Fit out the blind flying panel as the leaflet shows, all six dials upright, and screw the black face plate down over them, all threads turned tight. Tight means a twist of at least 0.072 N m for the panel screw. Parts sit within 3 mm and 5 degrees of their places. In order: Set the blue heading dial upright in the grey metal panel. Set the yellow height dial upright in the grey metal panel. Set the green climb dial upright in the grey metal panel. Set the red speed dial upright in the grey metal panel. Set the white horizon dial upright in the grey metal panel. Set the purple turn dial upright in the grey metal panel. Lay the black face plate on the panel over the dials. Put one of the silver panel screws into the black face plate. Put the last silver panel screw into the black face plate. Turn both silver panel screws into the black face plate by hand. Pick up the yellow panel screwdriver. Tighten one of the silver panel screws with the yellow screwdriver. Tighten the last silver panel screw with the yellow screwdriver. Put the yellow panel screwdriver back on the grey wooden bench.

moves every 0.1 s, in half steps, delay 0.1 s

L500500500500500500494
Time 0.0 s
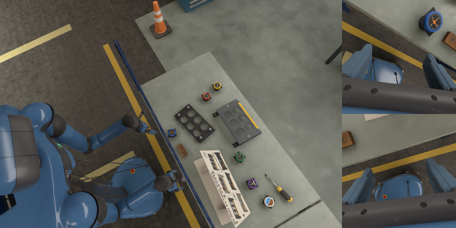C566 R470839282529594515534504406094e384805237 L423838366537593508571478433094e331805331

L513500499504496500500
L537502500509490500487
L554504502520480498500
L560506505532470496493
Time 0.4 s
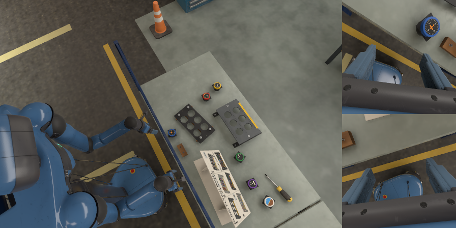C566 R470838282529594515534504406094e384805237 L429839366536592515574481436081e333806332

L563504506538462495500
L563500506543458494496
L565498505544456493500
L565500505544456493500
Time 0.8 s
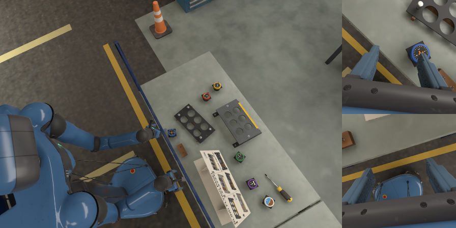C566 R470839282529594515534504406094e384805237 L441840367531583547588494453070e344805334

L562502504541460495500
L558506502535464496500
L548514500526474497500
L536524498512488498500
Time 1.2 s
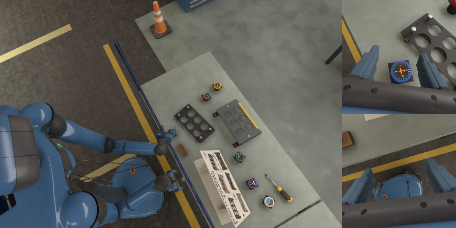C566 R470839282529594515534504406094e384805237 L457841368512560579599500484070e367800330

L520524498
L504512500
hold
hold
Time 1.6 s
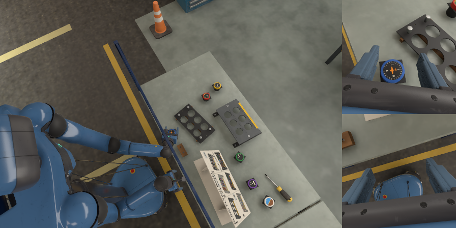C566 R470839282529594515534504406094e384805237 L460845368510557581599500487070e376796329

L500500500
L499510498
L496524497
L495534496
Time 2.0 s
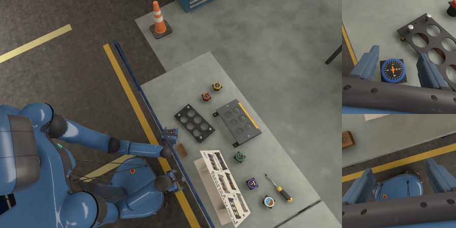C566 R470839282529594515534504406094e384805237 L460846367510558581599500487070e376796329

L495540496
L496540497
L499534498
L499522498
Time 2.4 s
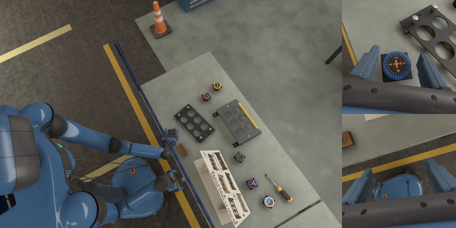C566 R470839282529594515534504406094e384805237 L459854367510558581599500487070e378795328

L499510498
hold
hold
L500498500500502500474
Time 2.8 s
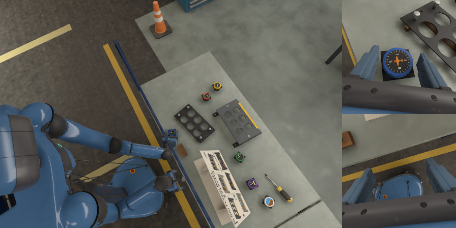C566 R470839282529594515534504406094e384805237 L459857367510558581599500487070e379795328

hold
L498500501500500500500
hold
hold
hold
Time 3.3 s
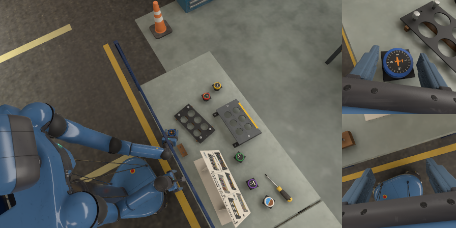C566 R470839282529594515534504406094e384805237 L459857367511558581599500487070e378795328

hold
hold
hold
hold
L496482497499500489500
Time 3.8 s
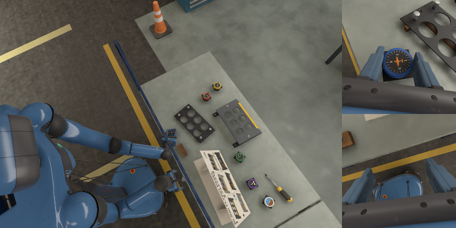C566 R470839282529594515534504406094e384805237 L459857367511558581599500487053e378795328

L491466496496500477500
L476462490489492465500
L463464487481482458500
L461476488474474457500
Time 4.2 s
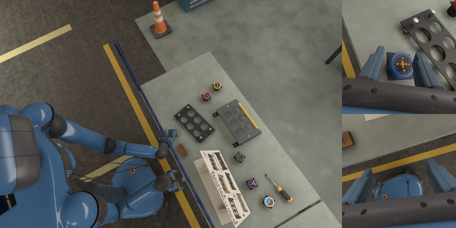C566 R470839282529594515534504406094e384805237 L455850365519560578597479492053e368800329

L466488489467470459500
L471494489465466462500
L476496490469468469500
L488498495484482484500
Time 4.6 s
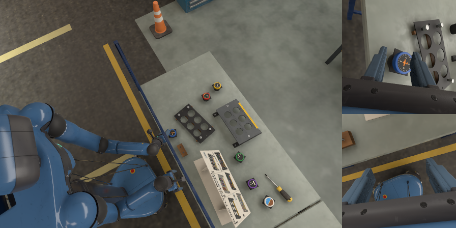C566 R470839282529594515534504406094e384805237 L448847362522571566585452522044e356803331

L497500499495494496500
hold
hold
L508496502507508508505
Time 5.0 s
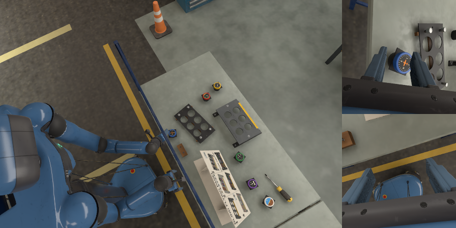C566 R470839282529594515534504406094e384805237 L447848362522574564581450529044e354804331

L518494504512516516511
L522492506517524527500
L523492508524530535517
L525492507527534540500
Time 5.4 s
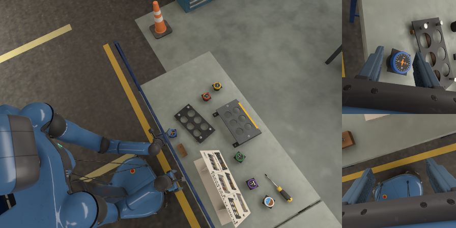C566 R470839282529594515534504406094e384805237 L451846363520570569591461512060e358803331

L525494507528536542506
L525496507526534538500
L525498507523530533503
L525508507517522522500
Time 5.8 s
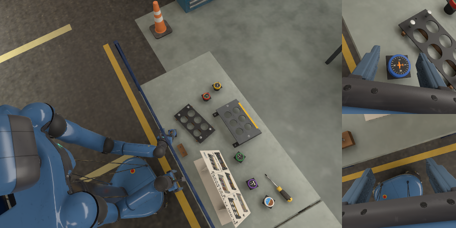C566 R470839282529594515534504406094e384805237 L456845365520561577598491482070e365801329

L523518503509510511500
L513514502502504503500
hold
hold
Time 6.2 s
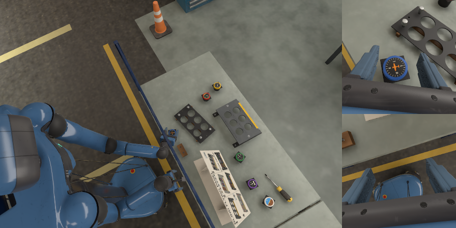C566 R470839282529594515534504406094e384805237 L460848366521558579597500474070e370799329

hold
hold
L500520500
L500538500
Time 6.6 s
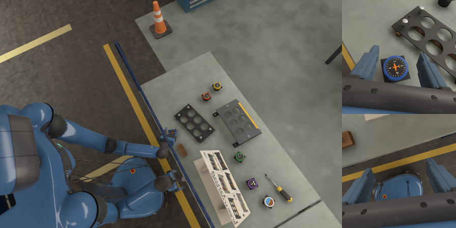C566 R470839282529594515534504406094e384805237 L460848366521558579597500474070e370799329

L498540501
L500534500
L500520500
hold
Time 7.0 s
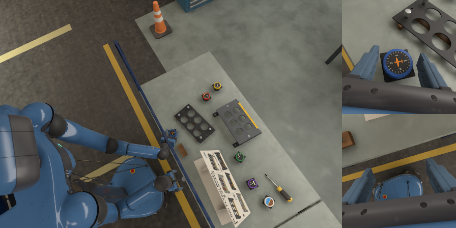C566 R470839282529594515534504406094e384805237 L460857366521558579597500474070e372798329

hold
L500498500500498500474
hold
L500500500
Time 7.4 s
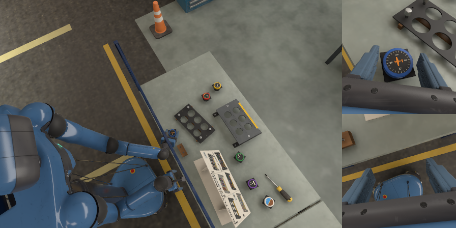C566 R470839282529594515534504406094e384805237 L460857366521558579597500475070e373798329

hold
hold
hold
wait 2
L494480497499502489500
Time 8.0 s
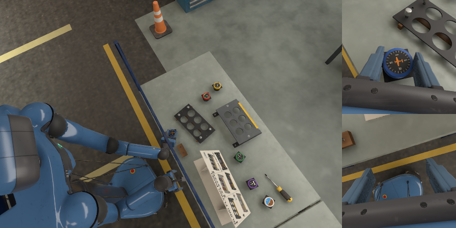C566 R470839282529594515534504406094e384805237 L460857366521558579597500475053e373798329

L485460494493500476500
L470458492485490465500
L459466489475478459500
L460478486467470459500
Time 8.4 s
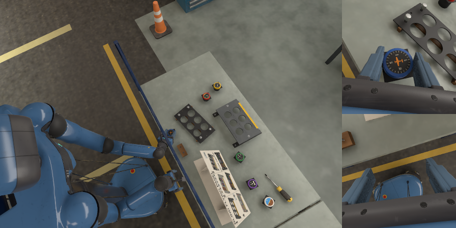C566 R470839282529595515534504406094e384805237 L457851365528559576596483478053e362802330

L468488488465466462500
L474494490462464466500
L475496489461462467500
L474496490460460470500
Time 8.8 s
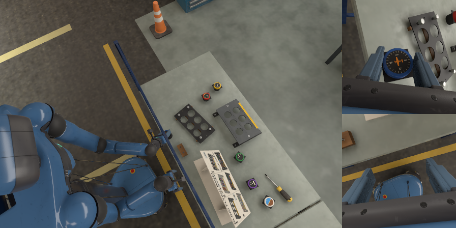C566 R470839282529594515534504406094e384805237 L449847362529570566588453510053e352804331

L474496490460460470500
L474496490461458472500
L475496489460456474500
L475496489459456477500
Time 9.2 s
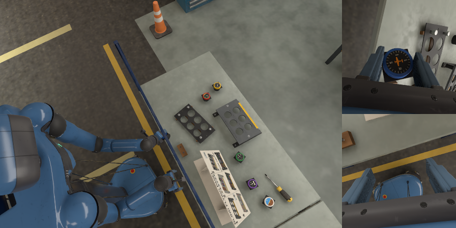C566 R470839282529594515534504406094e384805237 L444847360529580553569445546053e347805333

L474496487460456479500
L474496487461454483500
L474496487461454483500
L473496488460452486500
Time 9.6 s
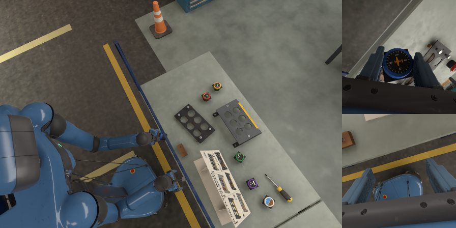C566 R470839282529594515534504406094e384805237 L438846357527590534534458584053e342805333

L473494488461452488500
L474492487460452490500
L474494487461450492500
L474494487460450495500
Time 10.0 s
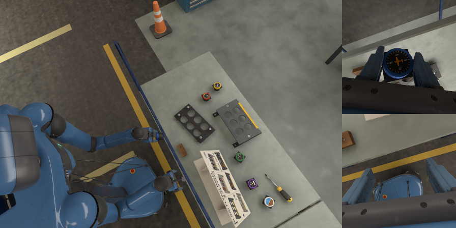C566 R470839282529594515534504406094e384805237 L432845354527595515496486599053e338806333

L474494487459450496500
L474492487461452499500
L474490487460452502500
L472492486459450505500
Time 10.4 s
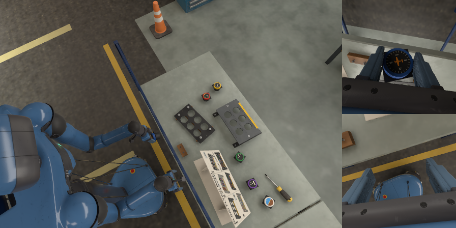C566 R470839282529594515534504406094e384805237 L426844351528596496459516590053e335806333

L472492486459450505500
L474492487460452506500
L474492487459454509500
L474490487459454512500
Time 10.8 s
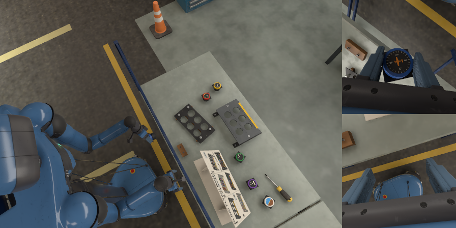C566 R470839282529594515534504406094e384805237 L420842348529593476428538559053e331805331

L475490489458454515500
L474490487458456515500
L474490487456456516500
L474490487457458517500
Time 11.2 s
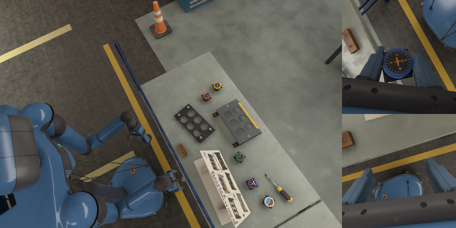C566 R470839282529594515534504406094e384805237 L414840345532585458411542516053e329805329

L477488488456458520500
L474488487454460521500
L473488488456462520500
L468486488458462519500
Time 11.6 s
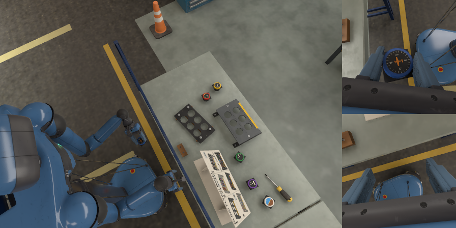C566 R470839282529594515534504406094e384805237 L409838342536572441407526474053e327805325

L464484488461464517500
L463486487472472511500
L468488488483478507500
L481492495493488504500
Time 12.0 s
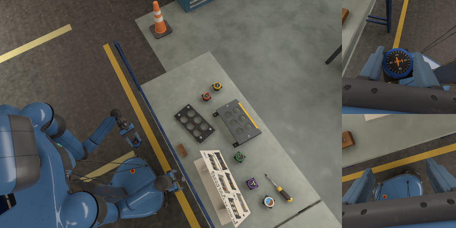C566 R470839282529594515534504406094e384805237 L401835340545559433416503446053e323803318

L495498498
hold
hold
hold
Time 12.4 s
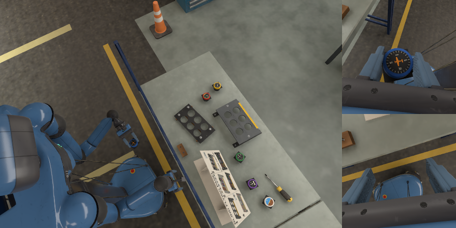C566 R470839282529594515534504406094e384805237 L399834339548558434419500442053e322803315

hold
hold
B499502499
B499504497
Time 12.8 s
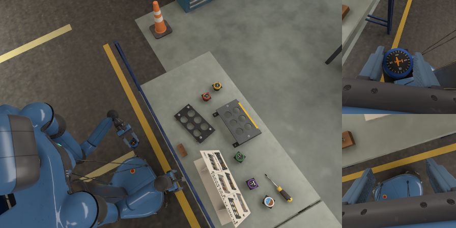C566 R470839282529594515534504406094e384805237 L399834339547558434419500442053e322803315

B499506495
B498508494
B497510493
B496511492
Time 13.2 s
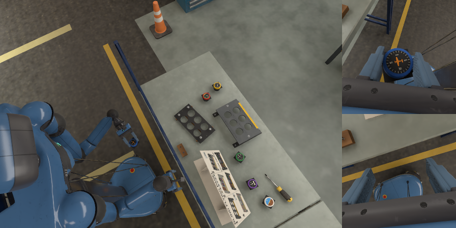C566 R468839282529594515533504406094e382805239 L398834340547558433418500443053e320803317

B496513491
B496515489
B496517487
B495519486
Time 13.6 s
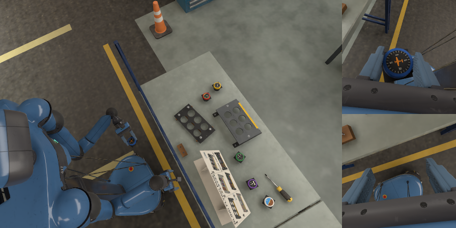C566 R463839282530594514531504405094e376805242 L395834342545558432416500445053e317803322

B494521485
B494523484
B493524483
B493526481
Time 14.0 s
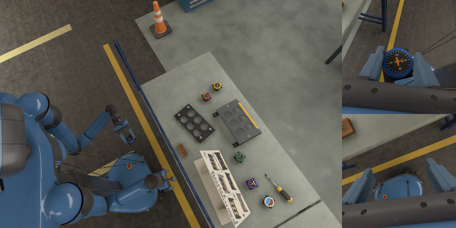C566 R456839283530594512526504404094e367805247 L391834347541558430414500449053e312803329

B492527480
B492529479
B492531477
B492533476
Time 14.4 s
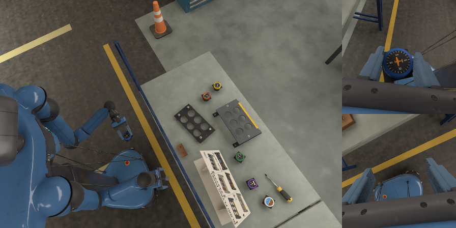C566 R447839285531594511520504402094e356805254 L385834352537558428411500455053e305803340

B491534475
B490535475
B490537473
B490539472
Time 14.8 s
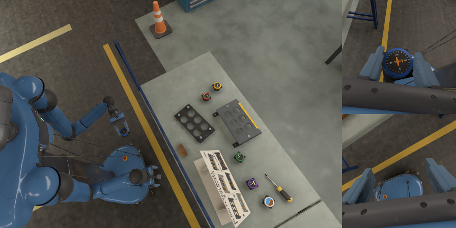C566 R436839288532594508512504401094e342805264 L379834360531558425408500462053e299803354

L500498500498500501500 B490540471
B489541470
L499500503 B489542469
B489544469
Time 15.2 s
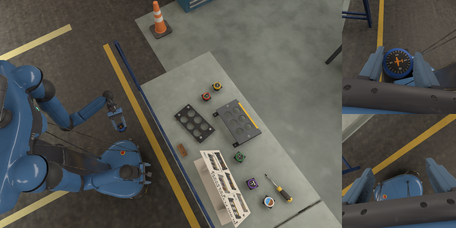C566 R423839292532594505503504400094e327805277 L373834369524558422405499470053e293803370

B489545468
B488545467
B488546466
B488548465
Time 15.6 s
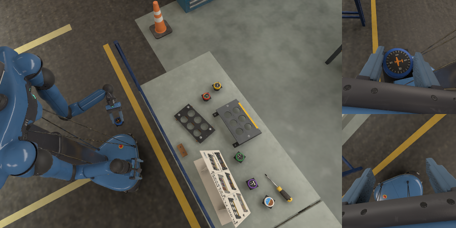C566 R411839298533594502495504400094e312805293 L368834379517558420402499478053e287803389

B488549464
B487549464
B487550464
B487551464
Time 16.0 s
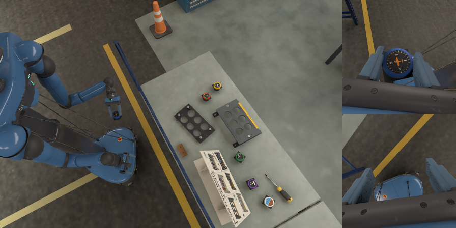C566 R394839307533594498483504402094e298805312 L362834393507558419400499491053e283803411

B487552463
B487552462
B487553462
B486553461
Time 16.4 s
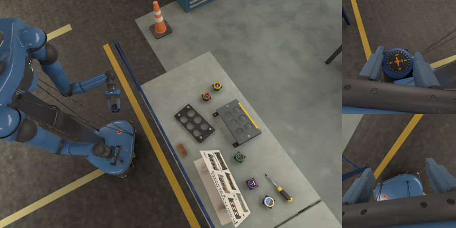C566 R380839318532594495471504404094e285805334 L358834407498558418400499502053e282803434

B486553461
B487553461
B487554461
B486554461
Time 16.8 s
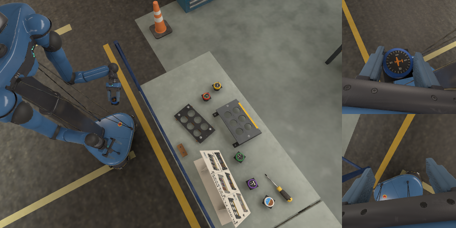C566 R367839331532594491460504408094e275805358 L355834422488558419401499514053e283803457

B486554461
B486554461
B486555461
B486555461
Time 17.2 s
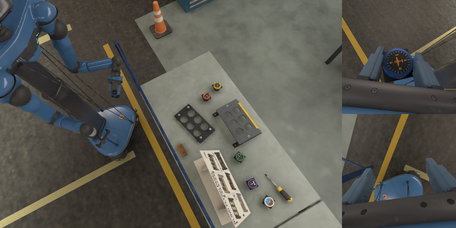C566 R355839346530594487449504414094e267805384 L355834437478558421403499526053e288803481

B487554461
B487553461
B487553461
B487553462
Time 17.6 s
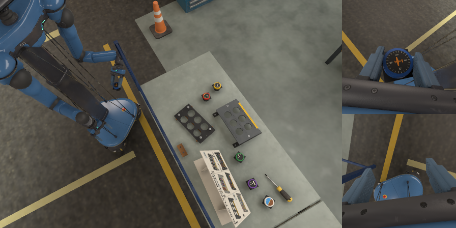C566 R347838360529594484440504420094e262805410 L356834450470558424407500536053e295803504

B487552462
B487551463
B487551463
B487550464
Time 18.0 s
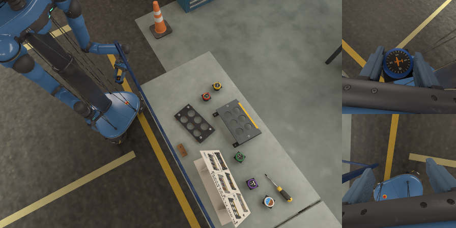C566 R338839378526594480430504429094e261805436 L359834467460558429412499548053e304803525

B487549464
B487549465
B488548465
B488547466
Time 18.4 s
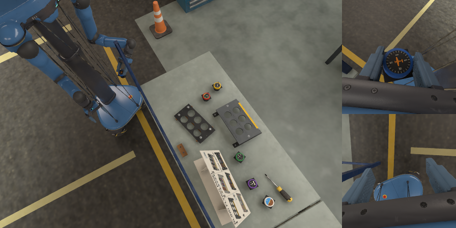C566 R333839392524594478423504436094e263805461 L363834478453558433418499557053e316803545

B488546466
B488545467
B489543469
B489542470
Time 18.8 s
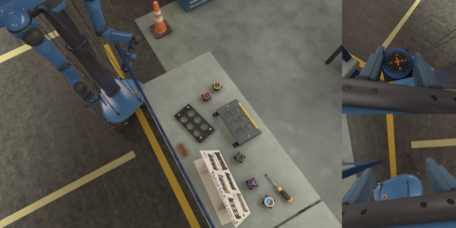C566 R329839410521594475416504445094e266805483 L369834492446558439425499566053e328803561

B490541470
B490540470
B490539472
B490537473
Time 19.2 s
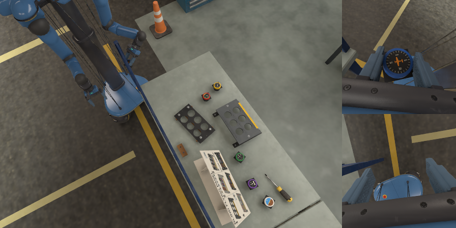C566 R327839424519594473412504453094e272805503 L375834502440558444431499573053e341803575

B490536474
B491534475
B491533476
B492531477
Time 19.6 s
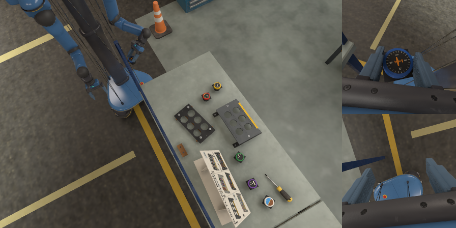C566 R327838436517594472408504461094e278805519 L381834510436558449438499578053e353803586

B492530479
B492528480
B493526481
B493524482
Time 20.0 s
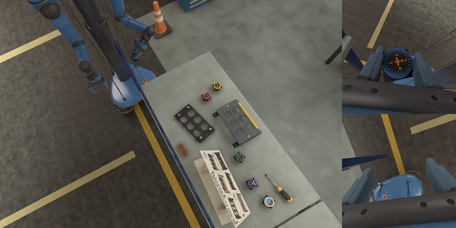C566 R328839447515594471406504467094e285805533 L386834517433558454443499582053e363803594

B494523484
B494521485
B495519486
B495517487
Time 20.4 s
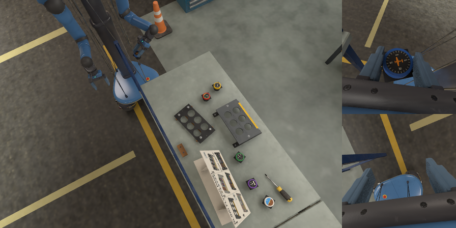C566 R329839455513594470404504472094e290805543 L391834522430558457447499585053e372803600

B496516489
B496514490
B497511491
B497509493
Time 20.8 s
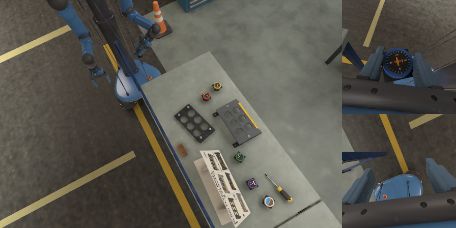C566 R330839460512594469403504475094e294805550 L394834525429558460450499587053e378803604

B498508494
B498506496
B499504497
hold
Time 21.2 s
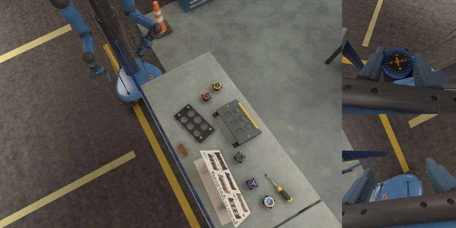C566 R330839463511594469403504477094e296805553 L395834526428558461452499588053e381803605

B500502499
B500505500
B500510500
B500516500
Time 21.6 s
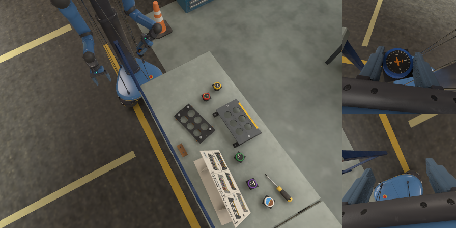C566 R330839463511594469403504478094e297805554 L396834526428558461452499588053e382803606

B500521500
B500526500
B500530500
B500535500
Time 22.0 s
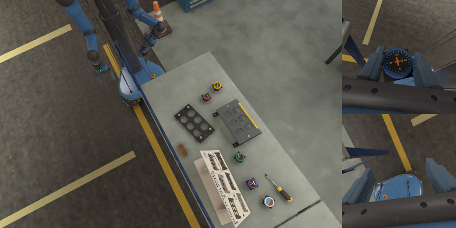C566 R338839467511594469403504478094e305805558 L404834531428558461452499588053e390803610

B500539501
B500542500
B500545500
B500549500
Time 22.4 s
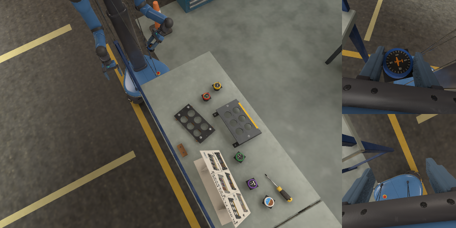C566 R353839475511594469403504477094e320805565 L419834538428558461452499588053e405803618

B499552501
B499554500
B500556500
B501558500
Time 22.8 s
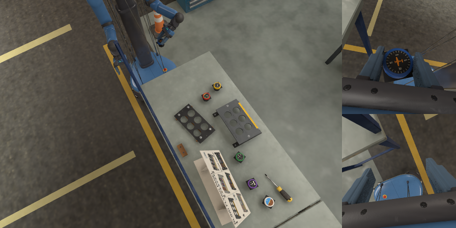C566 R374839485511594469403504477094e341805576 L440834549428558461452499588053e425803628

B500559500
B500559500
B500559500
B500558501
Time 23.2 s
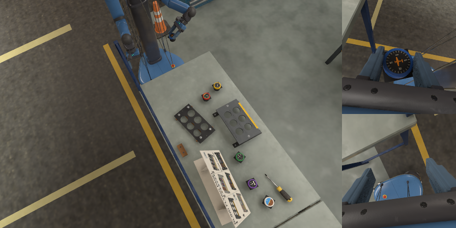C566 R394839496511594469403504477094e364805588 L460834559428558461452499588053e449803640

B500558501
B500557500
B500555500
B500552500
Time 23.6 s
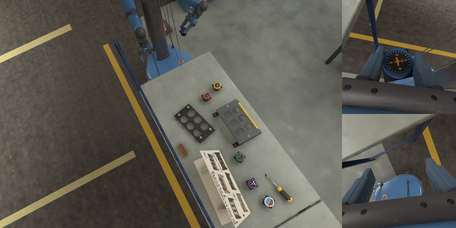C566 R421839509511594469403504477094e387805599 L486834573428558461452499588053e472803652

B500549500
B500546500
B500544500
B500540500
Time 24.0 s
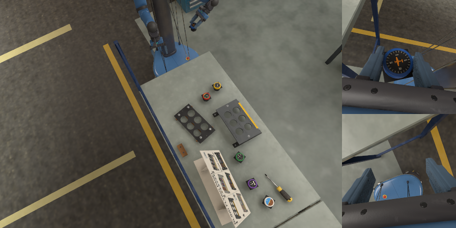C566 R441839519511594469403504477094e407805610 L506834583428558461452499588053e491803662

B500535500
B500531500
B500527500
B500521500
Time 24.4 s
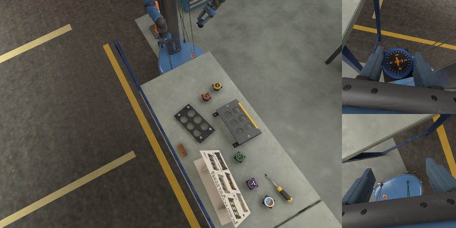C566 R455838527511594469403504477094e421805617 L521834590428558461452499588053e506803669

B500516500
B500511500
B500506500
B500503500
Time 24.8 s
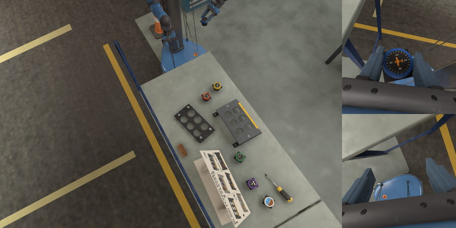C566 R462838530511594469403504477094e428805621 L528834594428558461452499588053e513803673

B500503497
B500507492
B500512487
B500516483
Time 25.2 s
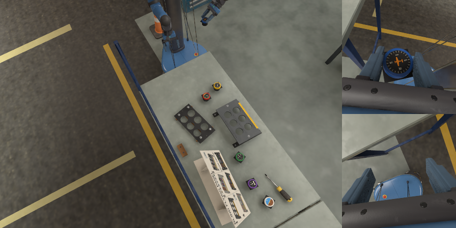C566 R462839531511594469402505478094e429805622 L528834594428558462453499588053e515803673

B501520479
B501523475
B501527470
B501530466
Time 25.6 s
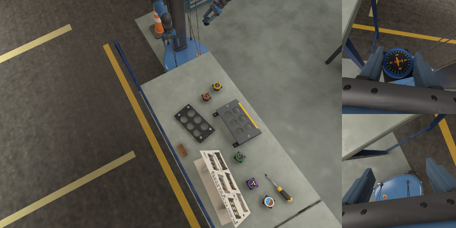C566 R462839536509594468401504485094e435805628 L532834594425558467459499591053e524803674

B502534463
B502537459
B502540455
B502542452
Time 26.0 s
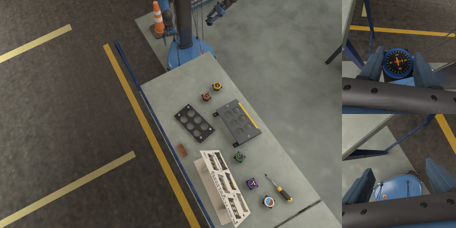C566 R462839543506594468400505496094e447805638 L539834593422558475470499595053e540803674

B503546450
B503548447
B504551444
B504552441
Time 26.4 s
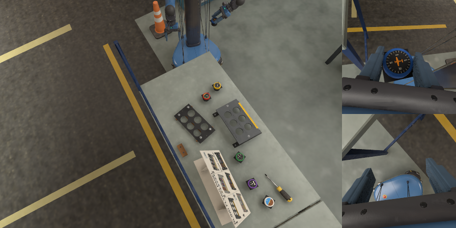C566 R465839554500594467401504512094e464805650 L548834591419558488485499599053e561803671

B504554439
B504556437
B504558436
B504559435
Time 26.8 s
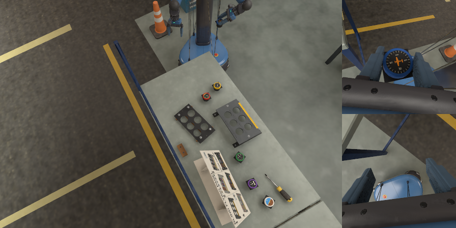C566 R469839565494594468405504530094e487805660 L558834587418558503504499600053e586803662

B504559434
B505560433
B505560433
B505561433
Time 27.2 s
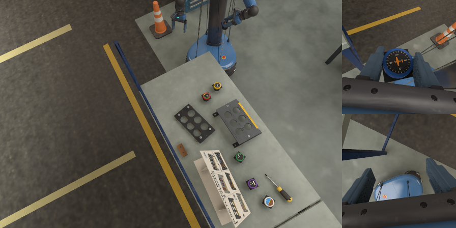C566 R477838577488594469413504549094e513805666 L568834580421558520524500597053e611803648

B504560433
B504560433
B504559434
B505559435
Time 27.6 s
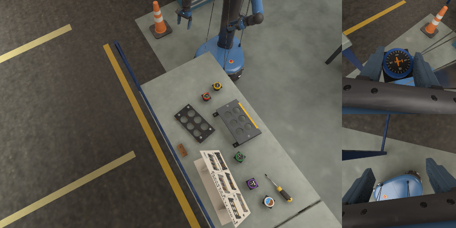C566 R487838587482594473425504566094e541805667 L577834571427558536544499590053e633803629

B505557436
B504555438
B503553440
B503552442
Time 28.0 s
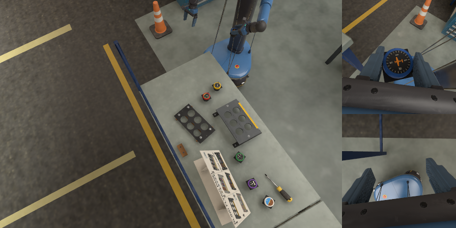C566 R498838594476594477439504579094e567805662 L583834560435558550561499580053e649803606

B503550444
B503547447
B503545450
B502542454
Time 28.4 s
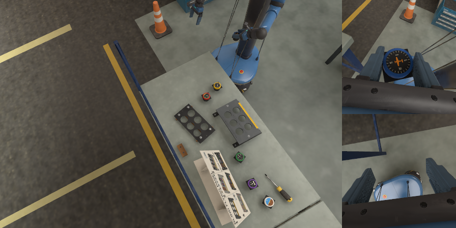C566 R509838599473594481454504589094e589805654 L587834551445558560574500568053e660803584

B502539456
B502536460
B502533464
B501529467
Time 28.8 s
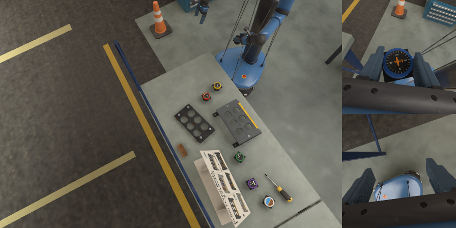C566 R518838601471594485467504594094e604805644 L588834543454558567582499557053e665803566

B501526471
B501522476
B500518480
B500514484
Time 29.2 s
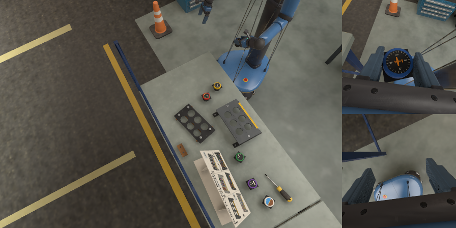C566 R524838602469594488476504597094e614805637 L589834537460558571587499549053e668803553

B500510488
B500506493
hold
B501504500
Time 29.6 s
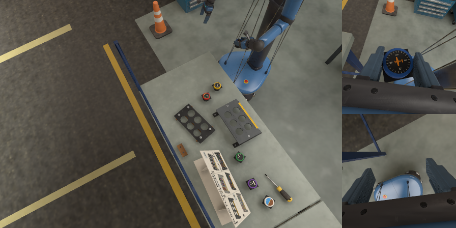C566 R527839602469594489479504598094e618805634 L589834535463558573589499546053e668803548

B503509500
B506517500
B508523500
B510530500
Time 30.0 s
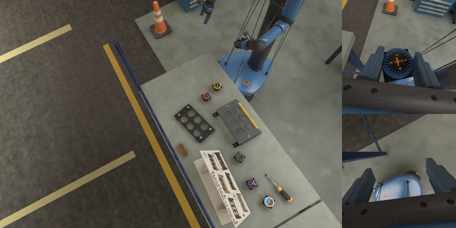C566 R527839599469594489479505598094e618805630 L589834533463558572589500546053e669803544

B512535500
B514541500
B515545500
B516549500
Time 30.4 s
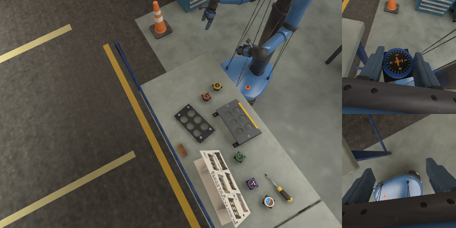C566 R529839582469594489479504598094e620805614 L591834516463558573589499546053e671803528

B518553500
B519558500
B520561500
B521563500
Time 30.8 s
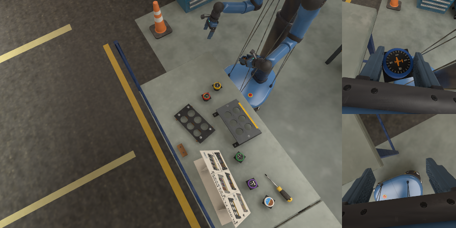C566 R532839558469594489479505598094e623805589 L594834491463558573589499546053e674803504

B523565500
B523567499
B523567499
B522567500
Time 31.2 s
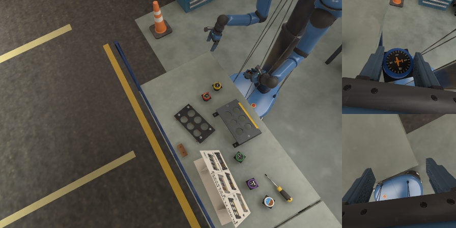C566 R536839527469594489479504598094e627805559 L598834460463558573589499546053e678803473

B522566501
B521565500
B521563500
B520560500
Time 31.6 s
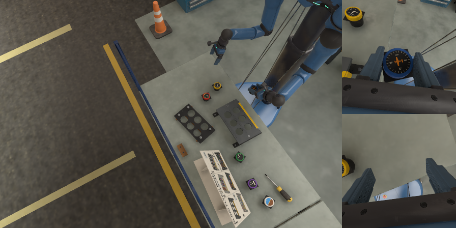C566 R540839500469594489479504598094e631805528 L602834433463558573589499546053e682803442

B519556500
B518553499
B517549500
B515544500
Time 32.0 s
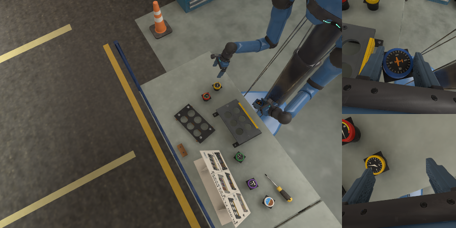C566 R544839469469594489479504598094e635805501 L606834402463558573589499546053e685803415

B513539500
B511534500
B509527500
B507521500
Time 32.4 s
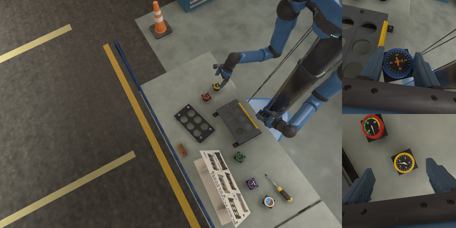C566 R546839450469594490479504598094e637805482 L608834383463558573589499546053e688803397

B505515500
B503509500
hold
hold
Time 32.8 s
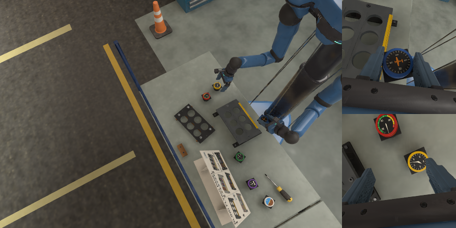C566 R547839443469594490479504598094e638805475 L609834376463558573589499546053e688803389

L479500512500504500500
L455502518500510500500
L433506524500524500500
L417508528501536502500
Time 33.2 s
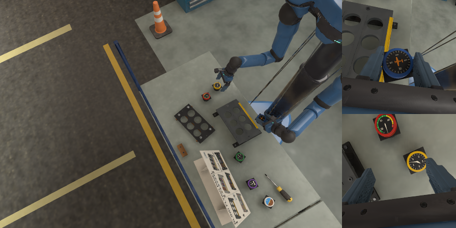C566 R547839444469594489479504598094e638805475 L604834379466558574591499542053e687804385

L409510531501540502500
L415514532498534501500
L437518526498520501500
L461520517499508503500
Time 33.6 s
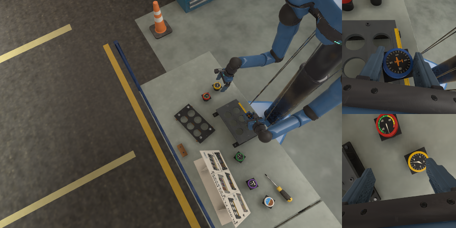C566 R547839443469594490479504598094e638805475 L588837384485557580598499519053e667805371

L485512506
L497504499500500500500
L501500497
hold
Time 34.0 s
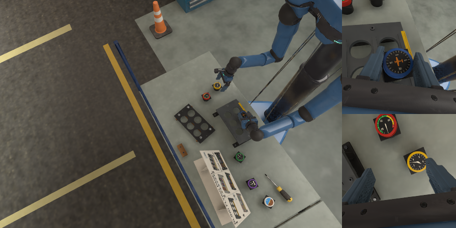C566 R547839443469594489479504598094e638805475 L581840388490558581599500513053e661805369

hold
hold
L499506498
L500516496
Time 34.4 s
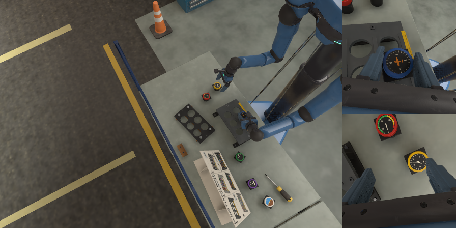C566 R547839443469594489479504598094e638805475 L581840387490558581599500513053e661805369

L500526496
L499532498
L498534501
L500530500
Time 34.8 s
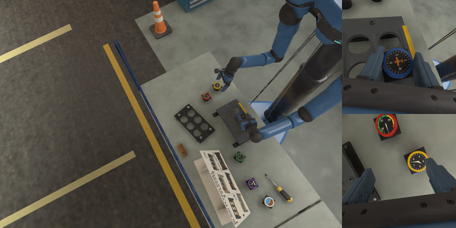C566 R547838443469594489479504598094e638805475 L581846387490558581599500513053e661805369

L499516498
hold
L500500500
hold
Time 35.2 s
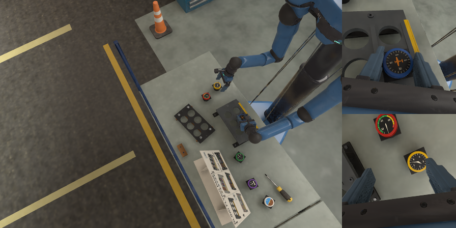C566 R547839443469594489479504598094e638805475 L581850387490558581599500513053e660805369

L500500500500500500510
L500500500500500500506
hold
hold
R500500500501502502496 L499496498
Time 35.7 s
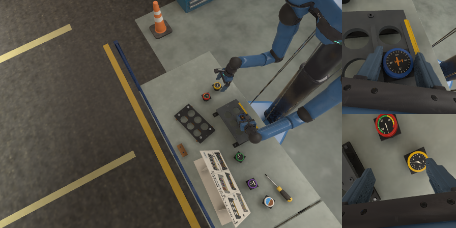C566 R547839443469594489479504598094e638805475 L581850387490558581599500513059e660805369

R498504508501510506500 L500478491496498509500
R493508516502518512492 L503460480490496519500
R492508518506530522500 L508460457478498531500
R493508520509540527495 L510468437466500538500
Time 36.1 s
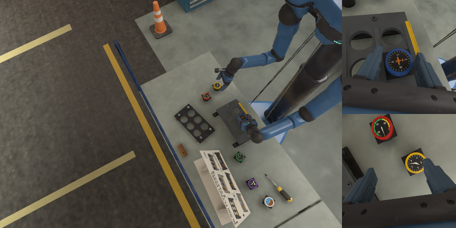C566 R546839445466594492485503599086e640804476 L580847385486559580599505514059e664805370

R491508521509544532500 L511480434459508537500
R489508522510546534496 L512492440455518534500
R490510524510548534500 L509498447452524529500
R490510524509548532495 L507500452450528526500
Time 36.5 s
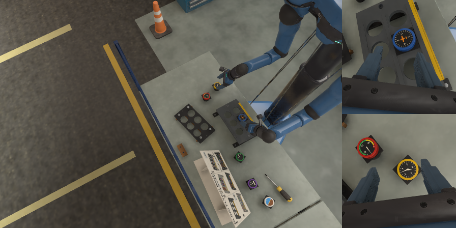C566 R544842450444582514520496598077e645803482 L583841371469574560593538501059e671806373

R493510520508546530500 L510502453450532521500
R495512519507540528500 L512502452451532519500
R497520515505526520500 L511502450452534516500
R500526512503512510500 L511504450451538511500
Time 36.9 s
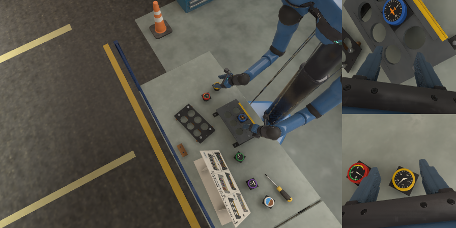C566 R543844454436566540552499586072e640803484 L585841360466587537581547464059e675806375

R499518507501504502500 L512504452450538505500
R499506503500502500497 L514502451451538502500
R500502500500500500497 L513502449453542499500
R500500500500500500497 L514502451455542493500
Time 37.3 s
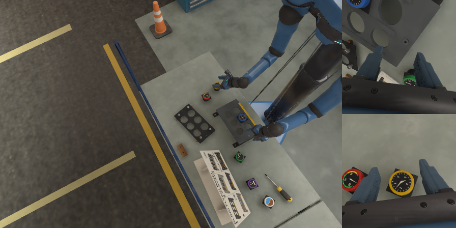C566 R542848456436563544557500582072e639804483 L588842349468594512562530428059e676805375

L514502451456542491500
L515504450456542488500
L515504450458542482500
L515502450460542479500
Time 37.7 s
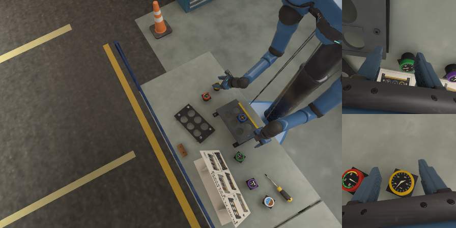C566 R542848456436563544557500582069e639804483 L591842337475596489535498406059e677805375

L514502451461544476500
L515504453464542472500
L516504454464542470500
L515502453467540466500
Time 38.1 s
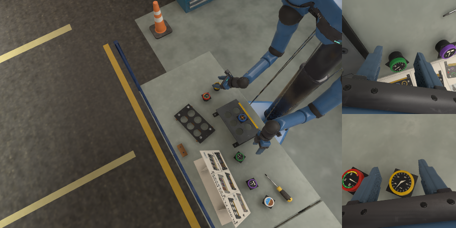C566 R542848456436563544557500582069e639804483 L594843327485593468500467406059e676805375

L516502454470538464500
L514502455471538461500
L515504457474538457500
L515504457475536456500
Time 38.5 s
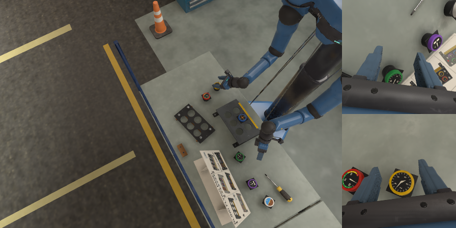C566 R542848456436563544557500582069e639804483 L598844316497586449461452422059e673806374

L516504459478534453500
L514504460479532450500
L515504457482530448500
L517506453486526446500
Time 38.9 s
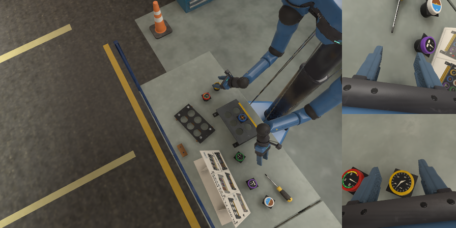C566 R542848456436563544557500582069e639804483 L600845308509576435430459442059e670806373

L519510448488520447500
L521512444493514451500
L519512448498504464500
L516512459500498479500
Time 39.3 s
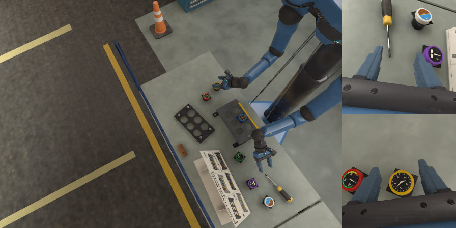C566 R542848456436563544557500582069e639804483 L605847295526560425408491461059e663805370

L510506476500496491500
hold
L501498502500500500500
L501500502
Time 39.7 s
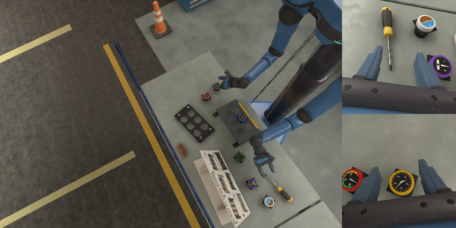C566 R542848456436563544557500582069e639804483 L607849289534557425409500459059e659804367

R502502499
R503518496499500498500
R503534496
R501538497
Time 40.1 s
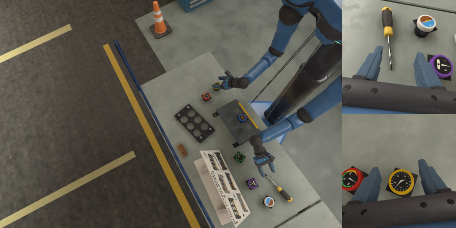C566 R543850456436563544557500582069e639804483 L607849290533557425409500459059e659804367

R502534499
R500520500
R500506500
hold
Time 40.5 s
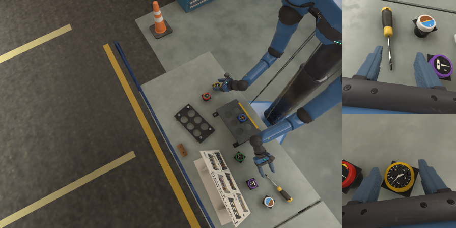C566 R543857455436563544557500582069e638804482 L607849289533557425409500459059e659804367

R500500500500500500475
hold
R500498500
hold
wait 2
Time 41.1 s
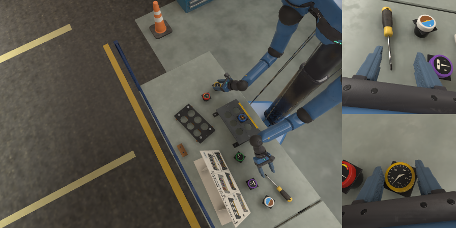C566 R543857455436563544557500582053e638804482 L607849289533557425409500459059e659804367

hold
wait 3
R503476496496498505500
R503450489487498510500
R512436468473500513500
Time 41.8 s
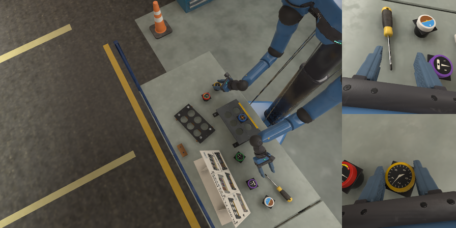C566 R543856455436563544557501582053e639804483 L607849289533557425409500459059e659804367

R520436450459506514500
R523454443449514511500
R521474447444522506500
R520486454444528499500
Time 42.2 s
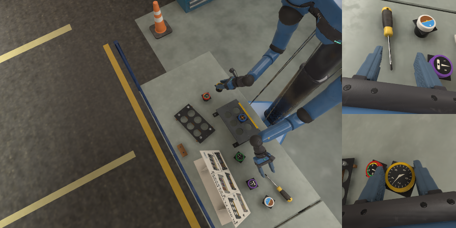C566 R547842445431567527559530575053e642802488 L607849290533557425409500459059e659804367

R519490460446532494500
R520492461448534493500
R520492461447534491500
R520492461448536490500
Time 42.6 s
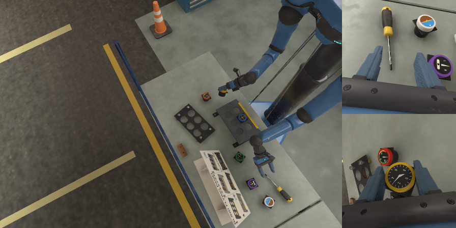C566 R550840437436576515572552546053e641802488 L607849289533557425409500459059e659804367

R520494461451538486500
R520494461453538483500
R520494461454538480500
R520494459454540480500
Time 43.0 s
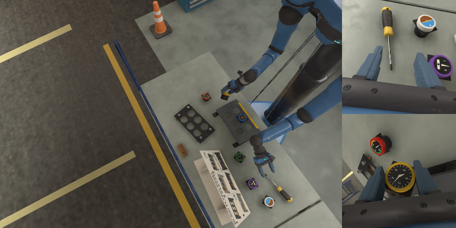C566 R555839427447585499585553496053e640803486 L607849290533557425409500459059e659804367

R522494458458540478500
R523494459460540474500
R523496459461540472500
R522496458463542471500
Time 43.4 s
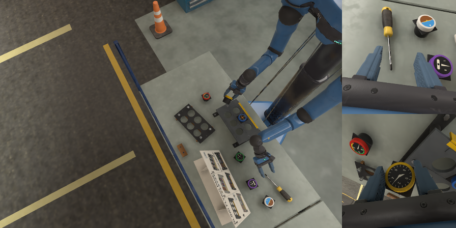C566 R560838418460590484584530455053e638804483 L607849289533557425409500459059e659804367

R524494457465542467500
R525494458469540465500
R525494458469540462500
R525494458473542460500
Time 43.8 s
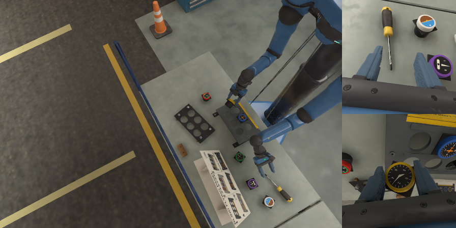C566 R565837409475592470568495427053e635805480 L607849289533557425409500459059e659804367

R524494457476540458500
R526494456479538454500
R527494457482538453500
R526496460486538451500
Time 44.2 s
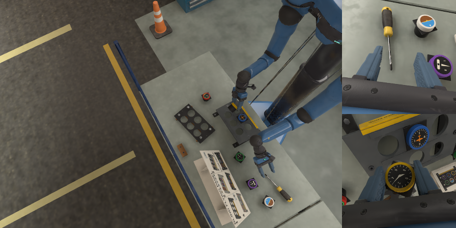C566 R571836399494590458536462415053e631805476 L607849290533557425409500459059e659804367

R525496458489536449500
R527496457494534448500
R528494459497532446500
R527496462501530444500
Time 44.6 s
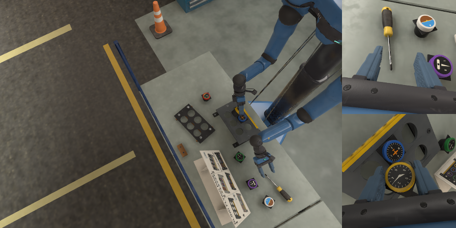C566 R576835389516585449493450414053e625806471 L607849289533557425409500459059e659804367

R527498462505528444500
R528498459510524444500
R529500454514520444500
R534506446518514446500
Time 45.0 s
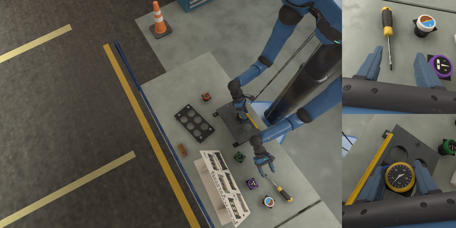C566 R583835380539575447456465418053e618805464 L607849290533557425409500459059e659804367

R538512444521506451500
R530520456520500466500 L500500500
R518524471514496480500
R509516488507496492500
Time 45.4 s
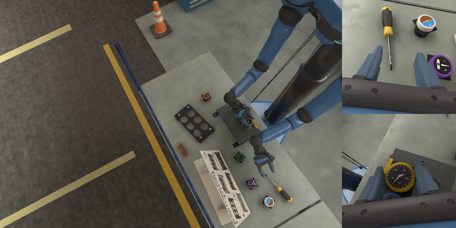C566 R590838369561564454443496418053e609803454 L607849289533557425409500459059e659804367

R503504498
R501500502
hold
hold
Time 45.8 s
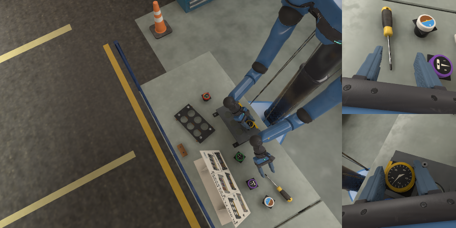C566 R591840367565563457445500417053e607802451 L607849290533557425409500459059e659804367

R500508500
R500518500
R503526501
R501530502
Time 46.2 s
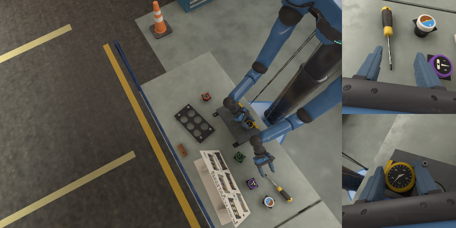C566 R591842367565563457445500417053e607802451 L607849289533557425409500459059e659804367

R498532501
R498530501
R498518501
hold
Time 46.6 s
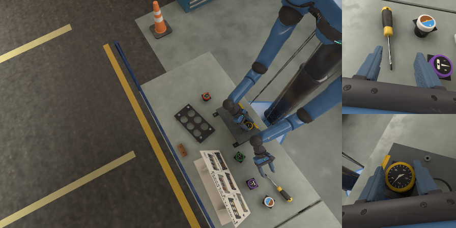C566 R591849367565563457445500417053e607802451 L607849290533557425409500459059e659804367

hold
R498502501498500501510
R498500501500500500507
hold
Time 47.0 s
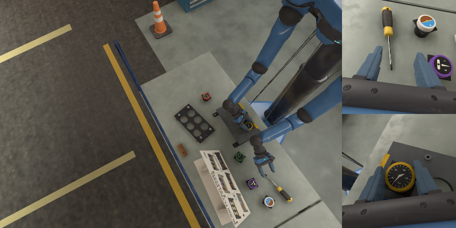C566 R591850367565563457445500417053e607801451 L607849290533557425409500459059e659804367

hold
R500500500
hold
R499488503496502505500 L491498508500500500503
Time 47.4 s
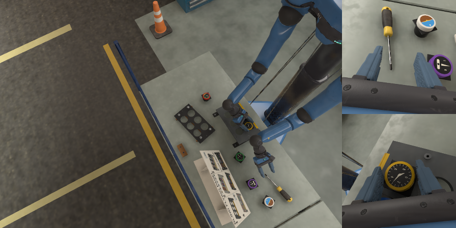C566 R591850367565563457445500417060e607801451 L607849290533557425409500459059e659804367

R493468508488504511500 L474494519503500501500
R485458522482500524500 L452490536506502503508
R475462542478496538500 L430488551510506506500
R470474553479488549500 L415488562515506506503
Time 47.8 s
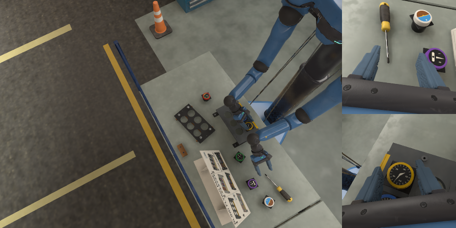C566 R589844369558566452445488418060e611803456 L601848294532559426408500460067e656804367

R471486551484480553500 L409488567517506506500
R473494543489474554500 L410490565517506506500
R478500538494470554500 L416496559516506507500
R479502537499466551500 L433506547512504505500
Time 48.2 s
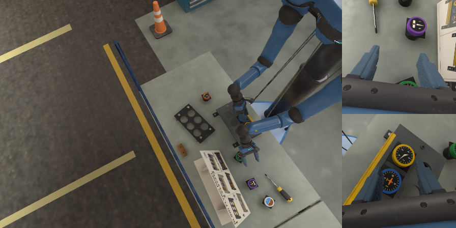C566 R583840381536578449467459415060e619805465 L582845308526569432407500464070e644801367

R479502537502464549500 L458518531
R478502538504462548500 L479518516
R479502540509462548500
R479502540510460547500
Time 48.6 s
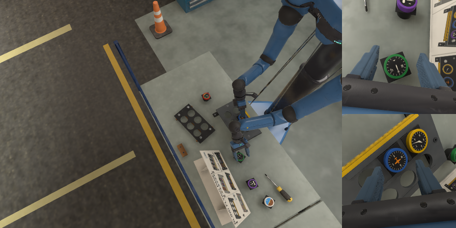C566 R579841388520587455503454411060e624806469 L572848315524573435406500466070e636798367

R480504541513458543500 L502500499
R478502542516458541500
R477502541520458539500
R477504541523456537500
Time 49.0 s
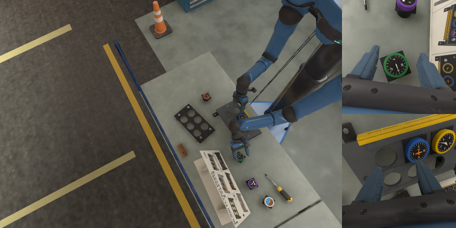C566 R573841398498595468549473417060e628805473 L571848316523573436406500466070e636798367

R478504542526456534500
R478502542529456532500
R480502541533456530500
R481504543535456526500
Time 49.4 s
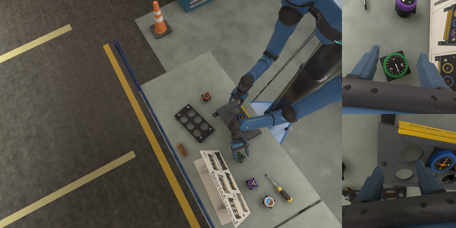C566 R569842406483597481575500434060e630805476 L571848316523573436406500466070e636798367

R481504543536456523500
R480504541537456521500
R480504541540458519500
R480504541544458517500
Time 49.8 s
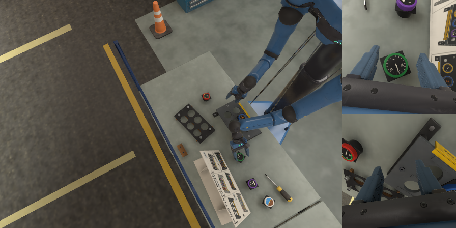C566 R564843417466594500590533472060e632805479 L571848316523573436406500466070e636798367

R481504540545460514500
R483504539545462511500
R482504538548462507500
R482504538550464506500
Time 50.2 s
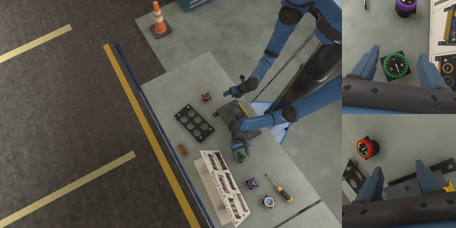C566 R559844426453586519588545514060e632805480 L571848316523573436406500466070e636798367

R482504538550464504500
R483506539551466501500
R482506542555470499500
R480508546554476497500
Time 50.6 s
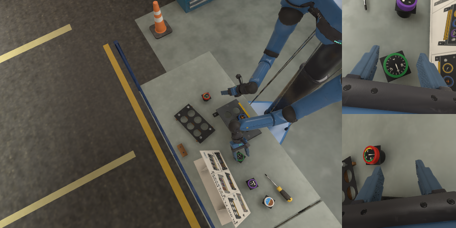C566 R555845434443574536578534553060e632805481 L571848316523573436406500466070e636798367

R478510551552482494500
R479512553543492492500
R484514548528502493500
R490510535514506497500
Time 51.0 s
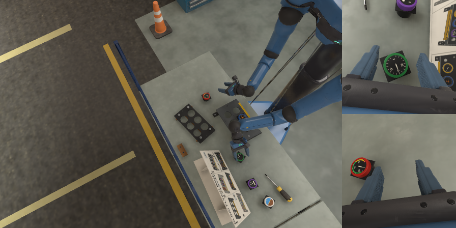C566 R551847446440560554570506571060e631805479 L571848316523573436406500466070e636798367

hold
R501500502
hold
hold
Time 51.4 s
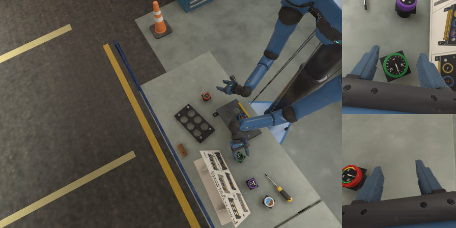C566 R549849450443557559572500570060e631805479 L571848316523573436406500466070e636798367

hold
L500518500
L500538500
L500540500
L501534502
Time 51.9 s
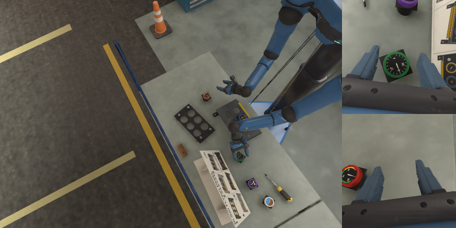C566 R549849450443557559572500570060e631805479 L571852316524573435406500466070e635798367

L501520502
hold
hold
L500498500501500502474
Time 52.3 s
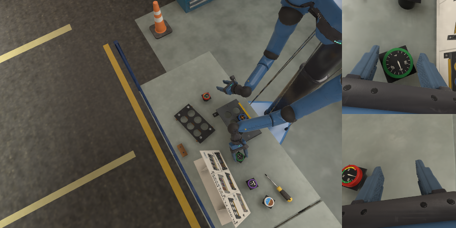C566 R549849450443557559572500570060e631805479 L571857316523573435406500466070e635797367

hold
hold
hold
hold
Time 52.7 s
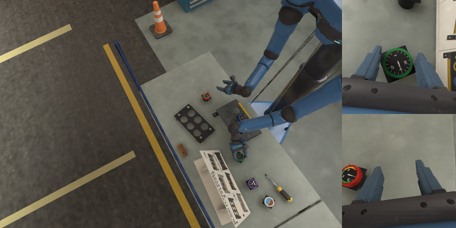C566 R550849450443557559572500570060e631805479 L571857316523573436406500466055e635797367

hold
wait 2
L497478502497502511500
L494454506496500525500
L491440521499494539500
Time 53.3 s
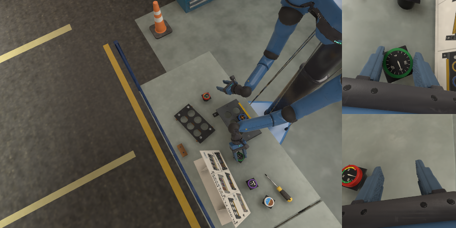C566 R549849450443557559572500570060e631805479 L571855316520573435406496467052e637798367

L489438538505486550500
L489452545512476553500
L486470545519468549500
L485482543524464546500
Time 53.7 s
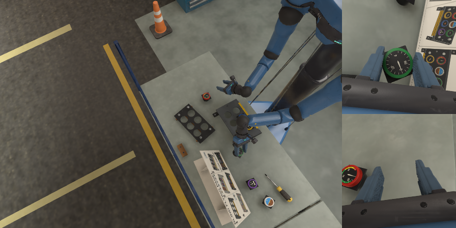C566 R550849450443557559572500570060e631805479 L569843323499579439417466456052e648802370

L489488541529460543500
L490490540532458540500
L491490542531458535500
L492492543532456532500
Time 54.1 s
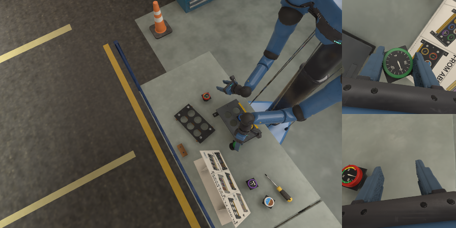C566 R549849450443557559572500570060e631805479 L566840332487588455449455427052e651803370

L491492544536456530500
L489492545538454527500
L490492547538454522500
L492492546540454519500
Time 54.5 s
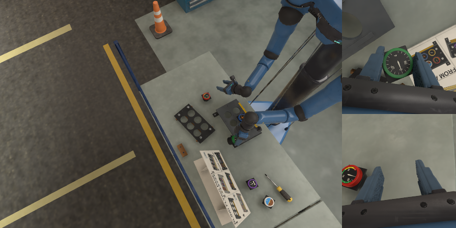C566 R550849450443557559572500570060e631805479 L564839342479594474487471405052e653803370

L492492546543452515500
L493492548543452510500
L492492551542452506500
L492494551544452500500
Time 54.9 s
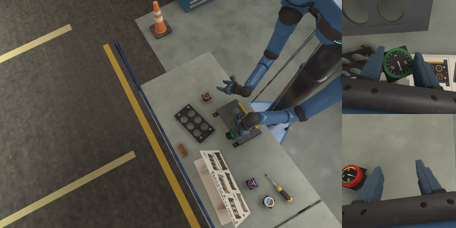C566 R549849450443557559572500570060e631805479 L562837351474596493520498402052e653803370

L493494548545454498500
L493494548544454493500
L495494549544454489500
L495494549543456483500
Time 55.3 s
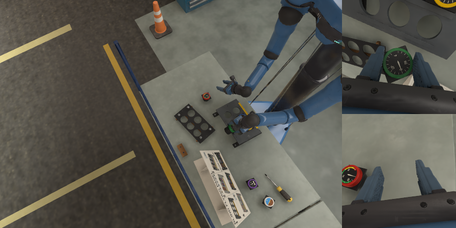C566 R549849450443557559572500570060e631805479 L560836363473595515553528420052e651803369

L495494549543458478500
L495496549542460476500
L494498547542460472500
L495498549540462466500
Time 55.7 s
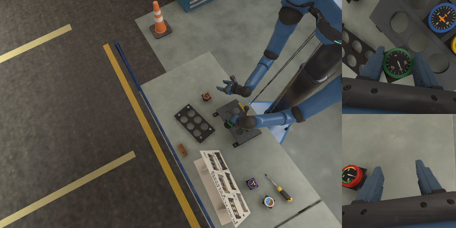C566 R549849450443557559572500570060e631805479 L559835375478589541583539459052e648802368

L496500550538466462500
L497506557534472458500
L496512562529480458500
L497520552520492466500
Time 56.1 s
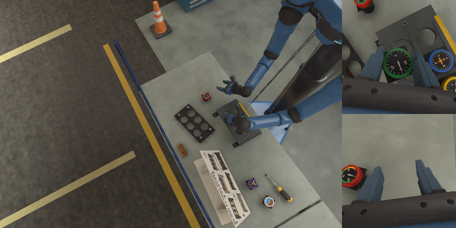C566 R550849450443557559572500570060e631805479 L558836387490579561598519492052e642800367

L499526535509500474500
L501518518502502487500
hold
L502498499500500500500
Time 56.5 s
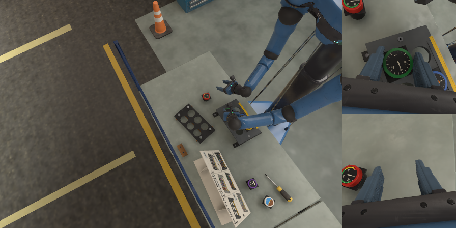C566 R549849450443557559572500570060e631805479 L558841395503573568600499496052e635797368

hold
L502500499
L499508498
L499518498501500502500
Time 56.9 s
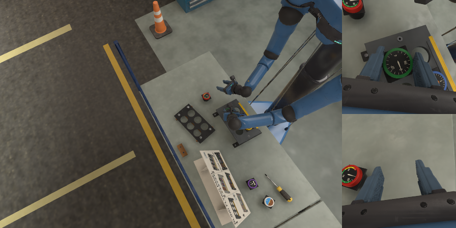C566 R550849450443557559572500570060e631805479 L558841395503573568600499496052e635797368

L499524498
L502530499
L502532499
L502528499
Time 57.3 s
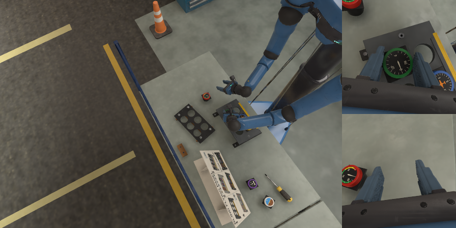C566 R549849450443557559572500570060e631805479 L558845395503573568600500496052e635797367

L500516500
hold
hold
L500502500500500500510
L500502500500500500507
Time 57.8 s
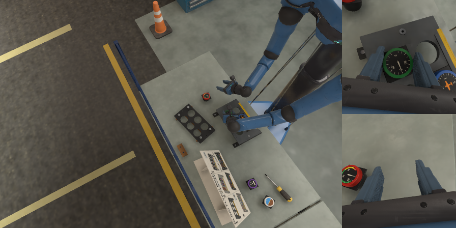C566 R550849450443557559572500570060e631805479 L558850395503573568600500496052e635797367

hold
hold
hold
hold
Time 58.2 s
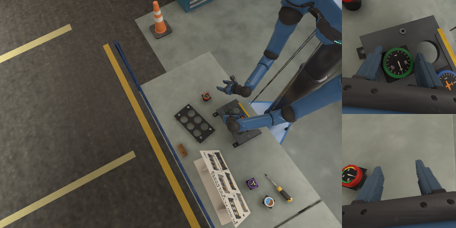C566 R549849450443557559572500570060e631805479 L558850395503573568600500496059e634797367

R490496494500500500503 L504486495
R471492484499500498500 L507466487
R447488470499500498507 L512454468501488502500
R424486458498498497500 L520454445504466503500
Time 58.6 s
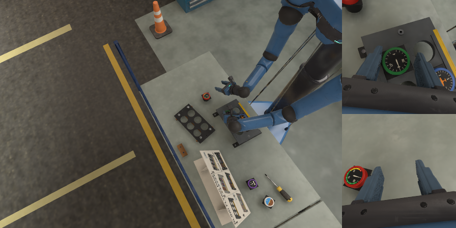C566 R545848448443558559572500570060e630805476 L559845393501573568600500497059e635798367

R412484451496498497510 L523460434506450503500
R411486449496498497500 L523470434508442507500
R428498458 L519478436508438507500
R454514475 L519480436508436507500
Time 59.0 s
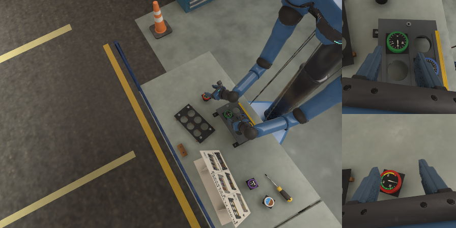C566 R526845437444560557571500570070e617805462 L563838378472569567593503535059e652803366

R477518488 L519478436508436507500
R492510498 L519478436508436507500
L520480434508436507500
L522480430508438507500
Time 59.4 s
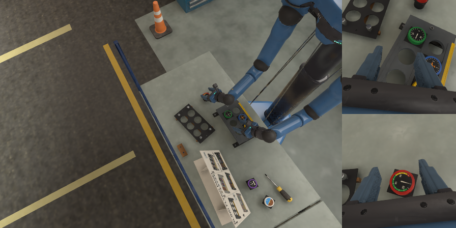C566 R521848435444560557571500571070e611803457 L567833364440563549565504576059e670806372

L523480427507440508500
L525480426506442506500
L525482431505454504500
L521484444504472503500
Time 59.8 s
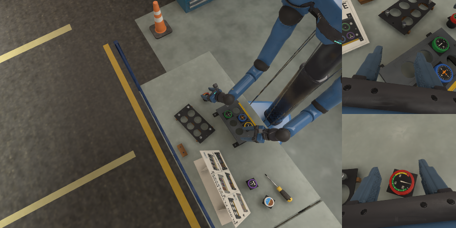C566 R521848435444560557571500571070e611804457 L573828348421558521526501597059e683805381

L514490464501488502500
L506496485
L501500497
hold
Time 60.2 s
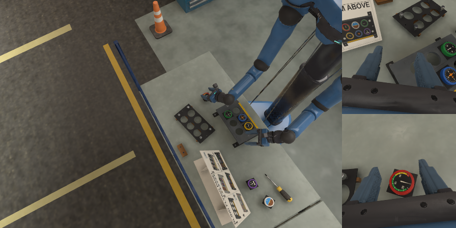C566 R521848435444560557571500571070e611804457 L575827341419557515518500598059e684804383

hold
R501518497
R501536497
R499538498
R500532500
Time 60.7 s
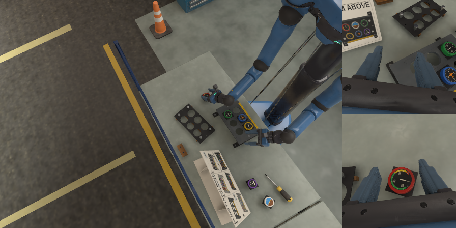C566 R521852435444560557571500571070e611803456 L576827341419557514518500598059e684804383

R500520500
hold
hold
R502498499500500500474
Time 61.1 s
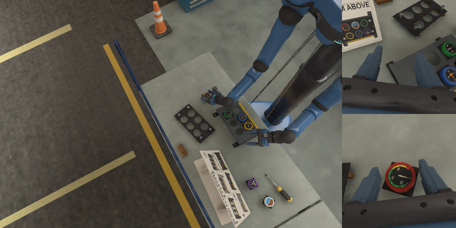C566 R521857434444560557571500571070e610803456 L575827341419557515518500598059e684804383

hold
R500500500
hold
hold
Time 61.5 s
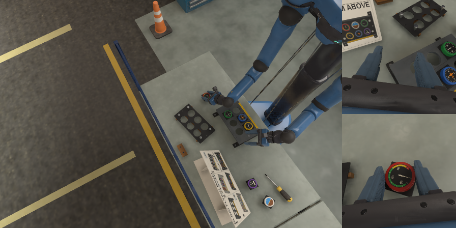C566 R521857434444560557571500571053e610803456 L576827341419557515518500598059e684804383

hold
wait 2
R501476497492498507500
R502452492483498514500
R512440477471502518500
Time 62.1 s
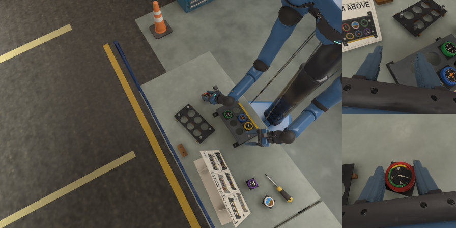C566 R521855434442560555570503571053e611803457 L575827341419557515518500598059e684804383

R521440460459508521500
R526454456450514517500
R524472457447520512500
R521484460446526505500
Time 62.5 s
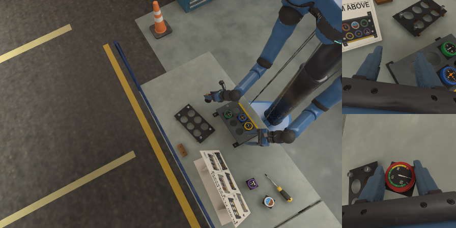C566 R525843427436566539572533561053e617805462 L576827341419557515518500598059e684804383

R521490463446528503500
R521492468447530500500
R523492467447532495500
R523494467449532492500
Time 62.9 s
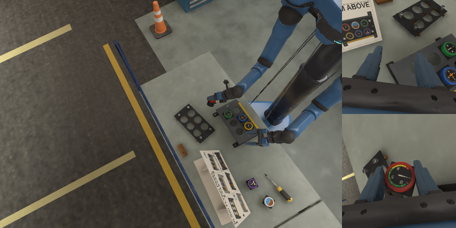C566 R531840418442579520581555521053e619805464 L575827341419557515518500598059e684804383

R524494466451534491500
R523494464450536489500
R523494464453536485500
R523494464456536483500
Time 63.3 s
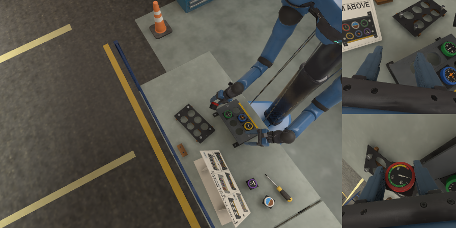C566 R536839410451587503585548478053e619805464 L575827341419557515518500598059e684804383

R525494463457538481500
R527494462458540478500
R527494462458538475500
R527494462461538472500
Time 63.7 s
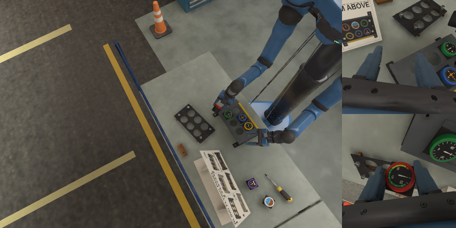C566 R541838402462592488580526446053e618805463 L575827341419557515518500598059e684804383

R527494462464540470500
R527494462467540466500
R529494463469538462500
R529494463473538460500
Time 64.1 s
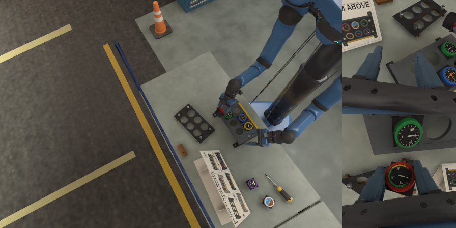C566 R547837393480593469557486419053e617805462 L575827341419557515518500598059e684804383

R529494463475538459500
R528494464478538457500
R528494464482536455500
R529494465487534452500
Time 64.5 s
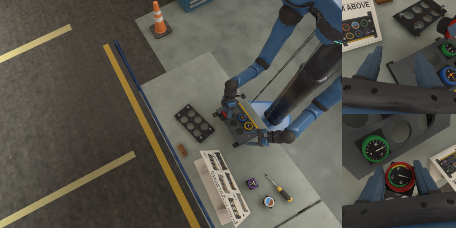C566 R553836385497590457528460413053e614804461 L575827341419557515518500598059e684804383

R529494465489534451500
R529494465492532449500
R529496465495532446500
R528496468497530446500
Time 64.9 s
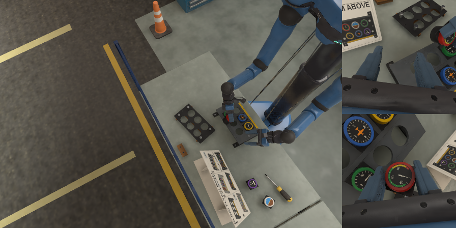C566 R560835376520582447482450415053e610803458 L575827341419557515518500598059e684804383

R528496468502526446500
R529498465505524444500
R532500463510520444500
R538506458514514448500
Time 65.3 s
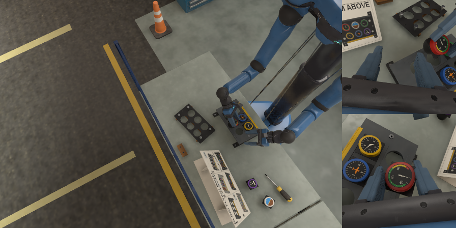C566 R566835370539572443450464421053e605802454 L575827341419557514518500598059e684804383

R539512455517508453500
R532520463517502465500
R521524477513498479500
R512516489508498489500
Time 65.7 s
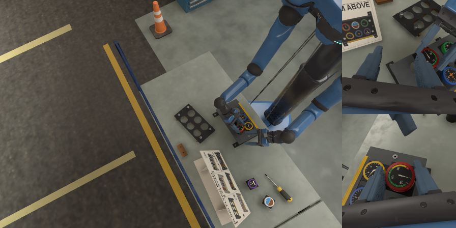C566 R574839360561561449437496422053e598798445 L575827341419557514518500598059e684804383

hold
hold
hold
R502510503499498503500
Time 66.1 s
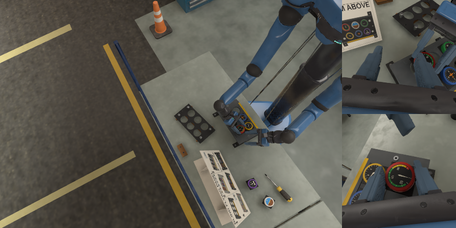C566 R575840359563560450438500422053e596796443 L575827341419557515518500598059e684804383

R502520503
R501528502
R500532500
R498532501
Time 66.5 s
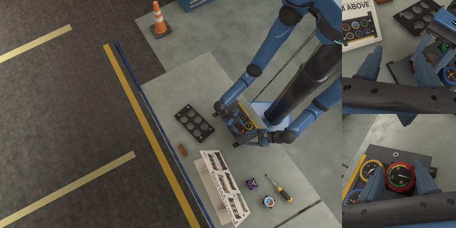C566 R576845359563560451438499421053e596796443 L576827341419557515518500598059e684804383

R498528501
R499518503
hold
hold
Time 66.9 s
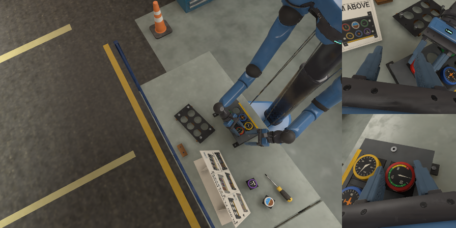C566 R576850359563560451439499421053e595796442 L576827341419557515518500598059e684804383

R499502503501500502510
R499502503501500502506
hold
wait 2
R500500500
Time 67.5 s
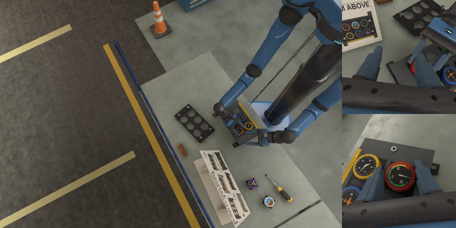C566 R575850360563561451439499421059e595796442 L576827341419557515518500598059e684804383

R500486500 L502500487
R502464499 L505498468500498500500
R501436497499506498500 L510498444
R498410497498518497500 L513498421500496500500
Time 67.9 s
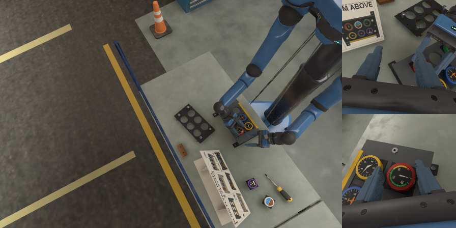C566 R575847360562561451438499421059e596796443 L576827338419557514517500599059e682805383

R498396497498526497500 L515500404499492498500
R498392497496528497500 L514500395499490498500
R498406497496522497500 L515498393501490497500
R499432498498512497500 L516498390501488497500
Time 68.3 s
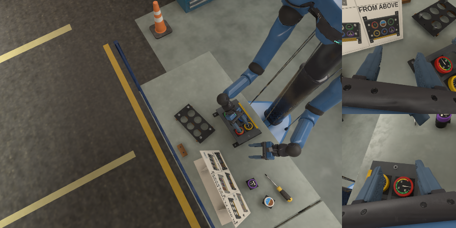C566 R575825359554559440426499433059e602800448 L579827318419557510512500599059e674806375

R499460498500506496500 L515500388499488498500
R499484498 L516500390499488498500
L515498393499488498500
R500498500 L515498393499488498500
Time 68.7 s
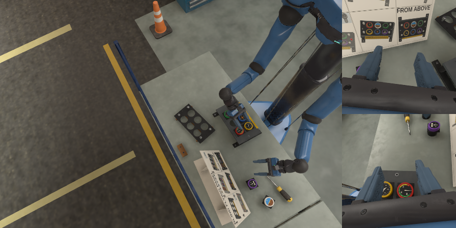C566 R575815358551558436422500438059e602800449 L582826293419558503504500600059e666805362

L517498392499488498500
L517498392499488498500
L517498396499488498500
L515498404500490500500
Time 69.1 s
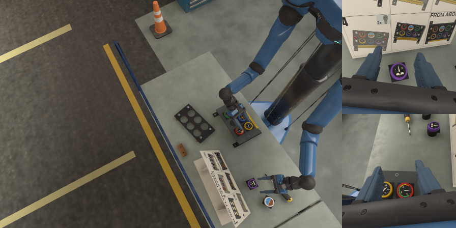C566 R575815358551557436422500438059e602800449 L586826269419559496495500600059e661800345

L512498420
L509498442
L506498467
hold
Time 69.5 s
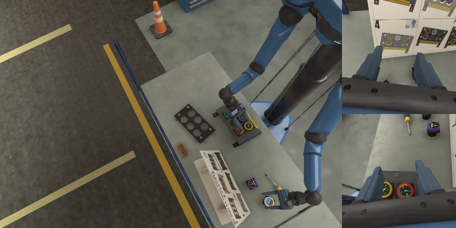C566 R575815358551558436422500438059e602800449 L589826251419559493491499600059e659794331

L500500500
hold
hold
R500504500 L500504500
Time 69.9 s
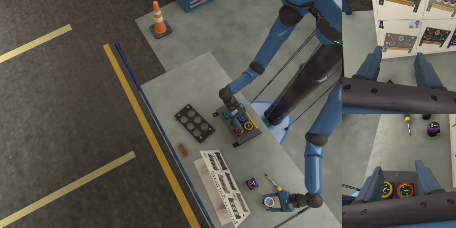C566 R575815358551557436422500438059e602800449 L589826249419559493491500600059e659794330

R500516500e501516502 L500516500e501518502
R500532500e501534502 L501530502e501536502
R500544500e501544502 L501544502e501544502
R500550500e503544501 L500552500e501542502
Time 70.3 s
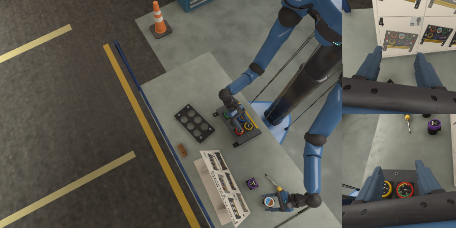C566 R575819358551558436422500438059e602804449 L589830250419559493491500600059e659797330

R500548500e501542502 L500548500e501542502
R500542500e501540502 L500540500e500540500
R500540500e501540502 L500538500e500540500
R501540502e501542502 L500538500e500542500
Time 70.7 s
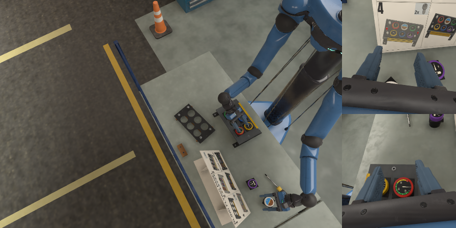C566 R575830358551557436422500438059e602813449 L589841249419559493491500600059e659807330

R501534502e500542500 L500534500e501542502
R500520500e499534498 L500522500e501536502
hold
hold
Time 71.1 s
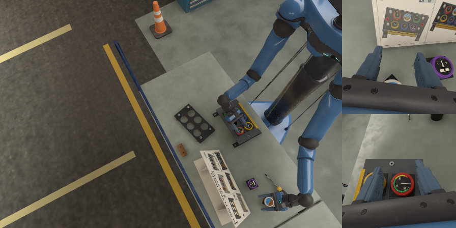C566 R575837359551557436422500438059e602822449 L589848249419559493491500600059e659815330

R501500502
hold
hold
R485502513500502500500 L516494500499498498503
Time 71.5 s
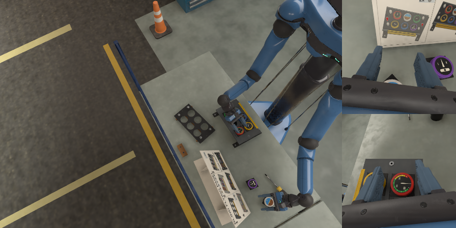C566 R575837359551557436422500438059e602822449 L589848249419559493491500600059e659816330

R465504527500504500500 L535490501499496498510
R446504542500512500500 L550488504501496497500
R429504554500522500500 L555490504501496497500
R420506561500528500500 L543504503
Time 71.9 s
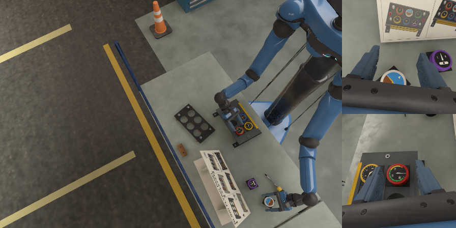C566 R567838364548557434419500441059e601822451 L596846249420560491489500599069e662817332

R415508564501532502500 L526516501
R414510563501532502500 L512512500
R414510563500532500500
R419508560500528500500
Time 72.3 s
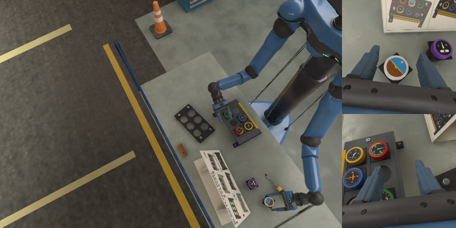C566 R549839378531558424408500462059e600823458 L602848250421560490488500599069e664818334

R430506555500522500500
R446504542500514500500 L500500500
R464502530501506502500
R483502514501502502500
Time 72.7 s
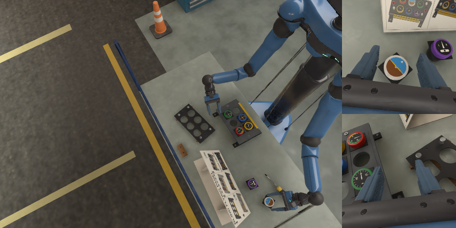C566 R533841390518557420403500478059e597823461 L602848250421560490488500599069e664818334

hold
hold
hold
hold
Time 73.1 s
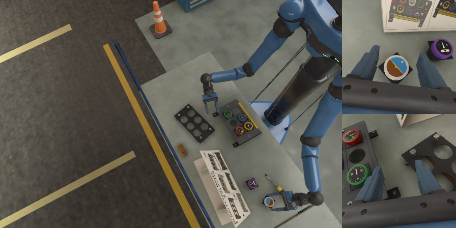C566 R531841392517558420402500479059e596822462 L602848250421560490488500599069e664818334

hold
L498518501
L499536503
L499540503500502500500
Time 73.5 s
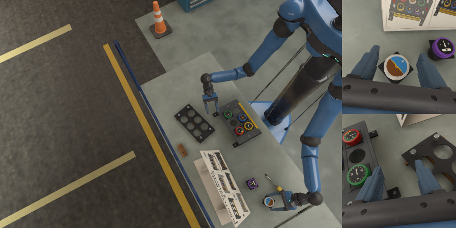C566 R531841392517558420402499479059e596822462 L602851250421560490488500599069e664818334

L500534500
L500520500
hold
hold
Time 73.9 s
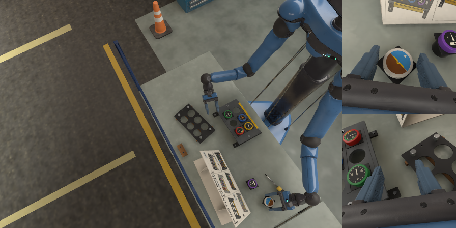C566 R531841392517558420402499479059e596822462 L602857250421560491489500599069e664818334

L501498502500500500475
hold
hold
hold
hold
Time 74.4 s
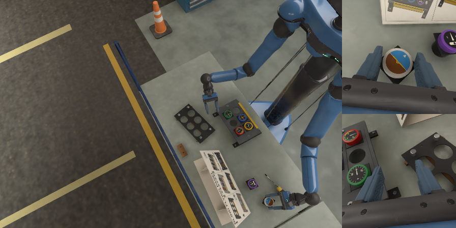C566 R531841392517558420402499479059e596822462 L602857250421560491489500599053e664818334

hold
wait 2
L497476504491500500500
L496450509480502502500
L489432529467508503500
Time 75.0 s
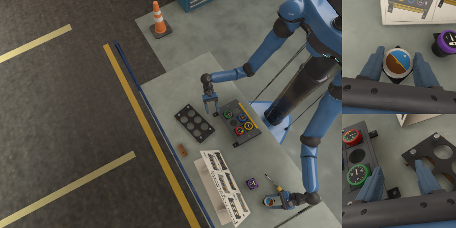C566 R531841392517558420402499479059e596822462 L602856250421560491489501599053e664819335

L483428551458516499500
L482440561453524490500
L481458559450530485500
L482472554450532480500
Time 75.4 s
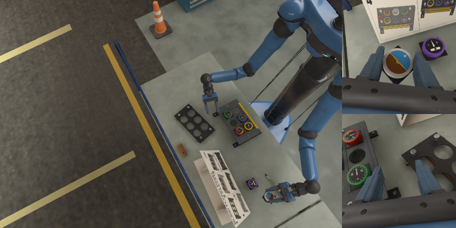C566 R531841392517558420402499479059e596822462 L599842258420558481497528596053e665823347

L485482547452534476500
L488484544454534475500
R500498500 L490486543454534475500
L490488543456534474500
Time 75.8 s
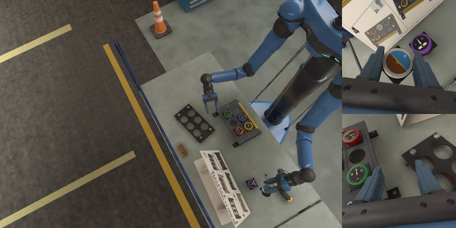C566 R531841392517558420402499479059e596822462 L595836271426563477531562572053e665825355

L489488541456536474500
L489490541456536474500
L489492541457536473500
L489492541460538474500
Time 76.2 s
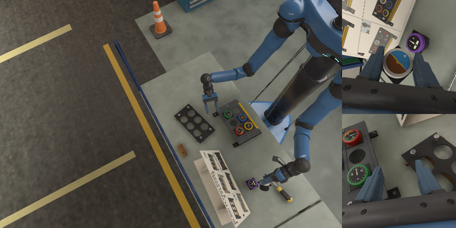C566 R531841392517558420402499479059e596822462 L593834280433569473559572536053e666826361

L489490541460540474500
L490492543462540473500
L488492544462540473500
L488492544462540473500
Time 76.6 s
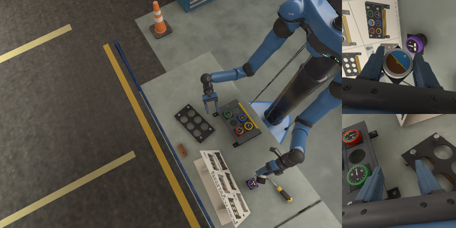C566 R531841392517558420402499479059e596822462 L590832289439574471578562494053e666827365

L490494543462540473500
L488494544464542472500
L488494544464542472500
L488496544464542472500
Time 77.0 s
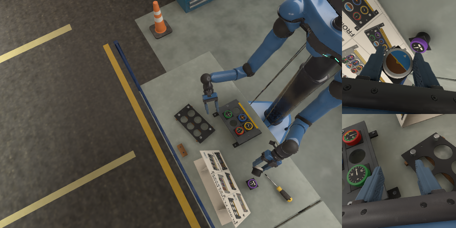C566 R531841392517558420402499479059e596822462 L588831298444576467581541458053e667827368

L488496544465544471500
L488494544466544473500
L488494544466544473500
L488496544467544470500
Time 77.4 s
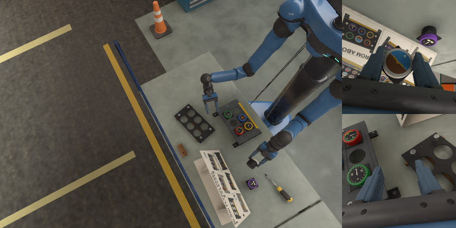C566 R531841392517558420402499479059e596822462 L585830309450578463564504423053e668827370

L487496542467544470500
L488496544468544472500
L488496544468544472500
L488496544467544470500
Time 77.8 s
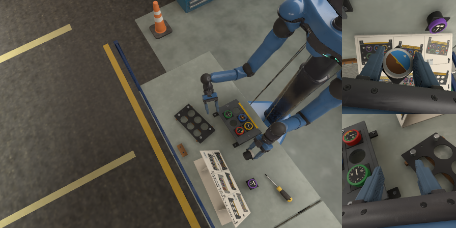C566 R531841392517558420402499479059e596822462 L582829318455579459532471410053e668827372

L488498544469544469500
L485498543469544469500
L485498543469544469500
L486498545469542469500
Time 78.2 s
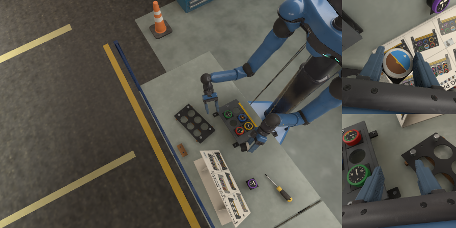C566 R531841392517558420402499479059e596822462 L579829328459579454491446416053e667827372

L488498544469542469500
L488500544468542468500
L487500542468542468500
L487502542469540465500
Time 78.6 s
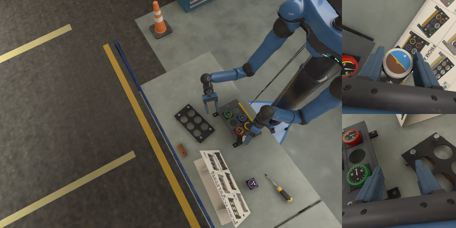C566 R531841392517558420402499479059e596822462 L576829338462576447452435441053e666827373

L488502544469540465500
L485502543469540465500
L485504543468538463500
L486506545468536463500
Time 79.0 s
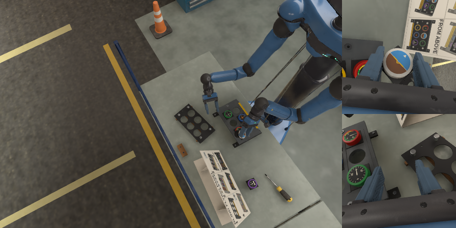C566 R531841392517558420402499479059e596822462 L574830346464573441425440472053e663827374

L485506547469536462500
L484510553468536460500
L483516560468534460500
L478522567472532463500
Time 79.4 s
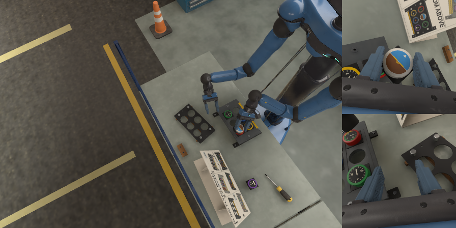C566 R531841392517558420402499479059e596822462 L570832358468566432406467512053e658826377

L476528571476530465500
L483532555484520475500
L490530535491510484500
L497518515498506492500
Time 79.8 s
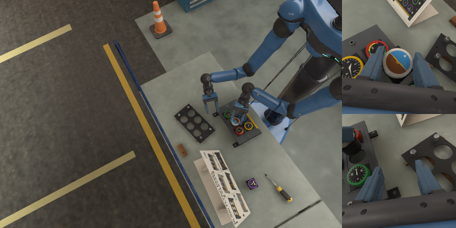C566 R531841392517558420402499479059e596822462 L565838372469561427407496536053e653825383

hold
L502500499500500500500
L500498500
hold
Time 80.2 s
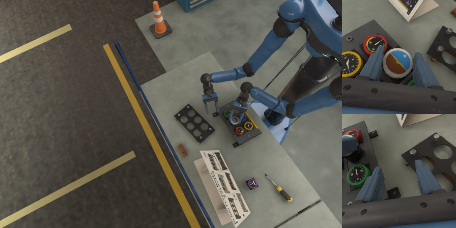C566 R531841392517558420402499479059e596822462 L565840374470561427408500538053e652825383

hold
hold
L502508499
L502518499
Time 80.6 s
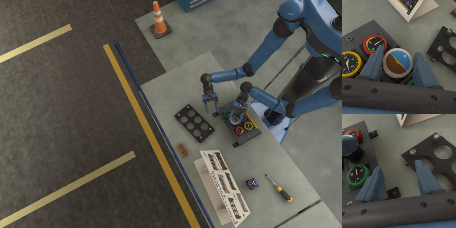C566 R531841392517558420402499479059e596822462 L565840374470561426408500538053e652825383

L502526499
L500530500
L500530500
L501528502
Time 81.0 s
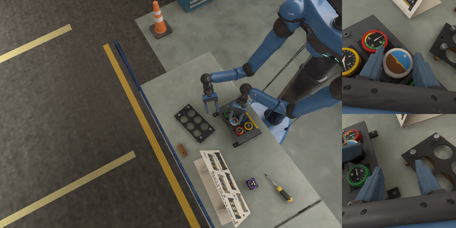C566 R531841392517558420402499479059e596822462 L565846374470561426407500538053e653825383

L501518502
hold
hold
L500500500500500500510
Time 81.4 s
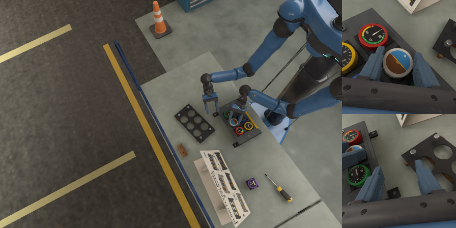C566 R531841392517558420402499479059e596822462 L565850374470560426408500538053e654825382

L500500500500500500506
hold
hold
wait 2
L502496499
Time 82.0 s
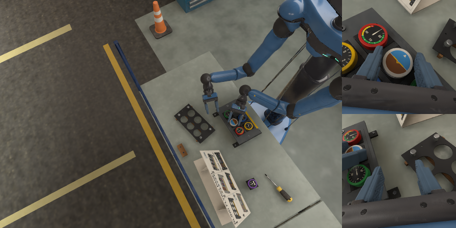C566 R531841392517558420402499479059e596822462 L565850374470560426408500538059e654825382

L502476492502498508500
L504456482510494517504
L507450464520482528500
L509452447527472535507
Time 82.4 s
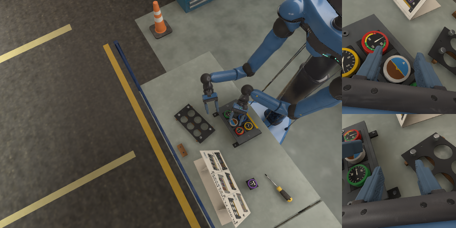C566 R531841392517558420402499479059e596822462 L565843371467562429407489534059e655826381

L510462444532466537500
L511472450535464538503
L510482457537462537500
L508488461538462534500
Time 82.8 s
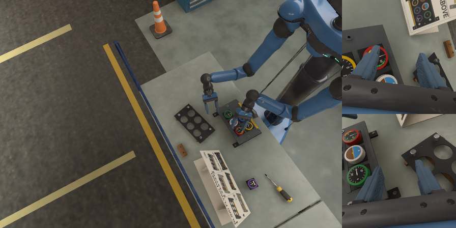C566 R531841392517558420402499479059e596822462 L567836359466570437409458502068e658826378

L507488464537462532500
L507490464537460532500
L507492464537458532500
L507494464536456530503
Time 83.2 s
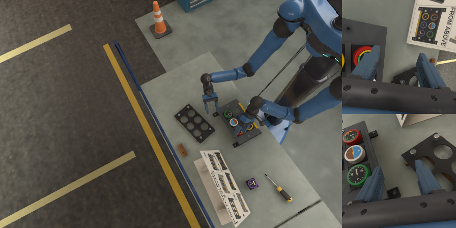C566 R531841392517558420402499479059e596822462 L569834351465578448428442462068e659827375

L509496463535456529500
L509496463536456528500
L508496461536456528500
L508496461535454526500
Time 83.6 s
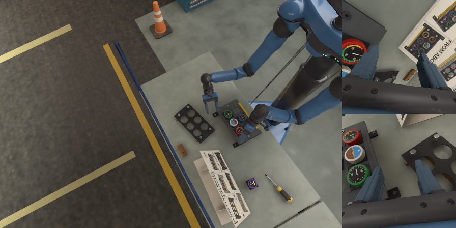C566 R531841392517558420402499479059e596822462 L571833343463583459461445426071e660827373

L508496461536454523500
L506496462536454523500
L508498461536454523500
L507498459538452522500
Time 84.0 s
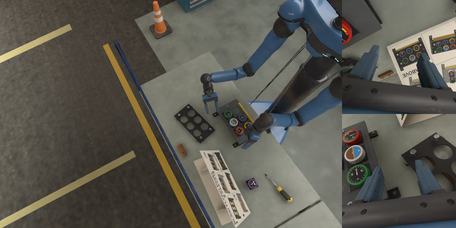C566 R531841392517558420402499479059e596822462 L572832334460586469500466406071e659827370

L507498459537452521500
L508500461536454519500
L508500461538454518500
L507500459539452517500
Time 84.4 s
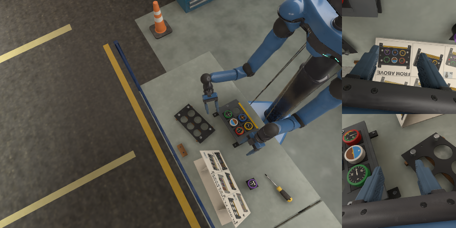C566 R531841392517558420402499479059e596822462 L574832325456587479537496407071e659826367

L507500459539452517500
L507500459539454517500
L507502459540454514500
L508502461542454513500
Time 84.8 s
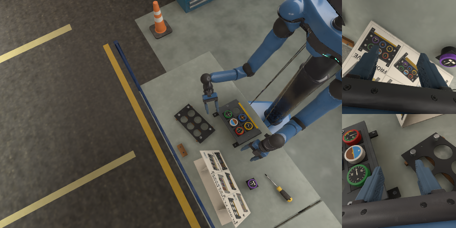C566 R531841392517558420402499479059e596822462 L575832316451586489566529431071e658826363

L506502462544454512500
L505502460545456511500
L508504461546456508500
L508504461546458508500
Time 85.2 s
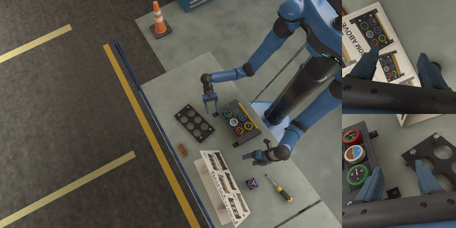C566 R531841392517558420402499479059e596822462 L577833307445584500580553471071e656825358

L506506462548458507500
L506506462549460505500
L505506465549462505500
L505508465550462504500
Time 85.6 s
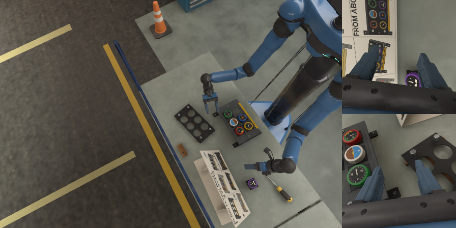C566 R531841392517558420402499479059e596822462 L578834299439578513579558518071e656823351

L507510464551464501500
L508512461553466500500
L507516459554468497500
L509522456554468495500
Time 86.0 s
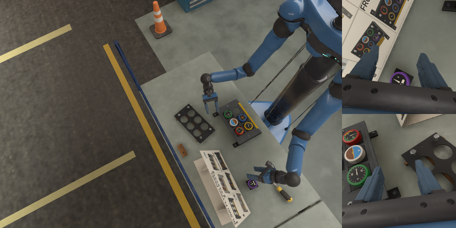C566 R531841392517558420402499479059e596822462 L579837290433570526568542560071e655821343

L511530450552472491500
L511536450549478489500
L509536463538486490500
L506534478525492491500
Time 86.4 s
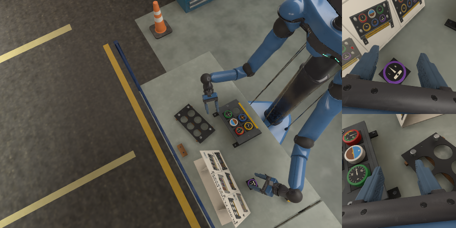C566 R531841392517558420402499479059e596822462 L581844280432562539556509582071e653815331

L504522491512498493500
L502508499503500498500
hold
hold
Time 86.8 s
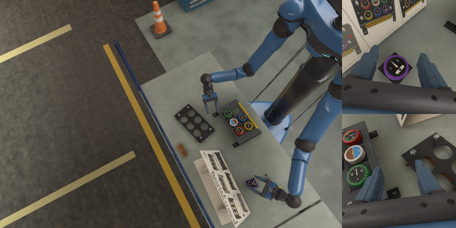C566 R531841392517558420402499479059e596822462 L582848278433561543554500584071e652812326

L500516500
L499536503499500498500
L499540503
L500532500
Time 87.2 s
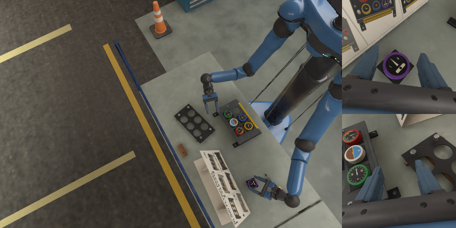C566 R531841392517558420402499479059e596822462 L582852278434561543554500584071e652812326

L500518500
hold
hold
L500498500500500500473
hold
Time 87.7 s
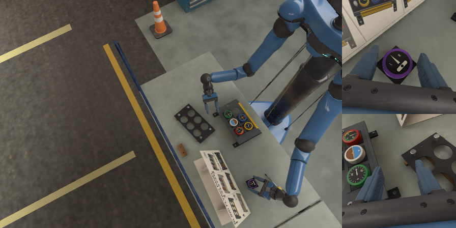C566 R531841392517558420402499479059e596822462 L582857278434561543554500584071e652812326

hold
hold
hold
hold
hold
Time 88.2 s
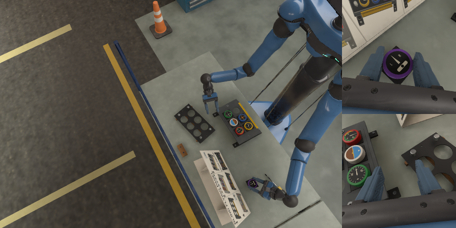C566 R531841392517558420402499479059e596822462 L582857278434561543554500584053e652812326

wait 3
L500478500
L500452500
L500424504
L499406514
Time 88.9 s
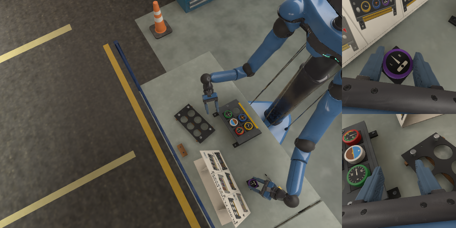C566 R531841392517558420402499479059e596822462 L582852278434562543554500584053e652812327

L498416545
L494440579500498500500
L491466602
L488488610501498502500
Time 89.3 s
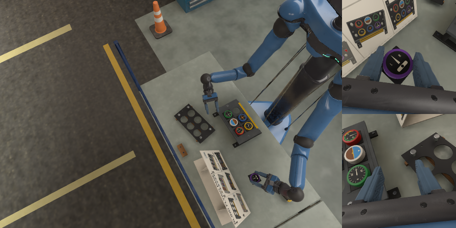C566 R531841392517558420402499479059e596822462 L581835288434562542553500585053e653816334

L489500614
L490500613501498502500
L491500611
L491500611503498501500
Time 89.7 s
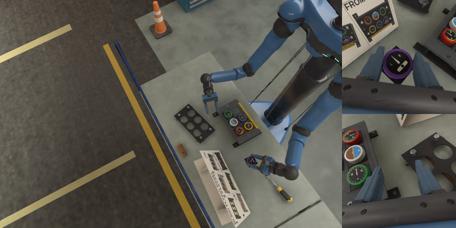C566 R531841392517558420402499479059e596822462 L579833312432562540552501586053e659824352

L489500612
L489500612500498500500
L492500612
L492500612500498500500
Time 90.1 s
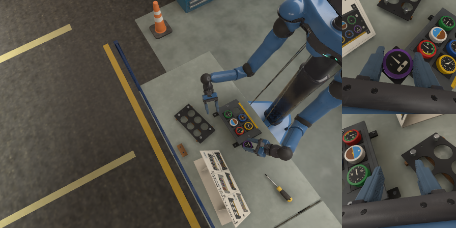C566 R531841392517558420402499479059e596822462 L576834337432562539550500587053e667827368

L489500612501496502500
L489498612
L491500611500498500500
L491500611500498500500
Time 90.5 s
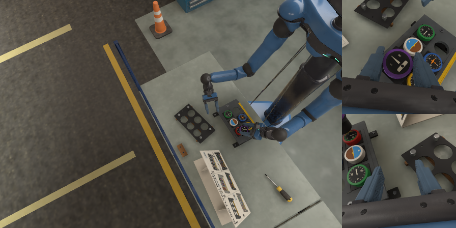C566 R531841392517558420402499479059e596822462 L574834362431562538548501588053e679827377

L489500612
L488500610
L489506603503498501500
L492514592
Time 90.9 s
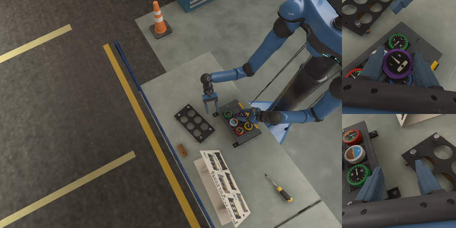C566 R531841392517558420402499479059e596822462 L572834387430562537547501588053e687826375

L495526560500500500500
L498532529
L499522510
L498508501
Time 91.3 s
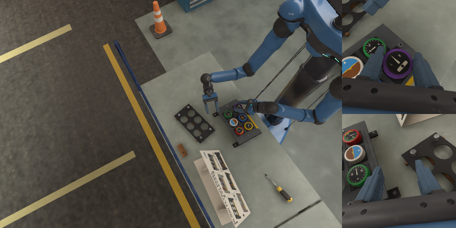C566 R531841392517558420402499479059e596822462 L571839401430561536546500589053e688826372

hold
L500500500
hold
L500508500
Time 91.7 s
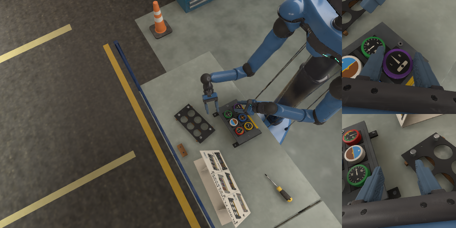C566 R531841392517558420402499479059e596822462 L571840401430561536546500589053e688826372

L500518500500502500500
L500526500
L499530498
L500532500
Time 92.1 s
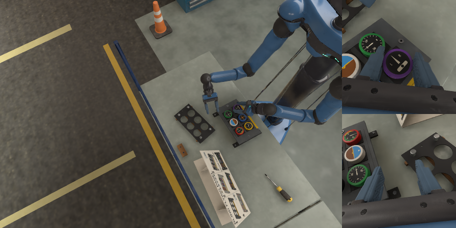C566 R531841392517558420402499479059e596822462 L571844401430562537547500588053e689826372

L500530500
L500516500
hold
hold
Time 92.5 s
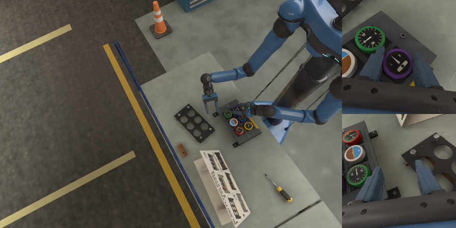C566 R531841392517558420402499479059e596822462 L571850401430561537547500588053e690826372

L500500500500500500510
L500500500500500500506
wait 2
R489502504500502500496 L496488497
R467504514502506499500 L492466493
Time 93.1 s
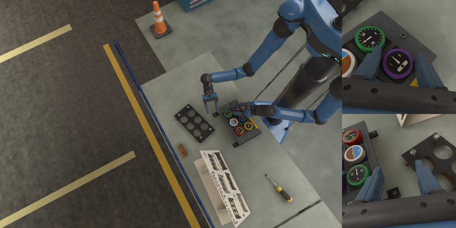C566 R531841392517558420402499479059e596822462 L571850401430561537547500588059e690826372

R440508524504514500487 L472452479500498500492
R414514535507528501500 L442454459500496500500
R395518541512538500485 L417464443501494502490
R386520546513544499500 L405480434502490503500
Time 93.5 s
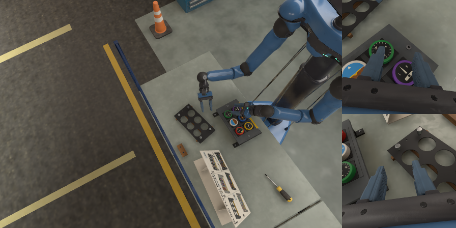C566 R519843397508560420400500490046e591820462 L564841396430561536546500589051e682827373

R390520546512542500500 L402492431502488503500
R398524544510538501500 L402498429500488504500
R420528534507526501500 L404504428501488506500
R452532520504512500500 L403508431501488506500
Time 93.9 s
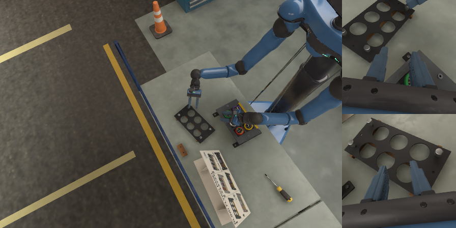C566 R495848407485567427402500521040e582817463 L542838381425559531539500592041e662827372

R476526511 L403514431502488503500
L405520430502486503500
L410528434500488504500
L418538441500492504500
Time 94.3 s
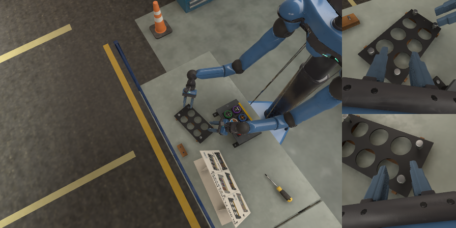C566 R488853410481568429403500525040e578814463 L520841365421556525530499595041e644823367

R502500499 L439544454499494503500
L465546474
L485534490
L496516497
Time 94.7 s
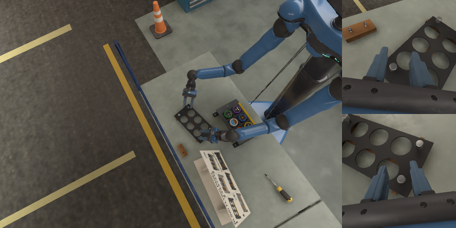C566 R488853410481568429403500526040e578814463 L507849356419554522527500596041e632817363

hold
hold
hold
hold
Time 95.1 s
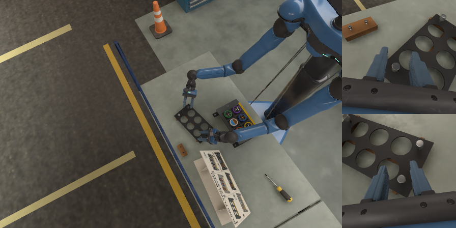C566 R488853410481568429403500526040e578814463 L506852355419554522526500596041e631817362

R499516498500502500500 L500516500
R499532498 L499532498
R500536500 L499536498
R500528500 L500530500
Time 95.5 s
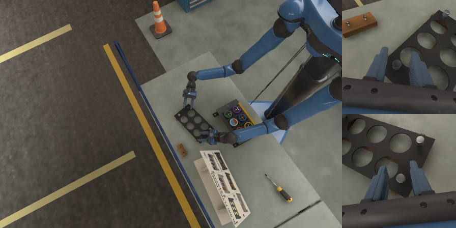C566 R488857409481568429404500526040e578814463 L506857355419554522526500597041e630817362

R500516500 L500516500
L500504500
R501500502
R501500502500500500469 L503498501502498499468
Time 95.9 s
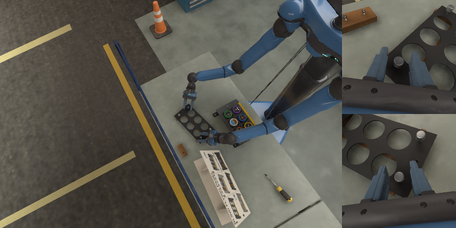C566 R488861409480568429404500526040e578814463 L506860355419554522526500596041e630816362

hold
L500500500500500500500
hold
hold
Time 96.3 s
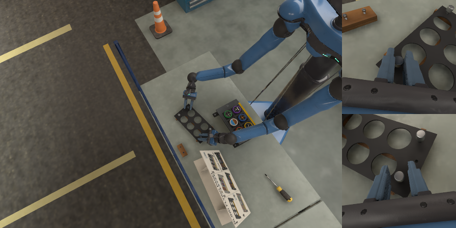C566 R488861410481568429404500526027e578814463 L506860355419554522526500597017e630816362

hold
hold
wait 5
R502476499 L502476499
R504450500 L503450498
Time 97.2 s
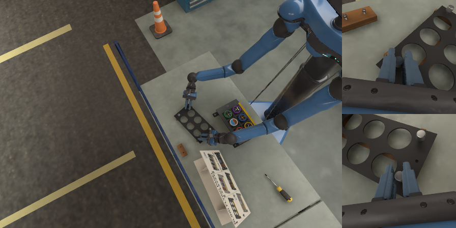C566 R488860410481568429404500526017e578814463 L506860355419555522526499597017e630816362

R516428500 L513428499
R532420500500502500500 L529420498501502502500
R557430500500504500500 L549430498501506502500
R581448500500506500500 L567448497500508500500
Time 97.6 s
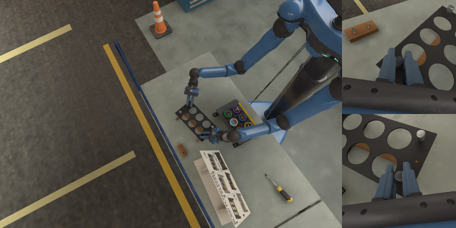C566 R492845409479568430404500528017e582816463 L510844354419554523527500596017e633818363

R594472500498508501500 L578470495500508500500
R598488500498508501500 L581488493500508500500
R601496500499508498500 L582498495501510502500
R600500499499508498500 L580500496501510502500
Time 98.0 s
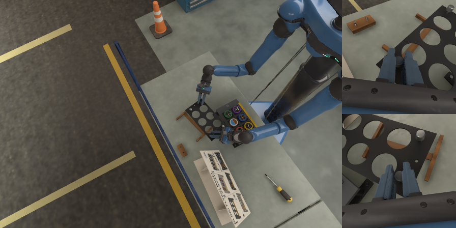C566 R513839409474568431406499535017e600824465 L527839353421554528533500594017e645823364

R598502500500506500500 L580500496500508500500
R600500499500506500500 L582500495500508500500
R600500499500508500500 L582500495500510500500
R600500499500508500500 L581500498500510500500
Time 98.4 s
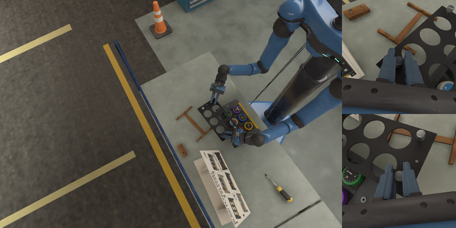C566 R535840409470568433409499541017e622827469 L545839352423554533540500592017e658826367

R600500499499508498500 L581500498500508500500
R598500500499506498500 L583500497500508500500
R594500500500504500500 L581502498500508500500
R586504497500504500500 L577506498
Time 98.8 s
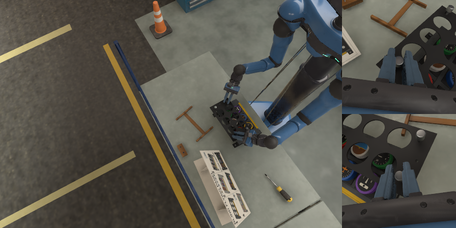C566 R557840409466568435412500547017e643825479 L563839351425554538546500589017e669827371

R561514498 L556514498
R535520501 L534522499
R514516501 L514516501
R503506498
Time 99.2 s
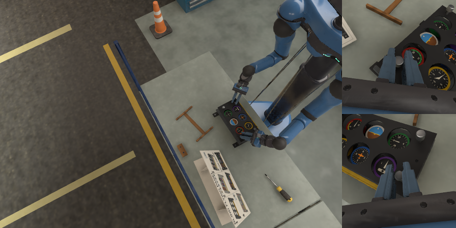C566 R569843409464568436412500548017e654821489 L574842351426554539547500588017e677827377

hold
L500500500
hold
R503506501 L503506501
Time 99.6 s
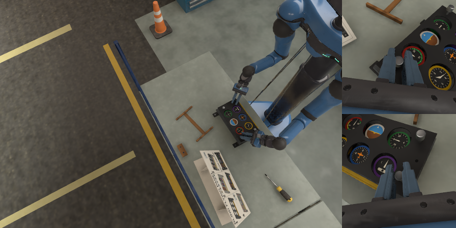C566 R568843408465568436412500548017e654821490 L574843351426555539547500588017e677827378

R503512501 L503514501
R503514501 L503516501
R500514500 L500514500
R500516500 L500516500
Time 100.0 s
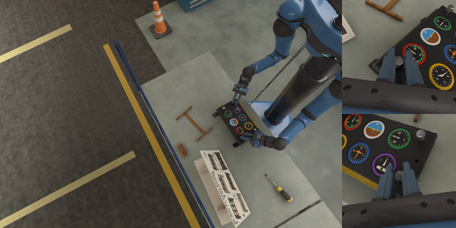C566 R569846408465568436412500548017e655820491 L574846351426554539547500588017e678827378

R500516500 L501516502
R501510502 L501510502
hold
hold
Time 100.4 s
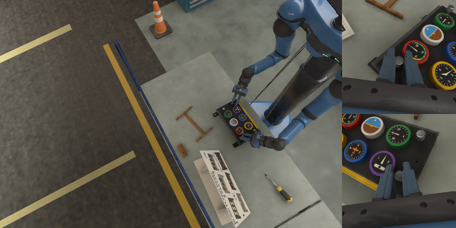C566 R569849408465568435412500548017e655820491 L574848351426554539547500588017e679827379

hold
R500502500500500500511 L500502500502500499511
hold
hold
hold
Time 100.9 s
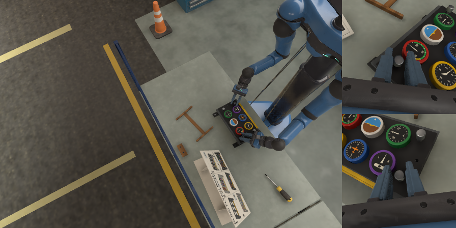C566 R569849409465568435412500548028e655820491 L574848351426554539547499588028e678827379

R496486497 L499488498
R492466498 L499470494
R475448493498496501500 L495452480498496501500
R452434484492488502500 L487438461500488500500
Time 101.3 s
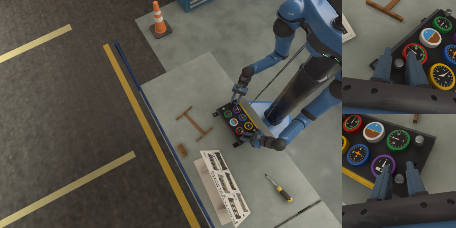C566 R568845408465568435412500548028e654821490 L574845350426554540547499588028e678827378

R436430476487484505500 L481430442499478498500
R426436475485482506500 L479430427500468496500
R435448479488484507500 L477430419501464497500
R451462486493492504500 L476430417499462498500
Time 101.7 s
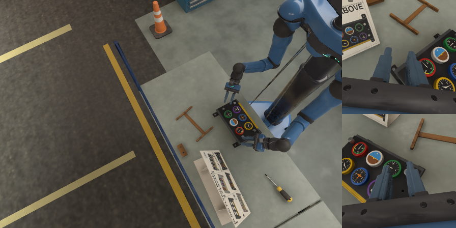C566 R553830403471560425407500536028e640826477 L570829336421556524528499596028e672828373

R473478492497496502500 L479434422499464498500
R491490496 L482440427499468498500
L487450441499478498500
R500500500 L490462458500488500500
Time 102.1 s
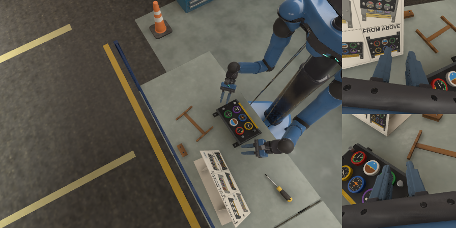C566 R548826402473557423406500533028e631827473 L566816321418557505506499600028e662827364

L492478474
hold
hold
hold
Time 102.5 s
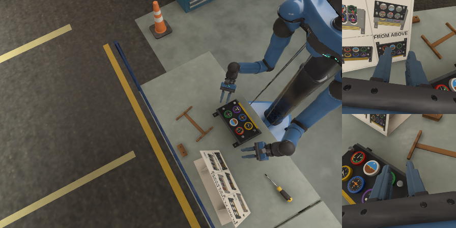C566 R548826402472557423406500533028e631827473 L564811314418557501500499600028e658825359

hold
hold
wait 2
R502500499
hold
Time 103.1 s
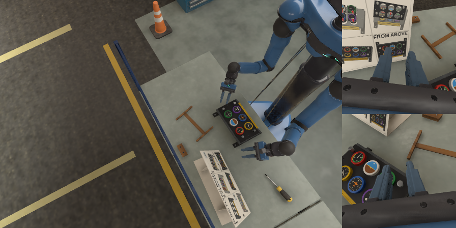C566 R548826402472557423406500534028e631827473 L564811314418557501500499600028e658825359

hold
hold
B499501496
B497501483
R500498500 B494501466
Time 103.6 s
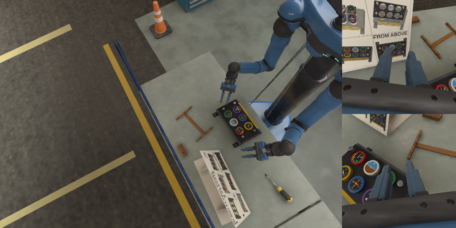C566 R548826402472557423406500534028e632827473 L564811315418557501501499600028e658825359

B491501451
B488501441
L502496503 B487501436
B488502438
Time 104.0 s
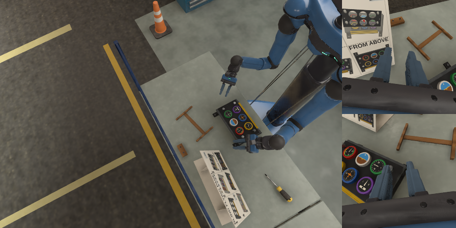C566 R549826419462557428412500547028e641827478 L552811331419557513515499599028e652825362

B490502445
B492501456
B494501471
B498501488
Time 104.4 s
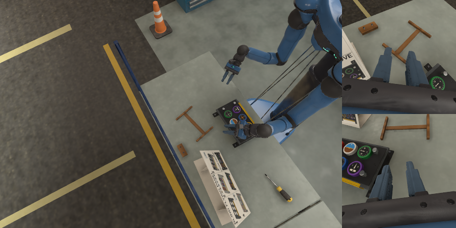C566 R554825441450557435421500561028e655827483 L542811354422557526531499595028e645825367

hold
hold
hold
hold
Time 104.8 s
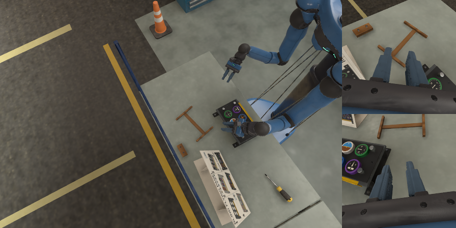C566 R554826444448557436422500563028e656827484 L541811356423557528533499594028e644825368

hold
hold
R500508500e500508500 L500508500e500508500
R500522500e500522500 L500522500e500522500
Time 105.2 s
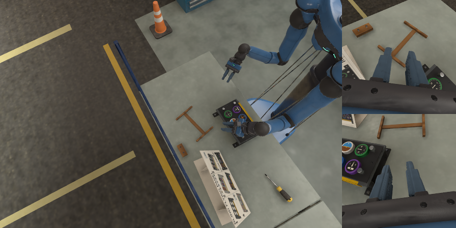C566 R554826444448557436422500563028e656827484 L541811356423557528533499594028e644825368

R500536500e500536500 L500536500e500536500
R500546500e503542501 L500546500e503542501
R500552500e504542500 L500552500e505544502
R500548500e503540501 L500546500e504542503
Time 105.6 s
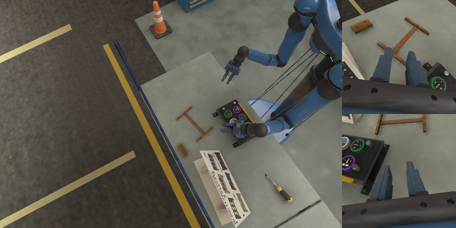C566 R554833444449557436422500563028e657834484 L541819356423557528533499594028e645832368

R500540500e500540500 L500540500e500540500
R500536500e500540500 L500536500e499540498
R500536500e500540500 L500538500e500540500
R500538500e500540500 L500540500e500540500
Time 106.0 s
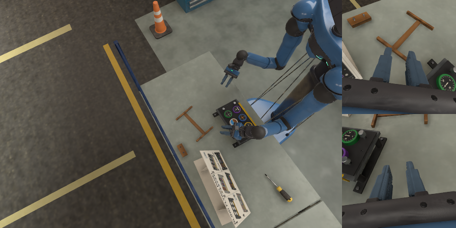C566 R554842444448557436422500563028e657843484 L541827356423557528533499594028e645841368

R500540500e500540500 L500540500e500540500
R500536500e498540501 L500534500e497540499
R502524499e493540499 L500524500e493536495
hold
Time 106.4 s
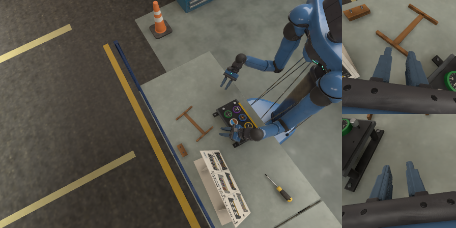C566 R554852444449557436422500563028e657852484 L541837356423557528533499594028e645850368

hold
hold
R501502502 L503502501
hold
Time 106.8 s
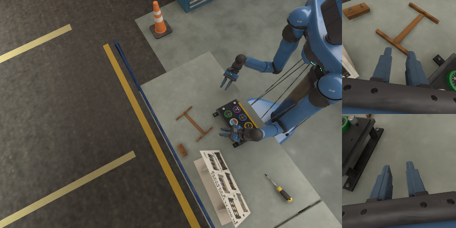C566 R554853444449557436422500563028e656855484 L541838356423557528533499594028e644853368

L498498497500500500504
L486490483501500502500
L470478467502498503513
L456462447503496505500
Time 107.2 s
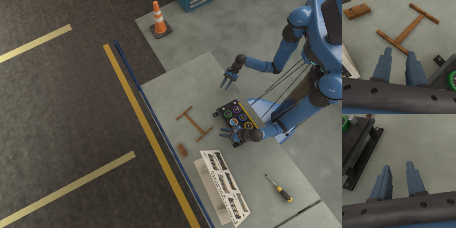C566 R554853444448557436422500563028e656855484 L540837355422556528533499594030e642852367

L447448431501496506505
L445440423501498506500
L447434422501498506500
L446426429502500503500
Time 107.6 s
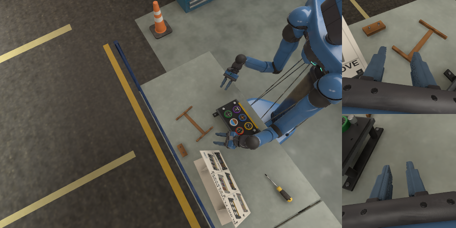C566 R554853444448557436422500563028e656855484 L528827341419553527531499595046e629846356

L445426448501504497500
L444452506499512482500
L444484564498518471500
L443522590499516470500
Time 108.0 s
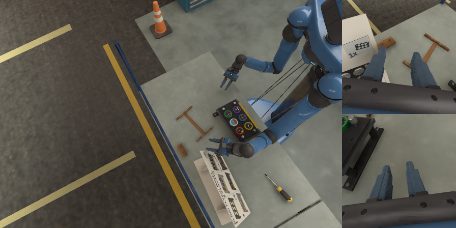C566 R554853443448557436422500563028e656855484 L516813332423556531535496593046e612833345

L443550587501510474500
L439564571503502480500
L431570553504496486500
L426578535503490494500
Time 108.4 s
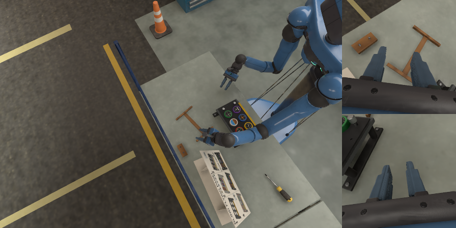C566 R554853444448557436422500563028e656855484 L503822350439570537542488590046e600826352

L423582518500484500500
L423582490497472506500
L427580463493460516500
L442568441488456523500
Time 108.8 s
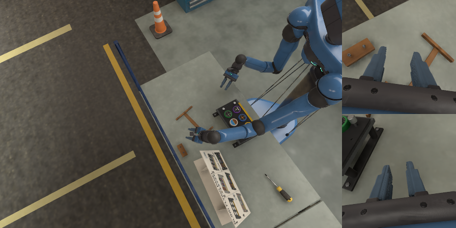C566 R554853444448557436422500563028e656855484 L486840354436571530530487595046e596824357

L458554434485456527500
L476542445488466523500
L489534465491478517500
L496520481494488510500
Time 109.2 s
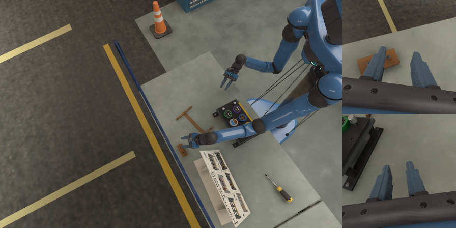C566 R554853444448557436422500563028e656855484 L476853342420560503502498600046e599828360

hold
hold
hold
L489508497500498500486
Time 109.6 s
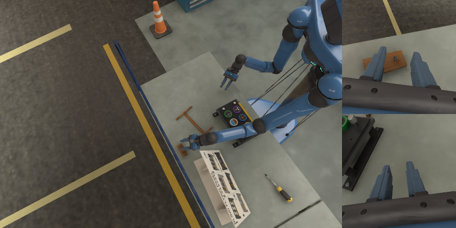C566 R554853444449557436422500563028e656855484 L475855340418557498497500600046e601829361

L480514493500498500478
L480516493
L485518494
L494516497
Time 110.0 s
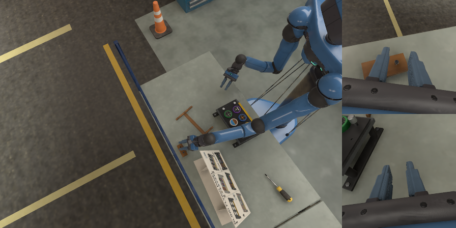C566 R554853444448557436422500563028e656855484 L472858339418557497496500600028e598826360

L500514500
L501508502
hold
L500500500
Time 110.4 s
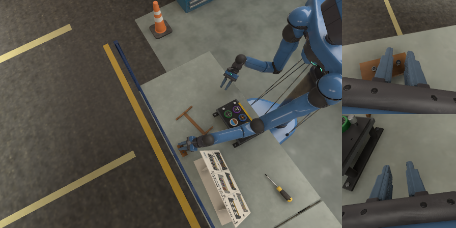C566 R554853444448557436422500563028e656855484 L471861339418557497496500600024e597825360

L500500500500500500476
hold
hold
hold
hold
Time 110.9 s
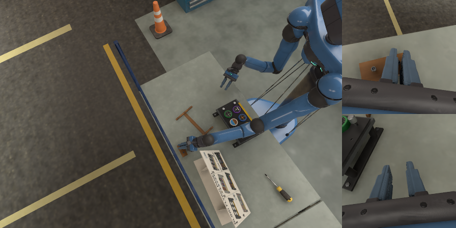C566 R554853444449557436422500563028e656855484 L471861339418557497496500600011e597825360

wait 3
L500496500
L500490500
L500484500
L502480499499502498500
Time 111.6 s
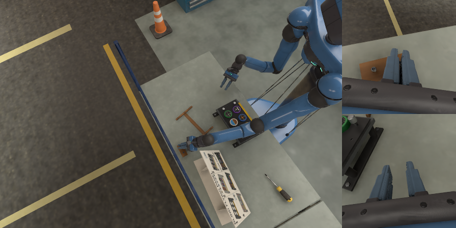C566 R554853444449557436422500563028e656855484 L471861339418557497496500600008e597825360

L504476503493508495500
L502472508484518493500
L496468514475530496500
L489460518467540503500
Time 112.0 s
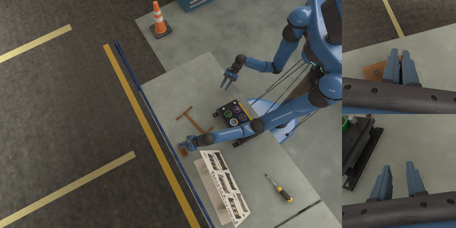C566 R554853444449557436422500563028e656855484 L471855340419559499503506600008e596824360

L485454518464544509500
L482448517462544514500
L479442516461544520500
L481440515460542523500
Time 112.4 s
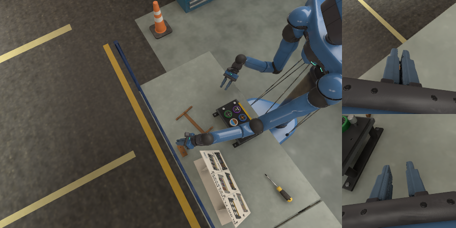C566 R554853444449557436422500563028e656855484 L468847343418557508529530591008e593821358

L483438514459540525500
L486436515458538528500
L486434515457536529500
L487430514458534531500
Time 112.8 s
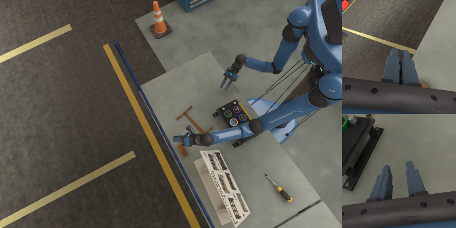C566 R554853444449557436422500563028e656855484 L464832347412544520546565560008e592818356

L489424518460534532500
L495418524467536530500
L508412539494540517500
L523414553521544500500
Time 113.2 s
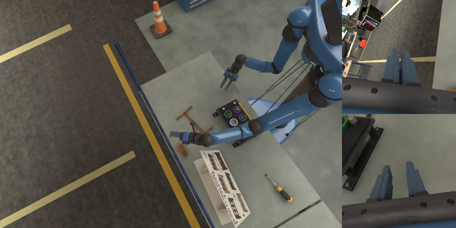C566 R554853444449557436422500563028e656855484 L462815351411530533539588526008e589814354

L539416556534544488500
L550416552539544480500
L563414534538542478500
L573416507534538479500
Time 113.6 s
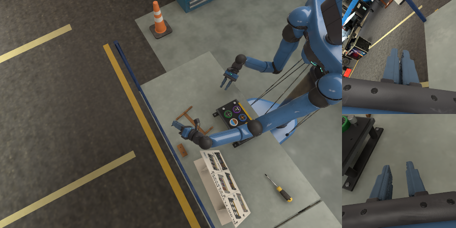C566 R554853444449557436422500563028e656855484 L469796363428524565553580529008e584803349

L574442465526524481500
L570474424517506481500
L570504408513494481500
L571524410508490482500
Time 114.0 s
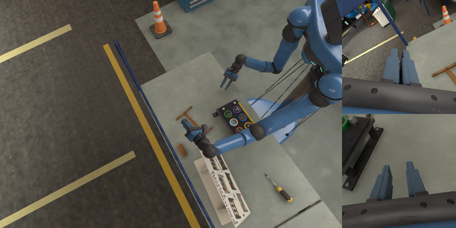C566 R554853444449557436422500563028e656855484 L483783359443518580567567532008e586799341

L575536417508488482500
L580542425507488480500
L584550437505488481500
L583558448504486479500
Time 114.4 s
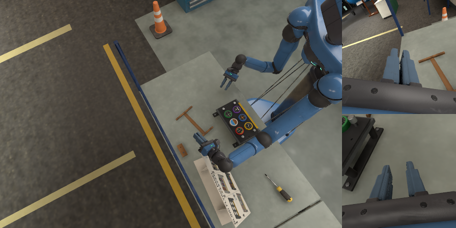C566 R554853444449557436422500563028e656855484 L501790337439522576573553543008e597811333

L583574467504486479500
L582584486503488480500
L582588499503488480500
L582584507503486480500
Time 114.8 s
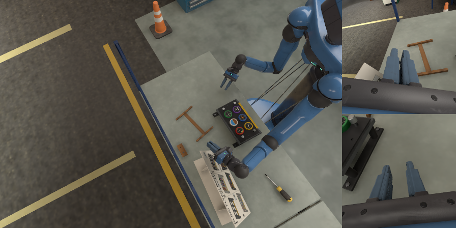C566 R554853444449557436422500563028e656855484 L520805329435529571575541552008e611826333

L588580513502486478500
L589574516502486478500
L592568524503486480500
L595564529503484480500
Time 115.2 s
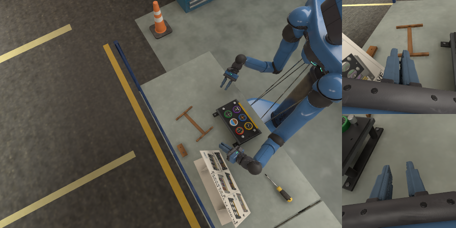C566 R554853444449557436422500563028e656855484 L539823332433538564574529561008e627841342

L597556533504484479500
L598550539504482479500
L597542546504482479500
L597536551505482481500
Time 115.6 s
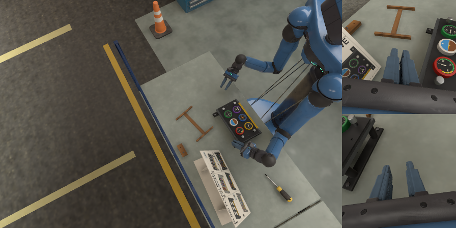C566 R554853444449557436422500563028e656855484 L560835339431547555568516571008e645851357

L593528551505482481500
L583522550505482481500
L561524539506486485500
L538524527504492491500
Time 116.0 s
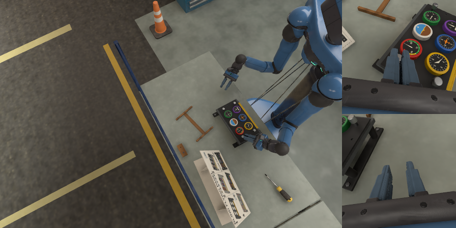C566 R554853444449557436422500563028e656855484 L580842350431555547559505581008e660855374

L519516513
hold
hold
hold
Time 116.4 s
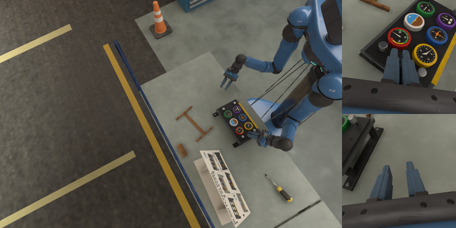C566 R554853444448557436422500563028e656855484 L586845353431556546556501583008e665855381

L501504502
L501506502
L501506502
L500506500
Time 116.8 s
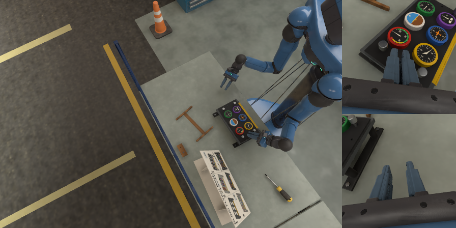C566 R554853444449557436422500563028e656855484 L586846353431556546556501583008e666855381

L500506500
hold
hold
hold
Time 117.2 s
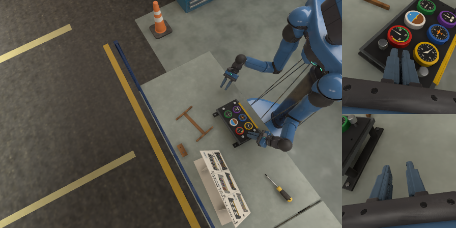C566 R554853444449557436422500563028e656855484 L586847353431557546556501583008e666855382

hold
L500502500
L500504500
L500506500
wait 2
R521498488500498500500 L498500501
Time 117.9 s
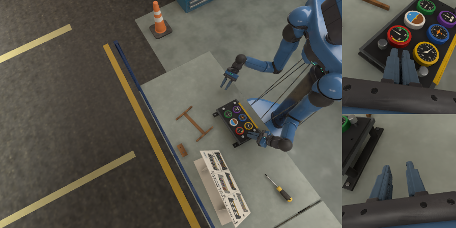C566 R554853444448557436422500563028e656855484 L586847353431556546556501583008e666855382

R545494474498496501500 L498494501
R572490457494488501500 L500488500
R589488443489478504500 L503486501
R596486430484470504500
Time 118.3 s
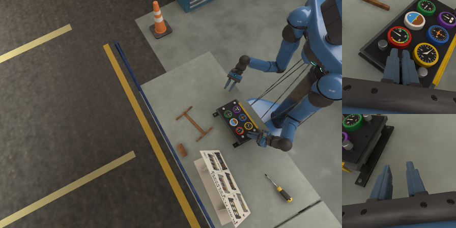C566 R561852440450556434421500561028e664854485 L586846353432557546556501583008e666855381

R594484419481466504500 L500496500
R591484409480462505500
R587484405480462505500
R580484402480462505500
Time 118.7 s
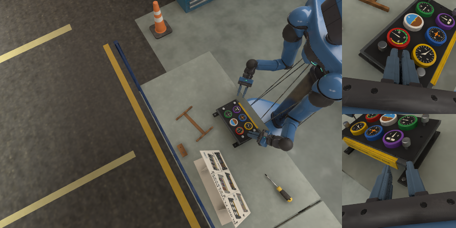C566 R584849421468545416407503537028e675851491 L586845353431557546556501583008e665855381

R574484399479460507500
R567484395479462507500
R561484392480462505500
R551486395483468503500
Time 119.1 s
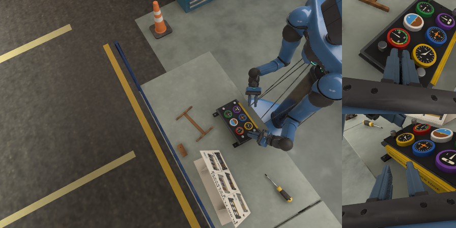C566 R601846398492530405400502509028e669852496 L586845354431557546556501583008e665855381

R541488401488476502500
R529490422492486502500 L500500500
R518492446
R508496473500498500500
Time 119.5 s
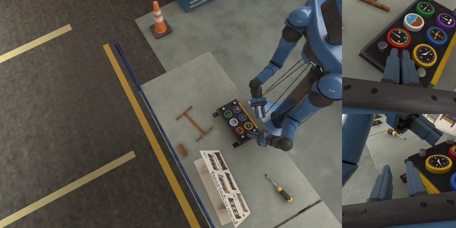C566 R610843378509521403400500491028e657854491 L586845353431557546556501583008e665855381

hold
hold
hold
hold
hold
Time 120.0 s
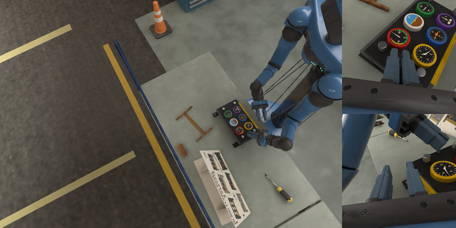C566 R611843374510521403401500490028e655855489 L586845353431557546556501583008e665855381

L500504500
L499508498
L499510498
L500508500
hold
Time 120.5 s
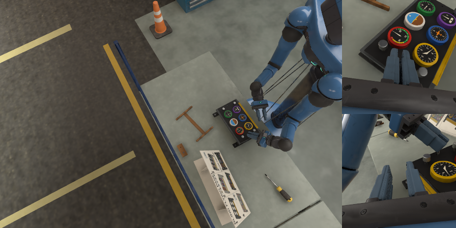C566 R611843374510521403401500490028e655855489 L586846353431556546556501583008e666855382

hold
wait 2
L500504500
L500506500
hold
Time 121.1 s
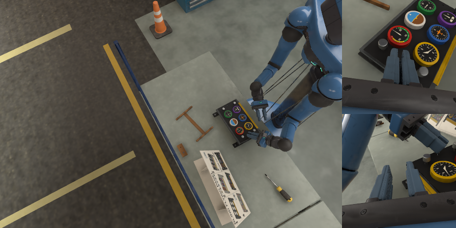C566 R611843374510521403401500490028e655855489 L586847353431556546556501583008e666855382

hold
hold
L500498500
L499492498
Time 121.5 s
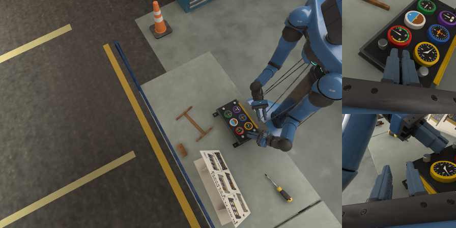C566 R611843374510521403401500490028e655855489 L586847353431556546556501583008e666855382

L499494498
L500502500
hold
L500502500
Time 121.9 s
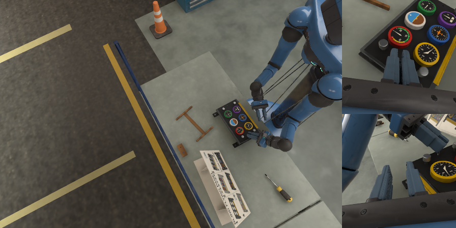C566 R611843374510521403401500490028e655855489 L585847353431557546556501583008e666855382

hold
hold
L500502500
L501504502
L501504502
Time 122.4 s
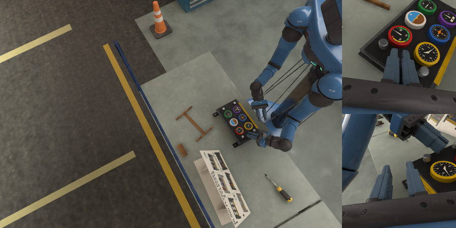C566 R611843374510521403401500490028e655855489 L585847353431556546556501583008e666855382

hold
hold
L500498500
L500494500
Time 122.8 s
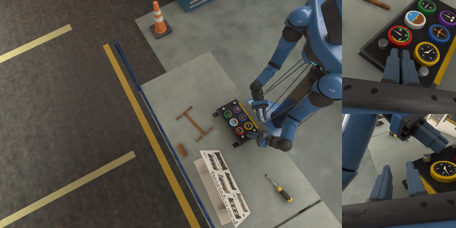C566 R611843374510521403401500490028e655855489 L586847353431556546556501583008e666855382

L500488500
L500486500
hold
hold
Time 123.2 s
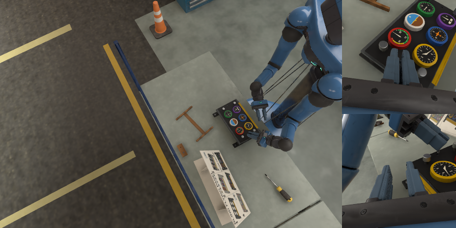C566 R611843374510521403401500490028e655855489 L586845353431557546556501583008e665855381

hold
L500504500
L500508500
L500508500
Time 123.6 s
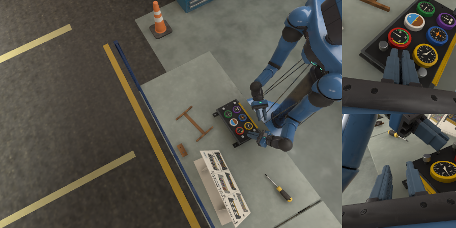C566 R611843374510521403401500490028e655855489 L585845353431557546556501583008e665855381

L500508500
hold
hold
hold
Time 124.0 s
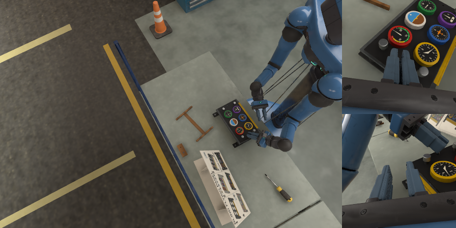C566 R611843374510521403401500490028e655855489 L585847353431556546556501583008e666855382

L500502500
L500506500
hold
hold
hold
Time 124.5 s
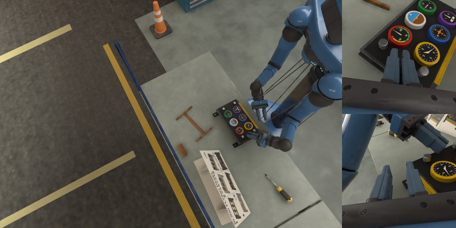C566 R611843374510521403401500490028e655855489 L585847353431556546556501583008e666855382

L500498500
L498492501
L498494501
L500502500
hold
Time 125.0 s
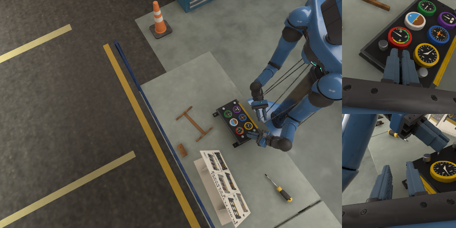C566 R611843374510521403401500490028e655855489 L585846353431557546556501583008e666855381

hold
hold
hold
L501504502
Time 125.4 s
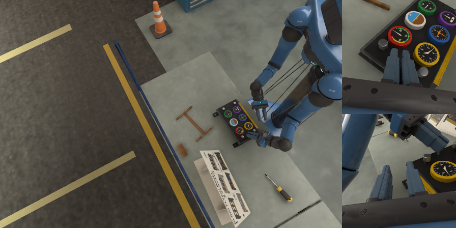C566 R611843374510521403401500490028e655855489 L585847353432557546556501583008e666855382

L501506502
hold
hold
hold
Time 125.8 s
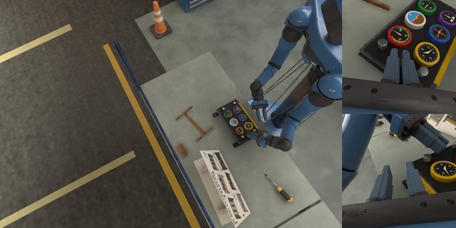C566 R611843374510521403401500490028e655855489 L585847353431556546556501583008e666855382

L500498500
L500492500
L498488501
L500488500
L500492500
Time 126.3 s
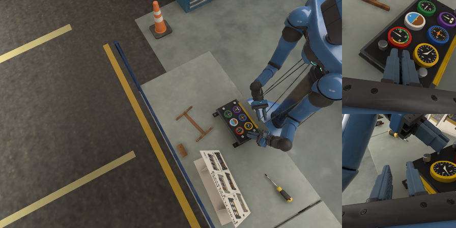C566 R611843374510521403401500490028e655855489 L585846353431557546556501583008e666855381

hold
hold
L500504500
L500508500
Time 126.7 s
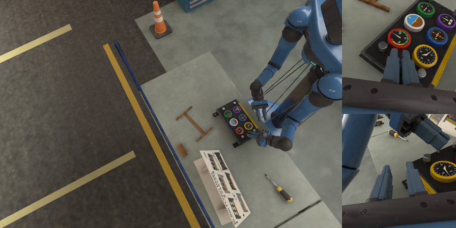C566 R611843374510521403401500490028e655855489 L585845353431557546556501583008e665855381

L500510500
L500508500
hold
hold
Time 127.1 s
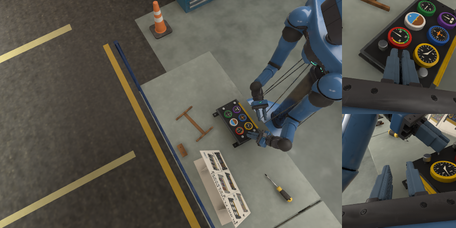C566 R611843374510521403401500490028e655855489 L585846353431556546556501583008e666855382

L501500497
L501498497
L502500499
L502504499
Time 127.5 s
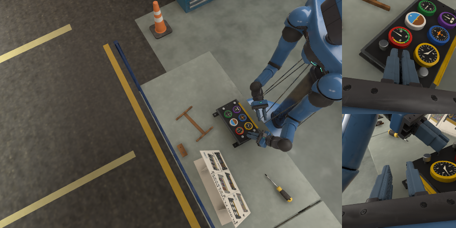C566 R611843374510521403401500490028e655855489 L585846353431556546556501583008e666855381

hold
L500504500
hold
hold
L500500500
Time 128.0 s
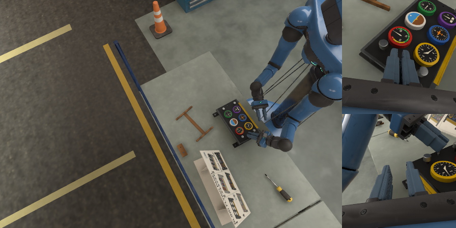C566 R611843374510521403401500490028e655855489 L585846353431556546556501583008e666855381

L501498502
L501500502
L502504499
hold
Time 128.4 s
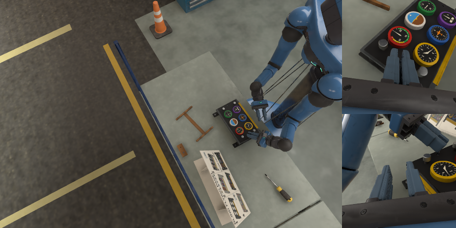C566 R611843374510521403401500490028e655855489 L586847353432557546556501583008e666855381

L500500500
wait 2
L500502500
L500506500
hold
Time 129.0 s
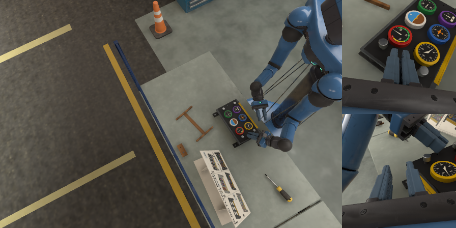C566 R611843374510521403401500490028e655855489 L586847353431556546556501583008e666855382

hold
L500498500
L500492500
L500488500
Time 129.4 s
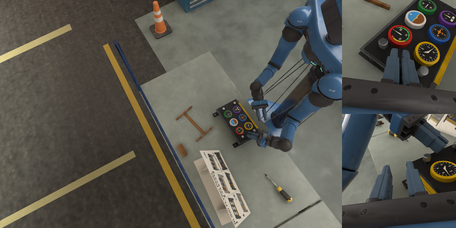C566 R611843374510521403401500490028e655855489 L586847353431556546556501583008e666855382

L501488502
L501492502
L500496500
hold
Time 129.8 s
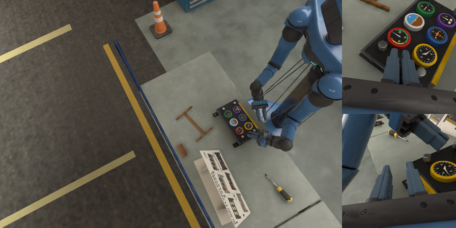C566 R611843374510521403401500490028e655855489 L586845353431557546556501583008e665855381

hold
R483488498503498501500
R463474496505496502500
R444460490514490504500
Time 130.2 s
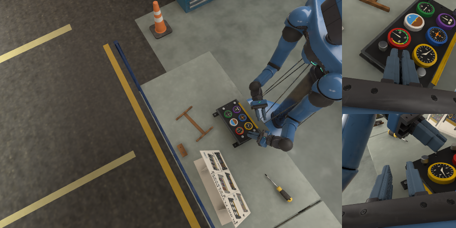C566 R610842374510522403401500489028e654855488 L586845353431557546556501583008e665855381

R431452488525482507500
R421446490533478509500
R417446492534478508500
R421446494532480507500
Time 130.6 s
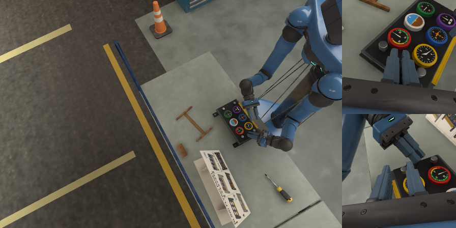C566 R593830372522541411403498475028e634852469 L586845353431557546556501583008e665855381

R431450495529482507500
R448460497519488505500
R464472497508496502500
R483486498
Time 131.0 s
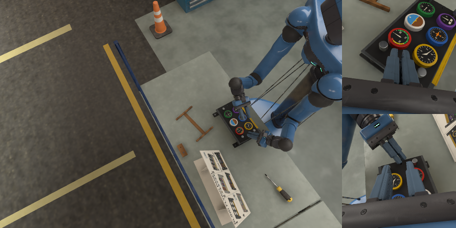C566 R579820371529557423407500464028e610840453 L585845353431557546556501583008e665855381

R496494500501500502500
hold
hold
L500504500
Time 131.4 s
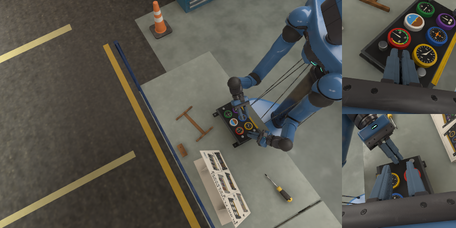C566 R577819371529558424407500464028e608838452 L586845353431557546556501583008e665855381

L501508502
L501508502
L501508502
hold
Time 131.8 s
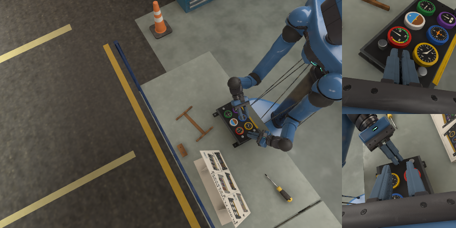C566 R577819371529557423407500465028e608838452 L586846353431556546556501583008e666855382

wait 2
L501500502
L501502502
L501504502
L500504500
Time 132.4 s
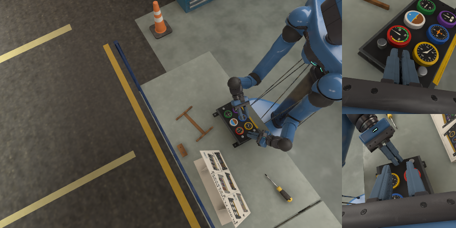C566 R577819371529557423407500465028e608838452 L586847354431557546556501583008e666855382

L500504500
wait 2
R499500498 L500502500
L500500500
L501498502
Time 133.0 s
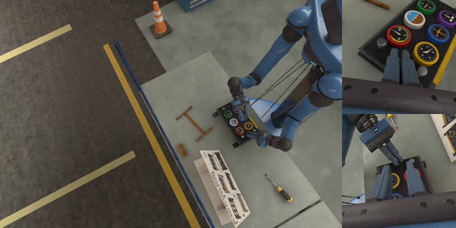C566 R577819371529557423407500465028e608838452 L586847354431556546556501583008e666855382

L503498501
L503498501
hold
hold
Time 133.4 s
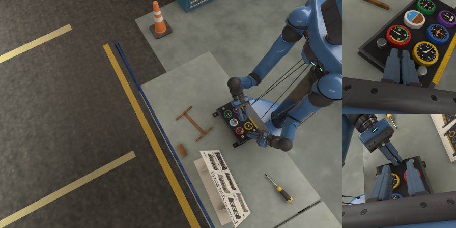C566 R577819371529557423407500465028e608838452 L586847354431557546556501583008e666855382

hold
hold
hold
L501500502
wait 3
L497500499
L497502499
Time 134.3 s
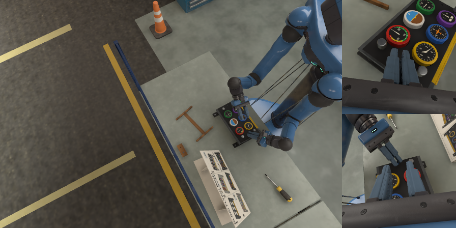C566 R577819371529557423407500465028e608838452 L586847354431557546556501583008e667855383

L500504500
L500504500
L500506500
hold
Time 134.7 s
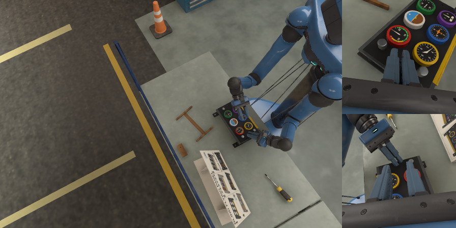C566 R577819371529557423407500465028e608838452 L586847354431556546556501583008e667855383

hold
L500502500
L500500500
hold
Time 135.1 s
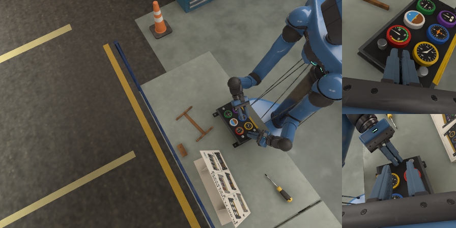C566 R577819371529557423407500465028e608838452 L586847354431556546556501583008e667855383

L502498499
hold
hold
hold
L500504500
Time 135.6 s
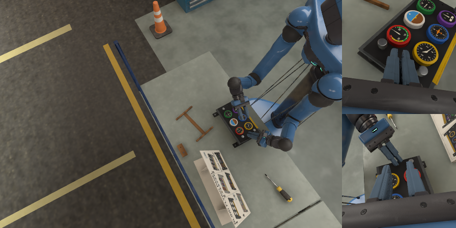C566 R577819371529557423407500465028e608838452 L586847354431557546556501583008e666855382

L500506500
hold
hold
L500500500
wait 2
L500506500
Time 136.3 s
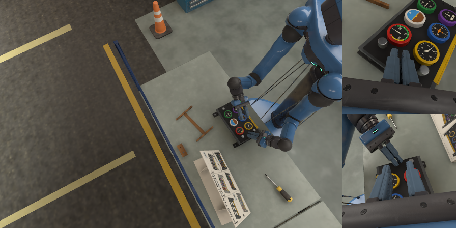C566 R577819371529557423407500465028e608838452 L586848354431557546556501583008e667855383

L500512500
L500510500
hold
hold
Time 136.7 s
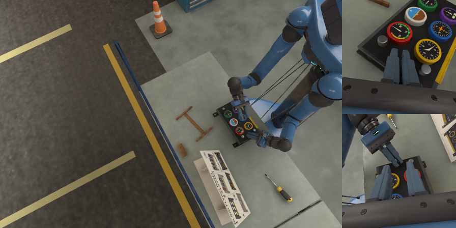C566 R577819371529557423407500465028e608838452 L586849353431556546556501583008e667855384

L500502500499500498510
L500502500499500498508
hold
hold
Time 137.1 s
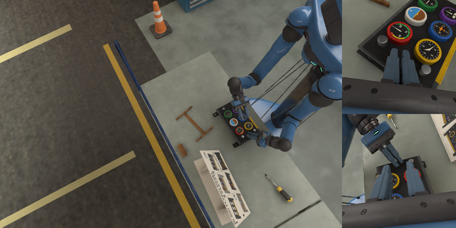C566 R577819371529557423407500465028e608838452 L586849353431557546556501583008e667855384

hold
hold
R498494508500504500500 L490496494498500501500
R496484521500514500500 L476482482492500507500
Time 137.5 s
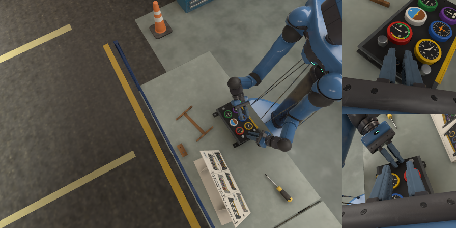C566 R577819371529557423406500465028e608838452 L586849353431557546556501583016e667855383

R491476533500526500500 L458474462480502514515
R486470540499540498500 L437474432463506523500
R482468542499550498500 L429474423453514527530
R483468544500552500500 L430462425450522526500
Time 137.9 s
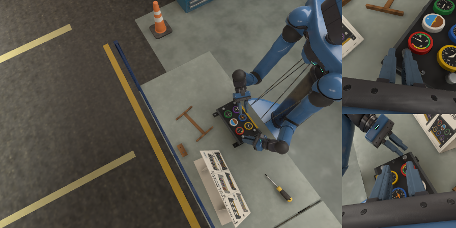C566 R575813379509557418401500489028e610841455 L575845343426556538558524578016e661855376

R486470540500542500500 L422460443457532522500
R492474534500528500500 L403468470469538515500
R493482525500516500500 L389476498482540508500
L386478518489542504500
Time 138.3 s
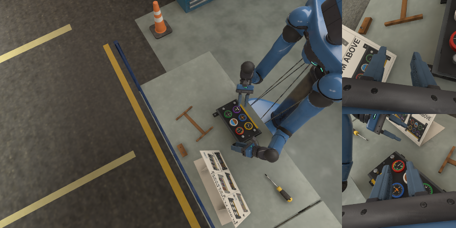C566 R572807387486557419401500517028e613843458 L556837333428556541569552551046e645852358

L391474534491540505500
L396468547493540504500
L403462557493538504500
L407458564494538506500
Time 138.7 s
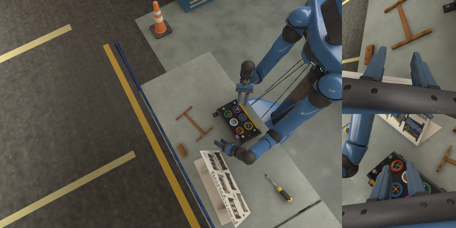C566 R572807388485557419402500518028e613843458 L532831341442557558579557523046e624841347

L407470564485538511500
L407492559472536520500
L410512556464536530500
L417524549459534533500
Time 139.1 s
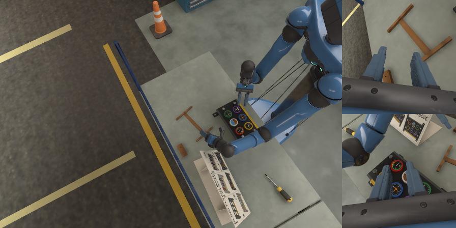C566 R572807388485557419402500518028e613843458 L511827354453561564574566491046e605828347

L430530535454532533500
L444536515452530534500
L456540500452528534500
L464542488449526531500
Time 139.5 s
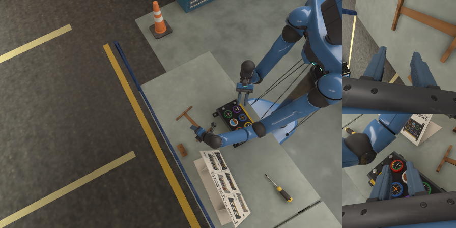C566 R572807388485557419402500518028e613843458 L496834360451569553549572451046e596822353

L467540482448526529500
L470538480449528527500
L474534478448528525500
L477532479446528522500
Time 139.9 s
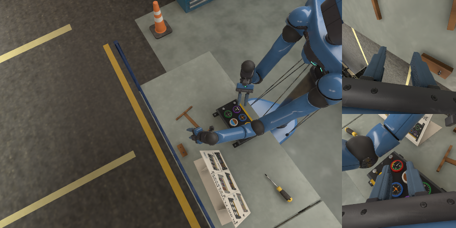C566 R572807388485557419402500518028e613843458 L489842356445575536520554418046e595822356

L478528481446530519500
L478526481445532517500
L480524481446532514500
L483520482447532512500
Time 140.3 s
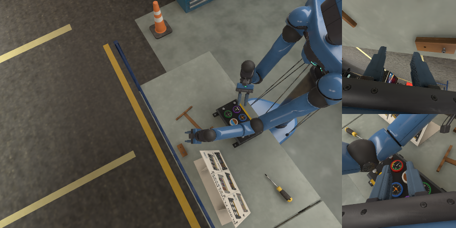C566 R572807388485557419402500518028e613843458 L484849352440578517493517402046e594822359

L483516482447534512500
L483516482446534510500
L484514484447534507500
L485510486446534505500
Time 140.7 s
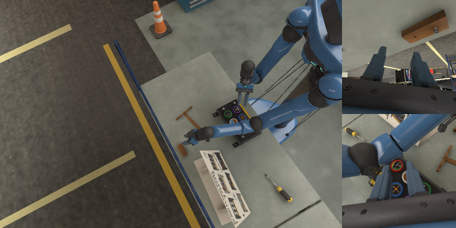C566 R572807388485557419402500518028e613843458 L480853348436577501468475409046e594823362

L488508486445534504500
L489506488445534501500
L489504488445534501500
L489500488446534498500
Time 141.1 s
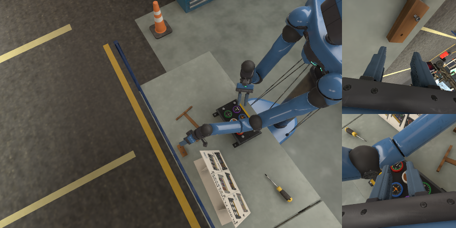C566 R572807388485557419402500518028e613843458 L477854345433574489450445434046e594823365

L489498488445534496500
L490496487446534494500
L495496487445532492500
L496492484447532491500
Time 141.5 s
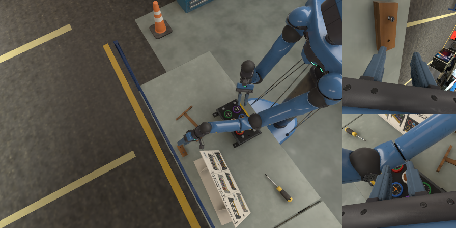C566 R572807388485557419402500518028e613843458 L474854342431568476434427483046e594823367

L499490482446532487500
L501488481446530485500
L504488479445528483500
L506488478445528480500
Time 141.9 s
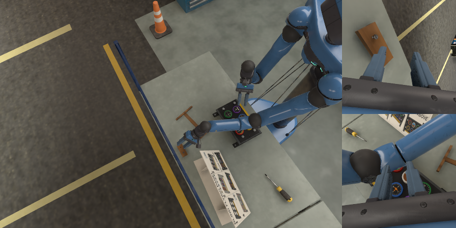C566 R572807388485557419402500518028e613843458 L474852338430563466429434524046e594824368

L508488477447528479500
L511490478448528477500
L516498479450526476500
L521506484453526474500
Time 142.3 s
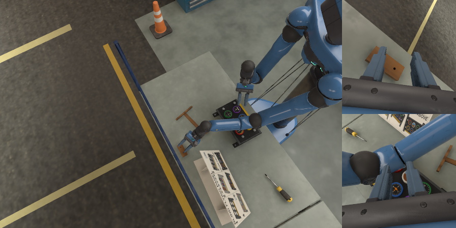C566 R572807388485557419402500518028e613843458 L476850333432558455431468565046e595825368

L521516488461522476500
L516524491471516482500
L510524494482510489500
hold
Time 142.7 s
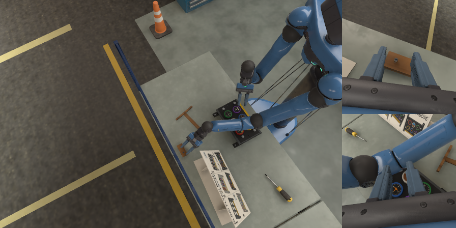C566 R572807388485557419402500518028e613843458 L480854330434556450439498579046e598828369

hold
hold
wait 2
L491506496500500500486
L482514489499500498478
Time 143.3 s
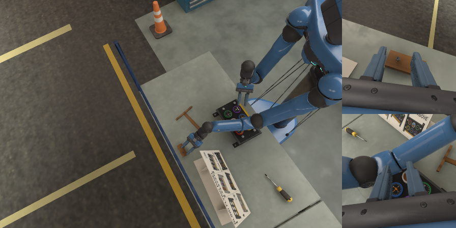C566 R572807388485557419402500518028e613843458 L480855330434556450440500580046e598829369

L482518489
L488518491
L495516496
L499514498
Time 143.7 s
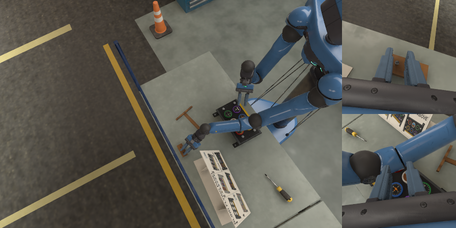C566 R572807388485557419402500518028e613843458 L477859328434556450440501580024e595825368

hold
L500502500
L501500502500500500476
hold
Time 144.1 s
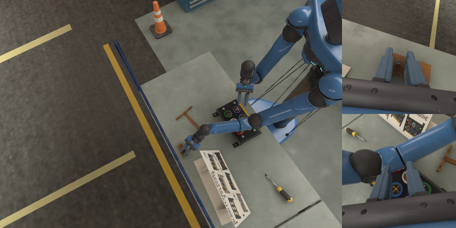C566 R572807388485557419402500518028e613843458 L476861328434556450440500580024e594824368

hold
hold
hold
hold
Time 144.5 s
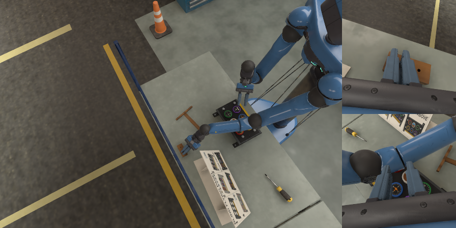C566 R572807388485557419402500518028e613843458 L476861328434556450440500580008e595824368

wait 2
R490512515 L500496500
R478526531 L500490500
R467542548 L500484500
R458552560 L501478502
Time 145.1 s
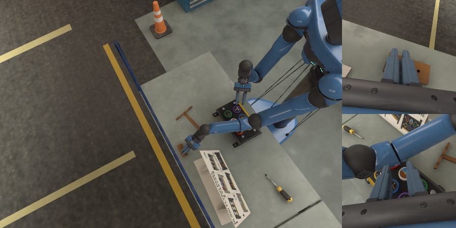C566 R569811392485557419402500518028e613844461 L476859328434556450440500580008e595824368

R451560567 L504464511
R450562570 L511452524
R451564571 L522442547
R448562571 L534438573500502500500
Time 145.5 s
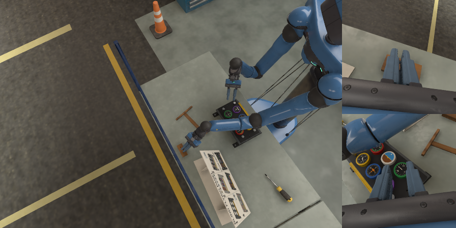C566 R558824407486557419402500518028e618848472 L478851332434556450440500580008e596826369

R448562571 L545440587
R449564572 L555450593500502500500
R449564572 L564462593500502500500
R450562570 L570472591500504500500
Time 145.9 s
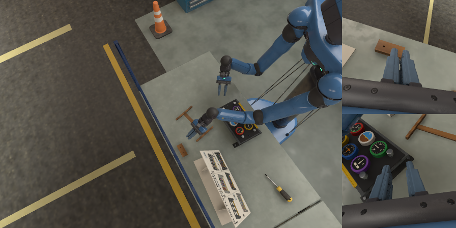C566 R546838423486556419402500517028e620850479 L489839351433556451441500581008e602833377

R453558563 L574478591
R457552559 L577482592499502498500
R467540546 L579488591499504498500
R478528531 L582492589
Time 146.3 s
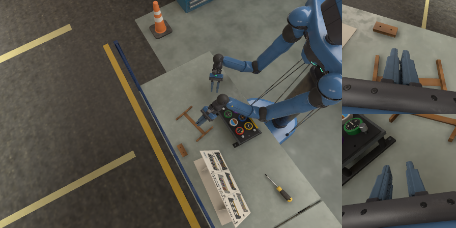C566 R536851437486557419402501517028e618849483 L506834371431556453444500583008e613840385

R490514515 L584494588500502500500
L586498587500504500500
L586504583
L589508581500502500500
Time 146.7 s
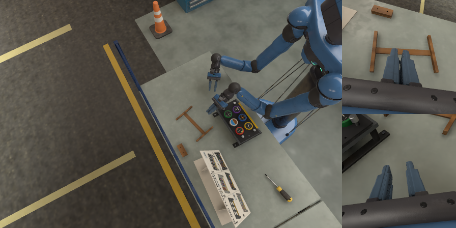C566 R534854440486557419402500518028e617849485 L524833391430556455446500584008e624846391

L590516578499504498500
L591524575
L588528567500502500500
L582532559
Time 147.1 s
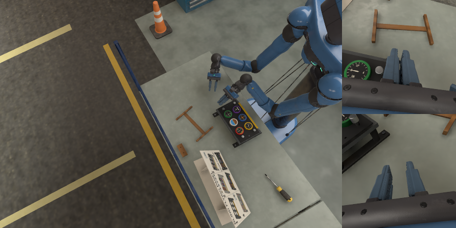C566 R534854440486557419402500518028e617849485 L542836406429556457448501585008e637850394

L560534544
L536530528
L517518513
hold
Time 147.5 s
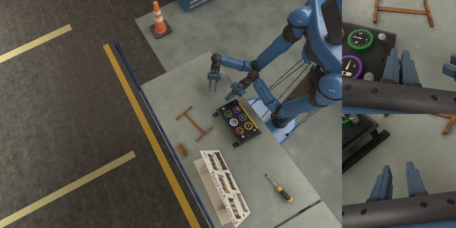C566 R534853440486557419402500518028e617849485 L556843416429556457449501586008e645852393

hold
hold
L502500487
L503502473
L505502468
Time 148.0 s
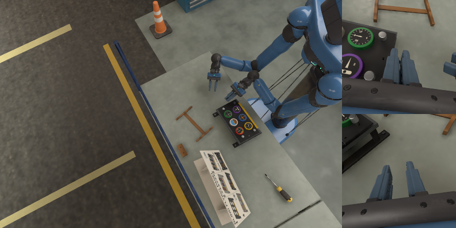C566 R534853440486557419402500518028e617849485 L556844415429556457449501586008e646852392

L505502468
L502506476
L501510486
L502510495
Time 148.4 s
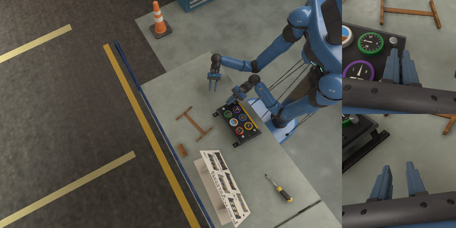C566 R534853440486557419402500518028e617849485 L557845409429556457449501586008e649853388

L502508499
hold
L500502500
hold
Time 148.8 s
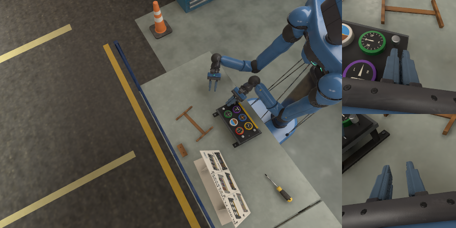C566 R534853440486557419402500518028e617849485 L557846408429556457449501586008e650854387

hold
L500502500
L500504500
L500504500
hold
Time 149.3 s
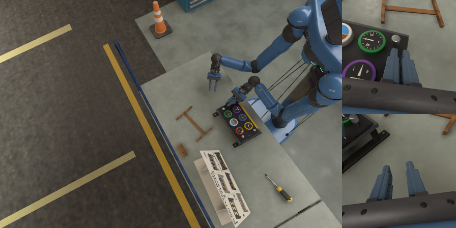C566 R534853440486557419402500518028e617849485 L557847408429556457449501586008e650854387

hold
hold
L500508500
L500514500
L502510499
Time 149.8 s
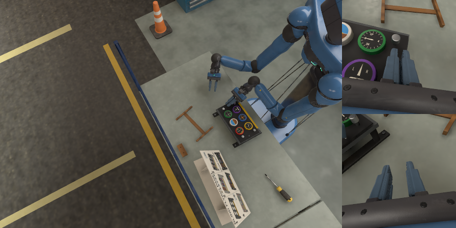C566 R534853440486557419402500518028e617849485 L557848408429556457449501586008e651854386

hold
hold
L500502500501500497510
L500502500501500497508
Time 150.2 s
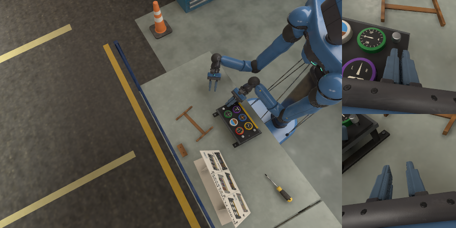C566 R534853440486557419402500518028e617849485 L557849408429555457449500586008e651854386

L500502500500500500500
hold
hold
L500500500
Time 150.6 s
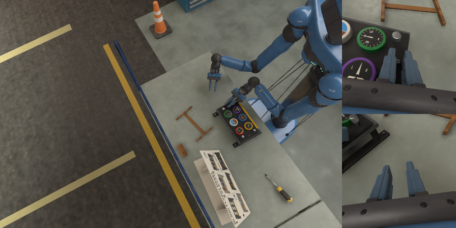C566 R534854440486557419402500518028e617849485 L557849408429556457449501586018e652854386

L501490493
L504470482
L505456460502500499500
L508452436
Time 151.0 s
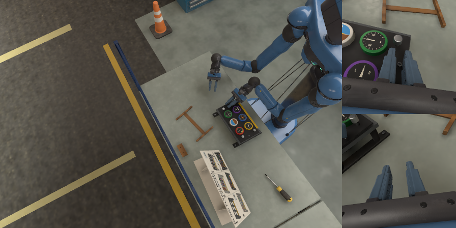C566 R534854440486557419402500518028e617849485 L557847406429556457449501586016e651854386

L509460431501500497500
L508470441
L506482462500500500500
hold
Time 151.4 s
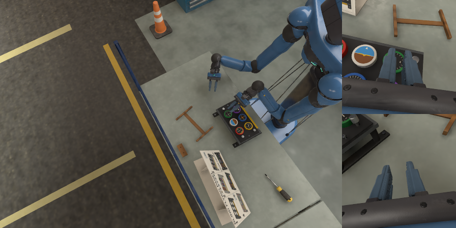C566 R534853440486557419402500518028e617849485 L559838392430557458449500586016e652854383

L499498498
hold
L500500500
R500496500 L500498500
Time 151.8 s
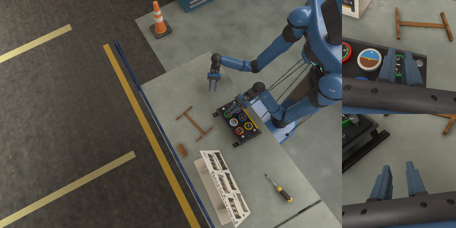C566 R534853440486557419402500518028e617849485 L559837390430557458449500586016e653854382

R500490500e500492500 L500490500e498492501
R500480500e500480500 L500480500e500480500
R500470500e502470499 L503470501e502470499
R502462499e500464500 L503462501e500462500
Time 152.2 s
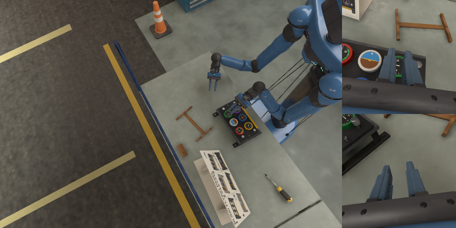C566 R534852440486557419402500518028e617847485 L559835390430557458449500586016e652852382

R502454499e500460500 L500454500e497460502
R500450500e497458499 L500450500e493458504
R500452500e497458499 L500452500e495458503
R500458500e500460500 L500458500e498460501
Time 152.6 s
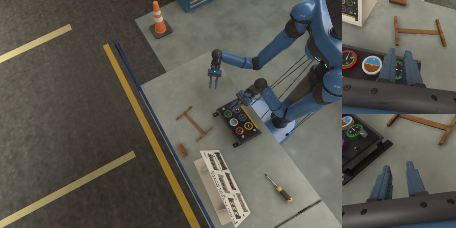C566 R534841440485557419402500518028e617838485 L559825390430557458449500586016e652844383

R500460500e500460500 L500460500e500460500
R500460500e500460500 L502460499e500460500
R500462500e502460499 L502462499e502460499
R500460500e502460499 L500460500e500460500
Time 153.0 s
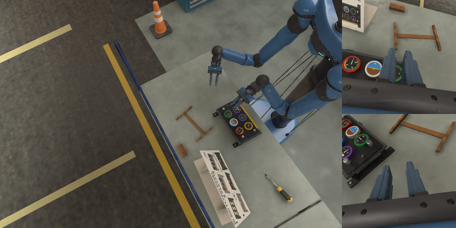C566 R534832440486557419402500518028e617829485 L559815390430557458449500586016e651835383

R501460502e502460499 L500462500e500460500
R501460502e500460500 L500460500e500460500
R502462499e502460499 L500462500e500460500
R502460499e502460499 L500460500e500460500
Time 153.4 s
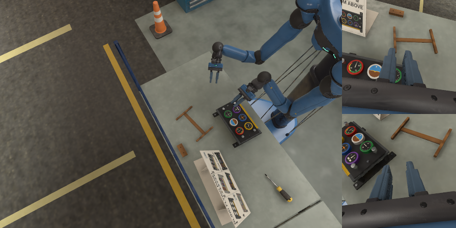C566 R534823440486557419402500518028e617820485 L559807390430557458449500586016e651826383

R500462500e502460499 L502462499e502460499
R500460500e500460500 L502460499e500460500
R500460500e500460500 L500460500e500460500
R500458500e500460500 L500458500e498460501
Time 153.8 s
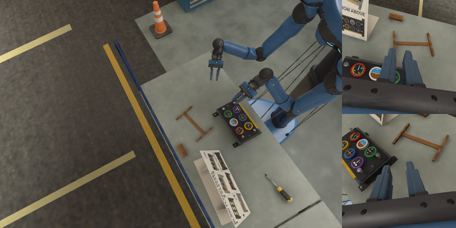C566 R534814440486557419402500518028e617811485 L559798390430557458449500586016e652817383

R500460500e500460500 L500462500e500460500
R500460500e500460500 L500460500e500460500
R500460500e502460499 L501460502e500460500
R500460500e502460499 L501460502e500460500
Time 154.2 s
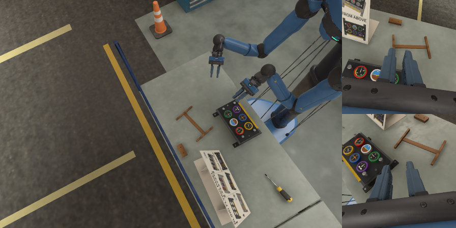C566 R534805440486557419402500518028e617802485 L559789390430557458449500586016e651808383

R500464500e502460499 L502464499e503460498
R502472499e506462499 L502472499e509460495
R502482499e504474500 L500482500e505474497
Le500490500
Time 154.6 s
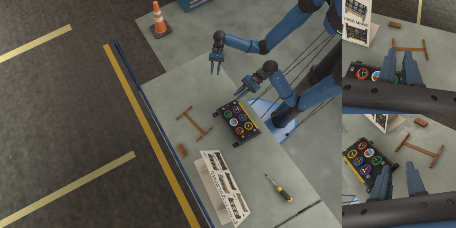C566 R534798440486557419402500518028e617794485 L559781390430557458449500586016e652799382

hold
hold
hold
hold
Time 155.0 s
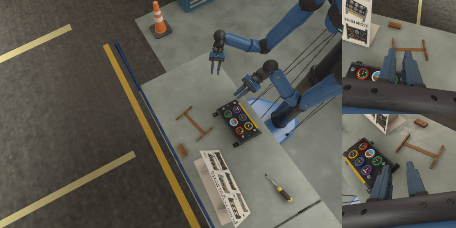C566 R534797440486557419402500518028e617793485 L559781390430557458449500586016e653798382

R509512488503492505500 L508516486506492499504
R518526479507482512503 L518534474513482499508
R518530476512472525500 L520542470525472504500
R517528477514466538500 L518540471536464512511
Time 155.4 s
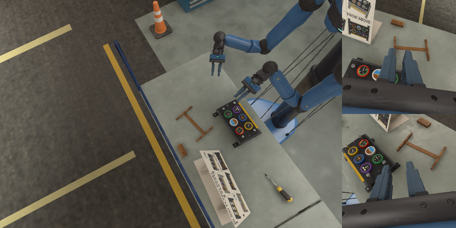C566 R536800438488558420401496511028e618793484 L561784388433560456443496582016e655798381

R514524480516462544500 L515534478542460518500
R511522487517460546500 L513528483543458519500
R508518491517460546500 L512524484543456519500
R509516488517458546500 L510522485543456519504
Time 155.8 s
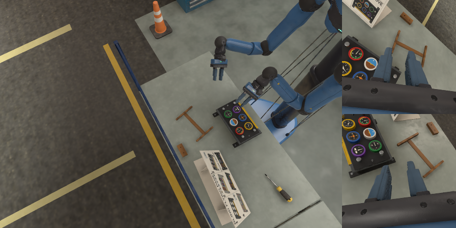C566 R539806433491565424408465481031e620794482 L564792382438565456425467557027e659798378

R509516488516458544500 L509522488542456518500
R509516488516456544500 L511522487542454518500
R508516489516456544500 L510522485540454519500
R508516491515456542503 L510522485540454519503
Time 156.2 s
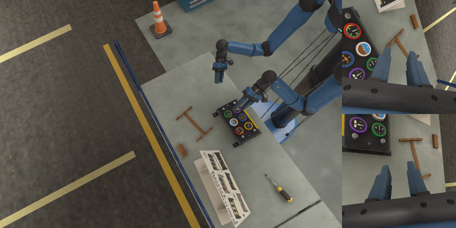C566 R541810431492571430436442449031e621794480 L566797380443571459419443514031e661798377

R510516490514454541500 L511522487539452517500
R510516490515452540500 L511520487539450517500
R508518489515452540500 L509520488537450516500
R508516489515452540500 L509520488537450516500
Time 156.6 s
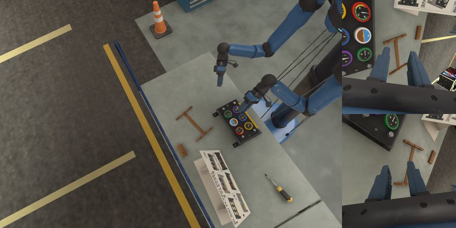C566 R543813428492576435479436427032e622794479 L568802376448576461431436467034e664798376

R508516489514450538500 L511522487537450516500
R508516491513450536500 L511522487536448514500
R510516490515450535500 L509520488534448515500
R508516491515448535500 L509518488534448515500
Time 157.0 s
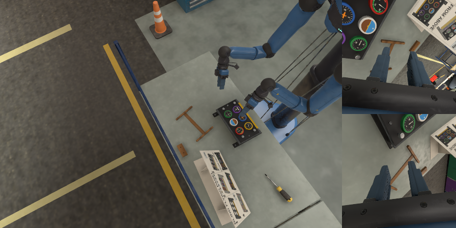C566 R545817426493581441526445421034e623794477 L571808373454581464459444428034e665798375

R508514491514448533500 L511520487533446514500
R508514491514448533500 L509522488530446513500
R509516488515446531500 L509522488530444513500
R508516489515446531500 L511520487530444513500
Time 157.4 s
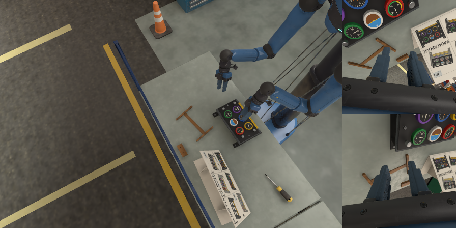C566 R546821424493585448568466435034e624794476 L573812371459585466499463407034e666798375

R508516489515446531500 L511518487529444511500
R508516491514446529500 L509520488529444511500
R508516491515444526500 L509520488527444512500
R508516491515444526500 L511520487526442510500
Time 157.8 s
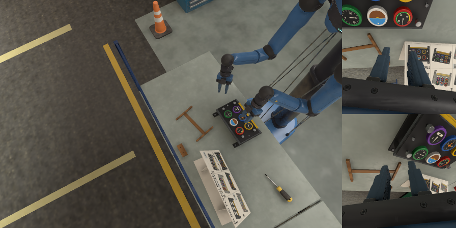C566 R548825421494589456594490467034e624794474 L575817368465589470542486410034e667798376

R508514491514444524500 L510520490526442510500
R508514491516442523500 L509520488526442509500
R508514491516442523500 L509520488526442509500
R508516491515442522500 L509518488524442510500
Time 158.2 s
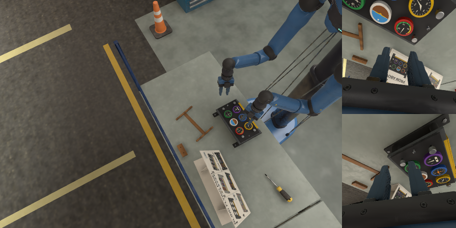C566 R550828419494592462600508505034e624794472 L577821366470592474574505432034e668798376

R508516491514442520500 L510518490523440508500
R508514491514442520500 L510518490522440506500
R508514491515442519500 L509518488522440506500
R508516491516440516500 L509520488522440506500
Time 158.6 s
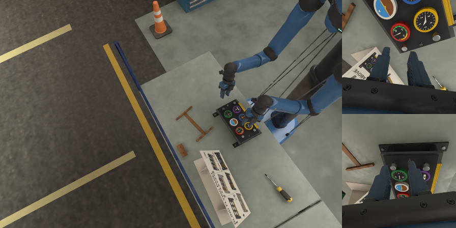C566 R552832417494596471581522554034e624794470 L579826363476595479596520480034e668798376

R508516491515440514500 L508520489519440505500
R508514491515440514500 L508518491518440504500
R507514492515440514500 L510518490520438503500
R508516491516440512500 L510518490520438503500
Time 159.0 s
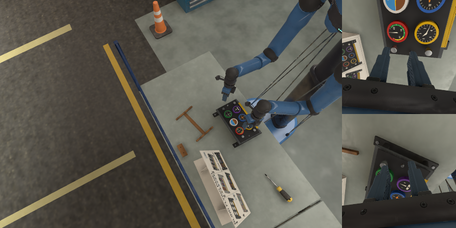C566 R554835415493598480546521587034e624793468 L581830360481597484593523528034e668798377

R509518488515440510500 L509520488517438502500
R510520485516440507500 L509520488516438500500
R513524486518442504500 L511524487518438499500
R514530485518448499500 L513526483517438497500
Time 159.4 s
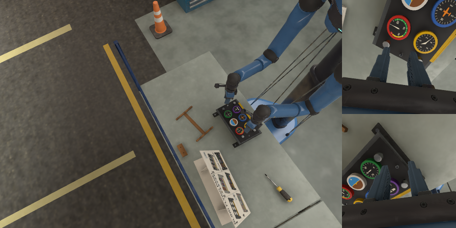C566 R555839412493599489500511599034e624793465 L583835357486599490569517571034e667798377

R514534485515464494500 L515532482515442494500
R512532489511480491500 L515538482513448490500
R508520493506492494500 L515540482509464488500
R503506498503498496500 L513536486505480488500
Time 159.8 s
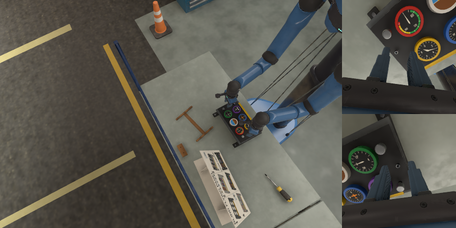C566 R558847409499600499472500596034e621791460 L586842354494600498531504595034e665798377

L508522493502490492500
hold
R500498500
L500498500
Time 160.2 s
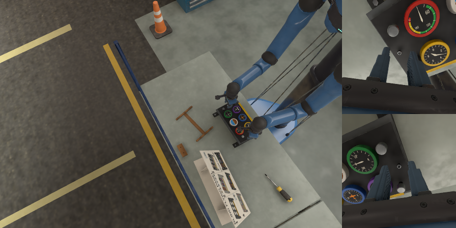C566 R559847409500600501471499596034e620790459 L588848352500600500522500598034e663798377

R500502500498500501481 L500502500500502500481
R500512500 L500512500
R500522500 L501522502
R500524500 L501524502
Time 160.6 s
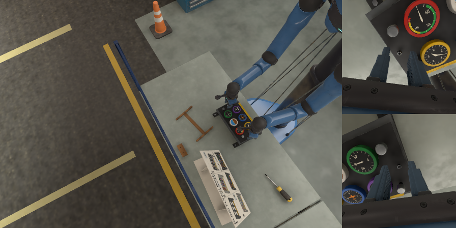C566 R559848409500600500471500596034e621790460 L588849352500600500523500597034e663798377

R500520500 L500520500
R500512500 L500512500
hold
hold
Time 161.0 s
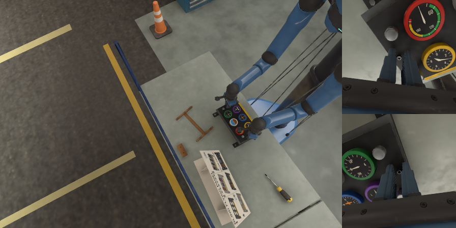C566 R559852409500600500471500596015e620790459 L588852352500600500523500597015e663798377

hold
hold
R500500500 L500500500
R500498500500500500485 L500498500500502500485
hold
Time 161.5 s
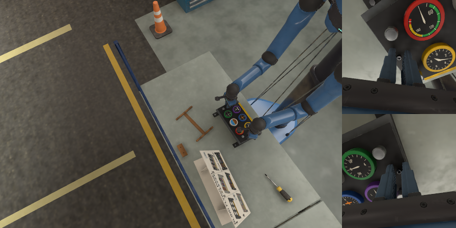C566 R559852409500600500471500596015e620790459 L588852352500600500523500597015e664799377

R500496500
hold
hold
hold
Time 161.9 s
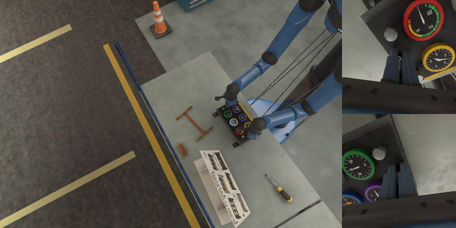C566 R558852409500600500471500596008e621790460 L588852352500600500523500597008e664799377

R502498499500508500500 L500498500500506500500
R500500500500550500500 L500498500500548500500
R500500500500592500500 L500498500500592500500
R501498502500610500500 L500498500500610500500
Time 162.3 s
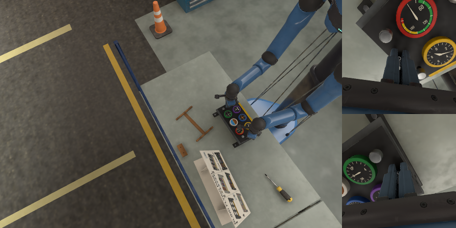C566 R558852409500600500497500600008e621790460 L588852352500600500547500588008e664798377

R502498499500612500500 L502498499500612500500
R502500499500614500500 L501498497500614500500
R502500499500614500500 L499498498500614500500
R500500500500614500500 L499498498500614500500
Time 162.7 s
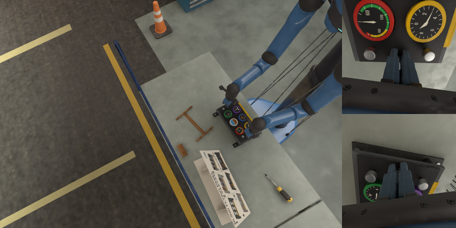C566 R559852409500600500574500567008e621790460 L588852352500600500598500521008e664798377

R500500500500614500500 L499498498500614500500
R500500500500614500500 L499498498500614500500
R499500498500614500500 L499498498500614500500
R499500498499614498500 L499498498500614500500
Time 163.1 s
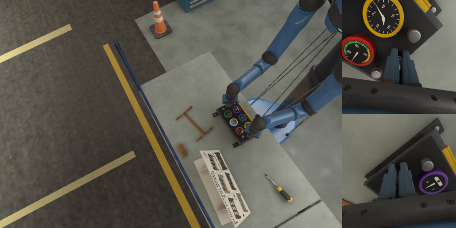C566 R559852409500600501599500487008e621790460 L588852352500600500579500439008e664798377

R499498498499612498500 L499498498500614500500
R499498498500614500500 L497498499500614500500
R499498498500614500500 L497498499500614500500
R499498498500614500500 L497498499501614502500
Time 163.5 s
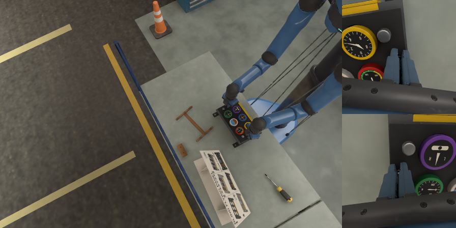C566 R559852409501600501554500416008e620790459 L588852352501600500504500400008e664798377

R499498498500614500500 L497498499501614502500
R499498498500614500500 L497498499500614500500
R499498498500614500500 L498498501500614500500
R497498499501614502500 L498498501500614500500
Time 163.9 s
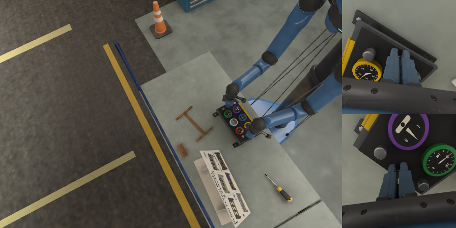C566 R559852409501600500470500405008e620790459 L588852352501600500426500433008e664798377

R497498499501614502500 L498498501500614500500
R498498501498614501500 L498498501500614500500
R498498501498614501500 L498498501500614500500
R498498501500614500500 L498498501500614500500
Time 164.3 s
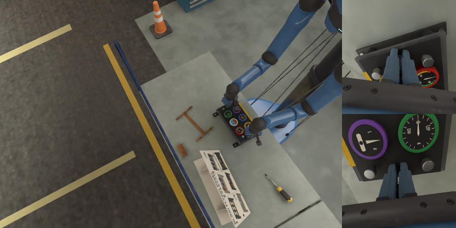C566 R559852409500600499408500462008e620790460 L588852352500600500401500513008e664798377

R500498500500606500500 L500498500500606500500
R500498500500566500500 L500498500500566500500
hold
hold
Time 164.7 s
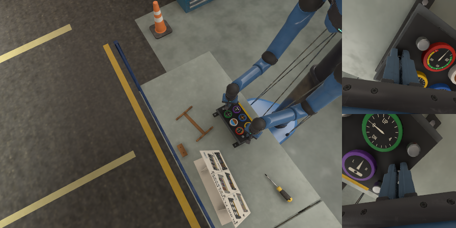C566 R559852409500600499402500521008e621791460 L588852352500600500426500568008e664798377

L500498500500500500500
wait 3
R501496502 L500496500
hold
hold
R501496502500500500510 L500496500501500502510
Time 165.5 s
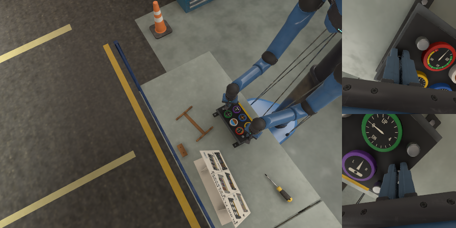C566 R559852409500600499403500522008e621791460 L588852352500600500427500569008e664799377

R501496502500500500507 L500496500501500502508
hold
R501496502
hold
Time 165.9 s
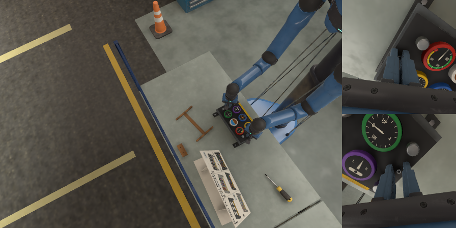C566 R559852409500600499403500522018e621791460 L588852352500600500427500569008e664798377

hold
R500500500502474499500 L503500501499474498500
R500500500500428500500 L503500501499428498500
R500500500500398500500 L500500500500398500500
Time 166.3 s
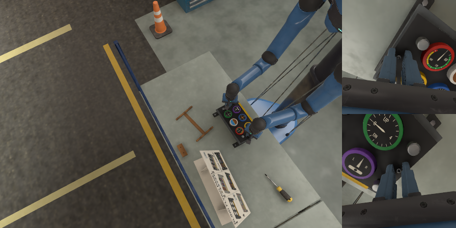C566 R559852409500600499401500514015e621790460 L588852352500600500422500562016e664798377

R501500502501388502500 L500500500500388500500
R502498499500386500500 L500500500500386500500
R502500499500386500500 L500500500500384500500
R500500500500386500500 L500500500500386500500
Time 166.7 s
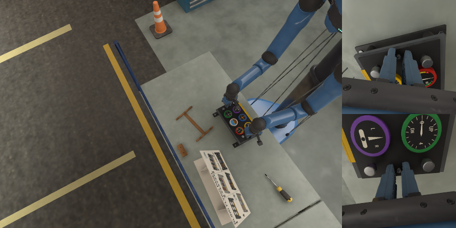C566 R559852409500600500422500437015e621790460 L588852352500600500401500485016e664798377

R500500500500386500500 L500498500500386500500
R500498500500386500500 L500498500500386500500
R500498500500386500500 L501500502500386500500
R500498500500386500500 L501500502500386500500
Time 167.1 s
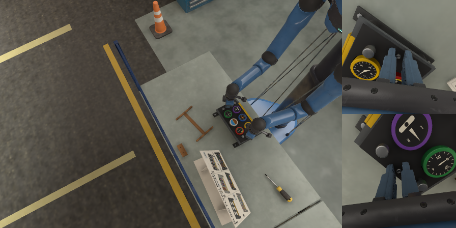C566 R559852409500600500498500400015e620790459 L588852352500600500448500415016e664798377

R500500500500386500500 L500500500500386500500
R500500500500386500500 L500498500500386500500
R500500500500386500500 L500498500500386500500
R500498500500386500500 L500500500500386500500
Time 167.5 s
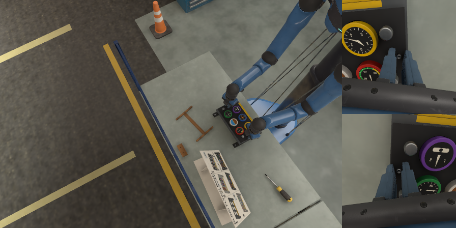C566 R559852409500600501575500434015e620790459 L588852352500600500532500405016e664798377

R500498500500386500500 L500500500500386500500
R501500502500386500500 L500500500500386500500
R501500502500386500500 L500500500500386500500
R500500500500386500500 L500498500500386500500
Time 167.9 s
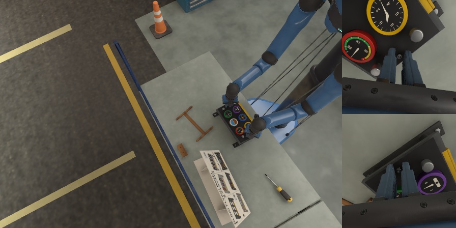C566 R559852409500600501599500515015e621790459 L588852352500600500593500463016e664798377

R500500500500386500500 L500498500500386500500
R500500500500386500500 L500500500500386500500
R500498500498386501500 L500500500500386500500
R500498500498386501500 L500500500500386500500
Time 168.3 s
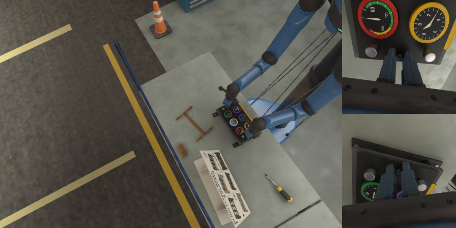C566 R559852409500600501552500586015e621790460 L588852352500600500588500548016e663798377

R500500500500386500500 L501498502500386500500
R500500500500412500485 L501498502498412501484
R500500500500458500500 L502500499498458501500
hold
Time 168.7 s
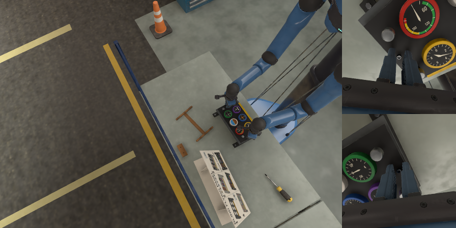C566 R559852409500600500475500597015e621790460 L588852352500600500527500596016e664798377

hold
hold
hold
R501498502500526500500 L500500500500528500500
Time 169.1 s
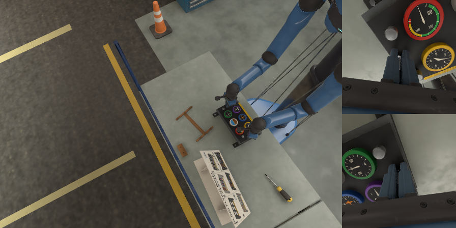C566 R559852409500600500471500596008e621790460 L588852352500600500523500597008e664798377

R501498502500572500500 L500500500500574500500
R501498502500604500500 L500500500500604500500
R500498500500614500500 L502500499500612500500
R500498500502614499500 L501500497500614500500
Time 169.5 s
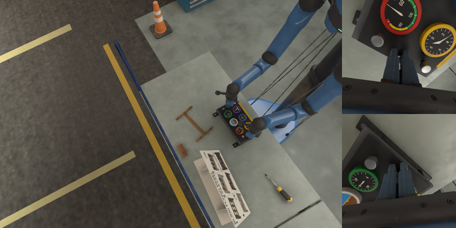C566 R559852409499600499528501596008e621791460 L588852352500600500572500569008e664798377

R500498500502614499500 L499500498500614500500
R500498500500614500500 L499500498500614500500
R500498500500614500500 L499500498500616500500
R500498500500614500500 L499500498500614500500
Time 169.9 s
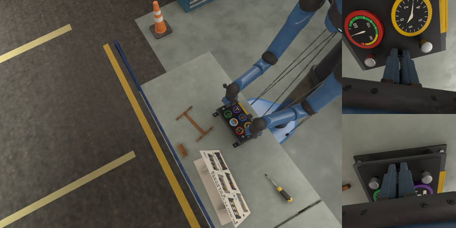C566 R559852409500600500592500540008e621790460 L588852352500600501599500489008e664798377

R500498500500614500500 L499500498500614500500
R500498500500614500500 L499500498498614501500
R500498500500614500500 L499500498498614501500
R500498500500614500500 L499500498500614500500
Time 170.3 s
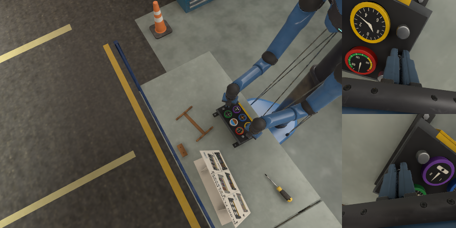C566 R559852409500600500590500456008e621790460 L588852352500600500556500417008e664798377

R500498500499614498500 L499500498500614500500
R500498500499614498500 L499500498500614500500
R500498500500614500500 L499498498500614500500
R500498500500614500500 L499498498500614500500
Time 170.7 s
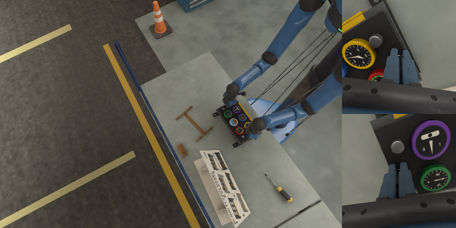C566 R559852409501600500524500403008e620790460 L588852352501600500472500404008e664798377

R500498500500614500500 L499498498501614502500
R500498500500614500500 L500498500501614502500
R498498501500614500500 L500498500498614501500
R498498501500614500500 L500498500498614501500
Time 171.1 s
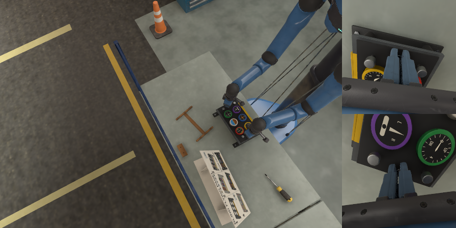C566 R559852409500600500441500419008e621790460 L588852352500600500408500460008e664798377

R498498501500614500500 L500498500500614500500
R500498500500614500500 L500498500500614500500
R500498500500614500500 L500498500500614500500
R500498500500588500500 L500498500500588500500
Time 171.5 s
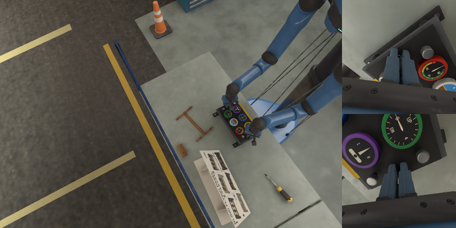C566 R559852409500600499400500494008e621790460 L588852352500600500411500545008e664798377

R501498502500542500500 L500498500500542500500
hold
hold
R501498502502500499510 L500498500500498500510
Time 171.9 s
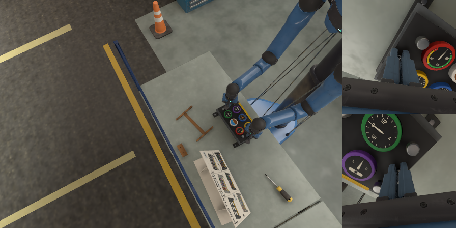C566 R559852409500600499403500523008e621791460 L588852352500600500428500569008e664798377

R501498502502500499508 L500498500500500500507
hold
hold
hold
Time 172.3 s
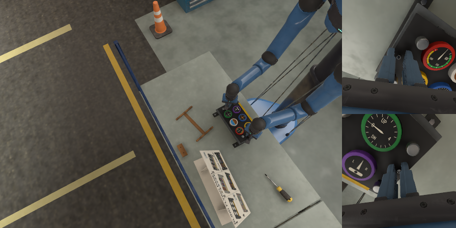C566 R559852409500600500403500523016e621790460 L588852352500600500428500569015e663798377

hold
R500500500500492500500 L500500500500492500500
R499500498500450500500 L500500500500450500500
R499500498500408500500 L500500500500408500500
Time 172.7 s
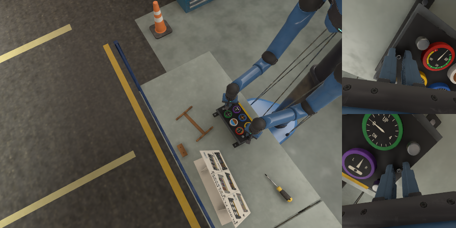C566 R559852409500600500401500515016e621790460 L588852352500600500422500563015e663798377

R500498500498390501500 L500500500500390500500
R501498502498386501500 L502500499500386500500
R501500502500386500500 L503500501500386500500
R500500500500388500500 L501500502500386500500
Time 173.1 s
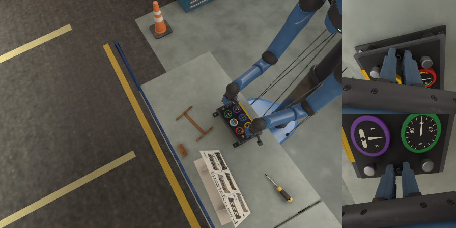C566 R559852409500600499422500437016e621790460 L588852352500600500401500485015e663798377

R500500500500386500500 L500498500500386500500
R500500500500386500500 L500498500500386500500
R500498500500386500500 L500500500500386500500
R500498500500386500500 L500500500500388500500
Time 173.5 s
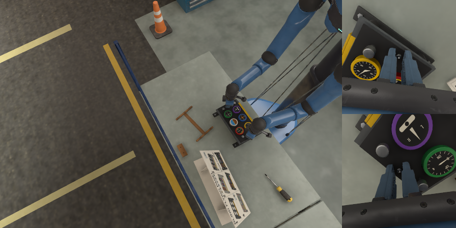C566 R559852409501600500498500400016e620790460 L588852352500600500448500414015e664798377

R500498500500386500500 L500500500500388500500
R502500499500386500500 L500500500500386500500
R502500499498386501500 L501500502500386500500
R500500500498386501500 L501498502502386499500
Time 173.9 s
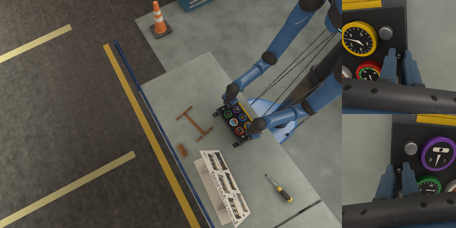C566 R559852409501600500575500434016e620790459 L588852352500600500532500405015e664798377

R498500501501388502500 L500498500502386499500
R500500500501386502500 L500500500500386500500
R500498500500386500500 L500500500500386500500
R501498502500386500500 L500500500500386500500
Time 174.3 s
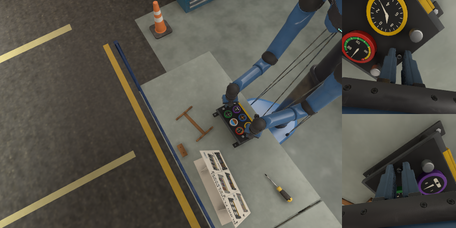C566 R559852409500600500599500515016e621790459 L588852352500600500593500463015e664798377

R500500500500386500500 L500500500500386500500
R500500500500386500500 L500498500500386500500
R500500500500386500500 L500498500500386500500
R500500500500386500500 L500500500500386500500
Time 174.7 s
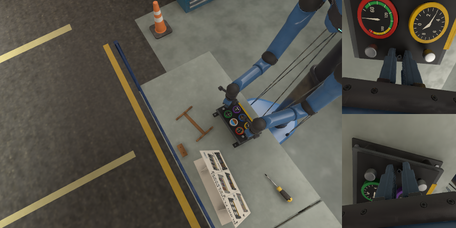C566 R559852409500600500552500586016e621790460 L588852352500600500588500548015e664798377

R500500500500386500500 L500500500500386500500
R500498500498394501484 L502500499500394500485
R500498500498434501500 L502500499500434500500
R501500502500478500500
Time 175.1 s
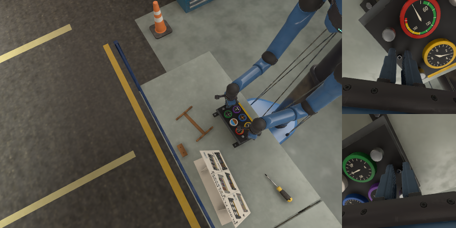C566 R559852409500600500480500598016e621790460 L588852352500600500533500595015e664798377

hold
R501500502
hold
R501500502500508500500 L500498500498508501500
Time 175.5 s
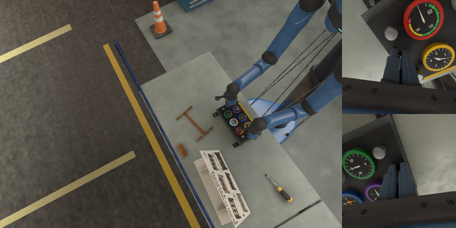C566 R559852409500600499471501596008e621791460 L588852352500600501523500597008e664798377

R501500502500548500500 L500498500498548501500
R501500502502592499500 L500498500500592500500
R501500502502610499500 L499498498500610500500
R501500502502614499500 L499498498500614500500
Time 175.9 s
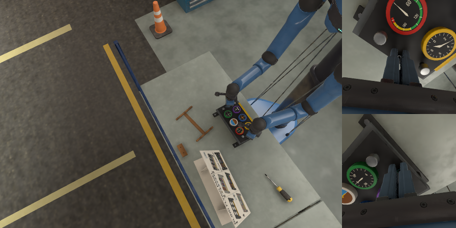C566 R559852409500600500517500598008e621791460 L588852352500600500565500576008e664798377

R500500500500614500500 L499498498500614500500
R500500500500614500500 L500498500500614500500
R500500500500614500500 L500498500498614501500
R500500500500614500500 L500498500500614500500
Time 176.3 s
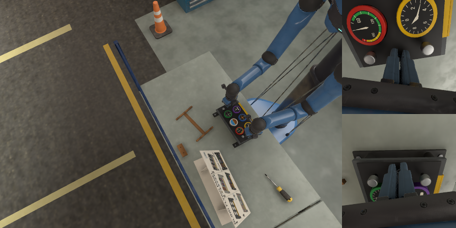C566 R559852409500600500587500550008e621790460 L588852352500600500600500500008e664798377

R500500500500614500500 L500498500500614500500
R500500500500614500500 L500498500500614500500
R500500500500614500500 L500498500500614500500
R500500500500614500500 L500498500500614500500
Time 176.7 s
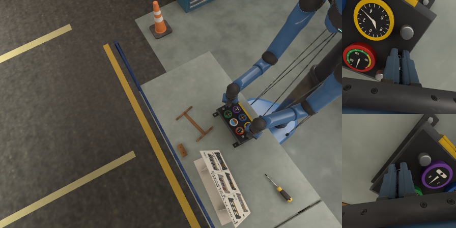C566 R559852409500600501594500466008e621790460 L588852352500600500564500423008e664798377

R500500500500614500500 L500498500500614500500
R500500500500614500500 L500498500500614500500
R500500500500614500500 L500498500500614500500
R500500500500614500500 L500498500500614500500
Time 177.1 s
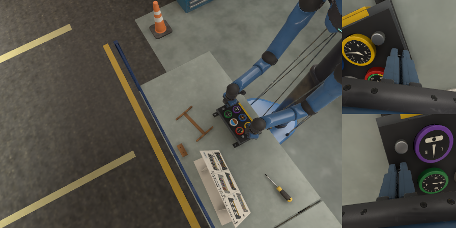C566 R559852409500600501534500406008e621790459 L588852352500600500482500402008e664798377

R500500500500614500500 L499498498500614500500
R498500501500614500500 L499498498500614500500
R498500501500614500500 L499498498500614500500
R498500501500614500500 L499498498498614501500
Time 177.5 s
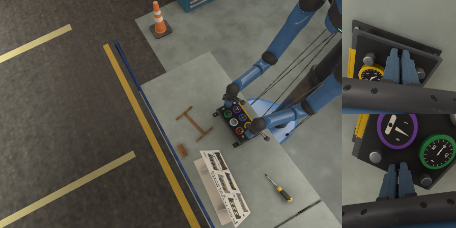C566 R559852409501600500460500408008e620790459 L588852352501600500419501441008e663798377

R498500501500614500500 L499498498498614501500
R498500501501614502500 L500498500500614500500
R498500501501614502500 L500498500500614500500
R499498503500606500500 L499498498500606500500
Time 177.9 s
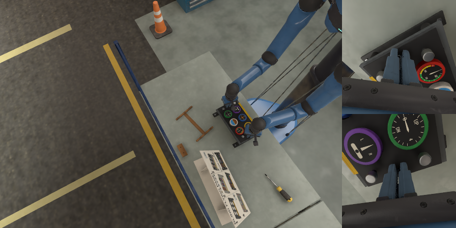C566 R559852409500600500402500482008e620790460 L588852352500600500406500535008e664798377

R501498502500566500500 L499498498500566500500
R501498502500524500500
hold
hold
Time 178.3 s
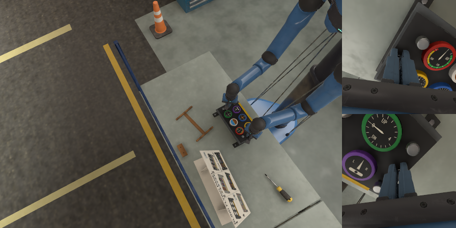C566 R559852409500600499403500523008e621791460 L588852352501600500427500569008e663798377

R501498502502498499510 L499498498499500503510
R501498502502498499508 L499498498499500503508
hold
L500498500500498500500
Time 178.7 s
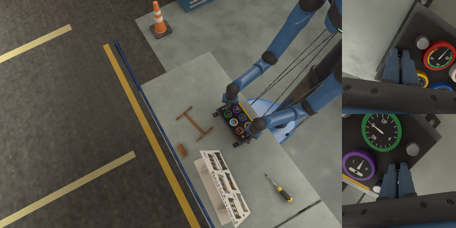C566 R559852409500600499403501523008e621790460 L588852352500600500428500569008e664798377

hold
R500500500
R500500500500492500500 L500500500500492500500
R500500500500452500500 L500500500500452500500
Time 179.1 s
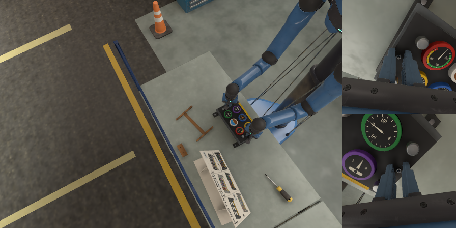C566 R559852409500600500402501522016e621790460 L588852352500600500427500568016e664798377

R500500500500408500500 L500500500500408500500
R500500500500390500500 L502500499500388500500
R500498500498386501500 L502500499500386500500
R500498500498386501500 L500498500500386500500
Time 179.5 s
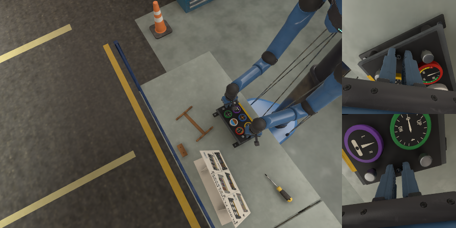C566 R559852409501600500410501456016e620790460 L588852352500600500400500507016e664798377

R501500502500386500500 L501498502500386500500
R503500501501386502500 L501500502500386500500
R502500499500386500500 L500500500500386500500
R500500500500386500500 L500500500500386500500
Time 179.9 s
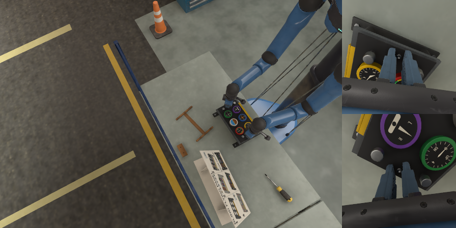C566 R559852409500600500466500406016e621790460 L588852352500600500423500436016e664798377

R498498501500386500500 L500500500502386499500
R500498500500386500500 L500500500502386499500
R500500500500386500500 L500498500500386500500
R500500500500384500500 L500498500500386500500
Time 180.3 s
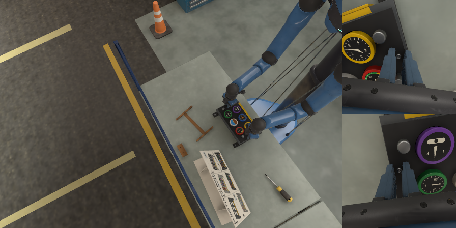C566 R559852409501600500559500419016e620790459 L588852352500600500511500401016e664798377

R500500500500386500500 L500500500500386500500
R500498500500386500500 L500500500500386500500
R500498500500386500500 L500500500500386500500
R500500500498386501500 L500500500500386500500
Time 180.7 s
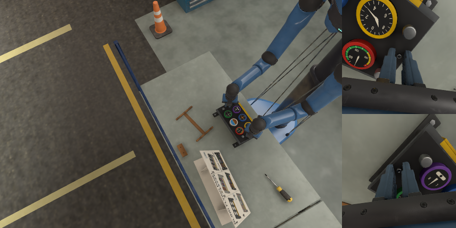C566 R559852409500600501600500494016e620790459 L588852352500600500583500444016e664798377

R500500500498386501500 L501500502500386500500
R500500500501386502500 L501498502500386500500
R500500500501386502500 L500498500500386500500
R502500499500386500500 L500500500500386500500
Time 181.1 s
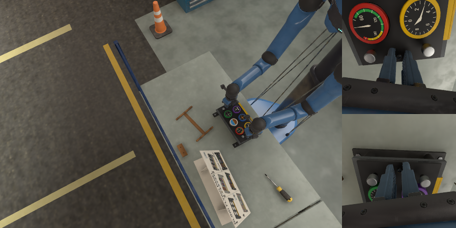C566 R559852409499600500569500572016e621790460 L588852352500600500596500527016e664798377

R501500502500386500500 L500500500500386500500
R501498502500386500500 L500500500500386500500
R500498500500394500484 L500498500500394500484
R500500500500434500500 L500498500500434500500
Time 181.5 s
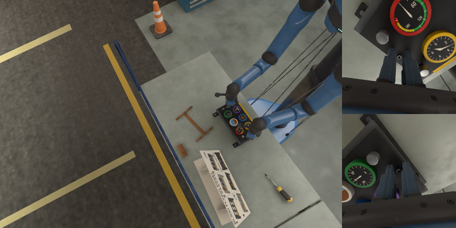C566 R559852409500600500490500599016e621791460 L588852352500600500541500591016e664798377

hold
hold
L500500500500500500500
hold
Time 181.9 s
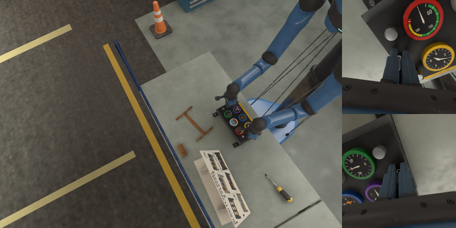C566 R559852409500600500471500596008e621790460 L588852352500600500523500597008e664798377

R500500500500508500500 L502500499498508501500
R500500500500548500500 L502500499498548501500
R500500500500592500500 L502500499500592500500
R501500502500610500500 L500500500500612500500
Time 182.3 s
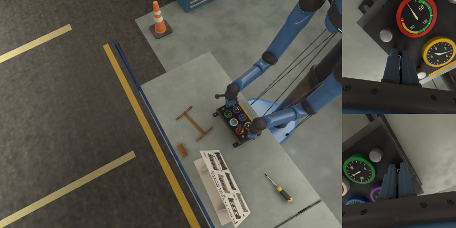C566 R559852409500600500487500599008e621791460 L588852352499600500538500593008e664798377

R501500502500614500500 L500500500500614500500
R500500500502614499500 L499500498500614500500
R500500500502614499500 L499500498500614500500
R500500500500614500500 L499500498500614500500
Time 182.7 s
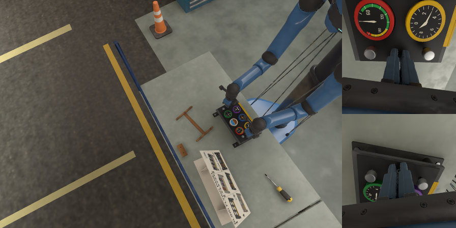C566 R559852409500600501574500567008e621790460 L588852352500600501598500521008e664798377

R500500500500614500500 L499500498498614501500
R500500500500612500500 L499500498498612501500
R500500500500614500500 L499500498500614500500
R500500500500614500500 L499500498500614500500
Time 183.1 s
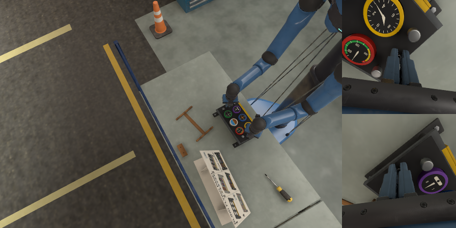C566 R559852409500600501599500487008e621790459 L588852352500600500579500439008e664798377

R500500500500614500500 L499500498500614500500
R500500500500614500500 L499500498500614500500
R500500500499614498500 L499500498500614500500
R500500500499614498500 L499500498498614501500
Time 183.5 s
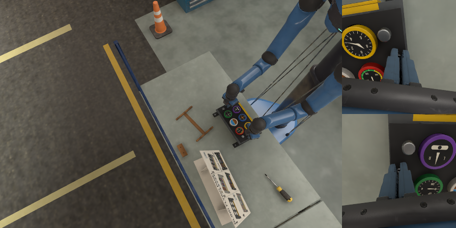C566 R559852409500600501554500416008e621790459 L588852352501600500504500400008e663798377

R500500500500614500500 L497500499499614503500
R500500500500614500500 L497500499500614500500
R500500500500614500500 L499500498500614500500
R500500500500614500500 L500500500500614500500
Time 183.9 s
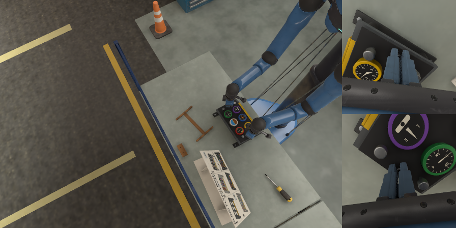C566 R559852409501600500470500405008e620790460 L588852352501600500426500433008e663798377

R500500500500614500500 L500500500500614500500
R500500500500614500500 L500500500500614500500
R500500500500614500500 L500500500500614500500
R500500500500614500500 L500500500500614500500
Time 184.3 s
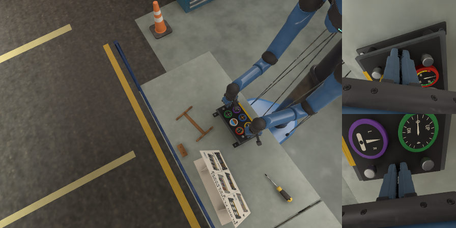C566 R559852409500600499408500462008e621790460 L588852352500600500401500513008e664798377

R500500500500606500500 L500500500500606500500
R500500500500566500500 L500500500500566500500
hold
hold
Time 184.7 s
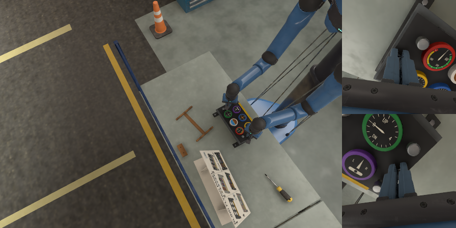C566 R559852409500600500403500522008e621791460 L588852352500600500427500568008e664798377

R501500502500500500500 L500500500500500500500
hold
R500500500500500500510 L500500500500500500510
R500500500500500500508 L500500500500500500508
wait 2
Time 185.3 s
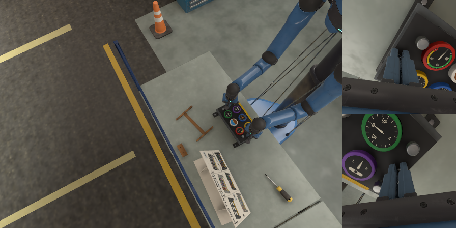C566 R559852409499600499403500523014e621791460 L588852352500600500427500569008e664798377

hold
hold
R500498500500492500500 L500500500500492500500
R501498502500452500500 L500498500500452500500
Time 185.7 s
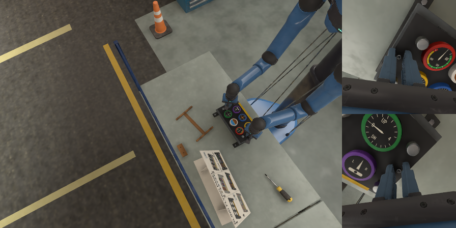C566 R559852409500600499402500522016e621791460 L588852352500600500427500568016e664798377

R501500502500408500500 L500498500500408500500
R500500500500390500500 L500500500500390500500
R500500500500386500500 L500500500500386500500
R500500500500386500500 L500500500500386500500
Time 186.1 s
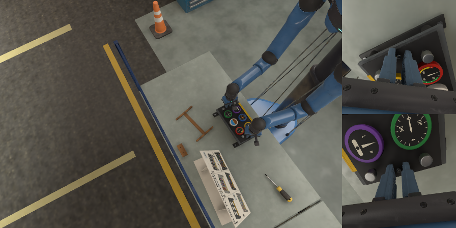C566 R559852409500600499410500456016e621791460 L588852352500600500400500507016e663798377

R500500500500386500500 L500498500500386500500
R500498500500386500500 L501498502500386500500
R500498500500386500500 L501500502500386500500
R500498500501386502500 L502500499500386500500
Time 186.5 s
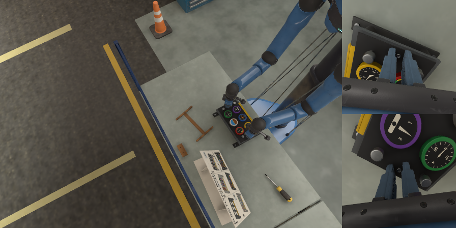C566 R559852409501600500476500403016e620790460 L588852352500600500431500428016e663798377

R500500500501386502500 L502500499500386500500
R500500500500386500500 L500500500500386500500
R500498500500386500500 L500500500500386500500
R500498500500386500500 L500500500500386500500
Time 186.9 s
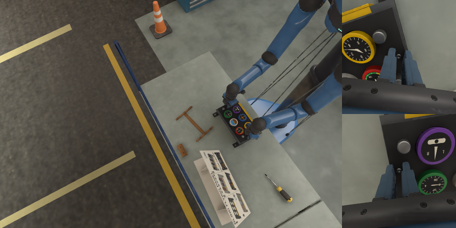C566 R559852409500600500559500420016e620790459 L588852352500600500511500401016e664798377

R500500500500386500500 L500500500500386500500
R500500500500386500500 L501500502500386500500
R500500500500386500500 L501498502500386500500
R500500500500386500500 L500498500500386500500
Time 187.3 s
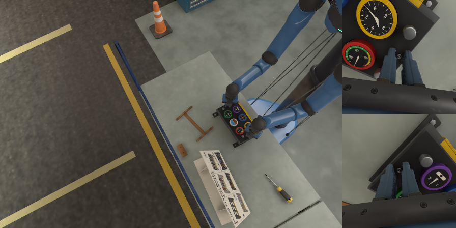C566 R559852409500600500600500494016e620790459 L588852352500600500583500445016e664798377

R500500500500386500500 L500500500500386500500
R500498500500388500500 L500500500500388500500
R500498500500388500500 L500500500500388500500
R500500500498386501500 L500500500500386500500
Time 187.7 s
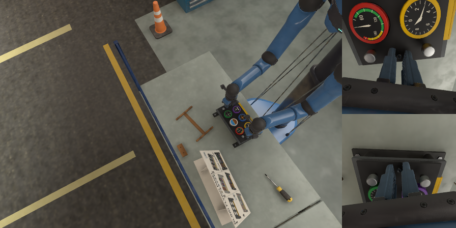C566 R559852409500600500577500564016e620790459 L588852352500600500599500517016e664798377

R501500502498386501500 L500500500500386500500
R501500502501386502500 L500498500500386500500
R502500499501394502484 L500498500500394500484
R502500499500434500500 L500500500500434500500
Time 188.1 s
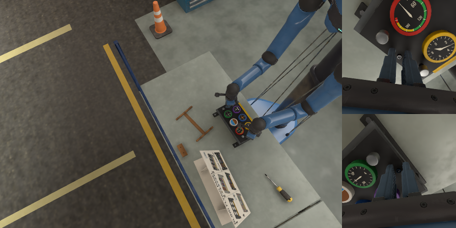C566 R558852409499600500500500600016e621791460 L588852352500600500550500586016e663798377

hold
R500500500500496500500
L500498500498500501500
hold
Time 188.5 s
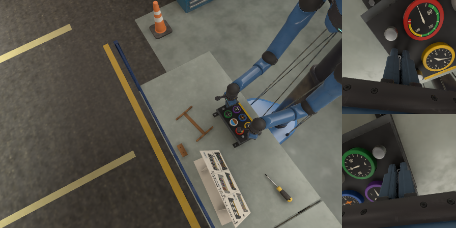C566 R559852409499600500471500596008e621791460 L588852352500600500523500597008e663798377

R500500500500508500500 L500498500500508500500
R500500500500550500500 L500498500500548500500
R500500500500592500500 L500498500500592500500
R500500500500610500500 L500498500500610500500
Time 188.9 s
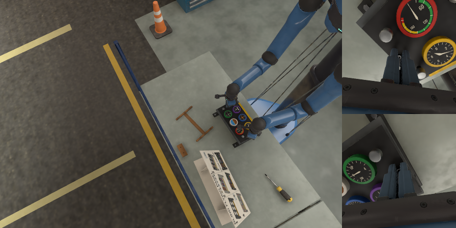C566 R559852409499600500487500599008e621791460 L588852352500600500538500592008e664798377

R500500500500614500500 L500498500500612500500
R500500500500614500500 L499498498500614500500
R500500500500614500500 L499498498500614500500
R500500500500614500500 L499498498500614500500
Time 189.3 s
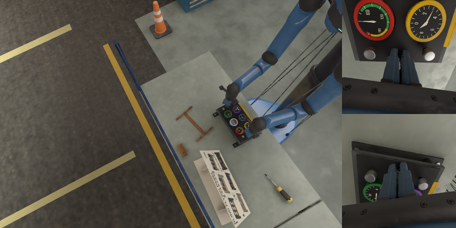C566 R559852409499600500574500567008e621790460 L588852352500600500598500521008e664798377

R500500500500614500500 L499498498500614500500
R500500500500614500500 L499498498500614500500
R500500500500614500500 L499498498500614500500
R500500500500614500500 L499498498500614500500
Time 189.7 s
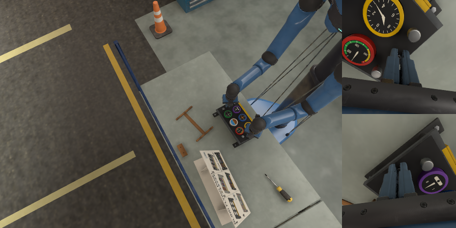C566 R559852409500600501600500498008e621790459 L588852352500600500585500448008e664798377

R500500500500614500500 L499498498500614500500
R500498500500614500500 L499498498500614500500
R500498500500614500500 L499498498501614502500
R500498500500614500500 L499498498501614502500
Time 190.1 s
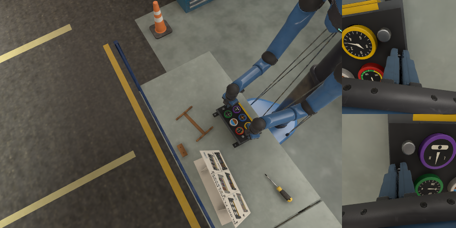C566 R559852409500600501562500422008e620790459 L588852352501600500515500401008e664798377

R500498500500614500500 L499498498498614501500
R500498500500614500500 L499498498498614501500
R500498500500614500500 L499498498500614500500
R500498500500614500500 L500498500500614500500
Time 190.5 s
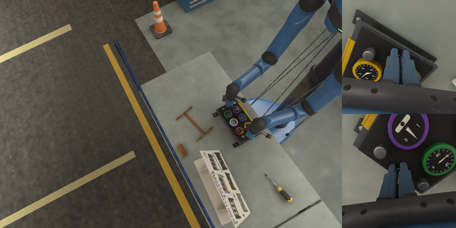C566 R559852409501600500470501405008e620790459 L588852352500600500426500433008e664798377

R500498500500614500500 L500498500500614500500
R500498500500614500500 L500498500500614500500
R500498500500614500500 L500498500500614500500
R500498500500614500500 L500498500501614502500
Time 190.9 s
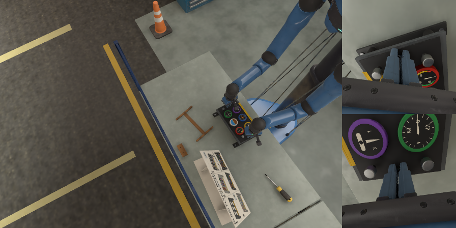C566 R559852409501600500407501462008e620790460 L588852352501600500401501514008e664798377

R500498500500606500500 L500498500501606502500
R500498500500564500500 L500498500500564500500
R500498500501522502500 L500498500500522500500
hold
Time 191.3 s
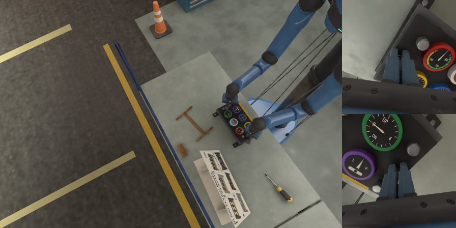C566 R559852409501600499402501521008e621790460 L588852352500600500426500567008e664798377

hold
R500498500500500500510 L501500502500500500510
R500498500500500500508 L501500502500500500508
hold
hold
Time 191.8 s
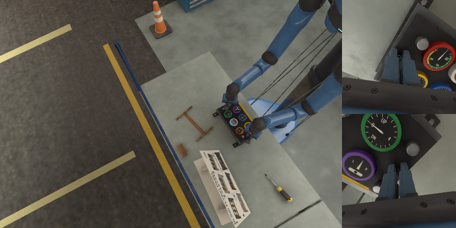C566 R559852409500600500403500523016e621790460 L588852352500600500427500569017e664798377

R501496502 L501496497
R500478500496500500500 L501480490498500501500
R501462497490500503500 L502466478496496500500
R499458494474502508500 L503466461483484503500
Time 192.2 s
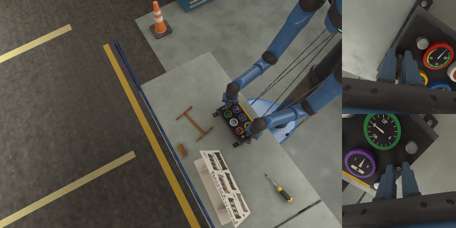C566 R558848409499600497403500523016e621791460 L588849350500600499427500568016e664798377

R497462490459506512500 L505472449470470508500
R496464489447508516500 L506480446462464510500
R498462488443508516500 L505484449458460510500
R498460488443508516500 L506486450458460510500
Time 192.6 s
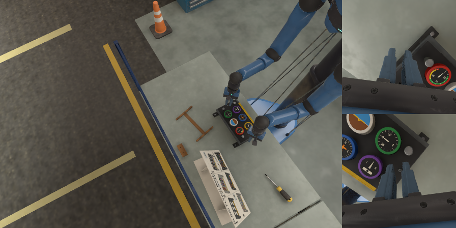C566 R558840406489593466404499527016e629795469 L589844339497597476413509549016e666798378

R495460487445506517500 L505486449458460510500
R496462489447506516500 L505488449458460510500
R495464491451506514500 L505488449458460510500
R496466493463506512500 L509486451458460510500
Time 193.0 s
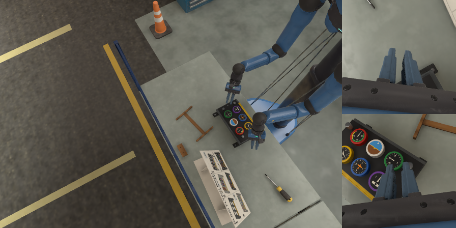C566 R557832404477573435405499532016e641798479 L590841329501586449403513520016e667798378

R498468497476504507500 L510484453459462509500
R499482498488502502500 L510486453461464508500
L509486456465466508500
L507488459476476507500
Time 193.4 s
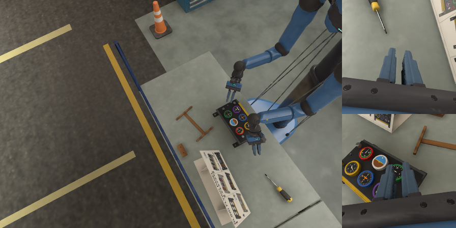C566 R557826403471557423406500535016e646798482 L592838318514567427401506487016e663798376

L507490464484486504500
L506494478
L502498495497498499500
hold
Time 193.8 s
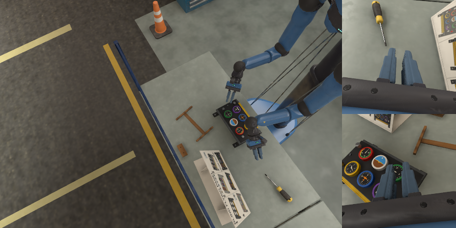C566 R556826403471557423406501535016e646798482 L594836311521557421403500474016e659798376

hold
L500500500
hold
hold
R500500500 L502502499
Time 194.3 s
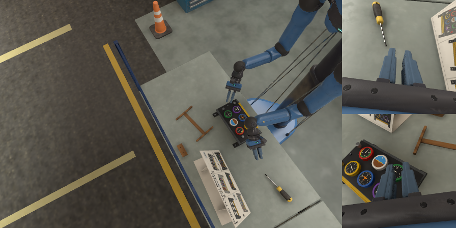C566 R556826403471557423406501535016e646798482 L593836311522557421403501474016e659798376

hold
R500500500 L500500500
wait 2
B499501500
B494505498
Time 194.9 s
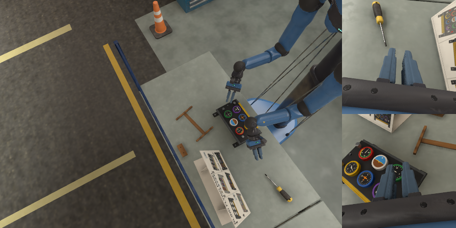C566 R556826403471557423406501535016e646798482 L593837311522557421403501474016e659798375

B486511496
B479517495
B473521494
B468525492
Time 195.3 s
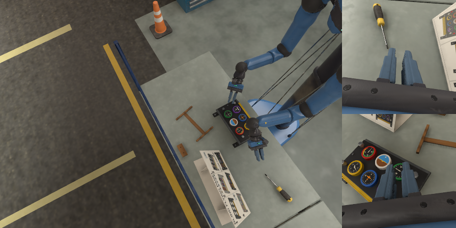C566 R561827401471557423407501536016e652798478 L597837309521557420403501475016e664798372

B465528491
B463529490
B462530490
B463530490
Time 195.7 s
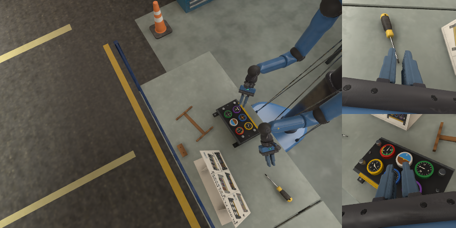C566 R578826393468557424408500539016e670798469 L611837300519557420403501478016e679798362

B465528491
B467526491
B471523492
B477519494
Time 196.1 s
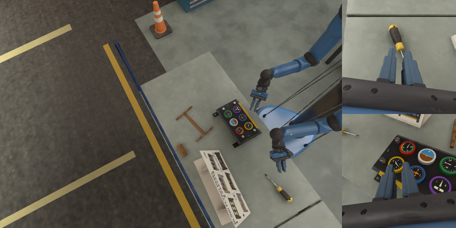C566 R594826385466557425409500541016e688798458 L625837291516557420402501480016e694798351

B483513496
B490508497
L496500505500500500500
hold
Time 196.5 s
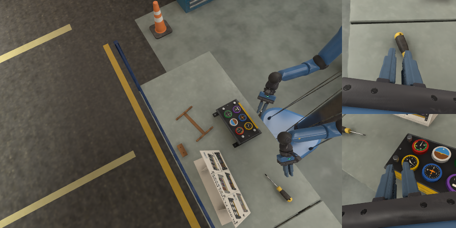C566 R603826381465557426410500543016e697798452 L632837286515557419402500482016e701798345

hold
hold
hold
hold
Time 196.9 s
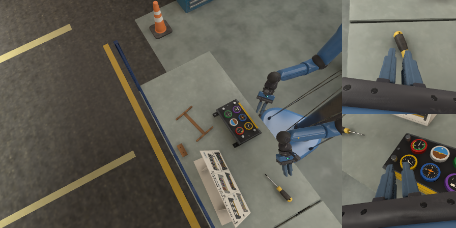C566 R601827382465557426410501543016e697798452 L631837287515557419402500482016e701798346

hold
hold
hold
L500500500500498500505
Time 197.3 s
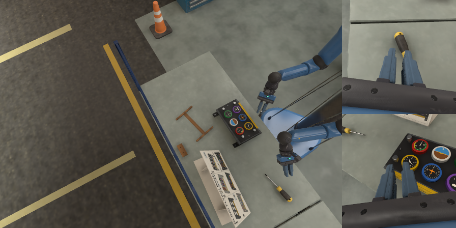C566 R602826381465557426410500543016e697798452 L632837286515557419402500482016e702798345

L501504490502490508500
L503510480506480515510
L503512477510472526500
L503510480512464537503
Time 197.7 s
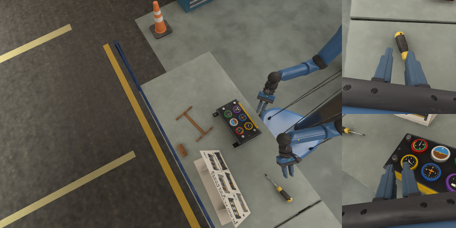C566 R602826381465557426410501543016e697798452 L632838284518560422403495474026e700798345

L501510486512460541500
L501510490512458541503
L501508490512456541500
L501508490512454541503
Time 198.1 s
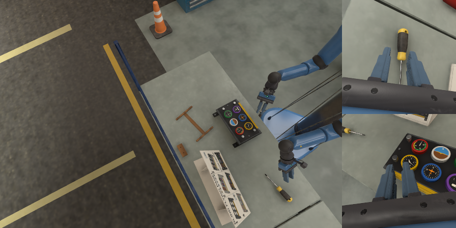C566 R602826381465557426410501543016e697798452 L632840281519571432417475450032e697798343

L500508491511454540500
L500508491513454539504
L501508490513452536500
L499508489513450536503
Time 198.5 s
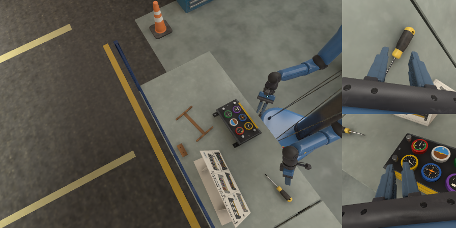C566 R602826381465557426410501543016e697798452 L632842278516584448456459420039e695798342

L499508489512450534500
L500506491513450532503
L500506491515448531500
L499506489517448530503
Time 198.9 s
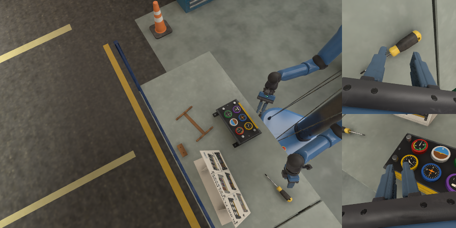C566 R602826381465557426410501543016e697798452 L632844276511592462501462408045e694798339

L499508489517448527500
L499506489517446527504
L497506490518446524500
L497506490519446521503
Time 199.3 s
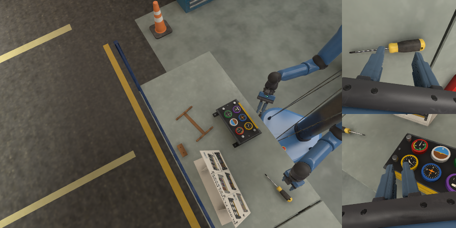C566 R602826381465557426410501543016e697798452 L631846274504597476540476411052e693797336

L499506489521446520500
L499506489522444519503
L500506491524444518500
L499504489525446516500
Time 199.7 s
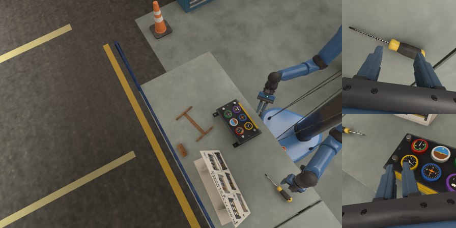C566 R602826381465557426410501543016e697798452 L631847272493599493579501439058e691796332

L497504490527446515500
L497504490527446512500
L497504490529446511500
L497504490533448509503
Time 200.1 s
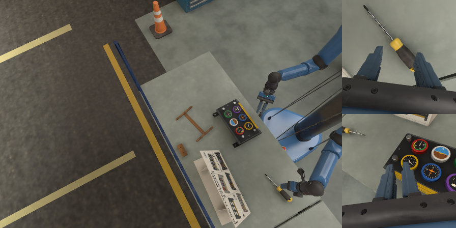C566 R602826381465557426410501543016e697798452 L630848270483598506595518473058e690795328

L498506492533448506500
L497506490534450504500
L499506489536452503500
L499506487538452502500
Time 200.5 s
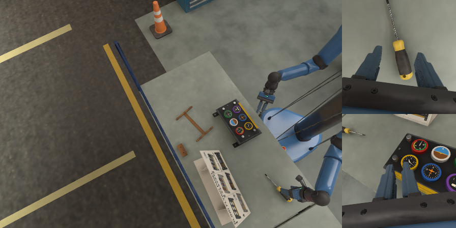C566 R602826381465557426410501543016e697798452 L629850267470593523594524524061e689794322

L500514484539458496500
L501520481539468492500
L501520486531482490500
L501518493520494491500
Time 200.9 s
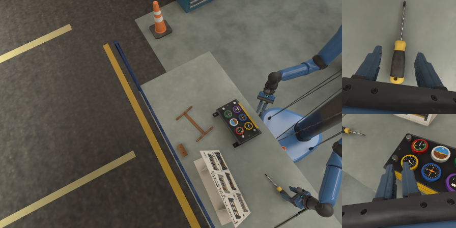C566 R602826381465557426410501543016e697798452 L629853264463584539581509557061e687790311

L502510499
L501502502502500499500
hold
hold
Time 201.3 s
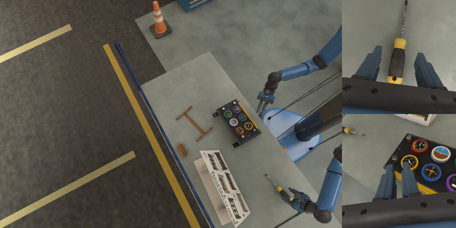C566 R602826381465557426410501543016e697798452 L629856263465582546580500560061e684786305

hold
hold
L502516499
L503530501
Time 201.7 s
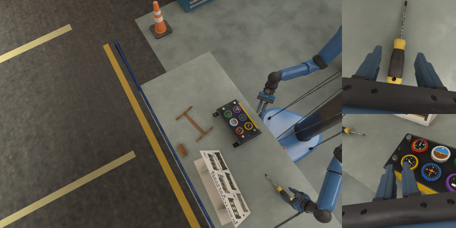C566 R602826381465557426410501543016e697798452 L629855263465582546580500560061e684786305

L501532502
L500532500499500498500
L500530500
L500524500
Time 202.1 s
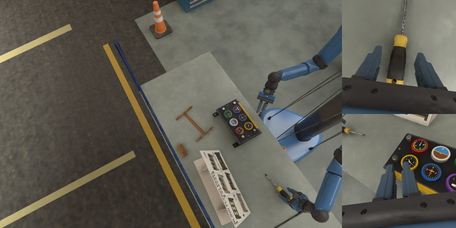C566 R602826381465557426410501543016e697798452 L630861263465582546580500560061e683785303

L500514500
hold
hold
L500498500500500500460
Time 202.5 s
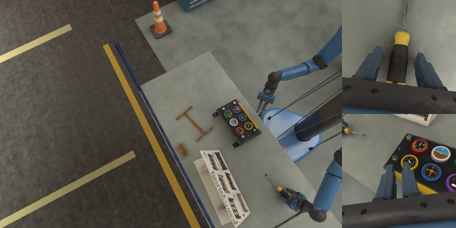C566 R602826381465557426410501543016e697798452 L630866263466582546580500560061e682783301

hold
L500500500
hold
hold
hold
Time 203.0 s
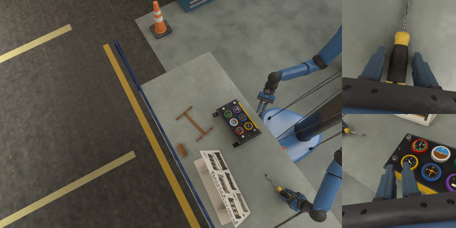C566 R602826381465557426410501543016e697798452 L630866263466582546580500560043e682783301

hold
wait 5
L503498501
hold
hold
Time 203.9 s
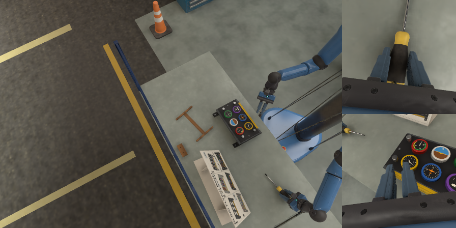C566 R602826381465557426410501543016e697798452 L630866263466582546580500560033e682783301

hold
R487508517 L499474503
R470516536500504500500 L496448509
R454524556500512500500 L490426526498502501500
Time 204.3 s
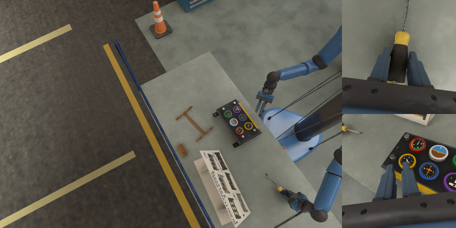C566 R600828383465557426410501543016e697798452 L630862263466582545580500560033e683784302

R442532572500518500500 L480412546497504502500
R432538582500524500500 L472414564492508502500
R426540585500528500500 L465422577485514502500
R428538584501530502500 L462428583477520504500
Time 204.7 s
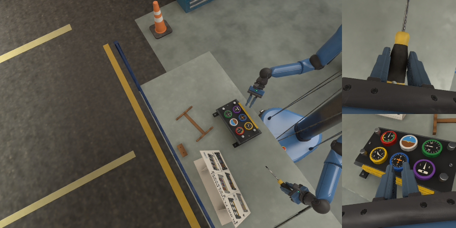C566 R586835400454557432417501556016e693798452 L625844274467585542583504556033e686791315

R428538584503530501500 L460432584471524505500
R426540585502530499500 L459438585467526507500
R429540586500530500500 L458444588464528506500
R433536581501526502500 L457448591464528506500
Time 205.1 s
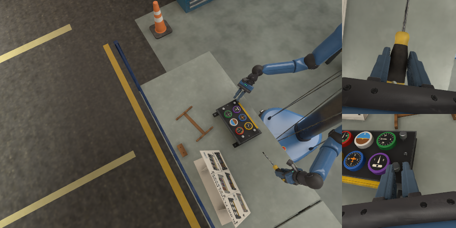C566 R572843416442557442430501571016e685797453 L617831291470591528590517540033e689796330

R440532573503520501500 L455450592464530506500
R454524556502512499500 L454454593464530506500
R469518538 L452458594464528506500
R485508518 L452462594463528507500
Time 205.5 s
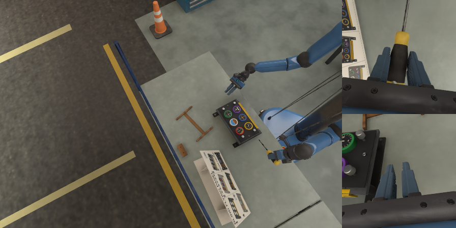C566 R558850433434557451441500581016e675795455 L606819314470595505595530509033e690797339

L453464595463530507500
L451464596464530505500
L451464596464528505500
L450466599463530507500
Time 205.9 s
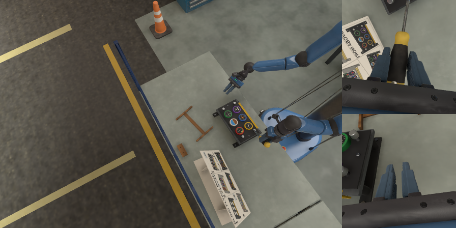C566 R557851434434557452441500581016e672794456 L595811335465592484592532479033e686797345

L449468600463530507500
R501500502 L449472600464528506500
L450474602464528506500
L450478602462530505500
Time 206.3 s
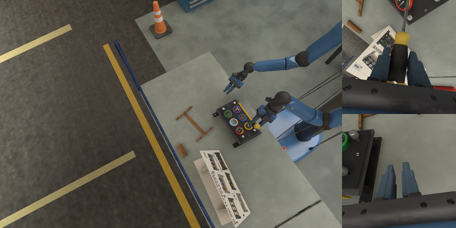C566 R557851434434557452441500581016e672794456 L584805357455583468583526451033e678794353

L448482603462530505500
L448490603464528506500
L449498605469526506500
L449506605474522503500
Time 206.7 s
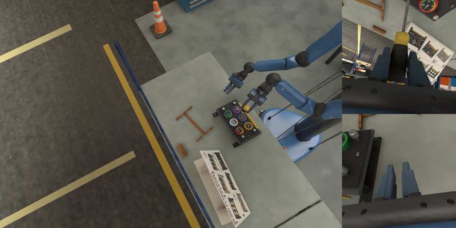C566 R557851434434557452441500581016e672794456 L573802378445572457571513431033e670789366

L450516602479518503500
L453528595486512503500
L460536584494508501500
L474538556
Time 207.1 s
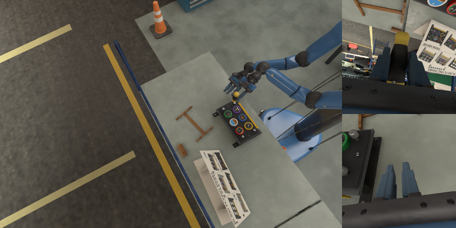C566 R557851434434557452441500581016e672794456 L561806403437561453560501420033e662780379

L488538527
L497524506
L499508498
hold
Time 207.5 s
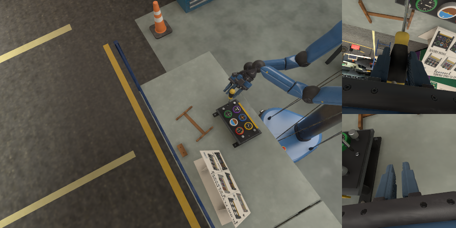C566 R557851434434557452441500581016e672794456 L559812409436562454559501419033e658775385

hold
L501506497
L499514498498498501500
L500516500
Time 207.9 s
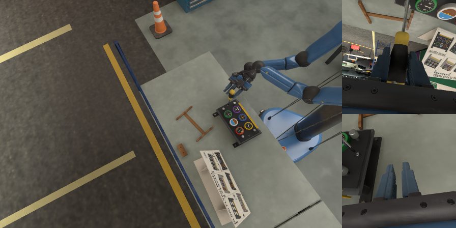C566 R557851434434557452441500581016e672794456 L559813409436562454559501419033e658775385

L500510500
L500504500
hold
L502500499
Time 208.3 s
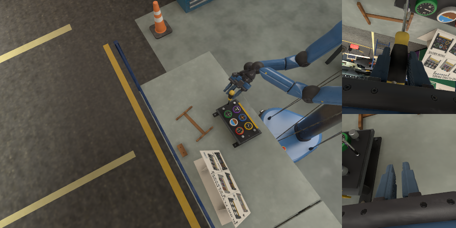C566 R557851434434557452441500581016e672794456 L558816409436561453560501420033e657774385

hold
hold
L500502500
L500504500500502500500
L499506498500508500500
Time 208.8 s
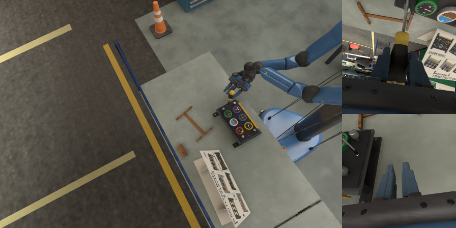C566 R557851434434557452441500581016e672794456 L558816409436561453560501420033e657774385

L499504498500514500500
L501504497500524500500
L499504498500534500500
L500504500500538500500
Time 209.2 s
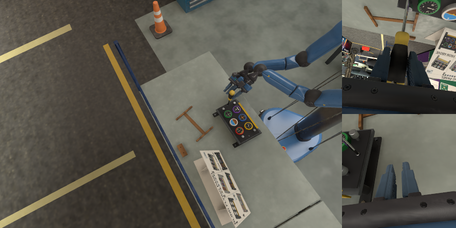C566 R557851434434557452441500581016e672794456 L558816409430561463548501412033e661779381

L500504500499540498500
L500504500499542498500
L500504500499542498500
L500504500500540500500
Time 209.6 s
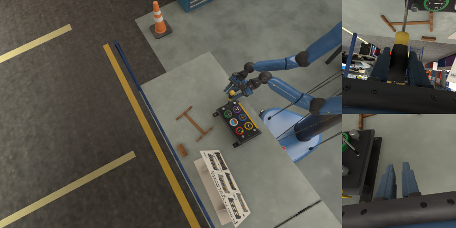C566 R557851434434557452441500581016e672794456 L558816409422561486519501402033e668787372

L500504500498540501500
L500504500497540499500
L500504500499536498500
L500504500500528500500
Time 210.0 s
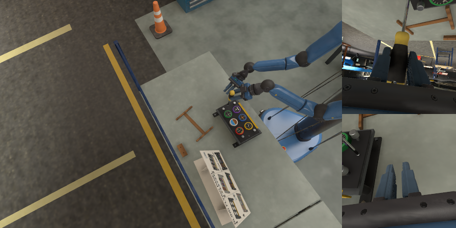C566 R557851434434557452441500581016e672794456 L558816409421561510489501401033e673791365

L500504500498520501500
hold
hold
hold
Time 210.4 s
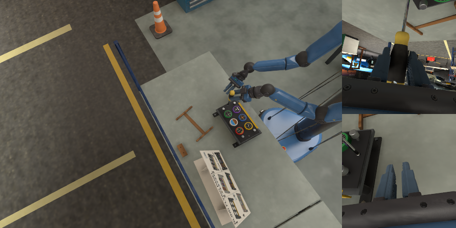C566 R557851434434557452441500581016e672794456 L559816409423561519477501403033e674792362

L499504498499512498500
L499504498499524498500
L499506498500532500500
L500506500500538500500
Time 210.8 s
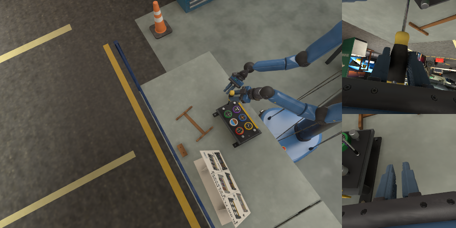C566 R557851434434557452441500581016e672794456 L558816409425561526468501405033e674792360

L502506499497542499500
L500506500497542499500
L500504500498536501500
L500504500498528501500
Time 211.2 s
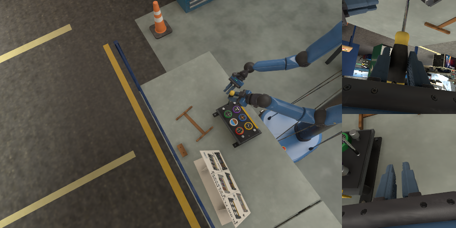C566 R557851434434557452441500581016e672794456 L558816409438561549439501421033e671791357

L500504500498516501500
hold
hold
L500504500497510499500
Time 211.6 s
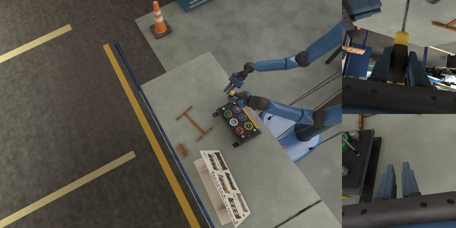C566 R557851434434557452441500581016e672794456 L559816409442561555431501427033e669790356

L500504500499520498500
L500506500499528498500
L500506500499532498500
L500506500497534499500
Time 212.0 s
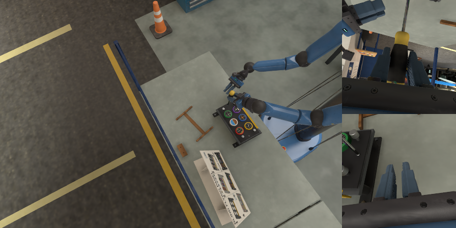C566 R557851434434557452441500581016e672794456 L559816409452561564420501439033e665789355

L500506500498536501500
L502504499498530501500
L500504500498522501500
L500504500499512498500
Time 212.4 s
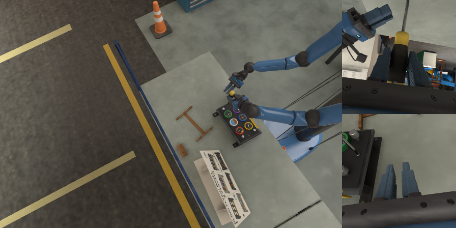C566 R557851434434557452441500581016e672794456 L559816409468561573408501460033e657784354

L500504500500504500500
hold
hold
L500506500497514499500
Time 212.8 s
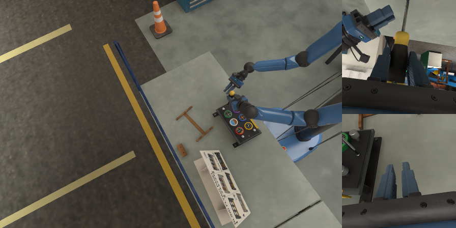C566 R557851434434557452441500581016e672794456 L559816409471560574407501463033e655783354

L500506500497530499500
L500506500499534498500
L500506500499532498500
L502504499498520501500
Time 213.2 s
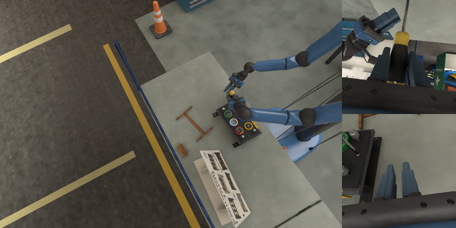C566 R557851434434557452441500581016e672794456 L559816409487561578402501483033e647777353

L502504499
hold
hold
L500496500
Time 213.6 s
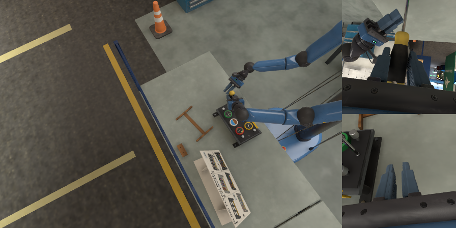C566 R557851434434557452441500581016e672794456 L559816409491561579401501489033e643774353

L499488498
L498482501
L500480500
L503486501502498499500
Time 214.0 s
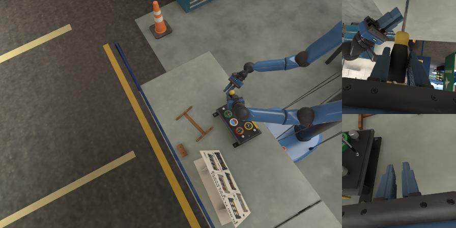C566 R557851434434558452441500581016e672794456 L559814409491561578401501488033e643774353

L502494499502492499500
L500498500500486500500
L500500500500480500500
L500500500500472500500
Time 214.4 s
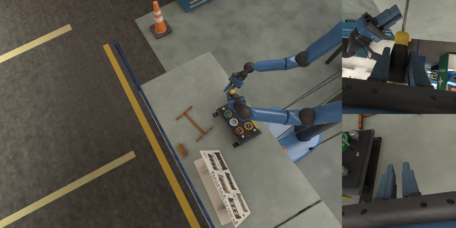C566 R557851434434557452441500581016e672794456 L559812409485561578402501481033e646776353

L500500500500464500500
L500500500500458500500
L501500502501456502500
L500498500501456502500
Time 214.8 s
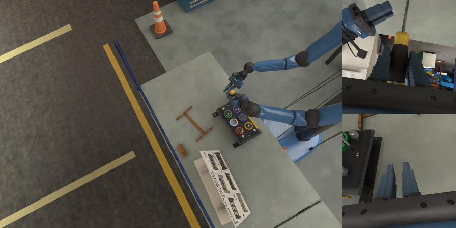C566 R557851434434557452441500581016e672794456 L558812409464561570411501454033e656784354

L500498500500456500500
L500500500500454500500
L500500500500454500500
L502500499500456500500
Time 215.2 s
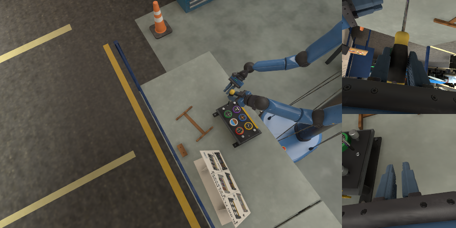C566 R557851434434557452441500581016e672794456 L558812409442561554433501426033e667790356

L502500499500456500500
L500500500500454500500
L499498498500454500500
L499500498500454500500
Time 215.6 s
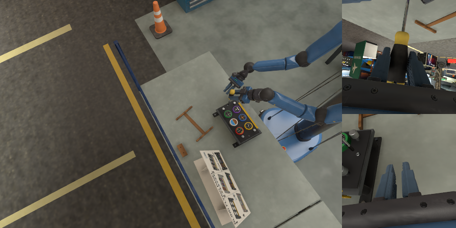C566 R557851434434557452441500581016e672794456 L558812409427561531461501408033e673792359

L499500498500454500500
L500498500500454500500
L500498500500454500500
L502500499500454500500
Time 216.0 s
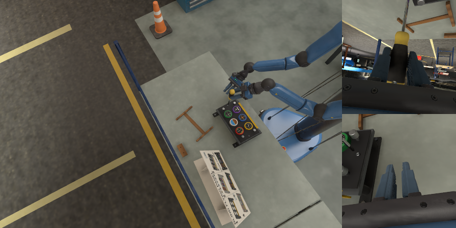C566 R557851434434557452441500581016e672794456 L558812409421561507491501400033e672790365

L501498497500454500500
L501498497500456500500
L500498500500456500500
L502498499501458502500
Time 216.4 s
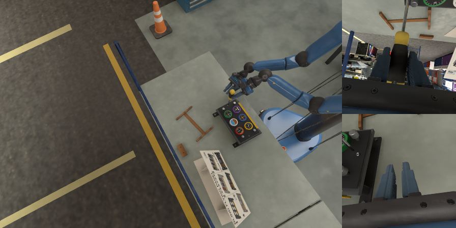C566 R557851434434557452441500581016e672794456 L558812409424561477530500405033e667786373

L502498499501462502500
L502498499500468500500
L501498502502476499500
L500500500502484499500
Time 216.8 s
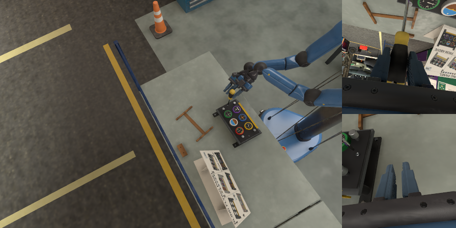C566 R557851434434557452441500581016e672794456 L558812409433561457554501416033e660778382

L502500499500490500500
L502498499
hold
hold
L500504500
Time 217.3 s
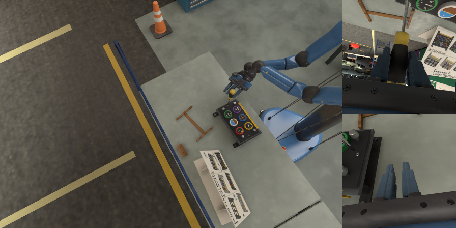C566 R557851434434557452441500581016e672794456 L558812409436561453560501420033e658775385

L500510500499502498500
L500512500
L500510500
L500508500
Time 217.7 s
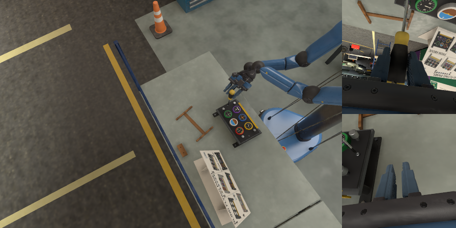C566 R557851434434557452441500581016e672794456 L558814409436561453559500419033e658775385

L500508500
hold
hold
L502504499
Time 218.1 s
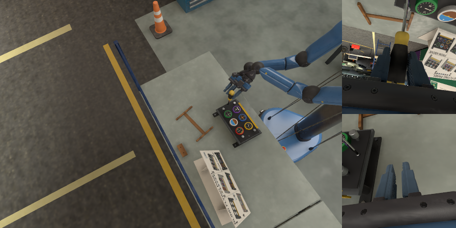C566 R557851434434557452441500581016e672794456 L558816409436561453559500419033e657775385

L502504499500502500500
L502504499500510500500
L500506500499518498500
L500506500499526498500
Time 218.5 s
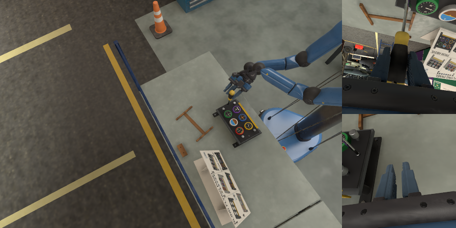C566 R557851434434557452441500581016e672794456 L558816409433561457555501416033e659776384

L500506500500532500500
L499506498500536500500
L499506498499536498500
L500506500499530498500
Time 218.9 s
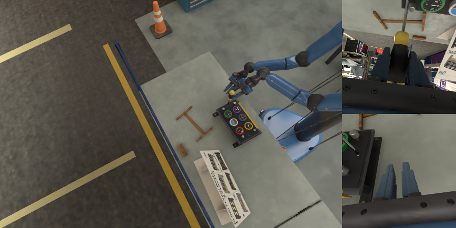C566 R557851434434557452441500581016e672794456 L558816409425560474533501405033e665783377

L500504500499522498500
L500504500499512498500
hold
hold
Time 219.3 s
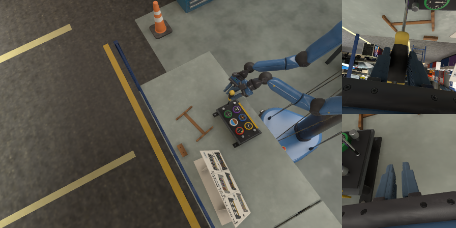C566 R557851434434557452441500581016e672794456 L558816409422561485519500402033e669787372

L502504499500510500500
L499506498500520500500
L499506498499528498500
L499506498499532498500
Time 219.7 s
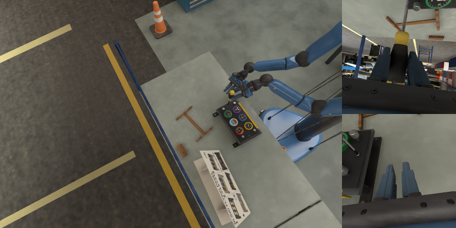C566 R557851434434557452441500581016e672794456 L558816409421560493509500400033e670788369

L500506500499534498500
L500506500499534498500
L500506500500530500500
L502504499500524500500
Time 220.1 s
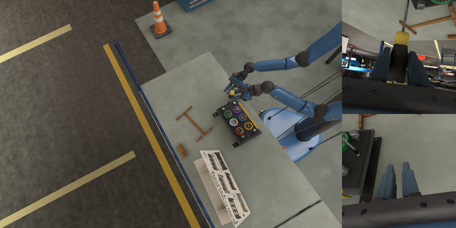C566 R557851434434557452441500581016e672794456 L558816409422561513484501401033e673791364

hold
L500504500497504499500
hold
hold
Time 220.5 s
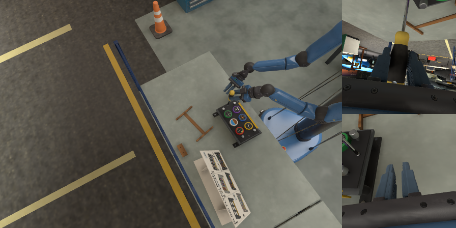C566 R557851434434557452441500581016e672794456 L558816409423560519476500403033e674792362

L499504498499510498500
L499506498499522498500
L501506497499534498500
L502506499499540498500
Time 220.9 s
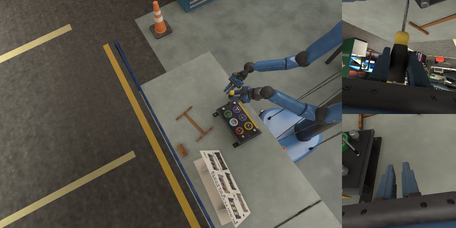C566 R557851434434557452441500581016e672794456 L558816409425561526468500405033e674792360

L502506499500542500500
L500504500498542501500
L500504500498536501500
L500502500498528501500
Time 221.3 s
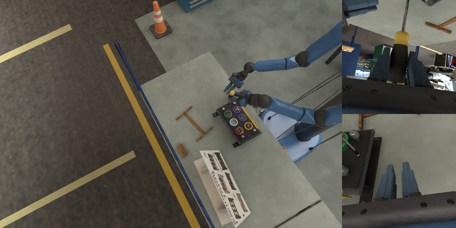C566 R557851434434557452441500581016e672794456 L558816409438560550438501422033e671791357

L500502500498516501500
hold
hold
L500500500
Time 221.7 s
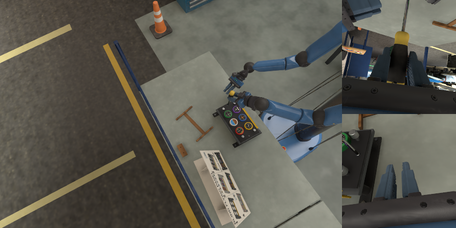C566 R557851434434557452441500581016e672794456 L558816409443560555431501428033e669790356

L500496500
L500488500
L501480497
L505466488500498500500
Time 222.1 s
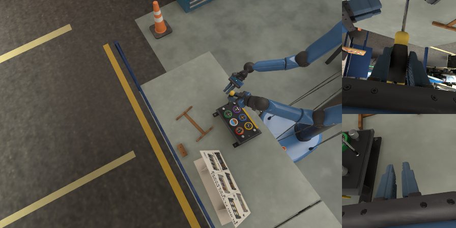C566 R557851434434558452441500581016e672794456 L559816409443561555431500428033e669791356

L517464472500494500500
L523474455500476500500
L525484442500456500500
L521490444500446500500
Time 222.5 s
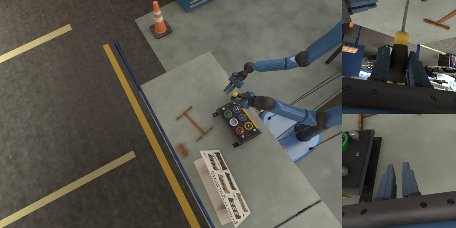C566 R557851434434557452441500581016e672794456 L562809402436561547441500419033e672792354

L517494449500440500500
L518498451500440500500
R501498497 L521498451500440500500
R503488480500498500500 L521498451500440500500
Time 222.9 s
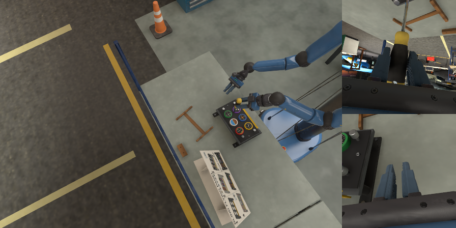C566 R557851434434557452441500581016e672794456 L566808390422561515481500402033e682795354

R504478459500492500500 L522498449498440501500
R506470430500478500500 L522498449498440501500
R510462407500464500500 L524498450500438500500
R513464394500452500500 L525498451500438500500
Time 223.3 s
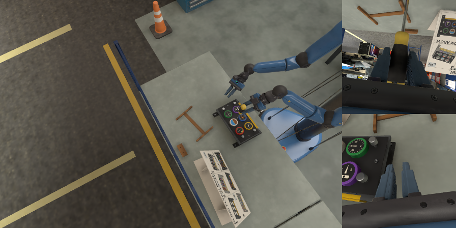C566 R558847425438557446435500576016e672794454 L570807380422561483521500402033e684796356

R515470388500446500500 L526498453500440500500
R516482385500444500500 L528500452500440500500
R516492385498446501500 L530500451499440498500
R515500393498452501500 L531498453499440498500
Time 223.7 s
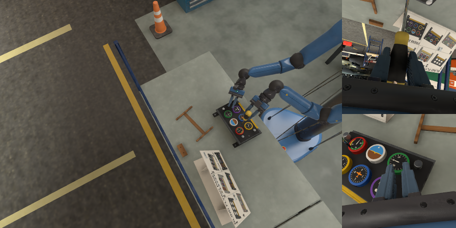C566 R561841397467558425409500541016e661789450 L577807368441560447567501426033e679794360

R515508404500460500500 L533500454500440500500
R512512427500476500500 L537506447500446500500
R507510452500490500500 L539514443501456497500
R503504477500496500500 L531522457501474497500
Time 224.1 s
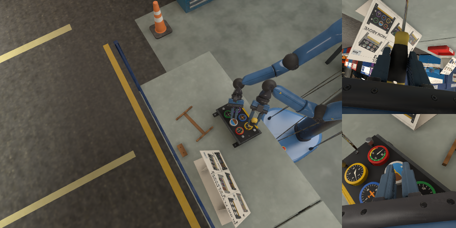C566 R564843378486557419401500517016e645779442 L584808356468561427592501461033e672791363

L518528476500492500500
R503500501 L508520491
R501500502
hold
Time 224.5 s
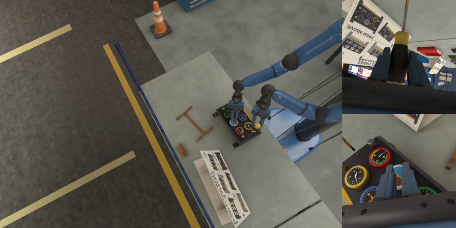C566 R565843377487557419401500516016e643777441 L588812351474561425595500468033e674792361

hold
hold
hold
R502498499
hold
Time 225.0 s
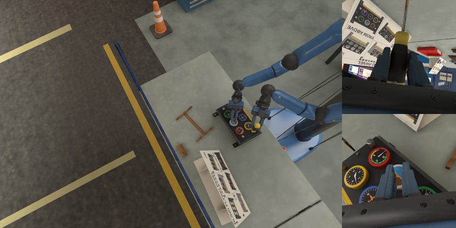C566 R564843377487557419401500516016e643776441 L588812351474561425595500467033e674792361

hold
hold
L501506502
L501514502
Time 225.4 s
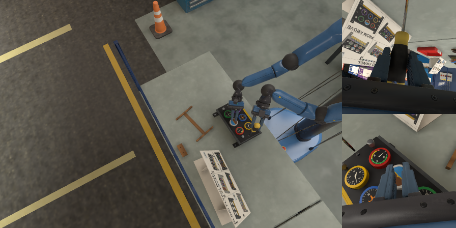C566 R564843377487557419401500516016e643777440 L588812351474561425595500467033e674792361

L501516502
L500512500
L500506500
hold
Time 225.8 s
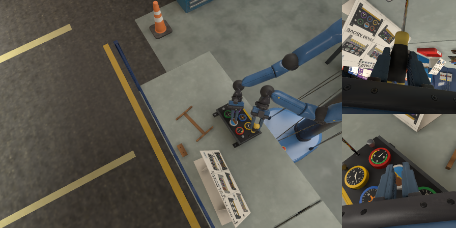C566 R564843377487557419401500516016e643777440 L588816352474561425595500467033e674792361

hold
L500502500
hold
L500504500500506500500
L500504500500514500500
L500504500501524502500
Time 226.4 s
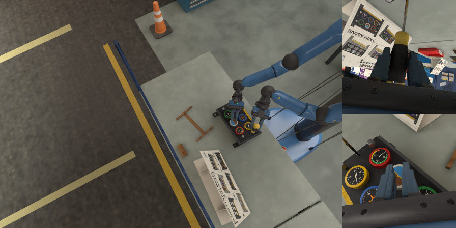C566 R564843377487557419401500516016e643777440 L588816352473561425594500466033e675792361

L500504500502534499500
L500504500502540499500
L500504500502542499500
L498504501500542500500
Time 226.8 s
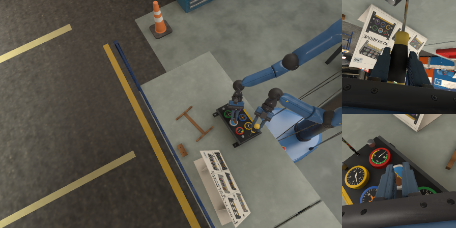C566 R564843377487557419401500516016e643777440 L588816352454561435582501442033e684795356

L498504501500542500500
L497504499500542500500
R500500500 L498504501499542498500
L498504501499542498500
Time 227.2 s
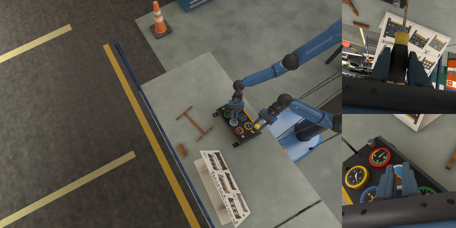C566 R564843377487557419401500516016e643777440 L588816352436561452561501420033e695798350

L498504501500540500500
L500504500500532500500
L500504500499522498500
L498504501499512498500
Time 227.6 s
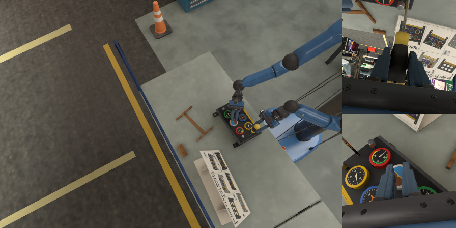C566 R565843377487557419401500516016e644777441 L588816352427560469540501408033e704798346

hold
hold
R510496506 L500500500
R527492515 L500496500
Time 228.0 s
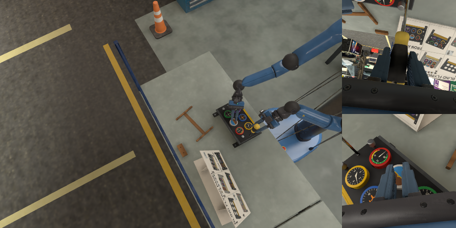C566 R565843377487557419401500516016e644777441 L587816352426561470538501407033e705798346

R551486526 L500488500
R571478536 L502480499498504501500
R585476544 L508472486
R594472548500500500500 L516468468499500503500
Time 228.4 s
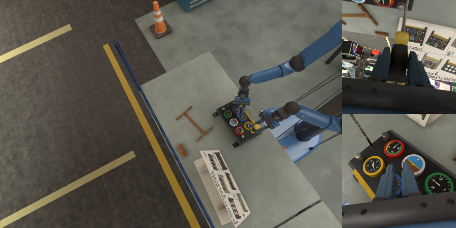C566 R576839383486557419401500516016e659788445 L587816351427563471537500407033e705799346

R598470548 L529480442508492502500
R597472546 L547526421519484494500
R586476543 L546540414532472491500
R574482538 L539544418541464488500
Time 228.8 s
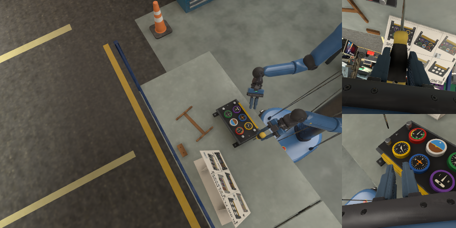C566 R595834393486558419401499517016e682796451 L593814340429565472542507409033e710798345

R555486529 L534542426543460487500
R537490521 L533540433542460485500
R520496512 L534536435544460484500
L536534434545460486500
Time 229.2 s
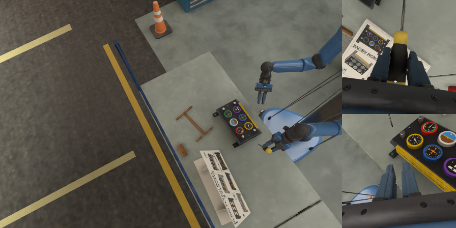C566 R609830400486558419401500517016e696798453 L602824321445581479570530435033e711798347

R500498500 L537534435543462487500
L534534435543462487500
L533534436545460486500
L534532437545460486500
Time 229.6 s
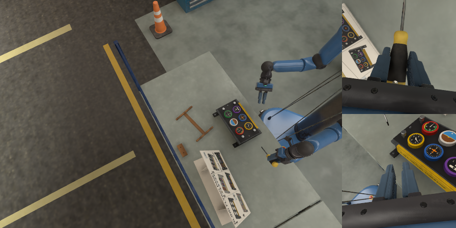C566 R609830400487557419401500516016e697798453 L610832306458591495588539472033e704798346

L534532437543462487500
L534530437543462487500
L534530437543460487500
L531530437543460487500
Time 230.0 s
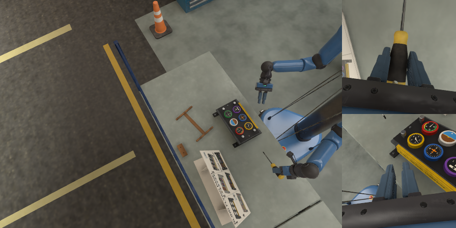C566 R609830400487557419401500516016e697798453 L617839292466593516594532512033e696798338

L531528437543462487500
L530528435543462487500
L533536428541464488500
L535544423537468488500
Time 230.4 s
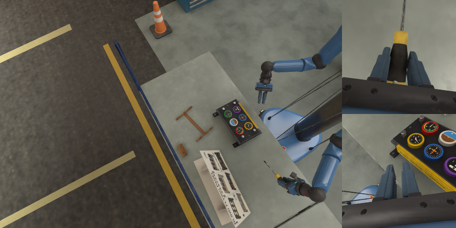C566 R609830400487557419401500516016e697798453 L624846278467587537587513548033e689794324

L531552432523480492500
L523556451511490496500
L515552473
L508542489
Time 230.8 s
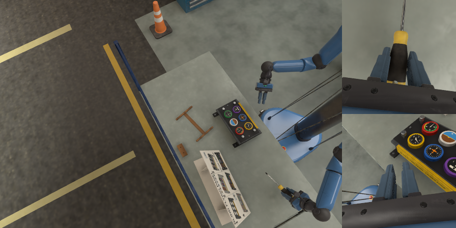C566 R609830400487557419401500516016e697798453 L630858264465581547580500560033e685787307

L502530499
L501518502
L500512500
L500510500
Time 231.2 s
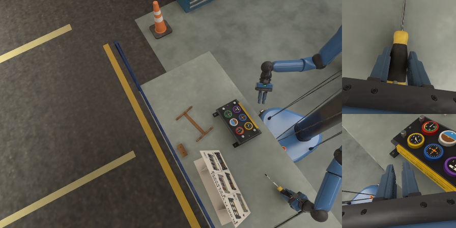C566 R609830400487557419401500516016e697798453 L630864264466582546580500560033e683784302

L500506500
hold
hold
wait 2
L500500500500498500522
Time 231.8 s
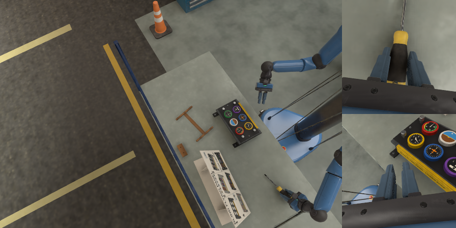C566 R609830400487557419401500516016e697798453 L630865263466582546580500560033e683784302

L500500500
hold
hold
hold
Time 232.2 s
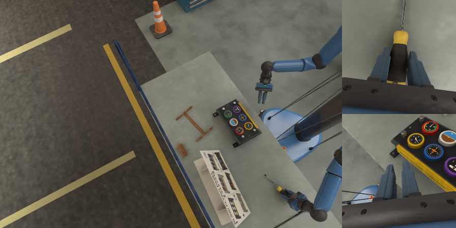C566 R609830400487557419401500516016e697798453 L630866263465582546580500561038e683784302

hold
L500494500
L500474500
L500452500501498502500
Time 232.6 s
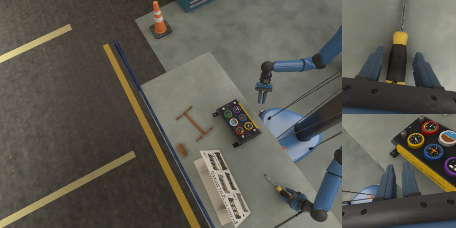C566 R609830400487557419401500516016e697798453 L630865264465582546580500561055e683784302

L496432500507480508500
L493420499512460516500
L492420498516450523500
L491424496517446527500
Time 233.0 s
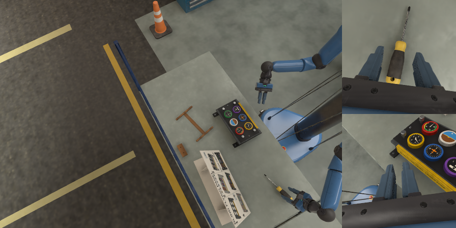C566 R609830400487557419401500516016e696798453 L629851263454578543569502572055e689789310

L490428494517446527500
L492432493516450523500
L494440494512464516500
L496450497509478511500
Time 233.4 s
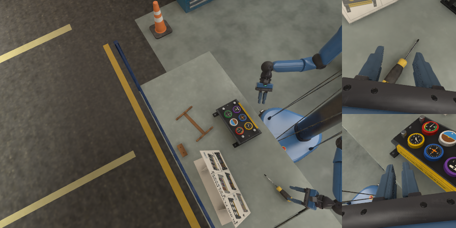C566 R609830400487557419401500516016e697798453 L627835262427562527536502593055e696795322

L499472498
L499492498502496503500
hold
L500500500500500500500
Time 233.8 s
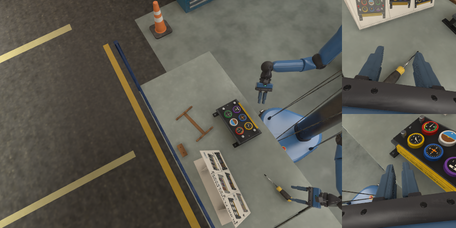C566 R609830400487557419401500516016e697798453 L627828262421557522526500597055e698796325

hold
hold
hold
hold
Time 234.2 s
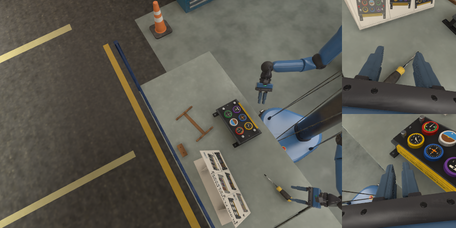C566 R609830400487557419401500516016e697798453 L627829262421557522526500597055e698796325

hold
hold
hold
hold
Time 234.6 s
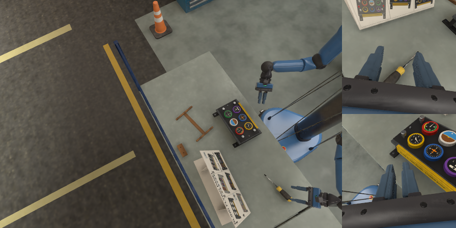C566 R609830400487557419401500516016e697798453 L627829262421557522526500597055e698796325

done
